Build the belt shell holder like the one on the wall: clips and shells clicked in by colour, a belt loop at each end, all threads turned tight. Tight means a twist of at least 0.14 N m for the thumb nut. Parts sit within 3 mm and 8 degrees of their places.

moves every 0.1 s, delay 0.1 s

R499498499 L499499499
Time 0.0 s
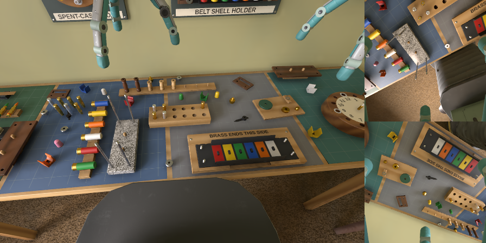C550 R574544335500600500400500493142t500418647i571541647m429541647e619510288 L473541340500600500600500507142t500582647i571459647m429459647e415498303

R499496499 L499496499
R499489499e499491502 L499490499e501492501
R499480498e499482502 L499480498e501483501
R499471498e498473502 L499471498e501474500
R499466498e497469501 L499466498e503470500
R499467498e497470502 L499468498e502471500
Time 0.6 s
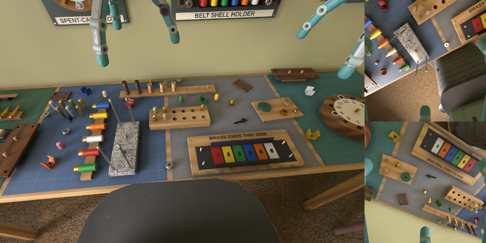C550 R574543335500600500400500493142t500418647i571541647m429541647e618508287 L473540340500600500600500507142t500582647i571459647m429459647e415496302

R499469499e498471502 L499470499e502473501
R499474499e499474503 L499475499e500475502
R499481499e501479503 L499481499e499480504
hold
hold
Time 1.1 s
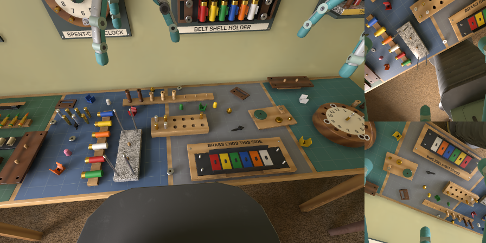C550 R574543335500600500400500493142t500418647i571541647m429541647e619509287 L473541340500600500600500507142t500582647i571459647m429459647e415497303

hold
hold
R503497499t500503500i497498500m503499500 L495498498500498500500t500497500i497502500m503502500
R508497500500501500500t500512500i490494500m510494500 L490498498500495500500t500488500i490506500m510506500
R518498502500503500500i490494500m510494500 L481498497500490500500t500488500i490506500m510506500
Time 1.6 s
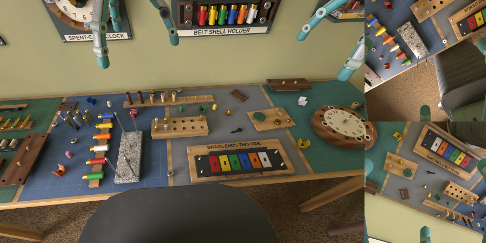C550 R575544335500600500400500493138t500422647i567538647m433539647e619510287 L472541340500600500600500509139t500578647i567461647m433461647e414498303

R528498503500505500500t500510499i491495499m509495499 L473499497500485500500t500490500i490505500m510505500
R539498505501506499500t500507499i491495499m509495499 L464499496501480500500t500493500i490505500m509505500
R546500505500507499500t500506500i490495500m510494500 L458499496501477500500t500494500i490506500m510506500
R547506506500508499500t500505500i489494500m510494500 L454498495501475500500t500495500i491506500m509506500
R545514506500508500500t500506500i489494500m511494500 L453499495500475500500t500494500i491506500m509506500
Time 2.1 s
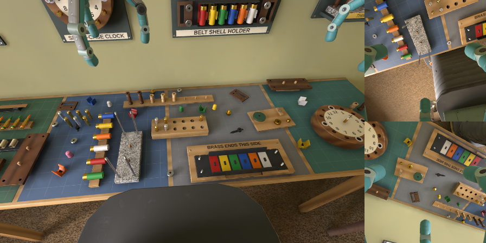C550 R590545338500600500400500502106t500436647i551530647m449530647e623512282 L458541339500600500594500535106t500564647i551470647m448470647e403499298

R539526505500507500500t500507500i490494500m510494500 L454504496500475500500t500493500i490506500m510506500
R532536504501506500500t500508500i490494500m510494500 L456510496500475500500t500492500i490506500m510505500
R524544502501505499500t500509500i490494500m510494500 L460519496500477500500t500492500i490506500m510505500
R517547501500505499500t500509500i490494500m510494500 L466527496500479500500t500492500i490506500m510506500
R513549501500504499500t500509500i490494500m510494500 L472534497500482500500t500492500i489506500m510506500
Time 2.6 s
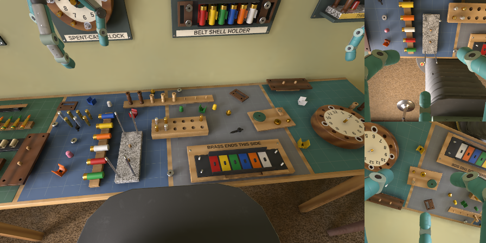C550 R603559340500600500401500510075t500448646i536521647m463521647e630523279 L442547337500600500577500564077t500553647i538479647m462478647e390504292

R510550501500504499500t500511500i490494500m510494500 L478539497500483500500t500492500i489506500m511506500
R508550500500504500500t500512500i490494500m510494500 L483542498500485500500t500489500i489506500m511506500
R507550499501505500500t500512500i490494500m510494500 L487543498500485500500t500488500i489506500m511506500
R505551499501504500500t500512500i490494500m511494500 L490544498500486500500t500488500i489506500m511507500
R504551499501504500500t500512500i490494500m511494500 L492545498500486500500t500487500i490506500m511506500
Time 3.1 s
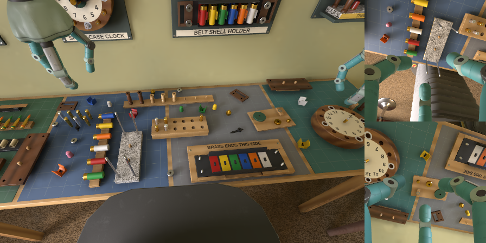C550 R607580340500600500401500516041t500465647i522513647m478513647e634535277 L435564337500600500561500579043t500537647i522487647m477487647e381516292

R503551499500504500500t500512500i495497500m505497500 L493545498500487500500t500487499i494503499m505503499
R502551499500504500500t500512500i495497500m504497500 L494545498500487500500t500487499i496502499m505503499
R502552499500504500500t500504499i494497498m506496498 L495545498500487500500t500495500i497502499
R501551499500504500500t500516492i476486485m524486485 L497545498500487500500t500490496i484509492m517510492
R500547499501504500500t500504500i498499499m502499499e500512503 L497542499501488499500t500498500i499501500m501500500
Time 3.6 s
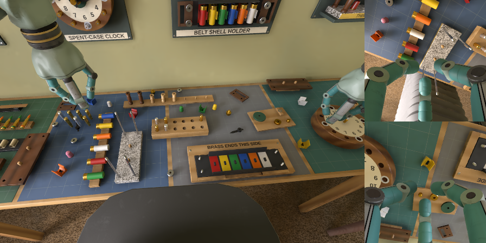C550 R608602341500600499402501522011t500481645i510506644m490505644e636543276 L433582337499600500545500589017t500521646i512493645m487493645e377527294

R500542499501504500500t500514495i486492491m514492491 L498537499501489499500t500496500
R500532498t500494504i509507505m491507505 L498528499501492500500t500500502
R499521498t500496503 L499519498500494500500t500495498i494503497m506504497
R499511498 Lt500482490i477513484m523514484
Lt500500501i502499501m498499501
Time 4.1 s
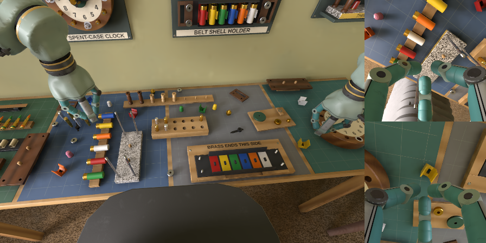C550 R608615341500600500403500525016t500483646i513508646m487507646e636546276 L433594337500600500535500594002t500512643i506497642m494497642e376534295

hold
R500499499 L499500499
hold
hold
hold
R499498499
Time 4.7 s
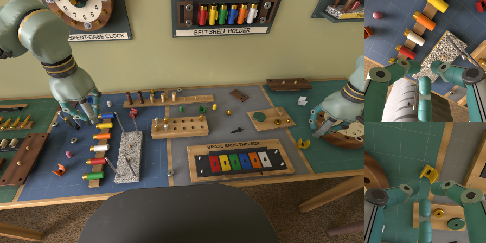C550 R608615341500600500403500525018t500482647i515508646m485508646e636546276 L432594337500600500534500594017t500517647i514492646m486492646e376535295

R499497498 L499498498
R499496498
hold
L499498498
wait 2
R499503498500501500500
R499508498500502500500
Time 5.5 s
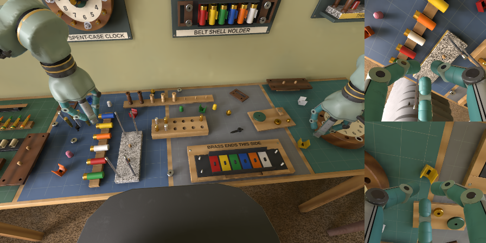C550 R608615340500600500403500525018t500482647i515508646m485508646e636546276 L432594337500600500534500594017t500517647i514492646m486492646e375534295

R499518497500503500500
R500526497500503500500
R500531497
R500531498500502500500
R499525499
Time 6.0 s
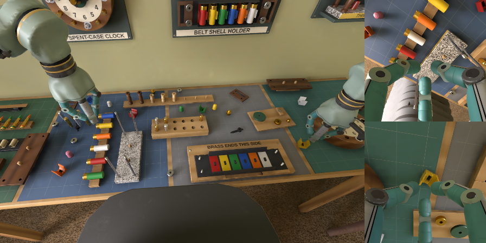C550 R608624340500600500404500528018t500482647i515508646m485508646e636549277 L432594337500600500534500594017t500517647i514492646m486492646e375534295

R499519499
R499512499
R499507499
hold
hold
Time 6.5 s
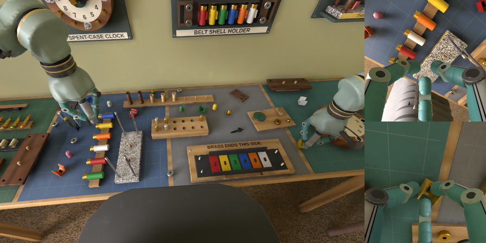C550 R608631340500600500404500529018t500482647i515508646m485508646e636551278 L432594337500600500534500594017t500517647i514492646m486492646e375534295

hold
hold
Rt500506499i496498500m504498500
hold
Rt500505500m504498500
Rt500504500i496498500m504498500
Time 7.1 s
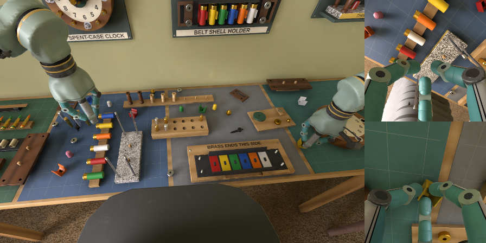C550 R608631340500600500404500529010t500488646i512507646m488506646e636551278 L432594337500600500534500594017t500517647i514492646m486492646e375534295

Rt500504500i496498500m504498500
Rt500501500i496498500m504498500
Rt500499500i496497500m505497500
R500499499i495496500m505497500
Rm505497499
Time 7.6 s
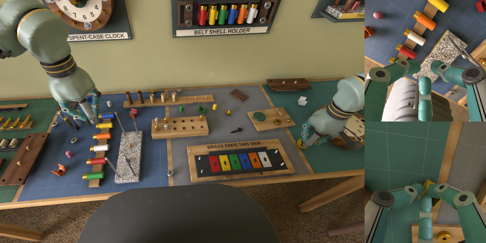C550 R608631340500600500404500529004t500487647i508505647m493505648e636551278 L432594337500600500534500594017t500517647i514492646m486492646e375534295

Rt500506497i494496496m506496496
Rt500512494i489493491m511493491
Rt500516492i484491487m516491487
Rt500514493i485491489m516491489
Rm515491490
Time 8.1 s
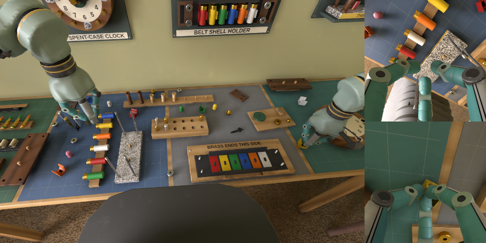C550 R608631340500600500404500529000t500490646i506504646m494504646e636551278 L432594337500600500534500594017t500517647i514492646m486492646e375534295

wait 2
R499497499 L500497501
R499495499 L501495503
R499491499 L503493510501500499500
R499485499 L505492518502500499500
R498472499500499500500 L508493526502500498500
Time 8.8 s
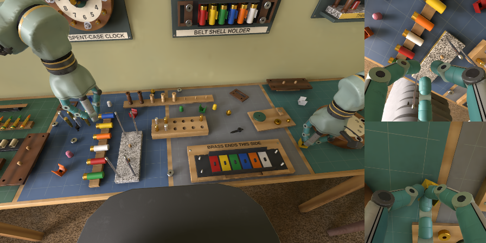C550 R608629340500600500404500529000t500490646i506504646m494504646e636551278 L434592341501600501534499594017t500517647i514492646m486492646e377534296

R495459498500498500500 L510495531503500498500
R482448495500495500500e499483500 L511497533503500498500
R467445491500493500500 L511498534503500498500
R448455486500491500500 L510498535503500498500
R435470482500490500500 L510499535503500497500
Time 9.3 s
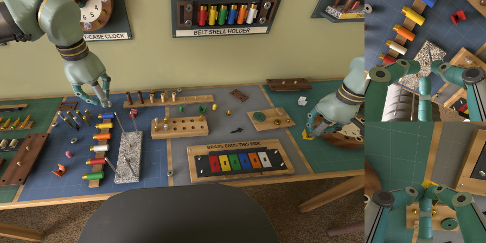C550 R600612338500600500403500522000t500490646i506504646m494504646e635545277 L438591353503600504534495594017t500517647i514492646m486492646e384534303

R426485480499489500500 L511500535503500497500
R423493479499489500500e479488539 L511502535503500497500
R421497479499489500500e473488546 L510507533503500498500
R421498478500488501500e468490549 L510512531503500498500
R420499478500488501500e462491553 L509519527503500498500
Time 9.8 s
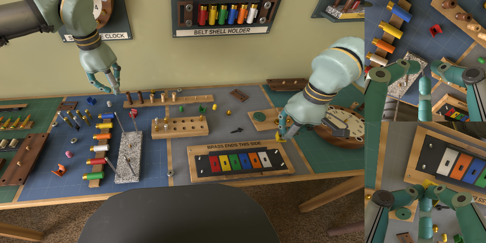C550 R569608330501600500400501507000t500490646i506504646m494504646e627540292 L442593367507600507534491594017t500517647i514492646m486492646e392536309

R421499478500488501500e454493556 L507525523503500498500
R422502479500489501500e448495557 L505530518
R426506480500489501500 L504533514503500499500
R442517484499491501500 L503534510
R461526488 L502535507502500499500
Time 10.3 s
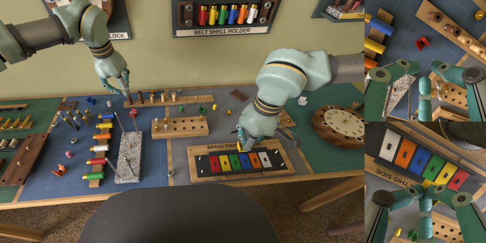C550 R540610322501600500400501492000t500490646i506504646m494504646e608539313 L445606375508599510534487593017t500517647i514492646m486492646e397544313

R480527493500497501500 L502533504502500499500
R492522496 L502530502
R498514498 L502522500501500499500
R499508499 L501515499501500499500
R500504499 L500508499
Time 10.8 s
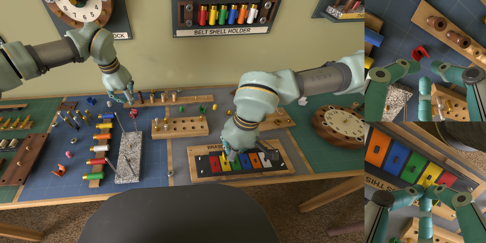C550 R534619321500600500401500489000t500490646i506504646m494504646e603545318 L446617377510599512534486593017t500517647i514492646m486492646e397551314

R500501499
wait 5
R500499499
hold
hold
R500502499
R500505498
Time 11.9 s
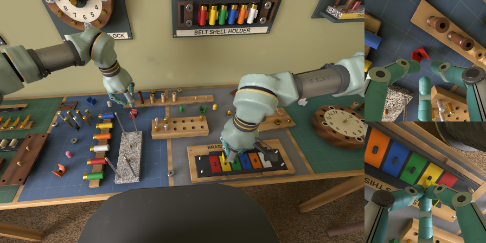C550 R535620321500600500401500489000t500490646i506504646m494504646e603545318 L446618377510599512534485593017t500517647i514492646m486492646e396552314

R501509498
R501512498
R501512498
R500510499
hold
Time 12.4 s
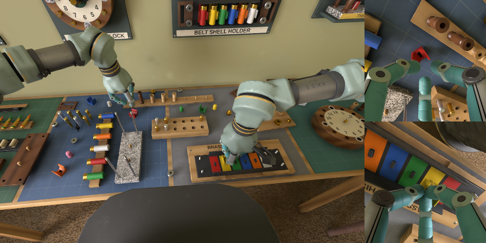C550 R535624320500600500401500489000t500490646i506504646m494504646e603548318 L446618377510599512534485593017t500517647i514492646m486492646e396552314

hold
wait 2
R500500499
R500502499500501499500
R499505499
R499507499
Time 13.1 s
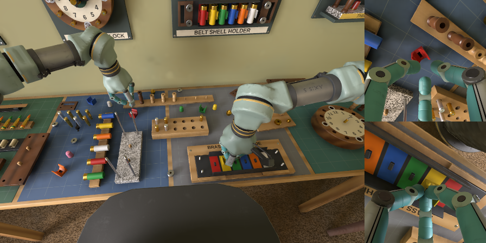C550 R535626321500600500401500489000t500490646i506504646m494504646e602549319 L446618377510599512534485593017t500517647i514492646m486492646e396552314

R499508499
R500508499
R500508499
R500510499
R499512499
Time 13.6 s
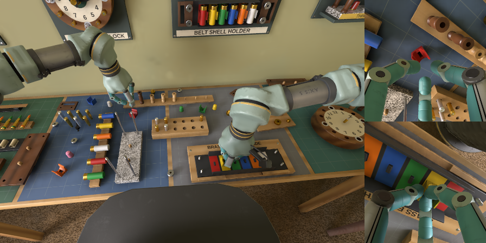C550 R535628321501600500401501490000t500490646i505503645m495503645e602551319 L446618377510599512534485593017t500517647i514492646m486492646e396552314

R498513499500500500500
R498513499
R499514499
R499514499
hold
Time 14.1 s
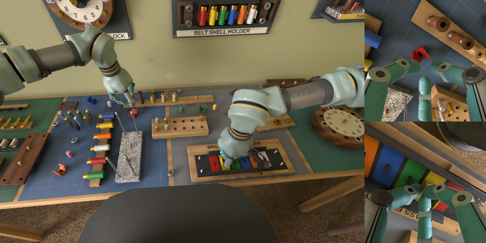C550 R534629322501600501401501490000t500487647i506502644m495502644e601552320 L446618378510599512534485593017t500517647i514492646m486492646e397552315

hold
R502506499t500512494i489495494m510495494 L502504502500499500500
R503499499t500504498i496498498m504498498 L503510504499498500500
R503498499t500499500i501500500m499500500 L503521505499497500500
Rt500497500i502500500m498500500 L503529505500497500500
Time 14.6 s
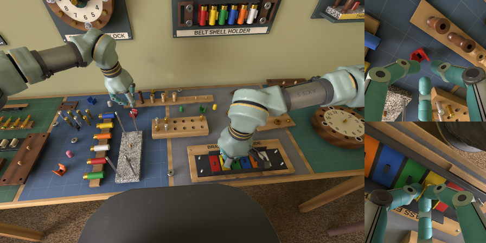C550 R534628321501600500401501490001t500487647i506503645m494503645e602552320 L446621378510599512532486594017t500517647i514492646m486492646e398554315

R502497498t500496500i503501500m497501500 L502529502500498500500
R501495498t500496500i503501500m497501500 L501524500
R501489498i505504501m494504501 L500516499
R500481498t500500499i506505501m493505501 L500510498
R501465499500502500500i505504501m495504501 L500505499
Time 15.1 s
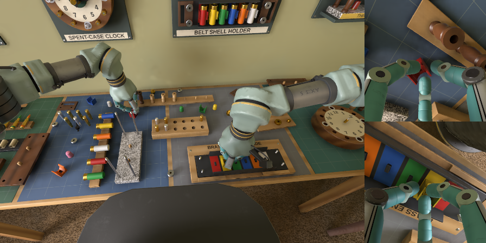C550 R535626320500600500401500490013t500482647i512506645m488506645e602550319 L447631379510599512531486594017t500517647i514492646m486492646e400560315

R503449500500504500500t500501500i503502501m497502501
R511435501500507500500m499501501
R521428501500509500500e522458476 L500499498
R539435503500512500500e536463462
R556449504500514500500e547475450
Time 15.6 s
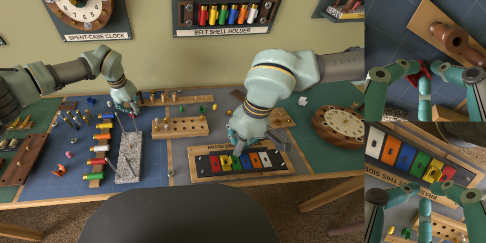C550 R541602321500600500400500499018t500483647i515508646m485508647e610536311 L447632379510599512531486594017t500517647i514492646m486492646e400560315

R570468506499516500500
R579484507499518500500
R583494508499518500500
R583498509500518500500
R577499508500517500500
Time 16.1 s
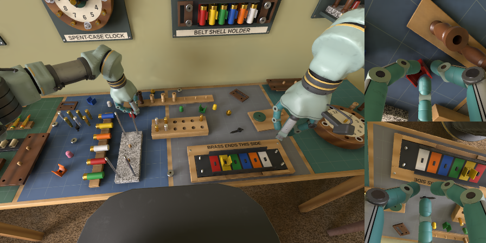C550 R571594325499600499403499523018t500483647i515508646m485508647e630537287 L446632379510599512531486594017t500517647i514492646m486492646e399560315

R569499506500515499500
R553499505500512499500
R536499503500508499500
R520499501
R509499500500502499500
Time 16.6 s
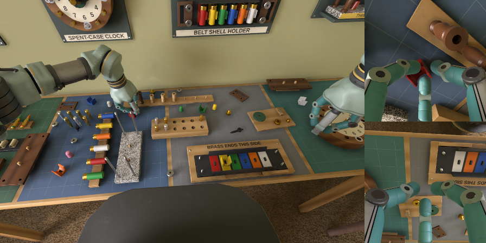C550 R592595328499600499408499538018t500483647i515508646m485508647e636542274 L446632379510599512531486594017t500517647i514492646m486492646e399560316

hold
hold
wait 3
R498498499
hold
hold
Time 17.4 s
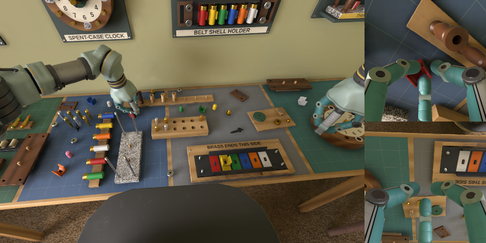C550 R593595328499600499408500539018t500483647i515508646m485508647e637542273 L446632379510599512531486594017t500517647i514492646m486492646e399560316

hold
Lt500495500i497502500m503502500
Li496502500m504502500
Lt500494500i496502500m504502500
Lt500494500i495502500m504503500
Lt500494500i496502500m504503500
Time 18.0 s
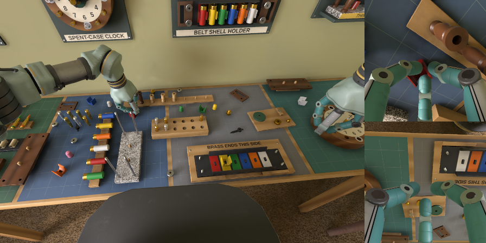C550 R592595328499600499408500539018t500483647i515508646m485508647e637542273 L446632379510599512531486594008t500511647i511494647m489494647e399560316

Lt500500499i495503500m505503500
Li495504499m505503499
Li494504499m506504499
Lt500491497i494504496m506504496
Lt500485495i489507492m512507492
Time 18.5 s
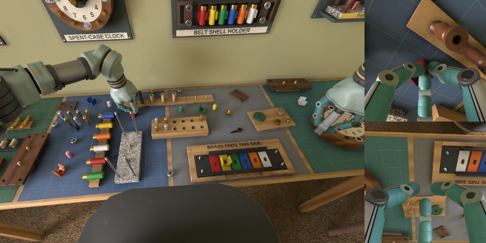C550 R592595328499600499408500539018t500483647i515508646m485508647e637542273 L446632379510599512531486594003t500513647i507496648m493496648e399560316

Lt500482492i484509488m516509488
hold
Li485510489
hold
hold
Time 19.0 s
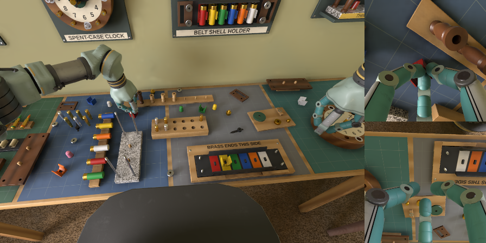C550 R592595328499600499408500539018t500483647i515508646m485508647e637542273 L446631379510599512531486594000t500509647i506495646m494495646e400560316

L499498499
L499496499
L499491499
L500483499500499500500
L500468499500496499500
L501451498499491499500
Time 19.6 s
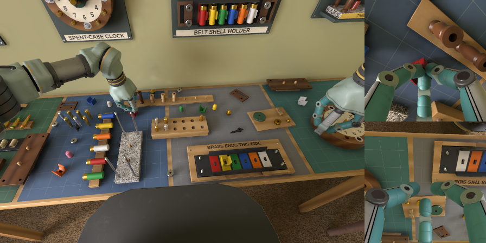C550 R592595328499600499408500539018t500483647i515508646m485508647e637542273 L447627379510599512529486595000t500509647i506495646m494495646e399558316

L504434495498486499500
L509424491497481499500
L519423483497477499500
R499499499 L530429474496473498500
L544448463495468498500
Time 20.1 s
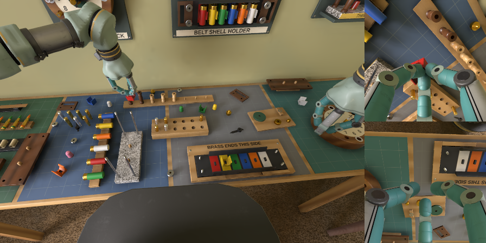C550 R592595328499600499408500539018t500483647i515508646m485508647e637542273 L452600375508599511503489599000t500509647i506495646m494495646e400541315

L554467455495463498500
L561485449494460499500
L565493447494458499500
L566497446495457499500
R499498499 L566499445495457499500
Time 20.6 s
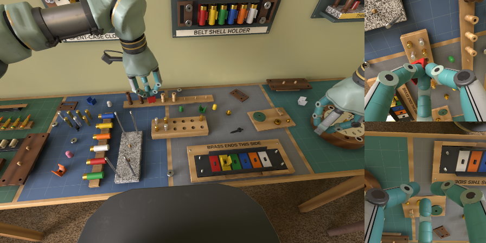C550 R592595328499600499408500539018t500483647i515508646m485508647e636542274 L476591356505600507451496587000t500509647i506495646m494495646e410537320

L566499445495457499500e550513517
L566499445495457499500
L566499445496456499500
L566502445496457500500
L562513448497458500500
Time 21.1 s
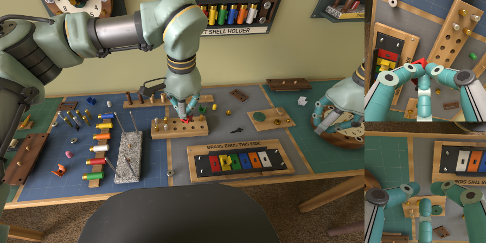C550 R592595328499600499408500539018t500483647i515508646m485508647e636542274 L503592334502600504411500545000t500509647i506495646m494495646e432542326

L557528453497461501500
L544549463497465501500
L531563474498471500500
L516568485498478500500
L507562491499485500500
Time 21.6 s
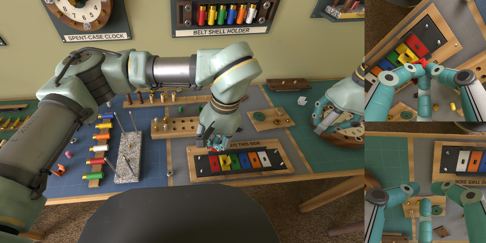C550 R592595328499600499408500539018t500483647i515508646m485508647e636542274 L520611320499600500400499500000t500509647i506495646m494495646e451560326

L502547496500491500500
L500532497
L500518498
L499510498
hold
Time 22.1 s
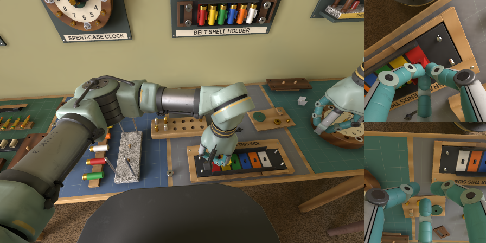C550 R592595328499600499408500539018t500483647i515508646m485508647e636542274 L521625319499600500400499492000t500509647i506495646m494495646e452570325

hold
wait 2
L499500500
L500503501500500499500
L500506501
L499507500
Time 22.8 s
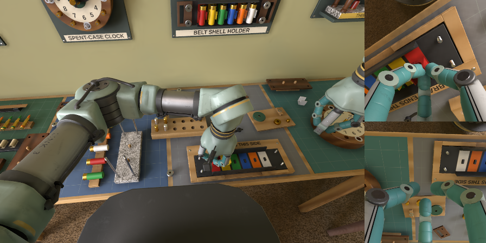C550 R592595328499600499408500539018t500483647i515508646m485508647e636542274 L521626320500600500400500492000t500509647i506495646m494495646e451571325

L499508499
L499508500
L500510500
L501512501
L501514501
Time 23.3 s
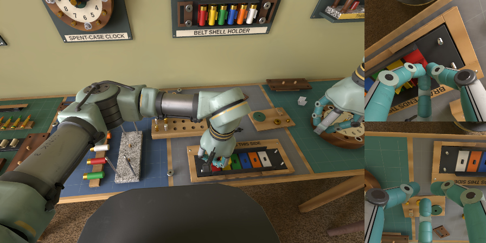C550 R592595328499600499408500539018t500483647i515508646m485508647e636542275 L522628320500600500400500492000t500509647i506496646m495496645e452573325

L502513500499500500500
L501513499
L501514499m513509491
L500514498
hold
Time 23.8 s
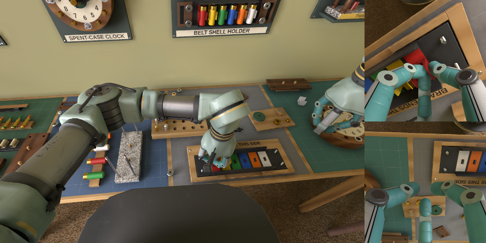C550 R592595328499600499408500539018t500483647i515508646m485508647e636542275 L523629321501600500400501492001t500513648i504496645m494496645e452574325

hold
R495499504 L498506499i488509492
R488499509 L496500498t500487493i493506495m509506494
R475499519e487488528 L496499498t500497496i503501499m499501499
R463498527e479485541 Lt500504498i510497501m492497501
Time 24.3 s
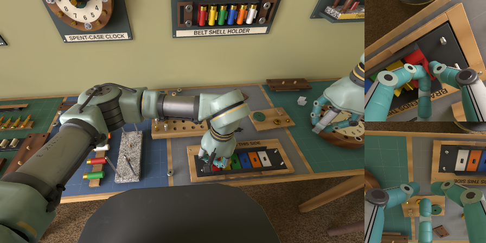C550 R590595330499600499408500539018t500483647i515508646m485508647e634541278 L522629321501600500400501492002t500512648i504495645m494495645e451574325

R450498536e470482553 L497498499t500505499i510497502m492497502
R441498542 L497496499t500505500i509497503m492497502
R437498546501500500500 L498489498t500502500i507498502
R435498547 L499481498500502500500i505499501
R435499547 L499464499501510500500i501499500
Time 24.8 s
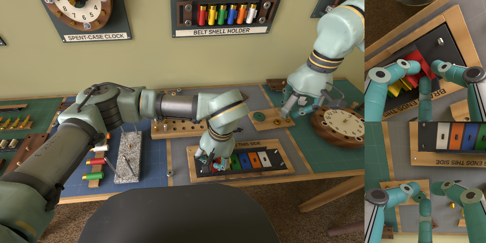C550 R570594345500600499408500539018t500483647i515508646m485508647e619534301 L521628320500600500400500492019t500518646i515491647m485492647e451572324

R435499547 L498447500502520501500i499500500
R435499548 L493432503502532502500
R434499548 L486425506502541502500
R435500548501500500500 L473428514502550503500
R436504547 L461438520502557504500
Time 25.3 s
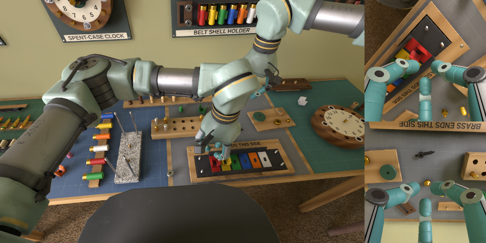C550 R544595365500600499408500539018t500483647i515508646m485508647e594533321 L519605322499600502404498528019t500517646i515491647m485491647e448549326

R440516543 L451458526503563505500
R447532538 L445476530502567506500
R461545527 L442489532502569507500
R476551517 L441495533501569508500
R488544508 L441498533501569509500e451482487
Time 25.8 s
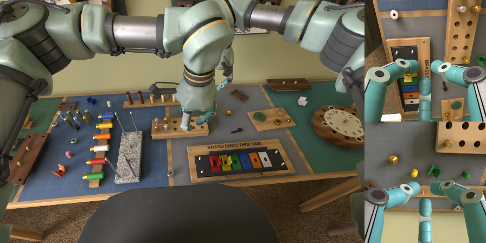C550 R523605381500600499408501539018t500483647i515508646m485508647e571542331 L499592333496600508462491592019t500517646i515491647m485491647e430531323

R495532503 L441499533501569510500
R498518500 L441499533500569510500
L441498534499569511500
L441498534499569512500
L441498534499569512500
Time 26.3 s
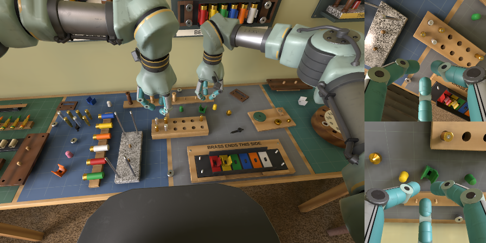C550 R521616383500600500408500539018t500483647i515508646m485508647e570547332 L475592347493599513554493584019t500517646i515491647m485491647e412524316

L441499533498569513500
L441499533497569514500
L441499533497569515500
L440499534497566515500
L437499536498551512500
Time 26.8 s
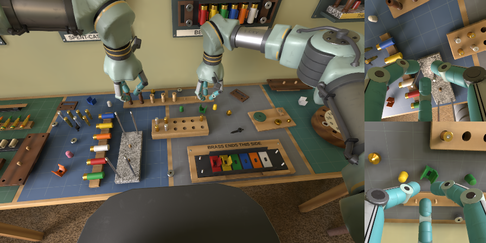C550 R521616383500600500408500539018t500483647i515508646m485508647e570547332 L451592361490598518599510504019t500517646i515491647m485491647e400521309

L433498539499534508500
L430498541501518505500
L428499541505508503500
L427504540514503503500
L429512538521502503500
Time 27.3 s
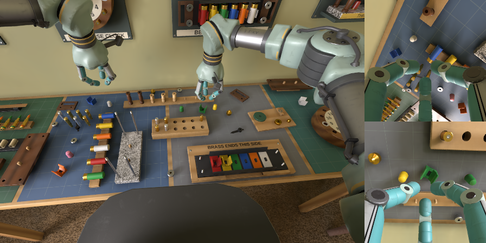C550 R521616383500600500408500539018t500483647i515508646m485508647e570547332 L424592378488597523592519467019t500517646i515491647m485491647e391524305

L439530532
L451547527506500501500
L468559519492500500500
L481561513484499499500
L493549507484499499500
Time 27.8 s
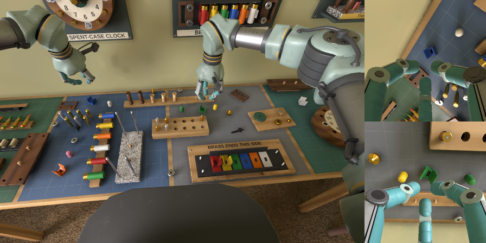C550 R521616383500600500408500539018t500483647i515508646m485508647e570547332 L403607391487594533592524468019t500517646i515491647m485491647e389538307

L498535502489499499500
L501518498
L501507497
hold
hold
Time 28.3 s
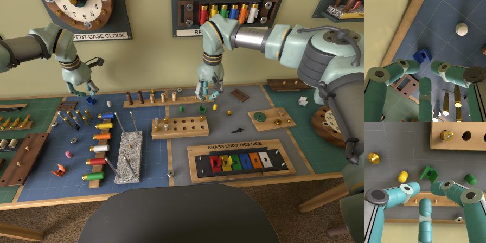C550 R521616383500600500408500539018t500483647i515508646m485508647e570547332 L401619391488597520592518466019t500517646i515491647m485491647e394544311

L501499499
hold
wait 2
R502499498 L502498498
R503499498 L502497498
hold
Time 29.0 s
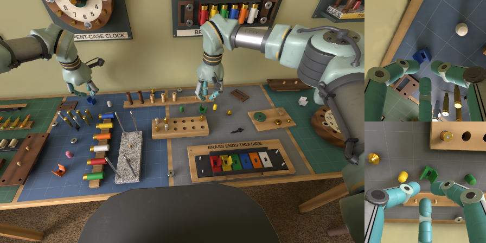C550 R521616383500600500408500539018t500483647i515508646m485508647e570547332 L401620391488597520592518466019t500517646i515491647m485491647e394544311

hold
hold
hold
R500503498
R499508498
R499518498501499500500
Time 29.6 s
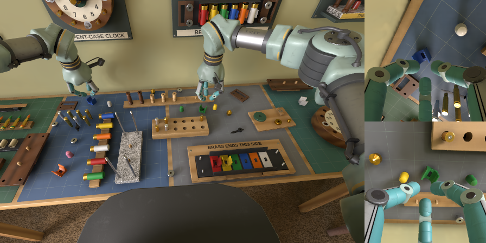C550 R522617382500600500408500539018t500483647i515508646m485508647e571548332 L401619391488597520592518466019t500517646i515491647m485491647e394544311

R499525498
R500529498500499500500
R500528498
R500523498
R500518498
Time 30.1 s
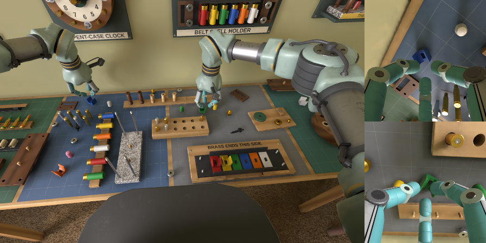C550 R521628382500600500407500538018t500483647i515508646m485508647e570555332 L401619391488597520592518466019t500517646i515491647m485491647e394544311

R501511498
R501507498
hold
hold
hold
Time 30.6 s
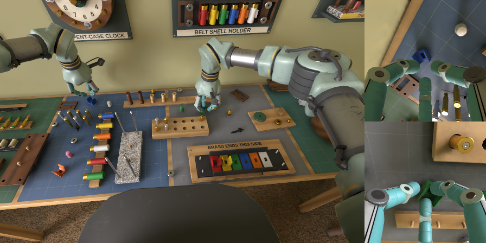C550 R521632382500600500407500538018t500483647i515508646m485508647e569557332 L401619391488597520592518466019t500517646i515491647m485491647e394544311

hold
Rt500506500i496498500m504497500
hold
Rt500506500i496498500m505497500
Rt500506500i496498500m505498500
Rt500501500i496498500m505497500
Rt500503498i497498498m503498498
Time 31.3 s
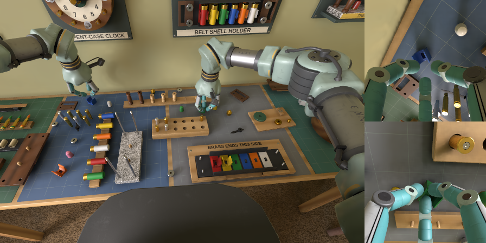C550 R521632382500600500407500538007t500489648i511507647m490506647e569557332 L401619391488597520592518466019t500517646i515491647m485491647e394544311

Rt500508495i492494494m508494494
Rt500514492i487492491m513491490
Rt500514492i488491491m513491490
Rt500513493i488492492m513491491
hold
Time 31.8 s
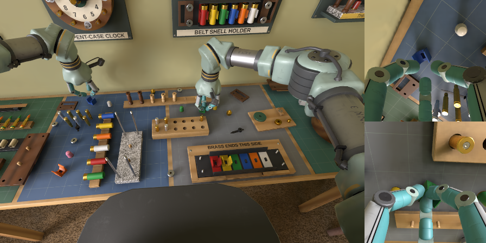C550 R521632382500600500407500538000t500491646i506505644m494505645e569557332 L401619391488597520592518466019t500517646i515491647m485491647e394544311

hold
R501497499
R501495499
R501490499
R501484498
R501470497500498500500
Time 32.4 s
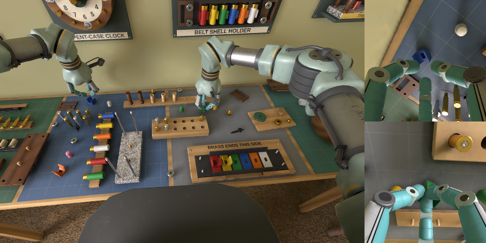C550 R521629382500600500407500538000t500491646i506505644m494505645e570556332 L401619391488597520592518466019t500517646i515491647m485491647e394544311

R503457493500496500500
R508447479500493500500
R514446461500490500500
R521458443500487500500e548468482
R526474431500485500500
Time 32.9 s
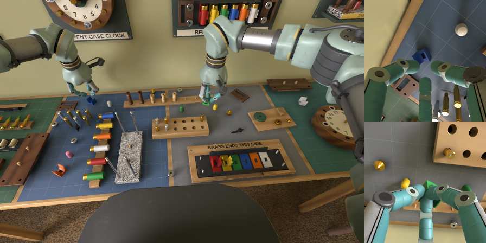C550 R525611373500600501404500528000t500491646i506505644m494505645e580543329 L401619391488597520592518466019t500517646i515491647m485491647e394544311

R529488423499484500500
R530495420499483500500
R530499419499482500500
R530501419499482500500
R529509421499483500500
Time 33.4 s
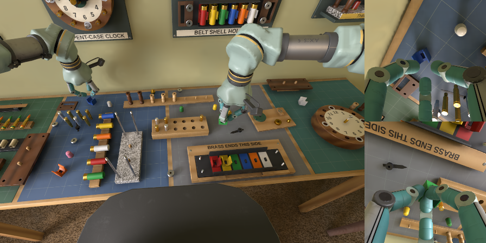C550 R536609342500600501400500505000t500491646i506505644m494505645e602540318 L401619391488597520592518466019t500517646i515491647m485491647e394544312

R526519426499484500500
R519532445499488500500e523518484
R512540466499492500500
R505536483
R502528493 L500499499
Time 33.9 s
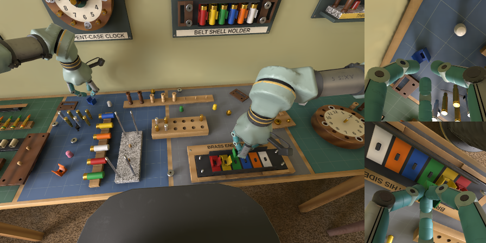C550 R543621322500600500401500489000t500491646i506505644m494505645e611546312 L401619392488597520592518466019t500517646i515491647m485491647e394544312

R500517497500499500500
R500509498
hold
hold
hold
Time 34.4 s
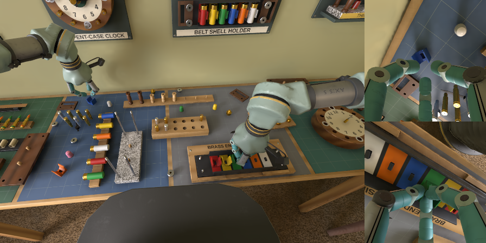C550 R544625321500600500401500488000t500491646i506505644m494505645e611549312 L401619391488597520592519466019t500517646i515491647m485491647e394544312

hold
hold
R500499500
hold
R499499500
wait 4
R501502498
R501505498
R502507498500499500500
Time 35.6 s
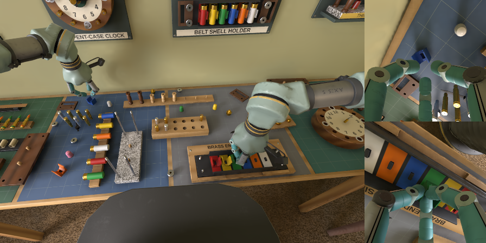C550 R543625322500600500401500488000t500491646i506505644m494505645e611550312 L401619391488597520592518466019t500517646i515491647m485491647e394544312

R501508499
R501508499
R500508499
R499510499
R499512498
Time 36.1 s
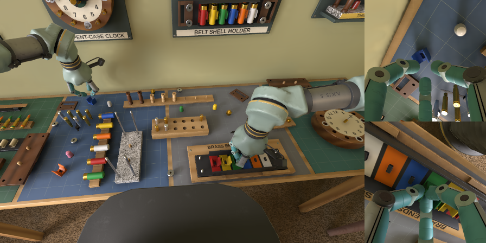C550 R544628322500600500401500487000t500491646i506505644m495504644e611552312 L401619392488597521592519466019t500517646i515491647m485491647e394544312

R498512498
R499512498m511492493
R499513498
R500514498i490493494
hold
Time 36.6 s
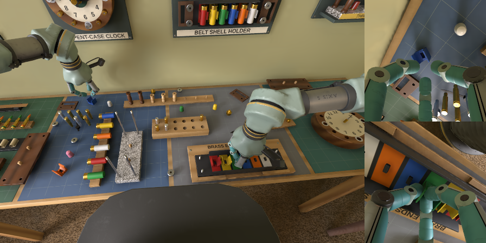C550 R543629322500600501401500487001t500488647i505504643m495504643e611553313 L401619392488597521592518466019t500517646i515491647m485491647e394545313

hold
R501513498
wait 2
R503506497t500514493i492494496m509493495 L499503503500502501500
R505499497t500507496i498498500m502498499 L497508506500504501500
R505498497t500498499i506503503m494502502 L496518508499505501500
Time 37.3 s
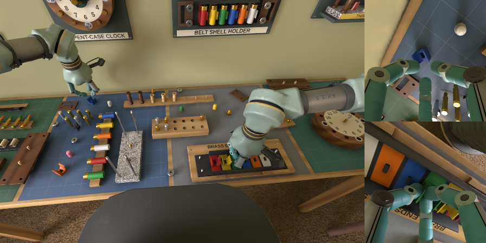C550 R543629322500600501401500487001t500488647i505504643m495505644e611553313 L401620393488597521592519465019t500517646i515491647m485491647e395546313

Rt500495500i509504504m491504503 L496526507498504501500
R503498497t500494500i510503503m491503502 L497526504497502501500
R502496497i509503503m492502502 L499523501497501500500
R501491498t500499500i508501502m495501501 L500515499497500500500
R500483499i502500501m499500501 L500510498
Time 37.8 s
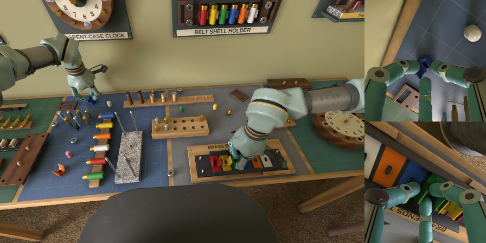C550 R544628321500600500401500487018t500482647i515509647m485508646e611552312 L399629394488598518590518461019t500517646i515491647m485491647e400553316

R500468500500497500500i499500500
R502453500500494500500m501500500
R508438500500489500500e507460488
R516430500500485499500e514455480
R531433501500481499500e522459468
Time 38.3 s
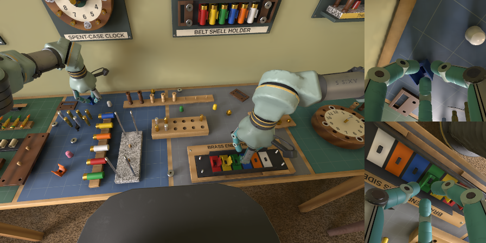C550 R545613321500600500402500480018t500483647i515509647m485509647e614540308 L399632394488598516590518461019t500517646i515491647m485491647e401554316

R546443503500478499500e532470456
R562462504499474500500
R572479506499471500500
R578491506499469500500
R580497507500468499500
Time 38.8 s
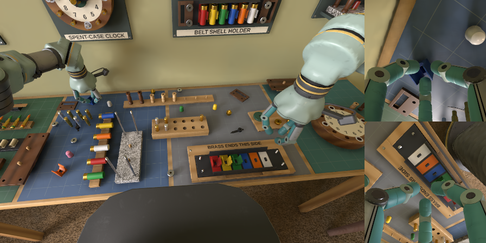C550 R570595324500600500416500445018t500483647i515509647m485509647e629535287 L399632394488598516590518461019t500517646i515491647m485491647e401554316

R580499507500468499500
R580499507500468499500
R580499507500468499500
R580499507500469498500
R575500506500471498500
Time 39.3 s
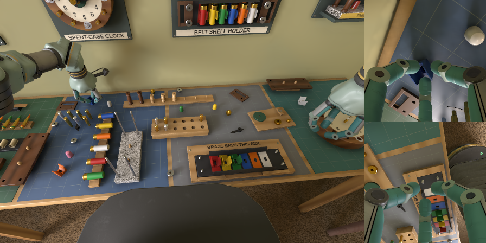C550 R599594327499600500444499417018t500483647i515509647m485509647e639543268 L399632394488598516590518461019t500517646i515491647m485491647e401554317

R567500505500474498500
R551499504500480499500
R535499503500485499500
R519498501
R509498500
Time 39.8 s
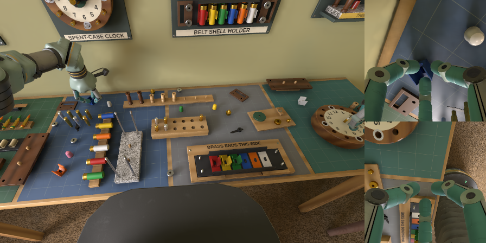C550 R621595330500600499471499404018t500483647i515509647m485509647e640546262 L399632395488598516590518461019t500517646i515491647m485491647e401554317

hold
hold
hold
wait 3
R498498498 L499499498
L498499498
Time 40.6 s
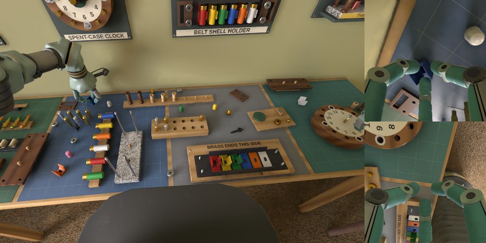C550 R623595330501600500473500404018t500483647i515509647m485509647e640547262 L399632394488598516590518461019t500517646i515491647m485491647e401554317

hold
hold
R499498499
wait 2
Lt500496500i495503500m504502500
hold
Lt500496501m504502500
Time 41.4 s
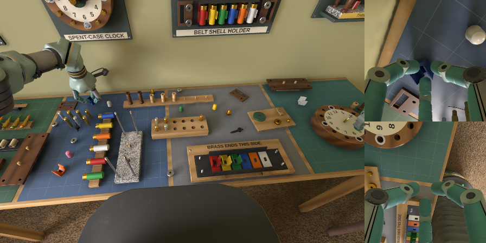C550 R623595330501600500473500404018t500483647i515509647m485509647e640547262 L399632394488598516590518461015t500516646i513492647m486492647e401555317

L500499498t500496501i495503500m505503500
Lt500495500i495503500
Lt500494500i495503500m505503500
Lt500499499i499501499m505503499
Lm506504499
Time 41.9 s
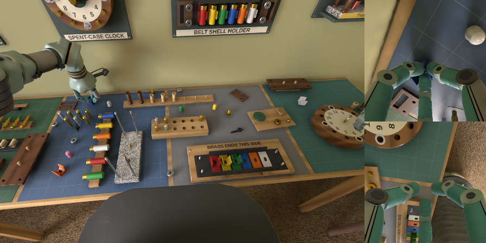C550 R623595330501600500473500404018t500483647i515509647m485509647e640547262 L399632394488598516590518461005t500511648i508495648m491494648e401554317

Lt500493497i492505496m506505496
Lt500487494i486509492m510507493
Lt500483492i482511489m514509489
hold
Li485511489m514510489
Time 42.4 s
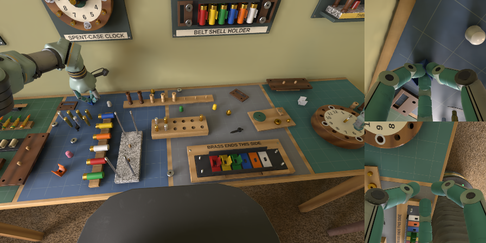C550 R623595330501600500473500404018t500483647i515509647m485509647e640547262 L399632394488598516590518461000t500510647i505495647m494495646e401555317

Lt500486492
hold
hold
Lt500493496i493506495m507505495
Lt500500501i499500500m501500500
Lt500501500i501499500m499499500
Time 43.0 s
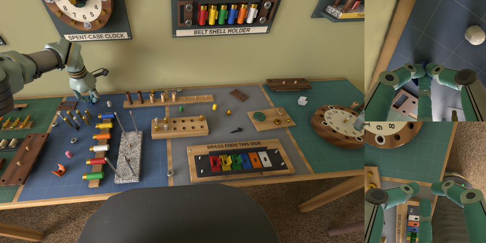C550 R623595330501600500473500404018t500483647i515509647m485509647e640547262 L399632394488598516590518461001t500510647i506495647m493495646e401555317

Lt500502500i502499500m498499500
Lt500503499i503499499m497499499
Lt500507499i507497500m494497500
Li508497500
Lt500503499m495498500
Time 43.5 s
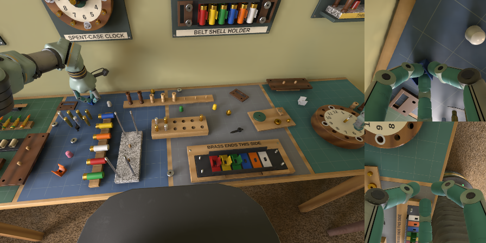C550 R623595330501600500473500404018t500483647i515509647m485509647e640547262 L399632394488598516590518461012t500516647i510493646m489493646e401555316

Li503499500
Lt500499500i501500500
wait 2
L499498498
L499496498501500500500
L499492498502500500500
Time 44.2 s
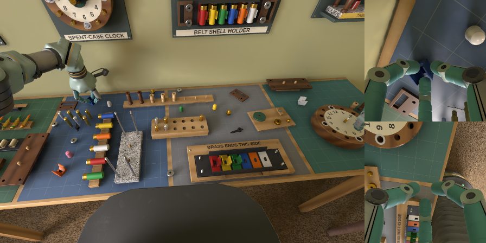C550 R623595330501600500473500404018t500483647i515509647m485509647e640547262 L399632394488598516590518461018t500517646i515491646m485491646e400554316

L499487498504501500500
L500478497506501500500
L501468496507501500500
L502466493505500500500
L504473490500500500500
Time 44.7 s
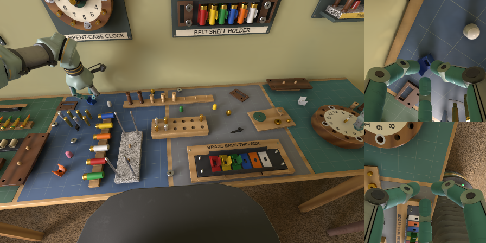C550 R623595330501600500473500404018t500483647i515509647m485509647e640547262 L399623394488596523590521461018t500517646i515491646m485491646e394547312

L504484489497500500500
L503492492
hold
hold
hold
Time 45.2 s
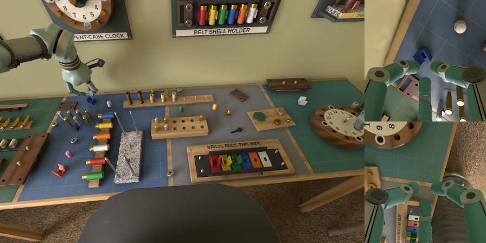C550 R623595330501600499473500404018t500483647i515509647m485509647e640547262 L400619391488597521590520461018t500517646i515491646m485491646e393544312

L497503501500499499500
L496508504
L495519506500498499500
L496528506498498500500
L497529504497499500500
L498524501496499500500
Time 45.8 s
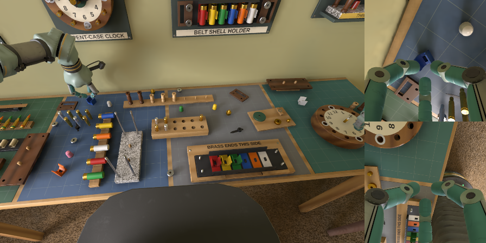C550 R623595330501600500473500404018t500483647i515509647m485509647e640547262 L399627394488597519591519462018t500517646i515491646m485491646e397550315

L499516499
L499509498
L499505498
hold
hold
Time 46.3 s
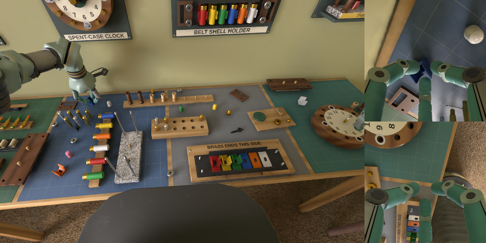C550 R623595330501600500473500404018t500483647i515509647m485509647e640547262 L399632394488598516591518462018t500517646i515491646m485491646e400554316

hold
hold
Lt500495500i496503500m503502500
hold
Lt500495500i496503500m503502500
Lt500495500i496503500m504502500
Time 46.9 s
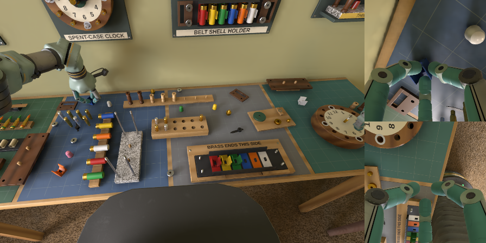C550 R623595330501600500473500404018t500483647i515509647m485509647e640547262 L399632394488598516591518462010t500512646i511494647m488493646e400554316

Lt500495500i496502500m504502500
Lt500500499i495503500m504502500
Lt500501500i500500499m504503500
Lm505504499
Lm505504500
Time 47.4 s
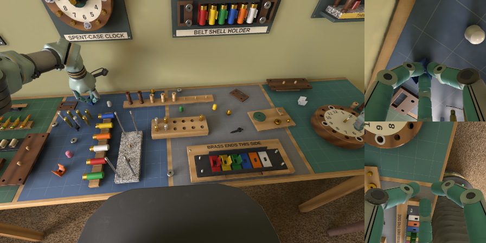C550 R623595330501600500473500404018t500483647i515509647m485509647e640547262 L399632394488598516591518462005t500512647i509494647m492495647e400554316

Lt500497499i497502499m503502499
Lt500492496i490506496m508505495
Lt500487493i485509491m513508490
Lt500486492i484509489m515510488
Li485509490
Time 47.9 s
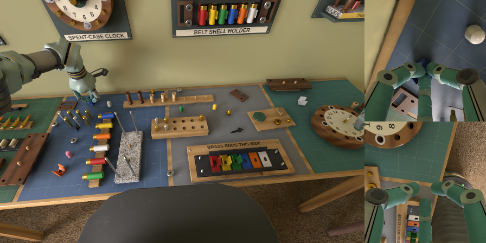C550 R623595330501600500473500404018t500483647i515509647m485509647e640547262 L399632394488598516591518462000t500510646i506496645m495496646e400554316

hold
hold
L500497499
L500495499
L499491498502500500500
L499484498503501500500
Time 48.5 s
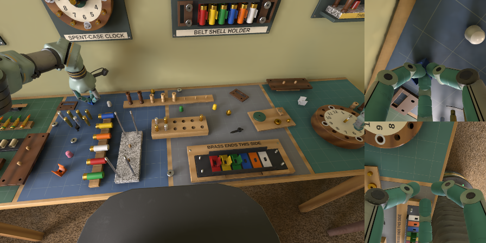C550 R623595330501600500473500404018t500483647i515509647m485509647e640547262 L399631394488598516591518462000t500510646i506496645m495496646e400554316

L499470497505501500500
L501456496506501500500
L503442494512500501500
L506434492518501502500
L514430486522501502500
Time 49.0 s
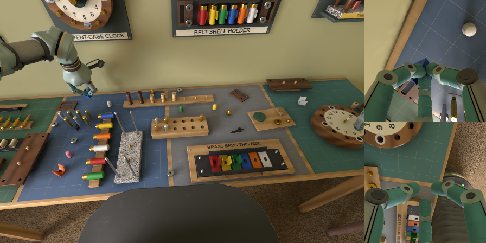C550 R623595330501600500473500404018t500483647i515509647m485509647e640547262 L400614393487595529590524464000t500510646i506496645m495496646e390541309

L523430480520501501500
L537441472507500500500
L549457465491500498500
L559475460479499498500
L564487457474499497500
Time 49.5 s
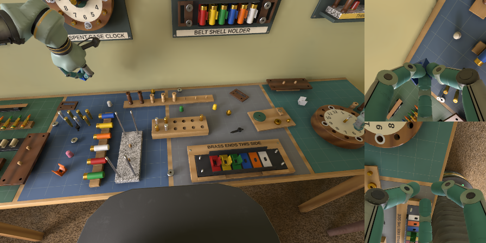C550 R623594330501600500473500404018t500483647i515509647m485509647e640546263 L412593385486592538590527466000t500510646i506496645m495496646e387526303

L566494455479499498500
L567498452487498498500
L566498451493496497500
L566499450496493496500
L565499451497491496500
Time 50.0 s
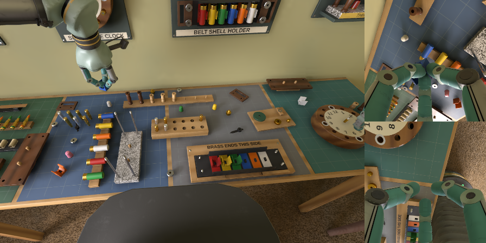C550 R622595330501600500473500404018t500483647i515509647m485509647e640546262 L439591366489598516592516464000t500510646i506496645m495496646e397519307

L566499452497490496500
L566499453497489496500
L566500453497489495500
L565500452496489495500
L565499451496489495500
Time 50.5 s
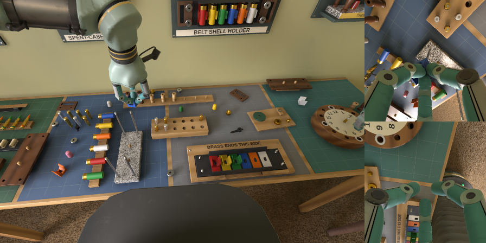C550 R622595330501600500473500404018t500483647i515509647m485509647e640546263 L466591348492599511597510477000t500510646i506496645m495496646e409518313

L565499451496489496500
L566499452497489496500
L566499452497490496500
L566499452496490496500
L564504453496489496500
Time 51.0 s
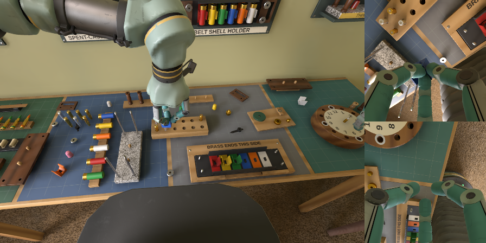C550 R622595330501600500473500404018t500483647i515509647m485509647e640546263 L496591327497600505600504493000t500510646i506496645m495496646e429519320

L562512454496489496500
L552526461497491497500
L538537471498493498500
L523539482498495498500
L511532490
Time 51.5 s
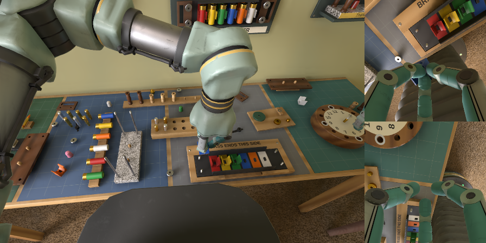C550 R622595330501600500473500404018t500483647i515509647m485509647e639546263 L516602313499600501600501505000t500510646i506496645m495496646e448528324

L504520495
L500509497500499499500
hold
hold
hold
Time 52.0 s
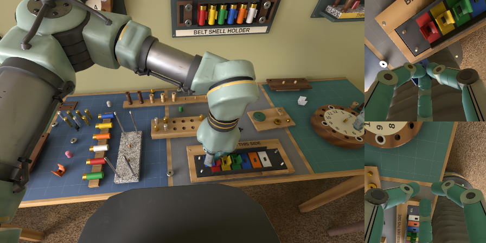C550 R622595330501600500473500404018t500483647i515509647m485509647e640546263 L517607312501600500600499506000t500510646i506496645m495496646e449532324

hold
hold
hold
L498499500
hold
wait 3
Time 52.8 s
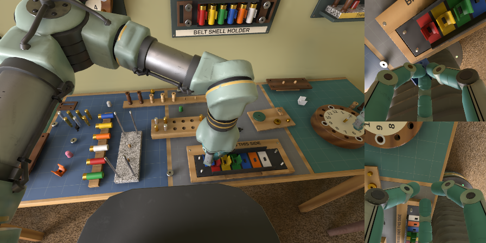C550 R622595330501600500473500404018t500483647i515509647m485509647e640546263 L517607312501600500600499506000t500510646i506496645m495496646e449532324

B501495501
B503484502
B506470503
B508459504
B509452504
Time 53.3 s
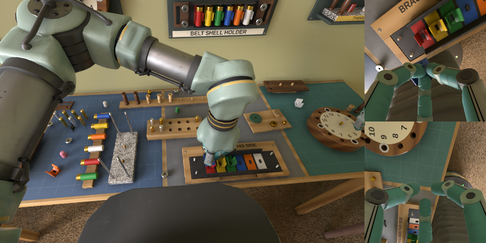C550 R623594330501600500473500404018t500483647i515509647m485509647e642546263 L518607313501600500600499506000t500510646i506496645m495496646e452532325

B510450505
B510452505
B508458504
B506467503
B504479502
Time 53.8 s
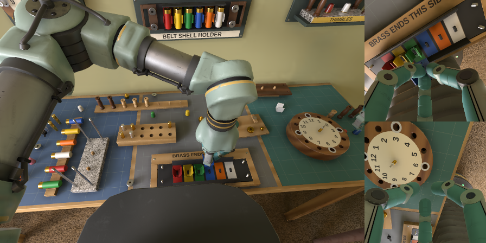C550 R621595330500600499473500404018t500483647i515509647m485509647e638546262 L516607312500600500600500507000t500510646i506496645m495496646e447532324

L497498498
hold
hold
hold
hold
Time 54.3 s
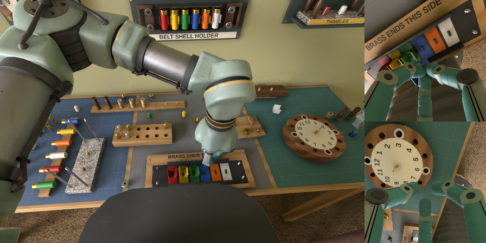C550 R622594330501600500473500404018t500483647i515509647m485509647e641546263 L517607312501600500600499506000t500510646i506496645m495496646e450532325

hold
hold
hold
hold
hold
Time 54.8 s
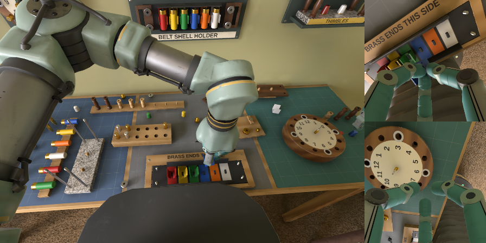C550 R622595330501600500473500404018t500483647i515509647m485509647e639546263 L517607312501600500600499507000t500510646i506496645m495496646e449532324

hold
hold
R497499504 L500504499501500502500
R493498511501500500500 L499511499502500504500
R486498525 L499522498504500508500
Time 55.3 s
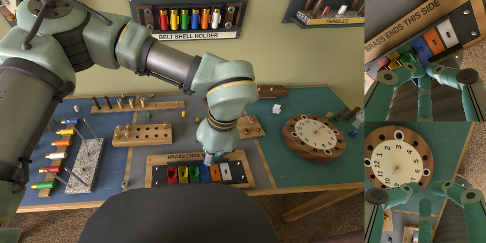C550 R621595331501600500473500404018t500483647i515509647m485509647e639546264 L517608312499600501600501506000t500510646i506496645m495496646e450532324

R481498539502500500500 L500531498506500510500
R475498552502501500500 L500536499505500509500
R471499561503501501500 L500535499504499506500
R467499566504501501500 L499527499
R466499568 L499519499
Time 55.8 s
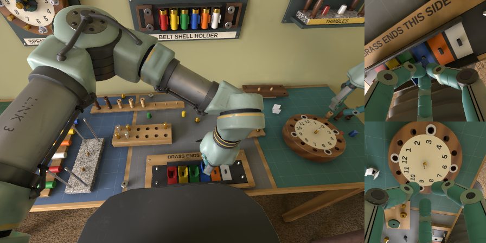C550 R612595352500600502472502404018t500483647i515509647m485509647e631538282 L517621312488599506599511507000t500510646i506496645m495496646e460538324

R466501568504501500500 L499511498
R467506567504501500500 L499506498
R470520561504501500500
R475536551504500501500
R482548536
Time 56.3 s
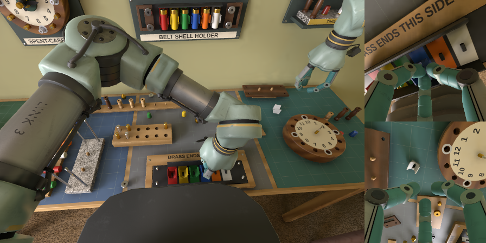C550 R600600378500600506471506404018t500483647i515509647m485509647e616538305 L517625312488599507599511508000t500510646i506496645m495496646e461540324

R489552522
R494543510502500500500
R497531503
R498516500 L499499499
R499507499
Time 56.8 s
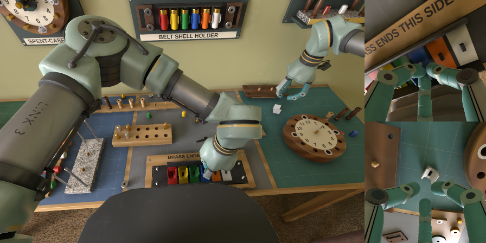C550 R597617384499600508471508404018t500483647i515509647m485509647e612547310 L517625312488599507599511508000t500510646i506496645m495496646e461540324

Re497500502
hold
hold
hold
hold
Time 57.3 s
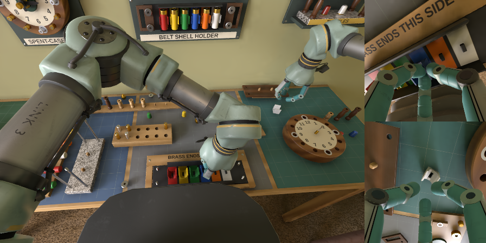C550 R597618384499600509471508405018t500483647i515509647m485509647e612547310 L517625312488599507599511508000t500510646i506496645m495496646e461540324

L499500498500501500500
L498503498500503500500
L498506498499504500500
L498507498
L498508499
L498508499
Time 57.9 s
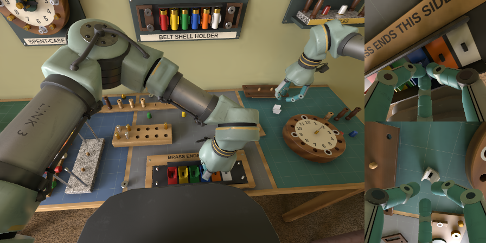C550 R597618384499600509471508404018t500483647i515509647m485509647e612547310 L517628312488599506599511504000t500510646i506496645m495496646e461542324

L497508500
L496510500
L495511500
L494513500
L493513500m514509491
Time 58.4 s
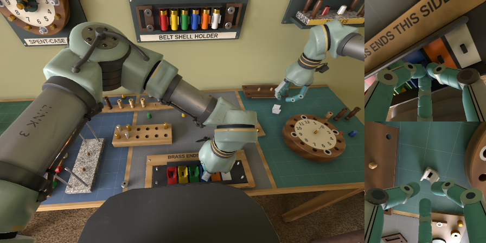C550 R597617384499600509471508404018t500483647i515509647m485509647e612547311 L517629312489599507599511504000t500510646i506496645m495496645e460542325

L493514500
hold
L494513500
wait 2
L496506500t500493497i493504496m507505496
L497500500t500499500i499500500m501500500
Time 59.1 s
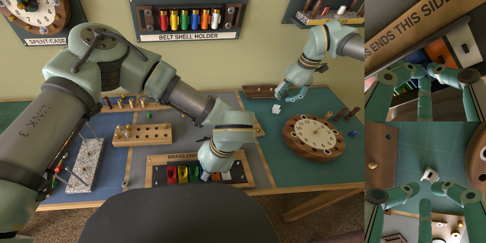C550 R597618385499600509471508404018t500483647i515509647m485509647e611547312 L516629312489599507599510504000t500511646i505496645m495496644e460543325

L498499499t500501500i501499500m499499500
L498498499t500502500i502499500m498498500
L498497498t500503499i503498499m497498499
L498494498t500503499
L499489498m498499500
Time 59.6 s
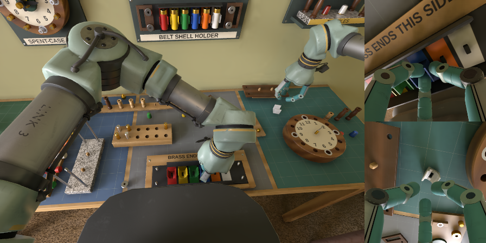C550 R597617384499600509471508404018t500483647i515509647m485509647e612547310 L516628311488599506599511504008t500516646i509494644m492494644e460542324

L499481499t500501500
L498464499501498500500i502499501m497499501
L496447499500496499500i504498501m496498501
L490431499501494499500i504498502
L481424499500493499500m497499501
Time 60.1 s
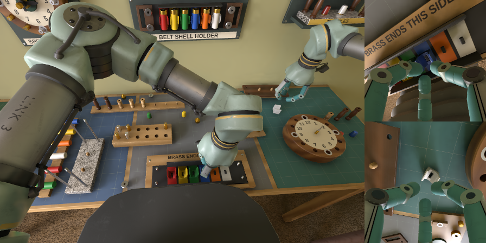C550 R597618384499600508471508404018t500483647i515509647m485509647e612547310 L515613312489599506599511507014t500517646i512492645m488492645e457531323

L464429498500491499500i502499501m498499501
L448441498500489498500t500500501
L432461498500487498500
L421479498500485498500i501500500
L415492498500484498500
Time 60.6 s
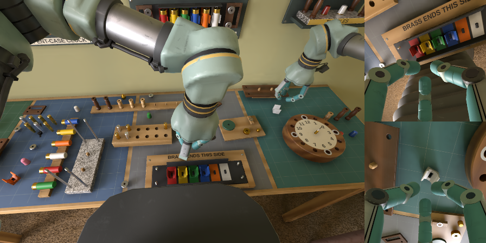C550 R597617384499600509471508404018t500483647i515509647m485509647e612547311 L495592312491599505597508523017t500517647i514491646m486492646e432517319

L413497497500484498500m499500500
L413499497500485498500
R499498498 L413499497500485498500
L413499497500485498500
L413499497500484499500
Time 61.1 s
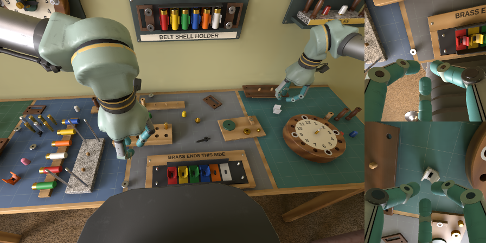C550 R598617384499600508471508404018t500483647i515509647m485509647e612547310 L460592311493600504590505543018t500517647i515492646m485492646e395519306

L413499497500484499500
L413500497500484499500
L413500497500485498500
L413500497500485498500
L413499497500485499500
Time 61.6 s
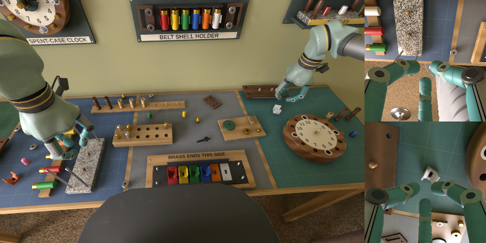C550 R598617384499600509471508404018t500483647i515509647m485509647e613547310 L425592311496600502579502562018t500517647i515492646m485492646e365527277

L413499498499484499500
L413499498499484499500
L413499498499484499500
L413501498499484499500
L414505498499485499500
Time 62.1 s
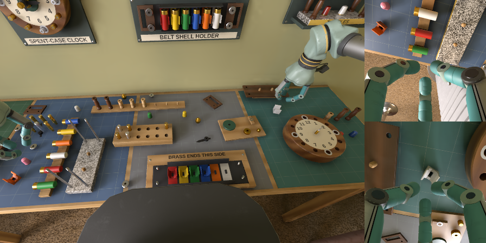C550 R598617384499600509471508404018t500483647i515509647m485509647e613547311 L391592310498600500563501577018t500517647i515492646m485492646e354540251

L422521498499486500500
L433538498500487500500
L451552498500489500500
L469557499500491500500
L484548499500494501500
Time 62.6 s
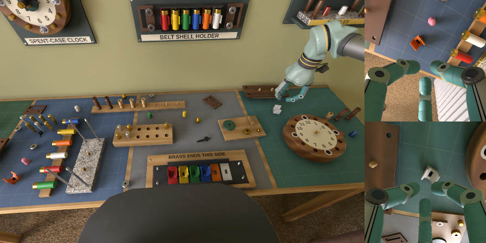C550 R598617384499600509471508404018t500483647i515509647m485509647e613547311 L366607310500600499549501587018t500517647i515492646m485492646e352549241

L493535499500496501500
L498519499
hold
hold
hold
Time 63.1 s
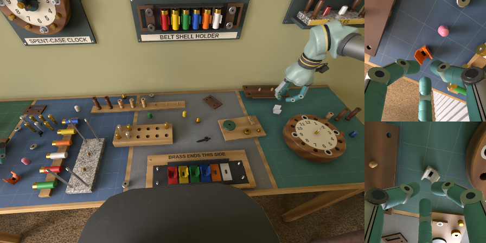C550 R598617384499600509471508404018t500483647i515509647m485509647e613547311 L364616310500600499546501589018t500517647i515492646m485492646e352551241

hold
hold
hold
L502498499
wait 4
L501503499500499500500
L502508499500497500500
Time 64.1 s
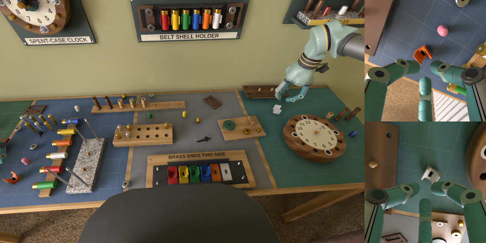C550 R598617384499600509471508404018t500483647i515509647m485509647e613547311 L364616310499600499546501589018t500517647i515492646m485492646e352551241

L502517499501496499500
L502525499501495499500
L501529499
L501528499
L501523499
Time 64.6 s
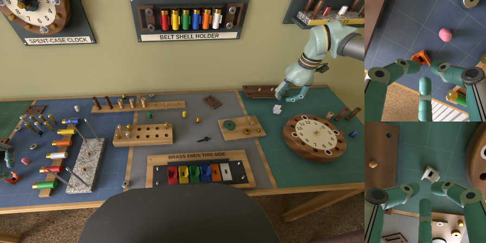C550 R598617384499600509471508404018t500483647i515509647m485509647e613547311 L365626310500600500541500591018t500517647i515492646m485492646e352552242

L501517499
L500511499
L500507499
L500503499
hold
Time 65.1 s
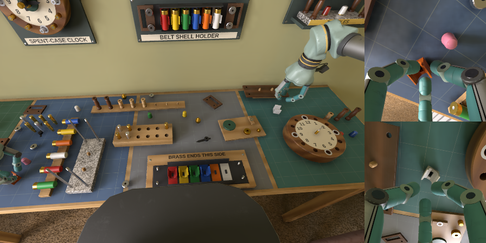C550 R598617384499600509471508404018t500483647i515509647m485509647e613547311 L365632310500600500541500591018t500517647i515492646m485492646e352552243

hold
hold
Lt500495499i497502500m503502500
Lt500494499i496502500m504502500
Lt500495500
Lt500496500i496502500m504502500
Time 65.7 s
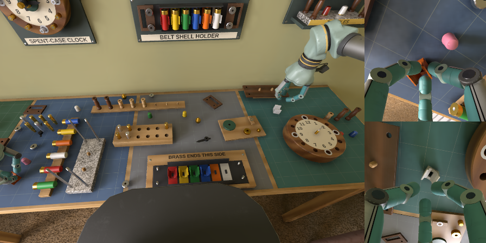C550 R598617384499600509471508404018t500483647i515509647m485509647e613547311 L365632310500600500541500591010t500512646i512493646m488493646e352552243

Lt500496500i496502500m504502500
Lt500501500i496503500m504503500
Li496503500m505503500
Li495504500m505503500
Lt500498499i497503499
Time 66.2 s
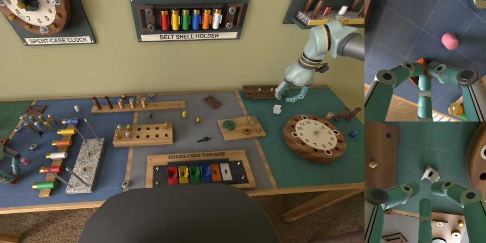C550 R598617384499600509471508404018t500483647i515509647m485509647e613547311 L365632310500600500541500591004t500513647i508495647m493495647e352552243

Lt500493497i494504495m506504495
Lt500488494i488507491m512507491
Lt500485492i484509488m516509487
Lm515509489
hold
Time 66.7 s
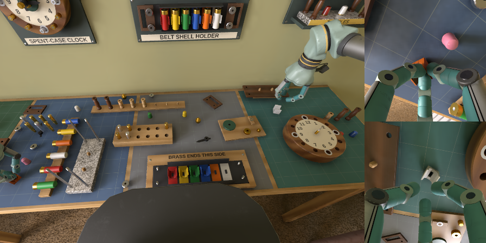C550 R598617384499600509471508404018t500483647i515509647m485509647e613547311 L365632310500600500541500591000t500510646i506496646m495496646e352552243

Lm514509490
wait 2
L501497499
L501495499
L500490499
L500484499
L501469499500501500500
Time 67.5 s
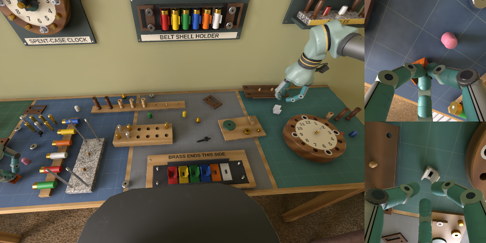C550 R598617384499600509471508404018t500483647i515509647m485509647e613547311 L365630310500600500541500591000t500510646i506496646m495496646e352552242

L502453499500503500500
L506436499500505500500
L512426499500506500500
L524423499500508500500
L537428499500509500500
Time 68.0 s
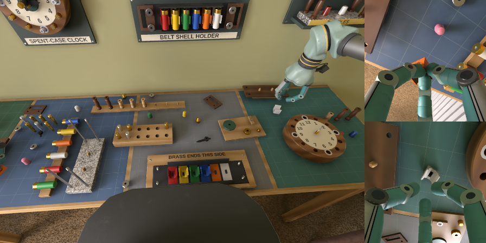C550 R598617384499600509471508404018t500483647i515509647m485509647e613547311 L367609310500600500546500589000t500510646i506496646m495496646e352550241

L555446499499511500500
L568465500499513501500
L578483499499514501500e508474539
L583493499500515500500
L585497499500514499500
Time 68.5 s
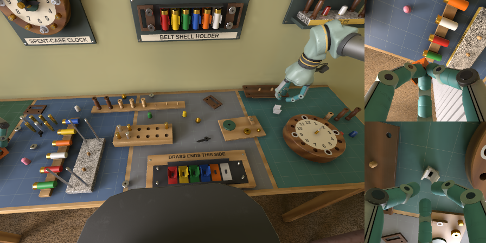C550 R598617384499600509471508404018t500483647i515509647m485509647e613547311 L391592310499600500560501580000t500510646i506496646m495496646e354541253

L585499499500514499500
L585500499500514499500
L586500499500515499500e537478572
L586500500500515499500e546479575
L586499500500515499500
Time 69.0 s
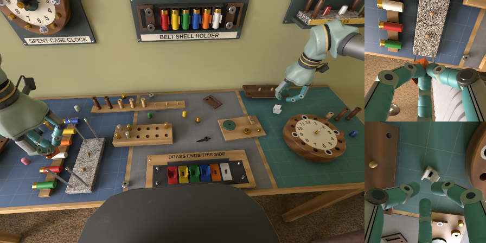C550 R598617384499600509471508404018t500483647i515509647m485509647e613547311 L428591311499600500577501564000t500510646i506496646m495496646e366531279

L586500499500514498500
L586500499500514498500
L586500499500515499500
L586499499499515499500
L586499499500515499500
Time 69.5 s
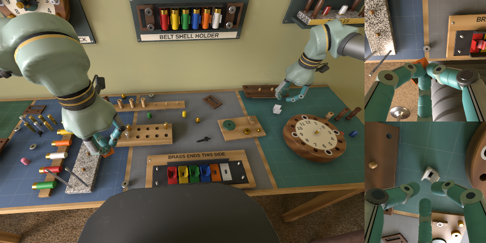C550 R598617384499600509471508404018t500483647i515509647m485509647e613547310 L459591311499600500587501549000t500510646i506496646m495496646e393526307

L585499499500515499500
L584499499500514499500
L584499499500514499500
L584500499500514499500
L583503499500515499500
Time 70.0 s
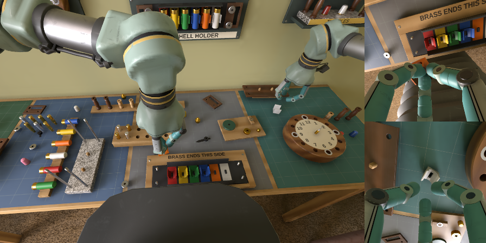C550 R597617384499600509471508404018t500483647i515509647m485509647e612547310 L493591312499600500595501531000t500510646i506496646m495496646e428524321

L578515499500514499500
L569530499500513499500
L553550499501511499500
L536564499501510499500
L519567499501507499500
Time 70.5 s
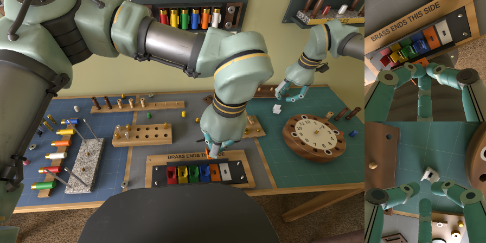C550 R597617384499600509471508405018t500483647i515509647m485509647e612547310 L522602312499600500599501513000t500510646i506496646m495496646e455533324

L509561499500505499500
L503545498
L500531498
L499517499
L499509499
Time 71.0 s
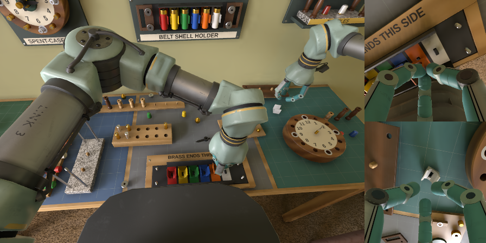C550 R597617384499600509471508404018t500483647i515509647m485509647e612547310 L526623312500600499600500507000t500510646i506496646m495496646e459545325

L499504499
hold
hold
hold
hold
hold
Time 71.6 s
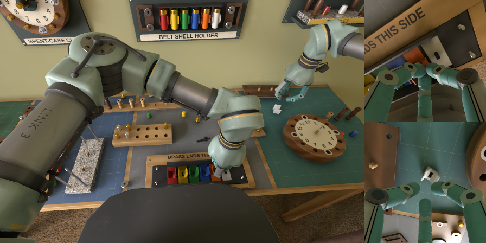C550 R597617384499600509471508404018t500483647i515509647m485509647e612547310 L525625312500600500600500507000t500510646i506496646m495496646e459546325

L498498499
hold
L498499499
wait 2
L498500498
L497503498501500500500
L496506498
L497507499
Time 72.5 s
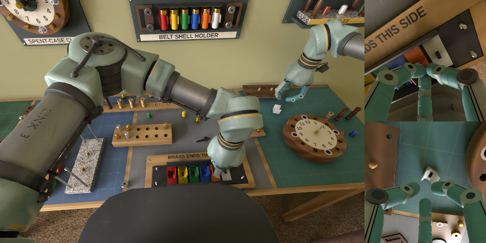C550 R597617384499600509471508404018t500483647i515509647m485509647e612547310 L525626312500600500600500507000t500510646i506496646m495496646e459547325

L498508499
L499508499
L498509499
L497511499
L496513499
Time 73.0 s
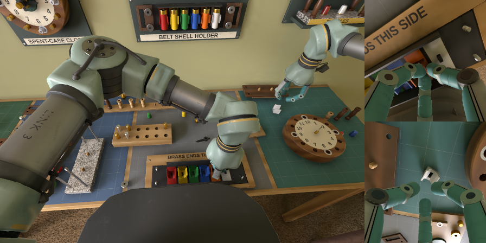C550 R597617384499600509471508404018t500483647i515509647m485509647e612547311 L525628312500600501600500507000t500511646i506497645m495497645e459548325

L495513498i486508491
L495514498
L495515498t500486493
L495515499
hold
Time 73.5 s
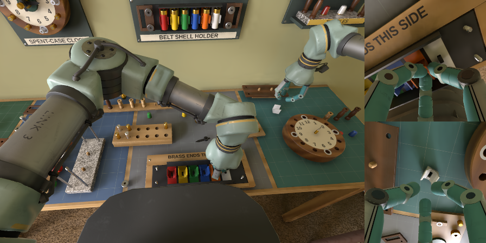C550 R597617385499600509471508404018t500483647i515509647m485509647e612547311 L525628313501600501600499507000t500512647i506498644m495498644e458549326

hold
hold
L495516498
hold
L495517498
hold
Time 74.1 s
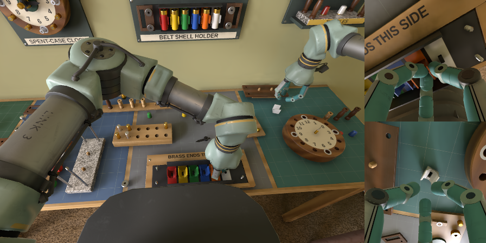C550 R597617385499600509471508404018t500483647i515509647m485509647e612547312 L524629313502600501600498507000t500514647i506499643m495499643e458549326

L495517498
hold
hold
L495517498
hold
hold
L495518498
L495520498
hold
hold
L495520498
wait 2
L496510498t500491496i493502497m507502497
L497501499499500502500t500499500i499500500m501500500
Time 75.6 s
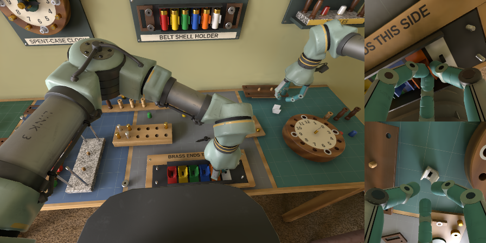C550 R597617385499600509471508404018t500483647i515509647m485509647e612547312 L524629313502600501600498507001t500515648i506501643m495501642e457549327

L498499498t500501500i501499501m499499501
L498498498t500502500i503498501m497498501
L498495498
L499491497500499500500t500501499i502499500
L499486498500491500500
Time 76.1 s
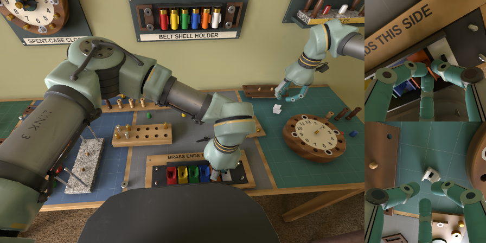C550 R597617384499600508471508404018t500483647i515509647m485509647e612547310 L523628312500600500600500507007t500518648i508499643m492499643e457548325

L499484498499479500500
L496485498499464501500
L493489496498454502500
L494494496499462501500
L495498497
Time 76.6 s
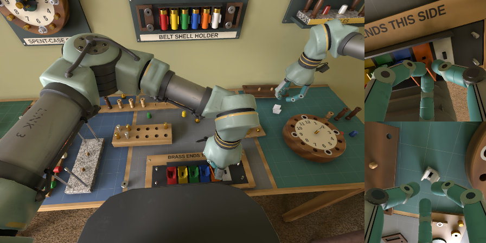C550 R597617384499600509471508404018t500483647i515509647m485509647e612547310 L522623311499600499590501544008t500519647i509499643m492499643e455548326

hold
hold
hold
hold
L499500499t500497499i500496503m500496503
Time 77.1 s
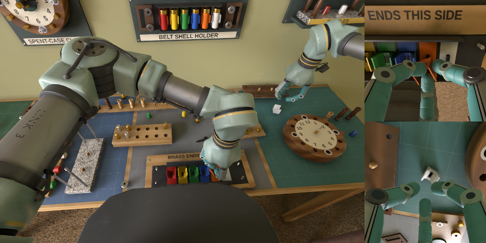C550 R597617384499600509471508404018t500483647i515509647m485509647e612547310 L522623311499600499583501556009t500520648i509499643m492499643e455548326

L501500499
L503500499501499500500i499498503m501497503
Li497500501m503501501
L501502499i496502500m504502500
L500505499i495502500m505503500
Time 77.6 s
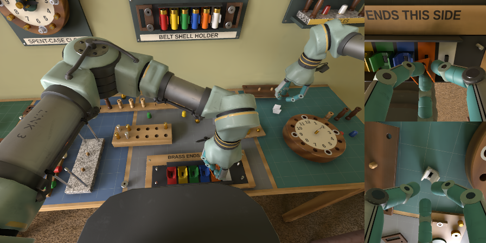C550 R597617384499600509471508404018t500483647i515509647m485509647e612547310 L522623311499600499583501556007t500517647i508496647m493496647e456549326

L499507499t500487495i486508491m514508491
Lt500476487i473515477m527515477
L499503499t500496501i497500500m502500500
L499504499t500499502m502498501
L499506499
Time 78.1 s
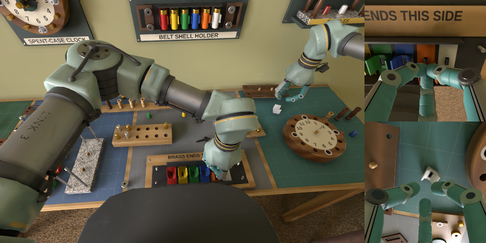C550 R597617384499600509471508404018t500483647i515509647m485509647e612547310 L522626311499600499583501556000t500511646i506499647m494499647e456550326

L499508499t500495500
L499508499t500494500
L499509499
L498510499t500487492i481510487m519510487
L498511499t500477483i468518472m532518473
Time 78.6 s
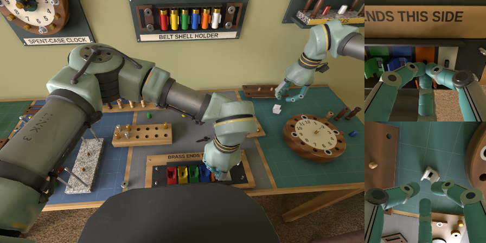C550 R597617384499600509471508405018t500483647i515509647m485509647e612547311 L523628311500600500582500557000t500508648i507497648m493497648e456552326

Lt500470476i461522460m539522461
L498510499
Lt500471478m536521463
Li463519462m535520465
hold
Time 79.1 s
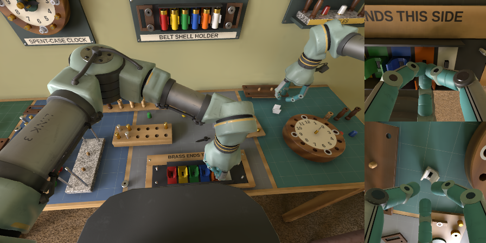C550 R597617384499600509471508404018t500483647i515509647m485509647e612547311 L523628312500600499582500557000t500507646i506499647m496498645e457552326

L497505499
L497498499
L497490500
L497483500
L498478499501504499500
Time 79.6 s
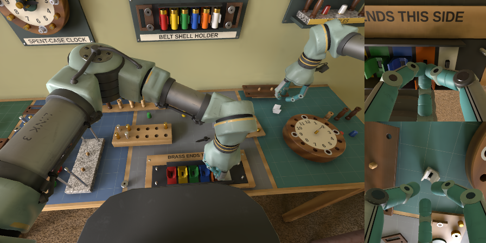C550 R597617384499600508471508404018t500483647i515509647m485509647e612547310 L522626311499600499582501557000t500507646i506499647m496497646e456550325

L499478498501512499500t500472479
L501480496501521499500
L503482493500530500500
L505486489500534500500
L506490487500534500500
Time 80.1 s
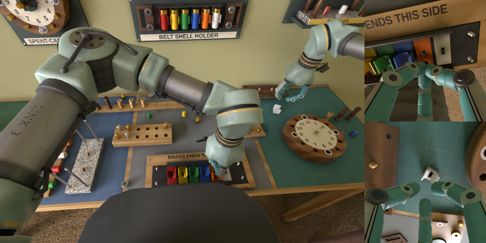C550 R597617384499600509471508404018t500483647i515509647m485509647e612547310 L524618309500600500597500526000t500507646i506499647m496497646e457543325

L505494489500527500500t500474481i465518466m532519468
L503497492500517500500t500480486i471515475m526516477
Lt500486491i479511483m519512485
Lt500493495i487507490m511508492
Lt500499498i495502496m503503497
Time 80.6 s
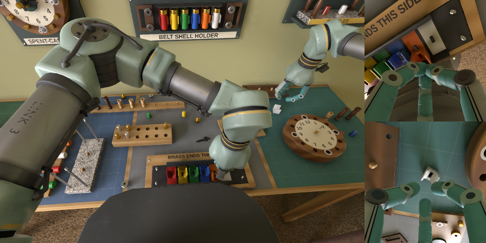C550 R597617384499600509471508404018t500483647i515509647m485509647e612547310 L525618307500600500600500507000t500508646i507499647m496498646e459540324

Lt500500498i496502497m502502498
Lm502502498
L499500500502500500500t500501499i499500498m499500499
L499503501504501500500t500504500i505496499m493497500
L500507502506502500500t500507501i509493500m489494501
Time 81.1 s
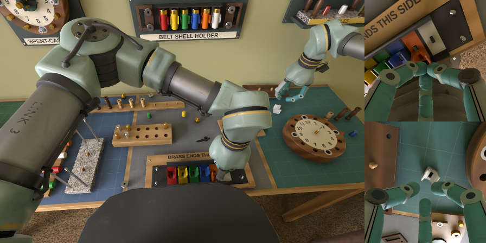C550 R597617384499600509471508404018t500483647i515509647m485509647e612547310 L525618307500600502600500506002t500512645i508499646m493497645e460540324

L500510502506503500500
L500512501t500503501i505496501m495496501
L499513500
L499512499t500499500i500499500
L499511499i499499500m501500500
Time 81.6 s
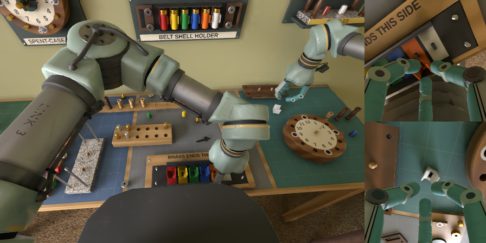C550 R597617384499600509471508404018t500483647i515509647m485509647e612547310 L525623308500600507600500504018t500517646i515493646m485492647e461542324

L499509499
L499507499i499500500
L499505499
L499503499t500499500m501500500
Li499500500
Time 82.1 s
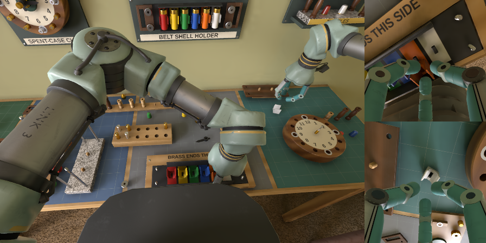C550 R597617384499600509471508404018t500483647i515509647m485509647e612547310 L525626309500600507600500504016t500516646i514492646m486492646e462544324

Lm501500500
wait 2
Lt500496500i496502500m504502500
hold
Lt500496500i496502500m504502500
Lt500496500i496502500m504503500
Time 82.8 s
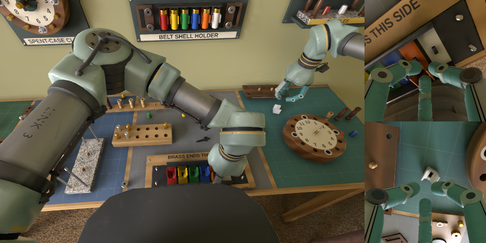C550 R597617384499600509471508404018t500483647i515509647m485509647e612547310 L525626308500600507600500504009t500512646i511494646m490494646e462545324

Lt500496500i496502500m504503500
Lt500501500i498501500m504503500
Lt500497498i496503497m504503497
Lt500492495i490506493m509506493
Lt500486493i485509490m513508490
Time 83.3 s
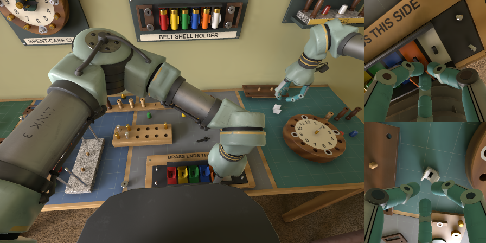C550 R597617384499600509471508404018t500483647i515509647m485509647e612547310 L525626308500600507600500504003t500511647i508495646m493496646e462545324

Lt500486493
Li487509491
Li487510491m511508492
hold
hold
L499496499
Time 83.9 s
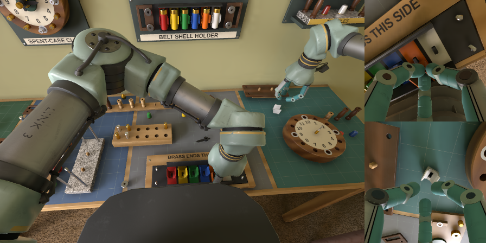C550 R597617384499600509471508404018t500483647i515509647m485509647e612547310 L525626308500600507600500504000t500509646i507495645m495496645e462545324

L499493499
L499492502498500500500
L498494506494500500500
L498496511490499500500i488511491
L498498513487498500500
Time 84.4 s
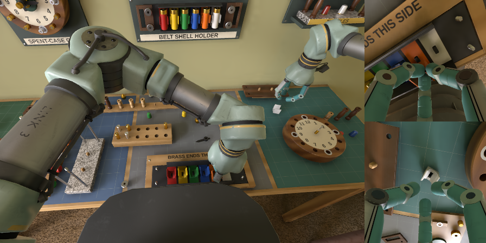C550 R597617384499600509471508404018t500483647i515509647m485509647e612547310 L525625311500600500600500504000t500510646i507495645m495496645e460544325

L498499512488498499500
L498500509490499499500m510509493
L498500505
hold
hold
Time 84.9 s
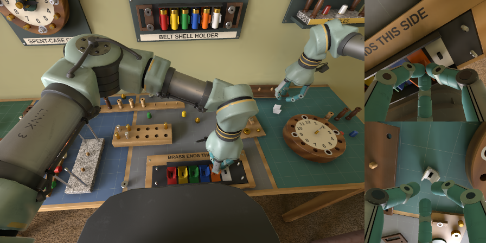C550 R597617384499600508471508404018t500483647i515509647m485509647e612547310 L524625313500599489600500505000t500510646i507495645m495496645e456547325

hold
hold
L500500500497501501500
L501501501494502502500t500487493i488512491m509509493
L501502500494502502500
L501502499
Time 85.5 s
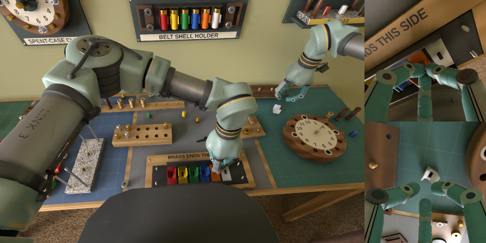C550 R597617384499600509471508404018t500483647i515509647m485509647e612547310 L525625314499599485600502504000t500510646i507496645m495496645e458548325

L500502498
L499502499
L499502499
L499502499
hold
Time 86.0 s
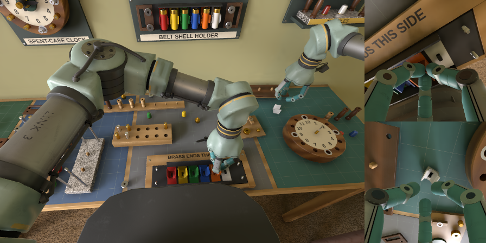C550 R597617384499600509471508404018t500483647i515509647m485509647e612547310 L525627314498599483600502503000t500510646i507496646m495496645e458550325

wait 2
L499499499
Li489512491m508509494
hold
L499500499
L499503498
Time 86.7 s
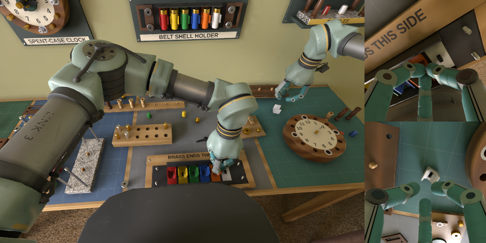C550 R597617384499600509471508404018t500483647i515509647m485509647e612547310 L525627314498599483600502503000t500510646i507496645m494497645e458550325

L499506498
L498508497
L498510497
L498512496
L497513496t501486492i490512492m507508495
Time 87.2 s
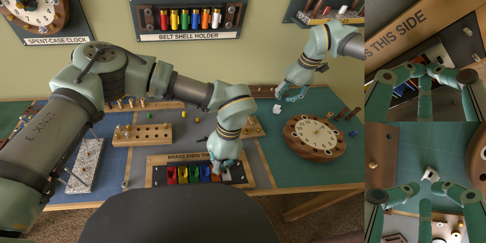C550 R597617384499600509471508404018t500483647i515509647m485509647e612547311 L525628314499599483600502504000t500510646i507497645m495497645e458551326

L497514495t500487493i486507491m513508491
L496515495
L496515495
L496515495
L496516495
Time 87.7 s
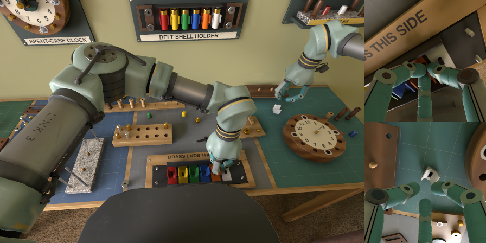C550 R597617384499600509471508404018t500483647i515509647m485509647e612547311 L525629314499599484600502504000t500511646i507497644m496497644e458551326

hold
hold
L496516495
L495516495
L495517494
hold
L495517494
L494517494
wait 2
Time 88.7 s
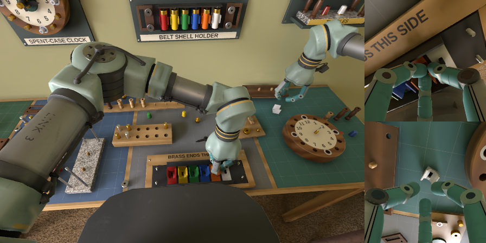C550 R597617384499600509471508404018t500483647i515509647m485509647e612547311 L524629314499599485600501503000t500512647i507499643m496497643e457551326

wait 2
L495513495
L495509496
L495505497
L496502497
L496501497
Lm511507493
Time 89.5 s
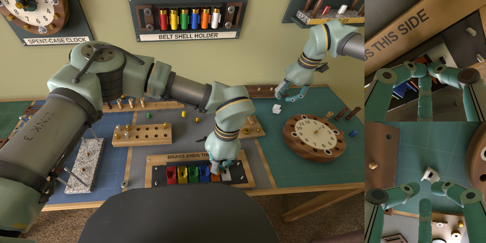C550 R597617384499600509471508404018t500483647i515509647m485509647e612547310 L524628314499599484600502503000t500512647i507498644m496497643e457550326

hold
hold
L499499499500500500500
hold
Li486506492
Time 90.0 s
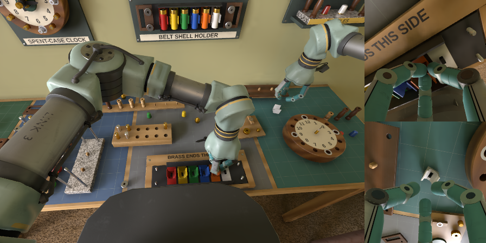C550 R597617384499600509471508404018t500483647i515509647m485509647e612547310 L524628314499599484600502503000t500511646i507498644m496497644e457550325

hold
L499499499
hold
hold
Li487507492m511507492
Li488507492m510507492
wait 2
Li489507492m509507492
hold
Lt500492496i495504496m504505496
L497501497t500499500i502501500m498501500
L496502496t500501500i505500500m496499500
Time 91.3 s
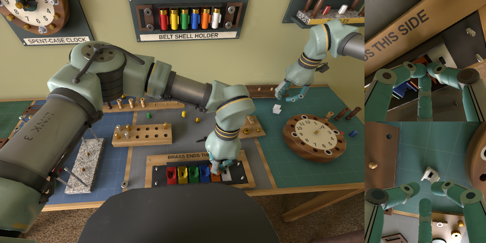C550 R597617384499600509471508404018t500483647i515509647m485509647e612547310 L524628314499599484600502503001t500512647i507497644m495496644e457550325

Lt500502500i506499501m495499501
L497502497499500501500t500503499i506498500m494498500
Lt500502499i505497501m496498500
L498502499i504496502m498499500
L498502499500500500500m500499501
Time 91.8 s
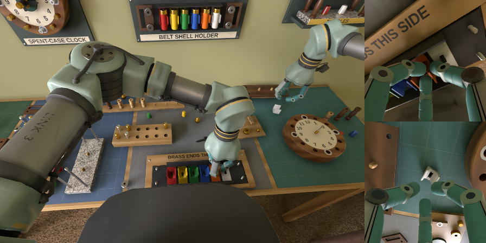C550 R597617384499600509471508404018t500483647i515509647m485509647e612547311 L524629313498599483600503503010t500516646i510498642m489495644e457551326

Li503495503m501500500
Li503495503
L498500500i503494503m502500500
L498496500i504495503
L498491500500500500500i504496503
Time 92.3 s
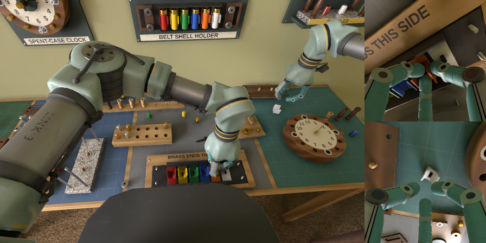C550 R597617384499600509471508404018t500483647i515509647m485509647e612547310 L523628313498599484600503503011t500516646i510493645m490494644e457550326

L499486499503500499500m501500500
L499483497505494500500i501501501
L497485493508480501500i499503499
L495490491509465502500m499500500
L493495489509456502500i500500499m497499501
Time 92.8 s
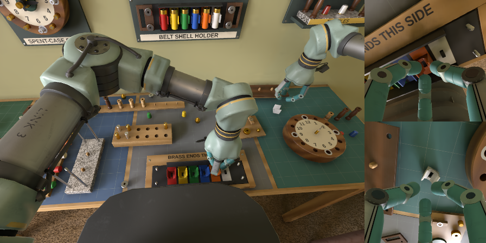C550 R597617384499600509471508404018t500483647i515509647m485509647e612547310 L523624312499600490598503520011t500516646i512494646m491494644e456546325

L493498490508457501500i502499500m496498502
L495500492505470500500i502498501
Lm497498501
Li501499501m498499501
hold
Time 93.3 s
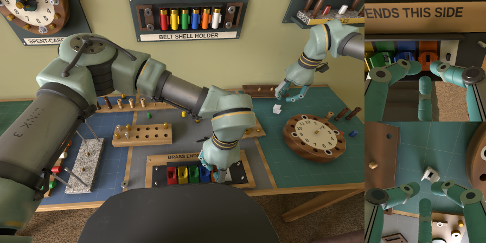C550 R597617384499600509471508404018t500483647i515509647m485509647e612547310 L522624310501600498583501556016t500516646i514492646m486492646e455547326

hold
hold
L501498500502500501500t500496500i496502500m504502500
L503497501503501501500
L504498501t500496500i496502500m504503500
L502499500t500496500i496502500m505503500
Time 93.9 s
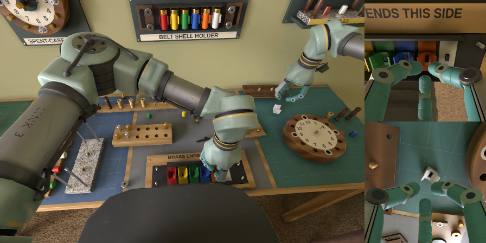C550 R597617384499600509471508404018t500483647i515509647m485509647e612547310 L522623311500600500583500556009t500512646i511494647m489494647e456546325

Lt500496500i496502500
Lt500496500i496502500m505503500
Lt500496500i495503500m505503500
Lt500495500
Lt500496498i494503497m506503497
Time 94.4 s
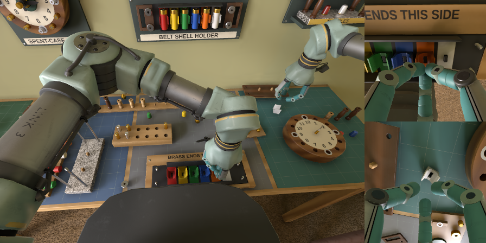C550 R597617384499600509471508404018t500483647i515509647m485509647e612547310 L523624311500600500583500555000t500508647i507496648m493496648e457546325

Lt500495498i493504496m507504496
L499501499i493504496m508504496
L499503499t500495498
L499506499
L499507499m507504496
L499508499t500490495i487507493m513508492
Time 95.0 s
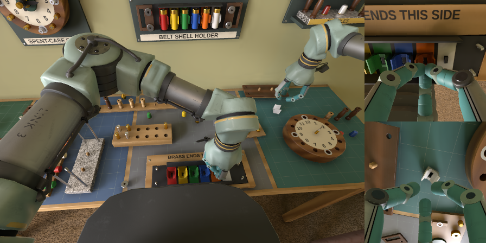C550 R597617384499600509471508404018t500483647i515509647m485509647e612547310 L523625311500600500583500555000t500507647i506497647m494496648e457547325

L499511499t500480487i474515480m527515478
L499513499t500471478i465520465m537521463
L498513499t500471478i464521463m538522461
L498514498
L497515498
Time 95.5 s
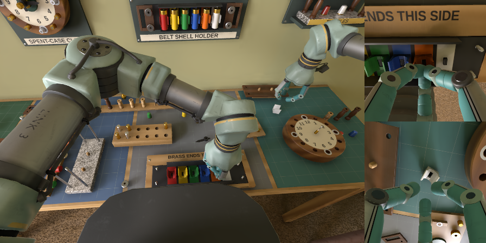C550 R597617384499600509471508404018t500483647i515509647m485509647e612547311 L523626312500600501583499555000t500504645i504496646m495496647e457548326

L498515498t500473480
L498516498
hold
hold
R500505501 L498502498t500474481i465521465m536522463
R500512502 L499486499500500500500t500485488i476516477m526516475
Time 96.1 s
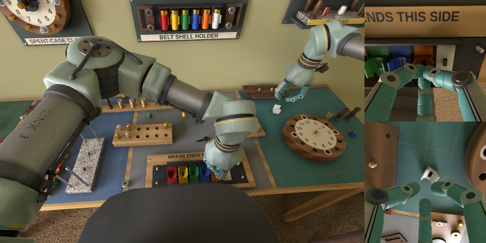C550 R597618385499600509471508404018t500483647i515509647m485509647e612547311 L524626312500600501583499555000t500503644i504496646m495496647e457548326

R500524502 L498467500500498500500t500506499i499502494m503503493
R500531501 L496447500501496500500t500521502i516492500m484492499
R499531499 L490432500501494500500t500520502i518489501m482490500
R499526499 L481426501500492500500m484490502
R499517499 L466431504500489500500
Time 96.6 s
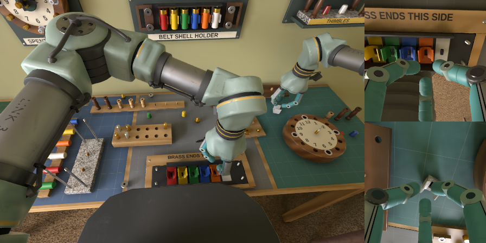C550 R597630385499600508472508404018t500483647i515509647m485509647e610553312 L520604312500600502579499561034t500526647i521488646m478488646e453535324

R499511499 L450442508499487500500t500502500
R499505499 L434462511499485500500
L424479513499484500500
L418491514500483500500
L417496515500483500500
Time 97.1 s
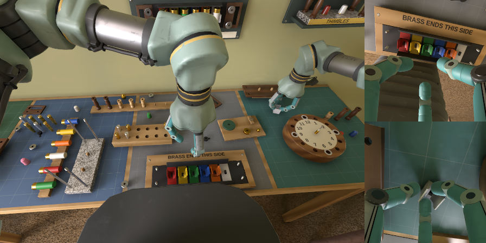C550 R598632385499600508471508404018t500483647i515509647m485509647e610555312 L496592317501600501566499575038t500527647i523486647m477486646e426525321

L417498515500483500500
L417499514500483501500
L416500514500483501500
L416500514499483501500
L416499514499482500500
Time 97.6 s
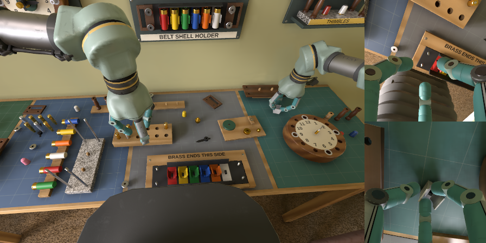C550 R598632385499600509471508404018t500483647i515509647m485509647e610555312 L459592324500600500544499590038t500527647i523486647m477486646e394526308

L416499514500482500500
L417499515500482500500
L417499515500483501500
L417499515500483501500
L417500514500483501500
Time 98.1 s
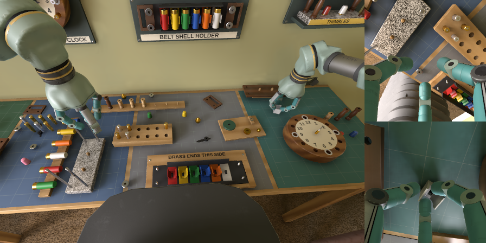C550 R598632385499600509471508404018t500483647i515509647m485509647e611555312 L429592330501600500523500597038t500527647i523486647m477486646e372530288

L417502514500483501500
L418506514500483501500
L426522513500484501500
L437539511500485501500
L455553507500488501500
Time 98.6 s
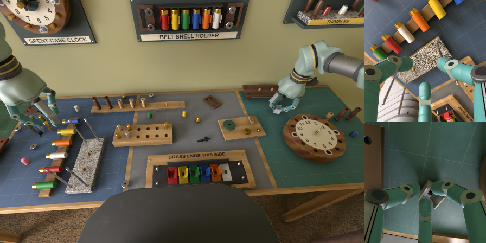C550 R598632385499600509471508404018t500483647i515509647m485509647e611555313 L398598336500600500500500600038t500527647i523486647m477486646e362536275

L472557504500491501500
L486547501501494500500
L494534500501496500500
L499518499
L500508499
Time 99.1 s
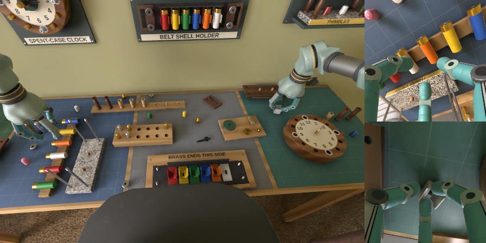C550 R598632385499600509471508404018t500483647i515509647m485509647e611555312 L391616337500600500491500600038t500527647i523486647m477486646e361545274

hold
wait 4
L501499499
R501499498 L502499499
hold
hold
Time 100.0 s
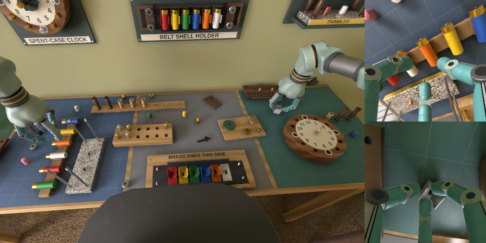C550 R598632385499600509471508404018t500483647i515509647m485509647e611555312 L391617337500600500491500600038t500527647i523486647m477486646e361545274

R500499499
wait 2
Rt500504500i496497500m504498500
Rt500505500i495497500m505497500
Rt500505500i495497500
Rt500505500i494497500m505497500
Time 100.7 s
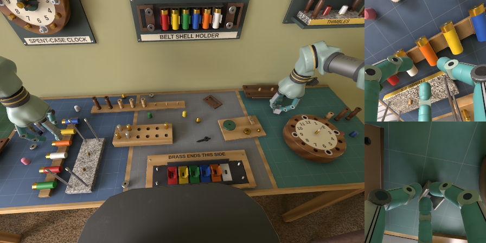C550 R598632385499600509471508404009t500488647i511507647m489506647e611555312 L391617337500600500491500600038t500527647i523486647m477486646e361545274

Rt500505500i494497500m505497500
Rt500503498i495497497m505497497
Rt500507496i490494493m510494494
Rt500508495i489493492m511494493
Rt500511495i487492493m509494495
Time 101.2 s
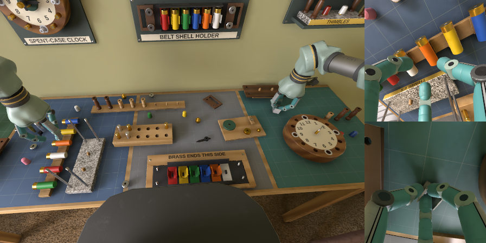C550 R598632385499600508471508404003t500489647i509505647m495504645e611555313 L391617337500600500491500600038t500527647i523486647m477486646e361545274

Rt500512494i487492492m506494496
Rt500513494i486491492m506493496
Rt500514493i485491491m507492495
Ri484490490m508491495
Rt500515492i484489489m509490494
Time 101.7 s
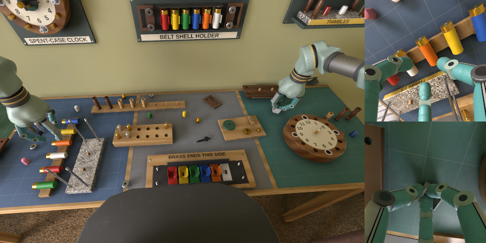C550 R598632385499600508471508404001t500489647i508505647m495504645e611555313 L391617337500600500491500600038t500527647i523486647m477486646e361545274

hold
Rm508490494
hold
R500499499
R500498499
R500494499t501515492i484488489m507490494
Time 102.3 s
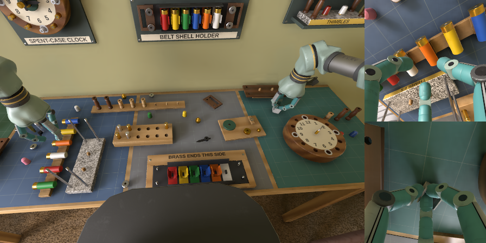C550 R598632385499600508471508404001t500489647i508505647m496504645e611555313 L391617337500600500491500600038t500527647i523486647m477486646e361545274

R501489499t501515492i484491489m512491491
R500476498500502500500t501513493i486492491m510493492
R498460495500505500500t501511494i489494493m508494494
R489448487500510500500t501511494 L500498498
R477444473499516500500t501511494
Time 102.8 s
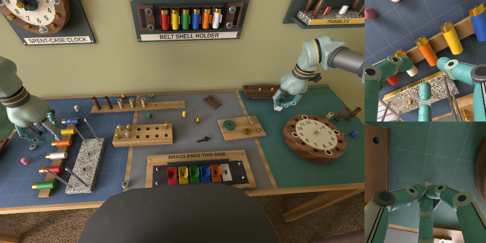C550 R598624384500600508469508405000t500490647i507504646m495504645e613549311 L391617337500600500491500600038t500527647i523486647m477486646e360545274

R464452459498521501500t501511494
R454468446498525501500t501512494i488493492m509493494
R448483439497528501500t501513493i486492491m510492493
R444493435497530501500t501514493i485491490m512492492
R443497434497530501500t501515492i484490489m513491491
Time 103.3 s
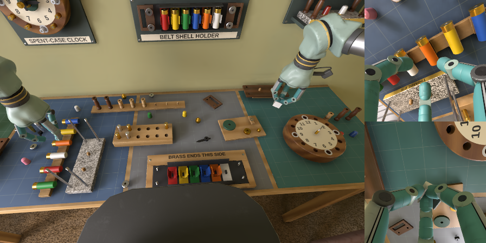C550 R580609364501600506438505422000t500490647i507504646m496504645e619542303 L391616337500600500491500600038t500527647i523486647m477486646e360545274

R443499433498530500500t501515492
R442499433498530500500t501515492
R442499433498530500500t501515492e488503514
R442499433498531500500t501515492e482502520
R443500433497531500500t501514492
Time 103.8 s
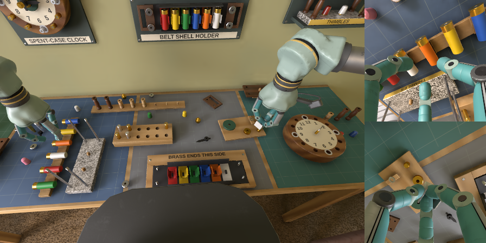C550 R559609340503600503413505450000t500490647i507504646m496504645e618543306 L391617337500600500491500600038t500527647i523486647m477486646e361545274

R443505434497530500500t501514492
R445512436498529500500t501514492
R453524446498526500500t501514492
R468536462499519500500t501514492
R482539478499512500500t501514492
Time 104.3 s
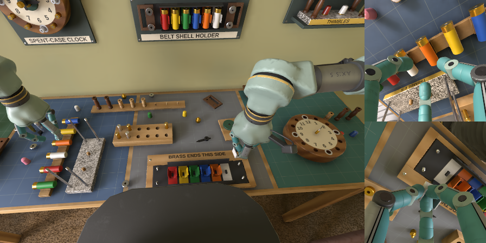C550 R538614316505600500401505487000t500490647i507504646m496504645e603551319 L391616337500600500491500600038t500527647i523486647m477486646e361545274

R493533489499506501500t501513493i487492491m510492493
R498523495t501511495i489493493m508494495
R500514498t501511495
Rt501511494
Rt501511494
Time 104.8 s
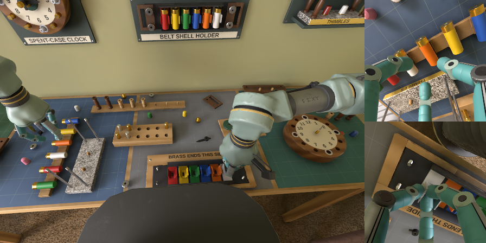C550 R534625312505600498400504495000t500490647i507505646m495505645e601559320 L391616337500600500491500600038t500527647i523486647m477486646e361545274

R501500499t501511494
Rt501511494
Rt501511494
Rt501511494
Rt501511494
Rt501511494
Rt501511494
R501499500t501511494
Rt501511494
Rt501511494
R501499499t501511494
Rt501511494
Rt501511494
Rt501511494
Rt501511494
R502499499t501511494
R502500499t501511494
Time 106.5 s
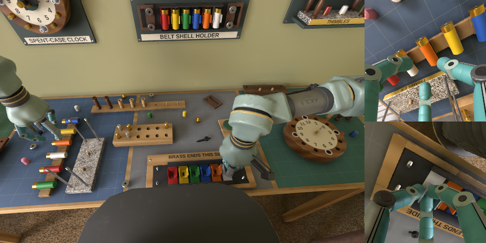C550 R535625312504600498400504495000t500490647i507505646m495505645e601559319 L391616337500600500491500600038t500527647i523486647m477486646e361545274

R502501499t501511494
R501503499t501511494
R501503499t501511494
Rt501511494
Rt501511494
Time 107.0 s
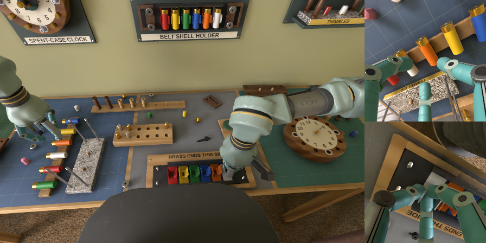C550 R535626312504600498400504495001t500490647i507505646m496505645e602560319 L391616337500600500491500600038t500527647i523486647m477486646e361545274

R501501499t501511494
Rt501511494
Rt501511494
Rt501511494
Rt501511494
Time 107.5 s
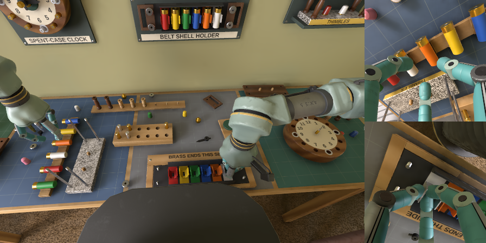C550 R535627312504600498400504495001t500490647i507505646m496505645e602560319 L391616337500600500491500600038t500527647i523486647m477486646e361545274

R501499499501501500500t501511494
R500501499t501511494
R500504499501500501500t501511494
R500507499t501511494
R501509499t501512494i488492493m509493494
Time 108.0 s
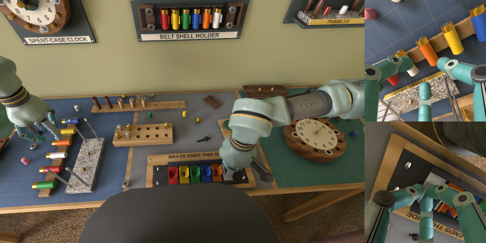C550 R535628312504600499400504495001t500490647i507504646m496504645e602561319 L391616337500600500491500600038t500527647i523486647m477486646e361545274

R501510499t501513493i486492492m510492493
R501512499t501515492i485491491m512492492
R501513498i485490490m513491491
R500514498
R500514498m512492492
R500514498
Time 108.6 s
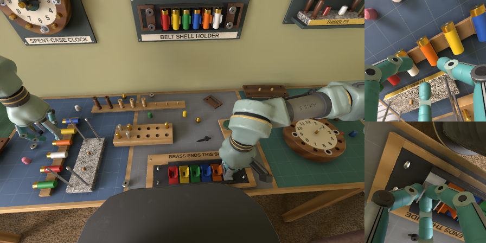C550 R535628313503600500400503495000t500488647i506504645m496503644e602562320 L391616337500600500491500600038t500527647i523486647m477486646e361545275

R500514498
hold
hold
R501514498
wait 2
R503506498500500500500t500515492i487493492m510495495 L501504500
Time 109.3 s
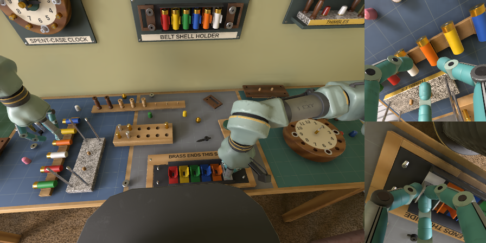C550 R534629313504600500400504495000t500487648i506503645m496501643e601562320 L391616337500600500491500600038t500527647i523486647m477486646e361545275

R504500498t500508496i496498497m502500500 L500511501500501500500e502500504
R504498498501501500500t500499498i505503501m493505503 L500523501e502505505
Rt500496499i509504501m489506503 L500530500500501500500e503512508
R502498498t500495500i507503501m488506504 L500531498e502515506
R501496498i506502501m489505503 L500526498e502511505
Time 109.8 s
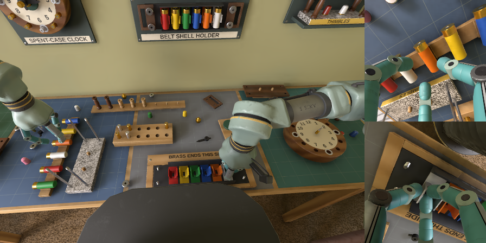C550 R535629312504600501400504496010t500485646i511507646m490507645e602561319 L391624337500600500492500600038t500527647i523486647m477486646e361548276

R501490499m495502502 L500518498e502509505
R501483499500499500500i501500500m499500500 L501511499
R501468500500498500500m502499500 L501505499
R503453500500496501500
R509438501500493501500t500501500
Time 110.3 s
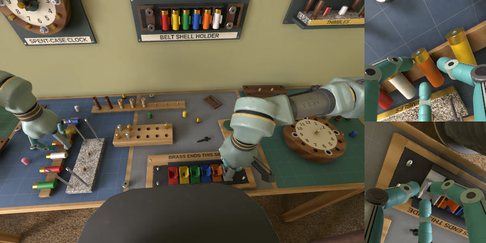C550 R535622312504600501400504495019t500482647i515508646m484509647e602556319 L391631337500600500492500600038t500527647i523486647m477486646e362551276

R518431503499491501500
R534435506499488501500
R549445510499486501500
R564464513500484501500
R573480516500482501500
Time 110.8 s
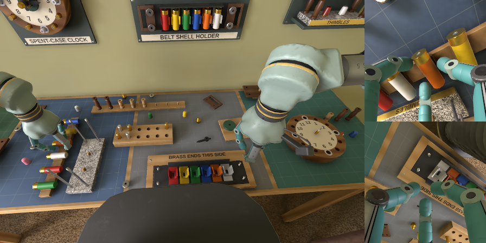C550 R546598315502600501402502480018t500483647i515508646m485509647e617540306 L391631337500600500492500600038t500527647i523486647m477486646e362551276

R578492517500481501500
R580497517499481500500
R580499518500480500500
R579500518500481500500
R573500516500482500500
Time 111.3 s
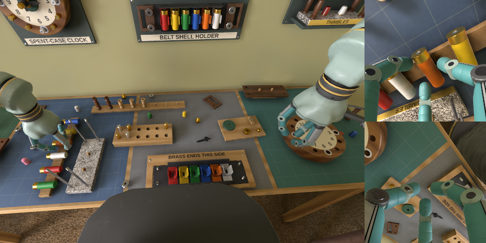C550 R580595324500600500411500454018t500483647i515508646m485509647e635543280 L391631337500600500492500600038t500527647i523486647m477486646e361551276

R566500514500484500500
R551499511501487500500
R535499507501491500500
R519499504
R509499501500497499500
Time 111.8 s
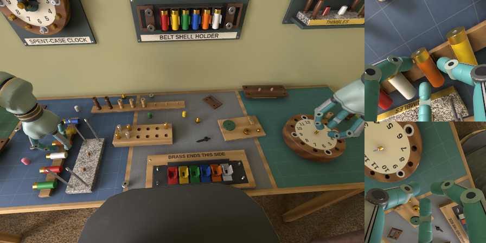C550 R599595328499600500420499440018t500483647i515508646m485509647e638546270 L391631337500600500492500600038t500527647i523486647m477486646e361551277

hold
hold
hold
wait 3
R498498499
hold
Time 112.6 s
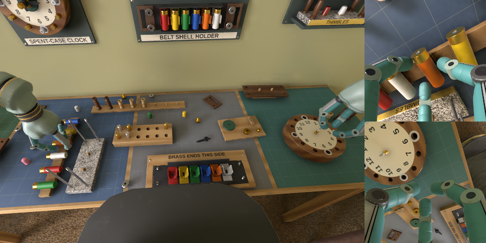C550 R600595329500600500421500439018t500483647i515508646m485509647e639546270 L391631337500600500492500600038t500527647i523486647m477486646e361551277

hold
hold
hold
Lt500495500i496503500m504502500
hold
Lt500495500i496503500m504502500
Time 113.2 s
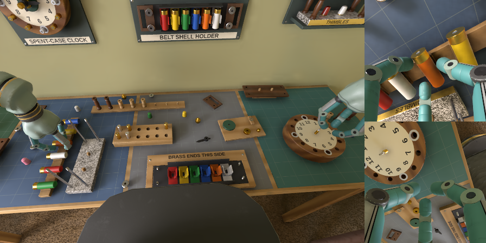C550 R600595329500600500421500439018t500483647i515508646m485509647e638546270 L391631337500600500492500600031t500523647i520488647m479488646e361551277

Lt500499500i496503500m504502500
Li495502500m504502500
R500499499 Lt500501500i495503500m504503500
Li495503500m504503500
Li495503499m504503500
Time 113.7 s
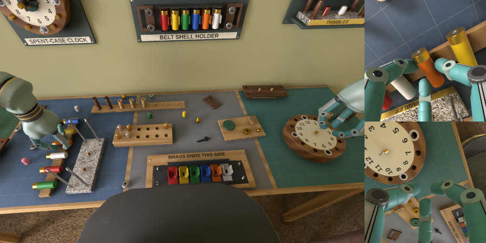C550 R600595329500600500421500439018t500483647i515508646m485509647e638546270 L391631337500600500492500600025t500524647i516490647m484490647e361551277

Li495504499m504503500
Li495504500m499500500
Lt500496499i497502499m502502499
Lt500492497i492505495m507504496
Lt500489496i488508492m512507494
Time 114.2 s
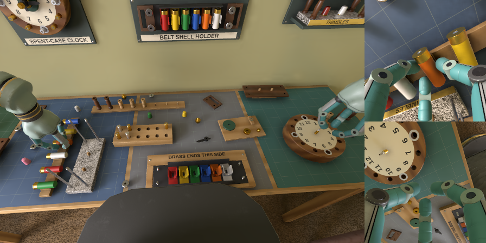C550 R600595329500600500421500439018t500483647i515508646m485509647e639546270 L391631337500600500492500600021t500524647i513491648m486492646e361551277

Lt500489495i487509491m512507493
Lt500489496i490508494
Lt500492497i497505498m503504498
hold
hold
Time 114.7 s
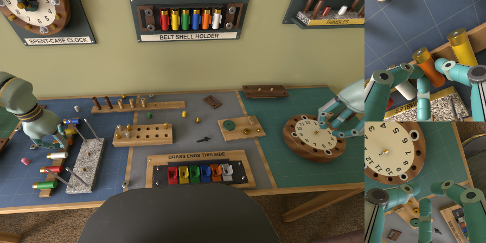C550 R600595329500600500421500439018t500483647i515508646m485509647e638546270 L391631337500600500492500600013t500523647i507493644m493493644e361551277

L500497499
L500495499
L500491499
L500484499500501500500
L500470499500503500500
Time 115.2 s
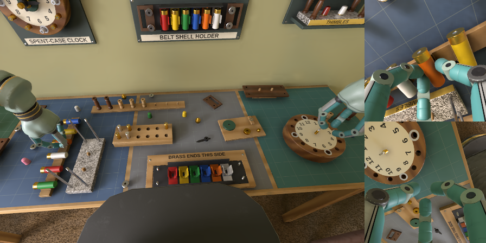C550 R600595329500600500421500439018t500483647i515508646m485509647e639546270 L391629337500600500492500600013t500523647i507493644m493493644e361550276

L502454499500505500500
L505437498500508500500
L511427497500511500500
L523425494500514500500
L536430491500517500500t500491497i496505497m503505498
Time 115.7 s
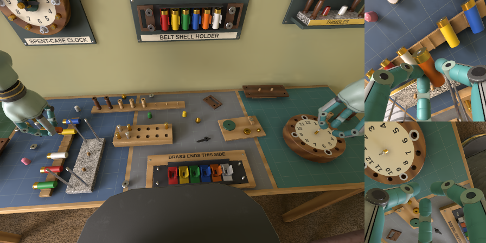C550 R600595329500600500421500439018t500483647i515508646m485509647e639546270 L394606337500600500504500600013t500523647i507493644m493493644e361540274

L553447488499520501500t500490496i495506496m505506497e515469517
L566466486499522501500t500491497i496505497m503505498e520475526
L576483484499524501500t500492497i498505498m502504498e525480534
L579492483500525500500t500493498i499504499m501503499
L581497482500525499500t500493497i498505498m502504498
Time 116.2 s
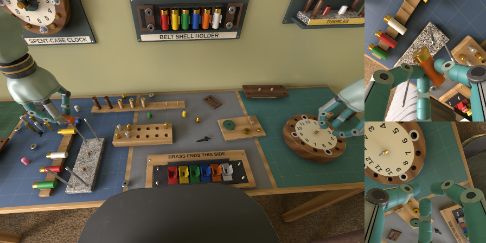C550 R600595329500600500421500439018t500483647i515508646m485509647e638546270 L420591332499600500534500594012t500522647i507493644m493493644e369530284

L581499482500525499500
L582499482500525499500
L582499482500525499500
L582499482500526499500
L581500481499526499500
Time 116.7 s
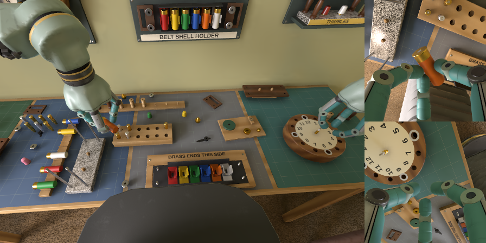C550 R600595329500600500421500439018t500483647i515508646m485509647e638546270 L453591326499600500564500576012t500522646i507493644m493493644e387526303

L581499481500526499500
L581499481500525500500
L581499482500525500500
L581499482500525499500t500493498i497505498
L581500482500525499500
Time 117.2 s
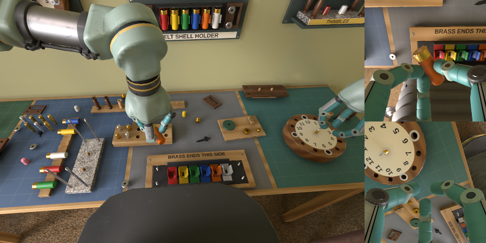C550 R600595328499600500421500439018t500483647i515508646m485509647e638546270 L489591318499600500589501546011t500522646i507493644m493493644e417524318

L580502482500525499500
L576513483500524499500
L569528485500523499500
L553548488500520499500t500493497i496505497m503505498
L537562491500517499500t500492497i495506496m504505497
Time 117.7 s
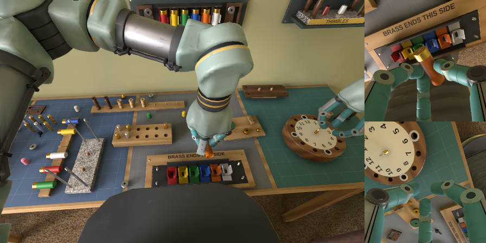C550 R599595328499600500421500439018t500483647i515508646m485509647e637546270 L515599313499600500598501518011t500521646i507493645m493493644e447528324

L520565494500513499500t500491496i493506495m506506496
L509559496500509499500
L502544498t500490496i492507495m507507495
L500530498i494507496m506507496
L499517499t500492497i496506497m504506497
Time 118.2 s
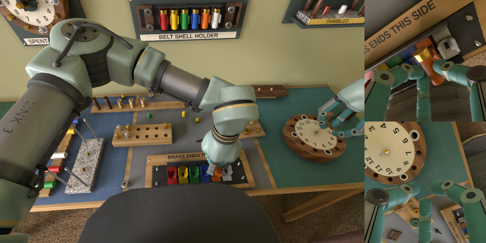C550 R599595328499600500421500439018t500483647i515508646m485509647e638546270 L521621312500600500600500506010t500521646i506493644m493493644e455543326

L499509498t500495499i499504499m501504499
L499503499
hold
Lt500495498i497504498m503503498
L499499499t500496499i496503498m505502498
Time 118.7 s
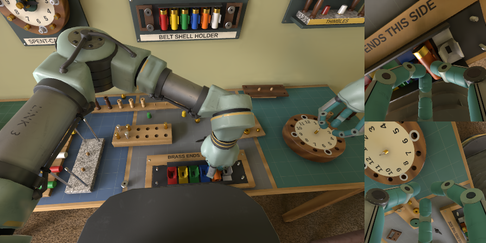C550 R599595328499600500421500439018t500483647i515508646m485509647e638546270 L521624312500600500600500505005t500516645i506497644m493496644e455544326

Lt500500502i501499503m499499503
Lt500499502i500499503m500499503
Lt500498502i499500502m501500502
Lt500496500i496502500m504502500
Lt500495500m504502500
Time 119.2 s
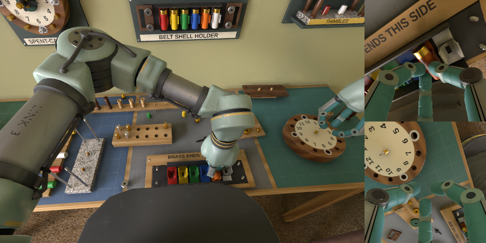C550 R599595328499600500421500439018t500483647i515508646m485509647e638546270 L521624312500600500600500505003t500513647i507497647m493496647e455544326

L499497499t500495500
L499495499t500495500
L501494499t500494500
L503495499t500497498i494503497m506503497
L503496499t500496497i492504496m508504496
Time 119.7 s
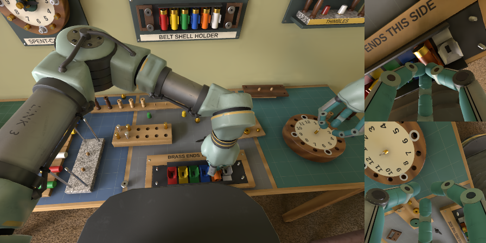C550 R599595328499600500421500439018t500483647i515508646m485509647e638546270 L521623312500600500600500505000t500508647i506497648m493496648e455544326

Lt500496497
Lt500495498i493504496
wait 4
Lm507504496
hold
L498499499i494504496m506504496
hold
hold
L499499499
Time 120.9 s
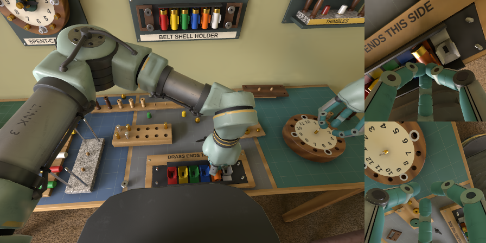C550 R599595328499600500421500439018t500483647i515508646m485509647e638546270 L522622312500600500600500506000t500508647i506497648m494497648e455543326

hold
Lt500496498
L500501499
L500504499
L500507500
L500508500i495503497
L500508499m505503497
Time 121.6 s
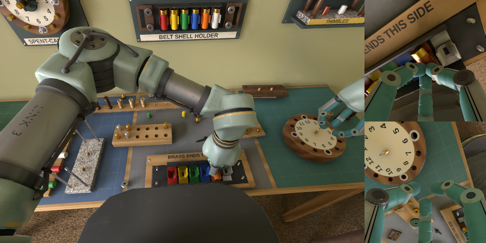C550 R599595328499600500421500439018t500483647i515508646m485509647e638546270 L522624312500600500600500506000t500508647i506497647m494497647e456545326

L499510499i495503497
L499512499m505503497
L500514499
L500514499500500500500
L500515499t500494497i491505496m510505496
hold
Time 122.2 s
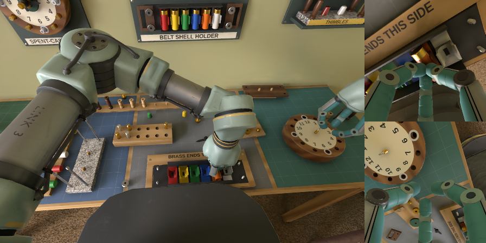C550 R600595329500600500421500439018t500483647i515508646m485509647e638546271 L522624313501600501600499506000t500508647i506498646m493497646e457545327

Li490505496
Lt500493497
Lm510505496
hold
Li489505496m511505496
hold
Li490504496
Lt500492496i489505494m511505494
Lt500491496i488506494m512506494
L500512500
L500499500500500500500t500499498i496501497m505501497
L499483500500499500500t500511499i509494499m492494499
L497463499501496500500t500518500i517489500m484489500
L493443498501492499500t500517500m484490500
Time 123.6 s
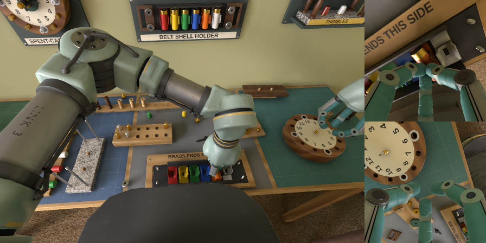C550 R600595329499600500421499439018t500483647i515508646m485509647e637546270 L522620312500600500600500507013t500517646i512494645m489494646e455542325

L485430496501489499500m488493501
L474427495500485499500
L455436494499481500500t500501500
L438452493499477500500
L425472492499475501500
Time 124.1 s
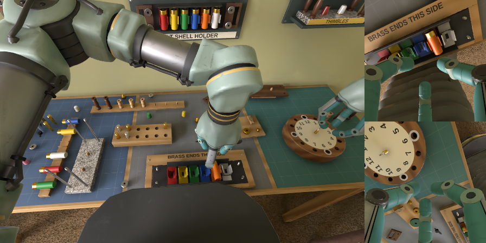C550 R599595329499600500421500439018t500483647i515508646m485509647e637546270 L512597312501600501597499525037t500527646i523487647m477487647e440525323

L417486491500473501500
L414495491500472500500
L413498490500472500500
L413499490499472500500
L413500490499472501500
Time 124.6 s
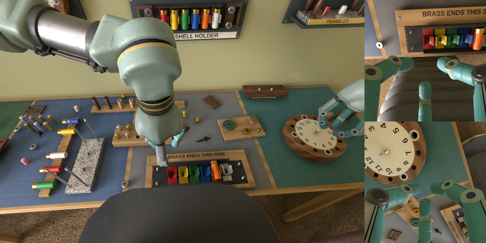C550 R600595328499600500421500439018t500483647i515508646m485509647e638546270 L480592308501600501580498559037t500527646i523487647m477487647e406525315

L413500490499472501500
L413499491500472501500
L413499491500472501500
L412499490500472501500
L413499490500472500500
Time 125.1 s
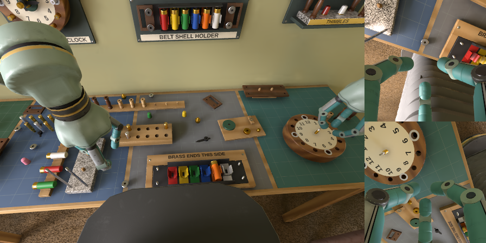C550 R600595329499600500421500439018t500483647i515508646m485509647e638546270 L445592305500600501551499586037t500527646i523487647m477487647e372530289

L413500490500472500500
L413502490500472500500
L415507491499472501500
L422523492499474501500
L434540493499477501500
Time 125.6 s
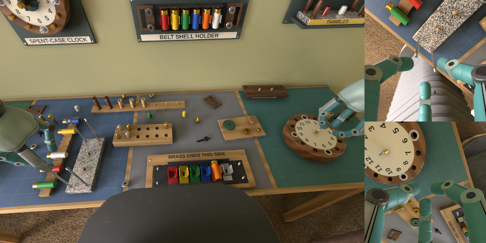C550 R600595329499600500421500439018t500483647i515508646m485509647e638546270 L410593302501600501515499599037t500527646i523487647m477487647e354542255

L453554495500481501500
L470557496500485501500
L485548498500490501500
L494534498500494501500
L498518499
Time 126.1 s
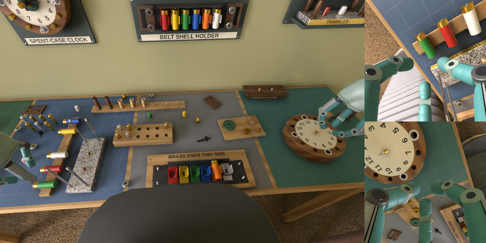C550 R600595329500600500421500439018t500483647i515508646m485509647e639546270 L395613301500600500491500600037t500527646i523487647m477487647e352551245

hold
L500502499
hold
hold
hold
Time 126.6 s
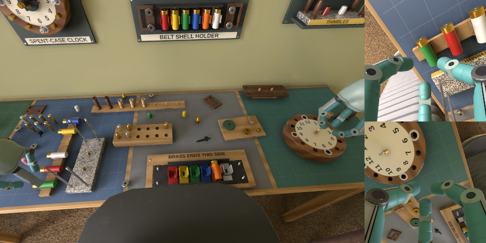C550 R600595329500600500421500439018t500483647i515508646m485509647e638546270 L395616300500600500490500599037t500527646i523487647m477487647e352551245

hold
hold
L501499500
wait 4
L499504498
L499511498
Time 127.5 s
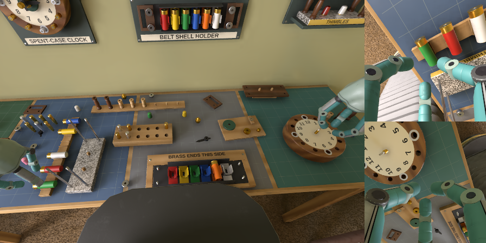C550 R600595329500600500421500439018t500483647i515508646m485509647e638546270 L395616301500600500490500599037t500527646i523487647m477487647e352551245

L498524497
L498533498500501500500
L499534498
L500528499
L500519499
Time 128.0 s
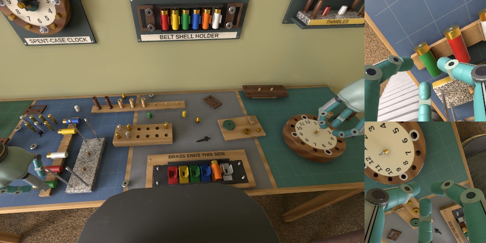C550 R600595329500600500421500439018t500483647i515508646m485509647e638546270 L394628300500600500491500600037t500527646i523487647m477487647e352553246

L500511498
L500505499
hold
hold
hold
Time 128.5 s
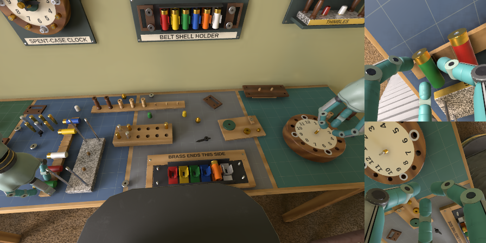C550 R600595329500600500421500439018t500483647i515508646m485509647e638546270 L394631300500600500491500600037t500527646i523487647m477487647e352554247

L500499499t500496500i496502500m504502500
Lt500495500m504503500
Li496502500m504503500
Li496503500m504503500
Lt500501500i496503500m505502500
Li496503500m505503500
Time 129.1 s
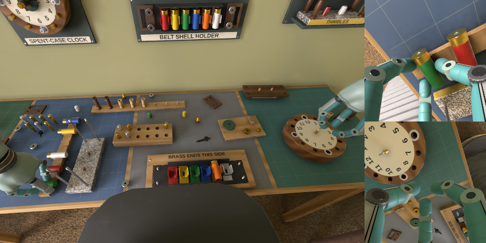C550 R600595329500600500421500439018t500483647i515508646m485509647e638546270 L394631300500600500491500600028t500524647i518489647m481489647e352554247

Li499500500m505503500
Lm505503500
Li501499500m505503500
Lt500497499i496502499m503502498
Lt500493497i491505496m507505495
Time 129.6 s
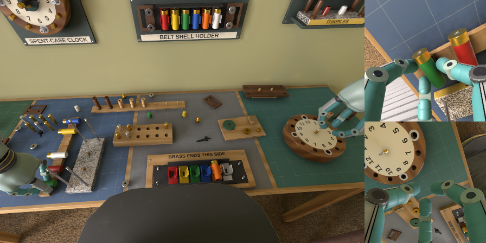C550 R600595329500600500421500439018t500483647i515508646m485509647e638546270 L394631300500600500491500600024t500525647i517490647m487492648e352554247

Lt500489496i487508494m511508493
Lt500489496i489507494m511508493
hold
hold
Lt500489496i496505497
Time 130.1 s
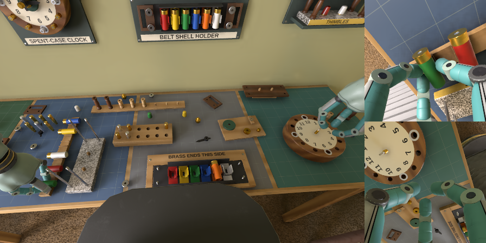C550 R600595329500600500421500439018t500483647i515508646m485509647e638546270 L394631300500600500491500600014t500524646i508493644m493493644e352554247

Lm505507496
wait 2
L500497499
L500495499
L500490499
L500484499
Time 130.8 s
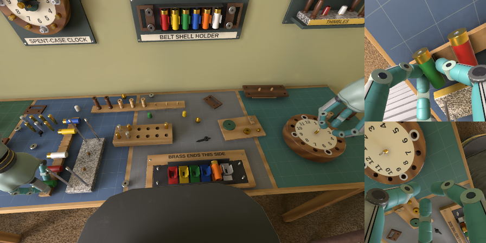C550 R600595329500600500421500439018t500483647i515508646m485509647e638546270 L394631300500600500491500600014t500524647i508493644m493493644e352554246

L500469499500503500500
L502452499500506500500i496506497m504508496
L506435500500510500500e501485499
L513425500500513500500e501481507
L526424501500517500500e504474522
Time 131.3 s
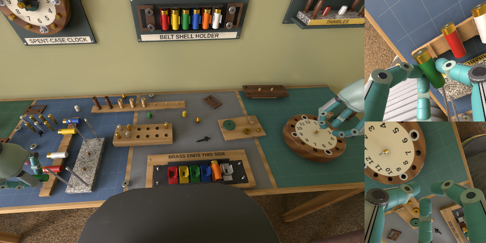C550 R600595329500600500421500439018t500483647i515508646m485509647e639546270 L395615300500600500498500600014t500524647i508493644m493493644e352550245

L540430502500520500500e508467536
L557449504499524500500e514462553
L570469505499527500500
L579485506499529500500i497506497m503508497
L584494506500530500500
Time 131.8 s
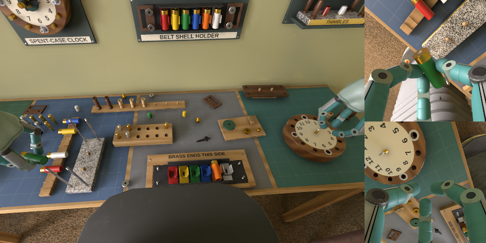C550 R600595329500600500421500439018t500483647i515508646m485509647e638546271 L415592303500600500529500596014t500524647i508493644m493493644e358536266

L586498506500530499500
L587500506500530499500t500489496i495505497m506506496
L587500506499530498500
L587500506499530499500e577486574
L587500506499531499500e583488565
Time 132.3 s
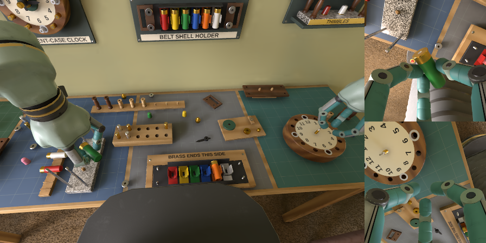C550 R600595329500600500421500439018t500483647i515508646m485509647e638546270 L449591306499600500565501576013t500524647i508493644m493493644e383527300

L586500506500531499500e586490555
L586500506500530498500e587493545
L585502506500530498500e586495536
L581512506500529499500e584503530
L574526505500528499500e578515525
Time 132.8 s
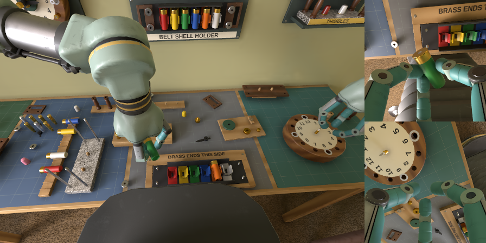C550 R600595328499600500421500439018t500483647i515508646m485509647e638546270 L483592309500600499591501542013t500524647i508493644m493493644e418524319

L558546504500524499500e564531521
L541561502501521499500
L523566501501515499500
L510562500501511499500
L503547499
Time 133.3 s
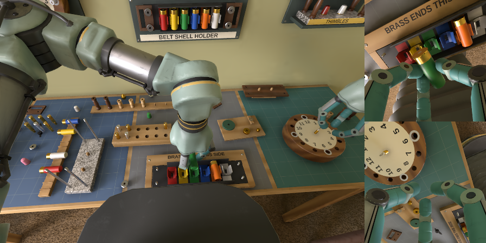C550 R599595328499600500421500439018t500483647i515508646m485509647e638546270 L503612311499600499599501513013t500524647i508493644m493493644e437538326

L500532499
L500518499
L499510499
hold
hold
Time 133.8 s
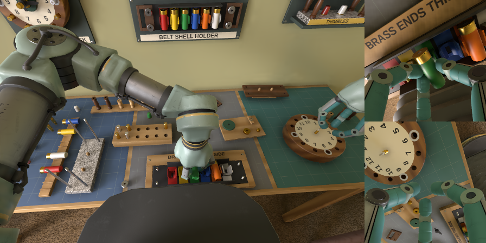C550 R600595328499600500421500439018t500483647i515508646m485509647e638546270 L504624311500600500600500509013t500524647i508493644m493493644e439544327

hold
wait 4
L498499498
hold
hold
hold
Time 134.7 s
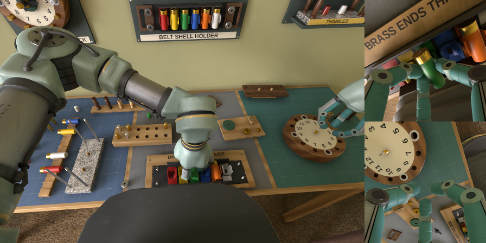C550 R600595328499600500421500439018t500483647i515508646m485509647e638546270 L504624311500600500600500509013t500524647i508493644m493493644e438544327

hold
Lt500495498i497503498m503504498
Lt500499500i499500500m501500500
Lt500501500i501499500m499499500
Lt500502500i503499500m497499500
Lt500504500i504498500m496498500
Lt500505499i509496501m490496501
Lt500502500i510496502m489496502
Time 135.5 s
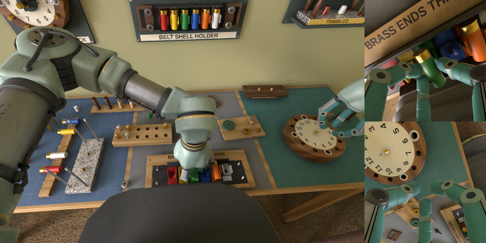C550 R600595328499600500421500439018t500483647i515508646m485509647e638546270 L504624311500600500600500509021t500528647i511491644m490491644e438544327

Lt500498499i509497502m490497501
Lt500496500i506498502m493498501
Li504499501
L500497499
L501495499
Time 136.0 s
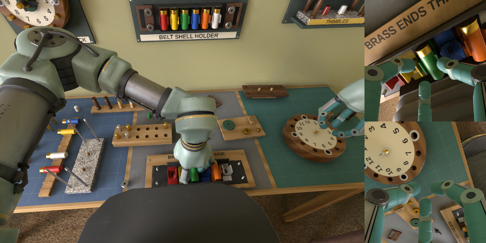C550 R600595328499600500421500439018t500483647i515508646m485509647e638546270 L504624311500600500600500509035t500526647i521487646m479487646e438544327

L503493500
L505494500
L505496500
hold
hold
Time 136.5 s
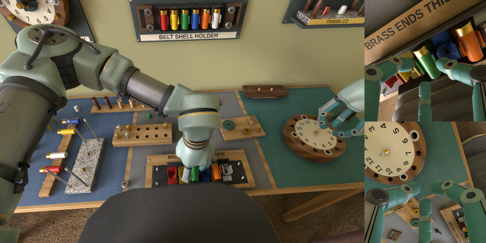C550 R600595328499600500421500439018t500483647i515508646m485509647e638546270 L505622311500600500600500509035t500526647i522487646m478487646e440543327

hold
hold
Lt500495500i496502500m503502500
L499500499
Lt500495500
Lt500495500i496502500m503502500
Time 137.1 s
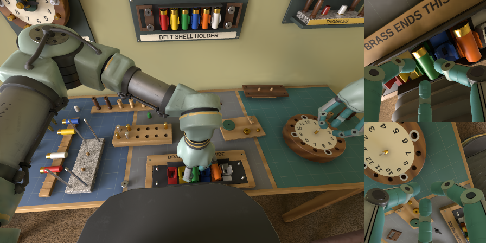C550 R600595328499600500421500439018t500483647i515508646m485509647e638546270 L506623311500600500600500509028t500521647i519489646m481488646e440544327

Lt500495500i496502500m503502500
Lt500495500i496502500
Lt500495500i496503500m503502500
Lt500495500i496503500m503502500
Lt500495500i496503500m503502500
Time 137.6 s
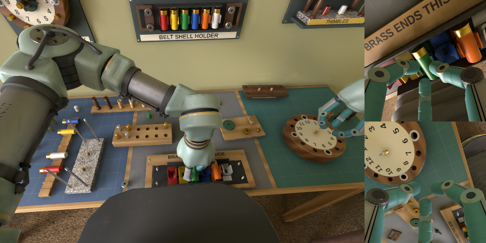C550 R600595328499600500421500439018t500483647i515508646m485509647e638546270 L506623311500600500600500509014t500513647i513493647m485491646e440544327

Lt500495500i496502500m503502500
Lt500495500i496502500m503502500
Lt500495500i496502500m503502500
Lt500495500i496503500m504502500
L499500499i496503500m504502500
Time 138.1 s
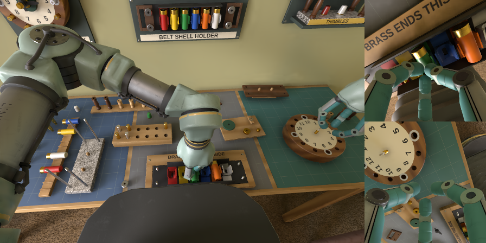C550 R600595328499600500421500439018t500483647i515508646m485509647e638546270 L506623311500600500600500509004t500506647i508495647m489493646e440544327

L499503499i495503500m504502501
L499505499m504502500
L499507499m504503500
L499508498t500497499i496503498m502501499
L500510498t500494497i493505496m505503497
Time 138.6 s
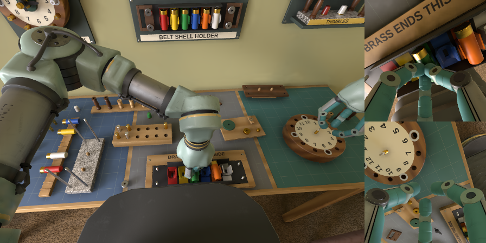C550 R600595329499600500421500439018t500483647i515508646m485509647e638546270 L505624311500600500600500509000t500507648i506496648m492495648e440544327

L500511498
L500511498t500491496i490506495m508505496
Lm508505496
hold
Lt500492496
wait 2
L499498498t500495497i493506496m505504497
L499484498500499500500t500506499i503500499m497499499
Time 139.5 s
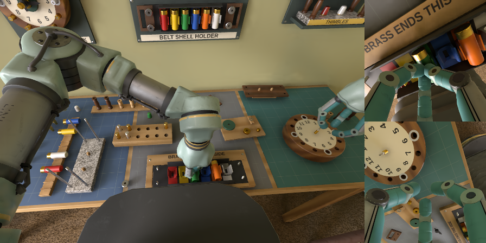C550 R600595329499600500421500439018t500483647i515508646m485509647e638546271 L506624312500600501600500509000t500505648i506495647m493495647e440544327

L498465499500496500500t500517499i514493500m487493500
L495445499501493499500t500520499i517491499m484491500
L486432500500488499500
L475427501500484500500
L457436504500480500500
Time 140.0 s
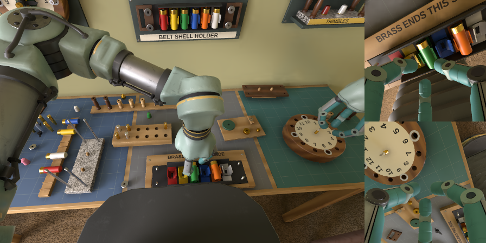C550 R599595328499600500421500439018t500483647i515508646m485509647e638546270 L503607312501600501598499518034t500525646i521488646m478487646e434531324

L440451506500476500500
L425471507499473500500
L417485508499471500500
L414494508499471500500
L413498508500470500500
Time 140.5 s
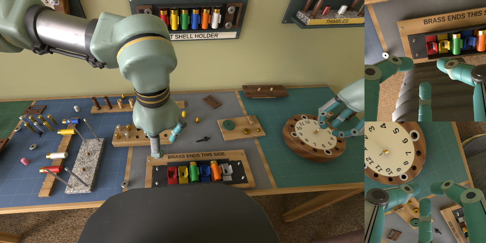C550 R600595328499600500421500439018t500483647i515508646m485509647e638546270 L478592315501600501586499551038t500527646i523487646m476486647e404525314

L413499509500470500500
L413499509500470501500
L413499509500470501500
L413500508500470501500
L413500508500470500500
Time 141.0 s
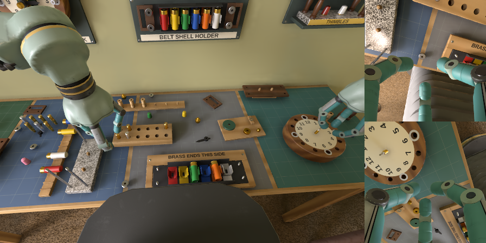C550 R600595329499600500421500439018t500483647i515508646m485509647e638546270 L443592319501600501558499582038t500527646i523487646m476486647e374529292

L413500508500470500500
L413501509500470500500
L414505509500470501500
L422521508500472501500
L433538507500475501500
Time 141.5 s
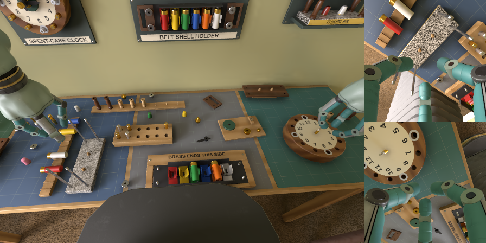C550 R600595329499600500421500439018t500483647i515508646m485509647e638546270 L408593323501600501519499598038t500527646i523487646m476486647e359537269

L451553504499479501500
L469557502500484501500
L484549500500489501500e498516499
L493535500501493501500
L498520499
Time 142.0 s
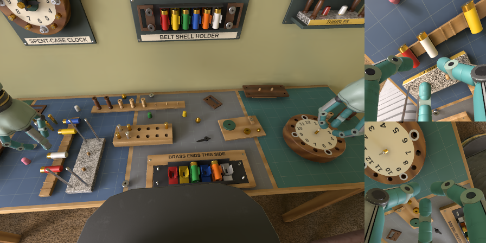C550 R600595329500600500421500439018t500483647i515508646m485509647e639546270 L392613325500600500494500600038t500527646i523487646m476486647e357545264

hold
hold
hold
hold
hold
hold
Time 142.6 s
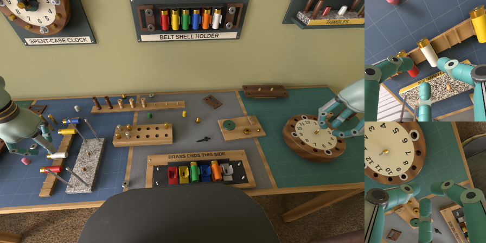C550 R600595329500600500421500439018t500483647i515508646m485509647e638546270 L392616325500600500492499600038t500527646i523487646m476486647e356546264

L501498499
hold
L501499500
hold
hold
L500499499
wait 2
L500504499
L500511499499501499500
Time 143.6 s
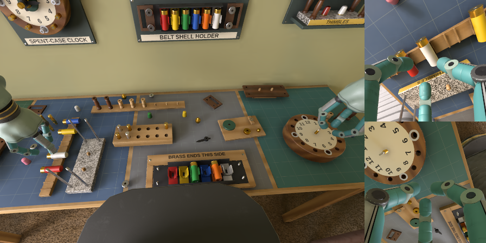C550 R600595329500600500421500439018t500483647i515508646m485509647e638546270 L392617325500600501492499600038t500527646i523487646m476486647e356546265

L500524499499502499500
L499533499
L499534498
L499528499
L500518499
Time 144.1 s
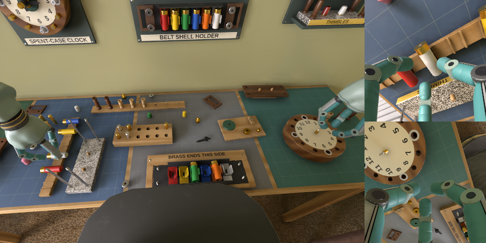C550 R600595329500600500421500439018t500483647i515508646m485509647e638546270 L392627325501600499494501600038t500527646i523487646m476486647e357550266

L500511499
hold
L500502499
hold
hold
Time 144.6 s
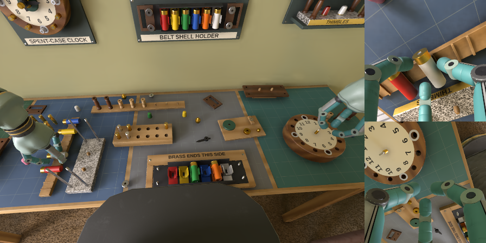C550 R600595329500600500421500439018t500483647i515508646m485509647e638546270 L392631325501600500494501600038t500527646i523487646m476486647e357552267

hold
Lt500496500i497502500m504502500
hold
Lt500496500i497502500m504502500
Lt500501500i496502500m504503500
Lm504503500
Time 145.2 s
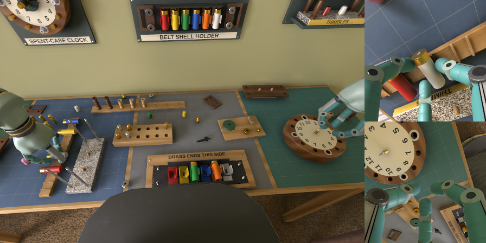C550 R600595329500600500421500439018t500483647i515508646m485509647e638546270 L392631325501600500494500600030t500524647i520489646m481489647e357552267

Li496502500m504503500
Li496502500m505502500
Li496502500m505502500
Li496502500m505503500
Li496503500m505503500
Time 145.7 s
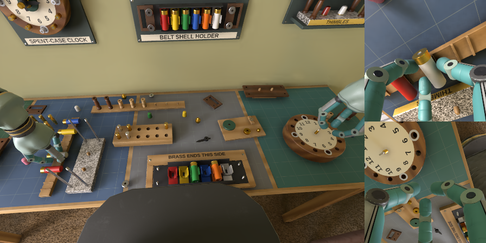C550 R600595329500600500421500439018t500483647i515508646m485509647e638546270 L392631325501600500494501600023t500526647i515491646m487492647e357552267

Li496503500m501501500
Li496503500
Li495503500m499500499
Lt500496499i497503498m506504497
Lt500492498i492505495m510507495
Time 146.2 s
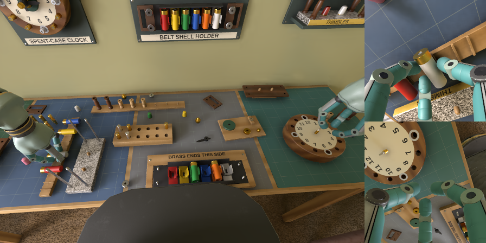C550 R600595329500600500421500439018t500483647i515508646m485509647e638546270 L392631325501600500493501600020t500526647i511492648m488492647e357552267

Lt500489496i489508492m514509493
Lm512508493
Lt500489496
Li494506496m508508495
hold
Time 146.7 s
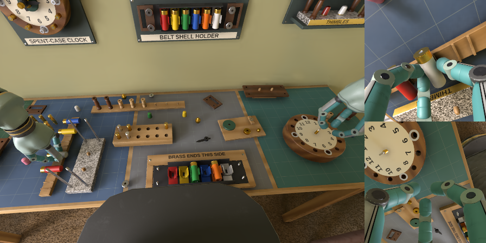C550 R600595329500600500421500439018t500483647i515508646m485509647e638546270 L392631325501600500494500600013t500525647i507494644m494494645e357552267

hold
L500497499
L500495499
L500490499
L500483499t500488495m507509494
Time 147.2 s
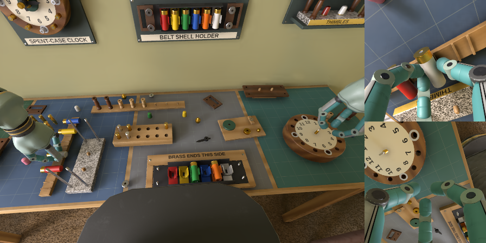C550 R600595329500600500421500439018t500483647i515508646m485509647e638546270 L392630325501600500494500600013t500525647i507494644m494494645e357551267

L501468499500503500500
L502452499500505500500
L506436498500508500500
L512425498500511500500i495506497m506510495e503470501
L525423496500514500500
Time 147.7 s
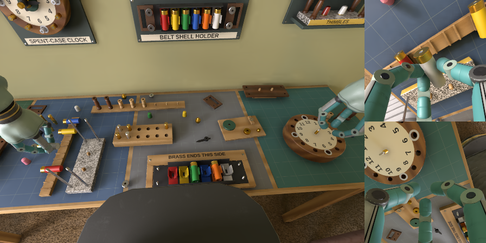C550 R600595329500600500421500439018t500483647i515508646m485509647e639546270 L394611325501600500501500600012t500525647i507494645m494494645e357545265

L540430495500516500500
L557449493500519500500
L571469492500521501500
L579485491500523501500
L584494491500524500500e536483556
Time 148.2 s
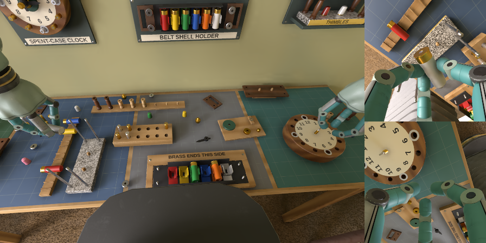C550 R600595329500600500421500439018t500483647i515508646m485509647e638546270 L416592323500600500527500596012t500525647i507494645m494494645e363534276

L585497491500525499500e544484559
L585499490499525499500
L585499490499524499500
L585499490500524499500i496507497m506511494
L585499490500524499500
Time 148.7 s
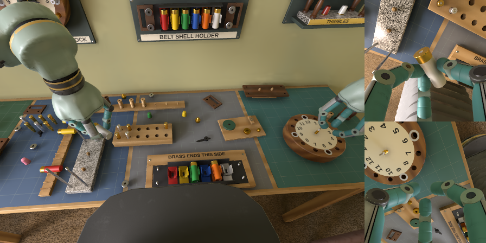C550 R600595329500600500421500439018t500483647i515508646m485509647e638546270 L450591320499600500558501581012t500525647i507495645m494495645e383527300

L585499490500524499500
L585499490500524499500
L585499490500525499500
L585499490500525499500
L585499490500525499500i497506497
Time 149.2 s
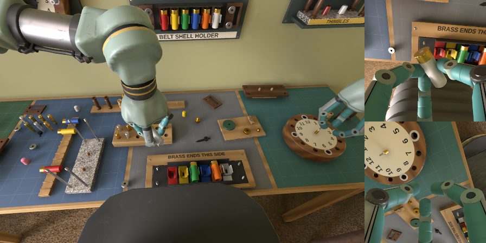C550 R600595328499600500421500439018t500483647i515508646m485509647e638546270 L485591317499600500582501557012t500526647i507495645m493495645e415525318

L585500490500524499500
L584502490500524499500
L580512491500523499500
L573526492501522499500
L557546493501520499500i498505498m505511495
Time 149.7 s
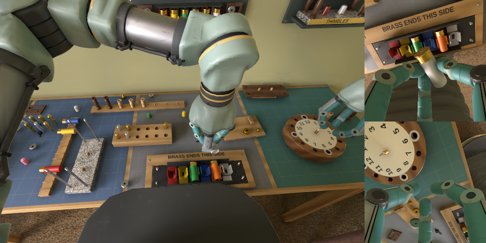C550 R600595328499600500421500439018t500483647i515508646m485509647e638546270 L518595314500600499596501527012t500526647i507495645m494495645e449526323

L540561495501517500500
L522566496500512499500
L510562498500508499500
L503547498501505499500
L500532499
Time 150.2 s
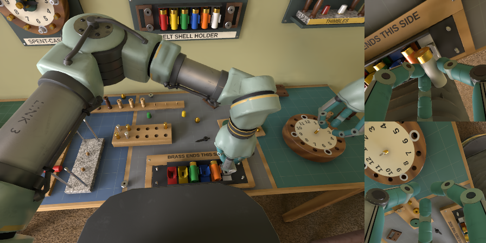C550 R599595328500600500421500439018t500483647i515508646m485509647e638546270 L529620312500600500600500509012t500526647i507495645m493495645e462541324

L500518499
L499509499500500500500
L499504499
hold
hold
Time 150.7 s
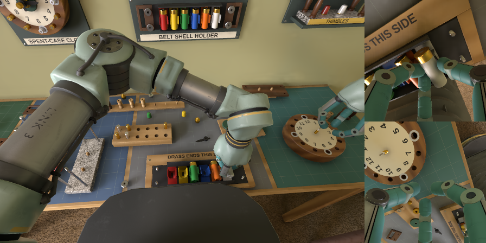C550 R599595328499600500421500439018t500483647i515508646m485509647e638546270 L529624313500600500600500509012t500526647i507495645m493495645e463545324

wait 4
L498498499
hold
hold
hold
Lt500490496i499504499m505506497
Lt500497499i500501500m501503499
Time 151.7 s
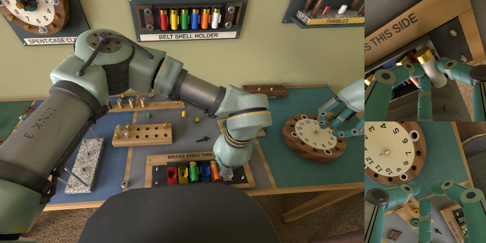C550 R599595328499600500421500439018t500483647i515508646m485509647e638546270 L529624313500600500600500509013t500526647i507495645m493495645e462545324

Lt500501500i501500500m499500500
Lt500502500i502499500m498499500
Lt500503500i503498500m497499500
Lt500504500i504498500m496498500
Lt500504500i512494501m487493501
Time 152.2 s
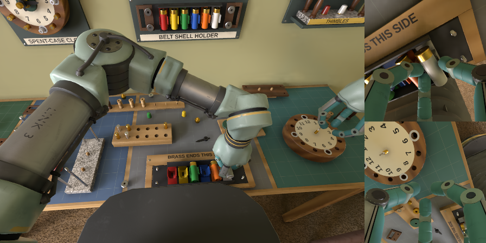C550 R599595328499600500421500439018t500483647i515508646m485509647e638546270 L529624313500600500600500509020t500530647i510493645m491494645e462545324

Lt500501500i511494501m487494501
Lt500497499i510495501
Lt500494499
Lm498499500
L500496499t500497500
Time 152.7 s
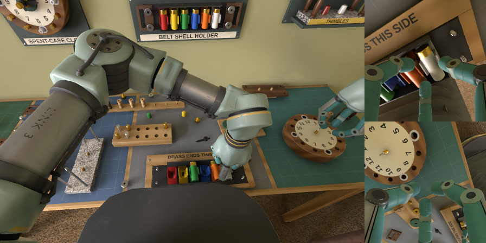C550 R599595328499600500421500439018t500483647i515508646m485509647e638546270 L529624313500600500600500509036t500527646i522487646m478488646e462545324

L502494499
L504493499
L506495499500500499500
hold
hold
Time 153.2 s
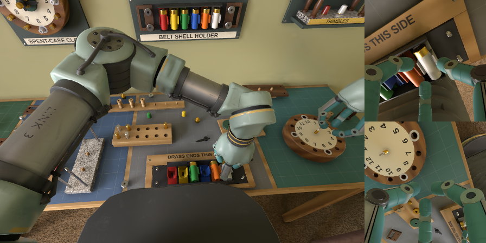C550 R599595328499600500421500439018t500483647i515508646m485509647e638546270 L531623313500600500600500509035t500526646i522487646m478487646e464544324

L500498498
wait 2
Lt500495500i496502500m504502500
L499499499501500500500
Lt500495500i496502500m504502500
Lt500495500i496502500m504502500
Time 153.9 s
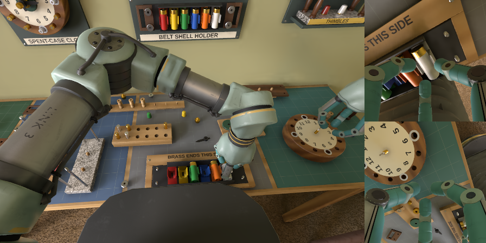C550 R599595328499600500421500439018t500483647i515508646m485509647e638546270 L531622313500600500600500509027t500521646i519489646m481489646e464544324

Lt500495500i496502500m504502500
Lt500495500i496502500m504502500
Lt500495500i496503500m504503500
Lt500495500i496503500m504503500
Lt500495500i496503500m504503500
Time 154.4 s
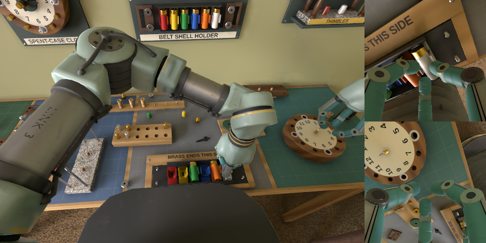C550 R599595328499600500421500439018t500483647i515508646m485509647e638546270 L531622313500600500600500509014t500514647i514492647m487492647e464544324

Lt500495500i496502500m505502500
Lt500495500i496502500m505502500
Lt500495500i496502500m505502500
L499499499t500495500i496503500m505503500
L499502499t500496500i495503500m505503500
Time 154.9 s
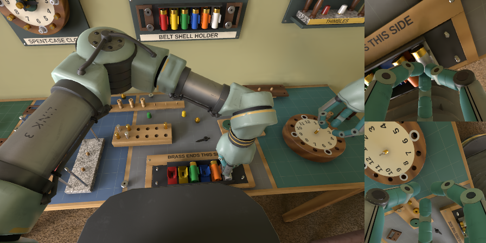C550 R599595328499600500421500439018t500483647i515508646m485509647e638546270 L531622313500600501600500509001t500507647i508495647m493495647e464544324

L499504499i495503500
L499507499t500495498i495503497m506504497
L499507499t500494497i494503496m506504496
L499507499i495503497
Lt500494497i494504497m506504497
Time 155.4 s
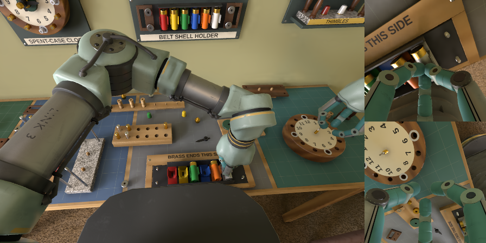C550 R599595329499600500421500439018t500483647i515508646m485509647e638546271 L531624313501600500600499509000t500506648i507496647m494496647e464545324

L499508500500500501500
L499510500
hold
Lt500495497i494503497m506503497
hold
hold
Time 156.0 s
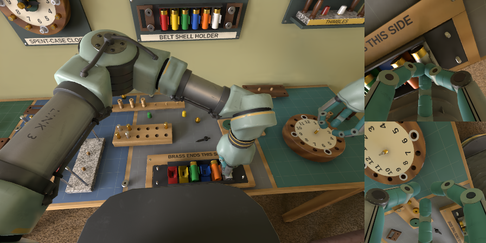C550 R600595329499600500421500439018t500483647i515508646m485509647e638546271 L531624313500600500600500509000t500506647i507496647m493496646e465545325

hold
L499497499t500496498m506502498
L499484499501499500500t500502499i500499499m500499499
L498465499501497500500t500513500i510494500m490493500
L495447499501494500500t500521500i516491500m483490500
L487433501500491500500m484491501
L478428504500488500500i510494500m489494500
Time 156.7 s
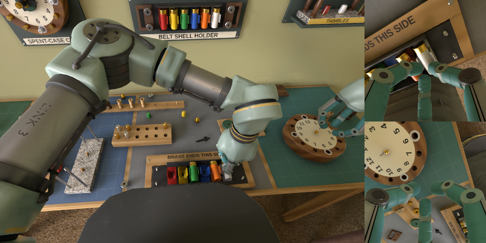C550 R599595328499600500421500439018t500483647i515508646m485509647e637546270 L529611313500600501599500515030t500525647i519489647m481488647e462535323

L462435511500485500500
L447449517500482500500
L433469522500480500500
L425484525499478500500t500499499m500501500
L421493526500477500500
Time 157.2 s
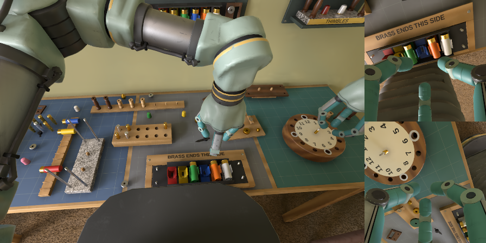C550 R599595329499600500421500439018t500483647i515508646m485509647e637546270 L512592319500600501593500536040t500528647i524486646m476485646e439523322

L419497526500477500500t500499500
L419499526500477500500
L419499526500477500500
L420499526500477500500
L420499527500477500500
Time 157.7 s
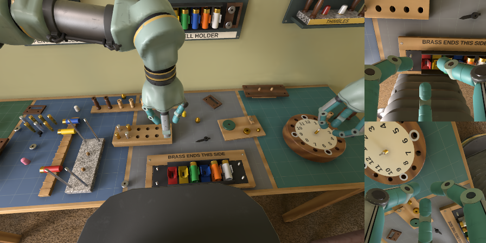C550 R600595328499600500421500439018t500483647i515508646m485509647e638546270 L480591330500600501577499564038t500527647i524486646m476486646e408524315

L420499527500477501500
L419499527500477501500
L419499526500477501500
L419499526500477500500
L419499526500477500500
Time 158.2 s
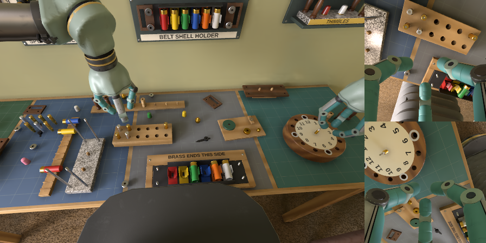C550 R600595328499600500421500439018t500483647i515508646m485509647e638546270 L448591341500600500553500585038t500527647i524486646m476486646e387526303

L419499526500477500500
L419499526500477501500
L419500527500477501500
L420502527500477501500
L422506526501477500500
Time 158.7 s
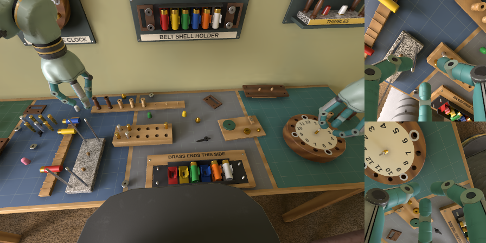C550 R600595328499600500421500439018t500483647i515508646m485509647e638546270 L413592354500600500520500598038t500527647i524486646m476486646e376529293

L429522523501479500500
L439539519500481500500
L456553513500484501500
L472557508500487501500
L486548503501491501500
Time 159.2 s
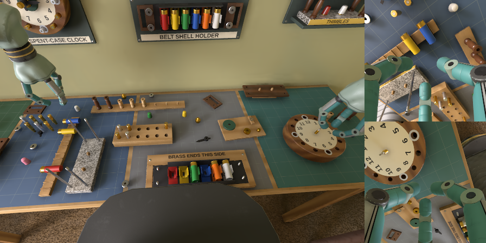C550 R600595328500600500421500439018t500483647i515508646m485509647e639546270 L391604361500600499496501600038t500527647i524486646m476486646e374539293

L494534501
L498518499
L500508499
L500502499500499500500
hold
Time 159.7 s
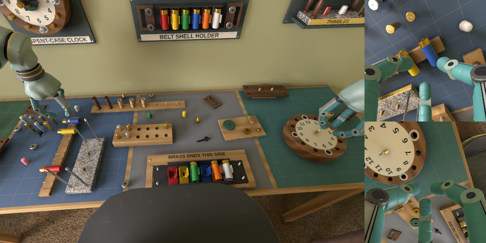C550 R600595328500600500421500439018t500483647i515508646m485509647e638546270 L389616362499600500490500599038t500527647i524486646m476486646e373544294

hold
hold
L500504499500502500500
L500511499501503500500
L501524499501504499500
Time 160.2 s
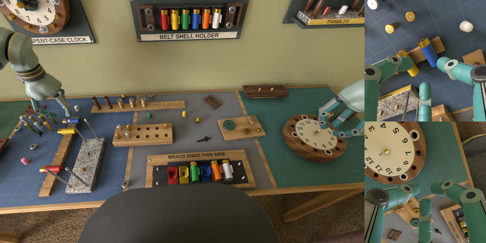C550 R600595328499600500421500439018t500483647i515508646m485509647e638546270 L389617362499600500490500599038t500527647i524486646m476486646e373545294

L500534499
L500534500500502500500
L500529500500501500500
L500519499
L500512498
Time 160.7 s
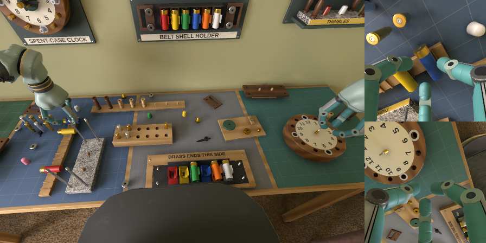C550 R600595328500600500421500439018t500483647i515508646m485509647e639546270 L389629362500600500493500600038t500527647i524486646m476486646e374551295

hold
hold
hold
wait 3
Lt500495500i496502500m504502500
hold
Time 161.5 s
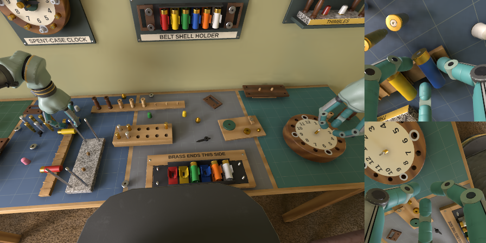C550 R600595328499600500421500439018t500483647i515508646m485509647e638546270 L389631362500600500493500600038t500527647i524486646m476486646e374552295

Lt500494500i496502500m504502500
Lt500501499i496503500m504502500
Li496503500m504502500
Li496503500m504503500
Li496503500m504503500
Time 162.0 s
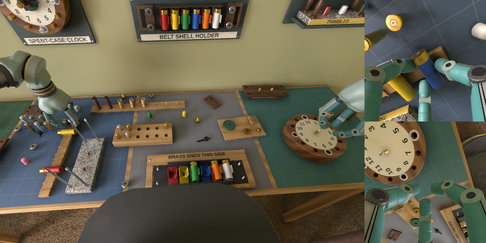C550 R600595328500600500421500439018t500483647i515508646m485509647e638546270 L389631362500600500493500600028t500525646i518489647m482489647e374552295

Li495503500m504503500
Lt500501501i495503500m500501500
Li495503500m499500500
Li494504499
Li494504499
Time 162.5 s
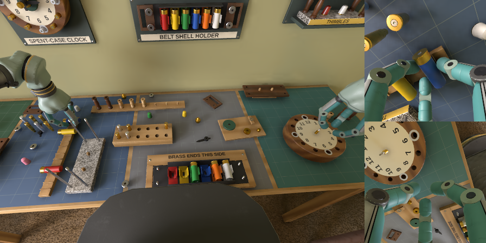C550 R600595328499600500421500439018t500483647i515508646m485509647e638546270 L389631362500600500493500600024t500526647i513492648m484491647e374552295

Li494504499
Lt500496499i497503498m503501499
Lt500492497i493505495m508504496
Lt500489495i489508492m512507494
Lt500489496i488509492m511507494
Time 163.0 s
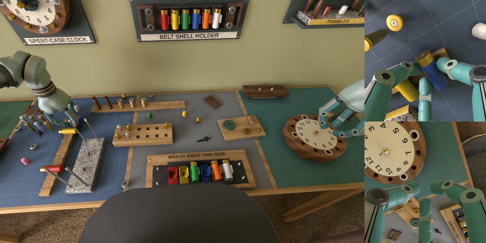C550 R600595328500600500421500439018t500483647i515508646m485509647e638546270 L389631362500600500493500600018t500525647i509493647m488492645e374552295

Lt500492498i494508496m503503499
Lt500492498i496508497m500502500
Lt500492497i497508497m499502500
hold
hold
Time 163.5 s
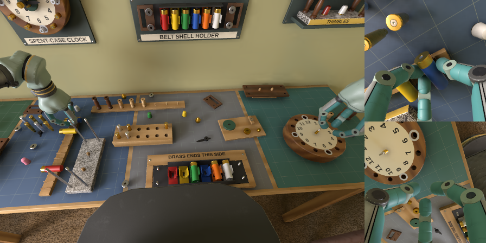C550 R600595328500600500421500439018t500483647i515508646m485509647e638546270 L389631362500600500493500600015t500525647i506493646m491493644e374552295

L500498499i498509497
L500495499
L500491499
L500484499
L500469499500503500500t500490496i498509497
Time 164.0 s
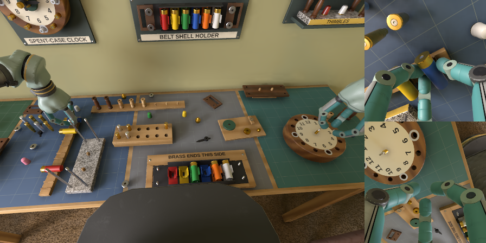C550 R600595328500600500421500439018t500483647i515508646m485509647e638546270 L389630362500600500493500600015t500525647i507493646m490493644e374551295

L501453498500505500500
L505437497500509500500
L510427494500511500500
L522424490500514500500m499503500
L534429485500516500500
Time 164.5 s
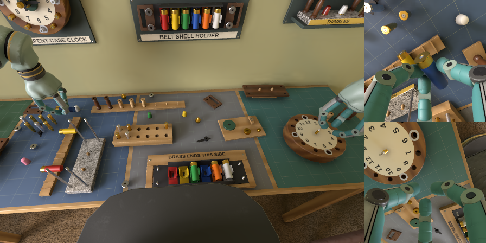C550 R600595328500600500421500439018t500483647i515508646m485509647e639546270 L391609361500600500503500600015t500525647i507493646m490493644e373539293

L550446479500519500500
L562466473499522500500i497510496
L571483469499524500500i498509497m498503500
L575492468499525500500
L577497467500526500500i497510496m499504500
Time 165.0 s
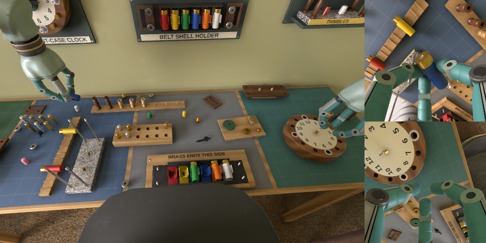C550 R600595329499600500421500439018t500483647i515508646m485509647e638546270 L413592353500600500531500595015t500525647i507493646m490494644e376529293

L577498467500526500500t500489495i496511495m501504499
L577499466500526499500t500490496i498510496m500503500e529492525
L577499467500525499500t500491496i498509497m499503500
L577499467499525499500m498503500
L578499467499525499500t500489496i497510496m500504499
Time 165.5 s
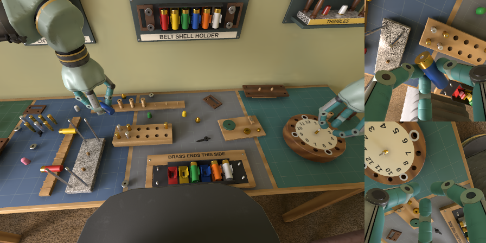C550 R600595328499600500421500439018t500483647i515508646m485509647e638546270 L444591340500600501563500578015t500525646i507494645m490494644e387526303

L577500467499525500500t500490496i499508497m498503500
L577499467500526500500
L577499467500526499500
L577499466500526499500
L577499466500525499500
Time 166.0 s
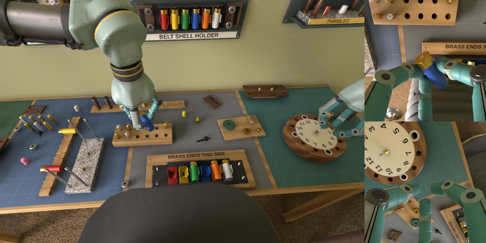C550 R600595328499600500421500439018t500483647i515508646m485509647e638546270 L476591328499600500586501551015t500525646i507494645m490494644e410523316

L576502467500525499500
L572514469500524499500
L565529472500523499500
L550548478500520499500
L534562484500517500500t500488496i497510497m499504499
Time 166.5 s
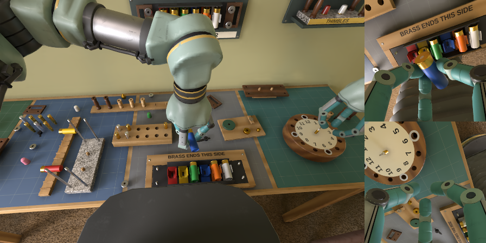C550 R600595328499600500421500439018t500483647i515508646m485509647e638546270 L505597316500600500598500519015t500525646i507494645m490494644e439527323

L519565490500513499500t500487495i496511496m501505498
L508560494500509499500
L503545497t500488495
L500530498m500505499
L500517498t500489496i498510497m498504500
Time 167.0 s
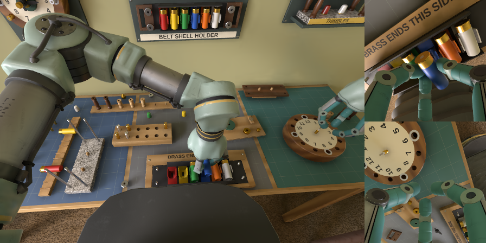C550 R599595328499600500421500439018t500483647i515508646m485509647e638546270 L512621313500600500600500504014t500525646i506494645m490494644e446542326

L499509498t500491497i499508498m497503501
hold
hold
Lt500489496
hold
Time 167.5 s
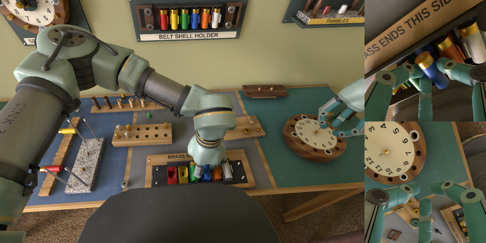C550 R600595328499600500421500439018t500483647i515508646m485509647e638546270 L512624313500600500600500504015t500526647i507494646m489494645e447544327

hold
L498499500499500500500
L498498500498500500500
L498498500
hold
hold
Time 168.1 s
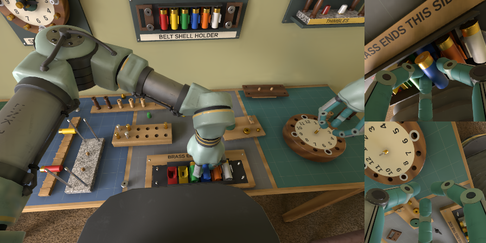C550 R600595328499600500421500439018t500483647i515508646m485509647e638546270 L512624313500600498600500504015t500525647i507494646m489494645e446544327

L499499499
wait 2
Lt500495498i499504499m499501500
Lt500499500i499500500m501500500
Lt500502500i501499500m499499500
Lt500503500i503499500m497499500
Lt500504500i504499500m495498500
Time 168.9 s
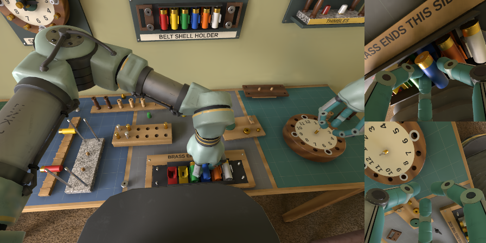C550 R600595328499600500421500439018t500483647i515508646m485509647e638546270 L512624313500600498600500504018t500527647i507492646m489493645e446544327

Lt500506500i510496500m491496501
Lt500504500i513494500m491495501
Lt500500499i512495500m493496501
Lt500496500m496497501
Lt500494500i504499501
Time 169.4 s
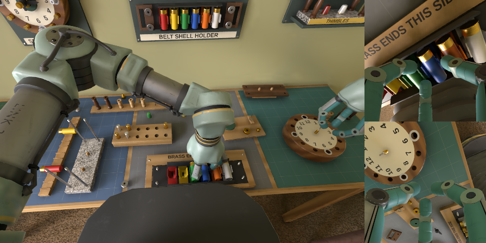C550 R600595328499600500421500439018t500483647i515508646m485509647e638546270 L512624313500600498600500504037t500531646i520487646m479489646e446544327

hold
hold
L500497499
L501495498
L502494497501500500500
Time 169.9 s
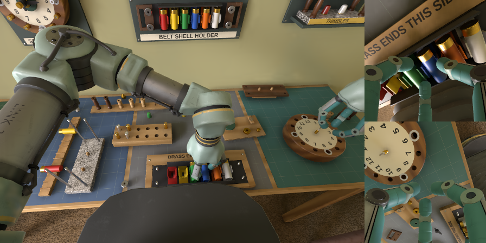C550 R600595328499600500421500439018t500483647i515508646m485509647e638546270 L512624313500600498600500504036t500526647i523486647m478487646e446544327

L504494495502500500500
L505496495
hold
hold
hold
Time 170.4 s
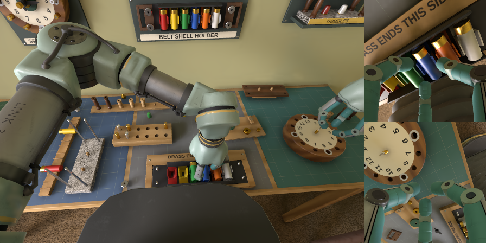C550 R600595328499600500421500439018t500483647i515508646m485509647e638546270 L514622312500600500600500504036t500526647i523486647m478487646e448543326

hold
Lt500496500i496503500m503502500
L499499498t500495500i495503500m504502500
L499498498t500495500i495503500
Lt500495500i495503500m504502500
L499498498501500500500t500495500i495503500m504502500
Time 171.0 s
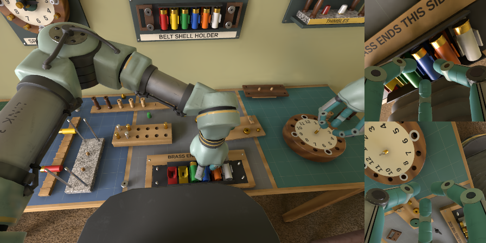C550 R600595328499600500421500439018t500483647i515508646m485509647e638546270 L514622312500600500600500504025t500520647i518490647m482489646e448543326

Lt500495500i495503500m504502500
Lt500495500i495503499m504502500
Lt500495500i495503499m504502500
Lt500495500i495503500m504503500
Lt500495500m504503500
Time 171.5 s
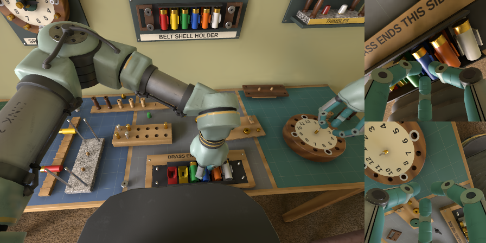C550 R600595328499600500421500439018t500483647i515508646m485509647e638546270 L514622311500600500600500504010t500512647i511494647m488492647e448542326

Lt500495500i496503500m504503500
Lt500495500i495503500m504502500
L499500499t500495500i495503500m504502500
L499503499m505502500
L499506499m505503500
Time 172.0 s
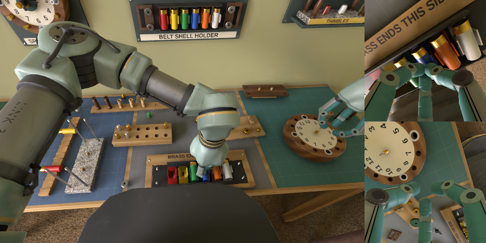C550 R600595328499600500421500439018t500483647i515508646m485509647e638546270 L514623312500600500600500504000t500507648i507496648m492495647e448543326

L500508499t500495497i493504496m505503497
L500507499t500494497m505503497
L499507499i493504496
L499508498t500494498i493505497m506503497
L500510498
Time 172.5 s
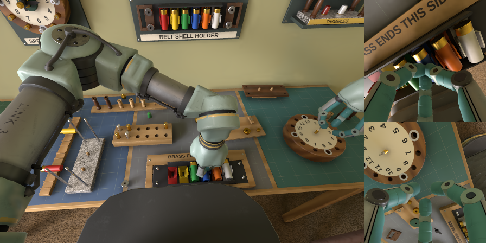C550 R600595329499600500421500439018t500483647i515508646m485509647e638546270 L514624312500600501600500504000t500506648i506496647m493496647e449544327

L500512498t500494497
Lt500483490i480512486m519511487
Lt500473481i468519472m531518473
Lt500468476i463522463m536521464
L499512497
Lt500470477
hold
L499505497t500474481i468521469m531519471
L499492498500500500500t500492492i486510487m514509487
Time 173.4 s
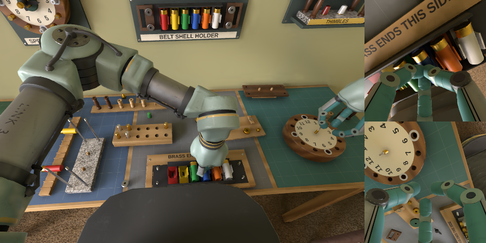C550 R600595329499600500421500439018t500483647i515508646m485509647e638546271 L514624313500600502600500504000t500504646i504495646m494496646e449544327

L498476499500498500500t500515499i510497498m491496498
L497456499501495500500t500522500i519491500m482490500
L492439499500491500500
L484429498500488499500m488492503
L470431499500484499500
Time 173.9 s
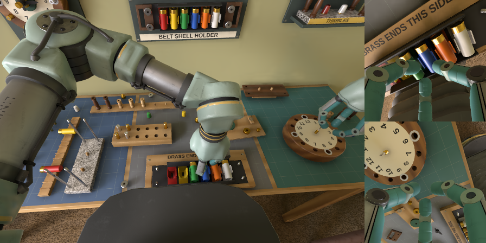C550 R599595328499600500421500439018t500483647i515508646m485509647e637546270 L513611312500600502599500510032t500525646i520489646m479488646e445532325

L453441499500480500500m498499501
L437458499500476500500
L425476499499474500500
L419489499499472500500
L416496499499472500500
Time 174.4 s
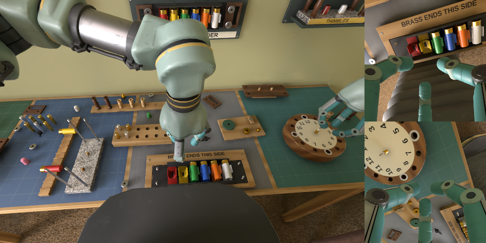C550 R599595329499600500421500439018t500483647i515508646m485509647e638546270 L491592312501600502592499539038t500527646i523487646m477487647e418523319

L416499498500471500500
L416499498500471500500
L416499498500471500500
L416499498499472501500
L416500499499472501500
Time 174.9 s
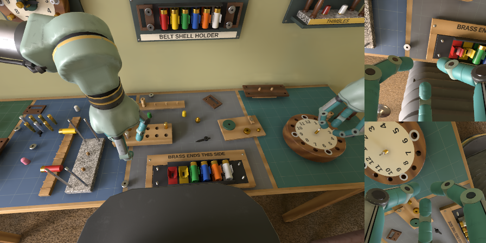C550 R600595328499600500421500439018t500483647i515508646m485509647e638546270 L458591312501600501569498573038t500527646i524487646m477487647e385526301

L416499499499472501500
L416499499500471500500
L416499498500471500500
L416501498500471500500
L417503498500472501500
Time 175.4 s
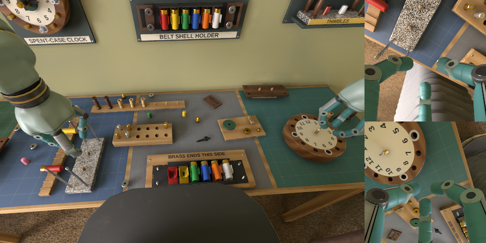C550 R600595329499600500421500439018t500483647i515508646m485509647e638546270 L424591312501600501535499594038t500527646i524487646m477487647e362534273

L422515499499473501500
L431531499499475501500
L446547500500479501500
L464556500500483501500e492522480
L479553499500487501500
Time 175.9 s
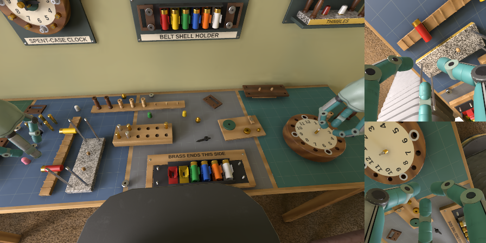C550 R600595329500600500421500439018t500483647i515508646m485509647e639546270 L397602313500600500501500600038t500527646i524487646m477487647e354545255

L490541499500491501500
L496526499
L499513499
hold
hold
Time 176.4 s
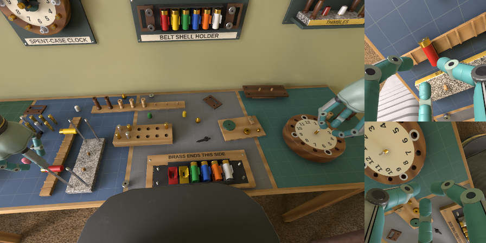C550 R600595329500600500421500439018t500483647i515508646m485509647e638546270 L393616312500600499491500600038t500527646i524487646m477487647e354548255

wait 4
L501499499
hold
hold
hold
L501504500
L502511501501502499500
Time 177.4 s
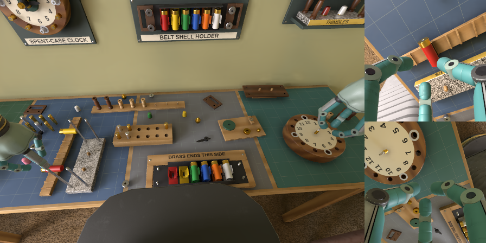C550 R600595329500600500421500439018t500483647i515508646m485509647e638546270 L393617313500600500491500600038t500527646i524487646m477487647e354548255

L502524501
L501533501
L501534500500502500500
L500528499
L500519499
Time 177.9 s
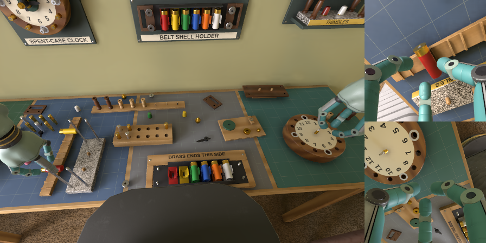C550 R600595329500600500421500439018t500483647i515508646m485509647e639546270 L394628313500600500493500600038t500527646i524487646m477487647e354551257

L500512499
hold
L500502499
hold
hold
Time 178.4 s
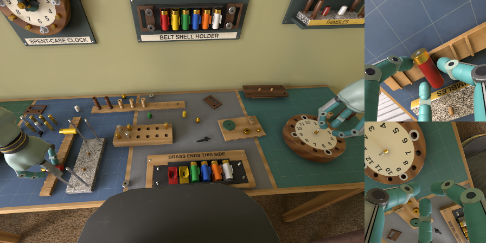C550 R600595329500600500421500439018t500483647i515508646m485509647e638546270 L394632313500600500494500600038t500527646i524487646m477487647e354552258

hold
Lt500496500i496502500m505503500
hold
Lt500496500i496502500
Lt500496500i496502500m505503500
Lt500501500i496502500m505503500
Li496502500m501501500
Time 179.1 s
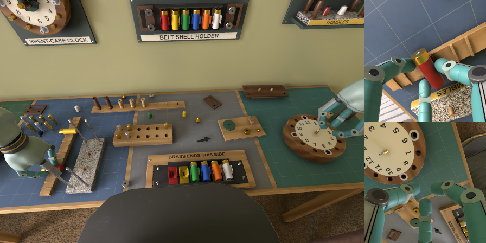C550 R600595329500600500421500439018t500483647i515508646m485509647e638546270 L394632313500600500494500600028t500523647i519489647m482489647e354552258

Li496503500
Li496503500
Li495503500
Li495503500
Li495504499
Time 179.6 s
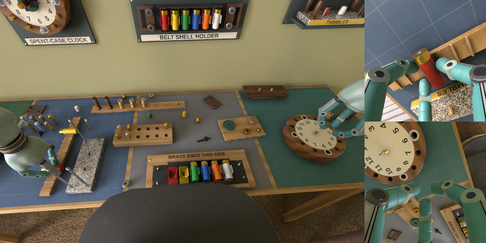C550 R600595329500600500421500439018t500483647i515508646m485509647e638546270 L394632313500600500494500600025t500525647i514491648m482490647e354552258

Li498502499m502501500
Lt500495498i494504496m507504497
Lt500491497i489507494m511506495
Lt500489496i487508492m512507493
Lt500493498i493506496m504503498
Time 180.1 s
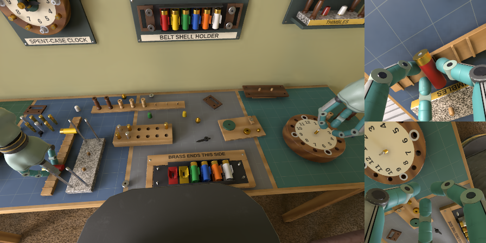C550 R600595329500600500421500439018t500483647i515508646m485509647e638546270 L394632313500600500494500600018t500524646i510492646m489492645e354552258

Lt500493497i497506497m500503499
Lt500492497i500507499m498502501
hold
hold
L500497499
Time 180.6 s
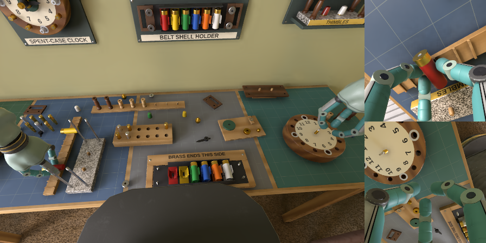C550 R600595329500600500421500439018t500483647i515508646m485509647e638546270 L394632313500600500494500600016t500524646i507493645m490493644e354552258

L500495499t500491497i500508498m499503500
L500491499
L500484499
L500469499500503500500
L502453499500507500500t500490496i501508498m497503500
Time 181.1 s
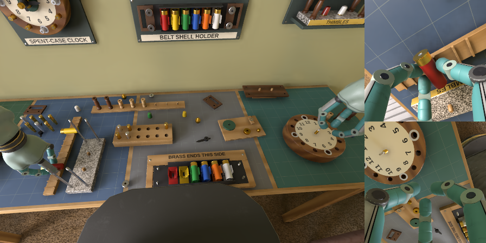C550 R600595329500600500421500439018t500483647i515508646m485509647e639546270 L394628313500600500494500600016t500525647i508493645m490493644e354551257

L506437499500512500500e500480497
L512427498500515500500e502475502
L524424498500519500500t500489496i499508498m498504500e506469512
L537429497500523500500t500488495i498509497m500505499
L555447497499528500500t500487494i497510496m501506498
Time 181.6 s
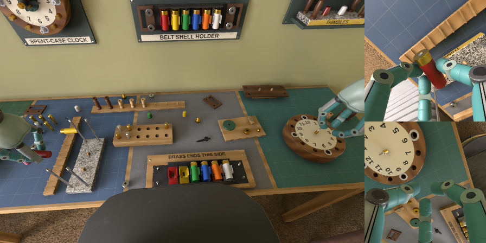C550 R600595329500600500421500439018t500483647i515508646m485509647e639546270 L398603313500600501512499599016t500525647i508493645m489493644e355541258

L568467496499531501500t500488495
L578484496499533501500m500506499
L582493496500535500500i498510497
L584498495500535499500
L585499495500535499500
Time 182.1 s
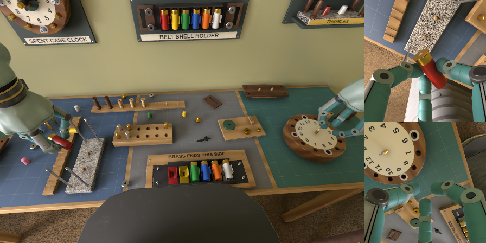C550 R600595329500600500421500439018t500483647i515508646m485509647e638546270 L426591312499600500554500584015t500525646i508494645m490494644e367530282

L585500495499535499500e563483570
L586500495499536499500
L586500495499536499500
L585502496500535499500
L580513496500534499500
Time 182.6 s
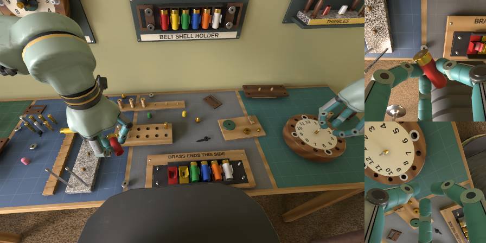C550 R600595329500600500421500439018t500483647i515508646m485509647e638546270 L464592311499600500590501544015t500525646i508494645m490494644e395524308

L572528496500532499500
L556548496500528498500
L539562497500524498500
L522566497500517499500
L510560498500512499500
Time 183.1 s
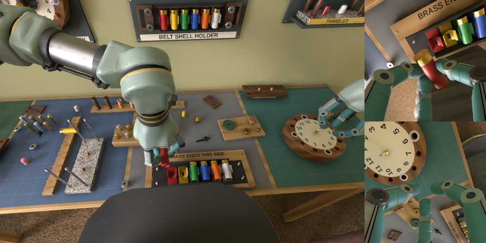C550 R600595328499600500421500439018t500483647i515508646m485509647e638546270 L485607310499600499600501509015t500525646i508494645m490494644e419534322

L503546498
L500531498
L499518499t500490496i500508498m498504500
L499509499501501500500t500492497i501506499m497503501
L499504499m497503500
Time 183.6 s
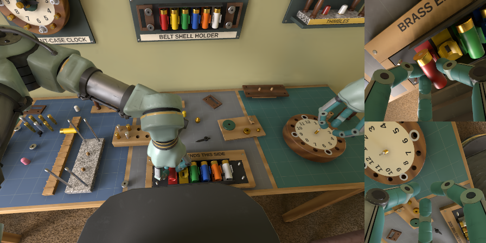C550 R600595328499600500421500439018t500483647i515508646m485509647e638546270 L487623310500600499600500501016t500525646i508494645m489494645e422544324

Lt500490496
Lt500489496
hold
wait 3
L498499499
hold
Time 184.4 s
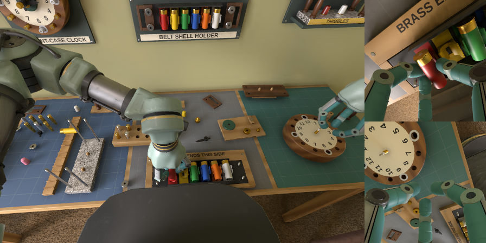C550 R600595328499600500421500439018t500483647i515508646m485509647e638546270 L487624310500600500600500501016t500525647i508493645m489493644e422544324

hold
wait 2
Lt500495498i500503499m499502500
Lt500499500i499500500m501500500
Lt500502500i501499500m499499500
Lt500503500i503499500m497499500
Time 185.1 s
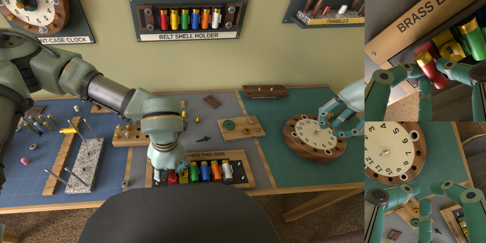C550 R600595328499600500421500439018t500483647i515508646m485509647e638546270 L487624310500600500600500501017t500526647i508492645m489493645e422544324

Lt500504500i505499500m495498500
Lt500504500i505499500
hold
Lt500501500i503498501m496498501
L500497499t500498500i508496501m495497501
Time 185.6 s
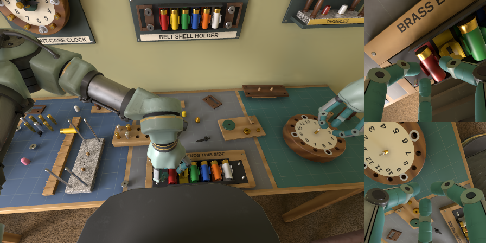C550 R600595328499600500421500439018t500483647i515508646m485509647e638546270 L487624310500600500600500501027t500530647i513491645m484491645e422544324

L501494498t500496500i508496501m495497502
L502493498t500496500m496498502
L504494497500500499500i504499500m497499501
L504496497m498499500
L503497498
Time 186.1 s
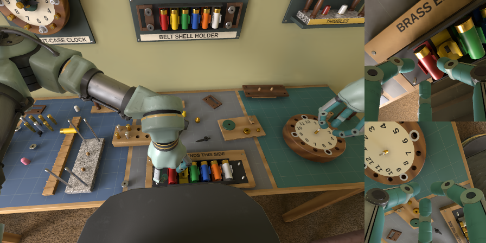C550 R600595328499600500421500439018t500483647i515508646m485509647e638546270 L488622310500600500600500501035t500526647i521487646m479488647e422543324

hold
hold
hold
Lt500495500i497502500m503502500
Lm504502500
L499500499t500494500i496502500m504502500
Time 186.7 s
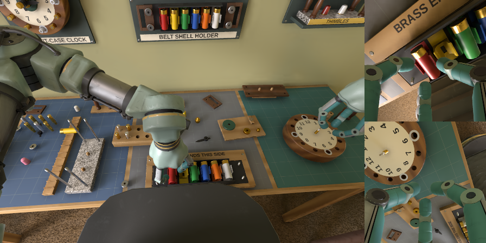C550 R600595328499600500421500439018t500483647i515508646m485509647e638546270 L489622310500600500600500501032t500524647i521488646m479488646e423543324

L499500499500500501500t500495500i496502500m504502500
Lt500495500i496502500m504502500
Lt500495500i496502500m504502500
Lt500495500i496502500m504502500
Lt500495500i496502500m504503500
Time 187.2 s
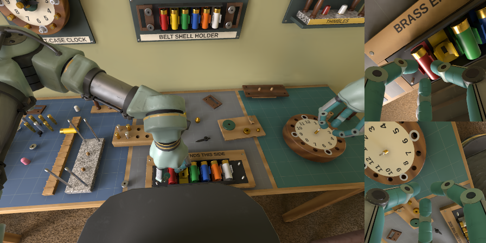C550 R600595328499600500421500439018t500483647i515508646m485509647e638546270 L489622310500600500600500501019t500516647i516491646m484491647e423543324

Lt500495500i496502500m504503500
Lt500495500i496502500m504503500
Lt500495500i496503500m504502500
Lt500495500i496503500m505502500
Lt500495500i496503500m505502500
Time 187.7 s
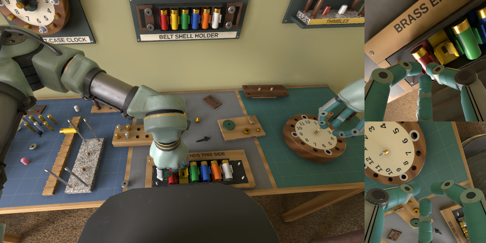C550 R600595328499600500421500439018t500483647i515508646m485509647e638546270 L489622310500600500600500501005t500508647i510494647m490494647e423543324

L499502499i496502500m505503500
L499505499i495503500m505503500
L499507499t500497499i498501499m503502499
L499508499t500494497i494504497m506504496
L500507499t500495497i495503497
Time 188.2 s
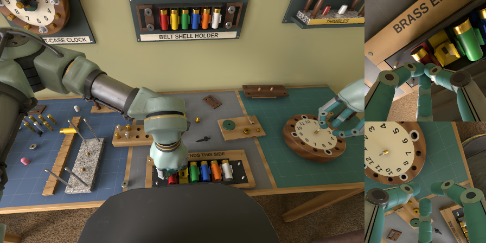C550 R600595328499600500421500439018t500483647i515508646m485509647e638546270 L489624310499600500600501501000t500506648i508495647m493495648e423544325

L500507499t500490495i490506494m510507494
L499509499t500491496i492506495m509506495
L499511499500500500500
hold
hold
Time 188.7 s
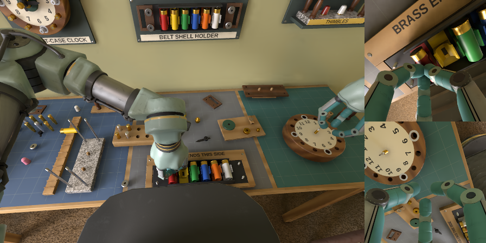C550 R600595329499600500421500439018t500483647i515508646m485509647e638546271 L489624310500600500600500501000t500505647i506494646m494494647e423544325

hold
L499499499500500500500i493506496
L499485499500499500500t500499498i499503498m502503497
L498467499500496500500t500512500i509497500m491497500
L496448500501492500500t500521499i516492500m484492499
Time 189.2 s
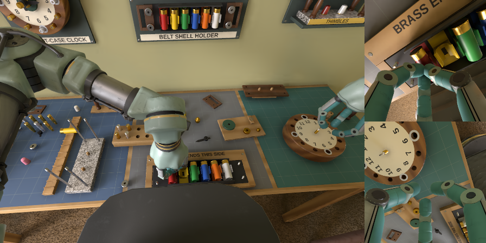C550 R600595329499600500421500439018t500483647i515508646m485509647e638546270 L489621310500600500600500502001t500508647i508495646m493495646e423542324

L489434501501487500500t500519500m484492501
L480429505500483500500
L464435512500479500500i505497500m494497500
L449448519500475500500m498499500
L436467524500472500500
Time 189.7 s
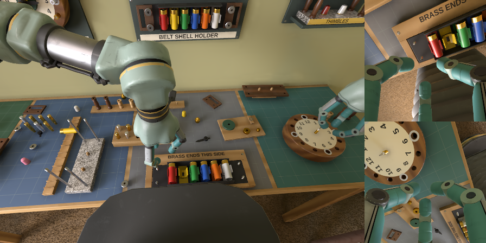C550 R600595329499600500421500439018t500483647i515508646m485509647e638546270 L479596314500600501597500526037t500526647i523487646m477487647e410526317

L428482527500470500500
L424493528500468500500
L423497529500468500500
L423499529500467500500
L422499530500467500500
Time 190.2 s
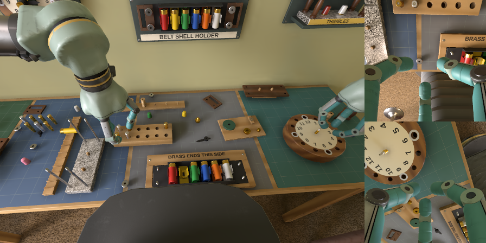C550 R600595329499600500421500439018t500483647i515508646m485509647e638546270 L450591326500600500576500565037t500527647i523487646m477487647e384527301

L422500529500467500500
L422499530500468501500
L422499529500468501500
L422499529500468501500
L422502529500468500500
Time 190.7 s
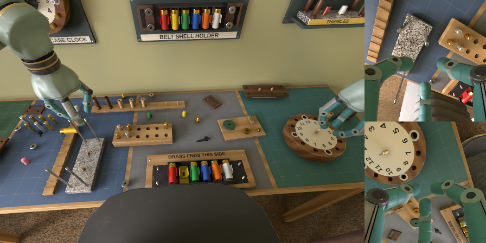C550 R600595329499600500421500439018t500483647i515508646m485509647e638546270 L419592338500600500540500592037t500527647i523487646m477487647e370531287

L424507528500468500500
L431523526500470501500
L442540522500473501500
L459553515501478501500
L474556509501483501500
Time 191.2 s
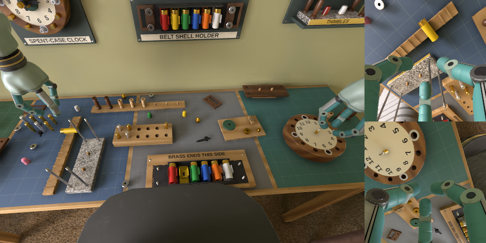C550 R600595329499600500421500439018t500483647i515508646m485509647e638546270 L393602348501600499500501600037t500527647i523487646m477487647e366538283

L487547503501488501500
L495533501e501513504
L499519499501496500500e502507505
L500508499
hold
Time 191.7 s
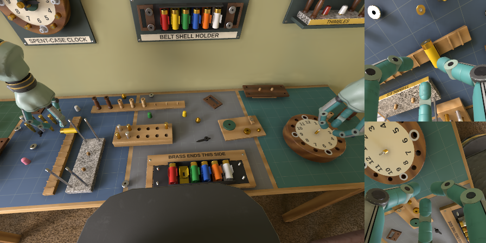C550 R600595328500600500421500439018t500483647i515508646m485509647e638546270 L390616349500600500489500599037t500527647i523487646m477487647e366544284

hold
hold
L502502500500501500500
L503507501500502500500
L505517502500503500500
L505525503500504500500
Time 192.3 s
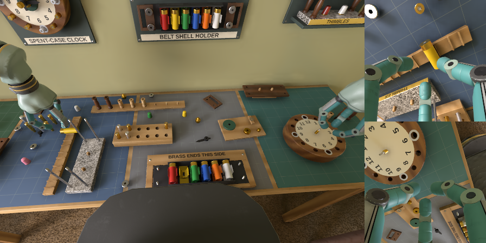C550 R600595329500600500421500439018t500483647i515508646m485509647e638546270 L390618350500600500490500600037t500527647i523487646m477487647e366545285

L504529502
L502528501
L501523499
L500517499
L500511499
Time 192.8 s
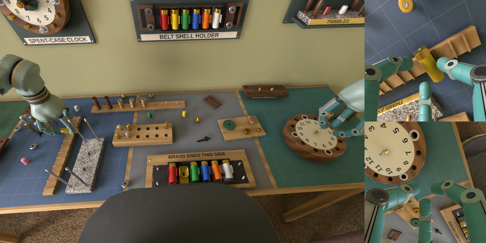C550 R600595328500600500421500439018t500483647i515508646m485509647e638546270 L391629351500600500493500600037t500527647i523487646m477487647e367551287

L500507499
hold
hold
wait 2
Lt500494500i496502500m505503500
hold
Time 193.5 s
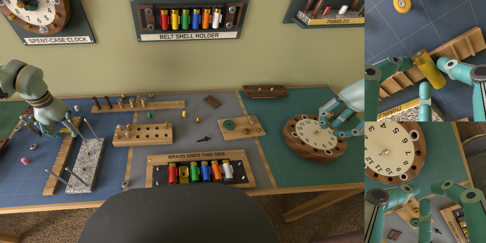C550 R600595328500600500421500439018t500483647i515508646m485509647e638546270 L391631351500600500493500600037t500526647i523487646m477487647e367552287

Lt500494500i496502500m505503500
Lt500500499i496503500m505503500
Lt500501499i496503500m501500499
Li495503499m500500499
Li495503500
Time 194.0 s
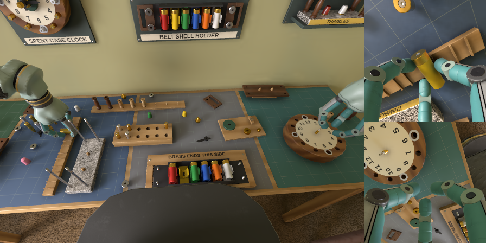C550 R600595328500600500421500439018t500483647i515508646m485509647e638546270 L391631351500600500493500600028t500524647i518489647m482489647e367552287

Li495503500
Li495503500
Li494504499
Li494505499
Li494505499
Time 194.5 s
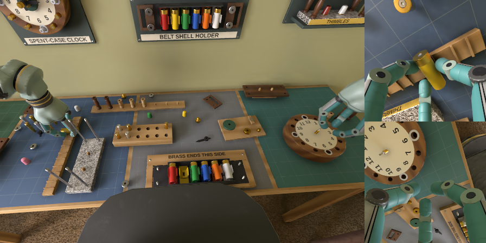C550 R600595329500600500421500439018t500483647i515508646m485509647e638546270 L391631351500600500493500600025t500524647i513491648m481489646e367552287

Lt500499500i498503499
Lt500495498i494505496m504503498
Lt500491496i490507493m509506496
Lt500488495i487509491m512507494
Lm509505496
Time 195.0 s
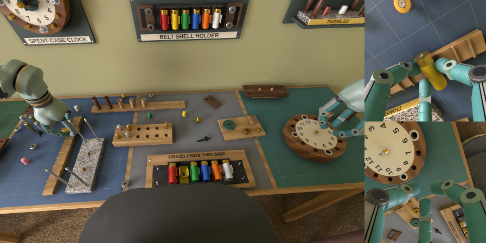C550 R600595329500600500421500439018t500483647i515508646m485509647e638546270 L391631351500600500493500600019t500524646i509491646m486492644e367552287

Li492510494m504503498
Li496510496m501503499
Lm500503500
hold
Li497511496
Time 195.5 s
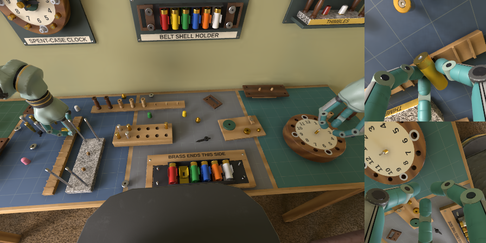C550 R600595328500600500421500439018t500483647i515508646m485509647e638546270 L391631351500600500493500600015t500523646i505492644m489493643e367552287

hold
Li498512496m500504499
hold
L500498499
L500495499
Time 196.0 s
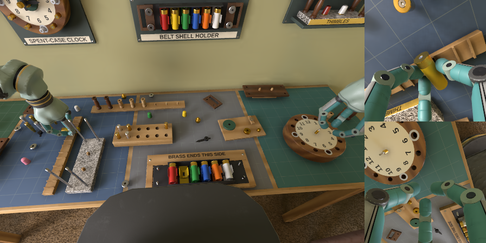C550 R600595329500600500421500439018t500483647i515508646m485509647e638546270 L391631351500600500493500600014t500524646i506493644m490493643e367552287

L500490499i498512497m499503500
L500483499
L501468499500503500500
L502451498500506500500
L506434497500510500500
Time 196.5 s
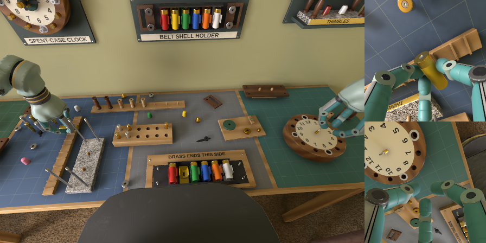C550 R600595328500600500421500439018t500483647i515508646m485509647e639546270 L392625351500600500494500600015t500524646i506493645m489493643e367547286

L512424494500514500500
L524423489500518500500t500488495i499512496m498504500
L537430484500521500500
L554449478500524500500
L567469473499527500500
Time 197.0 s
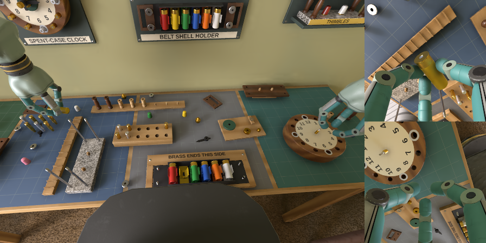C550 R600595328500600500421500439018t500483647i515508646m485509647e638546270 L400597348500600501517499599015t500524646i506493645m489494643e368533285

L575486470499530500500
L579494469499531500500
L580498468500531500500e528488530
L580499468500531500500
L580499467500531499500i499511497m497504500
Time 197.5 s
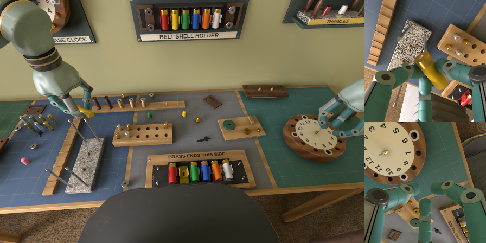C550 R600595329500600500421500439018t500483647i515508646m485509647e638546270 L431592336499600500555500583015t500524646i506493645m489494643e377528294

L580499468500531499500
L580499467499531499500
L580499468499531499500
L580499467499531499500
L579501468500531499500
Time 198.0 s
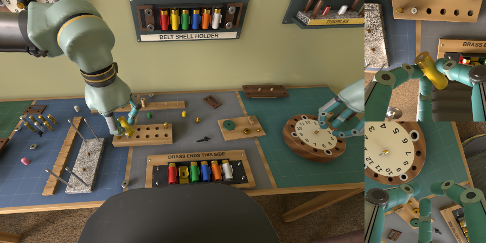C550 R600595329500600500421500439018t500483647i515508646m485509647e638546270 L463592324499600500585501552015t500524646i506493645m488494643e398525310

L576512469500530499500
L570526471500529499500
L555545477500525499500
L539561483500521499500
L522566490500515499500
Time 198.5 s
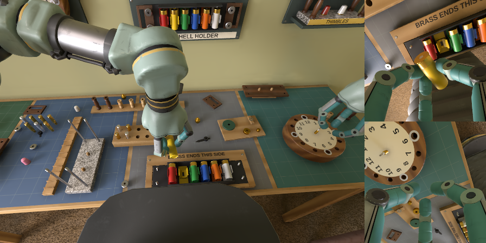C550 R600595329499600500421500439018t500483647i515508646m485509647e638546270 L491601313499600500599501515015t500524646i506493645m488494643e425531323

L510562494500511499500
L503547496
L500532497
L500518498
L499510499
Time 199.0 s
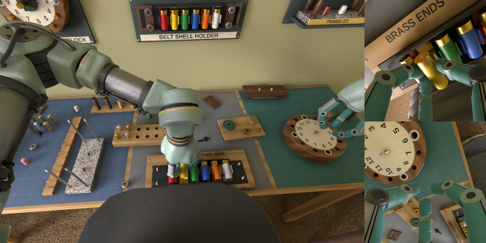C550 R600595328499600500421500439018t500483647i515508646m485509647e638546270 L496622311500600500600500502015t500524646i506493645m488494644e430544326

hold
hold
hold
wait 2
L498499499499500500500
hold
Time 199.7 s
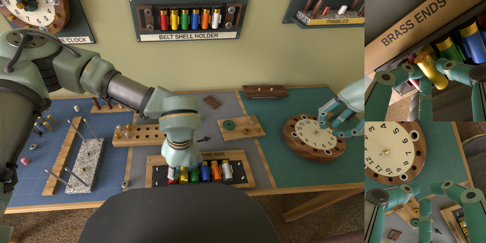C550 R600595328499600500421500439018t500483647i515508646m485509647e638546270 L496624312500600500600500502015t500524646i506493645m488494644e430545326

hold
hold
hold
Lt500494498i499504499m499502500
Lt500499500i499500500m501500500
Lt500502500i501499500m499499500
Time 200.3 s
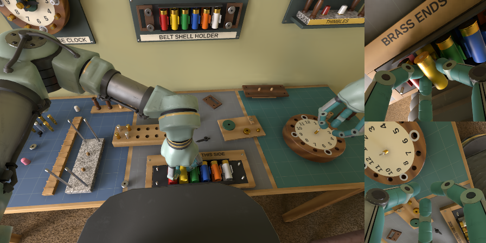C550 R600595328499600500421500439018t500483647i515508646m485509647e638546270 L495624312500600499600500502016t500525647i506493645m488494644e429545326

Lt500503500i503499500m497499500
Lt500504499i505499500m495498500
hold
Li508497500m495497501
Lt500498500i512496501m495497502
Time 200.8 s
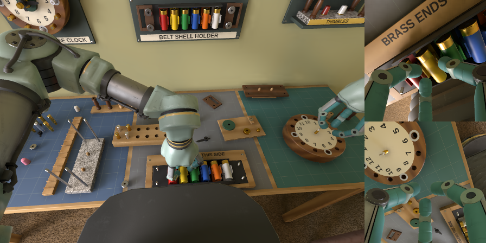C550 R600595328499600500421500439018t500483647i515508646m485509647e638546270 L495624312500600499600500502024t500529646i510491645m484491644e429545326

L500497499t500496500m495497502
L501494498i508498501m496497502
L502493497
L504494495501500500500
L504496495
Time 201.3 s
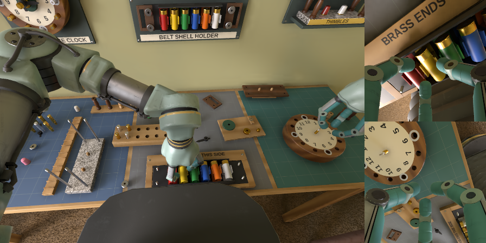C550 R600595328499600500421500439018t500483647i515508646m485509647e638546270 L496623311500600499600500502034t500526646i522487646m479488646e430544326

hold
L501498498
hold
hold
Lt500496500i496502500m504502500
L500499499501500500500
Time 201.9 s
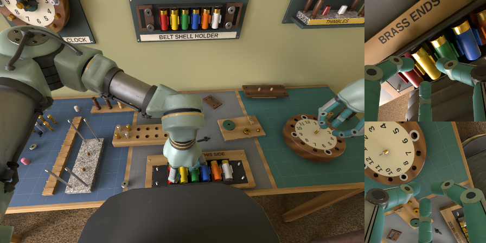C550 R600595328499600500421500439018t500483647i515508646m485509647e638546270 L497622310500600500600500502034t500525646i522488646m479488646e431544326

Li496502500
Lt500496500i496502500m504502500
Li496502500m504502500
Lt500496500i496502500m504502500
Lt500496500i496503500m504502500
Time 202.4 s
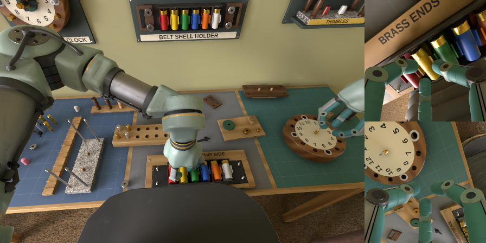C550 R600595328499600500421500439018t500483647i515508646m485509647e638546270 L497623311500600500600500502019t500518646i515491647m485491646e432544326

Li496503500m504503500
Lt500496500i496503500m504503500
Lt500496501i496502500m504503500
Li495502500m504502500
Lt500496500i495502500m504502500
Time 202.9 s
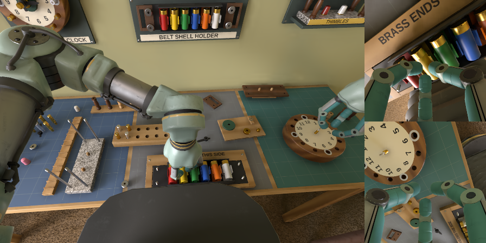C550 R600595328499600500421500439018t500483647i515508646m485509647e638546270 L497623310500600500600500502007t500513647i509494647m491495647e432544326

Lt500495500i495503500m504502500
Lt500495500i495503500m504503500
L499501499t500495500m504503500
L499504499t500498499i497502499m502501499
L499506499t500495497i493504496m507503496
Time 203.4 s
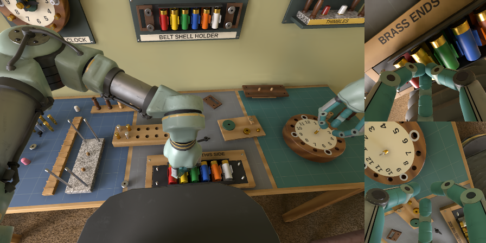C550 R600595328499600500421500439018t500483647i515508646m485509647e638546270 L497623311500600500600500502000t500508647i506496648m493496648e432544326

L499508499t500495497m507504496
L499508499t500495498
L499510498
L499511498
hold
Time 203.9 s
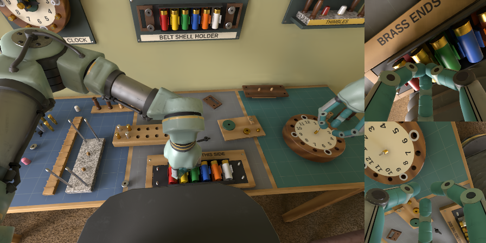C550 R600595329499600500421500439018t500483647i515508646m485509647e638546271 L497624311500600501600500503000t500508647i506497647m494497647e432545327

hold
hold
Rt500496501i503502502m497502501 Lm506502498
Rt500481505i516510505m484509505
Rt500458505i536521505m464521505
Rt500447500i548528500m452528500
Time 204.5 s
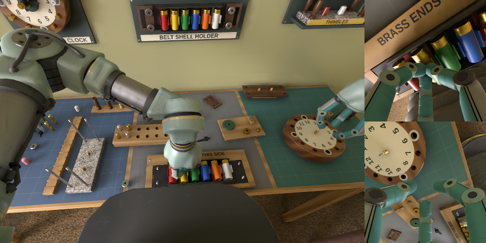C550 R600595329499600500421500439070t500455653i537521652m463521653e638546271 L497624311500600501600500503000t500508647i506497647m494497646e432545327

Rt500454495i542524495m458524495 Lt500496498m505502498
Rt500472494i526515494
hold
Li494502498
hold
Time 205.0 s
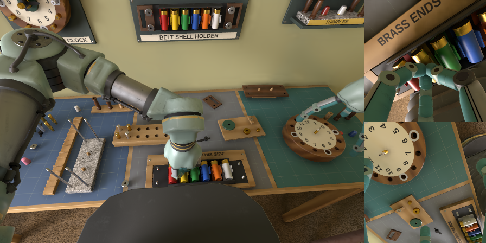C550 R600595329499600500421500439142t500418647i570541647m430540647e638546271 L497624311500600501600500503000t500508647i506497646m493497646e432545327

Rt500502500i499500500m501500500
R496499503t500515500i492495500m508495500 L499503499500500500500
R490499507t500513500i490494500m510494500 L499492499
R479499518t500510499i491495499m509495499 L499477499500496500500
R466498528t500506499i491495499m509495499 L498462499500491500500m505503497
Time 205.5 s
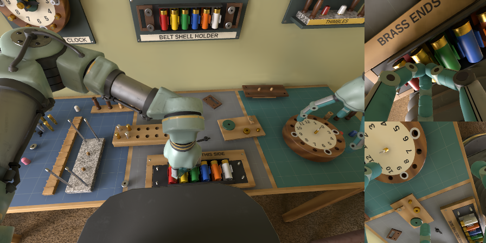C550 R597595331499600500421500439123t500431647i561535647m439535647e637545273 L497622311500600501600500503000t500508647i506496647m493497647e432543326

R453498539501500500500t500505500i491495500m509495500 L494448499501486499500
R443498547t500505500i490494500m510494500 L489440499500482499500
R437498553t500505500i489494500m511494500 L480438500500477500500
R434499555501500500500t500507500i490494500m510494500 L470441502500474500500i495503497
R433499556t500508500i490494500m510494500 L457453503500469500500
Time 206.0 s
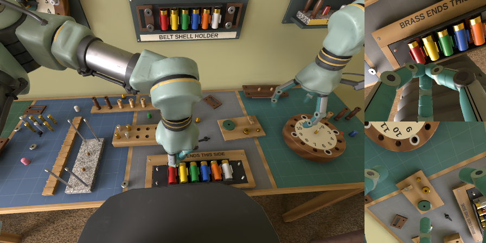C550 R576595350500600500421500439095t500440646i547527647m454527647e623541298 L492600311500600501596500529000t500508647i506496647m493497647e424530322

R433499556502500500500t500508500i490494497m510494497 L446468504500465500500
R433498556t500508500i490494494m510494493 L438482504499461500500
R434499555t500508500i490494490m510494490 L434491505499459500500
R434499555502500500500t500508500i489494489m511494489 L432496505500458500500
R434500555t500512494i496498494m504498494 L432498505500458500500
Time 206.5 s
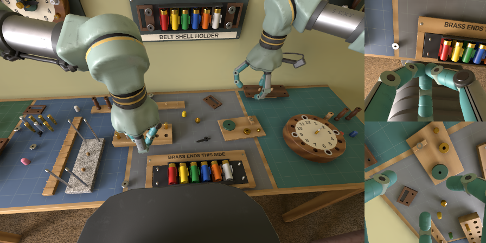C550 R547595375500600502421501439059t500454646i529517636m471517635e598539320 L466592314500600501563499578000t500508647i506497647m493497647e399527311

R437511553t500512491i496498496m503498496 L432499505500458500500
R442525549t500512488i497499498m502499498 L432500505500458500500
R455541538t500510493i499499499m501499499 L435502505500461500500
R470552525502500500500t500505501i496497497m505497497 L442504504500465500500
R485550513t500497503i499499500m501499500 L456506503500472501500
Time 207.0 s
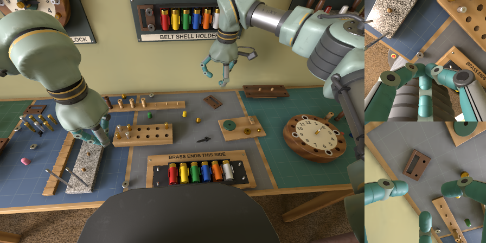C550 R529606391500600502421501439045t500469636i526515633m474515633e570546332 L443593316501600501518499598000t500508647i506497647m493497647e376532293

R495540505t500500497i499500500 L471508501499480501500
R499524502t500502495 L485506501
Rt500502497i497498499m503498499 L494504500500495501500
Rt500498500i501500500m500501500
R501500498t500500499i498499499m502499499 Lm504503497
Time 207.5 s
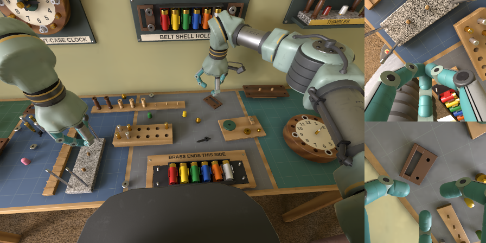C550 R527617393500600503421502439042t500468634i524514632m476514632e567553333 L434595317499600500500500600000t500508647i506497647m493497647e371535288

Rt500502499i502501500m499501500
Ri501501500
Lt500497498
hold
R502499498 L502498499
hold
R502499498 L502498499
L502499499
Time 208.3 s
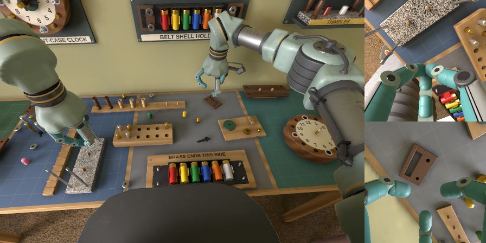C550 R527617393500600503421502439042t500471633i525515632m475515632e568553333 L435595317499600500500500600000t500508647i506497647m493497646e371535288

hold
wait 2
R501504499500499500500
R501511499
R501523499
R501533500
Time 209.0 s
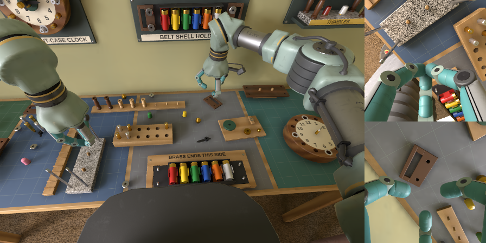C550 R527619393500600503421502438042t500471633i525515632m475515632e567555333 L435595317499600500500500600000t500508647i506497647m493497646e371535288

R501540500498499500500
R500542500497499500500
R500535499
R500526499498500500500
R501517498
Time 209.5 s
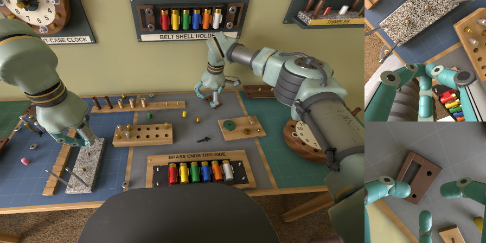C550 R527634394500600500422500438042t500471633i525515632m475515632e562564333 L435595317499600500500500600000t500508647i506497647m493497646e371535288

R501510498 L501498499
hold
hold
hold
Rt500504500i497498500m503498500
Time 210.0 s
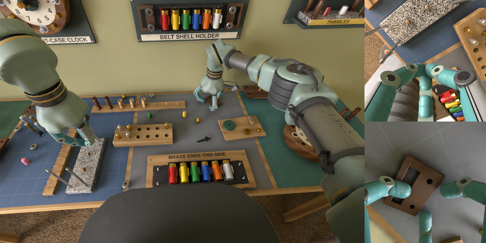C550 R527638394500600500422500438042t500471632i525515632m475515632e561566333 L435595317499600500500500600000t500508647i506497647m493497646e371535289

Rt500505500i496498500m504498500
Rt500502500i496498500m504498500
Rt500498500i496497500m499500500
Ri496497500m499500500
R501499498t500498501i496497500
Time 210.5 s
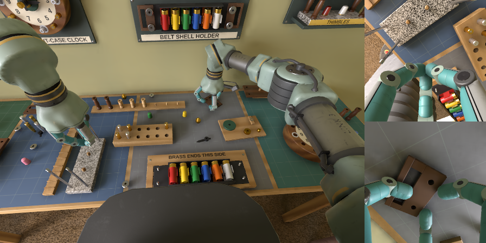C550 R527638394500600500422500438036t500473632i521513633m477513632e561566333 L435595317499600500500500600000t500508647i506497647m493497646e371535289

Ri496497500
Ri496497500
Rt500502500i498498498m502499499
Rt500505499i497497497m505497498
hold
Ri497495497m504497498
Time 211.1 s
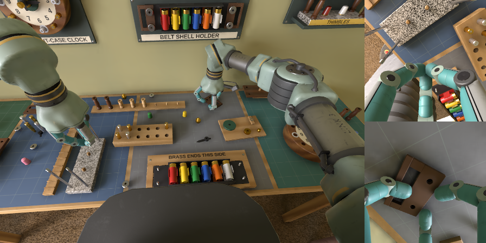C550 R527638394500600500422500438032t500473632i517512633m479513632e561566333 L435595317499600500500500600000t500508647i506497647m493497646e371535288

Rt500505498i496494497
hold
Ri497494497
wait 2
R501498498
R501496498 Li496502497
R501491498501500500500
R501484498502500500500
R501470497503502500500i499494498m500497499
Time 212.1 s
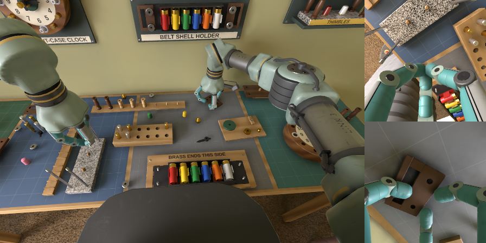C550 R527636394500600500422501438030t500473633i516512632m481512631e562564333 L435595317499600500500500600000t500508646i506497647m493497646e371535288

R501456495503503501500
R502442487501505501500
R505435476498507500500
R508443460497510500500
R511456445497512500500t500506497i500494499m499497501
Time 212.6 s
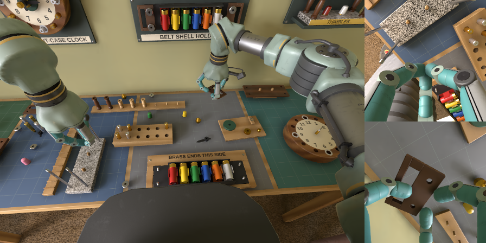C550 R528615388500600501417501444030t500472633i516511632m481512631e573551332 L435595317499600500500500600000t500508646i506497647m493497646e371535288

R514474433498513500500
R515486425499514500500
R516494420499515500500
R516498418500516501500
R516500417499516501500 Li495502498m505503498
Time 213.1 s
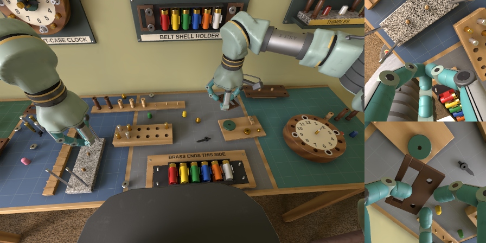C550 R534609359500600501408500461030t500472633i516511632m481512632e595549323 L435595317499600500500500600000t500508646i506497647m493497646e371535288

R516500417499516500500
R516501416499516500500 Lt500496498
R516503417499516500500
R515514422499515500500
R513527430499514500500
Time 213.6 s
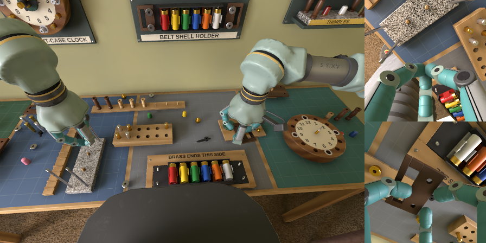C550 R540610327500600501402500482030t500472633i516511632m481512632e609554314 L435595317499600500500500600000t500508646i506496647m493497647e371535289

R510539449499511500500
R505545469
R502540485499504500500t500506496i500495499m499496499
R501530493
R500518497
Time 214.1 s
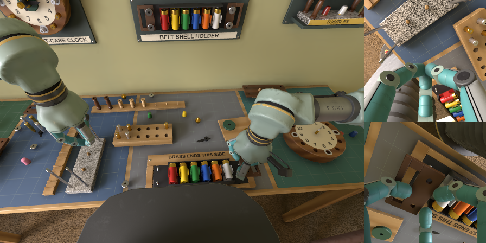C550 R542626314500600500400500493030t500472633i516511632m481512632e612566310 L435595317499600500500500600000t500508646i506496647m493497647e371535289

R500510499
hold
R500501499
R500500499
hold
hold
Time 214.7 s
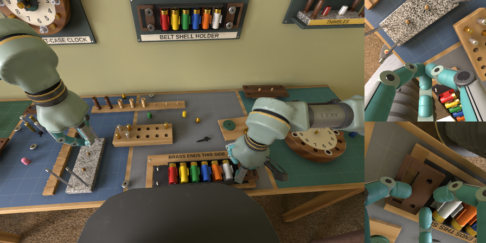C550 R543629313500600500400500493030t500472633i516511632m480511632e612568310 L435595317499600500500500600000t500508646i506496647m493497647e371535289

hold
hold
hold
R499499500
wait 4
R499499500501500501500
R499500500
R499502500
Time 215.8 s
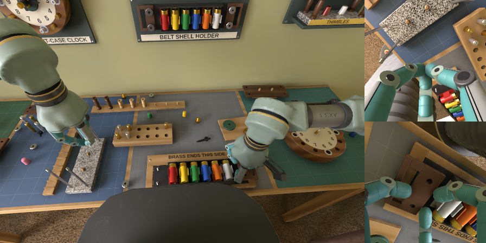C550 R542629314500600500400500493030t500472633i516511632m480511632e612568310 L435595317499600500500500600000t500508646i506496647m493497647e371535289

R500503499500501500500
R500505499
R500504499
R500504499
hold
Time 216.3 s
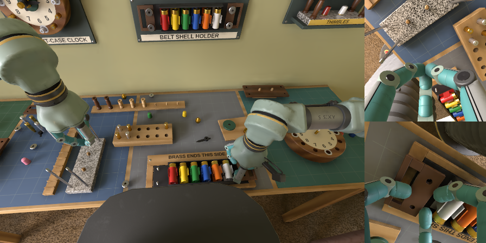C550 R542630314500600500400500494031t500472632i516511632m480512632e612569310 L435595317499600500500500600000t500508646i506496647m493497647e371535289

hold
hold
R500498499500499500500
R501494498
hold
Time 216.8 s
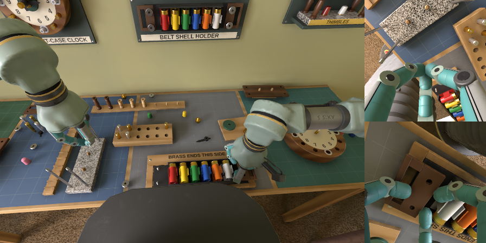C550 R542630314500600500400500493031t500472632i516511632m480512632e612569310 L435595317499600500500500600000t500508646i506496647m493497647e371535289

R501494498
hold
R500498499
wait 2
R500501500
R500503500500501499500
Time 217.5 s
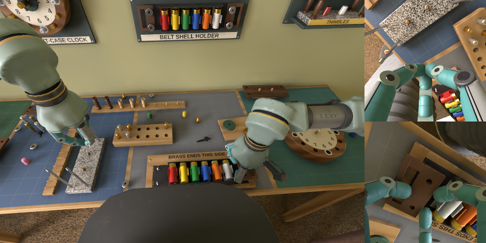C550 R542629314500600500400500493031t500472632i516511632m480512632e612568310 L435595317499600500500500600000t500508646i506496647m493497647e371535289

R500505499
R500506499
R500505499
R500504499
hold
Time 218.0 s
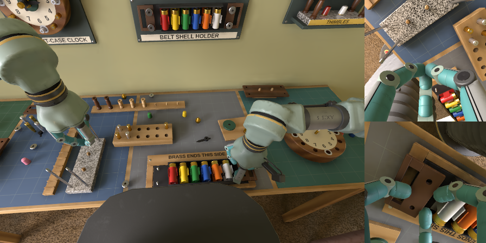C550 R542631314501600500400501494031t500472632i516511632m480511632e612569310 L435595317499600500500500600000t500508646i506496647m493497647e371535289

hold
R500503500
R500504500
hold
R500505499
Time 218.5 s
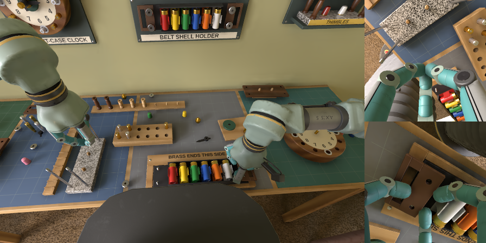C550 R542631314500600499400500494031t500472632i516511632m480511632e612570310 L435595317499600500500500600000t500508646i506496647m493497647e371535289

hold
hold
Rt500506498i497497498m503499498
hold
hold
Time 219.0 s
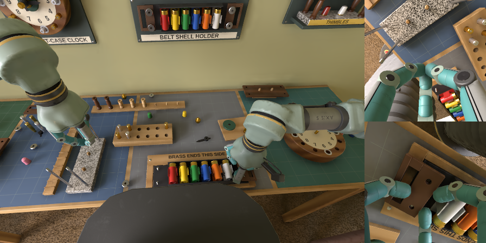C550 R542631314500600499400500494030t500471633i515511631m481511631e612570310 L435595317499600500500500600000t500508646i506496647m493497647e371535289

R500503499t500506498i500498500m501499500
R500502498t500503499i505500501m497501502
R500500498t500500499i510503502m494503503
R500498498t500499499i512504502m492504503
Ri513504503m492504503
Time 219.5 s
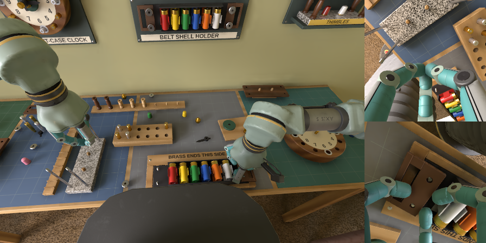C550 R542632314500600501400500494031t500472633i516511630m480512631e612570310 L435595317499600500500500600000t500508646i506496647m493497647e371535289

Ri513504503m494504502
Ri511504503
Rm497503501
Ri505503502m498502501
Ri502503502m499502501
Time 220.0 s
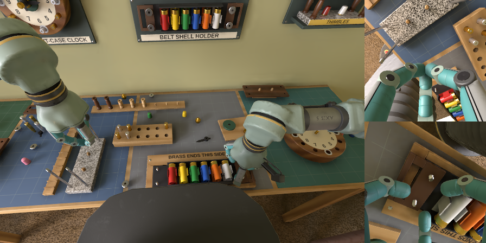C550 R542631314500600500400500494046t500471632i529514632m473515633e611570310 L435595317499600500500500600000t500508646i506496647m493497647e371535289

Ri501503502 Lt500499500i499501499m501501499
Ri500503502m500501501 Lt500516505i516491505m484491505
Ri499503501m501501500 Lt500541508i535480508m466480508
Ri498503501 Lt500564502i555468503m446468503
Ri498503501m502501500 Lt500557495i552470495m448470495
Ri497503501m502501500 Li535479492m465479492
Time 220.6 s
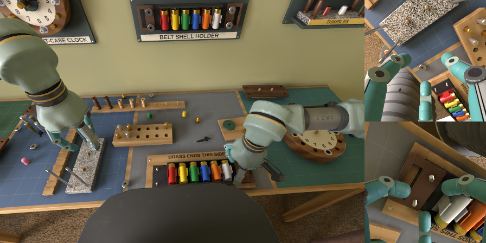C550 R542631314500600500400500494046t500471632i529514633m473515633e612569310 L435595317499600500500500600093t500558654i546474655m454474655e371535289

Ri497503501m503501500 Li518490493m482489493
Lt500505498
Ri497503500
Lt500498500i498501500m502501500
R499499499i497503500m501501500 L497496500t500484500i490505500m510505500
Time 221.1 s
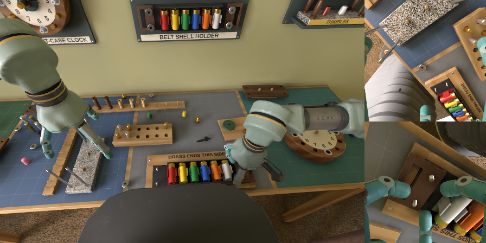C550 R542631314500600500400500494043t500471632i526514633m475515633e612569310 L435595317499600500500500600142t500582647i571459647m428459647e371535289

R499496499500500500500 L492492503500499499500t500487500i490506500m511506500
R500490499 L479490509500497499500t500490499i491505499m509505499
R500482499 L465490516500496500500t500495499i491505499m509505499
R501466499i501499500m499499500 L451492522500494500500t500496500i491505500m510506500
R502450500i502498499 L441494528500493500500t500496500i490506500m511506500
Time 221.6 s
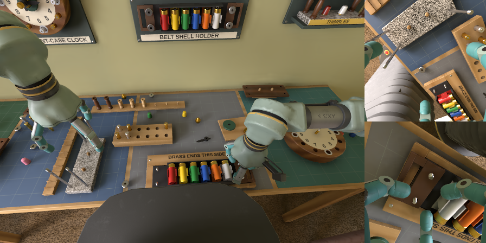C550 R542628314500600500400500494042t500471632i524517633m476516633e612567310 L428593321500600500497500600115t500565646i557467647m443467646e367534283

R508436501 L434497531500493500500t500495500i490506500m511506500
R515427503 L431498533500493500500t500493500i490506500m510506500
R531431507 L430499533501493500500t500492500i490506500m510506500
R546441511 L431499533501492501500t500492500i490506497m510506496
R562460515 L433505532501492501500t500492500i490506494m510506493
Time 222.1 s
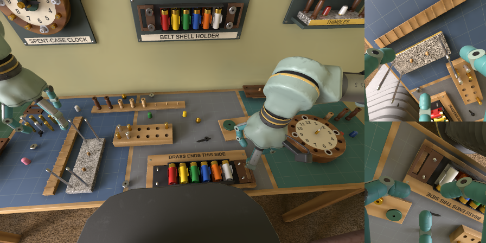C550 R549603316500600500400500494042t500471632i525515632m475515633e619551305 L401592334501600500487500599086t500556647i542476647m459476646e362536274

R572477517 L436513531500492501500t500492500i490506490m511507488
R579490519 L447527526500494501500t500491499i489506488m510506489
R581496520 L460538519500495501500t500488493i496502494m504502494
R577499519 L476538511t500488490i496502495m503502497e502514508
R569499517 L488531505501498500500t500487488i498501498
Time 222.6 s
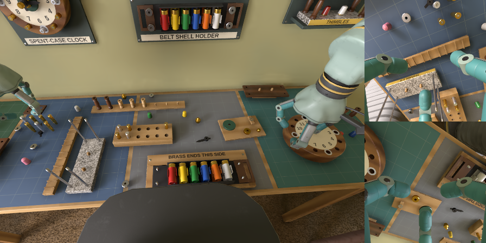C550 R577595324500600500400500494042t500471632i525515632m475515633e634548281 L379601345501600499478501597054t500541643i528484634m473484633e362541276

R555500513 L495518501t500490495m502501498
R539499509 L499509499501499500500t500492500i489506495m511506495
R523499505 Lt500504503i499501500m501500500
R511499502 Lt500501497
Lt500500496i502499501m497498501
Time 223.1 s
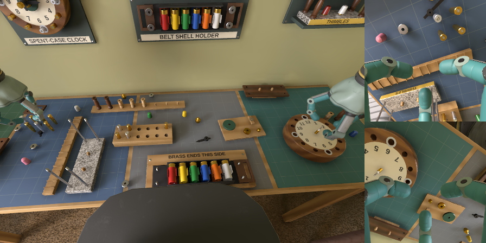C550 R596595329500600500400500494042t500471632i525515632m475515633e637548274 L377607346500600500476500597039t500531637i522487631m478487631e362542277

Lt500493495i492505496m508505496
Lt500500499i501499500m499500500
Lt500500499m497499502
Lt500502500i506496503
hold
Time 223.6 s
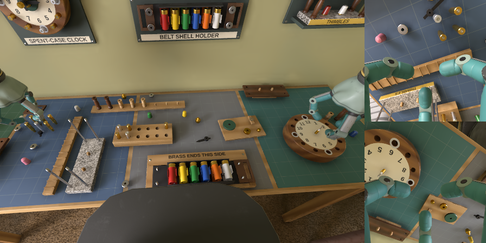C550 R596595329500600500400500494042t500471632i525515632m475515633e638548273 L377607346500600500476500597041t500529632i524486632m476486632e362542276

Lm499499500
L499499499
hold
hold
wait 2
B499505498
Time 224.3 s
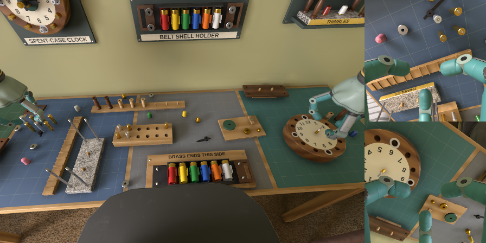C550 R596595329500600500400500494042t500471632i525515632m475515633e638548273 L376607346500600500476500597043t500530632i526485633m475485632e362542276

B497515493
B495527486
L495500497 B492538480
B490548476
B489556473
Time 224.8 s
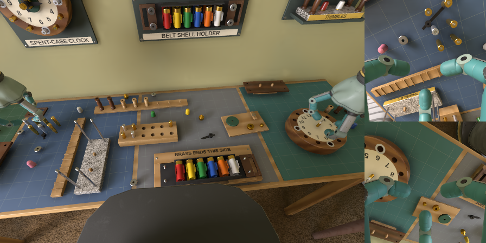C550 R595595329500600500400500494042t500471632i525515632m475515633e636548273 L375607345500600500476500597043t500530632i526485633m475485632e360543275

B489561470
B489563468
B489563468
B489561470
B490556473
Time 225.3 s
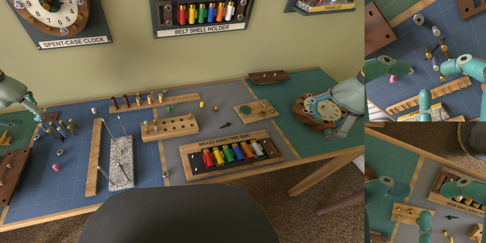C550 R596595329500600500400500494042t500471632i525515632m475515633e638548274 L377607346501600500476500597043t500530632i526485633m475485632e362542277

B491548476
B492539480
B494528485
B497516492
hold
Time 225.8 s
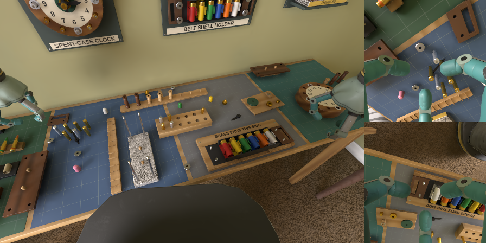C550 R597594329501600500400501494042t500471632i525515632m475515633e639549274 L377608346501600500476500597043t500530632i526485633m475485632e364542277

hold
hold
hold
hold
hold
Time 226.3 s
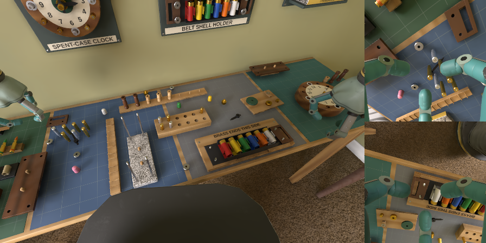C550 R596595329500600500400500494042t500471632i525515632m475515633e638548273 L376607346500600500476500597043t500530632i526485633m475485632e362542276

hold
hold
hold
L499498505
L497499512
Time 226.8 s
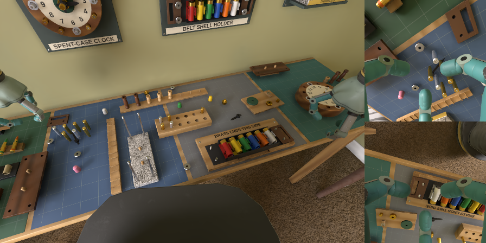C550 R596595329500600500400500494042t500471632i525515632m475515633e637548273 L376607346500600500476500597043t500530632i526485633m475485632e362542277

L494499526
L492502538
L491510544
L492519541
L494523528500500501500
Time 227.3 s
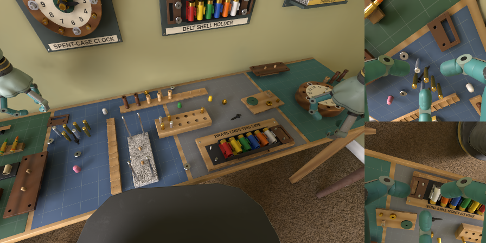C550 R596595329500600500400500494042t500471632i525515632m475515633e637548273 L373610360501600500476500597043t500530632i526485633m475485632e370544289

L497520515
L498513505
hold
hold
hold
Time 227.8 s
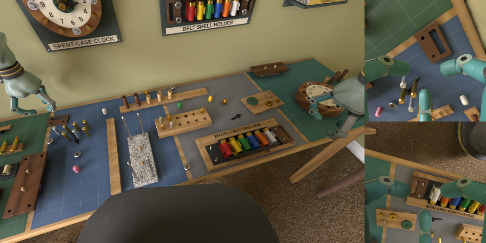C550 R596595329500600500400500494042t500471632i525515632m475515633e638548273 L372616364500600500476500597043t500530632i526485633m475485632e373547294

hold
L500504500
L499511499
L499523499
L498533499
L499541500
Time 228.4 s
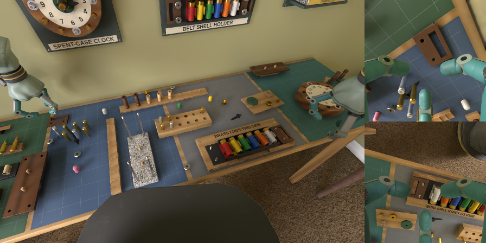C550 R596595329500600500400500494042t500471632i525515632m475515633e637548273 L372622364500600500476500597043t500530632i526485633m475485632e373550295

L499543499
L500537499
L499527498
L500517499
L500510499
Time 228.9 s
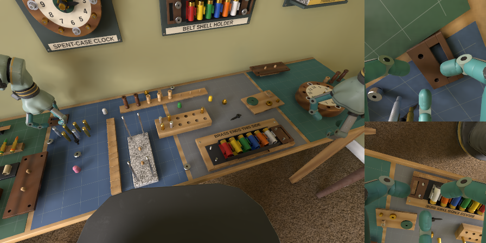C550 R596595329500600500400500494042t500471632i525515632m475515633e638548273 L372636364500600500476500597043t500530632i526485633m475485632e375558296

hold
hold
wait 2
Lt500494500i496503500m504502500
hold
Li495503500m504502500
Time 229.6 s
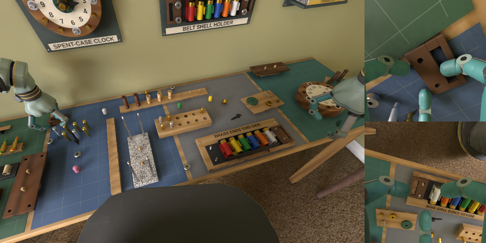C550 R596595329500600500400500494042t500471632i525515632m475515633e638548273 L372638364500600500476500597039t500527632i524486633m476486633e375559296

Lt500501500i499500500m500501500
Lt500499499i497502498m502503498
L500500499t500497498i495504497m505504497
Li495504497
L500501499t500495498
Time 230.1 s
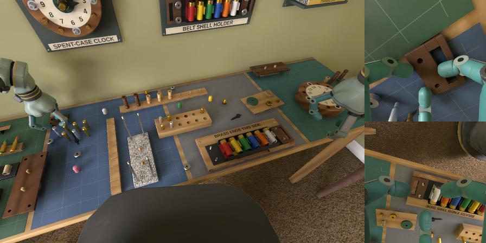C550 R596595329500600500400500494042t500471632i525515632m475515633e638548273 L372638364500600500476500597034t500526632i520487632m479487632e375559296

hold
hold
Li499504499m501504499
hold
L500500498
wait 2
L500499498i497504498m503504498
L500497498
L500492498
L500484499500499500500
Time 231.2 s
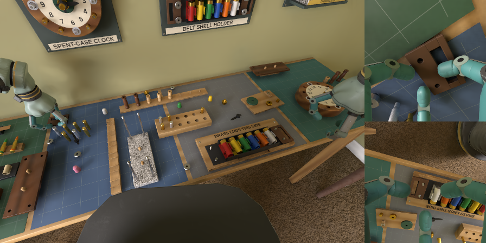C550 R596595329500600500400500494042t500471632i525515632m475515633e637548273 L372637364500600500476500597031t500526633i518487631m482487631e375559296

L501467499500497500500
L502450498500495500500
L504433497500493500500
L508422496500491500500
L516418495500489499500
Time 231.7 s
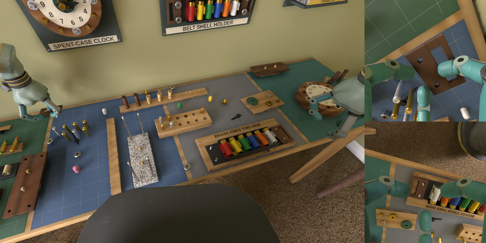C550 R596595329500600500400500494042t500471632i525515632m475515633e638548273 L373618364500600500469500595031t500526633i518487631m482487631e373548294

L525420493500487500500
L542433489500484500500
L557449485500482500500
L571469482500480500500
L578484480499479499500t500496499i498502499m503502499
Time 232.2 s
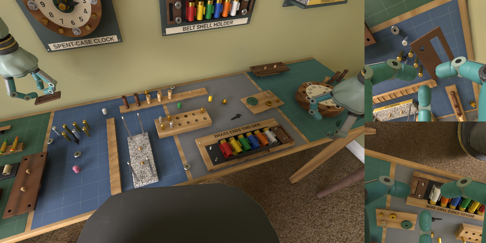C550 R596595329500600500400500494042t500471632i525515632m475515633e637548273 L390593360500600501449499586024t500522631i516490630m483490630e372535291

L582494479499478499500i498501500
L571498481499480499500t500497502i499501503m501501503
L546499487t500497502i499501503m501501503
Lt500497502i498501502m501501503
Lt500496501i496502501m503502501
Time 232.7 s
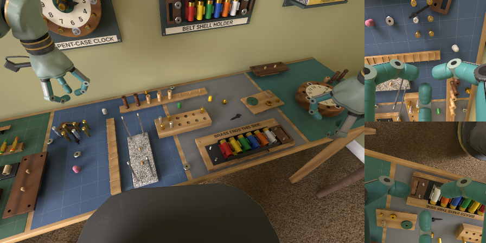C550 R596595329500600500400500494042t500471632i525515632m475515633e637548273 L414592355500600500431500572018t500518633i515492633m485492632e375535295

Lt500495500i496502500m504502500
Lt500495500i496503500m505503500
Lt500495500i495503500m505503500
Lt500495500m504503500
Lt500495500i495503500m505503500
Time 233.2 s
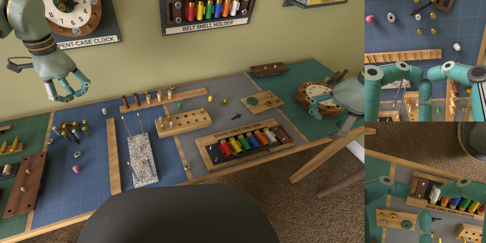C550 R596595329500600500400500494042t500471632i525515632m475515633e637548273 L415592354500600500431500572004t500510633i509495633m491495633e376535295

Lt500497500i497501500m502501500
L496499500500502500500t500508500i507496500m493496500
L490499501500505500500i507496499
L478499505500511500500
L464499510500519500500m497498500
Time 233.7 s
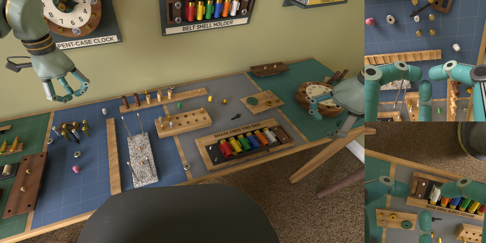C550 R596595329500600500400500494042t500471632i525515632m475515633e637548273 L412592355500600500434500575015t500516633i513493633m487492633e375535295

L449502515501526500500
L439506518501532500500
L439520517501533501500
L447538514500532501500
L462552510500527501500
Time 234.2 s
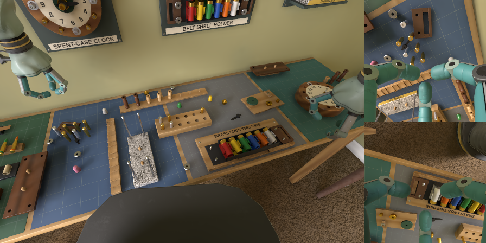C550 R596595329500600500400500494042t500471632i525515632m475515633e637548273 L391597362500600500469500595017t500517633i514492633m486492633e374537293

L477557506500521500500
L488550503501515500500
L495537500
L498523499
L500511498
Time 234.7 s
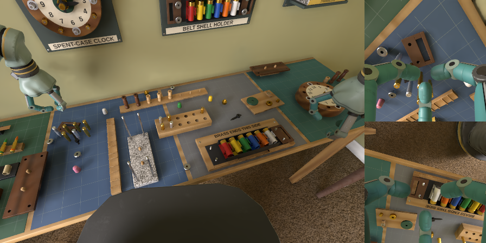C550 R596595329500600500400500494042t500471632i525515632m475515633e638548273 L385616364500600500489500599017t500517633i514492633m486492633e373547294

hold
hold
hold
L499499499500499500500
L495501499500494500500t500502500i502499500m498499500
L490506498500488500500
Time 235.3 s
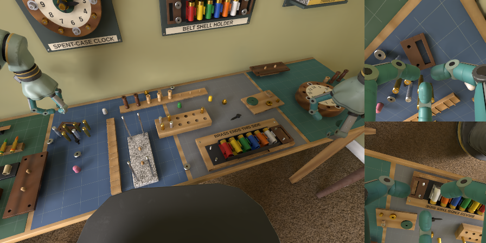C550 R596595329500600500400500494042t500471632i525515632m475515633e637548273 L384618364500600500488500599018t500517633i514492633m485492633e373547294

L482516498500479500500
L476526497500472500500t500501500
L477537497500474500500
L483542497500480500500
L491538498
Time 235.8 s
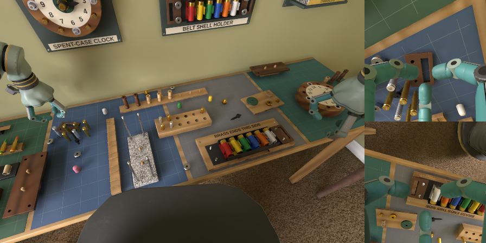C550 R596595329500600500400500494042t500471632i525515632m475515633e638548273 L377629363500600500458501591021t500519633i516491633m484491633e373554294

L497530499
L499519499
L500511499
L500505499
L500502499
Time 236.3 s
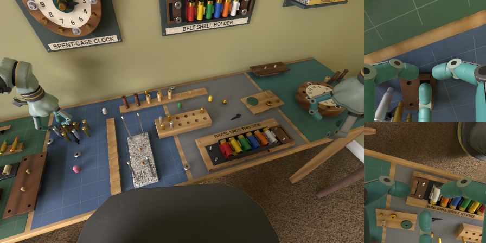C550 R596595329500600500400500494042t500471632i525515632m475515633e637548273 L376637363500600500454500589021t500519633i516491633m484491633e374559295

hold
hold
hold
Lt500495500i496502500m504502500
Lm505503500
Lt500495500i495503500
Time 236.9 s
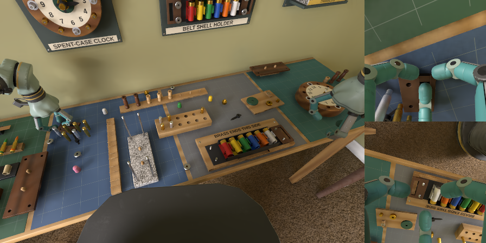C550 R596595329500600500400500494042t500471632i525515632m475515633e638548273 L376638363500600500454500589015t500515633i514492633m486492633e374559295

Lt500495500i495503500m505503500
Lt500501500i495503500m501500500
Lt500501499i495503499m501500499
Li494502499
L500500499t500498499i497500498m503502498
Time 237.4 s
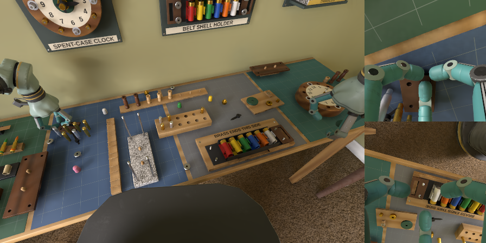C550 R596595329500600500400500494042t500471632i525515632m475515633e637548273 L376638363500600500454500589011t500515633i510496634m487493633e374559295

Lt500496498i495501496m506503497
L500500499t500495498i493502495m508504496
Li493502495
hold
hold
hold
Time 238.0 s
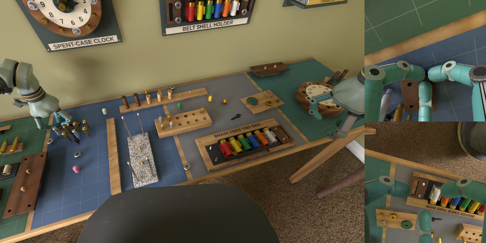C550 R596595329500600500400500494042t500471632i525515632m475515633e637548273 L376638363500600500454500589009t500513632i509496633m487493633e374559295

L499500499500497501500
L498500499500495501500
L496499500500490500500
L494499501500486500500
L493499502500482500500
L493499503500480500500t500498499i495501497m506503497
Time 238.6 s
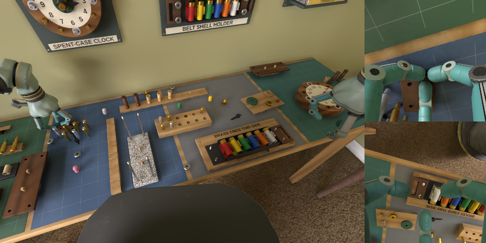C550 R596595329500600500400500494042t500471632i525515632m475515633e637548273 L374638363500600500445500583009t500512632i510497633m487493633e374560295

L493499503500480500500
L493499503500480500500i495500497
L494499503501480500500
L494499503501481500500
L496499502500484500500
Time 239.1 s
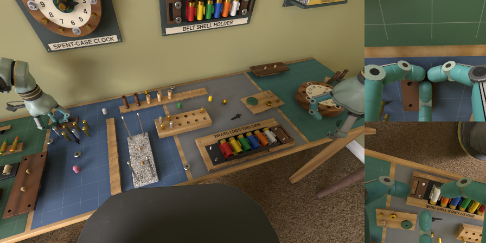C550 R596595329500600500400500494042t500471632i525515632m475515633e637548273 L372638365500600500424500564009t500512632i509497633m487493633e375561296

L497499501500489500500
L498499500500493500500
hold
hold
hold
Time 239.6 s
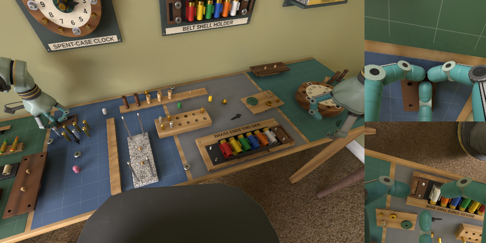C550 R596595329500600500400500494042t500471632i525515632m475515633e637548273 L371638366500600500416500554009t500512632i509497633m487493633e376561297

hold
Lt500499499i497500498m503502498
Lt500501500i500501500m501500500
Lt500502500i501499500m499499500
Lt500503500i503498500m497498500
Lt500504500i504497500m496497500
Lt500508500i510494500m493496500
Lt500515502i515490500m488493500
Lt500512501m491495499
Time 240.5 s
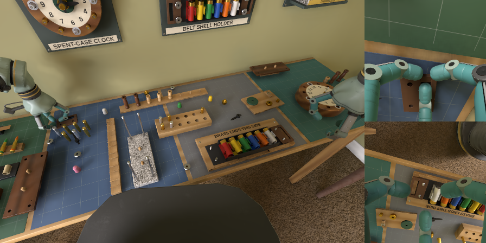C550 R596595329500600500400500494042t500471632i525515632m475515633e638548273 L371638366500600500416500554028t500522633i518491633m480488633e376561297

Li508494499
Lt500502499
hold
L500498499
L500497499
L500495499
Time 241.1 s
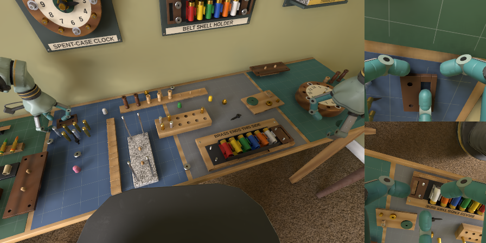C550 R596595329500600500400500494042t500471632i525515632m475515633e638548273 L371638366500600500416500554043t500529633i526485632m474485632e376561297

L502491498500502500500i499500500
L505486497500507501500
L510484496500514501500
L517487495500524500500
L522492494500531500500
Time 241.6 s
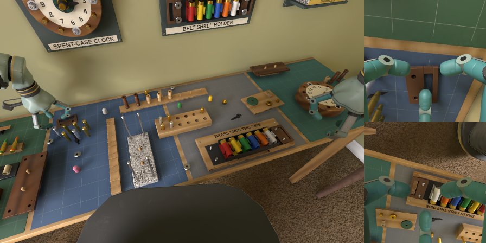C550 R596595329500600500400500494042t500471632i525515632m475515633e638548273 L373633365499600500423500564043t500529633i525485632m474485632e375558296

L524496494500534500500
L522499494500531500500
L517501495500524500500
L511501496500516500500
hold
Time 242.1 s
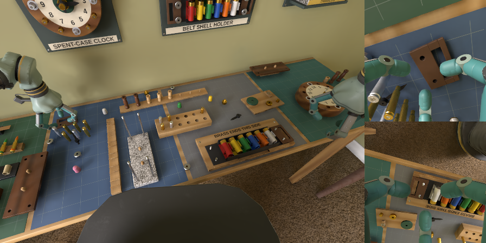C550 R596595329500600500400500494042t500471632i525515632m475515633e637548273 L381633363499600500454500589043t500529633i525485632m474485632e374557295

hold
hold
hold
L501501499
L501503499
L502507500500500499500
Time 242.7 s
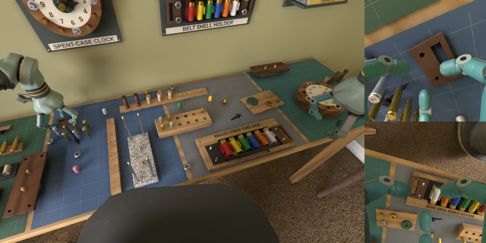C550 R596595329500600500400500494042t500471632i525515632m475515633e637548273 L382634363499600500456500590043t500529633i525485632m474485632e374557295

L501510500
L501511499
L500509499
hold
hold
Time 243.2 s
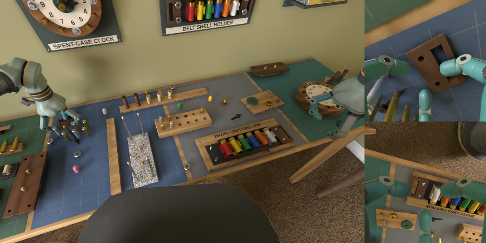C550 R596595329500600500400500494042t500471632i525515632m475515633e638548273 L382638363500600500456500590043t500529633i525485632m474485632e374559296

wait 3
L500500499t500501500
hold
hold
Lt500495500i496502500m504502500
hold
Lm504502500
Lt500502500i501500500m504502500
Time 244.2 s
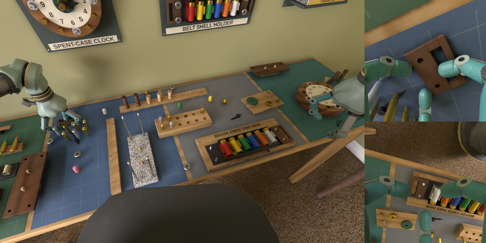C550 R596595329500600500400500494042t500471632i525515632m475515633e637548273 L382638364500600500456500590037t500526632i523486632m477486633e374560296

L500500498t500502500i501500500m504503500
Lm504503500
Lt500501501m502502500
Lt500498500i497502499m502502498
Lt500495499i494503498m504503497
hold
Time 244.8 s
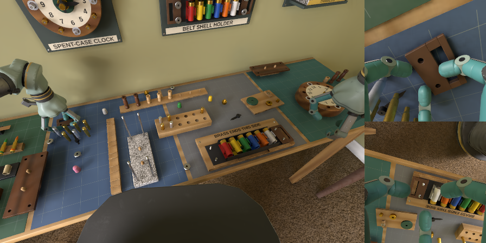C550 R596595329500600500400500494042t500471632i525515632m475515633e637548273 L382638364500600500456500590034t500527632i522487632m481488633e374560296

Lt500495499i496503498m504504497
hold
Li499504499m503505498
Lm502505498
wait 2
L500498499
L500496499
L500493499
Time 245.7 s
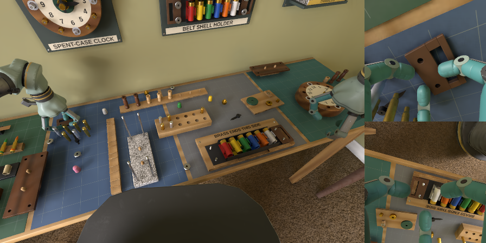C550 R596595329500600500400500494042t500471632i525515632m475515633e637548273 L382638364500600500456500590031t500527633i519487632m482488632e374559296

L500489499t500495498m501506499
L500486498
L500484498
L500483499t500494497i500504499m500505499
L500484499
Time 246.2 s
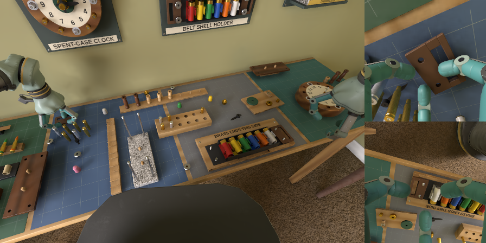C550 R596595329500600500400500494042t500471632i525515632m475515633e637548273 L382633363500600500456500590031t500527633i519488632m483488632e374557295

L500488499
hold
hold
hold
hold
L500491499
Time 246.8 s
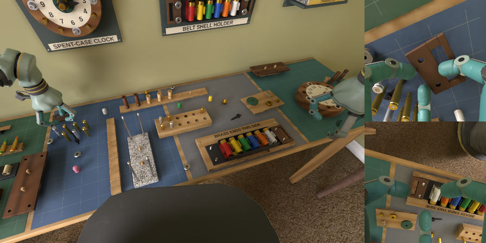C550 R596595329500600500400500494042t500471632i525515632m475515633e638548273 L382630363500600500456500590031t500527633i519488632m483488632e373555295

L500483499
L500466499500498500500t500494496i501504500m499505499
L501450498500496500500
L505434497500494500500
L512425496500491500500
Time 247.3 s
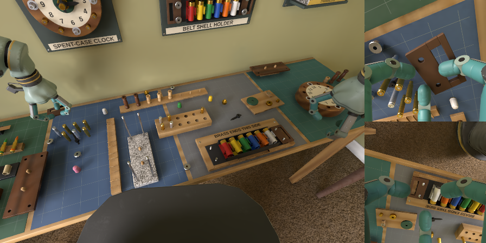C550 R596595329500600500400500494042t500471632i525515632m475515633e638548273 L383617363500600500453500588031t500528633i519488632m483489632e373548293

L525424493500489500500
L539431489500486500500
L555450485499484500500
L568469482499482500500
L577485480499480500500
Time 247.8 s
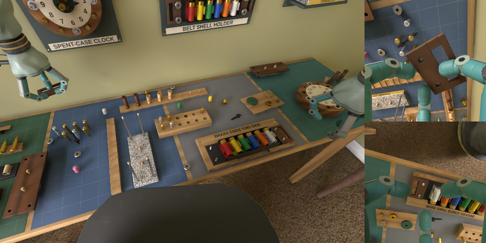C550 R596595329500600500400500494042t500471632i525515632m475515633e637548273 L399592360500600500437500578031t500528633i519488632m483489632e374536293

L581494479500479499500
L582498478500479499500
L582499478500479499500
L582499478500479499500
L582499478500479499500
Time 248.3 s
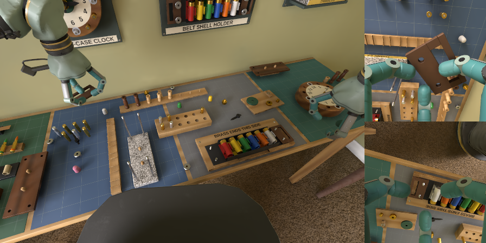C550 R596595329500600500400500494042t500471632i525515632m475515633e637548273 L432591352500600500418500557031t500528633i519488632m483489632e382536302

L582499478500478499500
L582499478499478499500
L582499478499478499500
L582499478499479500500
L582499478500479500500
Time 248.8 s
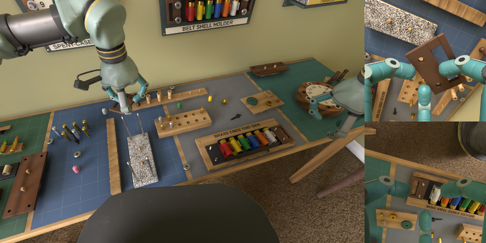C550 R596595329500600500400500494042t500471632i525515632m475515633e637548273 L465591344500600500405500530031t500528633i519488632m483489632e401538316

L582499478500479499500
L582499478500478499500
L582499478500478499500
L581500478500479499500
L580504478500479500500
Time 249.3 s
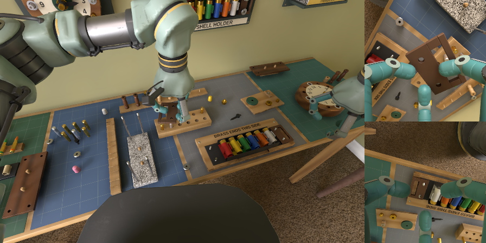C550 R596595329500600500400500494042t500471632i525515632m475515633e637548273 L499591336500600500400500500031t500528633i519488632m483489632e430541325

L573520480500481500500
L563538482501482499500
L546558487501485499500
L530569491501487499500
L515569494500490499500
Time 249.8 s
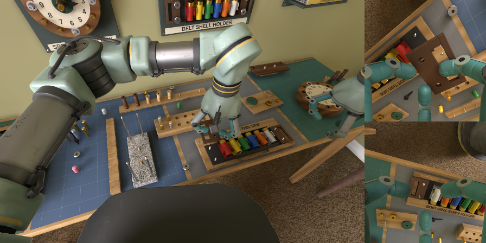C550 R595595329500600500400500494042t500471632i525515632m475515633e636548274 L523607330500600500403500477031t500528633i519488632m483489632e452554326

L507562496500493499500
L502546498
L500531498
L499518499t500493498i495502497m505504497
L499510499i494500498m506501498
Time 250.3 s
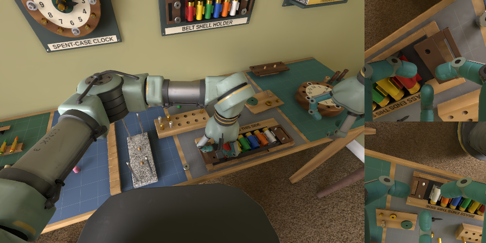C550 R595595329500600500400500494042t500471632i525515632m475515633e637548273 L525626329500600500404500471025t500522630i519492631m482493631e454568325

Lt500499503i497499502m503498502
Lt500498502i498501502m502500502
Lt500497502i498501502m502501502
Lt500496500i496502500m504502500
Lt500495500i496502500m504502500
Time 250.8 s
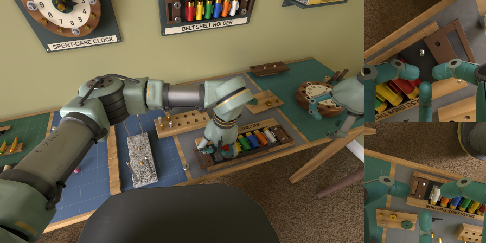C550 R595595329500600500400500494042t500471632i525515632m475515633e637548273 L525628329500600500404500471014t500517632i513492632m488493632e454568325

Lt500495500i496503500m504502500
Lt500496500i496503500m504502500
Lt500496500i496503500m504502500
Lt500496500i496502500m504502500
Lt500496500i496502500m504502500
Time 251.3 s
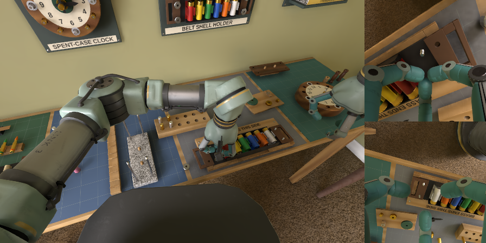C550 R595595329500600500400500494042t500471632i525515632m475515633e637548273 L525628329500600500404500471003t500511632i508496633m493496633e454568325

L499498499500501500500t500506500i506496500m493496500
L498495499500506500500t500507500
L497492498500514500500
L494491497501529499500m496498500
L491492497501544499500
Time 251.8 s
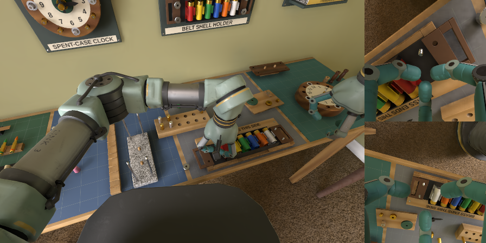C550 R595595329500600500400500494042t500471632i525515632m475515633e637548273 L524626329501600500401500484016t500517633i514492633m487492632e453566325

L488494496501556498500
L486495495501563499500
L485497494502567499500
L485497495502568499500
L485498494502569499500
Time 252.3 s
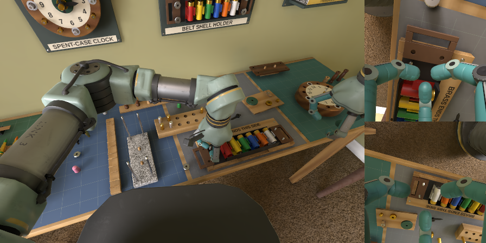C550 R595595329500600500400500494042t500471632i525515632m475515633e637548273 L519625327503600501423502564017t500517633i514492633m486492633e448559327

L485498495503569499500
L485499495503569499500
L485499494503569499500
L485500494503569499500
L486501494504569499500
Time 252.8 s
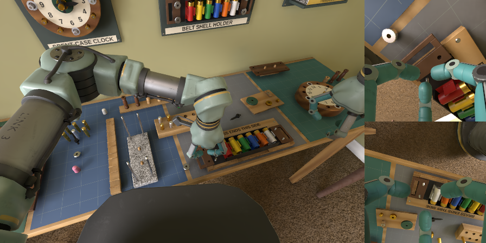C550 R596595329500600500400500494042t500471632i525515632m475515633e637548273 L514625326505600501508499600017t500517633i514492633m486492633e442551327

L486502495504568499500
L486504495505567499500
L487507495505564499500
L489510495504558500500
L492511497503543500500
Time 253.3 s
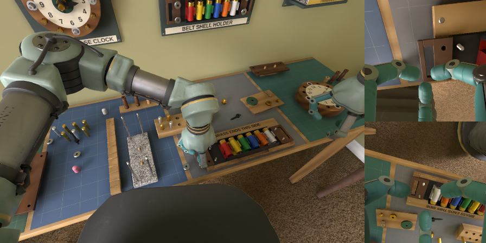C550 R596595329500600500400500494042t500471632i525515632m475515633e637548273 L509627324507600502584493554017t500517633i514492633m486492633e438546327

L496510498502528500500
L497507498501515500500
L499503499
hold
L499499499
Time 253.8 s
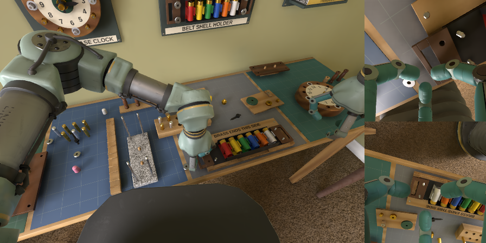C550 R596595329500600500400500494042t500471632i525515632m475515633e637548273 L508630324507600501595493531017t500517633i514492633m486492633e438546327

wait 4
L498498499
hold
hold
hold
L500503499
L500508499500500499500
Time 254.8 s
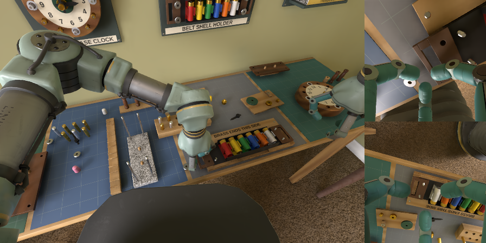C550 R596595329500600500400500494042t500471632i525515632m475515633e637548273 L508630324507600501595493531017t500517633i514492633m486492633e438546327

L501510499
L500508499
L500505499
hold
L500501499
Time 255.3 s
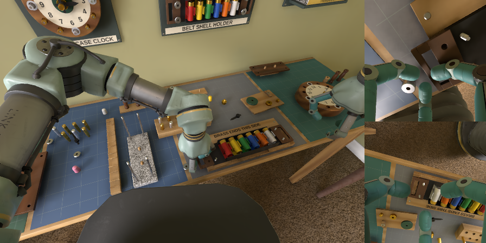C550 R596595329500600500400500494042t500471632i525515632m475515633e637548273 L508634324508600501595492531017t500517633i514492633m486492633e438549327

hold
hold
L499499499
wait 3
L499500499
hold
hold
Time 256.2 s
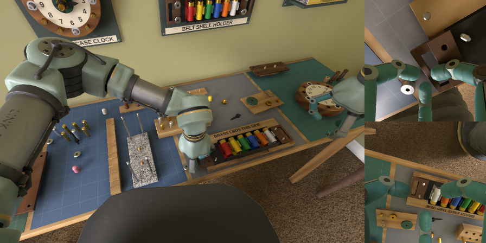C550 R596595329500600500400500494042t500471632i525515632m475515633e637548273 L508634324508600501595492531017t500517632i514492633m486492633e438549327

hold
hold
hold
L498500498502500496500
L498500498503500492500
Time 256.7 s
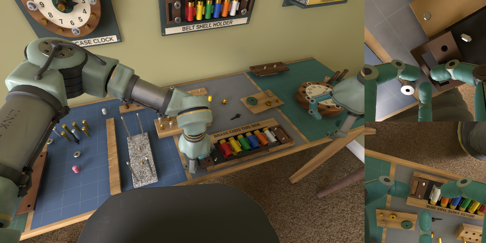C550 R596595329500600500400500494042t500471632i525515632m475515633e637548273 L508634324509600502595491531017t500516632i514492633m486492633e437550327

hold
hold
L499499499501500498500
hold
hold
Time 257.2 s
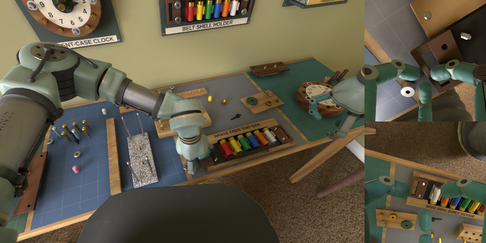C550 R596595329500600500400500494042t500471632i525515632m475515633e637548273 L508635324515599504594484531017t500517632i514492633m486492633e433551326

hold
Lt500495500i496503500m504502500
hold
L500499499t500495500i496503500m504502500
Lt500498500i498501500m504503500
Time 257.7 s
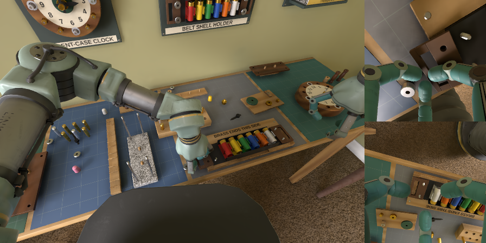C550 R596595329500600500400500494042t500471632i525515632m475515633e637548273 L508635324515599504594484531009t500512633i511494633m489494633e433551326

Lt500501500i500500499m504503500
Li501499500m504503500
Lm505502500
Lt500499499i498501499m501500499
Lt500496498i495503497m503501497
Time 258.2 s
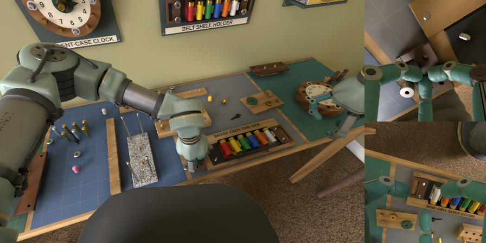C550 R596595329500600500400500494042t500471632i525515632m475515633e637548273 L508635324515599504594484531005t500513632i511494633m495497633e433551326

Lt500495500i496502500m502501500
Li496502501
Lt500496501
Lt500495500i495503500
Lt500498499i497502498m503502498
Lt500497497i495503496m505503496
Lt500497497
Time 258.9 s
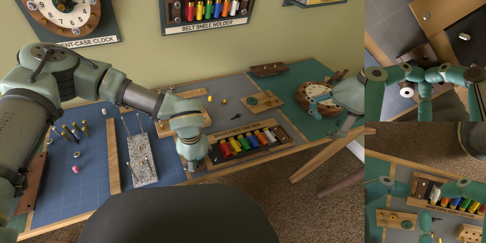C550 R596595329500600500400500494042t500471632i525515632m475515633e637548273 L508635324515599504594484531000t500508633i507496634m495497633e433551326

hold
Lm505503497
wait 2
L499493499t500499499i498501498m502502498
L499488499499498500500t500508500i506496499m492496499
L501485500498490502500t500518500i516491499m482491500
L504486500496480505500t500520501i518489500m480489500
L507486502495466506500i514492500
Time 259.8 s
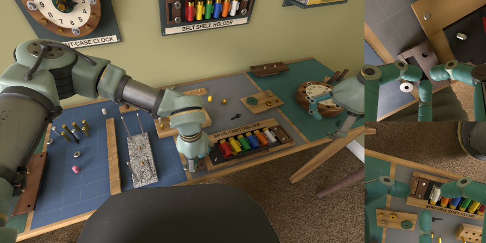C550 R596595329500600500400500494042t500471632i525515632m475515633e637548273 L509631324513599503591487540028t500523633i519490633m482490633e435549327

L510487503494453507500t500506500m493495500
L510489503494444506500t500502499
L510492503494438504500
L507494503496436502500
L506495503497435500500
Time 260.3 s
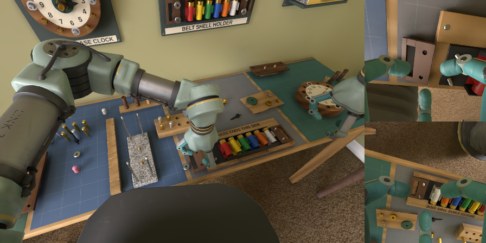C550 R596595329500600500400500494042t500471632i525515632m475515633e637548273 L512628326504600501540497592043t500530633i526485633m475485633e441551327

L504497503498434500500
L503497503498434499500
L502498502498434499500
L501499502498434498500
L499500501497434496500
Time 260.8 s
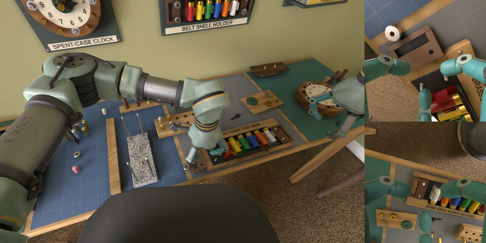C550 R596595329500600500400500494042t500471632i525515632m475515633e637548273 L514627327504600501451501587043t500530633i526485633m475485633e442558327

L497500501497434492500
L495501500497435488500
L493502499496436486500
L492503499494438483500
L491505499493443482500
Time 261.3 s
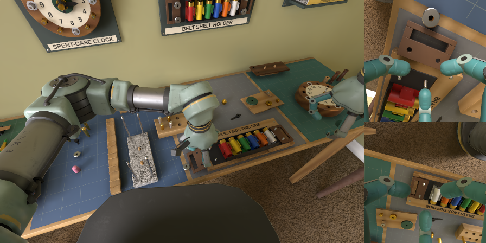C550 R596595329500600500400500494042t500471632i525515632m475515633e637548273 L513628327517598505403516516043t500530633i526485633m475485633e433572324

L491505499494454484500
L492505499495467487500
L495503499497480492500
hold
hold
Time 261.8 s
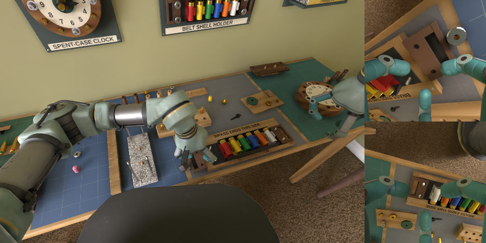C550 R596595329500600500400500494042t500471632i525515632m475515633e637548273 L511630328530595509410531471043t500530633i526485633m475485633e424584319

L499499498
hold
hold
L501503499500501500500
L503507499500502500500
L504510499
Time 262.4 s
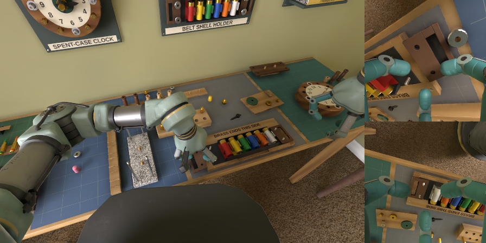C550 R596595329500600500400500494042t500471632i525515632m475515633e637548273 L511631327530595509410531470043t500530633i526485633m475485633e424585319

L504509499
L502507500
L501505500
L500503499
L500502499
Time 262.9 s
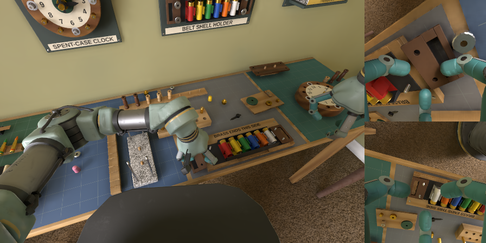C550 R596595329500600500400500494042t500471632i525515632m475515633e637548273 L513634328530595509409531471043t500530633i526485633m475485633e425587318

hold
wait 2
L500500499500500500500t500494500i495502500m505503499
L500500499499500501500
Lt500498501i495502500m505503500
L500500499500500501500t500501500i496503500m500501500
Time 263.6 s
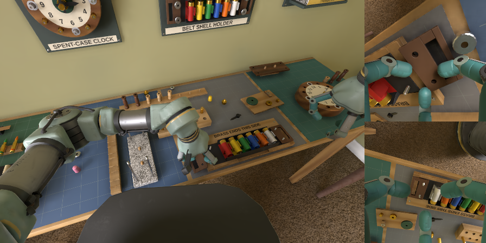C550 R596595329500600500400500494042t500471632i525515632m475515633e637548274 L513634328529595508409530471035t500526633i522487633m479487633e426587319

L500500499i496503500
Lt500501500i496504500
Li495504499m499500500
Li495504499
Li495504499
Li495505499
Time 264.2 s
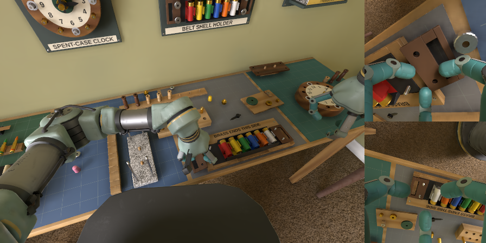C550 R596595329500600500400500494042t500471632i525515632m475515633e637548274 L513634328529595508409530471034t500528632i517488634m478487633e426587319

Li495505499
Li495505499
Li495506498
Li494506498
hold
Li494507498
Li494507498
hold
L499499499i494508497
Li494508497
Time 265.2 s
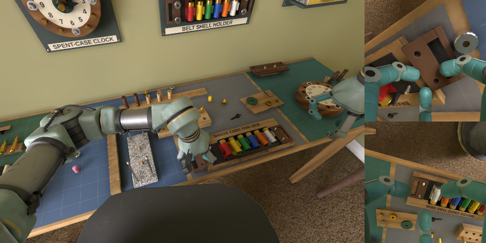C550 R596595329500600500400500494042t500471632i525515632m475515633e637548274 L513634328529595508409530471030t500529633i510490636m478487633e426587319

Lt500502500i493508497
Lt500503500i497506496m501501499
Lt500501500i495506494m503502498
Lt500499500i500503496m502501499
Lt500498500i508498498m499499500
Lt500498500i515495498m496497501
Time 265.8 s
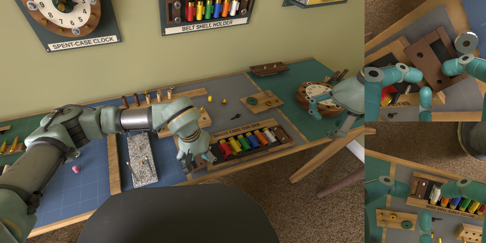C550 R596595329500600500400500494042t500471632i525515632m475515633e637548274 L513634328528596508409529471029t500531632i509492634m479488631e426587319

Lt500498500i516494499
Lt500498500i514495499
Li506497500
Li501499500
hold
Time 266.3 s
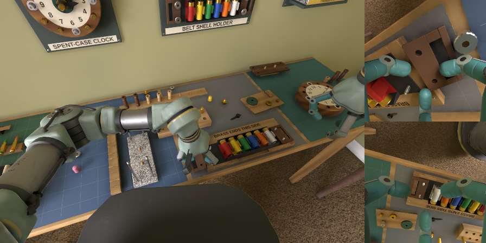C550 R596595329500600500400500494042t500471632i525515632m475515633e637548273 L513634328528596508409530471041t500528632i526485632m476486632e426587319

hold
Lt500497500i498501500m502501500
Lt500495500i496502500m504503500
hold
Lt500501500i496502500m504503500
L500500499i496503500m499500500
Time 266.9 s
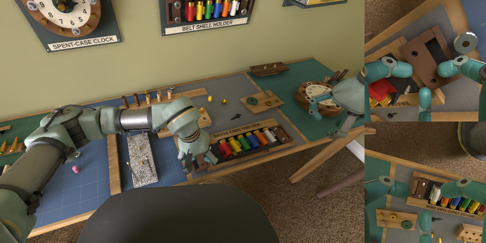C550 R596595329500600500400500494042t500471632i525515632m475515633e637548273 L513634328529595508409530471036t500526633i522486633m478487633e426587319

Li496503500
L500501499i496503500
Li496504500m499500500
Li496504500
Li495504500
L499501499i495505499
Li495505499
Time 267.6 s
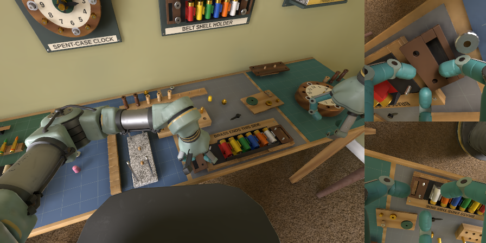C550 R596595329500600500400500494042t500471632i525515632m475515633e637548274 L513634328529595508409530471033t500528632i516488635m477487633e427587319

Li494506498
hold
L499500499i494506498
hold
Li494506498
Li494507498
hold
Li494507497
L498501500i493507497
hold
Lt500504501i493507497
L498501500i493508497
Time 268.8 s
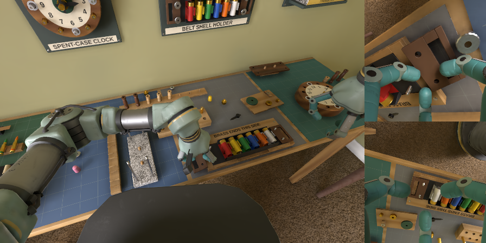C550 R596595329500600500400500494042t500471632i525515632m475515633e637548274 L513634328529595508409530471030t500529633i510490636m477487633e427587319

Lt500501500i496506495m503502498
L498500500t500497499i495506494m506503497
hold
hold
L500498499500500501500
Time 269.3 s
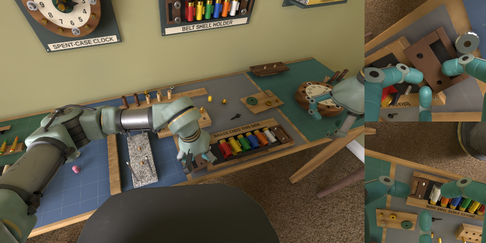C550 R596595329500600500400500494042t500471632i525515632m475515633e637548274 L513634328528596508409529471026t500531632i507492634m482489630e427587319

L501496499499500503500
L503495499498500507500
L504494500497500511500
L504494500496500514500
L504494500496500515500t500496498i497505497m501501500
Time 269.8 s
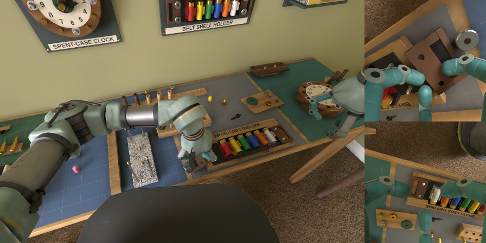C550 R596595329500600500400500494042t500471632i525515632m475515633e637548273 L514633328520598506407521471024t500532633i504494631m483490630e434581322

L504494500496500513500
L504494500497500511500
L502495500
hold
hold
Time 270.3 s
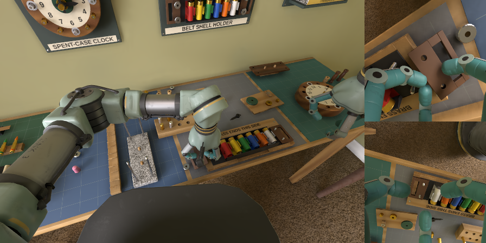C550 R596595329500600500400500494042t500471632i525515632m475515633e637548273 L515632328504600501405505470022t500532633i503495630m483490630e442575324

hold
L498498502499500500500
L497498505498501500500
L495497511497501501500
L492498515495502501500
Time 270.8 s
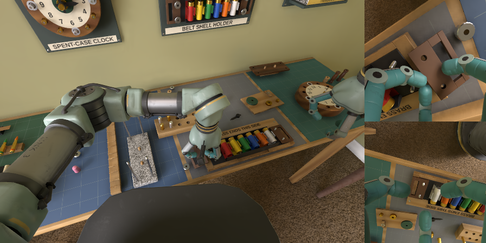C550 R596595329500600500400500494042t500471632i525515632m475515633e637548273 L515632329504600500405503470022t500532633i503495630m483491630e442574324

L488498518494502502500
L485500518493502502500
L481501514493502504500
L478503508492502505500
L477505502493502506500
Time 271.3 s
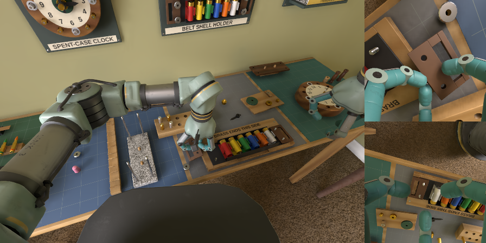C550 R596595329500600500400500494042t500471632i525515632m475515633e637548273 L509632335500600490404497473022t500532633i503495630m483491630e440572325

L477507498493502507500
L478508496495502507500
L481509495497501506500
L487508496
L493506497
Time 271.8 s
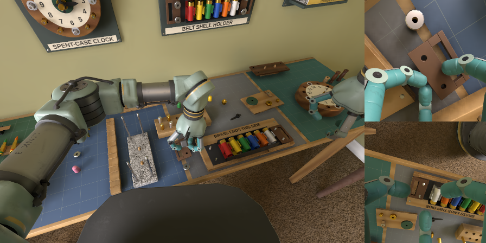C550 R596595329500600500400500494042t500471632i525515632m475515633e637548273 L501635335491598483404487476022t500532633i503495630m483491630e438571325

hold
hold
L499500499
hold
hold
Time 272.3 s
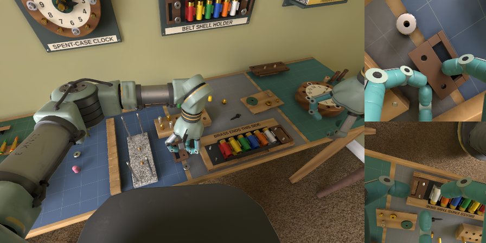C550 R596595329500600500400500494042t500471632i525515632m475515633e637548273 L500637335490598483404486476022t500532633i503495630m483491630e438572325

hold
Li501503500
Lt500497499i510498502m496498501
Lt500498499i519492502m492496502
Li521491502m491495502
Lt500499500i519491501m494496502
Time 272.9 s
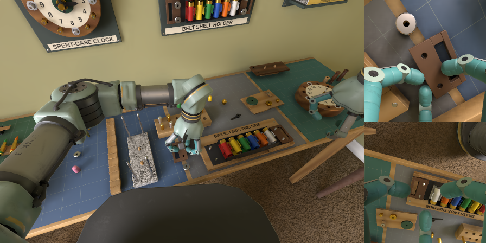C550 R596595329500600500400500494042t500471632i525515632m475515633e637548273 L500637335490598483404486476031t500530632i514491632m479488631e438572325

Li509496501
hold
hold
Li499500500
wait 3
L499497498502500498500
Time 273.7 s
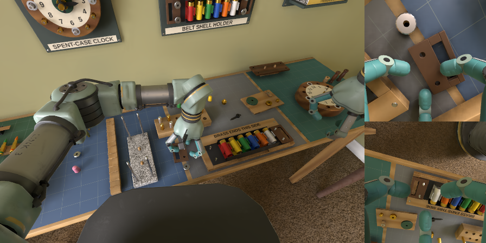C550 R596595329500600500400500494042t500471632i525515632m475515633e637548273 L500637335490598483404486476043t500529633i525485633m475485633e438572325

L498495498507498496500
L496495498512497494500
L495497497515496493500
L496498497513497493500
hold
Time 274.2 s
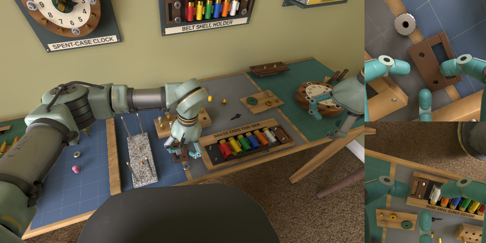C550 R596595329500600500400500494042t500471632i525515632m475515633e637548273 L499636334498600497404497471043t500529633i525485633m475485633e431574324

L499498499
hold
hold
hold
L500500497500505500500
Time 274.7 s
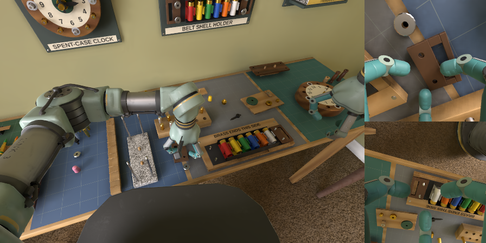C550 R596595329500600500400500494042t500471632i525515632m475515633e637548273 L499636334500600500404500471043t500529633i525485633m475485633e429574323

L501501496500510499500
L501503496500510499500
L500504498
L500504499
L499503499
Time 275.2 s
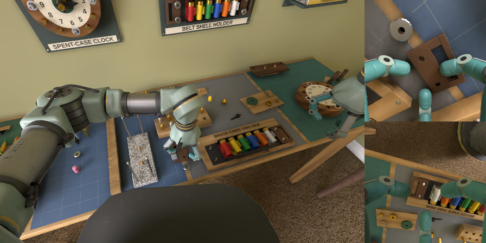C550 R596595329500600500400500494042t500471632i525515632m475515633e637548273 L499637334500600500402500480043t500529633i525485633m475485633e430575323

hold
hold
Lt500495500i496502500m504502500
Li496503500m504503500
Lt500495500i496503500m504503500
Lt500502501i496503500m500501500
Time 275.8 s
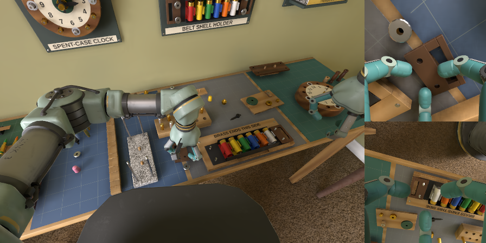C550 R596595329500600500400500494042t500471632i525515632m475515633e637548273 L499638334500600500402500480036t500526632i522486633m478486633e430575323

Lt500502500i495503499
Li495504499
Lt500499500i499501499m502501499
Lt500496499i498502498m505502498
Lt500495499i497503497m507503497
Lm505504497
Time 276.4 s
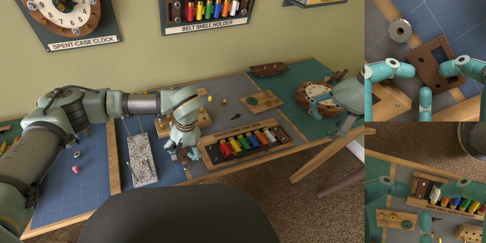C550 R596595329500600500400500494042t500471632i525515632m475515633e637548273 L499638334500600499402500480033t500527632i519488633m480487632e430575323

Li497504498m502504498
Li498505498
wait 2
L500498499
L500496499t500496498m500505499
L500492499
L500487499
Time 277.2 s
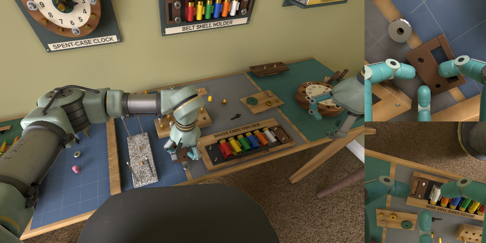C550 R596595329500600500400500494042t500471632i525515632m475515633e637548273 L499637334500600499402500480031t500527633i518488632m481488631e430575323

L502480498i500505499m500504499
L506476497501499500500
L514476496501498500500
L521481495500497500500
L526487494500496500500i497503498m503502499
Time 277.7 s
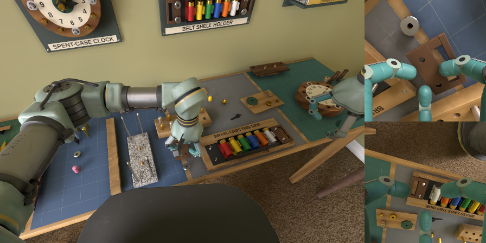C550 R596595329500600500400500494042t500471632i525515632m475515633e637548273 L502630333500600500402500479031t500528633i518489632m481489631e433570325

L529492493500496500500
L530496493500496500500
L530498493500496500500
L530499493500496500500
L529499493501496500500i500503499m500503499
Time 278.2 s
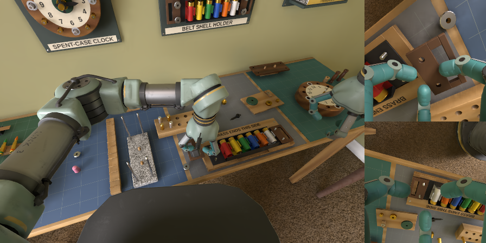C550 R596595329500600500400500494042t500471632i525515632m475515633e637548273 L514628331500600500404500473029t500528633i516489631m484489631e445570325

L527499493501496500500
L523499494
L516500495500498500500
L509500497
hold
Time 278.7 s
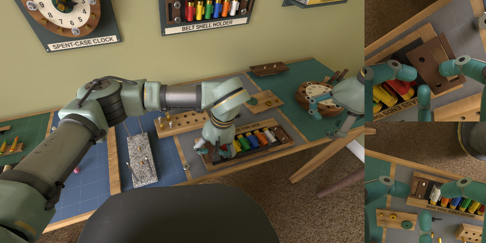C550 R595595329500600500400500494042t500471632i525515632m475515633e637548273 L524628329500600500405500469029t500528633i516489631m484489631e454570324

hold
hold
L500498498500500499500
hold
L499499498t500494497i501504499m499504499
L499500498
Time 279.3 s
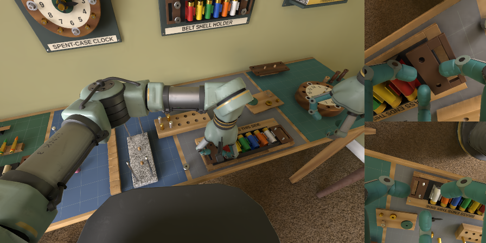C550 R595595329500600500400500494042t500471632i525515632m475515633e637548273 L525628329500600500405500469029t500528633i516489631m484489631e454570324

L499501499
L499502499
L499503499
hold
L499502499
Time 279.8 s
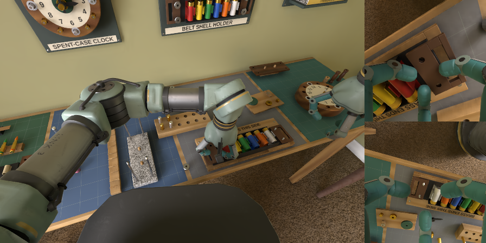C550 R595595329500600500400500494042t500471632i525515632m475515633e637548273 L525629329500600500405500469029t500528633i516489631m483489631e454571324

L499502499
hold
Li499503499m500502499
hold
hold
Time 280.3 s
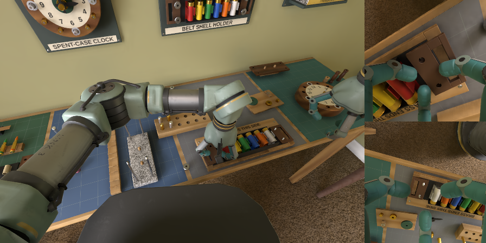C550 R596595329500600500400500494042t500471632i525515632m475515633e637548273 L525630329500600500405500469029t500528633i516488630m483489630e454572324

hold
L498500498
hold
hold
hold
L499498499t500496499i499502500m501502500
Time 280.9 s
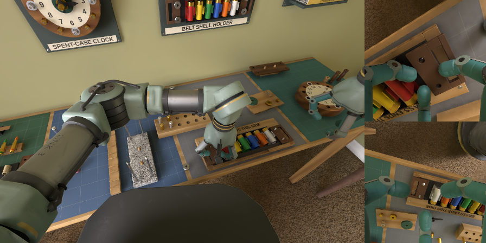C550 R595595329500600500400500494042t500471632i525515632m475515633e637548273 L524630329500600500405500469029t500527633i516488630m483488630e454572324

Lt500499500i500501500m500501500
Lt500501500i501500500m499500500
Lt500503500i502499500m498499500
Lt500504500i504498500m497498500
Lt500502500i506497501m495498501
Lt500500499i506498501m495498501
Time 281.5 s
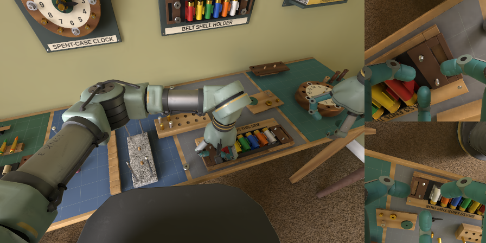C550 R595595329500600500400500494042t500471632i525515632m475515633e637548273 L524630329500600500405500469036t500531633i519487631m480487631e454572324

Lt500498500i505499502m496499502
hold
L499498499t500499500i502500501m498500501
L499497499
L499496499i501500500
L499495499
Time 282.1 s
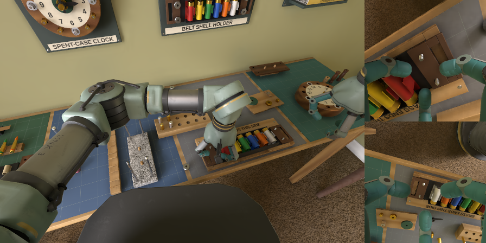C550 R595595329500600500400500494042t500471632i525515632m475515633e637548273 L524630329500600500405500469040t500529633i524486633m476486632e454572324

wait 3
L499498499
hold
hold
L499497498
L499495498
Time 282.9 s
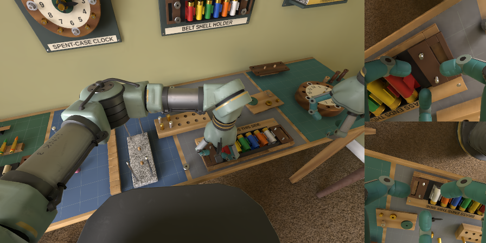C550 R595595329500600500400500494042t500471632i525515632m475515633e637548273 L524629329500600500405500469041t500529633i524486633m476486632e454571324

L499489499
L499480499
L495466500
L488454500
L472451501500499500500
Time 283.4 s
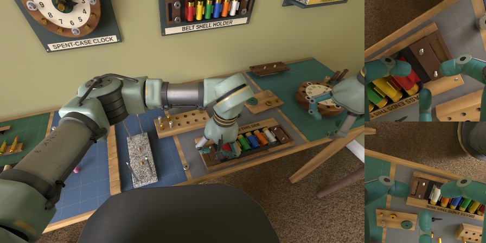C550 R595595329500600500400500494042t500471632i525515632m475515633e637548273 L524622329500600500405500469041t500529633i524486633m476486632e453565325

L454456503500498500500
L439469504500497500500
L430482505500497500500
L431492505500497500500
L438497504
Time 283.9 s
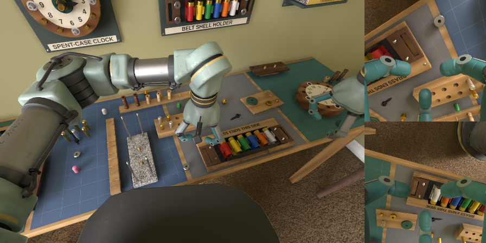C550 R595595329500600500400500494042t500471632i525515632m475515633e637548273 L504609331501600500406501466041t500529633i524486633m476486632e431557326

L452499503500498500500
L467499502
L481499501
hold
hold
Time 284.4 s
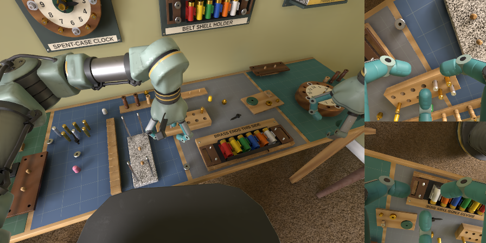C550 R596595329500600500400500494042t500471632i525515632m475515633e637548273 L488608332501600500407501464041t500529633i524486633m476486632e418557323

hold
hold
Lt500502502i502499502m498499502
Lt500513510i512493510m488493510
Lt500529515i529484516m471483516
Lt500543512i538478512m462478512
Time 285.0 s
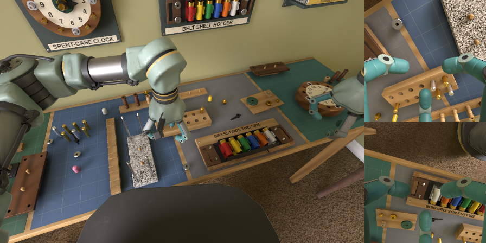C550 R596595329500600500400500494042t500471632i525515632m475515633e637548273 L488608332501600500407501464067t500542642i536479643m464479643e418557323

Lt500539504i534480504m466480504
Lt500526499i521488499m479488499
Li510494498
hold
hold
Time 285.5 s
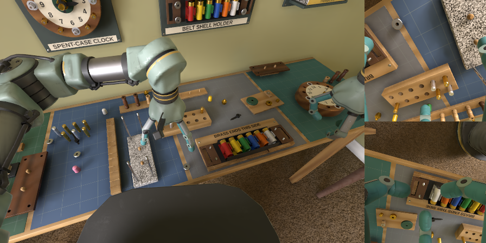C550 R596595329500600500400500494042t500471632i525515632m475515633e637548273 L488608332501600500407501464142t500582647i570459647m429459647e418557323

L498492499t500493501i496502500m504502500
L497483499t500486500i490506500m510506500
L490468500500499500500t500488500
L480457500t500492499i491505499m508505499
L459457502500498500500t500495499i491505499m508505499
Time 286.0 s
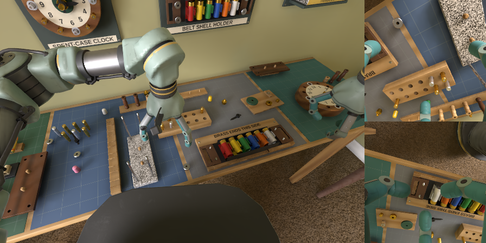C550 R596595329500600500400500494042t500471632i525515632m475515633e637548273 L485601332501600500407501463122t500569647i560465647m440465647e416552323

L440464504500497500500t500495500i491506500m509505500
L425477506499496500500t500495500i490506500m510506500
L418488507499496500500t500493500i489506500m510506500
L415495507500496501500t500492500i490506500m510506500
L414498507500497501500t500492500i490506500m510506500
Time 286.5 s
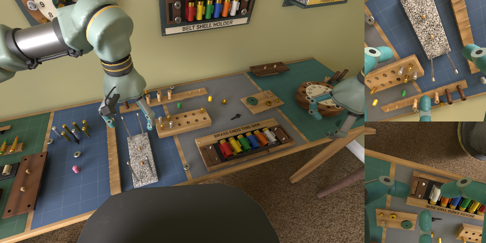C550 R596595329500600500400500494042t500471632i525515632m475515633e637548273 L458592335501600500409501459094t500559647i545474647m454473647e392545311

L414498506500497501500t500492500i490506500m510506500
L414499506500497500500t500492500i490506500m510506500
L414499506500496500500t500492500i490506500m511506500
L414499507500496501500t500491500i490506500m511506500
L414499507500496501500t500488500i489506500m511506500
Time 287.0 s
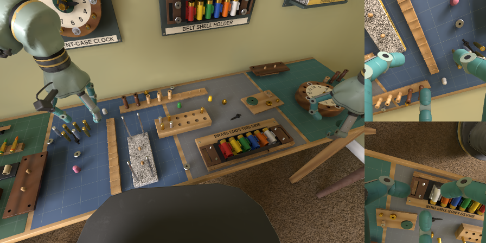C550 R596595329500600500400500494042t500471632i525515632m475515633e637548273 L423591339501600500411501455063t500547647i531482647m469482647e371544292

L414499507500496501500t500488500i489506500m511506500
L414501507500496501500t500488500i495502500m505503500
L415506506500497501500t500487500i495503500m505503500
L423522506500497501500t500487500
L435538505500497501500t500498499i494503498m506503498
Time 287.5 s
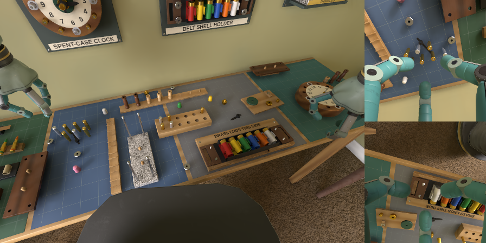C550 R596595329500600500400500494042t500471632i525515632m475515633e637548273 L389594342500600499413500450035t500527647i521488647m479488647e362544278

L453553503t500497500i499501500m501501500
L470557501501498501500t500498500
L485548500t500496500
L494534499
L499519499
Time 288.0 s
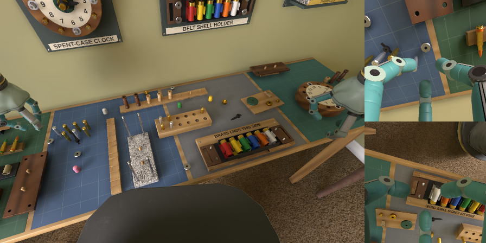C550 R596595329500600500400500494042t500471632i525515632m475515633e638548273 L377614343500600499414500448030t500524647i520489647m480489647e360553274

L500508499
L500502499500500500500
hold
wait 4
L502498499
hold
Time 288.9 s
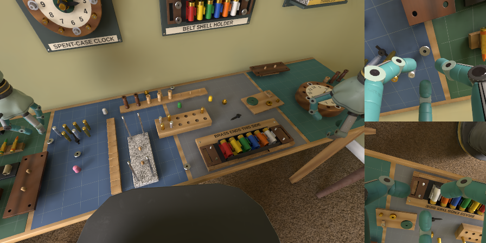C550 R596595329500600500400500494042t500471632i525515632m475515633e638548273 L376616343500600500414499448030t500523646i520489647m480489647e360554274

hold
hold
hold
L500504499500497500500
L500510498500494500500
L499520498500492499500
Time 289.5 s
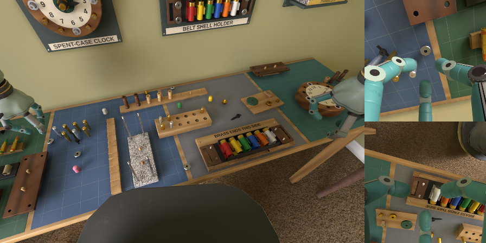C550 R596595329500600500400500494042t500471632i525515632m475515633e638548273 L377617343500600500415499447030t500523646i520489647m480489647e360555274

L499529498500492499500
L499534497500494499500
L500535498500496500500
L500529498
L500522499
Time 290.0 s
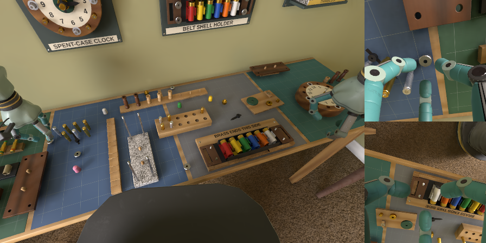C550 R596595329500600500400500494042t500471632i525515632m475515633e638548273 L377629342500600499420500440030t500523646i520489647m480489647e361561274

L500514499
L500508499501500500500
hold
hold
hold
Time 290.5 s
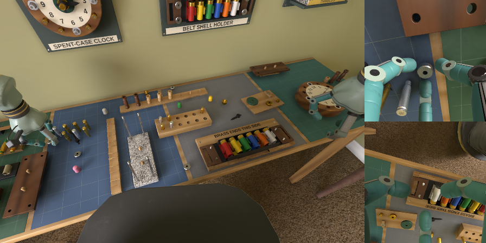C550 R596595329500600500400500494042t500471632i525515632m475515633e638548273 L377634342500600500420500439030t500523646i520489647m480489647e361562274

hold
Lt500495500i495502500m505503500
hold
Lt500495500i495503500m505503500
Lt500495500i495503500m505503500
Lt500495500i495503500m505503500
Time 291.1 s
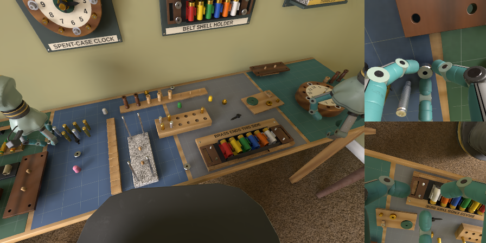C550 R596595329500600500400500494042t500471632i525515632m475515633e638548273 L376634342500600500420500439019t500518647i515491647m485491647e361562274

Lt500499499i497502498m503502498
Lt500495497i492505495m508504495
Lt500491495i487508492m513507492
Lt500489495i486508492m514507492
hold
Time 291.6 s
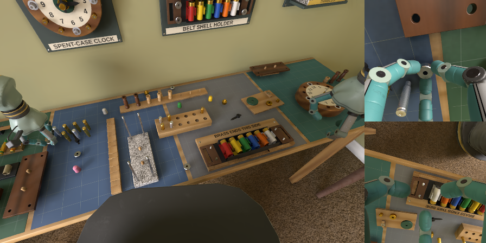C550 R596595329500600500400500494042t500471632i525515632m475515633e638548273 L376634342500600500420500439016t500517646i514492646m486493646e361562274

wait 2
L500498499
L500495499
L500490499
L500483499
L501469499500501500500
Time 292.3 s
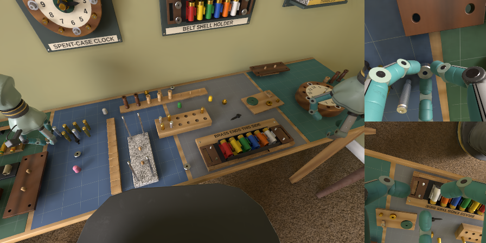C550 R596595329500600500400500494042t500471632i525515632m475515633e638548273 L376632342500600500420500439016t500516646i514492646m487493646e361561274

L502453499500502500500
L505436499500503500500
L510425498500504500500
L520422497500505500500e504464508
L531425497500505500500
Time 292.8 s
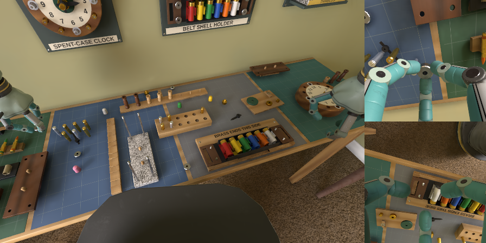C550 R596595329500600500400500494042t500471632i525515632m475515633e638548273 L379608342500600500418501443016t500516646i514492646m487493646e360551274

L548440496499507500500
L563458495499508500500m513505494
L575477494499509500500
L581489494500509500500
L584496493500509500500
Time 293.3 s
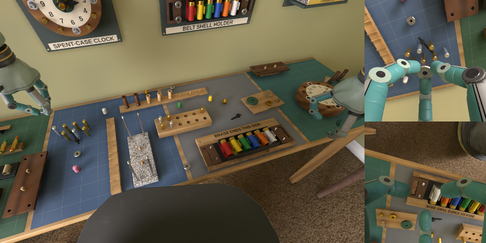C550 R596595329500600500400500494042t500471632i525515632m475515633e637548274 L404591341500600500412500452016t500516646i514492646m487493646e365543283

L584499493500509500500
L584499493500509499500
L584499493500509499500
L584499493500509499500
L585499493500509499500
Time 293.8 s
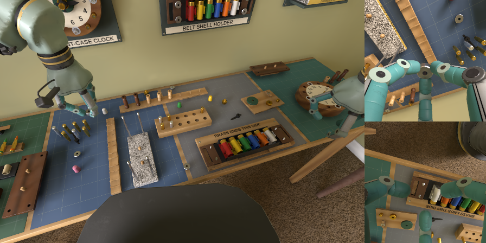C550 R596595329500600500400500494042t500471632i525515632m475515633e637548273 L438591339500600500407500463016t500516646i514492646m487493646e380543301

L584499493500510499500
L584499493500510499500
L584499493500510500500
L584499494500509500500
L584499494500509500500
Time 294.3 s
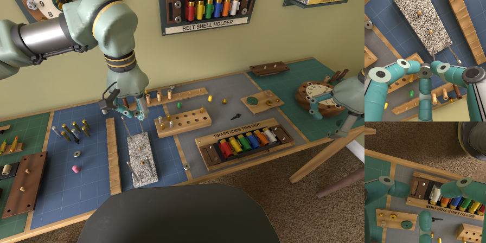C550 R596595329500600500400500494042t500471632i525515632m475515633e637548273 L472591337499600500403499476016t500516646i514492646m487493646e406543319

L583499493500509499500
L583499493500509499500
L582502493501509499500
L578514494501509499500
L570531494501509499500
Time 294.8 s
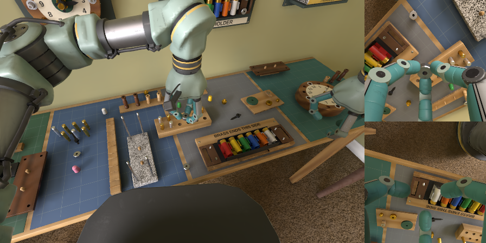C550 R596595329500600500400500494042t500471632i525515632m475515633e637548273 L506592335499600500401499489016t500516646i514492646m487493646e437543326

L553550495500508499500
L536564496500506499500
L519567497500504499500
L509561498501503500500
L503545498
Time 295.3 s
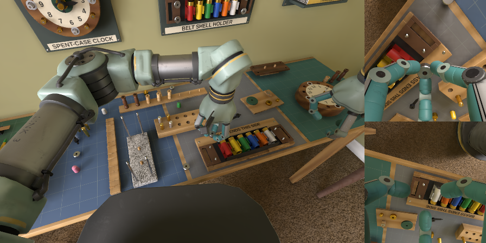C550 R595595329500600500400500494042t500471632i525515632m475515633e637548273 L521616334500600499400500497016t500516646i514492646m487493646e451558326

L500530498
L500517499
L499509499500500499500
L499504499
hold
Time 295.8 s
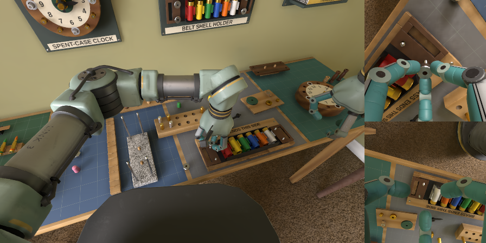C550 R595595329500600500400500494042t500471632i525515632m475515633e637548273 L521625334500600500400500498016t500516646i514492646m487493646e451564326

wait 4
L498499499
hold
hold
hold
L498499499i485508492m513505494
L498499499501500500500
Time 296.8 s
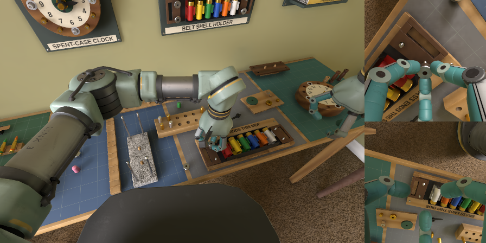C550 R596595329500600500400500494042t500471632i525515632m475515633e637548273 L521625334500600500400500498016t500516646i514492646m487492646e451565326

L498500499
L498502499
L499503499
L499504499
L499504499
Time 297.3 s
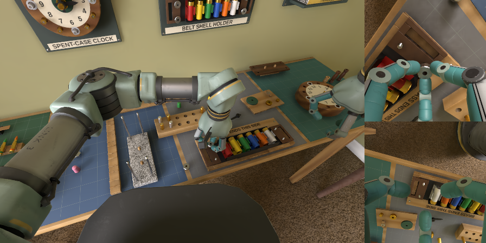C550 R596595329500600500400500494042t500471632i525515632m475515633e637548273 L521626334500600501400500498016t500516646i514492646m486492646e451565326

hold
hold
L499500499
hold
hold
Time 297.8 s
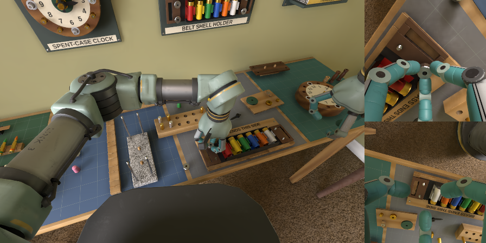C550 R595595329500600500400500494042t500471632i525515632m475515633e637548274 L521627334500600501400500498016t500516646i514491646m486492646e451566326

Li486509492
hold
L499499499500510500500
L499500499500527500500
L499500499500543500500
L499500499500553500500
L498501499500557500500
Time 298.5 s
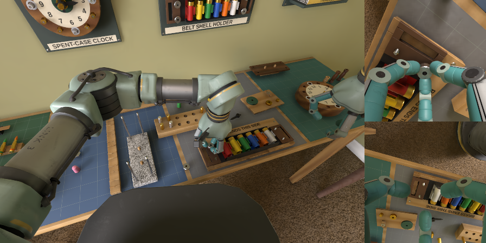C550 R595595329500600500400500494042t500471632i525515632m475515633e637548273 L521627334500600500404500528016t500515646i514491646m486492647e451563326

L498501499500559500500
L498500499501559500500
L498500499501559501500
L498500499500559501500t500492496i487510492m514504493
L498500499500559501500
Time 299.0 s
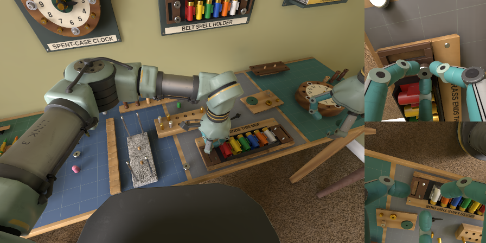C550 R595595329500600500400500494042t500471632i525515632m475515633e637548274 L521628334500600501454500589016t500515646i513491646m486492647e451557326

L498500499500559501500
L498500499500559500500
L498500499500559500500
L498500499500559500500
L498500499500559501500
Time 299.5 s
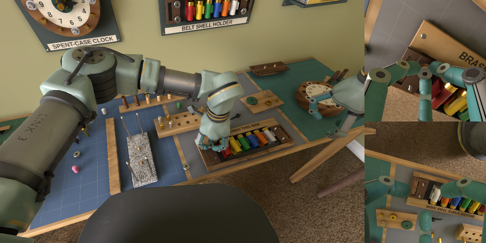C550 R595595329500600500400500494042t500471632i525515632m475515633e636548274 L521628334500600500534500594016t500516646i513491646m486492646e452551326

L498500499500559501500
L498500499501559501500
L498500499501559500500
L498500499500559500500
L498500499500559500500
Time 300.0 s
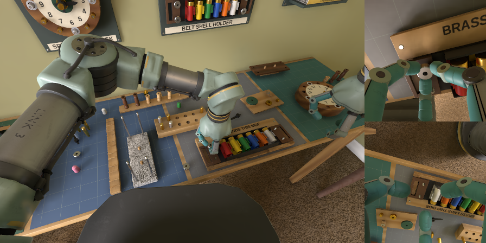C550 R595595329500600500400500494042t500471632i525515632m475515633e636548274 L521628334500600501592500539016t500516646i513492646m486493646e454546326

L498500500500559501500
L498500500500559501500
L498500500500559501500
L498500499500559500500
L498500499500559500500
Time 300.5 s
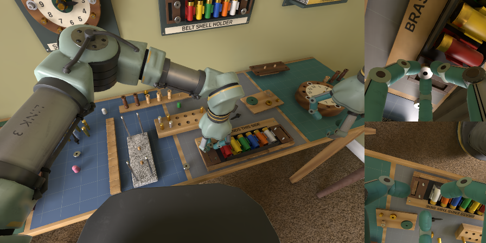C550 R595595329500600500400500494042t500471632i525515632m475515633e636548274 L521628334499600500588501452016t500516646i514492646m486493646e456543326

L498501499500559500500
L499500499500559500500
L499500499501559501500
L499500499501559501500
L499500499500559501500
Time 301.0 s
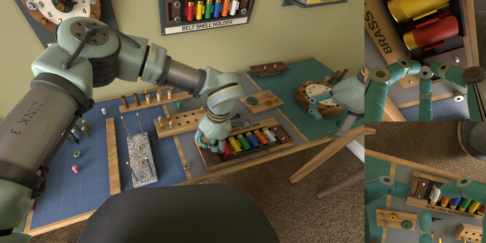C550 R595595329500600500400500494042t500471632i525515632m475515633e637548274 L521628334500600501533501406015t500516646i514492646m487493646e457540325

L499501499500559500500
L499501499500559500500
L499500499500559500500
L499500499500557501500
L499500499500543501500
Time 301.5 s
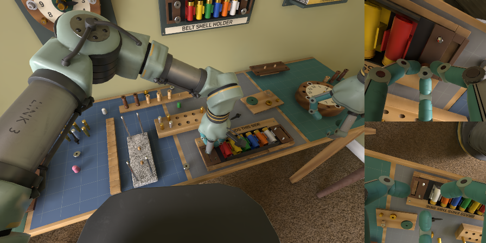C550 R595595329500600500400500494042t500471632i525515632m475515633e637548274 L521628334500600501453501412015t500516646i514492646m487493646e457538325

hold
hold
hold
hold
hold
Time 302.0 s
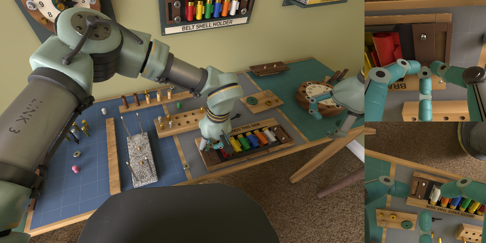C550 R595595329500600500400500494042t500471632i525515632m475515633e637548274 L521628334500600501430501429015t500516646i514492646m487492646e458537324

L499500498500494500500t500495498i492505496m507502497
L499500498500485500500t500499500i499501500m501500500
L499499498500464500500t500501500i501499500m499499500
L499498498500444499500t500503500i502499500m498499500
L499497499500429499500t500503500i502498500m497499500
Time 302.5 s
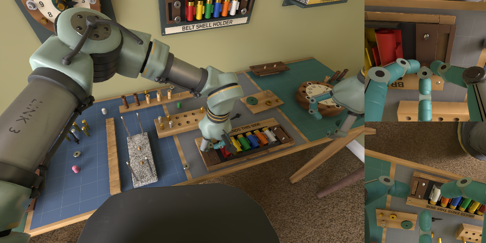C550 R595595329500600500400500494042t500471632i525515632m475515633e637548274 L521628334500600501446500416019t500517646i516492647m486491646e458538325

L499496499500422500500t500502500i501497500
L499496499499420500500i500498500
L500497498500420500500i501499500m498499500
L500498498500419500500t500501500i501499500
L500498499500419500500
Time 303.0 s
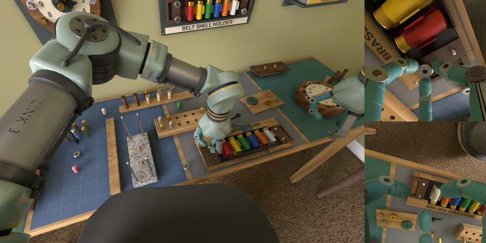C550 R595595329500600500400500494042t500471632i525515632m475515633e637548273 L521627334500600500548500413024t500520646i518490647m483490646e457540325

L499498499500419500500t500502500
L499498499500419500500
L499499498500420500500e496513502
L499499499501420500500t500500501
L499499499501419500500
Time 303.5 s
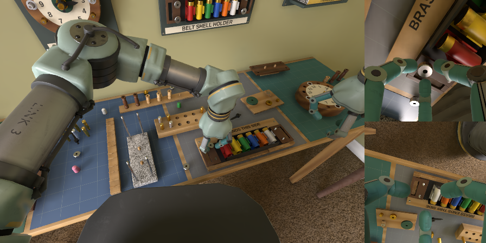C550 R595595329500600500400500494042t500471632i525515632m475515633e637548273 L521627334499600499600501506026t500522646i518490647m482489646e455543326

L499499499501419500500
L499499499500419500500
L499499499500420500500
L499499499500420500500
L499498499500419500500e495519502
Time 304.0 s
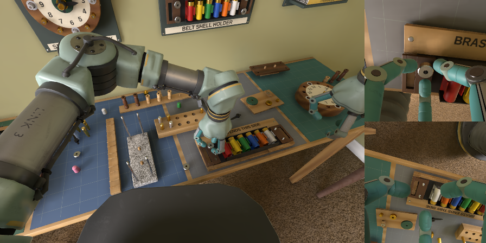C550 R595595329500600500400500494042t500471632i525515632m475515633e637548273 L521627334500600500528501596026t500521647i518490647m482489646e453548326

L499499498500419500500
L499499499500419500500
L499499499500419500500
L499499499500419500500
L499499499500420500500m499500500
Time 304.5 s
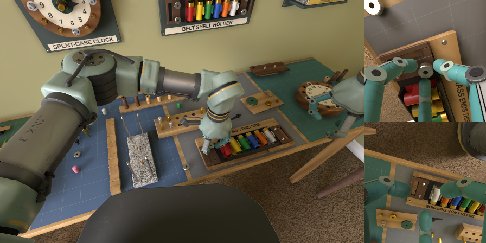C550 R596595329500600500400500494042t500471632i525515632m475515633e637548273 L521627334500600499433501575026t500521647i518490647m482489646e452556326

L499499498500420500500
L499500499501420500500
L499502499500423500500
L499502499500444500500
L499500499500468500500
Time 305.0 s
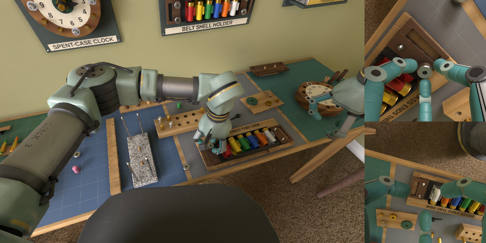C550 R596595329500600500400500494042t500471632i525515632m475515633e637548273 L521628334500600500403500475026t500521647i518490647m481489646e451564326

hold
hold
hold
L499499499
L499499499500503500500t500494500i496502500m504502500
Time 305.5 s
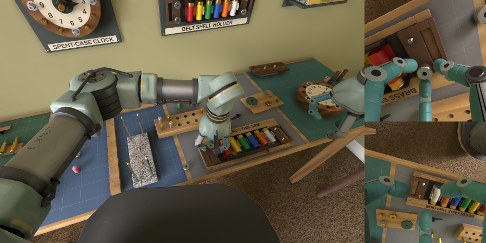C550 R596595329500600500400500494042t500471632i525515632m475515633e637548273 L521628334500600500409500458026t500521647i518490647m481489646e451565326

L499499499500509500500
L499499499500524500500t500494499i496502500m504502500
L499499499500546500500t500494500i499500500m504502500
L499498499500564499500t500498499i499501499m501500499
L499499499500574499500t500495498i494504497m506503497
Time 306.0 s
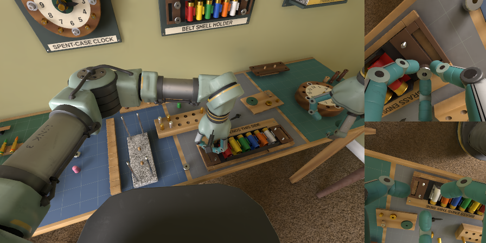C550 R596595329500600500400500494042t500471632i525515632m475515633e637548273 L521628334500600500400500498018t500515648i515491647m484491647e451562326

L500499499500578499500t500492495i490506494m511506494
L500499499500580500500t500491496i489507495m513506494
L500498499500581500500t500491495i489507494m514506493
L500498498500581500500t500490495i488507494m515507492
L499498498500581499500
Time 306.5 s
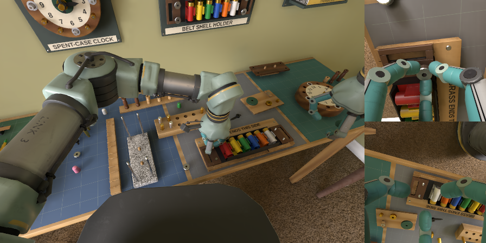C550 R596595329500600500400500494042t500471632i525515632m475515633e637548273 L521628334500600499453501588016t500514646i514492646m484493646e452554326

L499498497500581499500m515505493
L499498497500581500500
L499498497500580500500
L499498497500580500500
L498498497500580500500
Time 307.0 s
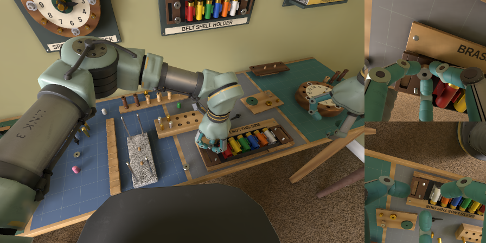C550 R595595329500600500400500494042t500471632i525515632m475515633e637548273 L521628334500600499559501581015t500515646i513492646m485493646e454547326

L498498497500581500500
L498498498500581500500m515504493
L498498498500581500500
L497498498500581500500
L497498498500581500500
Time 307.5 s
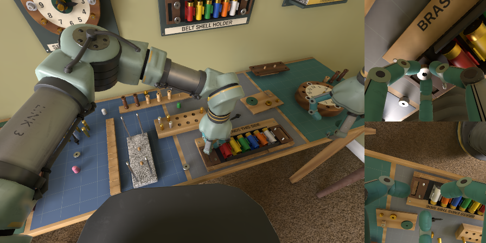C550 R595595329500600500400500494042t500471632i525515632m475515633e636548273 L521628334500600500596500471015t500515646i514492646m485493646e456543325

L497498499500580500500
L497498499500580500500
L497498499500580500500
L498498499500581500500
L498498500500581500500
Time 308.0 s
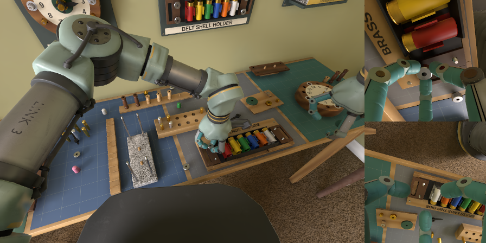C550 R595595329500600500400500494042t500471632i525515632m475515633e636548273 L521628334500600500527500404015t500515646i514492646m486492646e457539325

L498498500500581500500
L498498500500581500500
L499498499500567500500
L499498499500543500500
L499498499501521500500i489510493m516503492
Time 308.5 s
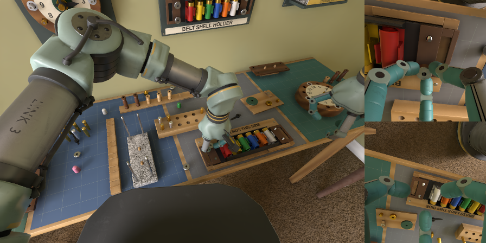C550 R595595329500600500400500494042t500471632i525515632m475515633e637548273 L521628334500600500435500424015t500514646i513490646m485493646e458537324

L500498499501508500500t499494497i493507496m512500495
hold
Li491506495
Lt500495497i492505496m509502496
L499498499500495500500t500498499i497502499m503501499
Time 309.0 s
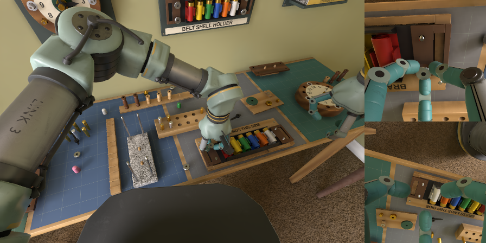C550 R596595329500600500400500494042t500471632i525515632m475515633e637548273 L521628334500600500430500429016t500514646i515491647m486491646e458537324

L499498499500487500500t500501500i500499500m499500500
L499497499500467500500t500502500i501499500m498499500
L500496499500446500500t500503500i502498500m497499500
L500495500500431500500t500503500i503498500m497499500e498507501
L500495500500423500500
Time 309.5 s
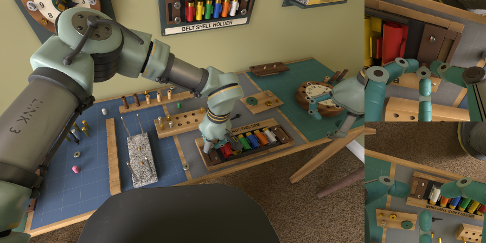C550 R595595329500600500400500494042t500471632i525515632m475515633e637548274 L521627334500600500472500404022t500518646i518490647m483490646e458537324

L500496500499421500500t500503500m499500500
L499497499500420499500i500500499
L499498498500420499500t500502500m500499500
L499498498500419500500
L499498498500419500500
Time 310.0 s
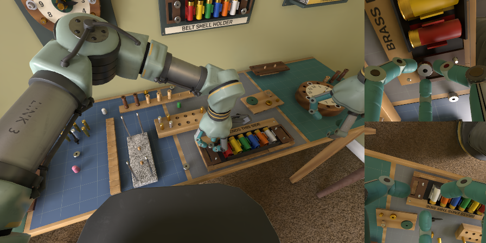C550 R595595329500600500400500494042t500471632i525515632m475515633e637548274 L521626334500600500573500432026t500521646i518489646m482489647e456540325

L499498499500419500500
L499499499500420500500
L499499499500419500500i500500501
L499499499500419500500
L499498499500419500500e497515502
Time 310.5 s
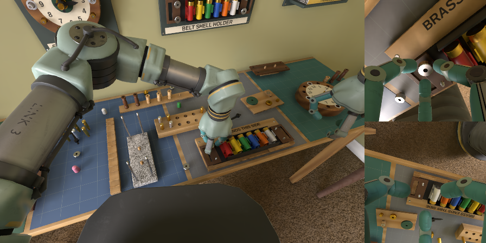C550 R595595329500600500400500494042t500471632i525515632m475515633e637548273 L521626334500600500593500536026t500521646i519489647m482489647e455543325

L499499499500420500500
L499499499500420500500
L499499499500419500500
L499499499500419500500
L499499499500419500500
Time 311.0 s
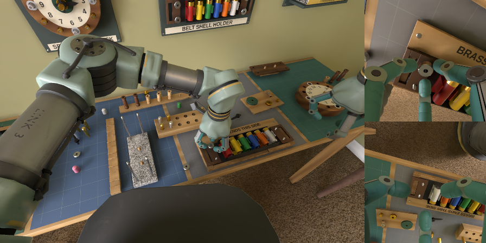C550 R595595329500600500400500494042t500471632i525515632m475515633e637548273 L521627334500600500508500600026t500521646i519489647m482489647e453549326

L499499498500420500500
L499499498500420500500
L499499498500420500500
L499498499500419500500
L499499499500419500500
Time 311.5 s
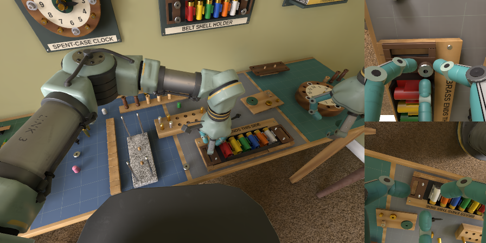C550 R596595329500600500400500494042t500471632i525515632m475515633e637548273 L521627334500600500414500551026t500521646i519489647m482489647e452555326

L500500499500419500500
L499502499500422500500
L499502499500442500500
L499501499500466500500
hold
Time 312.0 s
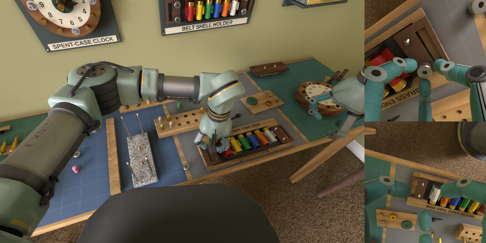C550 R596595329500600500400500494042t500471632i525515632m475515633e637548273 L521627334500600500408500462026t500521646i519489647m482489647e451562326

hold
hold
hold
L499499499500506500500t500496500i495503500m504503500
L499499499500515500500
L499499499500536500500t500496500i495503499m504503500
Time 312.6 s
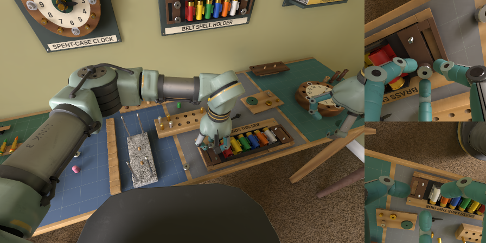C550 R596595329500600500400500494042t500471632i525515632m475515633e637548273 L521628334500600500408500461023t500519646i517490647m483490647e451562326

L499498499500556500500t500495500i499501499
L499498499500570500500m500500499
L499498499500577499500t500498499i495503498m505502498
L500499499500579499500t500495496i489506495m511505494
L500499498500580499500t500491495i485509492m517507492
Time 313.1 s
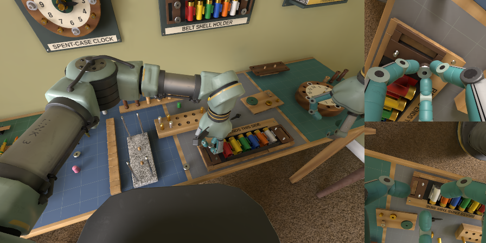C550 R596595329500600500400500494042t500471632i525515632m475515633e637548273 L521628334500600500408500540018t500516647i515491647m484492647e452555326

L499498498500580500500t500490495
L499498499500581500500
L499498499500581500500m515505493
L499498499500581500500
L499498499500581500500
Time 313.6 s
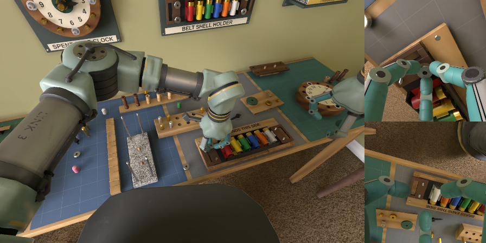C550 R595595329500600500400500494042t500471632i525515632m475515633e637548273 L521628334500600499496501600016t500515646i514492646m485494646e454549326

L499498499500580500500
L499498499500580499500
L498498499500580499500m516504493
L498498499500581499500
L498498499500581500500
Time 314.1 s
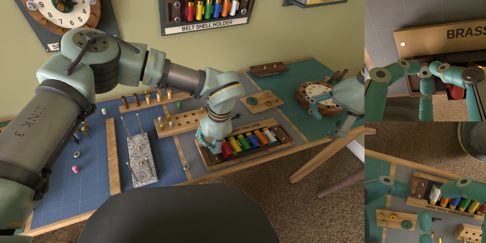C550 R595595329500600500400500494042t500471632i525515632m475515633e637548273 L521628334500600499588501547016t500515646i514492646m485493646e456544325

L499498499500581500500
L499498498500581500500
L499498499500581500500
L499498499500581500500
L499498499500581500500
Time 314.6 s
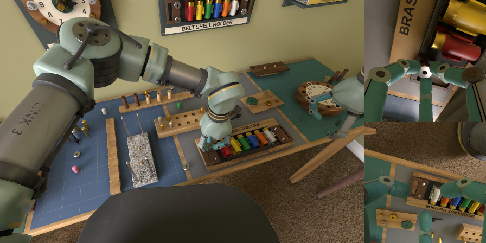C550 R595595329500600500400500494042t500471632i525515632m475515633e637548273 L521628334499600500581501441016t500515646i514492646m486493646e457540325

L500498499500581500500
L500498499500581499500
L499498499499580500500
L499498499499580500500
L499498499500576500500
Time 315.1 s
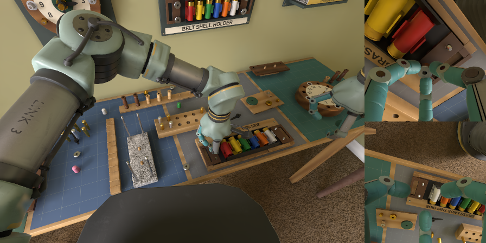C550 R595595329500600500400500494042t500471632i525515632m475515633e637548273 L521628334499600500482500402016t500515646i514492646m486493647e459538324

L499498498500556500500
L499498498500532500500
Li485507493m516504492
hold
hold
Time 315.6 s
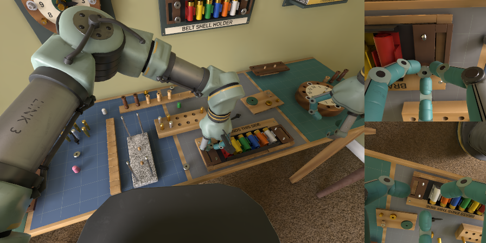C550 R595595329500600500400500494042t500471632i525515632m475515633e637548273 L521628334499600500430499429016t500515646i514492647m486492646e459537324

hold
L500498499500495499500t500496498i492504496m508502496
L500498499500486499500t500501500i499500500m500501500
L499497499500465500500t500502500i501499500m499499500
L499496499501445500500t500502500i502498500m498499500
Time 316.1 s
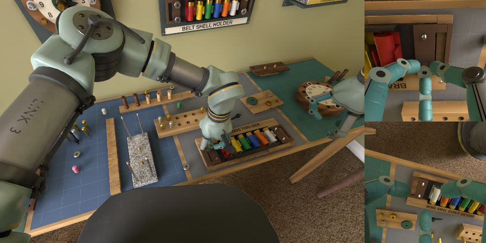C550 R595595329500600500400500494042t500471632i525515632m475515633e637548273 L521628334500600500436500423018t500517646i515492647m485492647e459537324

L499495499501430500500t500503500i503498500m497498500e497507502
L499496499501423499500e496507502
L499497499500421499500i502498500e497509502
L499498499500420499500t500501500
L499498499500420500500t500501500
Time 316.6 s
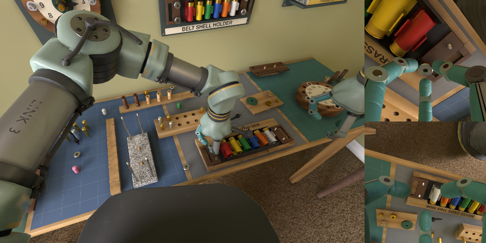C550 R595595329500600500400500494042t500471632i525515632m475515633e637548273 L521627334500600500527500404025t500520646i518490647m482490647e457539325

L499498499500420500500
L499499499500420500500
L499499499500420500500
L499499499500420500500
L499499499500420500500
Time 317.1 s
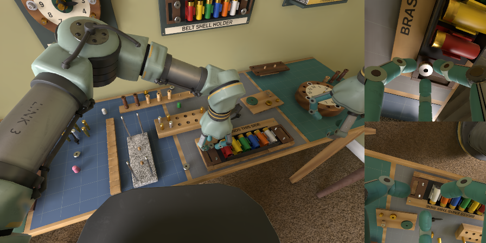C550 R595595329500600500400500494042t500471632i525515632m475515633e637548273 L521626334500600500598500482026t500521646i519489647m482490647e456542325

L499501499500420500500
L499502499500424500500
L499502499500445500500
L499501499500468500500
hold
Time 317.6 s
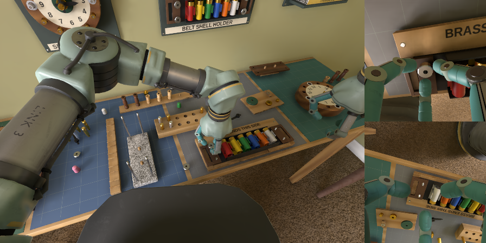C550 R595595329500600500400500494042t500471632i525515632m475515633e637548273 L521627334499600499570501571026t500521646i519489647m482490647e455545326

hold
hold
hold
hold
L499498499501506500500t500496501i495503500m505503500
L499498499501515500500
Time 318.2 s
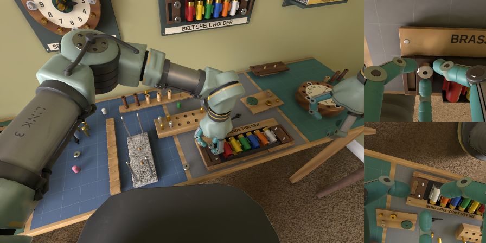C550 R595595329500600500400500494042t500471632i525515632m475515633e637548273 L521628334500600499565501576026t500521646i519489647m482490647e455545326

L499498498500535500500t500496500i494503499m505503499
L499499499500555500500t500494499i494503499m501500499
L499499499500570499500t500497499i497502498m504502498
L499499499500577499500t500494497i493506496m509504496
L499499498499579499500t500492496i490509494m513507494
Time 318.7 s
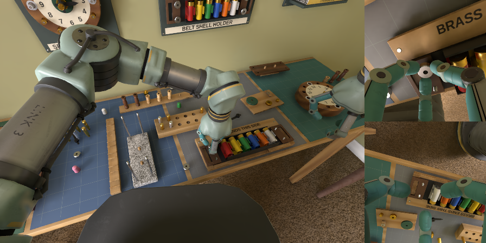C550 R595595329500600500400500494042t500471632i525515632m475515633e637548273 L521627335500600500597500524018t500516647i513490647m484492647e456543325

L499499499499580500500t500490495i489510493m514507493
L499498499500580500500t500489495i488510493m514508493
L500498499500580499500i487510492
L499498499500580499500
L499499499500580499500
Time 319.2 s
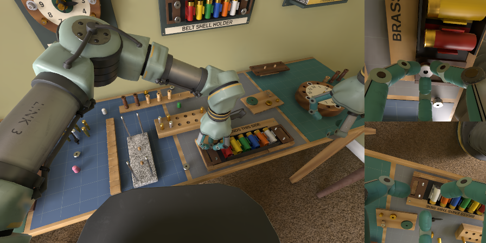C550 R595595329500600500400500494042t500471632i525515632m475515633e637548273 L521627334500600499565499424015t500516647i513491647m487492647e457539325

L499499499500580500500
L499499498500580500500
L499499498499580500500
L499499499499576500500
L499498499499556500500t500488494i488511492
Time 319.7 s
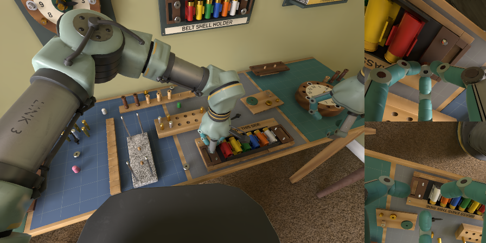C550 R595595329500600500400500494042t500471632i525515632m475515633e637548273 L521628334499600499461499408015t500516647i513491646m487492647e459537324

L499498499500532499500t500490495i490510494m511507494
Lt500492496i493509495m509506495
hold
Lt500491496i492509495
Lt500489495i491510494m511506494
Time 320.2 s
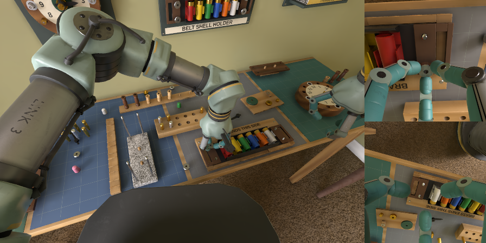C550 R595595329500600500400500494042t500471632i525515632m475515633e637548273 L521627334500600499429499429016t500517647i513492647m486493647e459537324

L499499499500497500500t500494498i495505497m506503497
L499499499500492500500t500501500i500499500m501500500
L499498499500477501500t500502500i501499500m499499500
L499497498501458501500t500503500i503499500m498499500
L499497498501442500500t500503500i503498500m496499500
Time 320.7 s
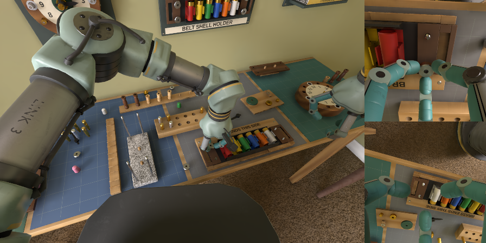C550 R595595329500600500400500494042t500471632i525515632m475515633e637548273 L521627334499600499446498416020t500519647i514491647m485492647e459537324

L498496498502432500500t500503500i503498500m497499500e496506502
L498497498501428500500t500501500m497499500e495507502
L498497499501427500500i502499500m498498500
L498499499500427500500
L499499499500427500500m500499500
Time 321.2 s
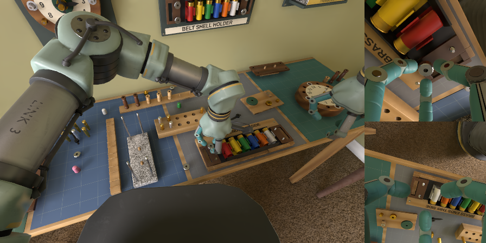C550 R595595329500600500400500494042t500471632i525515632m475515633e637548273 L521627334499600499539500408026t500521647i518489647m481490647e457539325

L499500499500427500500i501500500
L499503499500426500500
L499505498500438500500
L499504498501460500500
hold
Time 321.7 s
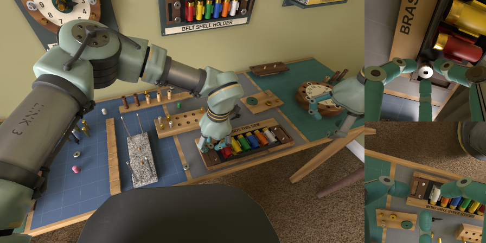C550 R595595329500600500400500494042t500471632i525515632m475515633e637548273 L521628334500600499596500473027t500521647i519489647m481490647e456542325

hold
hold
hold
L499498499500506500500t500495500i496503500m505502500
L500498499500512500500t500494500m505503500
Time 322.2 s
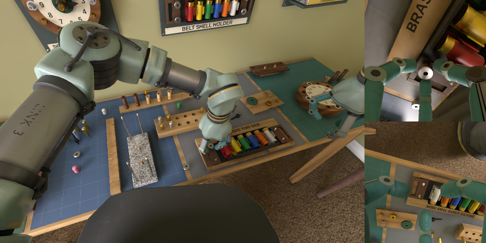C550 R595595329500600500400500494042t500471632i525515632m475515633e637548273 L521629334500600500598500478025t500520647i518489647m482490647e456542325

L500499499500520500500t500494500i495503500m505503500
L499499499500525500500t500499499i495503499m505503499
L499499499500529499500i495503500m501501499
L499499499500530499500t500494498i496503498m506503497
L499499499500530500500t500488496i490506494m513505494
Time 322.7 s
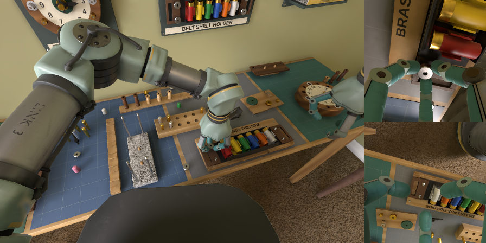C550 R595595329500600500400500494042t500471632i525515632m475515633e637548274 L521628334500600500585500447018t500517647i513491648m484493647e457541325

L499499499500530500500t500487495i489508492m516506492
L499499499500530500500t500489495i489510492
L499498499500531500500m516504493
L499498499500531500500i488512492m517504492
L499498499500531500500t500489494i487513491m518505491
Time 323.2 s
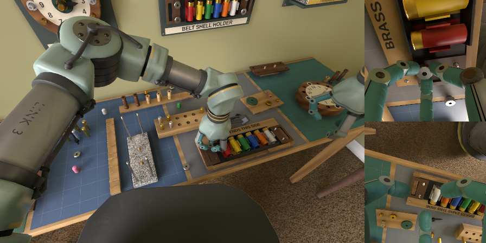C550 R595595329500600500400500494042t500471632i525515632m475515633e637548273 L521629334500600499556500417016t500515647i513490646m485494647e457540325

L499498499500530500500t500487494i485514490m520506490
L499498499500529500500t500487493i485515489m521506489
L499498499500524500500
L499498499500518500500i486516489m522505489
L499498499500514500500
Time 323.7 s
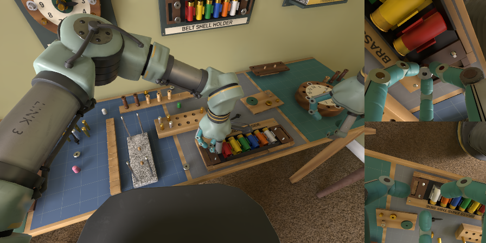C550 R595595329500600500400500494042t500471632i525515632m475515633e637548273 L521629334499600499520499402015t500515646i512489646m485494647e458539325

L499498499500512500500
L499498498500511500500i487518490m522504489
L499498498500510499500
L499498498500510499500
L499498499500510500500i488519489
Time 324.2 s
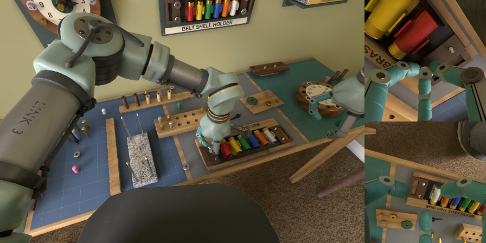C550 R595595329500600500400500494042t500471632i525515632m475515633e637548273 L521629334500600499507499400015t500515647i512489646m487491647e458539324

L499499499500500500500
hold
hold
Li489519489m518507490
hold
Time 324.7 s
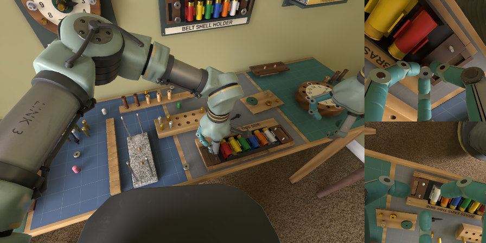C550 R595595329500600500400500494042t500471632i525515632m475515633e637548273 L521629334500600499508499400015t500516647i512491646m488491646e458539325

hold
Rt500497504i503501504m497502503
Rt500485511i514508512m485508511
Rt500466515i531518515m469518515 Li489519490m517508491
Rt500454510i536520511m464521511
Rt500465504i531518503m469518503
Rt500479499i519511499m481511499
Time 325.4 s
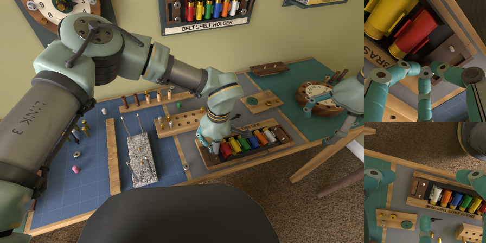C550 R595595329500600500400500494119t500431648i558533649m442533649e637548273 L521629334500600499508499400015t500516647i512491646m488492646e458539325

Ri509505498m491505498
Li489519489m516508491
Rt500501500i499499500m501499500 Lt500486493i488515490m514507492
Rt500513500i492495500m508495500 Lt500494498i495507497m507503497
Ri490494500m510494500 Lt500501500i501500500m500499500
Rt500510499i491495499m509495499 L498498499t500502500i502499500m499499500
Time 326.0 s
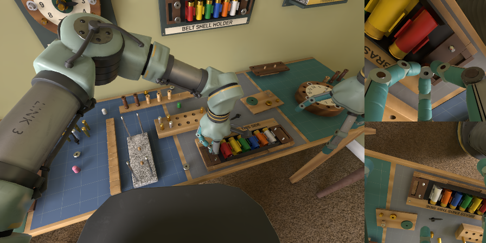C550 R595595329500600500400500494134t500426648i566538647m434538647e637548273 L521629334500600499508499400016t500517647i512491646m487492647e458539325

Rt500506499i491495499m509495499 Lt500503500i503499500m498498500
Rt500505500i490495500m510495500 L498498499t500503500i504499500m497498500
Rt500505500i490494500m511494500 L499496499t500505500i506498500m495497500
Rt500505500i489494500m511494500 L499491499t500503499i506499500m495498500
Rt500507500i490494500m510494500 L499483499i505499500
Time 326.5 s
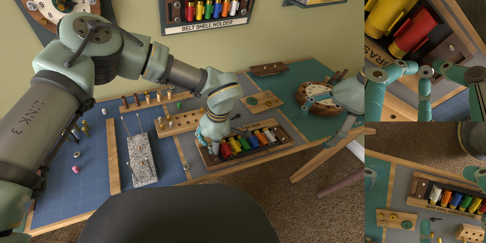C550 R595595329500600500400500494104t500437647i551530647m449529647e637548273 L521628334500600499508499400026t500522647i517489646m483489647e458538325

R496498498500499500500t500507500i490494500m510494500 L498467498500490500500m498500500
R492498498500497500500t500508500i490494500m510494500 L497448498501477500500i501500500
R483498497500494500500t500508500i490494500m510494500 L491432498501463500500i499500500
R473499496500491500500t500509500i490494500m510494500 L483423498501453500500
R462499495500487500500t500509500i490494500m510494500 L469428497500444500500
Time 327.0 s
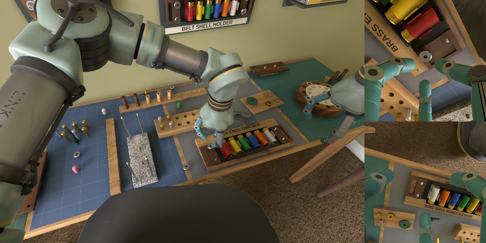C550 R592595328500600500401500490074t500448647i536521647m464521647e636548276 L519611334500600500533500406030t500523646i520488646m480488647e453525322

R454499494500484500500t500511500i489494500m510494500 L457439496500437500500
R449498493500482500500t500512500i489494500m510494500 L447458496500433501500
R448498493500482500500t500512500i491495500m509495500 L441476496500431501500
R447498493500482500500t500513500i495497500m505497500 L439489496500430500500
R448499493500481500500t500513500i497498500m503498500 L438496496500429500500
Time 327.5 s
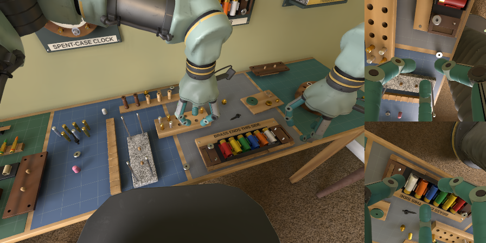C550 R574595326500600500405500468041t500465647i522513647m478513647e630547289 L501592334499600500594501466030t500523646i520488646m480488647e433513318

R448499493500481500500t500503499i496498499m504498499 L438498496500429500500
R447499493500481501500t500501500i499499500m501500500 L437499496500429501500
R447499492500481501500t500502499i498499499m502499499 L437499495500429501500
R447499492500481501500t500507499i495497498m505497498e464495540 L438499495500429500500
R448498493500481500500t500501500i501500500m499500500e461495540 L438499496500429500500
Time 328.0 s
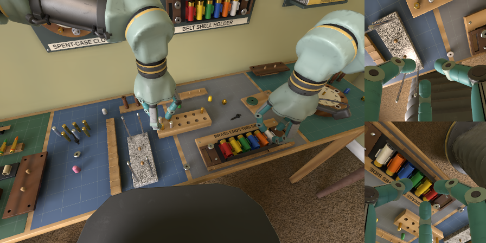C550 R554595324500600500417500444031t500473646i519511646m481511646e618546305 L477591332499600500580501560030t500523646i520488646m480488647e410513311

R448498493500482500500t500501500i500500501m500499500e458496539 L438499496500429500500
R448499493500482500500t500501500i503502501m497502501e454498538 L437499496500429501500
R447499493500482500500e452497536 L437499496500429501500
R447499493500481501500t500501500 L438499496500429500500
R448499493500481501500 L438499495500429500500e456509465
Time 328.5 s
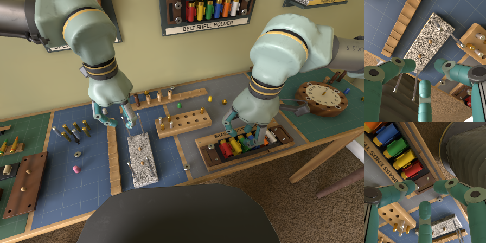C550 R533595322501600500434500425029t500477646i519511646m481511646e600545320 L452592331500600499494501600030t500523646i520488646m480488647e389516299

R448500493500481500500 L439499495500430500500
R449501493500481500500 L439499495500430501500
R450507493500482500500 L439501496500430501500
R453515493500483501500 L439504497500429500500
R460526494500484501500 L441516497500430500500e469523468
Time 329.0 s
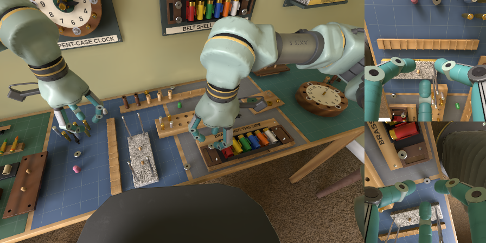C550 R512596319501600500456500410030t500477646i520511646m480512646e579544330 L427592330500600500414501550030t500523646i520488646m480488647e372521284

R469535495500486501500 L445532496500431500500e473530474
R479539496500488501500 L457548496500438501500e480532484
R487540498501490500500 L471556497500447501500
R494533499501493500500 L484551498500460501500
R498524499 L493539499500472500500
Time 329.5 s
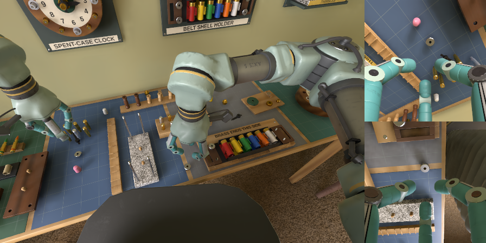C550 R502611318500600500473500404030t500477646i520511646m480512646e570553333 L409607329501600500406500466030t500523646i520488646m480488647e364533276

R500514498500497501500 L498524499500484500500
L500511498500492500500
hold
R501500499500500500500
hold
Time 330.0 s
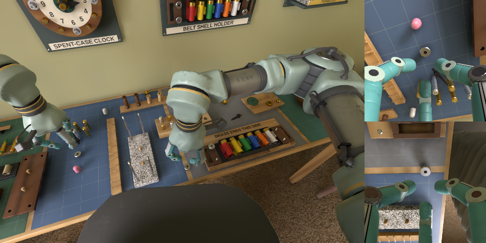C550 R501616318500600500477500403030t500477646i520511646m480512646e569556333 L407616329501600500414500448030t500523646i520488646m480488647e363537277

hold
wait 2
R502498499 L503498500
L504498500
hold
hold
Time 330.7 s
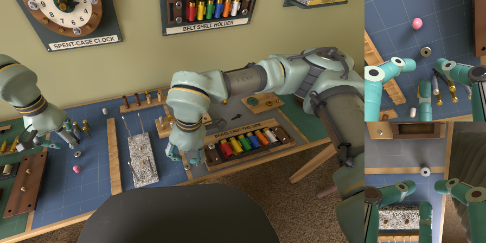C550 R501616318500600500476500403030t500477646i520511646m480512646e569556333 L408616329501600500414500448030t500523646i520488646m480488647e364537277

hold
R501499499
hold
R501500499
R502504499
R502511499
R503521499
R503530499
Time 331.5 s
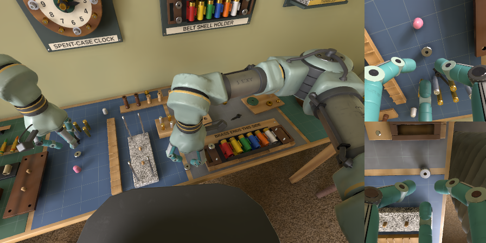C550 R501619318500600500476500403030t500477646i520511646m480512646e570558333 L408616329501600500414500448030t500523646i520488646m480488647e364537277

R502535499
R502535499
R501529499
R501521499
R501513499
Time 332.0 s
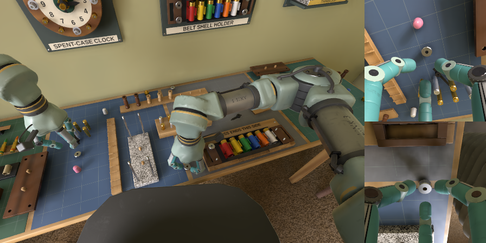C550 R502632318500600500476500403030t500477646i520511646m480512646e570567331 L408616329501600500414500448030t500523646i520488646m480488647e364537277

R501508499
hold
hold
R501500499
hold
hold
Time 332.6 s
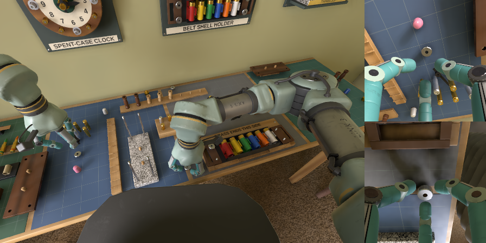C550 R502634318500600500476500403030t500477646i520511646m480512646e570569331 L408616329501600500414500448030t500523646i520488646m480488647e364537277

hold
Rt500504500i496498500m503498500
hold
Rt500504500i496498500m503498500
Rt500504500i496497500m504498500
Rt500504500i496497500m504498500
Rt500504500i496497500m504498500
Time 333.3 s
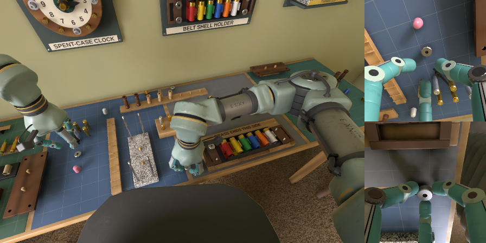C550 R502634318500600500476500403020t500482646i515509647m484510646e570569331 L408616329501600500414500448030t500523646i520488646m480488647e364537277

Rt500501500i498499499m501499499
Rt500504498i493496496m506496497
Rt500508496i488493493m511493494
Rt500510494i487492492m513492492
Rt500510495m513493493
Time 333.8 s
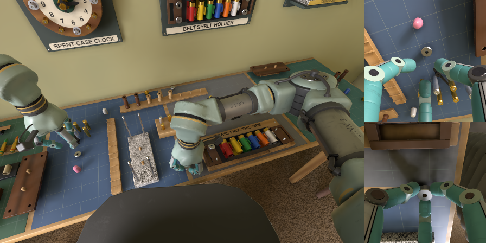C550 R502634318500600500476500403016t500483646i513508646m485508646e570569331 L408616329501600500414500448030t500523646i520488646m480488647e364537277

hold
Rm512494494
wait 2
R501497499
R501495499
R501490499
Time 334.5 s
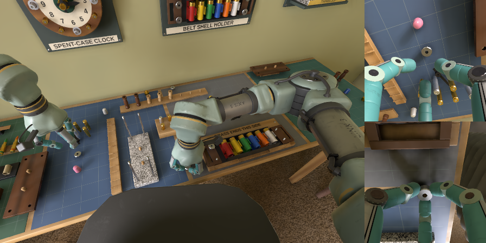C550 R502634318500600500476500403016t500484646i513507646m486508645e570568331 L408616329501600500414500448030t500523646i520488646m480488647e364537277

R501484500
R502470500500496500500
R505456501500490500500
R518444504500480500500
R533440508500471500500
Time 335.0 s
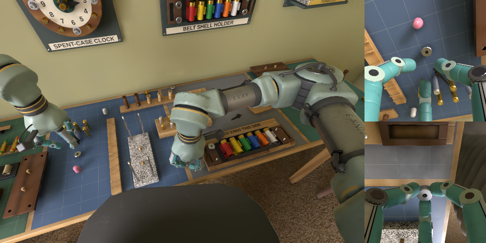C550 R503624318500600500482500402016t500484646i513508646m486508645e572559332 L408616329501600500414500448030t500523646i520488646m480488647e364537277

R552451513500462500500
R566467517500455500500
R576483520500451500500
R580492521500448500500
R581497522500448500500
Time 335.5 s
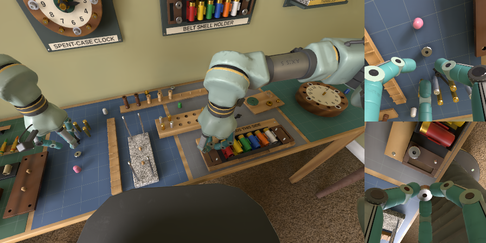C550 R525609325500600500537500407016t500484646i513508646m486508645e598543321 L408616329501600500414500448030t500523646i520488646m480488647e364537277

R581498522500447500500
R581499522500447500500
R581499521500447500500
R581499521501447499500
R579500521501448499500i489491493m511494494
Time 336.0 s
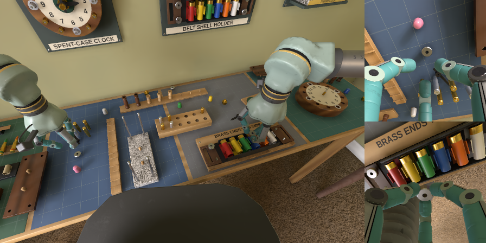C550 R557609335499600500590500455016t500484646i513508646m486508645e621540301 L408616329501600500414500448030t500523646i520488646m480488647e363537277

R577507521501449499500
R573517520500451500500
R556530514500461500500
R536539508500472499500
R517537503
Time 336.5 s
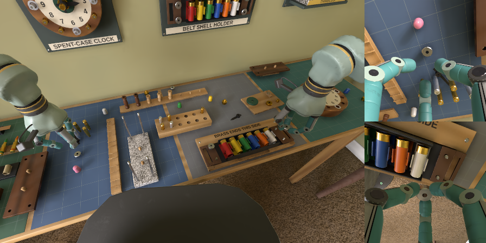C550 R585615343499600499598501518016t500483646i514507646m486508645e630543289 L407616329500600500414500448030t500523646i520488646m480488647e363537278

R506528501t500507497i493494496m506496497
R501517500
R500509499501499500500i492494496
R500504499
hold
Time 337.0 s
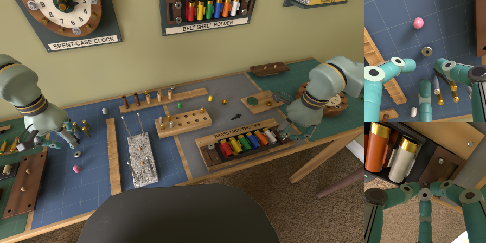C550 R588625343500600500596500527016t500483646i514507646m486508645e630546290 L408616329500600500414500448030t500523646i520488646m480488647e363537277

hold
hold
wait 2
R499499499m505495498
hold
hold
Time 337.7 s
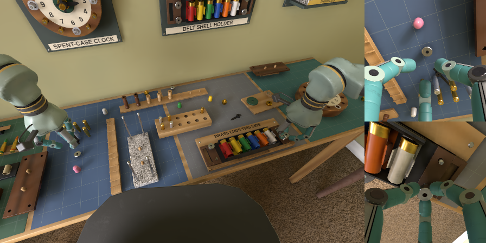C550 R588625344500600500596500527016t500483646i514507646m486508646e630547290 L407616329500600500414500448030t500523646i520488646m480488647e363537278

R500499498
R501499498499499499500
R501501498m507496497
R501502499
R500503499
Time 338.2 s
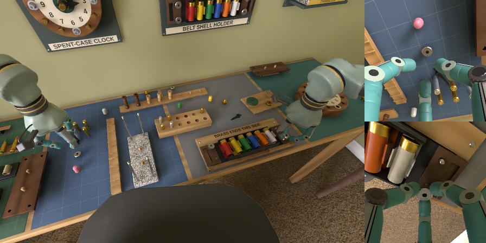C550 R588626343501600499596500528016t500483646i514508646m486508646e629547290 L407616329500600500414500448030t500523646i520488646m480488647e363537278

R500504499
R500503499
R500503499
hold
hold
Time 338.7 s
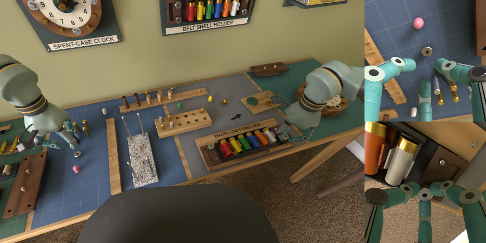C550 R588628343501600499596500528016t500483646i514508646m486508646e629547291 L407616329500600500414500448030t500523646i520488646m480488647e363537278

Ri492493495m507495496
Rt500508496i491492494m508495495
R499498499
Rt500509496i490492494m509495495
R499498499500510500500t500510495i488491493m510494495
R499499499500527500500
R499500499501543500500m510493495
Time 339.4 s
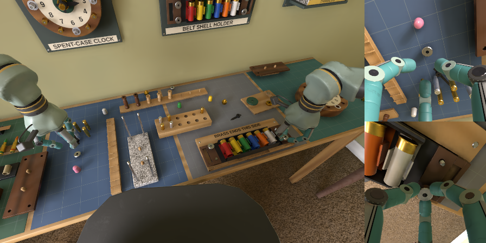C550 R588628343501600499598500519016t500484646i514507646m486508646e629548291 L407616329500600500414500448030t500523646i520488646m480488647e363537277

R499500499501553500500
R499501499501557500500
R499501499500558500500
R500501499500559499500
R500500499500559499500
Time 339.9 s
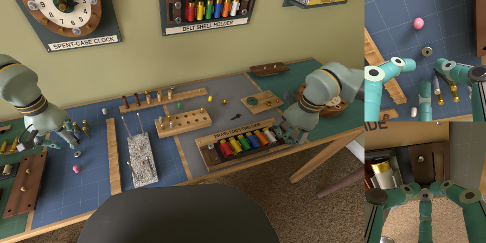C550 R588628343500600499588499452016t500484645i514507646m486508646e630551290 L407616329500600500414500448030t500523646i520488646m480488647e363537278

R500500499501559499500
R500500499501558499500
R500500499501558500500
R500500499500558500500
R500500499500559500500
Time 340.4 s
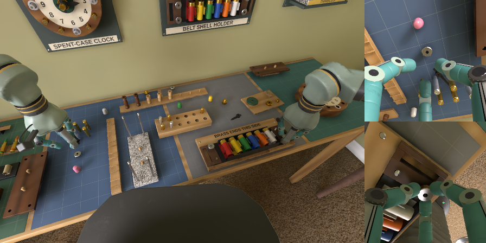C550 R588628343501600499518499402016t500484645i514507646m487508646e630553290 L407616329500600500414500448030t500523646i520488646m480488647e363537278

R500500499500559499500
R500501499501559499500
R500500499501559499500
R500500499501559499500
R501500499500559500500i486493492m507491495
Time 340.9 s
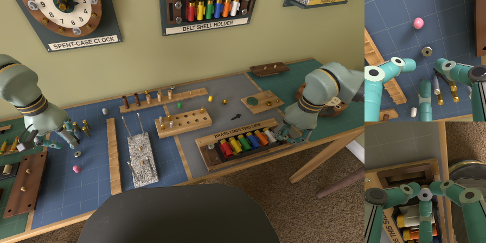C550 R588628343501600499447500415016t500483646i514506646m489510645e630556289 L408616329500600500414500448030t500523646i520488646m480488647e363537278

R501501500500559500500m503488496 L500499499
R501500499500559499500
R500499500500558499500t501509496i490493494m505491496
R500500499500558499500t501510496i490492494m508491495
R500500499500559499500
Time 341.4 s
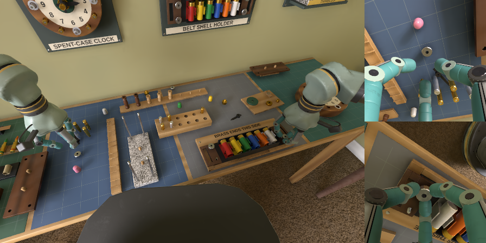C550 R588628343501600499402501480015t500483646i512508645m486508646e630559289 L407616329500600500414500448030t500523646i520488646m480488647e363537278

R501500499501559499500t501511495i490491494
R501500499501559500500t501511495
R501500499501558500500
R501501498500558500500
R501500498500556500500
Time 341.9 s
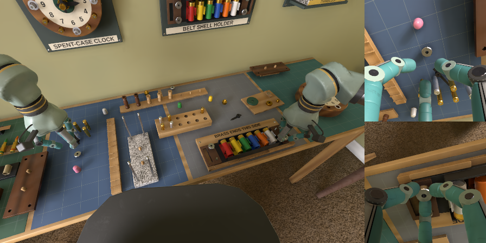C550 R588628344501600499418501558015t500483646i512508645m486508646e630562288 L408616329500600500414500448030t500523646i520488646m480488647e363537277

R500500498500541500500
hold
hold
R500499499500499500500t501511495i489495494m507489495
hold
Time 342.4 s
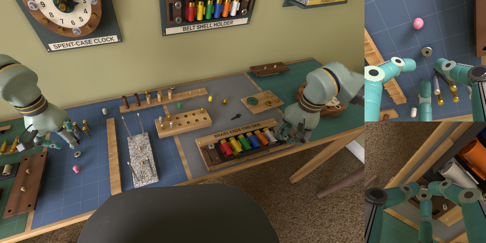C550 R588628344500600499450501586016t500483646i513505646m487509646e630563288 L407616329500600500414500448030t500523646i520488646m480488647e363537278

hold
hold
hold
R500499499500495500500t501510495i491495495m507492495
R500499499500486500500t500504498i496498498m503496498
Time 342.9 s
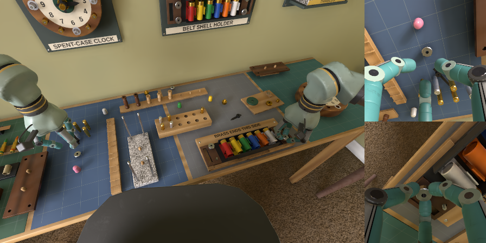C550 R588628344500600499447501585015t500483646i513506646m486508646e630563288 L407616329500600500414500448030t500523646i520488646m480488647e363537277

R500498499500465500500t500499500i501500500m499500500
R501497499501445499500t500498500i503500500m498501500
R501495499501430499500t500497500i503500500m498502500
R501495498501424500500
R501495499501421500500
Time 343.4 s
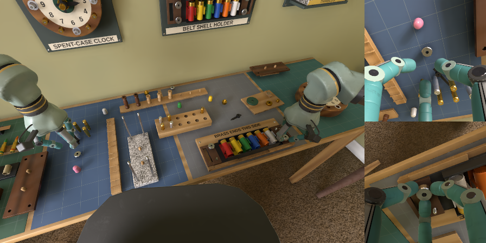C550 R588627343501600500408500539021t500480646i516508646m484509646e631561288 L407616329500600500414500448030t500523646i520488646m480488647e363537277

R501497499500420500500t500501500
R501498499500420500500t500501500
R500499499500420500500e500490502
R500499499500420500500
R500498499500420500500
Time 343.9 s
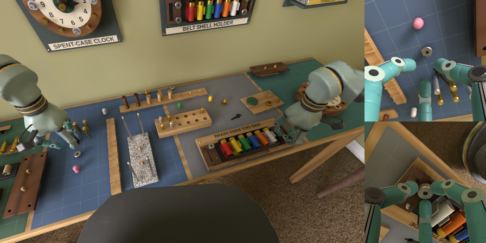C550 R589627343500600500424500435022t500480646i516508646m483510646e631558288 L407616329500600500414500448030t500523646i520488646m480488647e363537277

R500498499500420500500
R500498500500420500500i501501500m499500500
R500499499500420500500t500499500i502502500m499501500
R499499499500420500500
R500499499500420500500
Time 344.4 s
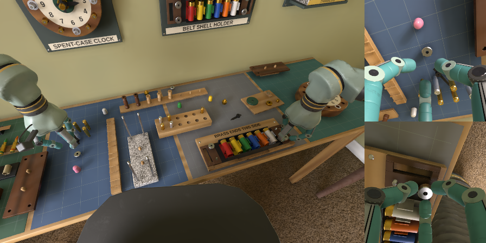C550 R589627343500600500525500403024t500480646i517509646m483510646e631555288 L407616329500600500414500448030t500523646i520488646m480488647e363537277

R499498499501420500500m499500501e498491504
R500499499500420500500
R500498499500420500500
R500499499500419500500t500499501
R500499499500419500500
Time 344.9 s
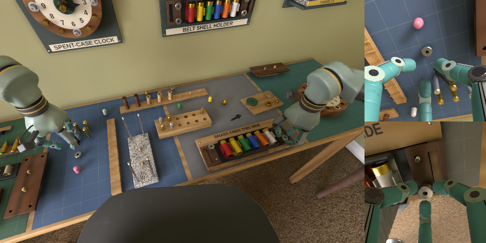C550 R589628343500600499598500479026t500479646i518510646m481511647e630553289 L407617329500600500414500448030t500523646i520488646m480488647e363537278

R499499499500420500500i500501501
R499498499500420500500
R500498499500420500500
R500499499500420500500e496491505
R500501499500420500500
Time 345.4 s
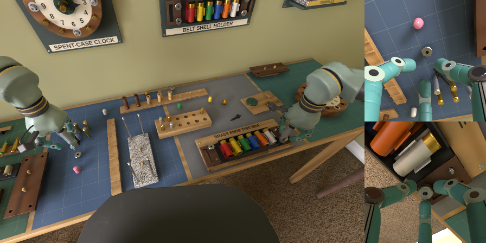C550 R588628343500600500562500579027t500478647i518511647m481511647e630550290 L407617329500600500414500448030t500523646i520488646m480488647e363537278

R500502499500424500500
R500501499500444500500
hold
hold
hold
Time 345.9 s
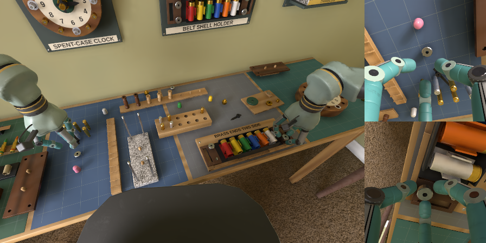C550 R588628343500600500486500599027t500478647i518511647m481511647e630547290 L407616329500600499414500448030t500523646i520488646m480488647e363537277

hold
hold
R500499499500506500500t500506500i495497500m505497500
R500499499500515500500
R500499499500535500500t500506500i495497500m505497500
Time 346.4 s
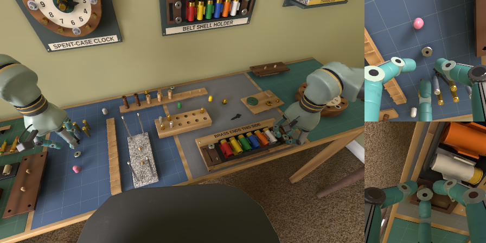C550 R588628343500600500490500599020t500482647i515509647m484509647e630548290 L407616329500600500414500448030t500523646i520488646m480488647e363537277

R500499499500555500500t500502499i495497499m506497499
R500499499500570500500t500504498i495497497m505497497
R500499499500577500500t500508496i491495495m509493495
R500499499500580500500t500510495i489494493m510492493
R500498499500580500500t500511495i488494493m511491493e500505500
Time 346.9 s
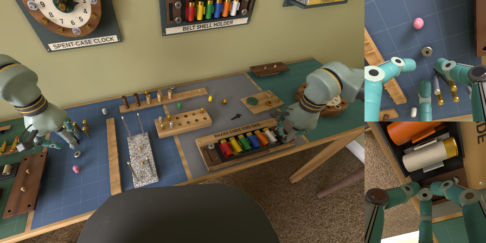C550 R588628343500600499571500570016t500483647i514508647m487509647e630550290 L407616329500600499414500448030t500523646i520488646m480488647e363537277

R500498499500581500500t500511495i487493493m512490493
R499498499501581500500t500512495i486493493m512490493
R499498499501581499500i487493493
R499498499500580499500m512490492
R499498499500580500500m512489492
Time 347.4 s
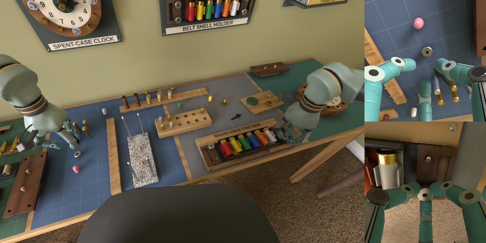C550 R588628343500600499594500466015t500484647i513508646m487509647e630553289 L407616329500600500414500448030t500523646i520488646m480488647e363537277

R500498499500581500500
R500498499501581500500e500505500
R500498499500581500500
R500498499500581500500
R500498499500581500500
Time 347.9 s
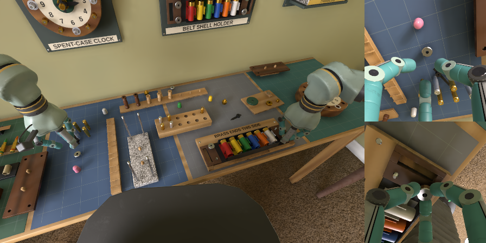C550 R588628343500600500511500401015t500484647i513508646m487508647e631556288 L407616329500600500414500448030t500523646i520488646m480488647e363537277

R500498499500581499500
R500497499500580500500
R500498499500580500500
R500498499500581500500m511488492
R500498499500581499500e499507501
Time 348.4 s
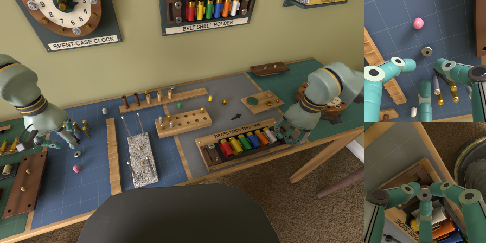C550 R589628343500600500415500447015t500484647i513508646m487508647e631559288 L407616329500600500414500448030t500523646i520488646m480488647e363537277

R499497499500581499500
R500498499500581500500
R500498499500581500500
R500498499500581500500e499505501
R500498499500577500500
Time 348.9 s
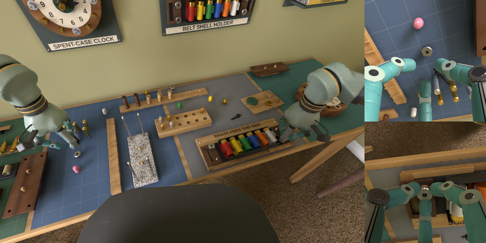C550 R588628343500600500422500562015t500484647i513508646m487508647e631562287 L407616329500600500414500448030t500523646i520488646m480488647e363537277

R500498499500556500500
hold
R500498499500513500500t500510495i490494495m509489494
Rt500512494i488494493m510488492
Ri487494493m511487492
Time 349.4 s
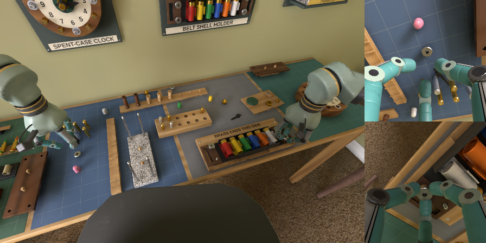C550 R589628344500600500450500587016t500484647i514507647m486508647e631563287 L407616329500600500414500448030t500523646i520488646m480488647e363537277

hold
hold
R499498498500495499500t500506497i493497497m506493496
R499498498501486499500t500501500i501500500m501500500
R499497498501466499500t500498500i502500500m499501500
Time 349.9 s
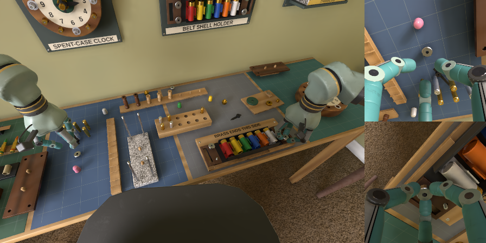C550 R588628343500600500446500584016t500483647i513508647m486508647e631563287 L407616329500600499414500448030t500523646i520488646m480488647e363537277

R499496498501446499500t500497500i504500500m498501500
R500495499501431499500t500496499i504501499m497502499
R500495499500425499500i503502500
R500496499500423499500t500498500
R500498499500422500500m498501500
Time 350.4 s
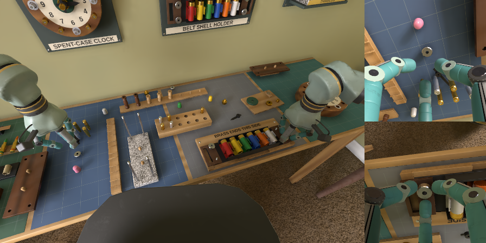C550 R588627343500600501400500502025t500478647i518509647m482511646e631560287 L407616329500600500414500448030t500523646i520488646m480488647e363537277

R500498499500422500500i501501500
R500498499500422500500
R500499499500422500500i500501500e499492503
R500499499500421500500
R500499499500421500500
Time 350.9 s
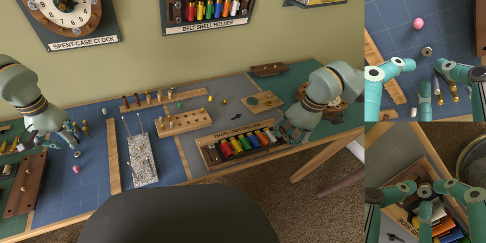C550 R589627343499600500443500418027t500478647i519510647m481511646e631558287 L407616329500600500414500448030t500523646i520488646m480488647e363537278

R500499499500421500500
R500498499501422500500
R500498499500422500500
R500498499500422500500e498491505
R500499499500422500500
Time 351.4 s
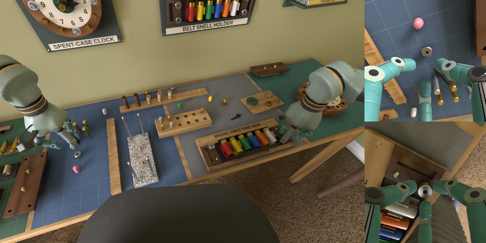C550 R588627343499600499546500411027t500478647i519511647m481511646e631555288 L407616329500600500414500448030t500523646i520488646m480488647e363537278

R500499500500421500500
R500499499500421500500
R500498499500421500500
R499498499500422500500
R499498499500422500500
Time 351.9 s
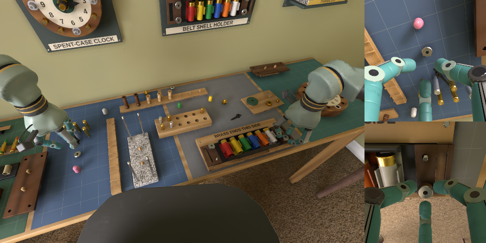C550 R589627343500600499600500500027t500478647i519511647m481511646e630552289 L407616329500600500414500448030t500523646i520488646m480488647e363537277

R499499499500422500500e497491504
R500499499500422500500
R500499499500421500500
R500500499500421500500
R500502499500425500500
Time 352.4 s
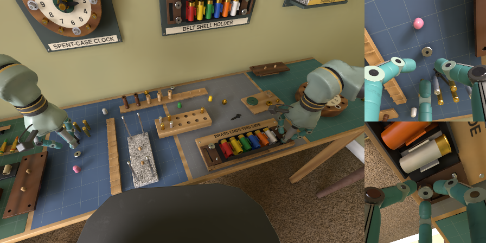C550 R588627343501600500546500589027t500478647i519511647m481511646e630549290 L407616329500600500414500448030t500523646i520488646m480488647e363537277

R500502499500446500500
hold
R500499499500488500500
hold
hold
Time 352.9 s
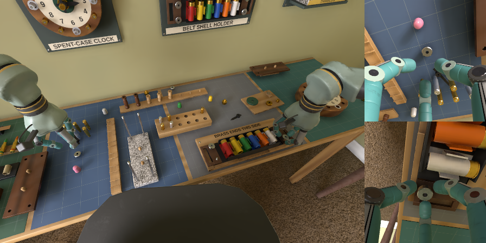C550 R588628343501600500500500600027t500478647i519511647m481511646e630548290 L407616329500600500414500448030t500523646i520488646m480488647e363537277

hold
hold
R500499499500506500500t500506500i496498500m504498500
R500499499500514500500
R500499499500533500500t500506500i496498500m504498500
R500499499500552500500t500506500i495497500m504497500
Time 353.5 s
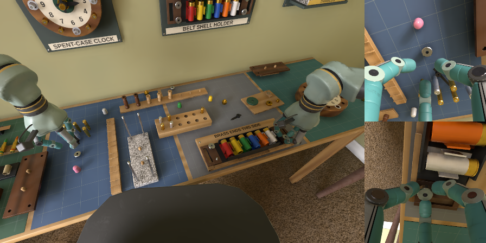C550 R588628343501600500514500599019t500483647i516509647m484510647e630549290 L407616329500600500414500448030t500523646i520488646m480488647e363537277

R500499499501566500500t500502500i499500500m500499500
R500499499501572500500t500505497i494497497m505495497e500504500
R500499499501574500500t500509495i489494494m510493494
R500499499500574500500t500512494i485492492m514491492
R500498499500575500500
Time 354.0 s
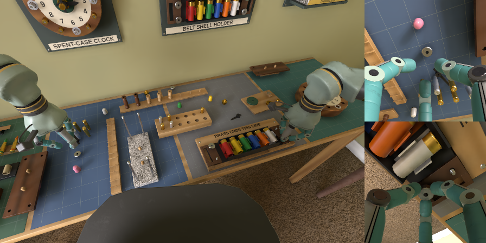C550 R589628343501600499589500545016t500485647i514508647m486509646e630551290 L407616329500600499414500448030t500523646i520488646m480488647e363537277

R500498499501575500500m512492493
R500498499501575500500i486493492
R500498499501575500500
R500498499500575500500
R500498499500575500500
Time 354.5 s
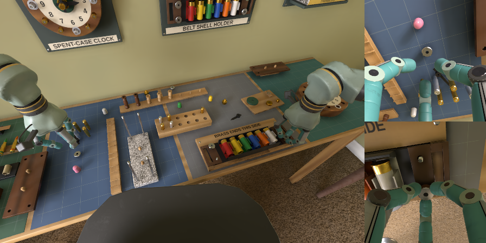C550 R588628343500600500584500446016t500485647i514508646m486509646e631554289 L407616329500600500414500448030t500523646i520488646m480488647e363537277

R500498499500575500500e499503502
R500498498501575500500
R500498498501575500500
R499498498500575500500
R499498498500575500500
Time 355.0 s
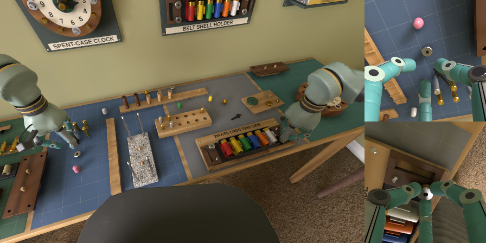C550 R589628343500600500496500400016t500485647i514508646m486509646e631556288 L407616329500600500414500448030t500523646i520488646m480488647e363537277

R499498498500575500500
R499498498500575500500
R499498498500575500500
R500498498500575500500
R500498499500575500500
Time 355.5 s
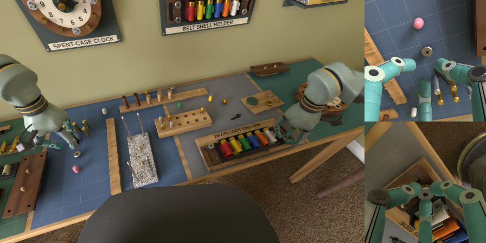C550 R588628343500600500412500453016t500485647i514508646m486509646e631559287 L407616329500600499414500448030t500523646i520488646m480488647e363537277

R500498499501575500500
R499498499501571500500e499505501
R499498499500552500500
hold
R500498499500512500500
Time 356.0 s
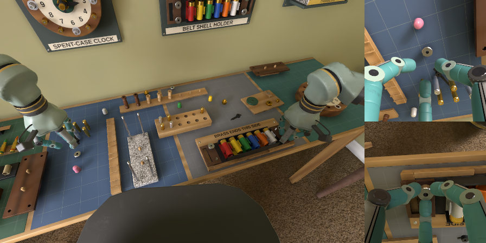C550 R588628343501600500406501534016t500485647i514508646m486509646e631561287 L407616329500600500414500448030t500523646i520488646m480488647e363537277

hold
hold
hold
hold
R499497499500494500500t500506497i493496496m506496497
R499497499500486500500t500499500i499500500m501500500
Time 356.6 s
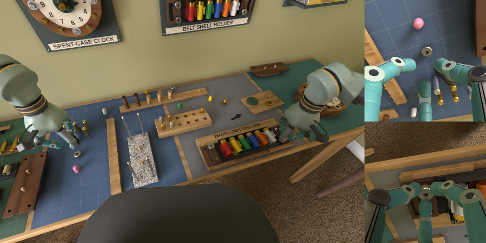C550 R589628343501600500407501536016t500485647i514508646m486509646e631561287 L407616329500600500414500448030t500523646i520488646m480488647e363537277

R499496499500466500500t500498500i501501500m499501500
R499496500500447500500t500497500i502501500m498501500
R500495500500433500500t500497500i503501500m497502500
R500495500500427500500i503501500
R500496500500425500500t500498500m499500500
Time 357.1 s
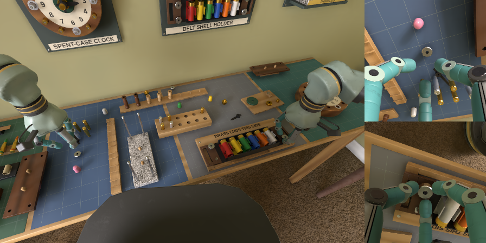C550 R588627344500600500405500469024t500481647i517510647m483511646e631559288 L407616329500600500414500448030t500523646i520488646m480488647e363537277

R500498499500424500500t500498500
R500499499500424500500m499500500
R500499499500424500500t500499499e499492503
R500498499500424500500
R500498499500424500500
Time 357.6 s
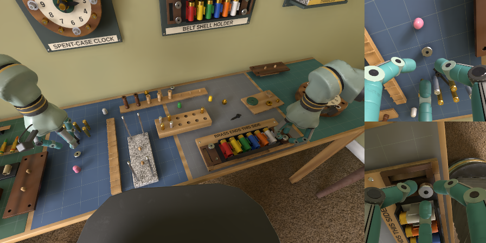C550 R588626344500600500491500400027t500479646i518511647m481511647e631557288 L407616329500600500414500448030t500523646i520488646m480488647e363537277

R500498499500423500500
R500499499500423500500
R500499499500424500500
R500499499500424500500e498492505
R500499499500424500500
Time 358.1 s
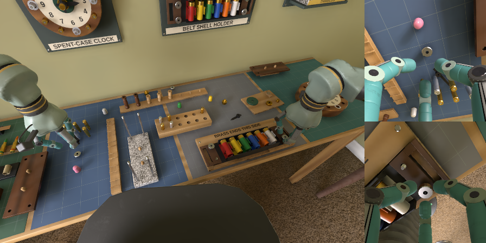C550 R588627344500600500576500435027t500478646i518511647m481511647e631554289 L407616329500600500414500448030t500523646i520488646m480488647e363537277

R499498499501424500500
R500498499501423500500
R499498499500423500500
R500499499500424500500
R500499499500424500500
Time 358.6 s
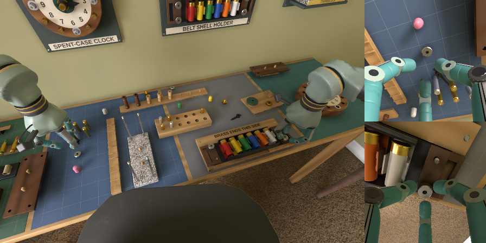C550 R588627344500600500594500535027t500478646i518511647m481511647e630551289 L407616329500600500414500448030t500523646i520488646m480488647e363537278

R500501499500424500500e497491504
R500502499500427500500
R500502499500447500500
R500501499500470500500
hold
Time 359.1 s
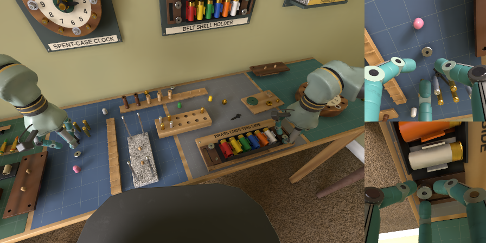C550 R588627344500600500535500594027t500478646i518511647m481511647e630549290 L407616329500600499414500448030t500523646i520488646m480488647e363537277

hold
hold
hold
R500498499500506500500t500504500i495497500m504498500
R500498499500514500500
R500498499500533500500t500504500i495497500m504497500
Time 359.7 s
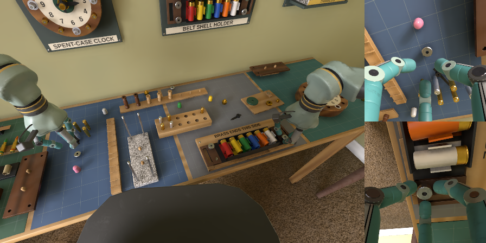C550 R588627344500600500535500594023t500480646i517510647m483510647e630549290 L407616329500600500414500448030t500523646i520488646m480488647e363537277

R500499499500551500500t500504500i495497500m504497500
R500499499500565499500t500499500i497498500m500499500
R500499499500571499500t500504498i494497496m505497497
R500499499500573500500t500508496i488496493m510494494
R500499498500574500500t500511495i485493491m514492492
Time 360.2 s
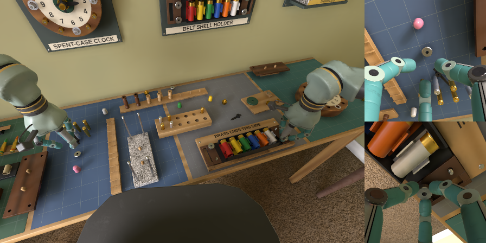C550 R588627344500600499589500545017t500483646i514506647m485509647e630551290 L407616329500600500414500448030t500523646i520488646m480488647e363537277

R500498498500574500500t500509496i486494492
R500499498500574500500e500504501
R500499499500574500500m513491493
R499498499500574499500i485495493m512491493
R499498499500574499500
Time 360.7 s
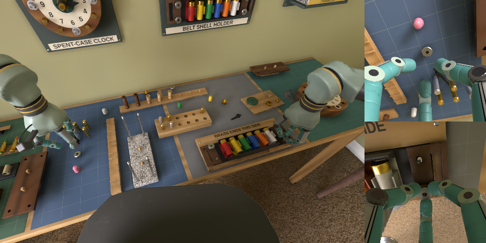C550 R589628344500600499584500447015t500484645i514505646m486509646e630554289 L407616329500600500414500448030t500523646i520488646m480488647e363537277

R499498499500574499500
R499499499500574500500
R499499499500574500500
R499498499500574500500
R499498499500574500500
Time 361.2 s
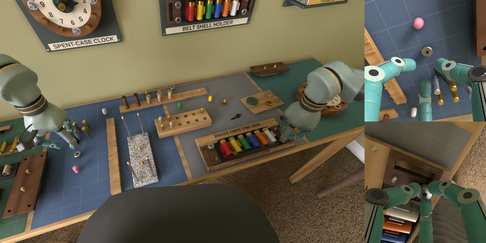C550 R588628343500600499498499400015t500484645i514505646m486509646e630557288 L407616329500600500414500448030t500523646i520488646m480488647e363537277

R499499499500574500500i485496492
R499499499500574499500e499506501
R499498499500574499500
R500498500500574500500
R500499500500574500500
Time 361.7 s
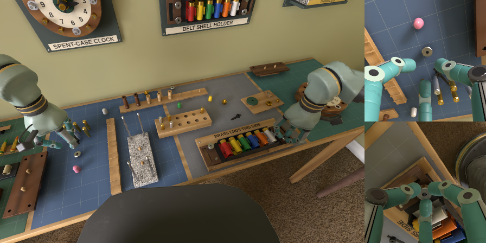C550 R588628343500600499413499450015t500484645i513505646m486509646e631560288 L407616329500600500414500448030t500523646i520488646m480488647e363537278

R500499500500570500500
R500499500500551500500
R500498500500529500500
Ri485497493m513491492
Rt500505498i489500496m509493495
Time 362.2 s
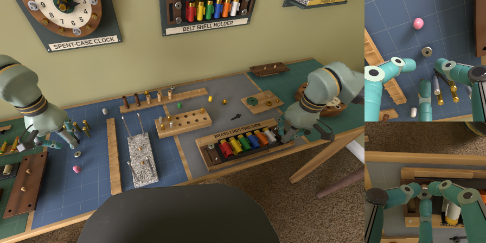C550 R588628344499600499403500523014t500484645i513505646m486509646e631562288 L407616329500600500414500448030t500523646i520488646m480488647e363537278

R500499499i489499495
Rt500506497i487498494m511492494
Ri488498495m509493495
R500499499500497500500t500503499i494499498m505496498
R500499499500492500500t500500501i500500501m501500500
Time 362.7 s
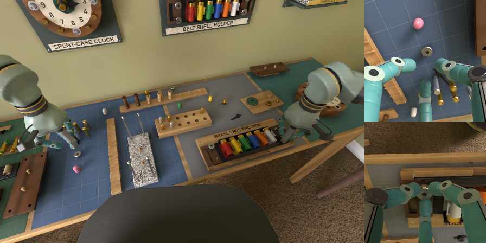C550 R588628344499600500403499523015t500484646i513506646m485509646e631562287 L407616329500600500414500448030t500523646i520488646m480488647e363537278

R500498499501477500500t500498500i501501500m499501500
R500498500501455500500t500497500i502501500m498501500e500492502
R500497500501437499500t500497499i503502499m498502499
R500497500501427499500
R500497499501423499500m499501500
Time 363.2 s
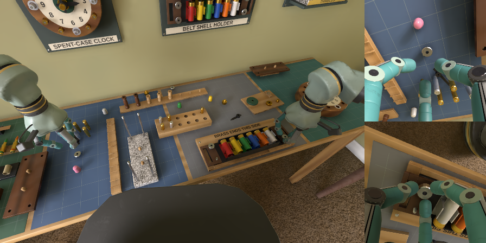C550 R588627344500600500407500463022t500480646i516508647m483510646e631559288 L407616329500600500414500448030t500523646i520488646m480488647e363537277

R500497499500421500500i502501500
R501498499500421500500i502502500m499500500
R500498499500421500500t500499501m499500500
R500499499500421500500
R500498499500421500500
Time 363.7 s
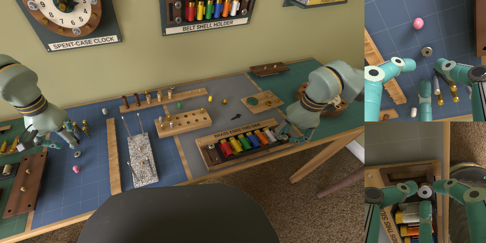C550 R589627344499600500501500400026t500479646i519510646m482511646e631557288 L407616329500600500414500448030t500523646i520488646m480488647e363537277

R500499499500421500500i500501500e498490505
R500498499500420500500
R500499499501420500500
R500499499500420500500
R500499499500421500500
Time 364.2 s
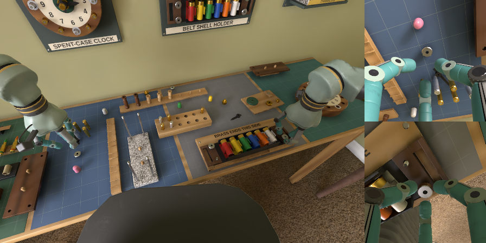C550 R589627344500600500584500446026t500479647i519511646m482511646e631553289 L407616329500600500414500448030t500523646i520488646m480488647e363537277

R500498499500421500500
R499498499500421500500
R499498499500421500500
R499499499500421500500
R500499499500421500500e497490504
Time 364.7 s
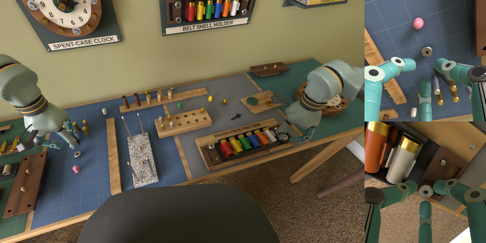C550 R588627344500600499586500551026t500479647i519511646m482511646e630551290 L407616329500600500414500448030t500523646i520488646m480488647e363537277

R500501499500420500500
R500503499500420500500
R500505499500434500500
R500503499500457500500
R500501499
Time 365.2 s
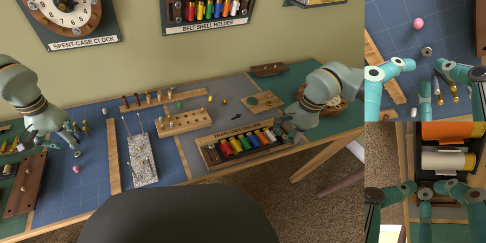C550 R588628344500600500507500600026t500479647i519511646m482511646e629548290 L407616329500600500414500448030t500523646i520488646m480488647e363537277

hold
hold
hold
R500499499500506500500t500504500i497498500m503498500
R500499499500515500500t500505500i496498500
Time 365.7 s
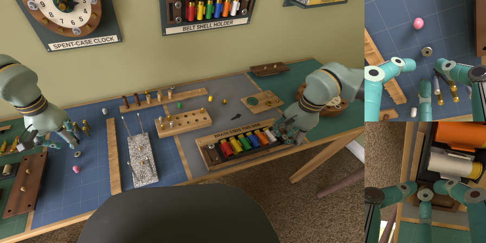C550 R588629344500600500501500600025t500480647i518511646m482511646e629548291 L407616329500600500414500448030t500523646i520488646m480488647e363537277

R500498499500535500500t500505500i496498500m504498500
R500498499500554500500t500505500i496498500m504498500
R500499499501568500500t500499500i498499500m504498500
R500499499501572499500t500503498i496498498m503497498
R500499499501563500500t500508496i490494495m508492495
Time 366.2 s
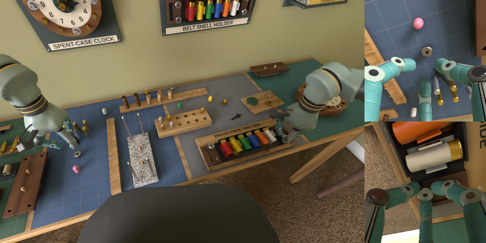C550 R588629344501600500572500569018t500483647i515508647m486509647e630551290 L407616329500600500414500448030t500523646i520488646m480488647e363537277

R500499499500551500500t500514493i485492491m514489491
R500498499500541500500t500512494m513491492
R500498499500537500500i486495492
R500498499501535500500i485495493m512490492
R500498499501534500500t500511495m512489492e500501502
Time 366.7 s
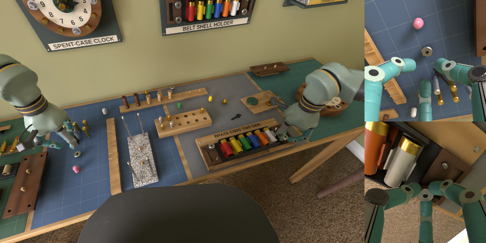C550 R588629344500600499597500524015t500485646i514506646m487509646e630553290 L407616329500600499414500448030t500523646i520488646m480488647e363537277

R500498499500534500500
R500498499500534500500t500512495i484496492m512488492
R500498499500534500500t500513494i482496491m513487491
R500498499500534500500i482497491
R500498499500534499500
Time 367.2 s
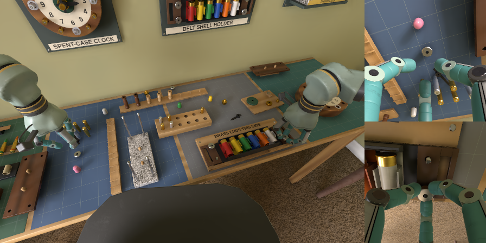C550 R589629344500600499597500477015t500485646i514505646m487510646e630553289 L407616329500600500414500448030t500523646i520488646m480488647e363537277

R500498499500534499500
R500498499501534499500i482498491m512485490
R500498499501533500500
R500498499501527500500
R500498499500520500500t500512494i481500491m512483490
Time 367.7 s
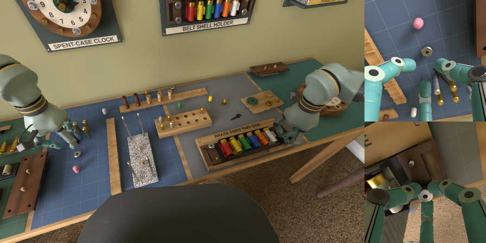C550 R589629344501600500577499437015t500485646i514504646m487511646e630555289 L407616329500600500414500448030t500523646i520488646m480488647e363537277

R499498499500515500500
R500499499500499500500i480502491m511481490
hold
Ri480502492m510480490
hold
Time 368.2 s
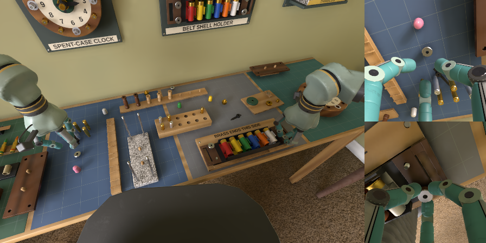C550 R589629344501600500575499433015t500485646i514505646m487511646e630555289 L407616329500600500414500448030t500523646i520488646m480488647e363537277

hold
R500498499t500510495i484500493m510483491 L499503499
Rt500505498i497495498m504494497 L499509499
Rt500501500i504496501m500501501 L498520499
Rt500499499i505497500m498502500 L497530499
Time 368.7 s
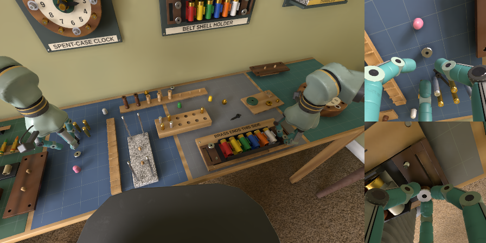C550 R589629344500600500575499434016t500483647i511510646m487511646e630555289 L407619329500600500414500448030t500523646i520488646m480488647e363538278

R499497499t500498499i505499500m497502500 L498535499
R499495499t500497499i505499499m496502499 L498535499e501524507
R500489499t500495500i506501500m495501500 L499529499e501522506
R500483499500503500500i504502501m496499501 L499522499
R500477499500520500500 L500514498
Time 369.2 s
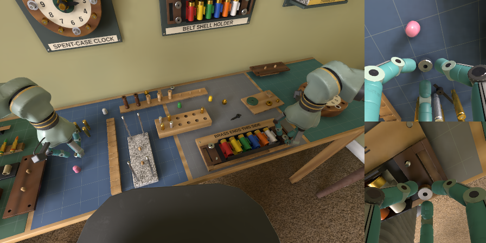C550 R589626344501600500574499433027t500478646i519510646m482513646e630554289 L407632329500600499414500448030t500523646i520488646m480488647e363546280

R500474499501539500500 L500508499
R500473499500555500500
R500473499500563500500 L500501499
R500473499500566500500
R501473499500567500500
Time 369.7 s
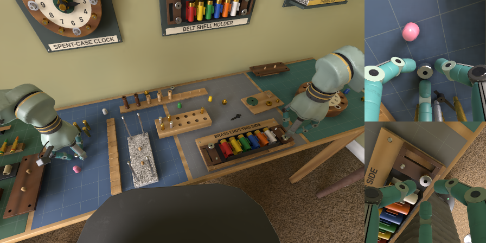C550 R589616344500600500515500401029t500477646i519511647m481512647e631553288 L407634329500600500414500448030t500523646i520488646m480488647e363548280

R501473498500568500500
R501473499500568500500
R501474499500568499500
R501474499500568499500
R501474499500568500500e498495503
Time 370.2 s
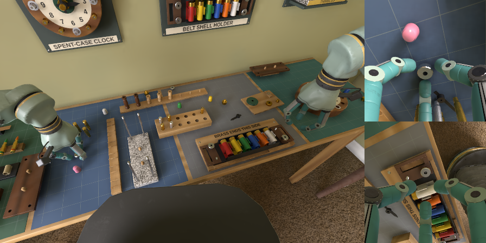C550 R589606344501600499428500430029t500477646i519511647m481512647e631552288 L407634329500600500414500448030t500523646i520488646m480488647e363548280

R502474499500568500500e498493503
R504474499500568500500
R505476499500568500500
R507481499500568500500
R509487500500567500500
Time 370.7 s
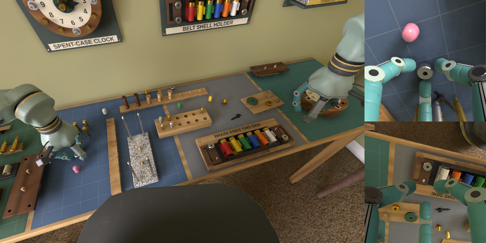C550 R591596344500600499402500517029t500477646i519511647m481512647e631549288 L407634329500600500414500448030t500523646i520488646m480488647e363548280

R510492500500563500500
R510496500500556500500
R508498499500543500500
R506499499500530500500
R503499499500517500500
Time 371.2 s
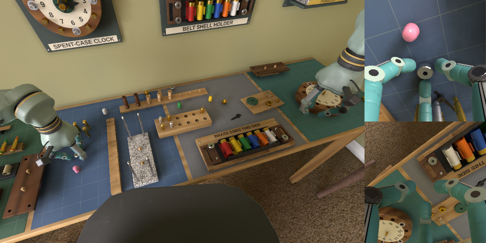C550 R594595344500600499438500578029t500477646i519511647m481512647e632551287 L406634329500600500414500448030t500523646i520488646m480488647e363548280

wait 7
L499499499
hold
hold
hold
Lt500497501i497502501m504502500
Lt500496501m505503500
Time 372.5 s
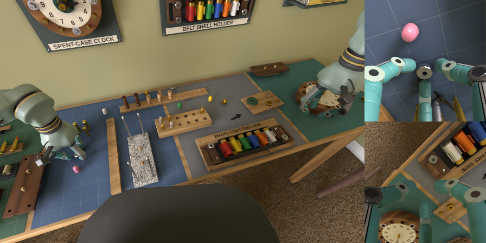C550 R595595344499600499443500582029t500477646i519511647m481512647e632551287 L406634329500600500414500448030t500523646i520488646m480488647e363548280

Lt500495500i496503500
Lt500494500i495503500m505503500
Lt500494500i495503500m505503500
Lt500494500i497502500m505503500
Lt500496498i494504497m505503497
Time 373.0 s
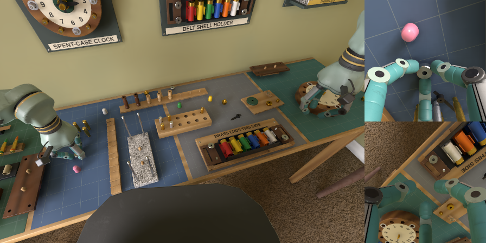C550 R595595344499600499443500582029t500477646i519511647m481512647e632551287 L406634329500600500414500448018t500516648i515491648m486492648e363548280

Lt500493495i489507493m511506493
Lt500489493i485509490m515509490
Lt500489494i486508491m514508491
Li486508492m513506493
L500499499t500490495
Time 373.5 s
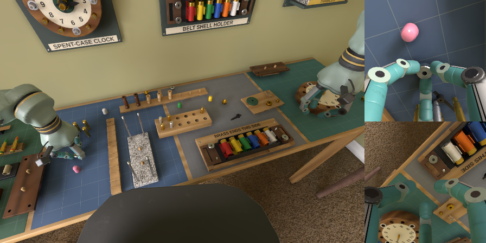C550 R595595344499600499443500582029t500477646i519511647m481512647e632551287 L406634329500600500414500448015t500515646i514492646m487493646e363548280

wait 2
L500498499
L500495499
L500490499
L500483499
L500468499
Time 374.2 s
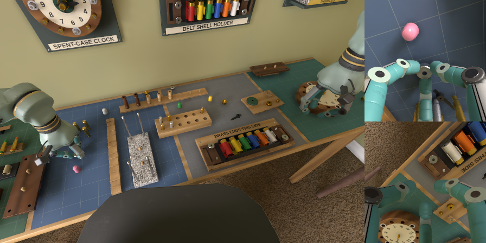C550 R595595344499600499443500582029t500477646i519511647m481512647e632551286 L406632329500600500414500448015t500515646i514492646m487493646e363547279

L501452499500502500500
L505436499501503500500e501470494
L510425498500504500500m514505493e504463496
L520421497500505500500
L531425497500506500500
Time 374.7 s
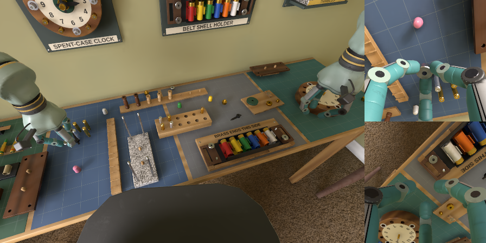C550 R595595344500600499443500582029t500477646i519511647m481512647e632552287 L409608329501600500412501452015t500515646i515492646m487493646e363535277

L549441496500507501500
L564459495500508501500
L576478495500508500500
L582490494499509500500e547483552
L584496494499509499500e555486554
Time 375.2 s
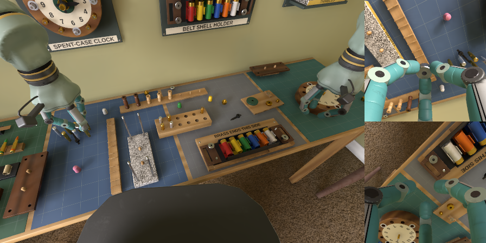C550 R595595344500600499443500582029t500477646i519511647m481512647e632552287 L434592328500600500408500461015t500515646i515492646m487493646e375524290

L585498493500509499500
L585499493500509499500
L585499493500509499500
L584500494500509499500
L584499494500509499500
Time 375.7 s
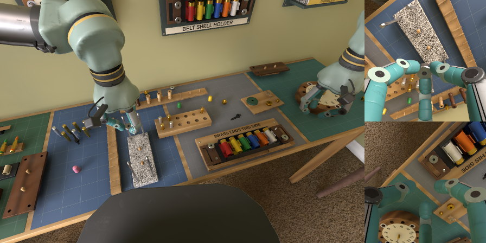C550 R595595344499600499443500582029t500477646i519511647m481512647e631551286 L468591326499600500404499473015t500515646i515492646m487493646e401520310

L584499494500510499500
L585499493500510499500
L585500493501509499500
L584502493501509499500
L578514494501509499500
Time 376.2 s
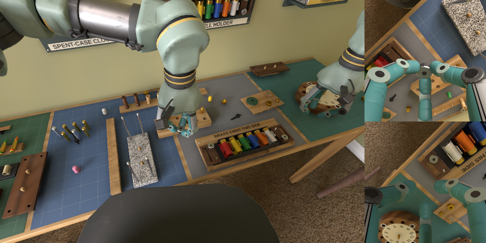C550 R594595344499600499443500582029t500477646i519511647m481512647e631551286 L503592324500600500401500486015t500515646i515492646m487493646e433521321

L570529495500508499500
L554550496500507500500
L537564496500506500500
L521567497501505499500
L509561498m514504493
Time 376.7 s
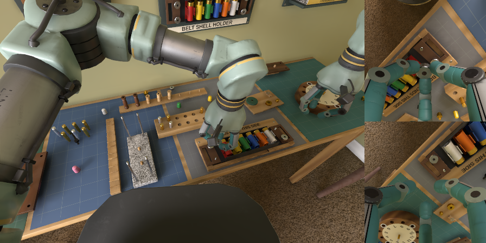C550 R594595344499600499443500582029t500477646i519511647m481512647e631551286 L524614323499600500400499497015t500515646i515492646m487493646e456534324

L503546498501502499500e511529503
L500531498e505521502
L500518498e503513501
L499509499e501509501
L499504499e502504500
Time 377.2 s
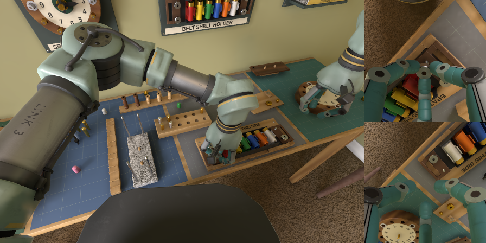C550 R594595344499600499443500582029t500477646i519511647m481512647e631551286 L525625323500600500400500498015t500515646i515492646m488492646e458543325

hold
hold
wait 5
L498498499
hold
hold
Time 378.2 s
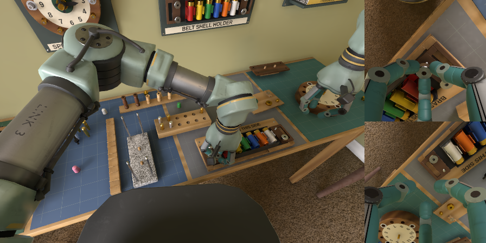C550 R594595344499600499443500582029t500477646i519511647m481512647e631551286 L525625323500600501400500498015t500515646i515492646m488492646e458543325

hold
L498499501
L498499503499500500500
L498499503t501491496i485507492m513506493
hold
hold
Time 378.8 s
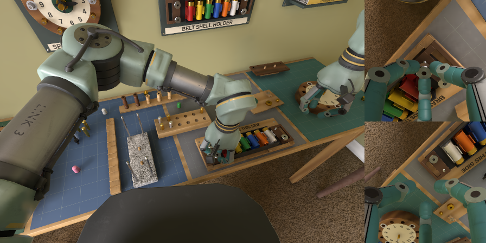C550 R594595344499600499443500582029t500477646i519511647m481512647e631551286 L524625324500600500400500498015t500515646i515491646m488492646e458543325

hold
L499499499502500499500
L499500498
L498501498502500499500
L499502498
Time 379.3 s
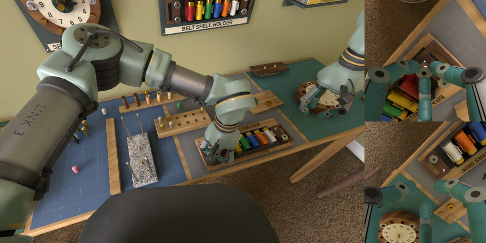C550 R594595344499600499443500582029t500477646i519511647m481512647e631551287 L524625324501600501400501498015t500515646i515491646m487492646e457543325

L499504499501500499500
L499504499
L499504499
L499503499
hold
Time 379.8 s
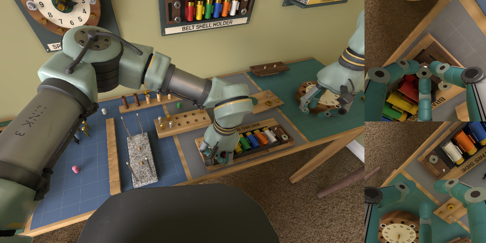C550 R594595344499600499443500582029t500477646i519511647m481512647e631551286 L524627324501600502400501498015t500515646i515491646m487492646e457544325

hold
hold
hold
L499499499500498500500t500496498i492504496m507503497
L499498499500497500500t500499500i499500500m501500500
L499498499500497500500t500502500i501499500m499499500
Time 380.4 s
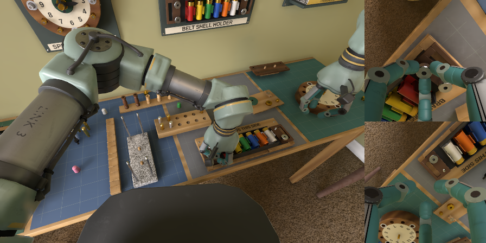C550 R594595344499600499443500582029t500477646i519511647m481512647e631551287 L524628324501600502400501496017t500516646i515491647m487492647e457545325

L500498499499498501500t500503500i502499500m498499500
Lt500503499i503498499m497498499
L500499498498499501500
Lt500502500i501499500m497499500
hold
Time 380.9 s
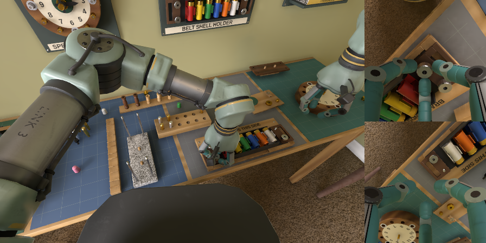C550 R594595344499600499443500582029t500477646i519511647m481512647e631551287 L525628324500600500400500494024t500520646i519489646m483490646e458545325

Lt500502501
Lm499499500
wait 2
L499499499500506500500t500495500i496503500m503502500
L499499499500515500500
L499499499500536500500t500495500i496503500
L499499499501556500500t500495500i496503500m504502500
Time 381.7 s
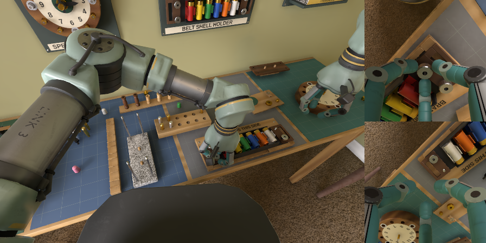C550 R594595344499600499443500582029t500477646i519511647m481512647e631551286 L525628324500600499400500504020t500517647i516491647m484491646e458544325

L499498499501570500500t500499500i499501500m501500500
L499498499500577499500t500496497i494504496m506503497
L499499499500579500500t500492495i489508493m511505494
L499499499500580500500t500489494i486510491m514507492
L499498499500581500500i488510493
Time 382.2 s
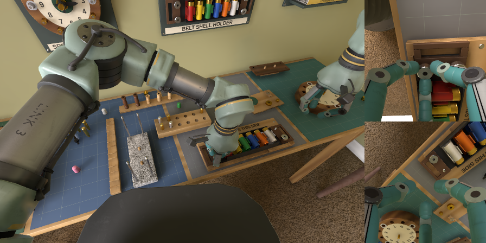C550 R594595344499600499443500582029t500477646i519511647m481512647e631551286 L525628324500600500447500585016t500516646i513491646m486492646e460540324

L499498499500581499500
L499498499500581499500
L499498499500581499500m512507494
L499498499501581500500
L499498499501580500500
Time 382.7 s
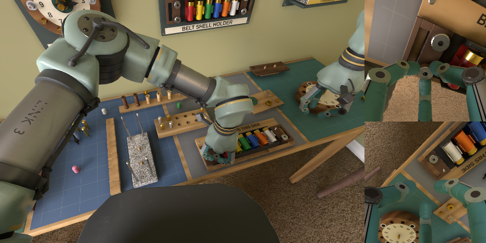C550 R594595344499600499443500582029t500477646i519511647m481512647e631551286 L525628324500600499553501585016t500516646i513491646m486492646e461537324

L499498499500580499500
L499498499500581499500
L499498499500581500500
L499498499500581500500i490510493m513506493
L499497499500581500500
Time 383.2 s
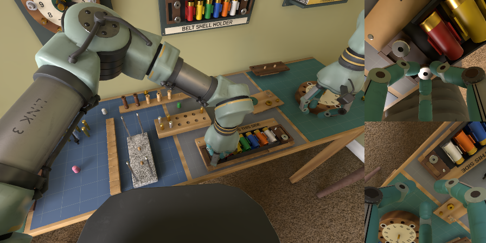C550 R594595344499600499443500582029t500477646i519511647m481512647e631551286 L525628324500600499599500489016t500516646i513491646m486492646e463535323

L499497499500581499500
L499498499500581499500
L499498499500580499500
L499498499500580500500
L499498499500581500500
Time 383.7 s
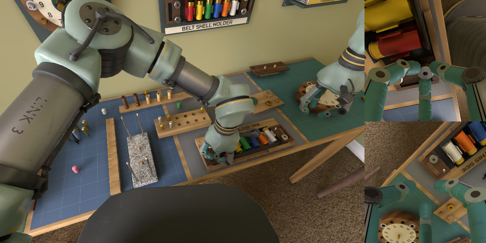C550 R594595344499600499443500582029t500477646i519511647m481512647e631551286 L525628324500600499523499403016t500516646i514492646m487492646e464533322

L499498499500581500500
L499498499500581499500
L499498499500581499500
L499497499500577499500
L499497499501556500500
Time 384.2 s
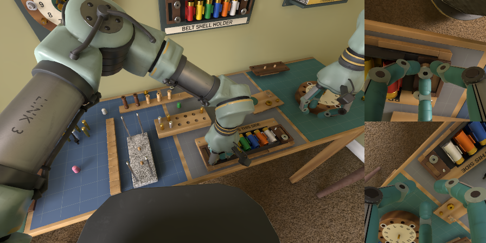C550 R594595344499600499443500582029t500477646i519511647m481512647e631551286 L525628324500600499430500429016t500516646i514492646m487492646e464532322

L499498499501532500500i489510493m511507494
hold
L499498499500504500500
hold
hold
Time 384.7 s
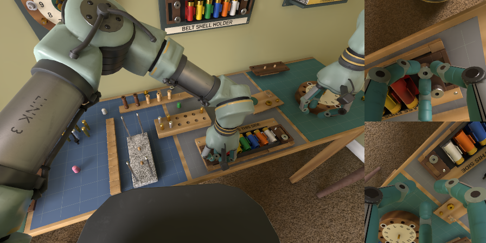C550 R594595344499600499443500582029t500477646i519511647m481512647e631551287 L525628324500600500408500460016t500516646i514492646m487492646e464532322

hold
L499498499500494500500t500495498i494505497m505504497
L499498499500485500500t500499500i499500500m501500500
L499497498500465500500t500501500i501499500m499499500
L499496498500445500500t500503500i502498500m498499500
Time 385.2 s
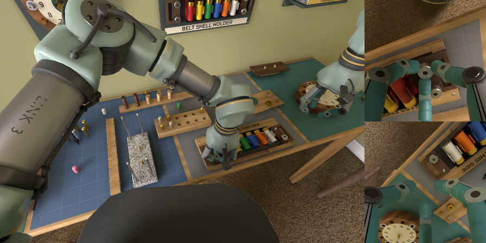C550 R594595344499600499443500582029t500477646i519511647m481512647e631551286 L525628324500600500419500441019t500518647i516491647m486490646e464532322

L499495498500430500500i502498499m497499499
L499495498500423500500
L498497499501420500500t500501500m499500500
L498498499501419500500t500501500i501499501m498500501
L498499499500419500500t500501500
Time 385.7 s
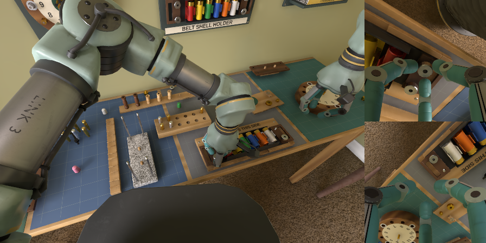C550 R594595344499600499443500582029t500477646i519511647m481512647e631551287 L524627324500600500502500400024t500520647i517490646m483490646e463532322

L499498499500419499500t500501500i501500501m499499501
L499499499500419500500t500501500
L499499498500420500500m499499500e502502500
L499499498500420500500
L499498499500420500500
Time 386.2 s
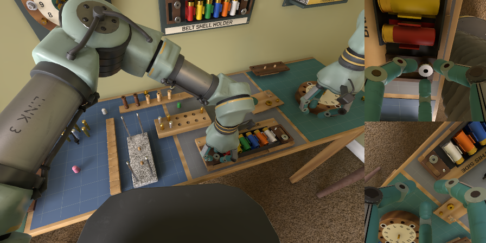C550 R594595344499600499443500582029t500477646i519511647m481512647e631551286 L524627324500600500591500458026t500521647i518490647m482489646e463533322

L499499499500419500500
L499499499500419500500
L499499499500419500500
L500498499500419500500
L499498499500419500500
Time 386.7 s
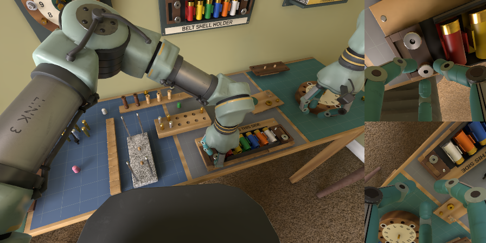C550 R594595344499600499443500582029t500477646i519511647m481512647e631551286 L524627324500600499577500563027t500521647i518490647m481489646e462535323

L499499499500419500500
L499499499500419500500
L499499498500420500500
L499499499500420500500
L499499499500420500500
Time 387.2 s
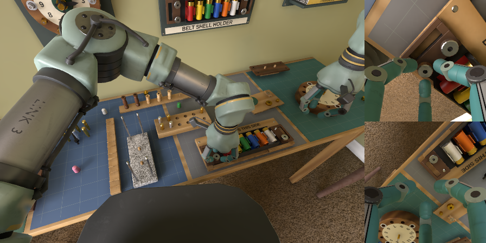C550 R594595344499600499443500582029t500477646i519511647m481512647e631551286 L524627324500600500477500597027t500521647i518490647m481489646e460538324

L499499499500419500500
L499499498500419500500
L499500499500419500500
L499502499500423500500
L499502499500444500500
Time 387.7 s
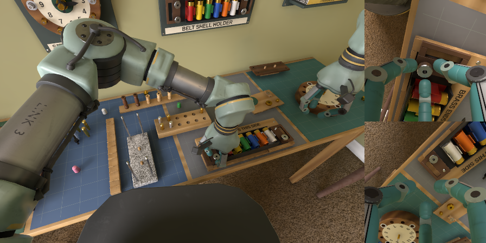C550 R594595344499600499443500582029t500477646i519511647m481512647e631551287 L524627324500600500402500522027t500521647i518490647m481489646e459542325

L499501499500468500500
hold
hold
hold
hold
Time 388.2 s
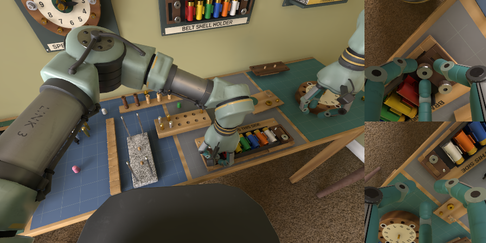C550 R594595344499600499443500582029t500477646i519511647m481512647e631551287 L524628324500600500400500494027t500521647i518490647m481489646e458544325

L499498499500506500500t500495500i495503500m504502500
L499498499500515500500
L499498499500535500500t500495500i495503499m504502500
L499499499500555500500t500495500i498501499m504503500
L499499499500570500500t500499500i498501499m500501500
L499499499500577500500t500496498i493505497m506503497
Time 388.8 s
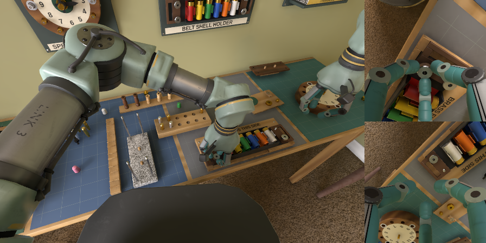C550 R594595344499600499443500582029t500477646i519511647m481512647e631551287 L524627324500600500406500534018t500516647i515491647m484491647e459542325

L499499499500580500500t500492496i488509494m511505494
L499499499500581499500t500489494i485511491m515507492
L499498499500581499500i487510492m514506493
L499498499500581499500
L499498499501581500500i488511492
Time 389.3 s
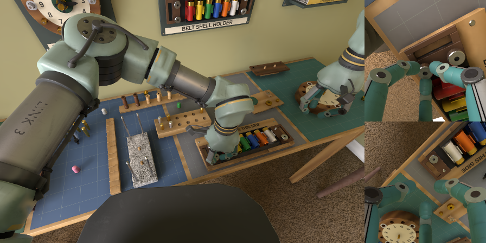C550 R594595344499600499443500582029t500477646i519511647m481512647e631551287 L524628324500600499489501599016t500515646i513491647m485492646e460538324

L499498499501581500500
L499498499501581500500
L499498499500580500500
L499498499500580500500
L499498499500580500500
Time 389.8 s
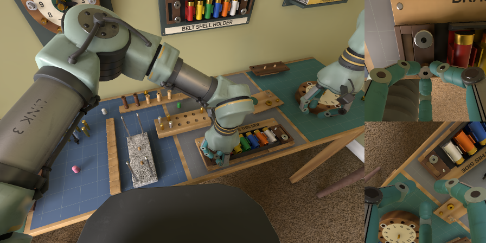C550 R594595344499600499443500582029t500477646i519511647m481512647e631551287 L524628324500600500584500554016t500516646i513492646m485492646e462535323

L499498499500581499500i488510493m514505493
L499498499500581499500
L499498499500581500500
L499498499500581500500
L499498499500581500500
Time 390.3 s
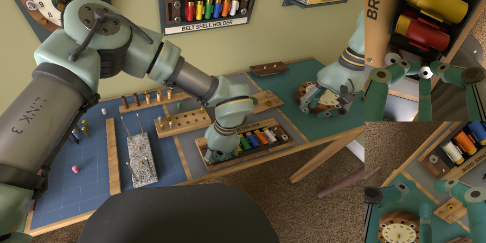C550 R594595344499600499443500582029t500477646i519511647m481512647e631551286 L525628324500600500585500448016t500516646i513492647m486492646e463533322

L499498499500581500500
L499498499500581500500
L499498499500581500500
L499498499500581500500
L499498499500580500500
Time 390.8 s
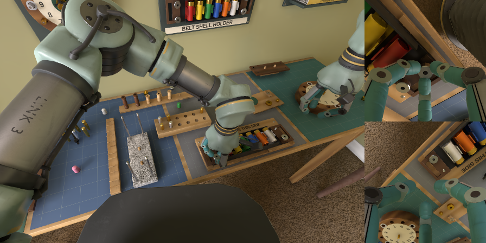C550 R594595344499600499443500582029t500477646i519511647m481512647e631551286 L525628324499600500490500401016t500516646i513492647m487491646e464532322

L498498499500580500500
L498498499500576500500i488511492m512506493
L498498499500556500500
L499498499500532500500
Lt500491496i489509494m509506495
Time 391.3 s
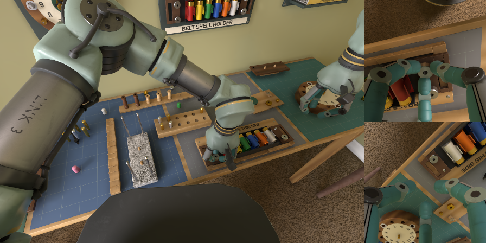C550 R594595344499600499443500582029t500477646i519511647m481512647e631551287 L524628324500600500411500454016t500516646i514493647m487491646e464532322

Lt500492497i491508495m507505497
hold
Lt500492496
L499498499500497500500t500496498i495504498m504502498
L499498499500492500500t500500499i499500500m500500499
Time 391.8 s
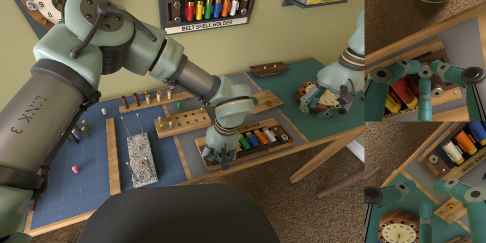C550 R594595344499600499443500582029t500477646i519511647m481512647e631551287 L525628324500600500409500459017t500517647i514493647m487491646e464532322

L499497498500476500500t500501500i501499500m499499500
L499497498500455499500t500502500i502499500m498499500
L499496499501436499500t500503500i503498500m497498500
L499496499501426500500t500503500
L499497499500421500500i503498500m499500500
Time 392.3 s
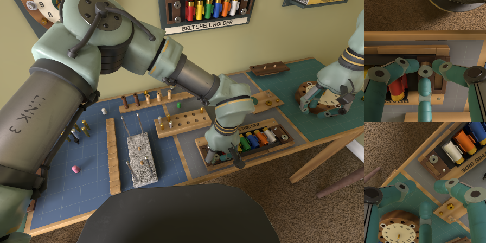C550 R594595344499600499443500582029t500477646i519511647m481512647e631551287 L525627324500600500449500414024t500520647i517491648m483489646e464531322

L499497499500420500500i502499499m499500500
L499498499500420499500i501499499m499500500
L499498499500420500500
L499499499500419500500i500499500
L499499499500419500500m499500500
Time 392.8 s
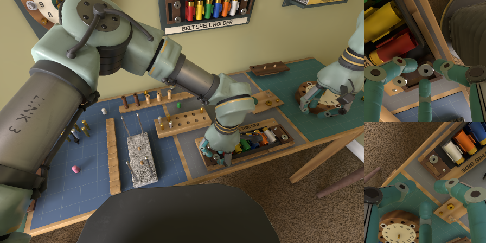C550 R594595344499600499443500582029t500477646i519511647m481512647e631551287 L525626324500600500554500416026t500521647i519489647m482489646e463533322

L499499499500419500500e500504501
L499499498500419500500
L499499498500420500500
L499499498500420500500
L499499499501420500500
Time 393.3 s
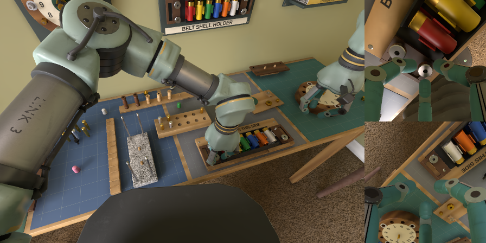C550 R594595344499600499443500582029t500477646i519511647m481512647e631551287 L524627324500600499599500512027t500521647i519489647m482489646e462534323

L499498499501419500500
L499498499500419500500
L499498499500419500500
L499499499500419500500
L499499499500419500500
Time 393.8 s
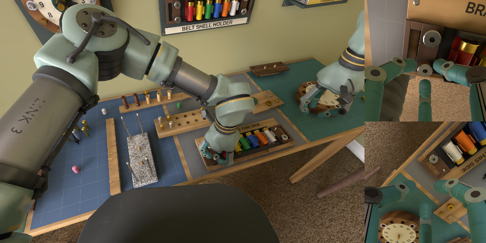C550 R594595344499600499443500582029t500477646i519511647m481512647e631551287 L525627324500600500532500595027t500521647i519489647m482489646e461536323

L499499499500420500500
L499499499500420500500
L499499499500420500500
L499499498500419500500
L499500499500419500500e497510502
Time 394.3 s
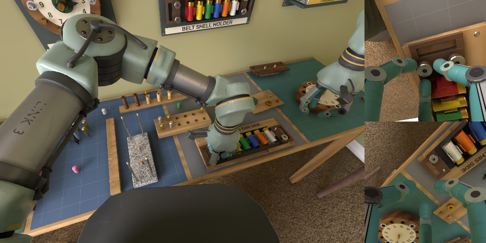C550 R594595344499600499443500582029t500477646i519511647m481512647e631551286 L524627324500600500429500570027t500521647i519489647m482489646e459540324

L499502499500419500500
L499502499500433500500
L499501499500457500500
L499500499500479500500
hold
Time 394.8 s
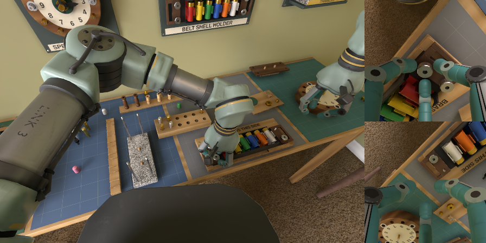C550 R594595344499600499443500582029t500477646i519511647m481512647e631552286 L524628324500600500400500497027t500521647i519489647m482489646e458544325

hold
hold
hold
L499499499501506500500t500495500i496502500m502502501
L499499499501515500500t500494500m503502501
L499499499500535500500t500494500i496503500m504502500
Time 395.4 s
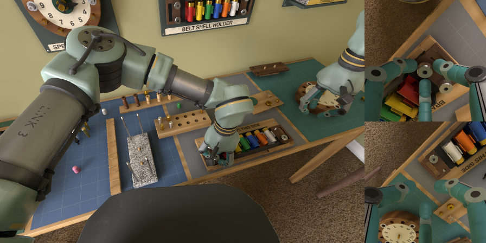C550 R594595344499600499443500582029t500477646i519511647m481512647e631552286 L524628324500600500400500500022t500518647i517490647m483490647e458544325

L499499499500555500500t500499500i495503500m505503500
L499499499500570499500i498502500m505503500
L500498499500577499500t500496498i497502498m503501498
L499499498500580500500t500491497i492506495m508502496
L499499499500581500500t500488494i487510492m513505492
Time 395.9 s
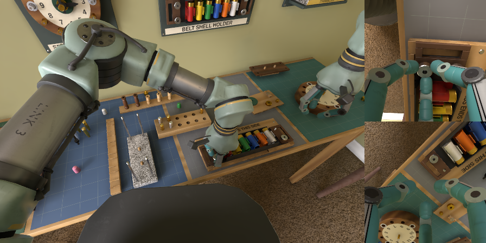C550 R594595344499600499443500582029t500477646i519511647m481512647e631552286 L524628324500600499438501578017t500516647i514490647m485493647e459540324

L499498499500581500500t500488494i486511491m515506492
L499498499500581499500i487511492
L499498499500581499500t500489495m514506493
L499498499500580499500
L499498499501580500500
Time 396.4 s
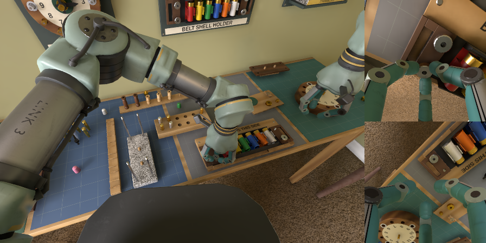C550 R594595344499600499443500582029t500477646i519511647m481512647e631551286 L525628324500600499544501590016t500515646i514490646m486492646e461537324

L498498499501581500500
L498498499501581499500
L498498500500581499500i488512492
L499498500500581500500
L499498500500581500500
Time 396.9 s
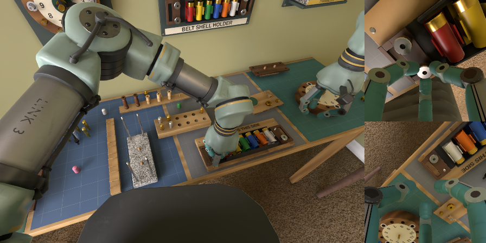C550 R594595344499600499443500582029t500477646i519511647m481512647e631552287 L524628323500600499600500500016t500515647i514491646m486492646e463535323

L499498500500581500500
L499498500500580499500
L499498500500580499500m514505493
L500498500500581499500
L500498500501581499500
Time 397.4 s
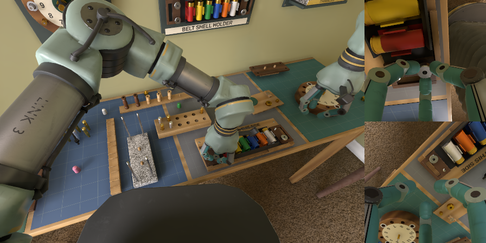C550 R594595344499600499443500582029t500477646i519511647m481512647e631552287 L524628323499600499544500410016t500515647i514491646m486492646e464533322

L500497500501581499500
L499497499501581500500
L499498499500581500500
L499498499500581500500
L499498499500576500500
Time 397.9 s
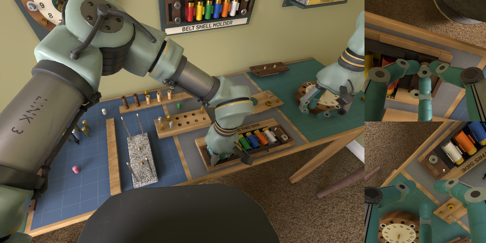C550 R594595344499600499443500582029t500477646i519511647m481512647e631552286 L524628324500600500430500429016t500515647i515491646m487492646e464532322

L499498499500556500500
hold
L499498498500513500500
hold
hold
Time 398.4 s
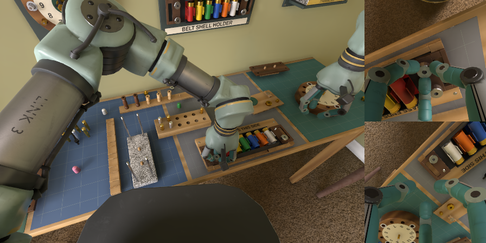C550 R594595344499600499443500582029t500477646i519511647m481512647e631551286 L524628324500600500408500460016t500515647i515492647m487492646e464532322

hold
L499497499500494500500t500494498i493506497m507503497
L499497499500485500500t500501500i499500500m501500500
L499497499500466500500t500502500i501499500m499499500
L499496498501447500500t500503500i502498500m497499500
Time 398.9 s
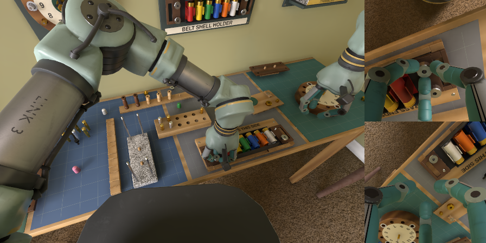C550 R594595344499600499443500582029t500477646i519511647m481512647e631552286 L524628324500600500415500447019t500517647i516491647m486491647e464532322

L500496498501433500500t500503499i503498499m496498499
L500495498500427499500t500503500
L500497499500424499500t500503500m498499500
L499498499500423499500t500502500i500499500m498500501
L499498499500423500500i499500500
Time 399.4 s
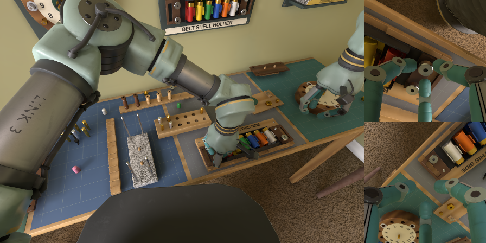C550 R594595344499600499443500582029t500477646i519511647m481512647e631552286 L525627324500600500497500400026t500521647i519489646m482489646e464532322

L499498499500423500500
L499498499500423500500
L499499499500423500500e501503500
L499499499500423500500
L499499499500423500500
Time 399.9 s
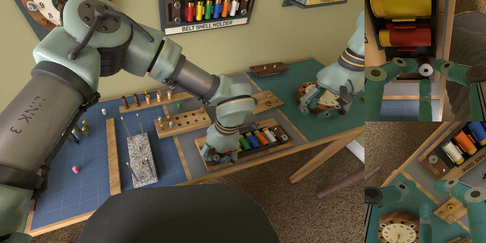C550 R594595344499600499443500582029t500477646i519511647m481512647e631551286 L525627324500600500586500449027t500522647i518489646m481489647e463533322

L499501499500423500500
L499502499500427500500
L499502498500447500500
L499501498500470500500
hold
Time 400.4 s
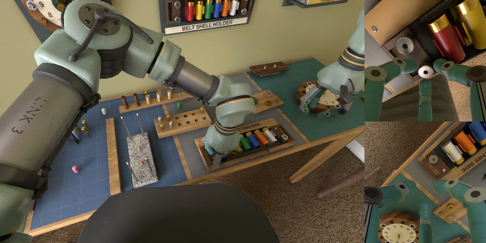C550 R594595344499600499443500582029t500477646i519511647m481512647e631551286 L525627323500600499595501532027t500522647i518489646m481489647e463534323

L499499499
hold
hold
L499499499501506500500t500495500i496502500m505503500
L499499499501515500500
L499499499500534500500t500495500i496503500m505503500
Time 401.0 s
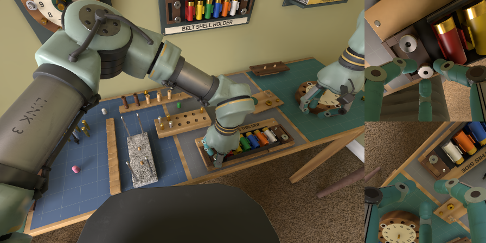C550 R594595344499600499443500582029t500477646i519511647m481512647e631551287 L525628324500600500595500532023t500519647i517490647m483490647e463534323

L499498499500553500500t500495500i496503500m501500499
L499499499500567499500t500499500i498501500
L499499499500573499500t500496498i495503498m508504497
L498499498500576499500t500492496i491505495m514507494
L498499498500577500500t500488494i488507492m517509491
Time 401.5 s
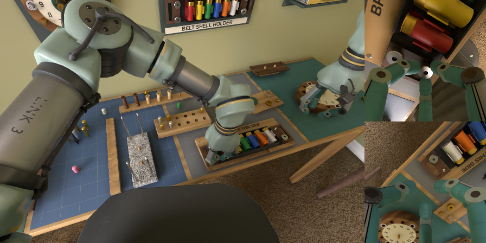C550 R594595344499600499443500582029t500477646i519511647m481512647e631551286 L525627324500600500590500457017t500517647i513492647m485492647e463533322

L499499499500577500500m515508492
L499499499500577500500
L499498499500577499500i488505494m514509492
L499498499500577499500
L499498499500577499500
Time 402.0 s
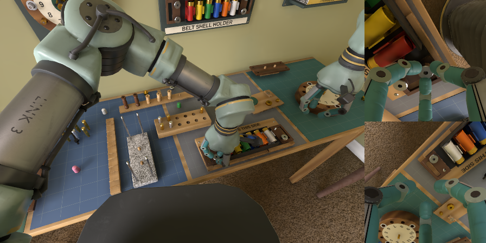C550 R594595344499600499443500582029t500477646i519511647m481512647e631551287 L525628323500600499506499400015t500516646i513493645m486492647e464532322

L499499499500577500500
L499499499500577500500
L499499500500573500500
L499498500500553500500
L499498500500530500500
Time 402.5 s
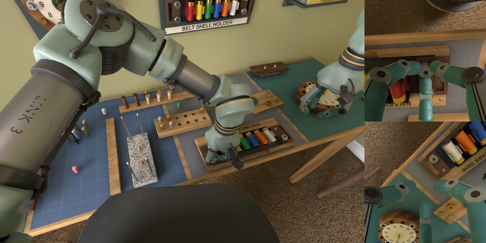C550 R594595344499600499443500582029t500477646i519511647m481512647e631551287 L525628323500600499417499445015t500516646i513493645m486492647e464532322

Lt500490495i490504495m513508493
Lt500489494i489505494m514509492
hold
Lt500489495
L500499500500497500500t500495498i494502498m507504497
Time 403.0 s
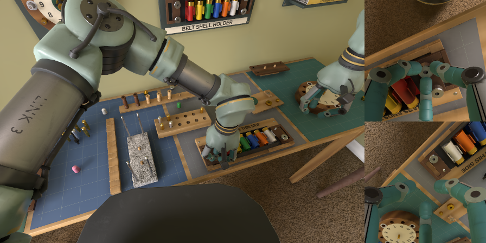C550 R594595344499600499443500582029t500477646i519511647m481512647e631551287 L525627324499600499408499460014t500515646i512493645m485493647e464532322

L500499499500491500500t500501500i500500501m500500501
L499499499501476500500t500502500i502499500m499499500
L499499499501454500500t500503500i503498500m498499500
L499498500501436500500t500503500i503497500m497498499
L499498500501426500500
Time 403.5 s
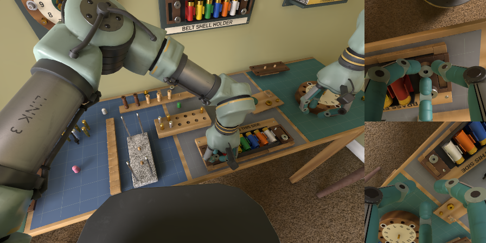C550 R594595344499600499443500582029t500477646i519511647m481512647e631551287 L525627324500600499432499427021t500519646i515492646m484491647e464532322

L498497499501423500500m497498500
L498498498501421500500t500501500i502499500
L499498498501421500500m499499500
L499499499501420500500t500501500
L499499499501420500500i501499501
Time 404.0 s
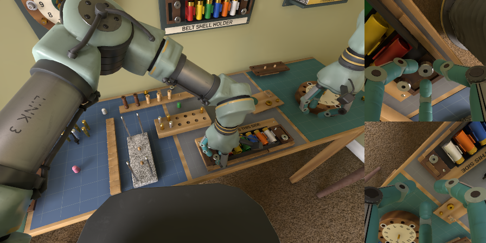C550 R594595344499600499443500582029t500477646i519511647m481512647e631551287 L525627324499600500533500405026t500521646i518490646m481490647e464532322

L499499499500420500500
L499498499500420499500
L499498499500420499500
L499499499500421500500
L499499499500421500500
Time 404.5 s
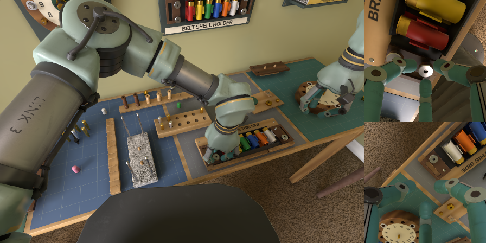C550 R594595344499600499443500582029t500477646i519511647m481512647e631551287 L524627324500600500599500487027t500521646i518489647m481489647e462534323

L499499499500421500500e501504501
L499498499500420500500
L499499498500420500500
L499499498500420500500
L499499499500420500500
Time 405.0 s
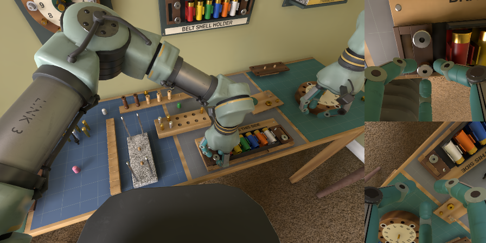C550 R594595344499600499443500582029t500477646i519511647m481512647e631551287 L525627324500600499556500583027t500521646i518489647m481489647e462536323

L499499499500420500500
L499500499500420500500
L499503499500421500500
L499505499500434500500
L499504499500457500500
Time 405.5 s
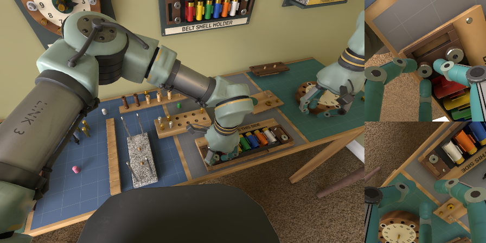C550 R594595344499600499443500582029t500477646i519511647m481512647e631551286 L524629324500600500447501585026t500521646i518489647m482490646e460540324

hold
hold
hold
hold
L500500500500506500500t500496500i496503500m502503500
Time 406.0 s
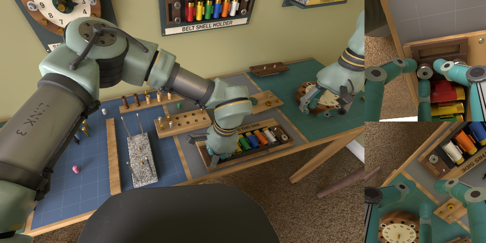C550 R594595344499600499443500582029t500477646i519511647m481512647e631551287 L525629324500600500438501579026t500521646i518489647m483488646e460541325

L499499499500512500500t500495500i495503500m503504500
L499499499500520500500
L499499499500527500500t500495500i499501499m503503500
L499499499501531500500t500499500m504502500
L499499499501533500500t500497498i494504497m504502498
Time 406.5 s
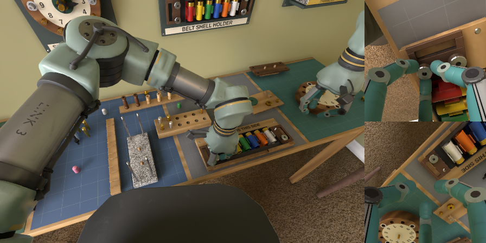C550 R594595344499600499443500582029t500477646i519511647m481512647e631551286 L525629324501600500466500594018t500517647i516490647m485492647e460540324

L499499498501533500500t500493496i488507494m510505495
L499499498500533500500t500491495i485509493m512505493
L499498499500533500500i487509493
L499498499500533500500i489509494m513502494
L499498499500533500500t500492497m514501494
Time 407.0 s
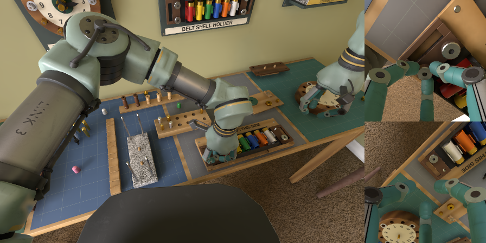C550 R594595344499600499443500582029t500477646i519511647m481512647e631551286 L525629324500600500507500600015t500515645i513490646m485495646e461538324

L499498499500533500500i490510494m514500494
L499498499500533500500t500491496i488512493m516501493
L499498499501533500500t500490495i487513491m518501491
L499498499501534499500t500489494i485515490m520502490
L499498499501533499500i486516490m520501490
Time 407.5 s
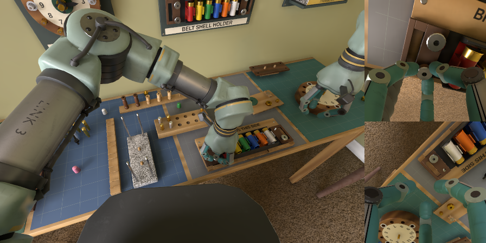C550 R594595344499600499443500582029t500477646i519511647m481512647e631551286 L525629324500600500551500586015t500514645i512489646m485496646e462537323

L499498499500527500500
L499498499500520500500i487517490m521499491
L499499499500500500500
Li488519490m522497491
hold
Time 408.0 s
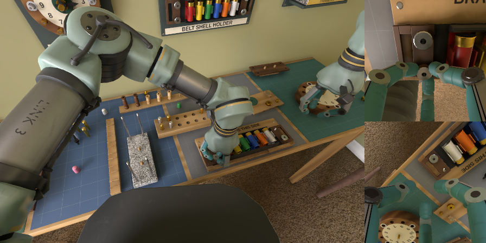C550 R594595344499600499443500582029t500477646i519511647m481512647e631551287 L525629324500600500566500575015t500514645i512488646m485496646e462537323

hold
Li488520490m522497490
Lt499490496i487518490m521499491
R497498502500502500500 Lt500495498i493508496m509501496
R493498507500505500500 L499498499t500501500i499500500m499500500
R486498517500511500500 Lt500502500i501499500m499499500
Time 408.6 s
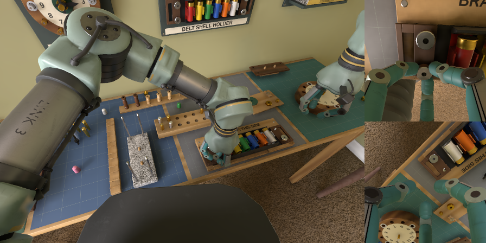C550 R593595345499600499445500583029t500477646i519511647m481512647e630552288 L525629324500600500564500577016t500515646i513488647m484496646e462537324

R478499529500518499500 Lt500503500i503499500m498498500
R470501542500525499500 L499498499t500503500i503499500m498497500
R464505551501530499500 L499497499i503500500
R464515550501531499500 L499492499
R470527541501527500500 L499486498t500501500i502501500m500498500
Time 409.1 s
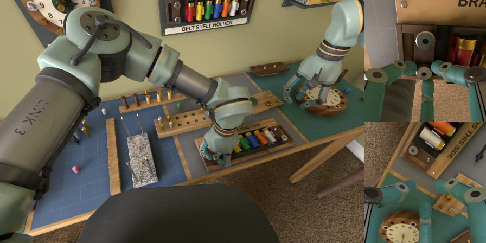C550 R584596359500600499471501596029t500477646i519511647m481512647e619553304 L525629324500600500564500577023t500518646i516487647m481493646e462536323

R479532527501520500500 L498472498t500502500m500497500
R489528513501513500500 L498455498t500502501i502502500
R495519505501508500500 L494439498m500498501
L488429497
R498503499 L476428497t500501500
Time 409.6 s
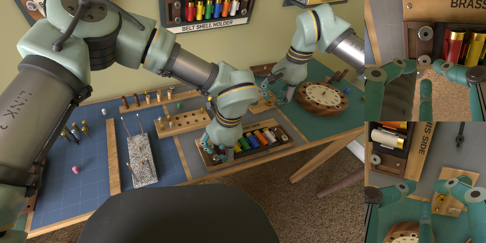C550 R578607368500600500494500600029t500477646i519511647m481512647e613561309 L524614323500600500564500577026t500521647i518489647m481490646e458524321

L462433496m500499500
L446449495
L433468494
L424484493
L420493493
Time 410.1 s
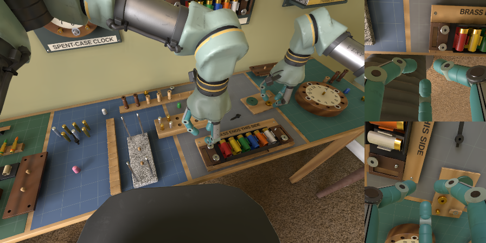C550 R577608368500600500495500600029t500477646i519511647m481512647e613561309 L506592322501600500564499577027t500522647i518489647m481489647e435510316

L418497493
L418499493
L418499493
L418499493e427501465
L418499493
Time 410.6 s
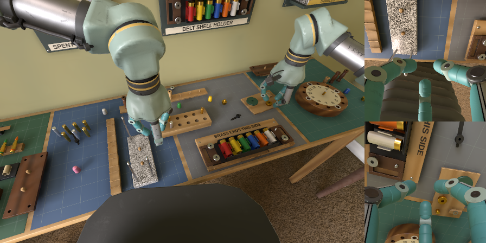C550 R578608368500600500495500600029t500477646i519511647m481512647e614561309 L473591320501600500564499577027t500522647i518489647m481489647e404510306

L418499493
L423501492
L429503493
L444506494
L461509496
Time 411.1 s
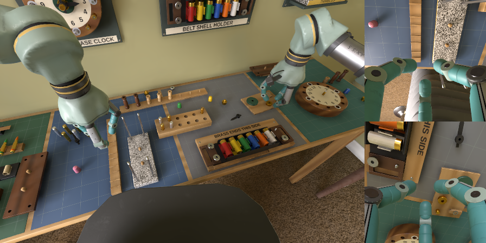C550 R578608369500600500495500600029t500477646i519511647m481512647e614561309 L442592318501600500564499577027t500522647i518489647m481489647e379514288

L478508497
hold
hold
L499500499
hold
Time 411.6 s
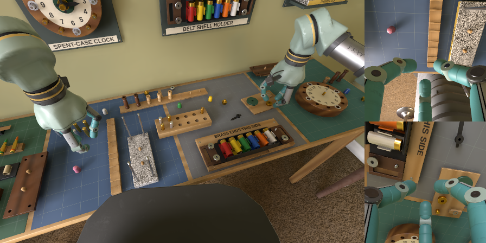C550 R578608369500600500495500600029t500477646i519511647m481512647e614561309 L434595317500600500564500576027t500522647i518489647m481489647e375516284

hold
B500501501
B500504510
B500509525
B501515541
B501520554
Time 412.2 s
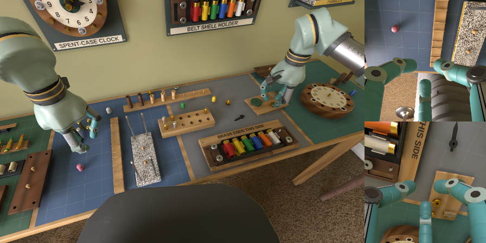C550 R577608369499600500495500600029t500477646i519511647m481512647e610561311 L434595317500600500564500576027t500522647i518489647m481489647e371516282

B500524563
B500526568
B500526569
B500524566
B500521557
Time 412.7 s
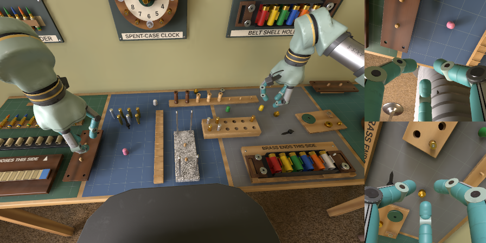C550 R578607368500600500495500600029t500477646i519511647m481512647e611561311 L435595317501600500564500577027t500522647i518489647m481489647e373516281

B500517545
B500512531
B500505515
hold
hold
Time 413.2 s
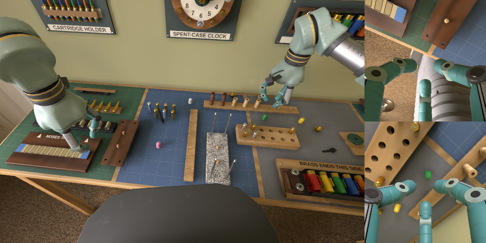C550 R579607369501600500495500600029t500477646i519511647m481512647e616561309 L435595317501600500564500577027t500522647i518489647m481489647e377516285

hold
hold
hold
hold
hold
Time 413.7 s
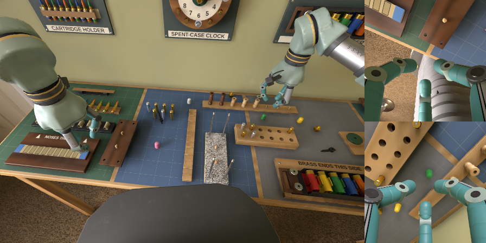C550 R578608369500600500495500600029t500477646i519511647m481512647e614561309 L435595317500600500564500577027t500522647i518489647m481489647e375516284

hold
R501499505501500500500
R502499513502500499500
R504498528505500498500
R507499542507500497500
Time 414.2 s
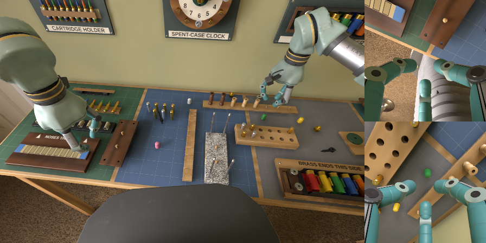C550 R578608371500600501495499600029t500477646i519511647m481512647e612561311 L434595317500600500564500577027t500522647i518489647m481489647e375516285

R509501556510500496500
R511507564511501495500
R510518558510501495500
R508528547509501496500
R505531529507500497500
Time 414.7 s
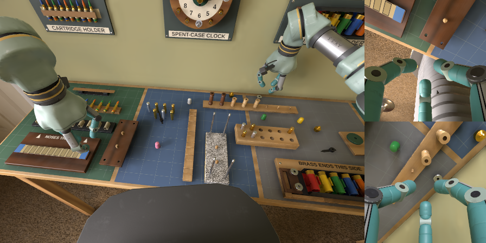C550 R582611394505599513495487599029t500477646i519511647m481512647e600562320 L435595317500600500564500577027t500522647i518489647m481489647e375516284

R503526515
R502516505
hold
R500502499
hold
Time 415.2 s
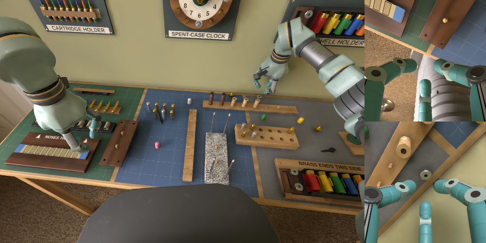C550 R583619400507598518495483598029t500477646i519511647m481512647e597566321 L435595317500600500564500577027t500522647i518489647m481489647e375516284

hold
hold
R501501501501502500500
R502506503501503501500
R502515506503505501500
R502523507504505501500
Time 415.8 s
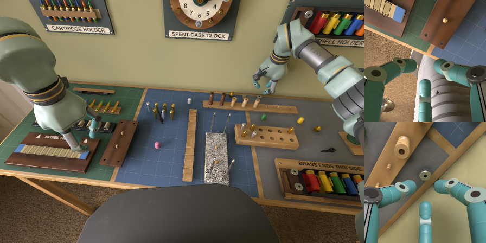C550 R584621401507598519497482598029t500477646i519511647m481512647e596568321 L435595317500600500564500577027t500522647i518489647m481489647e375516284

R502528505502504501500
R502528503498503501500
R501523500496502501500
R500517499496501501500
R499510499497500500500
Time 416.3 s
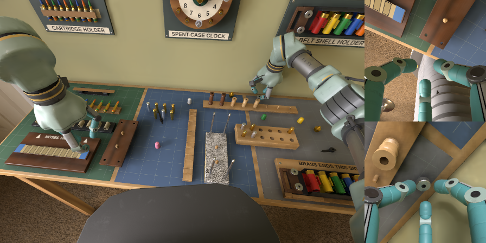C550 R584632403507598517502482598029t500477646i519511647m481512647e591573323 L435595317500600500564500577027t500522647i518489647m481489647e375516284

R499506499
hold
hold
R500499498
hold
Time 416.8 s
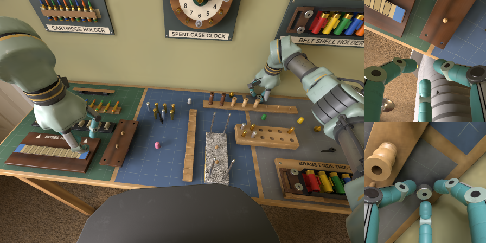C550 R584634403507599515502484599028t500478647i519511647m481512647e589573324 L435595317500600500564500577027t500522647i518489647m481489647e375516284

Rt500500501
hold
R500499498t500501500i498499499m502498499
R501499498499500501500t500505498i492496497m508495497
Rt500510496i486492494m514491494
Rt500512494i483491491m516490491
R499498498i487493493
R499498497499500500500t500509496i489493494m512494494
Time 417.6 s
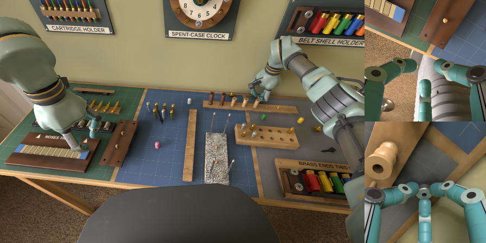C550 R584634403506599514502486599016t500482645i513508644m487507644e589573324 L435595317500600500564500577027t500522647i518489647m481489647e375516284

R498499495498500501500m511495495
R497499492496500501500t500510496i488493494m513494494
R497499491496500502500
R497499492496500501500t500508496i489493494m511494494
R498499494497500501500t500506497i491494495m509495495
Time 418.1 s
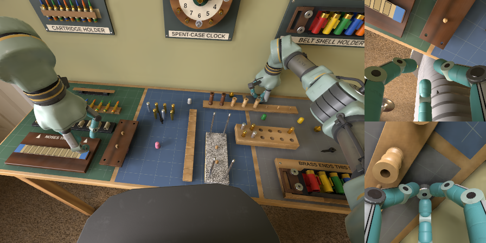C550 R584634401505599510502490599016t500483645i513508645m487508645e588572324 L435595317500600500564500577027t500522647i518489647m481489647e375516284

Rt500504499i494495497m507497497
Rt500504499i495497498m505498498
Rt500504499
Rt500503499i496498499m503499499
Rt500501499i498499499m501499499
Rt500502499i497498499m502499499
Rt500505498i493496496m506496497
Rt500508496i489494494m510494495
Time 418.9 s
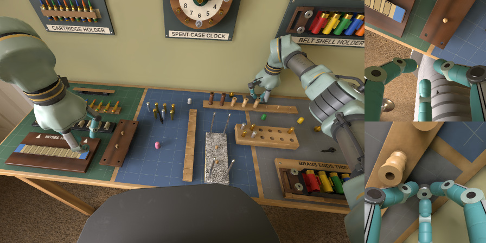C550 R583634400504600508502492600017t500481645i514508645m486508645e587572325 L435595317500600500564500577027t500522647i518489647m481489647e375516284

Rt500508496
hold
hold
hold
R500497498
R500495498502500500500
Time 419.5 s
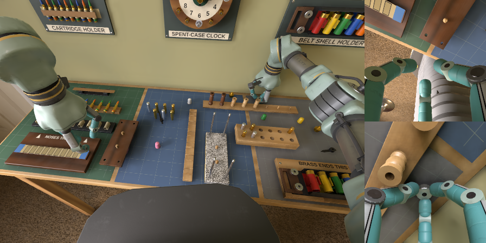C550 R583634400504600508502492600016t500482645i513508645m487507645e587572325 L435595317500600500564500577027t500522647i518489647m481489647e375516284

R500492498503500499500
R500488498505500499500
R500485498505500499500
R500484498505501499500
R500488498
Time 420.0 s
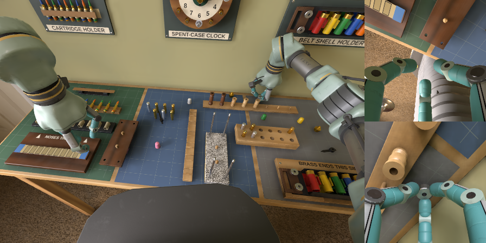C550 R583631400505599514502486599016t500482645i513508645m487507645e593572322 L435595317500600500564500577027t500522647i518489647m481489647e375516284

hold
R500496498501500500500
hold
hold
Ri491493494m510495495
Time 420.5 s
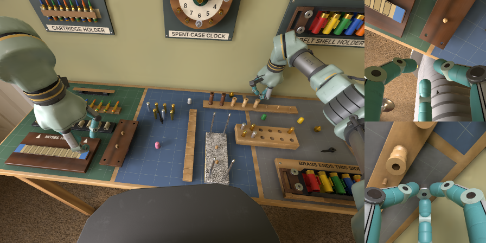C550 R583629400506599515503484599016t500482645i513508645m487507645e594571321 L435595317500600500564500577027t500522647i518489647m481489647e375516284

R500495499501500500500
R499489499502500500500
R501475497502493498500
R504459493500480496500
R510451484497464494500
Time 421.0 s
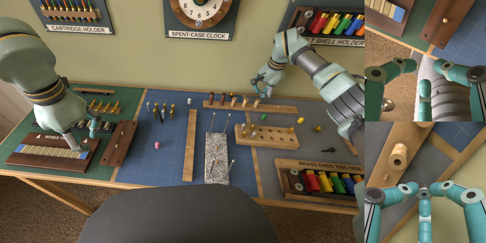C550 R584623400506598517495483598016t500482645i513507644m487507645e597568320 L435595317500600500564500577027t500522647i518489647m481489647e375516284

R518451472494450492500
R526462462492440491500
R531475455492434490500
R532487452492432490500
R533494451492431491500
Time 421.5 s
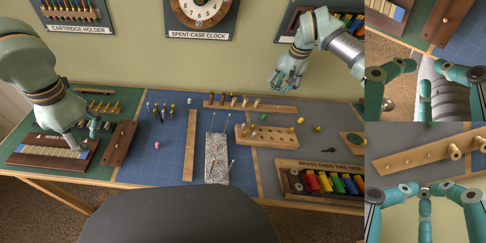C550 R593609386506599514425496566016t500482645i513507644m487507645e612557311 L435595317500600500564500577027t500522647i518489647m481489647e375516284

R532498451492431492500
R532499451492431492500
R532499451492431493500
R532499451492431493500
R533498451492431494500
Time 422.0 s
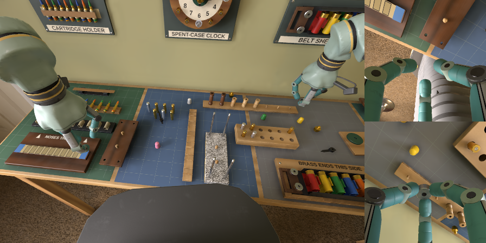C550 R607609367506599509403509476016t500482645i513507644m487507645e627553295 L434595317500600500564500577027t500522647i518489647m481489647e375516285

R532498451492430494500
R533498451493430495500
R532499451493430496500
R532499451492430496500
R532499451492430496500
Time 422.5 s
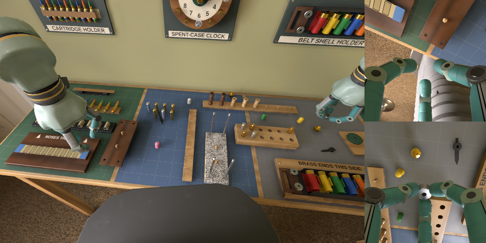C550 R620609347506600505466507406016t500482645i513507644m487507645e636551276 L434595317500600500564500577027t500522647i518489647m481489647e375516285

R532498451492431497500
R532498451492431497500
R532498451492430498500
R532499451492430498500
R532499451492430499500
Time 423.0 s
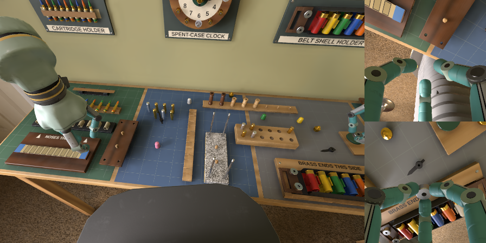C550 R634609328507600501558497419016t500482645i513507644m487507645e641552258 L434595318500600500564500577027t500522647i518489647m481489647e375516285

R532500451492430500500
R532504452492430500500e501505457
R531511452492430500500e500506458
R527522459493438501500
R519534470494451501500
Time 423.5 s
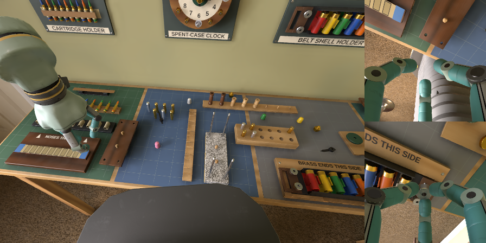C550 R647613309508600498600492501016t500482645i513507644m487507645e642554240 L434595318500600500564500577027t500522647i518489647m481489647e375516285

R511538482496467501500
R504532491498482500500
R501522496500492500500
R499512498
R499506499
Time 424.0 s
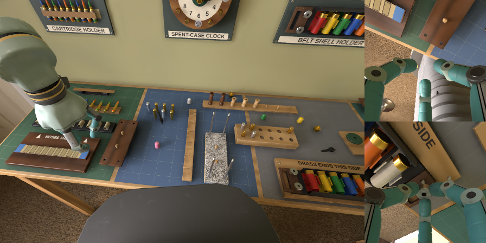C550 R650625305508600497595494530016t500482645i513507644m487507645e642555237 L434595318500600500564500577027t500522647i518489647m481489647e375516285

Rt500508497i491494496m509494495
hold
hold
hold
hold
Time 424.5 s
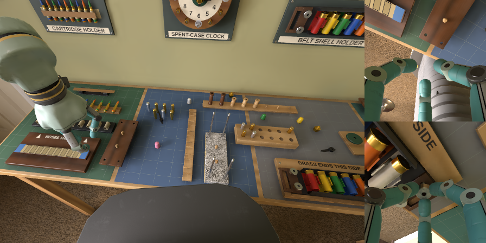C550 R649626305508600497595494530016t500482645i513507645m487507645e642555237 L434595318500600500564500577027t500522647i518489647m481489647e375516285

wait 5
R499498498499500499500
R499499498
R499501498
R499503499
R499504499
R499503499
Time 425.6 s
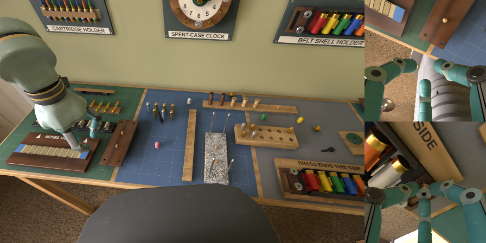C550 R649626305508600496595493530016t500482645i513507645m487507645e642555238 L434595318500600500564500577027t500522647i518489647m481489647e375516285

R499502499
R499501499
hold
hold
hold
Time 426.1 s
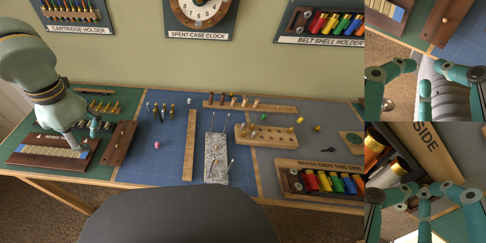C550 R649628305508600496595493530016t500482645i513507645m487507645e642555238 L434595318500600500564500577027t500522647i518489647m481489647e375516285

hold
R499498499500495500500t500506497i493495496m507497497
R499498499500487501500t500502499i498498499m502499499
R499498498500474503500t500499500i501500500m499500500e499503498
R499498498500463506500t500499500i501500500m499501500
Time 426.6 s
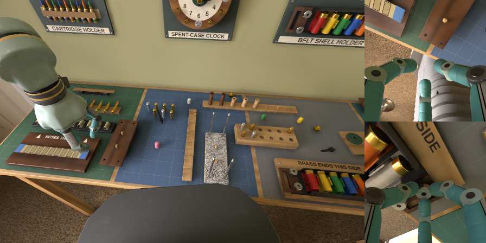C550 R649628305508600497591494541018t500481646i514508645m485507645e642555238 L434595318500600500564500577027t500522647i518489647m481489647e375516285

R499498498501455507500t500499500i501500500
R498499498502454507500
R498499498502466505500
R499499498501481503500t500501500
Ri499498499
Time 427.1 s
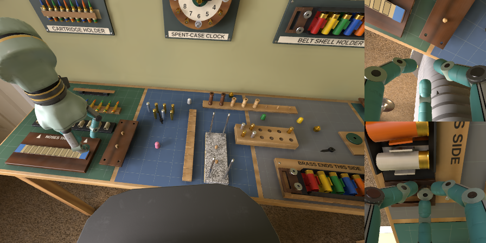C550 R649628305500600500559499581020t500480646i515509646m484508645e642555236 L434595318500600500564500577027t500522647i518489647m481489647e375517285

hold
R499498499m501499499
R499498499
R499498499500503500500t500503501i502502501m498502501
R499498499500508500500
R499498499500524500500t500503501
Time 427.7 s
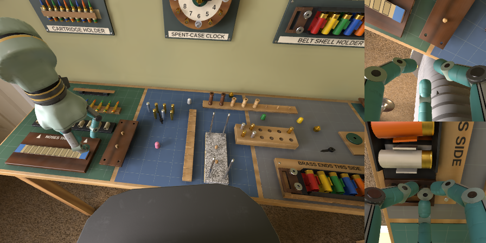C550 R649628305500600500558500581020t500482646i516509646m484508645e642555236 L434595318500600500564500577027t500522647i518489647m481489647e375517285

R499498499500546500500t500501499i497499499m502500500
R499498499500564500500t500505497i492495496m507496497
R500498500500574500500t500509495i487493494m512493494e500504502
R500499499500578500500i487493494m511493494
R500498499500580500500t500509496m511493494e499508499
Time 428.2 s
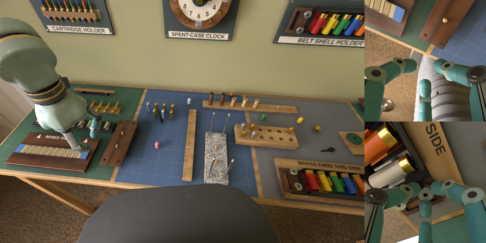C550 R649628305500600500597500523016t500484645i515507645m486509645e642555236 L434595318500600500564500577027t500522647i518489647m481489647e375517285

R499498498500581500500m510493495
R499498499500581500500i488495494
R499498499500581500500e499507500
R499498499500581500500
R499498499500581500500
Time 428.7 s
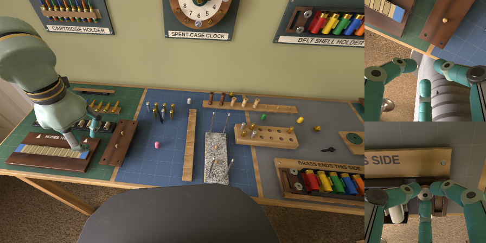C550 R649628305500600500563500423016t500484646i514508645m486508645e642558235 L434595318500600500564500577027t500522647i518489647m481489647e375516285

R499498499500580500500e500506502
R499498499500580500500
R499498499500581500500e499511500
R499498499500581500500
R499498499500581500500
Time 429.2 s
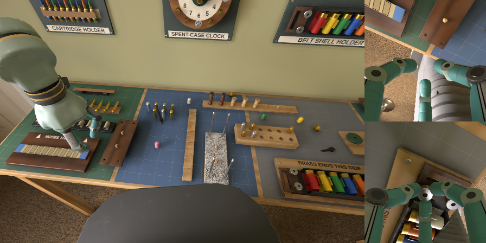C550 R649628305500600500458500409016t500484645i514508645m486508645e642561235 L434595318500600500564500577027t500522647i518489647m481489647e375516285

R499498499500581500500e499510500
R499498499500581500500
R499498499500581500500t500508496m510492494
R499497499500580500500e499510503
R499498499500580500500
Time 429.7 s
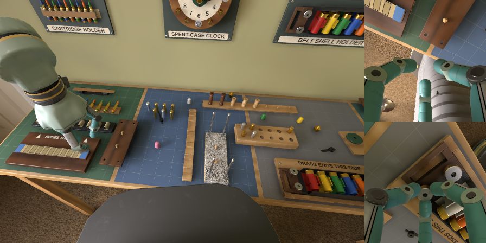C550 R649628304500600500400500499016t500484645i514508645m486508645e641565234 L434595318500600500564500577027t500522647i518489647m481489647e375516285

R499497500500581500500e498514502
R500498499500581500500
R500498499501581500500e497516501
R500497499501581500500
R499497499500580500500e497516503
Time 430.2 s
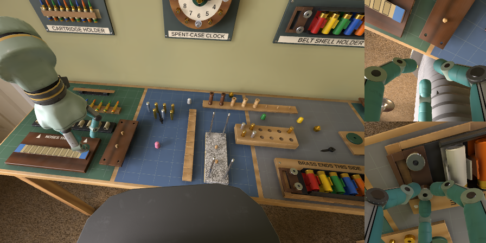C550 R649628304500600500465500594016t500484645i514508645m486508645e640571234 L434595318500600500564500577027t500522647i518489647m481489647e375516285

R499498499500567501500
R499498499500543501500
R499497499500521500500t500506498i491495496m509493495
Rt500504498i493496496m507494496
Ri493496497
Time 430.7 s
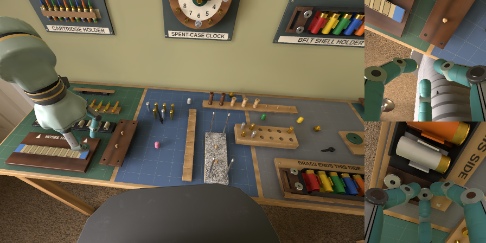C550 R649628305500600500524500597016t500484646i514508646m485508645e639574235 L434595318500600500564500577027t500522647i518489647m481489647e374516285

Rt500505498m507495496
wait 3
R499498499500494500500t500503499i496498498m504497498
R499498499500486500500t500499500i499500500m501500500
R499497499500465500500t500498500i501501500m499501500e502492501
R499496499501445500500t500497500i502501500m498501500
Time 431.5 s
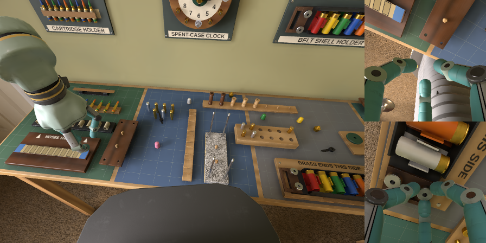C550 R649628305500600500510500599019t500482646i515508646m484508646e640573235 L434595318500600500564500577027t500522647i518489647m481489647e375516285

R499496499500430500500e503485500
R499496499500423500500e503484501
R499496499500420500500t500499500i502501500e503484502
R499497499500420500500m499501500e503484503
R499498499500419500500t500499500
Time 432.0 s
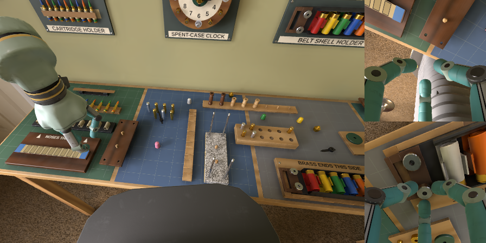C550 R649627305499600500427500568023t500480646i517509646m483509646e641567235 L434595318500600500564500577027t500522647i518489647m481489647e375516285

R499498499500419500500i501501501m499502501e502488502
R499498499500419500500
R499498499500420500500
R499498499500420500500e501491502
R499499499500420500500
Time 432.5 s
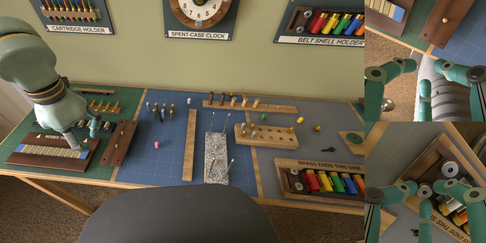C550 R649627305500600499407499464026t500479646i519510647m482511647e642562235 L434595318500600500564500577027t500522647i518489647m481489647e375516285

R499498499501419500500
R499499499500419500500e501492502
R499498499500419500500
R499498500500419500500
R499498499500419500500e500494501
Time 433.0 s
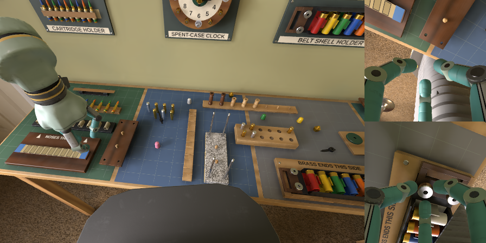C550 R649627305500600499491499400026t500479646i519510647m482510647e642558235 L434595318500600500564500577027t500522647i518489647m481489647e375516285

R499498499500420500500
R500498499501420500500
R500499499500420500500e501494503
R499499499500419500500
R499499499500419500500
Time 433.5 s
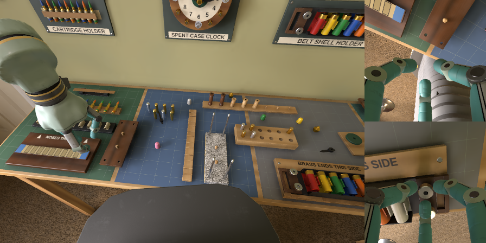C550 R649627305500600500586500449026t500479646i519510647m482511647e642556236 L434595318500600500564500577027t500522647i518489647m481489647e375517285

R499498499500419500500e500495503
R499498499500419500500
R499500499500420500500e500497502
R499501499500424500500
R499501499500444500500
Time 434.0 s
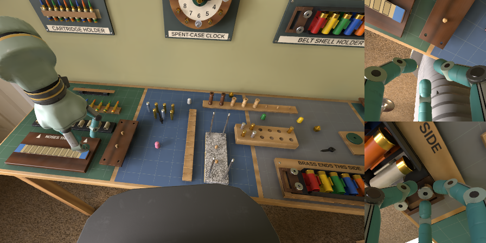C550 R649627305500600500584500555026t500479646i519510647m482511647e642554236 L434595318500600500564500577027t500522647i518489647m481489647e375516285

R499500499500468500500
hold
hold
hold
hold
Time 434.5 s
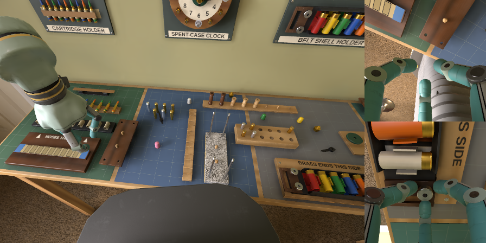C550 R649628305500600500557500582026t500479646i519510647m482511647e642553236 L434595318500600500564500577027t500522647i518489647m481489647e375516285

R500499499500506500500t500504500i495497500m504498500
R500499499500515500500
R499498499500535500500t500504500i495497500m504497500e500504501
R499498499500555500500i495497500m505497500
R499498499500570500500i496499498m503498498
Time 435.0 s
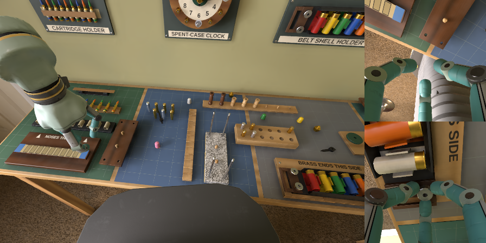C550 R649627305500600500579500561018t500483647i515507647m485509647e642553236 L434594318500600500564500577027t500522647i518489647m481489647e375516285

R499498499500577500500t500505497i491497495m508495495e500506500 Le501500502
R499498498500580500500t500509496i486495492m513491492
R499498499500581500500t500510496i485494492m514490492
R499498498500581500500t500508496e499507500
R499497498500581500500i485495492m513490492
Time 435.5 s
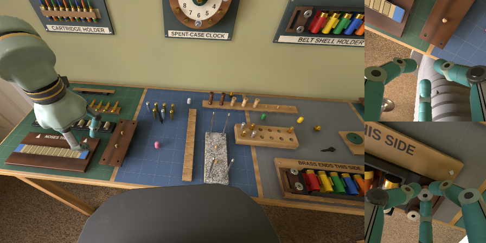C550 R649628305500600500591500458015t500485646i514506646m486509646e642556236 L434595318500600500564500577027t500522647i518489647m481489647e374516285

R498497498500581500500
R498498499500581500500e499507499
R498498499500581500500
R499497499500580500500
R499497499500580500500i485497492e500507502
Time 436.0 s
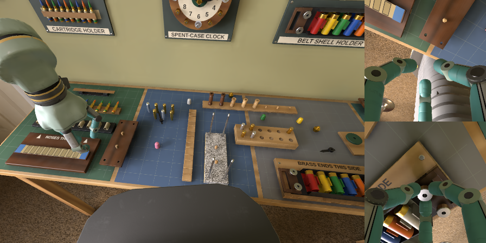C550 R649629304500600500501500400015t500484646i514506646m486509646e642559235 L434596318500600500564500577027t500522647i518489647m481489647e374517285

R498497499500580499500
R498497500500581499500e499512500
R499497500500581500500
R499497500500581500500
R499498499500581500500e499509501
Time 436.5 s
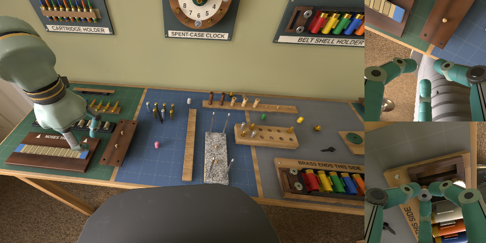C550 R649628305500600500411500455015t500484645i513506646m485508646e641562235 L434595318500600500564500577027t500522647i518489647m481489647e374517285

R499497499500581500500
R499497499500581500500e498513500
R500497499500580500500i486497493
R500498499500580500500
R499498499500581500500e498513502
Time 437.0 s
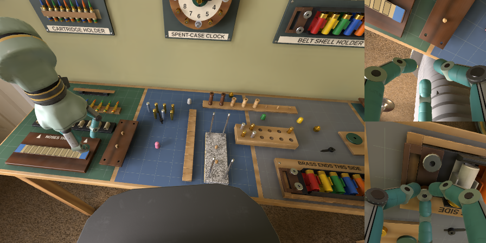C550 R649628305500600500421500561015t500484645i513507646m485508646e641567235 L434595318500600500564500577027t500522647i518489647m481489647e374517285

R499498499500581500500
R499497499500581500500e497517502
R499497499500576500500
R500497499500556500500
hold
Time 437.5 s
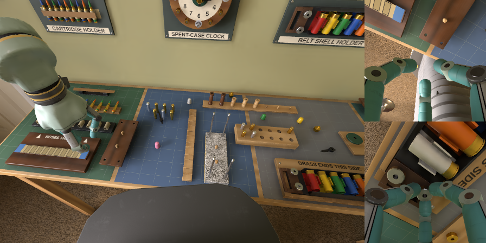C550 R649628305500600500513500599015t500484645i513507646m485509646e640573235 L434595318500600500564500577027t500522647i518489647m481489647e374517285

hold
hold
hold
hold
R500497499501494499500t500504498i492499497m507495496
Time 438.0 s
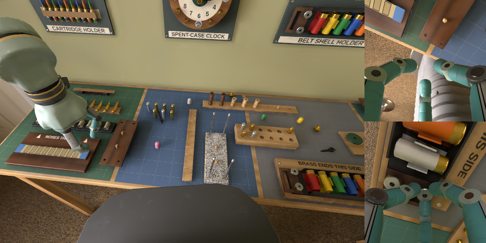C550 R649628305500600500525500597015t500484645i513507646m485509646e640573235 L434595318500600500564500577027t500522647i518489647m481489647e375517285

R500497499501485499500t500501500i499500500m501500500
R500496499500464500500t500498500i501501500m499501500e502492501
R500495499500444500500t500497500i502501500m498501500e503487501
R500495499500429500500i502501499m498501499e503486501
R500496498500423500500m498501500e503484500
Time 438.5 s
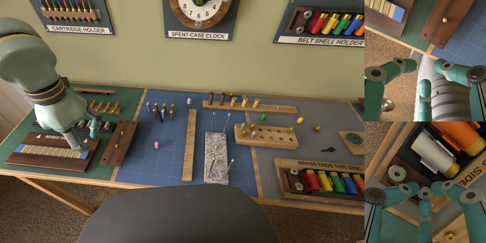C550 R649627305500600500474500596021t500481646i515509646m483510646e640570235 L434595318500600500564500577027t500522647i518489647m481489647e375517285

R500497498500421500500e503484501
R500497499500420500500
R499498499500419500500t500499500i502501500e502488502
R499498499501419500500t500498501
R499498499501419500500i502501501
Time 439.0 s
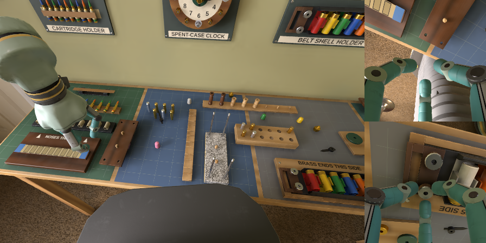C550 R650627304499600500402499519024t500480646i517510646m482510647e641565235 L434595318500600500564500577027t500522647i518489647m481489647e375517285

R499498499500419500500e502488504
R499498499500420499500
R499498499500420500500
R499498499500420500500e501491504
R499498499500419500500
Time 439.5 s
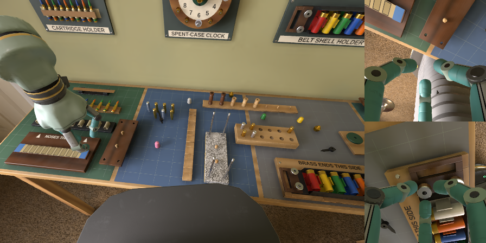C550 R650627304499600499440499420026t500479647i518511647m482510647e642560235 L434595318500600500564500577027t500522647i518489647m481489647e375516285

R499498499500419500500e501493504
R499499499501419500500
R499499499500419500500e500496501
R499498499500419500500
R499498500500420500500
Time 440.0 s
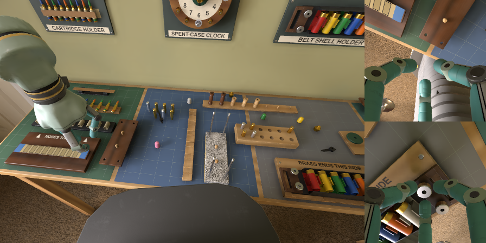C550 R650627304500600499555499417026t500479647i518511647m482510647e642558236 L434595318500600500564500577027t500522647i518489647m481489647e375517285

R499498499500420500500
R499498499500420500500e500496501
R499498499500419500500
R499498499500419500500
R499499499500419500500
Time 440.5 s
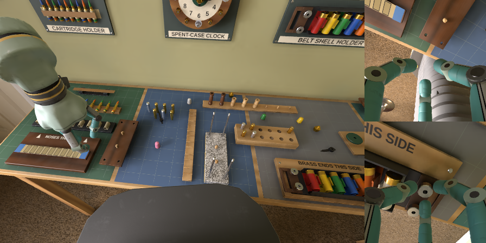C550 R649627304501600499600499502026t500479647i518511647m482510647e642555236 L434595318500600500564500577027t500522647i518489647m481489647e375517285

R499501499500419500500e499496501
R499502499500424500500
R499502499500444500500
hold
R500499499500487500500
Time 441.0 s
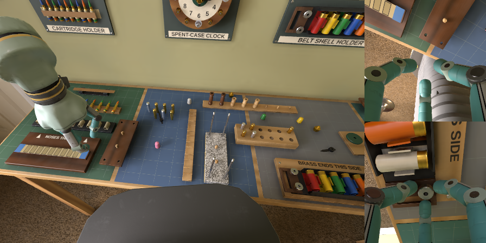C550 R649628304501600500560500580026t500479647i518511647m482510647e642553236 L434595318500600500564500577027t500522647i518489647m481489647e375517285

hold
hold
hold
hold
R499498499500506500500t500505500i495497500m504498500
R499498499500515500500
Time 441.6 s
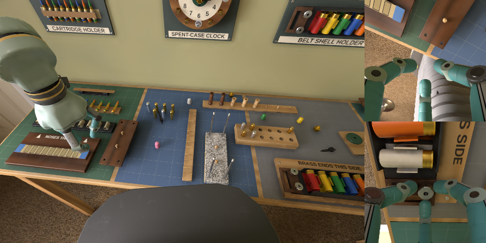C550 R650628304500600500558500582024t500480647i518510647m483510647e642553236 L434595318500600500564500577027t500522647i518489647m481489647e375517285

R499498499500535500500t500505500i495497500m504497500
R499498499501555500500t500505500i499500500m505497500e499505501
R499499499501570500500t500502499i496498498m503498499
R500499499501577500500t500506497i490496495m507496496
R500499499500580500500t500509495i485493492m511493493e499507502
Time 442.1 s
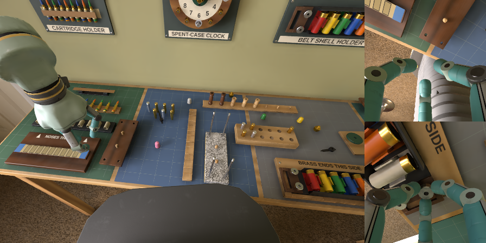C550 R649627305500600500597499523017t500484647i516508647m487508647e642554236 L434595318500600500564500577027t500522647i518489647m481489647e375516285

R500498499500581500500t500511494i483492491m512492492
R500498499500581500500m512493493
R500498499501581500500i484493492m512494493e499507499
R500498499501581500500t500511495i485494492
R500498499501581500500
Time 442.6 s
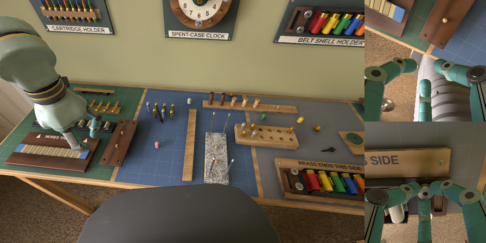C550 R649628305500600500563500423015t500484646i514507646m487507646e642557235 L434595318500600500564500577027t500522647i518489647m481489647e375517285

R500498498500581500500e500507502
R500497498500581500500
R500497498500581500500e499511500
R500497498500581500500i487493493m513495493
R500498499500581500500
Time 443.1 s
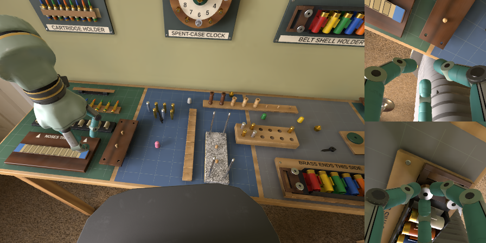C550 R650628304500600500458500409015t500484646i514508646m486507646e642560235 L434595318500600500564500577027t500522647i518489647m481489647e375516285

R499498499500581500500e499509500
R499497499500580499500
R499497499500580500500
R499497499500580500500e499509501
R499497498501581500500
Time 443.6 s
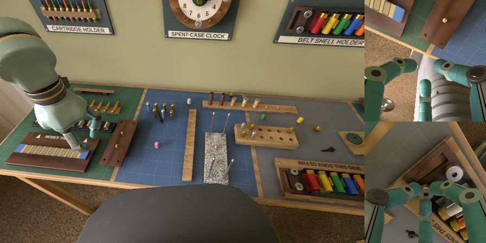C550 R649628304500600500400500498015t500485646i515507647m486508646e641563235 L434595318500600500564500577027t500522647i518489647m481489647e374517285

R499497499501581500500e498514500
R499497499501581500500
R499497499500581500500
R499498499500581500500e498513503
R499498499500581500500
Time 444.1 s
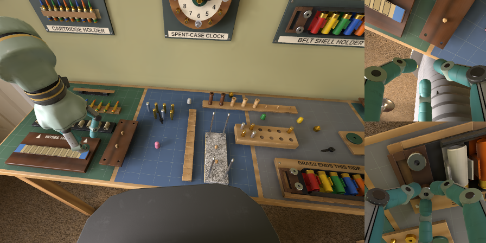C550 R649628304500600500455500589015t500485646i515507647m487508646e640568234 L434595318500600500564500577027t500522647i518489647m481489647e374517285

R499498499501576500500i485493492m512492493e497517503
R499497499501555500500
R499497499501532500500
R499497499500513500500
hold
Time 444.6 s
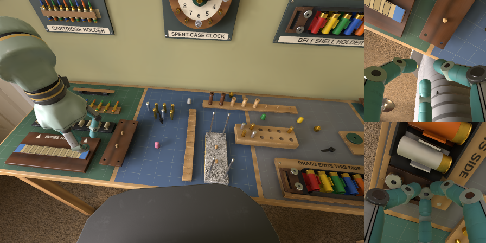C550 R649628304500600500524500597015t500485646i515508647m487508646e640573234 L434595318500600500564500577027t500522647i518489647m481489647e374517285

hold
Rt500507497i489496495m509496496
R499497499500497500500t500503499i494498498m504498498
R499497499500491500500t500501500i500499500m501500500
R499497499500477500500t500499500i501500500m499500500
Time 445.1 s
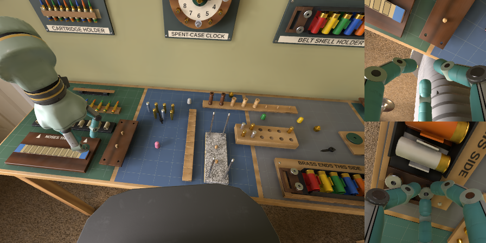C550 R649628304500600500522500598017t500484647i515508647m486508646e640572235 L434595318500600500564500577027t500522647i518489647m481489647e374517285

R499496499500459500500t500497499i502501499m498501499
R499496499500443500500t500496499i503501499m497502499
R499495499500435500500t500497500
R499496500500431500500
R499497500500430500500i501501500e502487502
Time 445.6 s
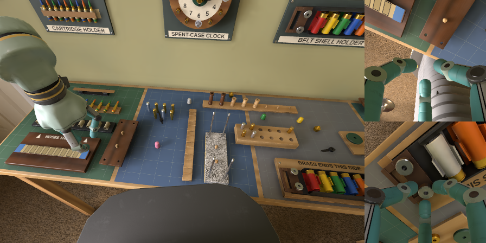C550 R649627305500600500451500587024t500480646i518510646m482510646e641566235 L434595318500600500564500577027t500522647i518489647m481489647e375517285

R499498499500429500500t500499500m499501501
R499498499500429500500
R499498499500429500500e501492501
R498498499500429500500
R499498499500429500500
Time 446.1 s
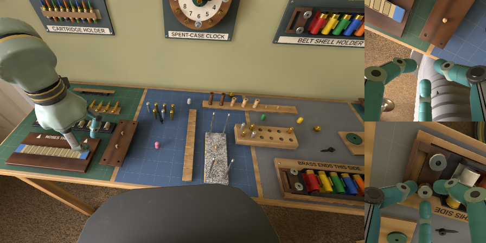C550 R649627305500600500400500508027t500479646i519510646m481511647e641563235 L434595318500600500564500577027t500522647i518489647m481489647e375517285

R499498499500429500500
R499498499500429500500e501493503
R499498499501429500500
R499499499501429500500
R499501499500429500500e501494504
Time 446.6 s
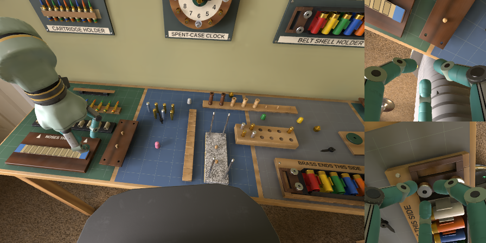C550 R649627305500600500439500421027t500479646i519510646m481511647e642559235 L434595318500600500564500577027t500522647i518489647m481489647e375517285

R499502499500441500500
R499502499500462500500
hold
R499500499500493500500
R499499499
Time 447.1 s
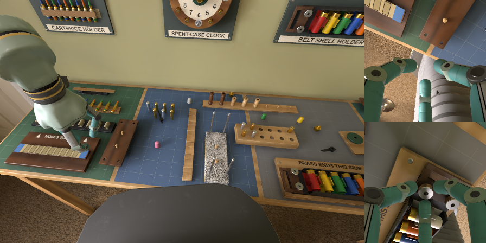C550 R649627305499600500487499401025t500479646i519510646m483509646e642557236 L434594318500600500564500577027t500522647i518489647m481489647e375516285

Rm498502501
hold
R499498499500501499500t500503500i496498500m502500501
R499498499500506499500t500504500m503498500
R499498499500514499500t500504500i496498500m504498500
R499499499500532500500t500504500i496498500m505497500
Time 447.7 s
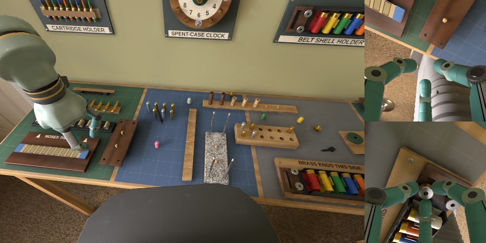C550 R649627305500600499482499402019t500482646i516509647m485509647e642557236 L434594318500600500564500577027t500522647i518489647m481489647e375516285

R499499499500550500500t500504500i499500500m500499500e499506500
R500499499500562500500t500501499i496499498m503498498
R500498499500568500500t500505497i490496495m508495495
R499499499500570499500t500507496i488495494m510494494e500506502
R499498499500571499500i489496495m509494495
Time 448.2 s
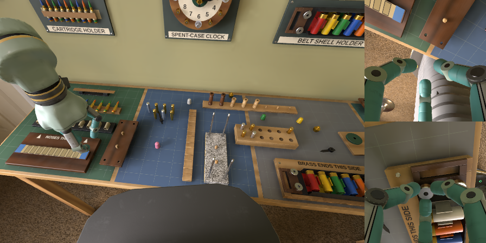C550 R649628305500600499417499444016t500484646i515507646m486508646e642560235 L434595318500600500564500577027t500522647i518489647m481489647e374517285

R499498499499571500500i489496495m510494495e499510501
R499497499500571500500t500507497i488496495m511494495
R499498499500571500500t500508496i486495493m512493493
R499498499499571500500t500509496m513492493
R499498499499571500500e499509501
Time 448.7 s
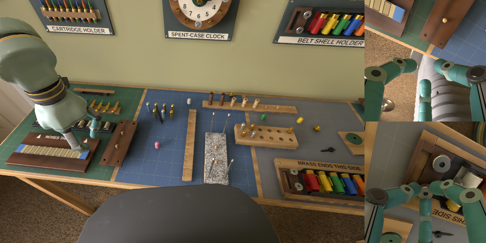C550 R649628305499600499408500539015t500485645i515507646m487508646e641563235 L434595318500600500564500577027t500522647i518489647m481489647e374517285

R499498499499571500500i486496493
R499498499500571499500
R499498499500571499500e499509502
R499498499500571499500
R499498499500568500500e498512501
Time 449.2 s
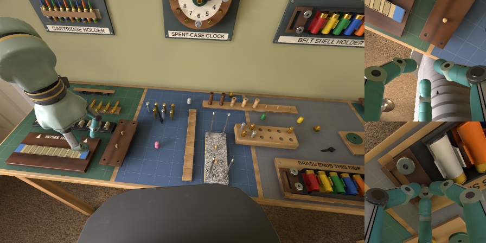C550 R649628305499600499481501598015t500485645i514507646m487508646e641567235 L434595318500600500564500577027t500522647i518489647m481489647e374517285

R499498499500549500500
R499498499500528500500
R500500499t500503499i492501498m508493496
Ri495499498m504496497
Ri494498498m506496497
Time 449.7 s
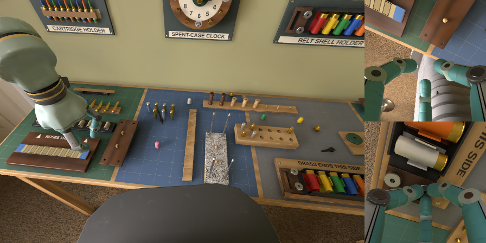C550 R650627305499600500524501597008t500488644i511505644m490507645e641569236 L434595318500600500564500577027t500522647i518489647m481489647e375517285

Rt500502499i493498497m507495496
R500499499t500503498i492497496m508495495
hold
Rt500505498i490496495m509494494
hold
R499498499
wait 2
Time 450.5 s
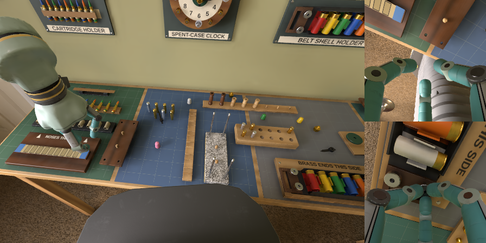C550 R649627305499600499525501597008t500488644i511504644m490506645e641569236 L434595318500600500564500577027t500522647i518489647m481489647e375517285

hold
R499500498500494500500
R499501498500485500500t500501499i495499497m504497497
R499501498500465500500t500495501i502503500m497501500
R499500498501445500500t500491502i507506502m493504501e501493499
R500499498501430500500t500490503i509506503m492505502
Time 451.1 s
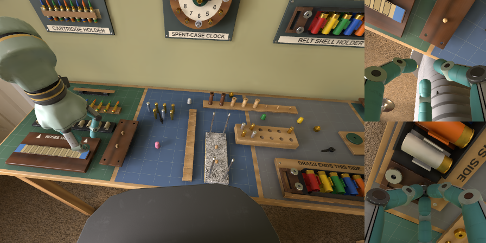C550 R649627305499600499494501600012t500486644i512507644m487507645e641567236 L434595318500600500564500577027t500522647i518489647m481489647e375517285

R500499498501422500500t500489503i507504502m493505502
R499498499500420499500t500495501m497502501e502488502
R499497500500419499500t500499500i501500500
R498497500500419500500t500502500
R499498499500419500500e501491502
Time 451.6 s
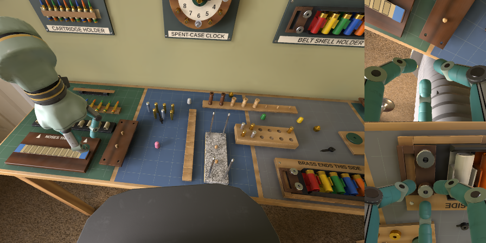C550 R649627305500600499405500530027t500478647i519511646m481511646e642562235 L434595318500600500564500577027t500522647i518489647m481489647e375517285

R499498499500420500500
R499498499500420500500
R499499499500420500500e501493502
R499499499500419500500
R499498499501419500500
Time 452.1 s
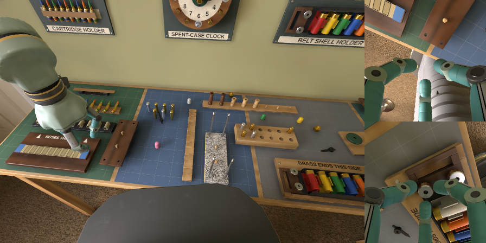C550 R649627305501600499424500436027t500479647i519511646m481511646e642559235 L434595318500600500564500577027t500522647i518489647m481489647e375516285

R499498499500419500500e500495500
R499498499500419500500
R499498499500420500500
R499499499500420500500e500495501
R499498499500420500500
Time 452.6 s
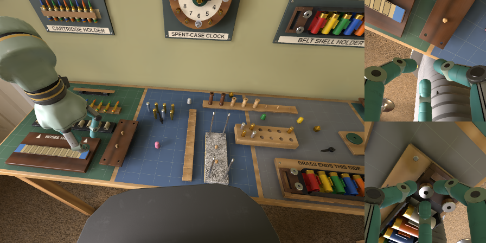C550 R649627305500600500525500403027t500479647i519511646m481511646e642557235 L434595318500600500564500577027t500522647i518489647m481489647e375517285

R500498499500419500500
R500498499500419500500e500496501
R499499499500419500500
R499499499500419500500
R499498499500419500500
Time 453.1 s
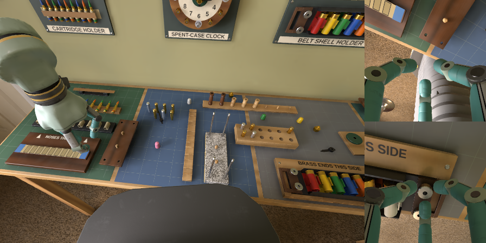C550 R649627305500600500598500480027t500479647i519511646m481511646e642555236 L434595318500600500564500577027t500522647i518489647m481489647e375517285

R499499499500419500500e500495503
R499501499500420500500
R499504499500424500500
R499504499500444500500
hold
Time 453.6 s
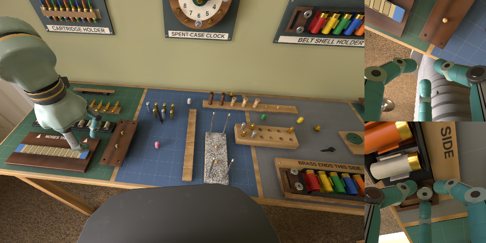C550 R649629305500600500562500578027t500479647i519511646m481511646e642552237 L434595318500600500564500577027t500522647i518489647m481489647e375516285

R499500499500487500500
hold
hold
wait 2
R500498499500506500500t500505500i496498500m504498500
R500498499500512500500
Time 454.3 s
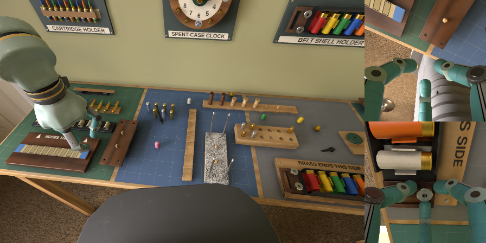C550 R649629305500600500557501582026t500479647i519511646m481511646e642552237 L434595318500600500564500577027t500522647i518489647m481489647e375516285

R499498499500521500500t500505500e500504501 Le500500501
R499498500500527500500t500500499i496498500m504498500
R499499500500532500500i496498500m504498500
R500499499500534500500t500504499i497498499m503498499
R499499499500534500500t500510497i491495495m509494495
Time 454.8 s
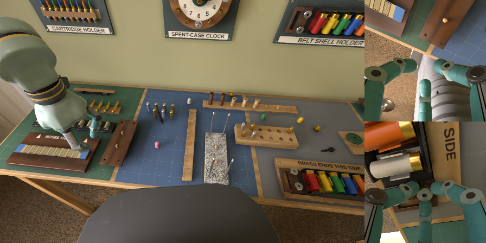C550 R649629305499600500580501560018t500482646i514508647m486509647e642553237 L434595318500600500564500577027t500522647i518489647m481489647e374517285

R499498499500534500500t500514494i486492491m515490490
R499498499500534499500t500515493i484492490m515488490e499503500
R499498499500534499500t500514493
R499498499500534499500m512487491
R499498499500535500500i484494491m511486491
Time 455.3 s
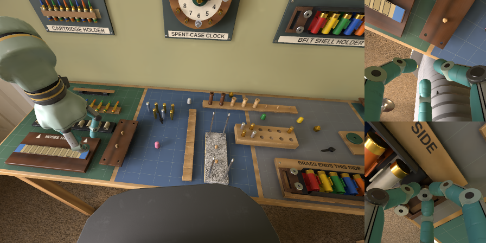C550 R649629305500600500599500512015t500484646i514506646m489511646e642553237 L434595318500600500564500577027t500522647i518489647m481489647e374516285

R499498499500535500500
R499498499500534500500e499504501
R499498500500528500500i483495491m509485492
R499498500500521499500
R499497499500515499500i483498492m509482492
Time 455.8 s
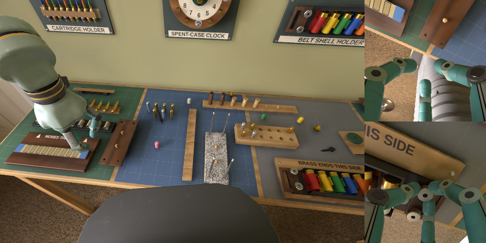C550 R649629305499600500596501472015t500484646i513504645m489513646e642554237 L434595318500600500564500577027t500522647i518489647m481489647e374516285

R499497498500512500500i485500493m509481491
R499497498500512500500
R499498498500513500500i485501493m508479491
R499498498500519500500
R499498499500524500500t500514493i484502493m508479491
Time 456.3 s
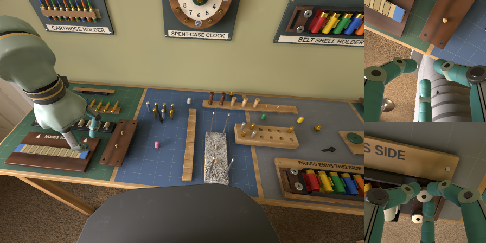C550 R649629305500600499589500455014t500485646i513504645m487510646e642554236 L434594318500600500564500577027t500522647i518489647m481489647e374516285

R499497499500524500500i483502493m512484491
R499498499500520499500
R499498499500515499500i482503492
R499498499500495500500
Ri481504492
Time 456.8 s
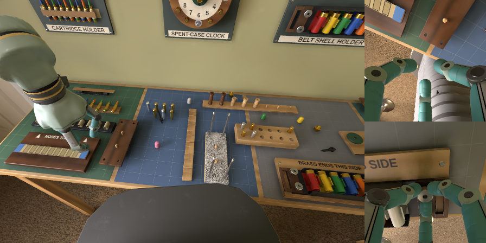C550 R649629305500600499574500433015t500485646i513504645m485510646e642554237 L434594318500600500564500577027t500522647i518489647m481489647e374516285

hold
hold
hold
Rt500507496i491500496m508492495
Rt500501500i499500500m501499500
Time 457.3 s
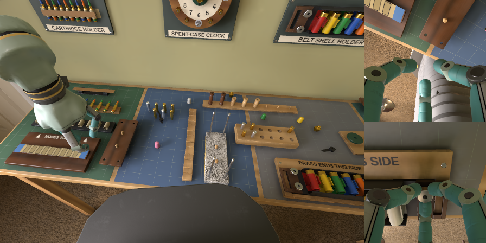C550 R649629305499600499580500441014t500486646i513505645m485509647e642554237 L434595318500600500564500577027t500522647i518489647m481489647e374516285

Rt500499500i501501500m499501500
Rt500497500i502502500m498501500
Rt500496500i502503500m496501500
Rt500495500i503504500m496501500
Rt500495500i504505501
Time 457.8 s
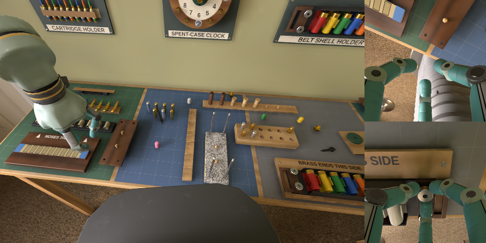C550 R649629305499600499580500440022t500481646i516507646m482511647e642554237 L434594318500600500564500577027t500522647i518489647m481489647e375516285

hold
Rt500498500
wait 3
R499498499
R499496499
R499493499
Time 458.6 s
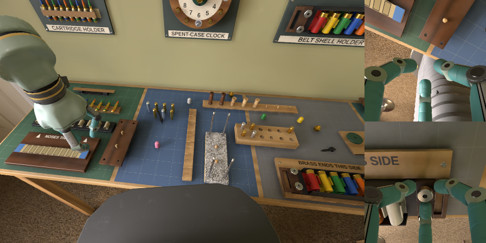C550 R649628305499600499580500440029t500477646i520511646m480512647e642554237 L434594318500600500564500577027t500522647i518489647m481489647e375516285

R499487499
R500477499
R500462499
R501449499
R503440499e500495499
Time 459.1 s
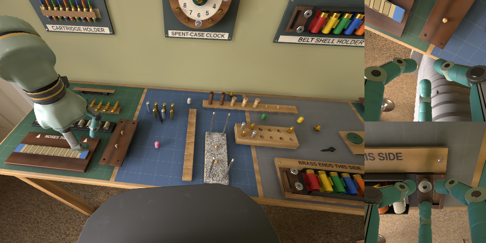C550 R650618305499600499580500440029t500477646i520511646m480512647e642552235 L434594318500600500564500577027t500522647i518489647m481489647e374516285

R511439499e499494504
R524443500e500494509
R535456501500500500500
R543472502
R542487502
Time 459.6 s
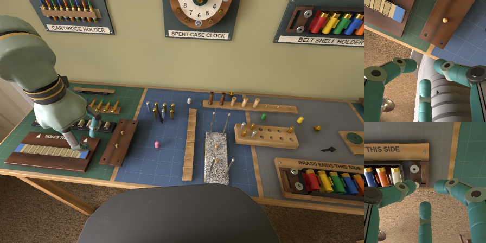C550 R660598306499600500580500440030t500477646i520511646m480512647e642550238 L434594318500600500564500577027t500522647i518489647m481489647e375516285

R534495501501500499500
R522498500
R511498500
hold
hold
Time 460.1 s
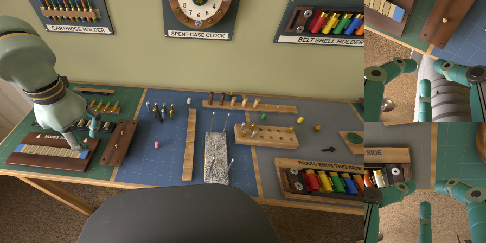C550 R669597306500600500580500440030t500477646i520511646m480512647e642549242 L434595318500600500564500577027t500522647i518489647m481489647e374516285

hold
hold
hold
hold
hold
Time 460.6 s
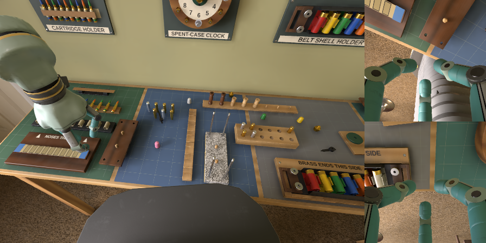C550 R669597306500600500580500440030t500477646i520511646m480512647e642549242 L434594318500600500564500577027t500522647i518489647m481489647e374516285

hold
hold
hold
hold
hold
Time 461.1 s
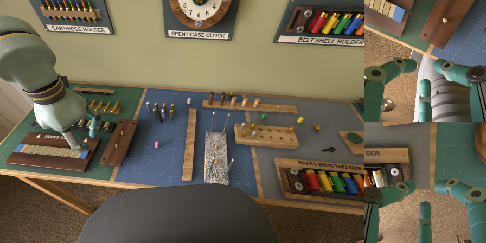C550 R669597306500600500580500440030t500477646i520511646m480512647e642549242 L434595318500600500564500577027t500522647i518489647m481489647e374516285

done
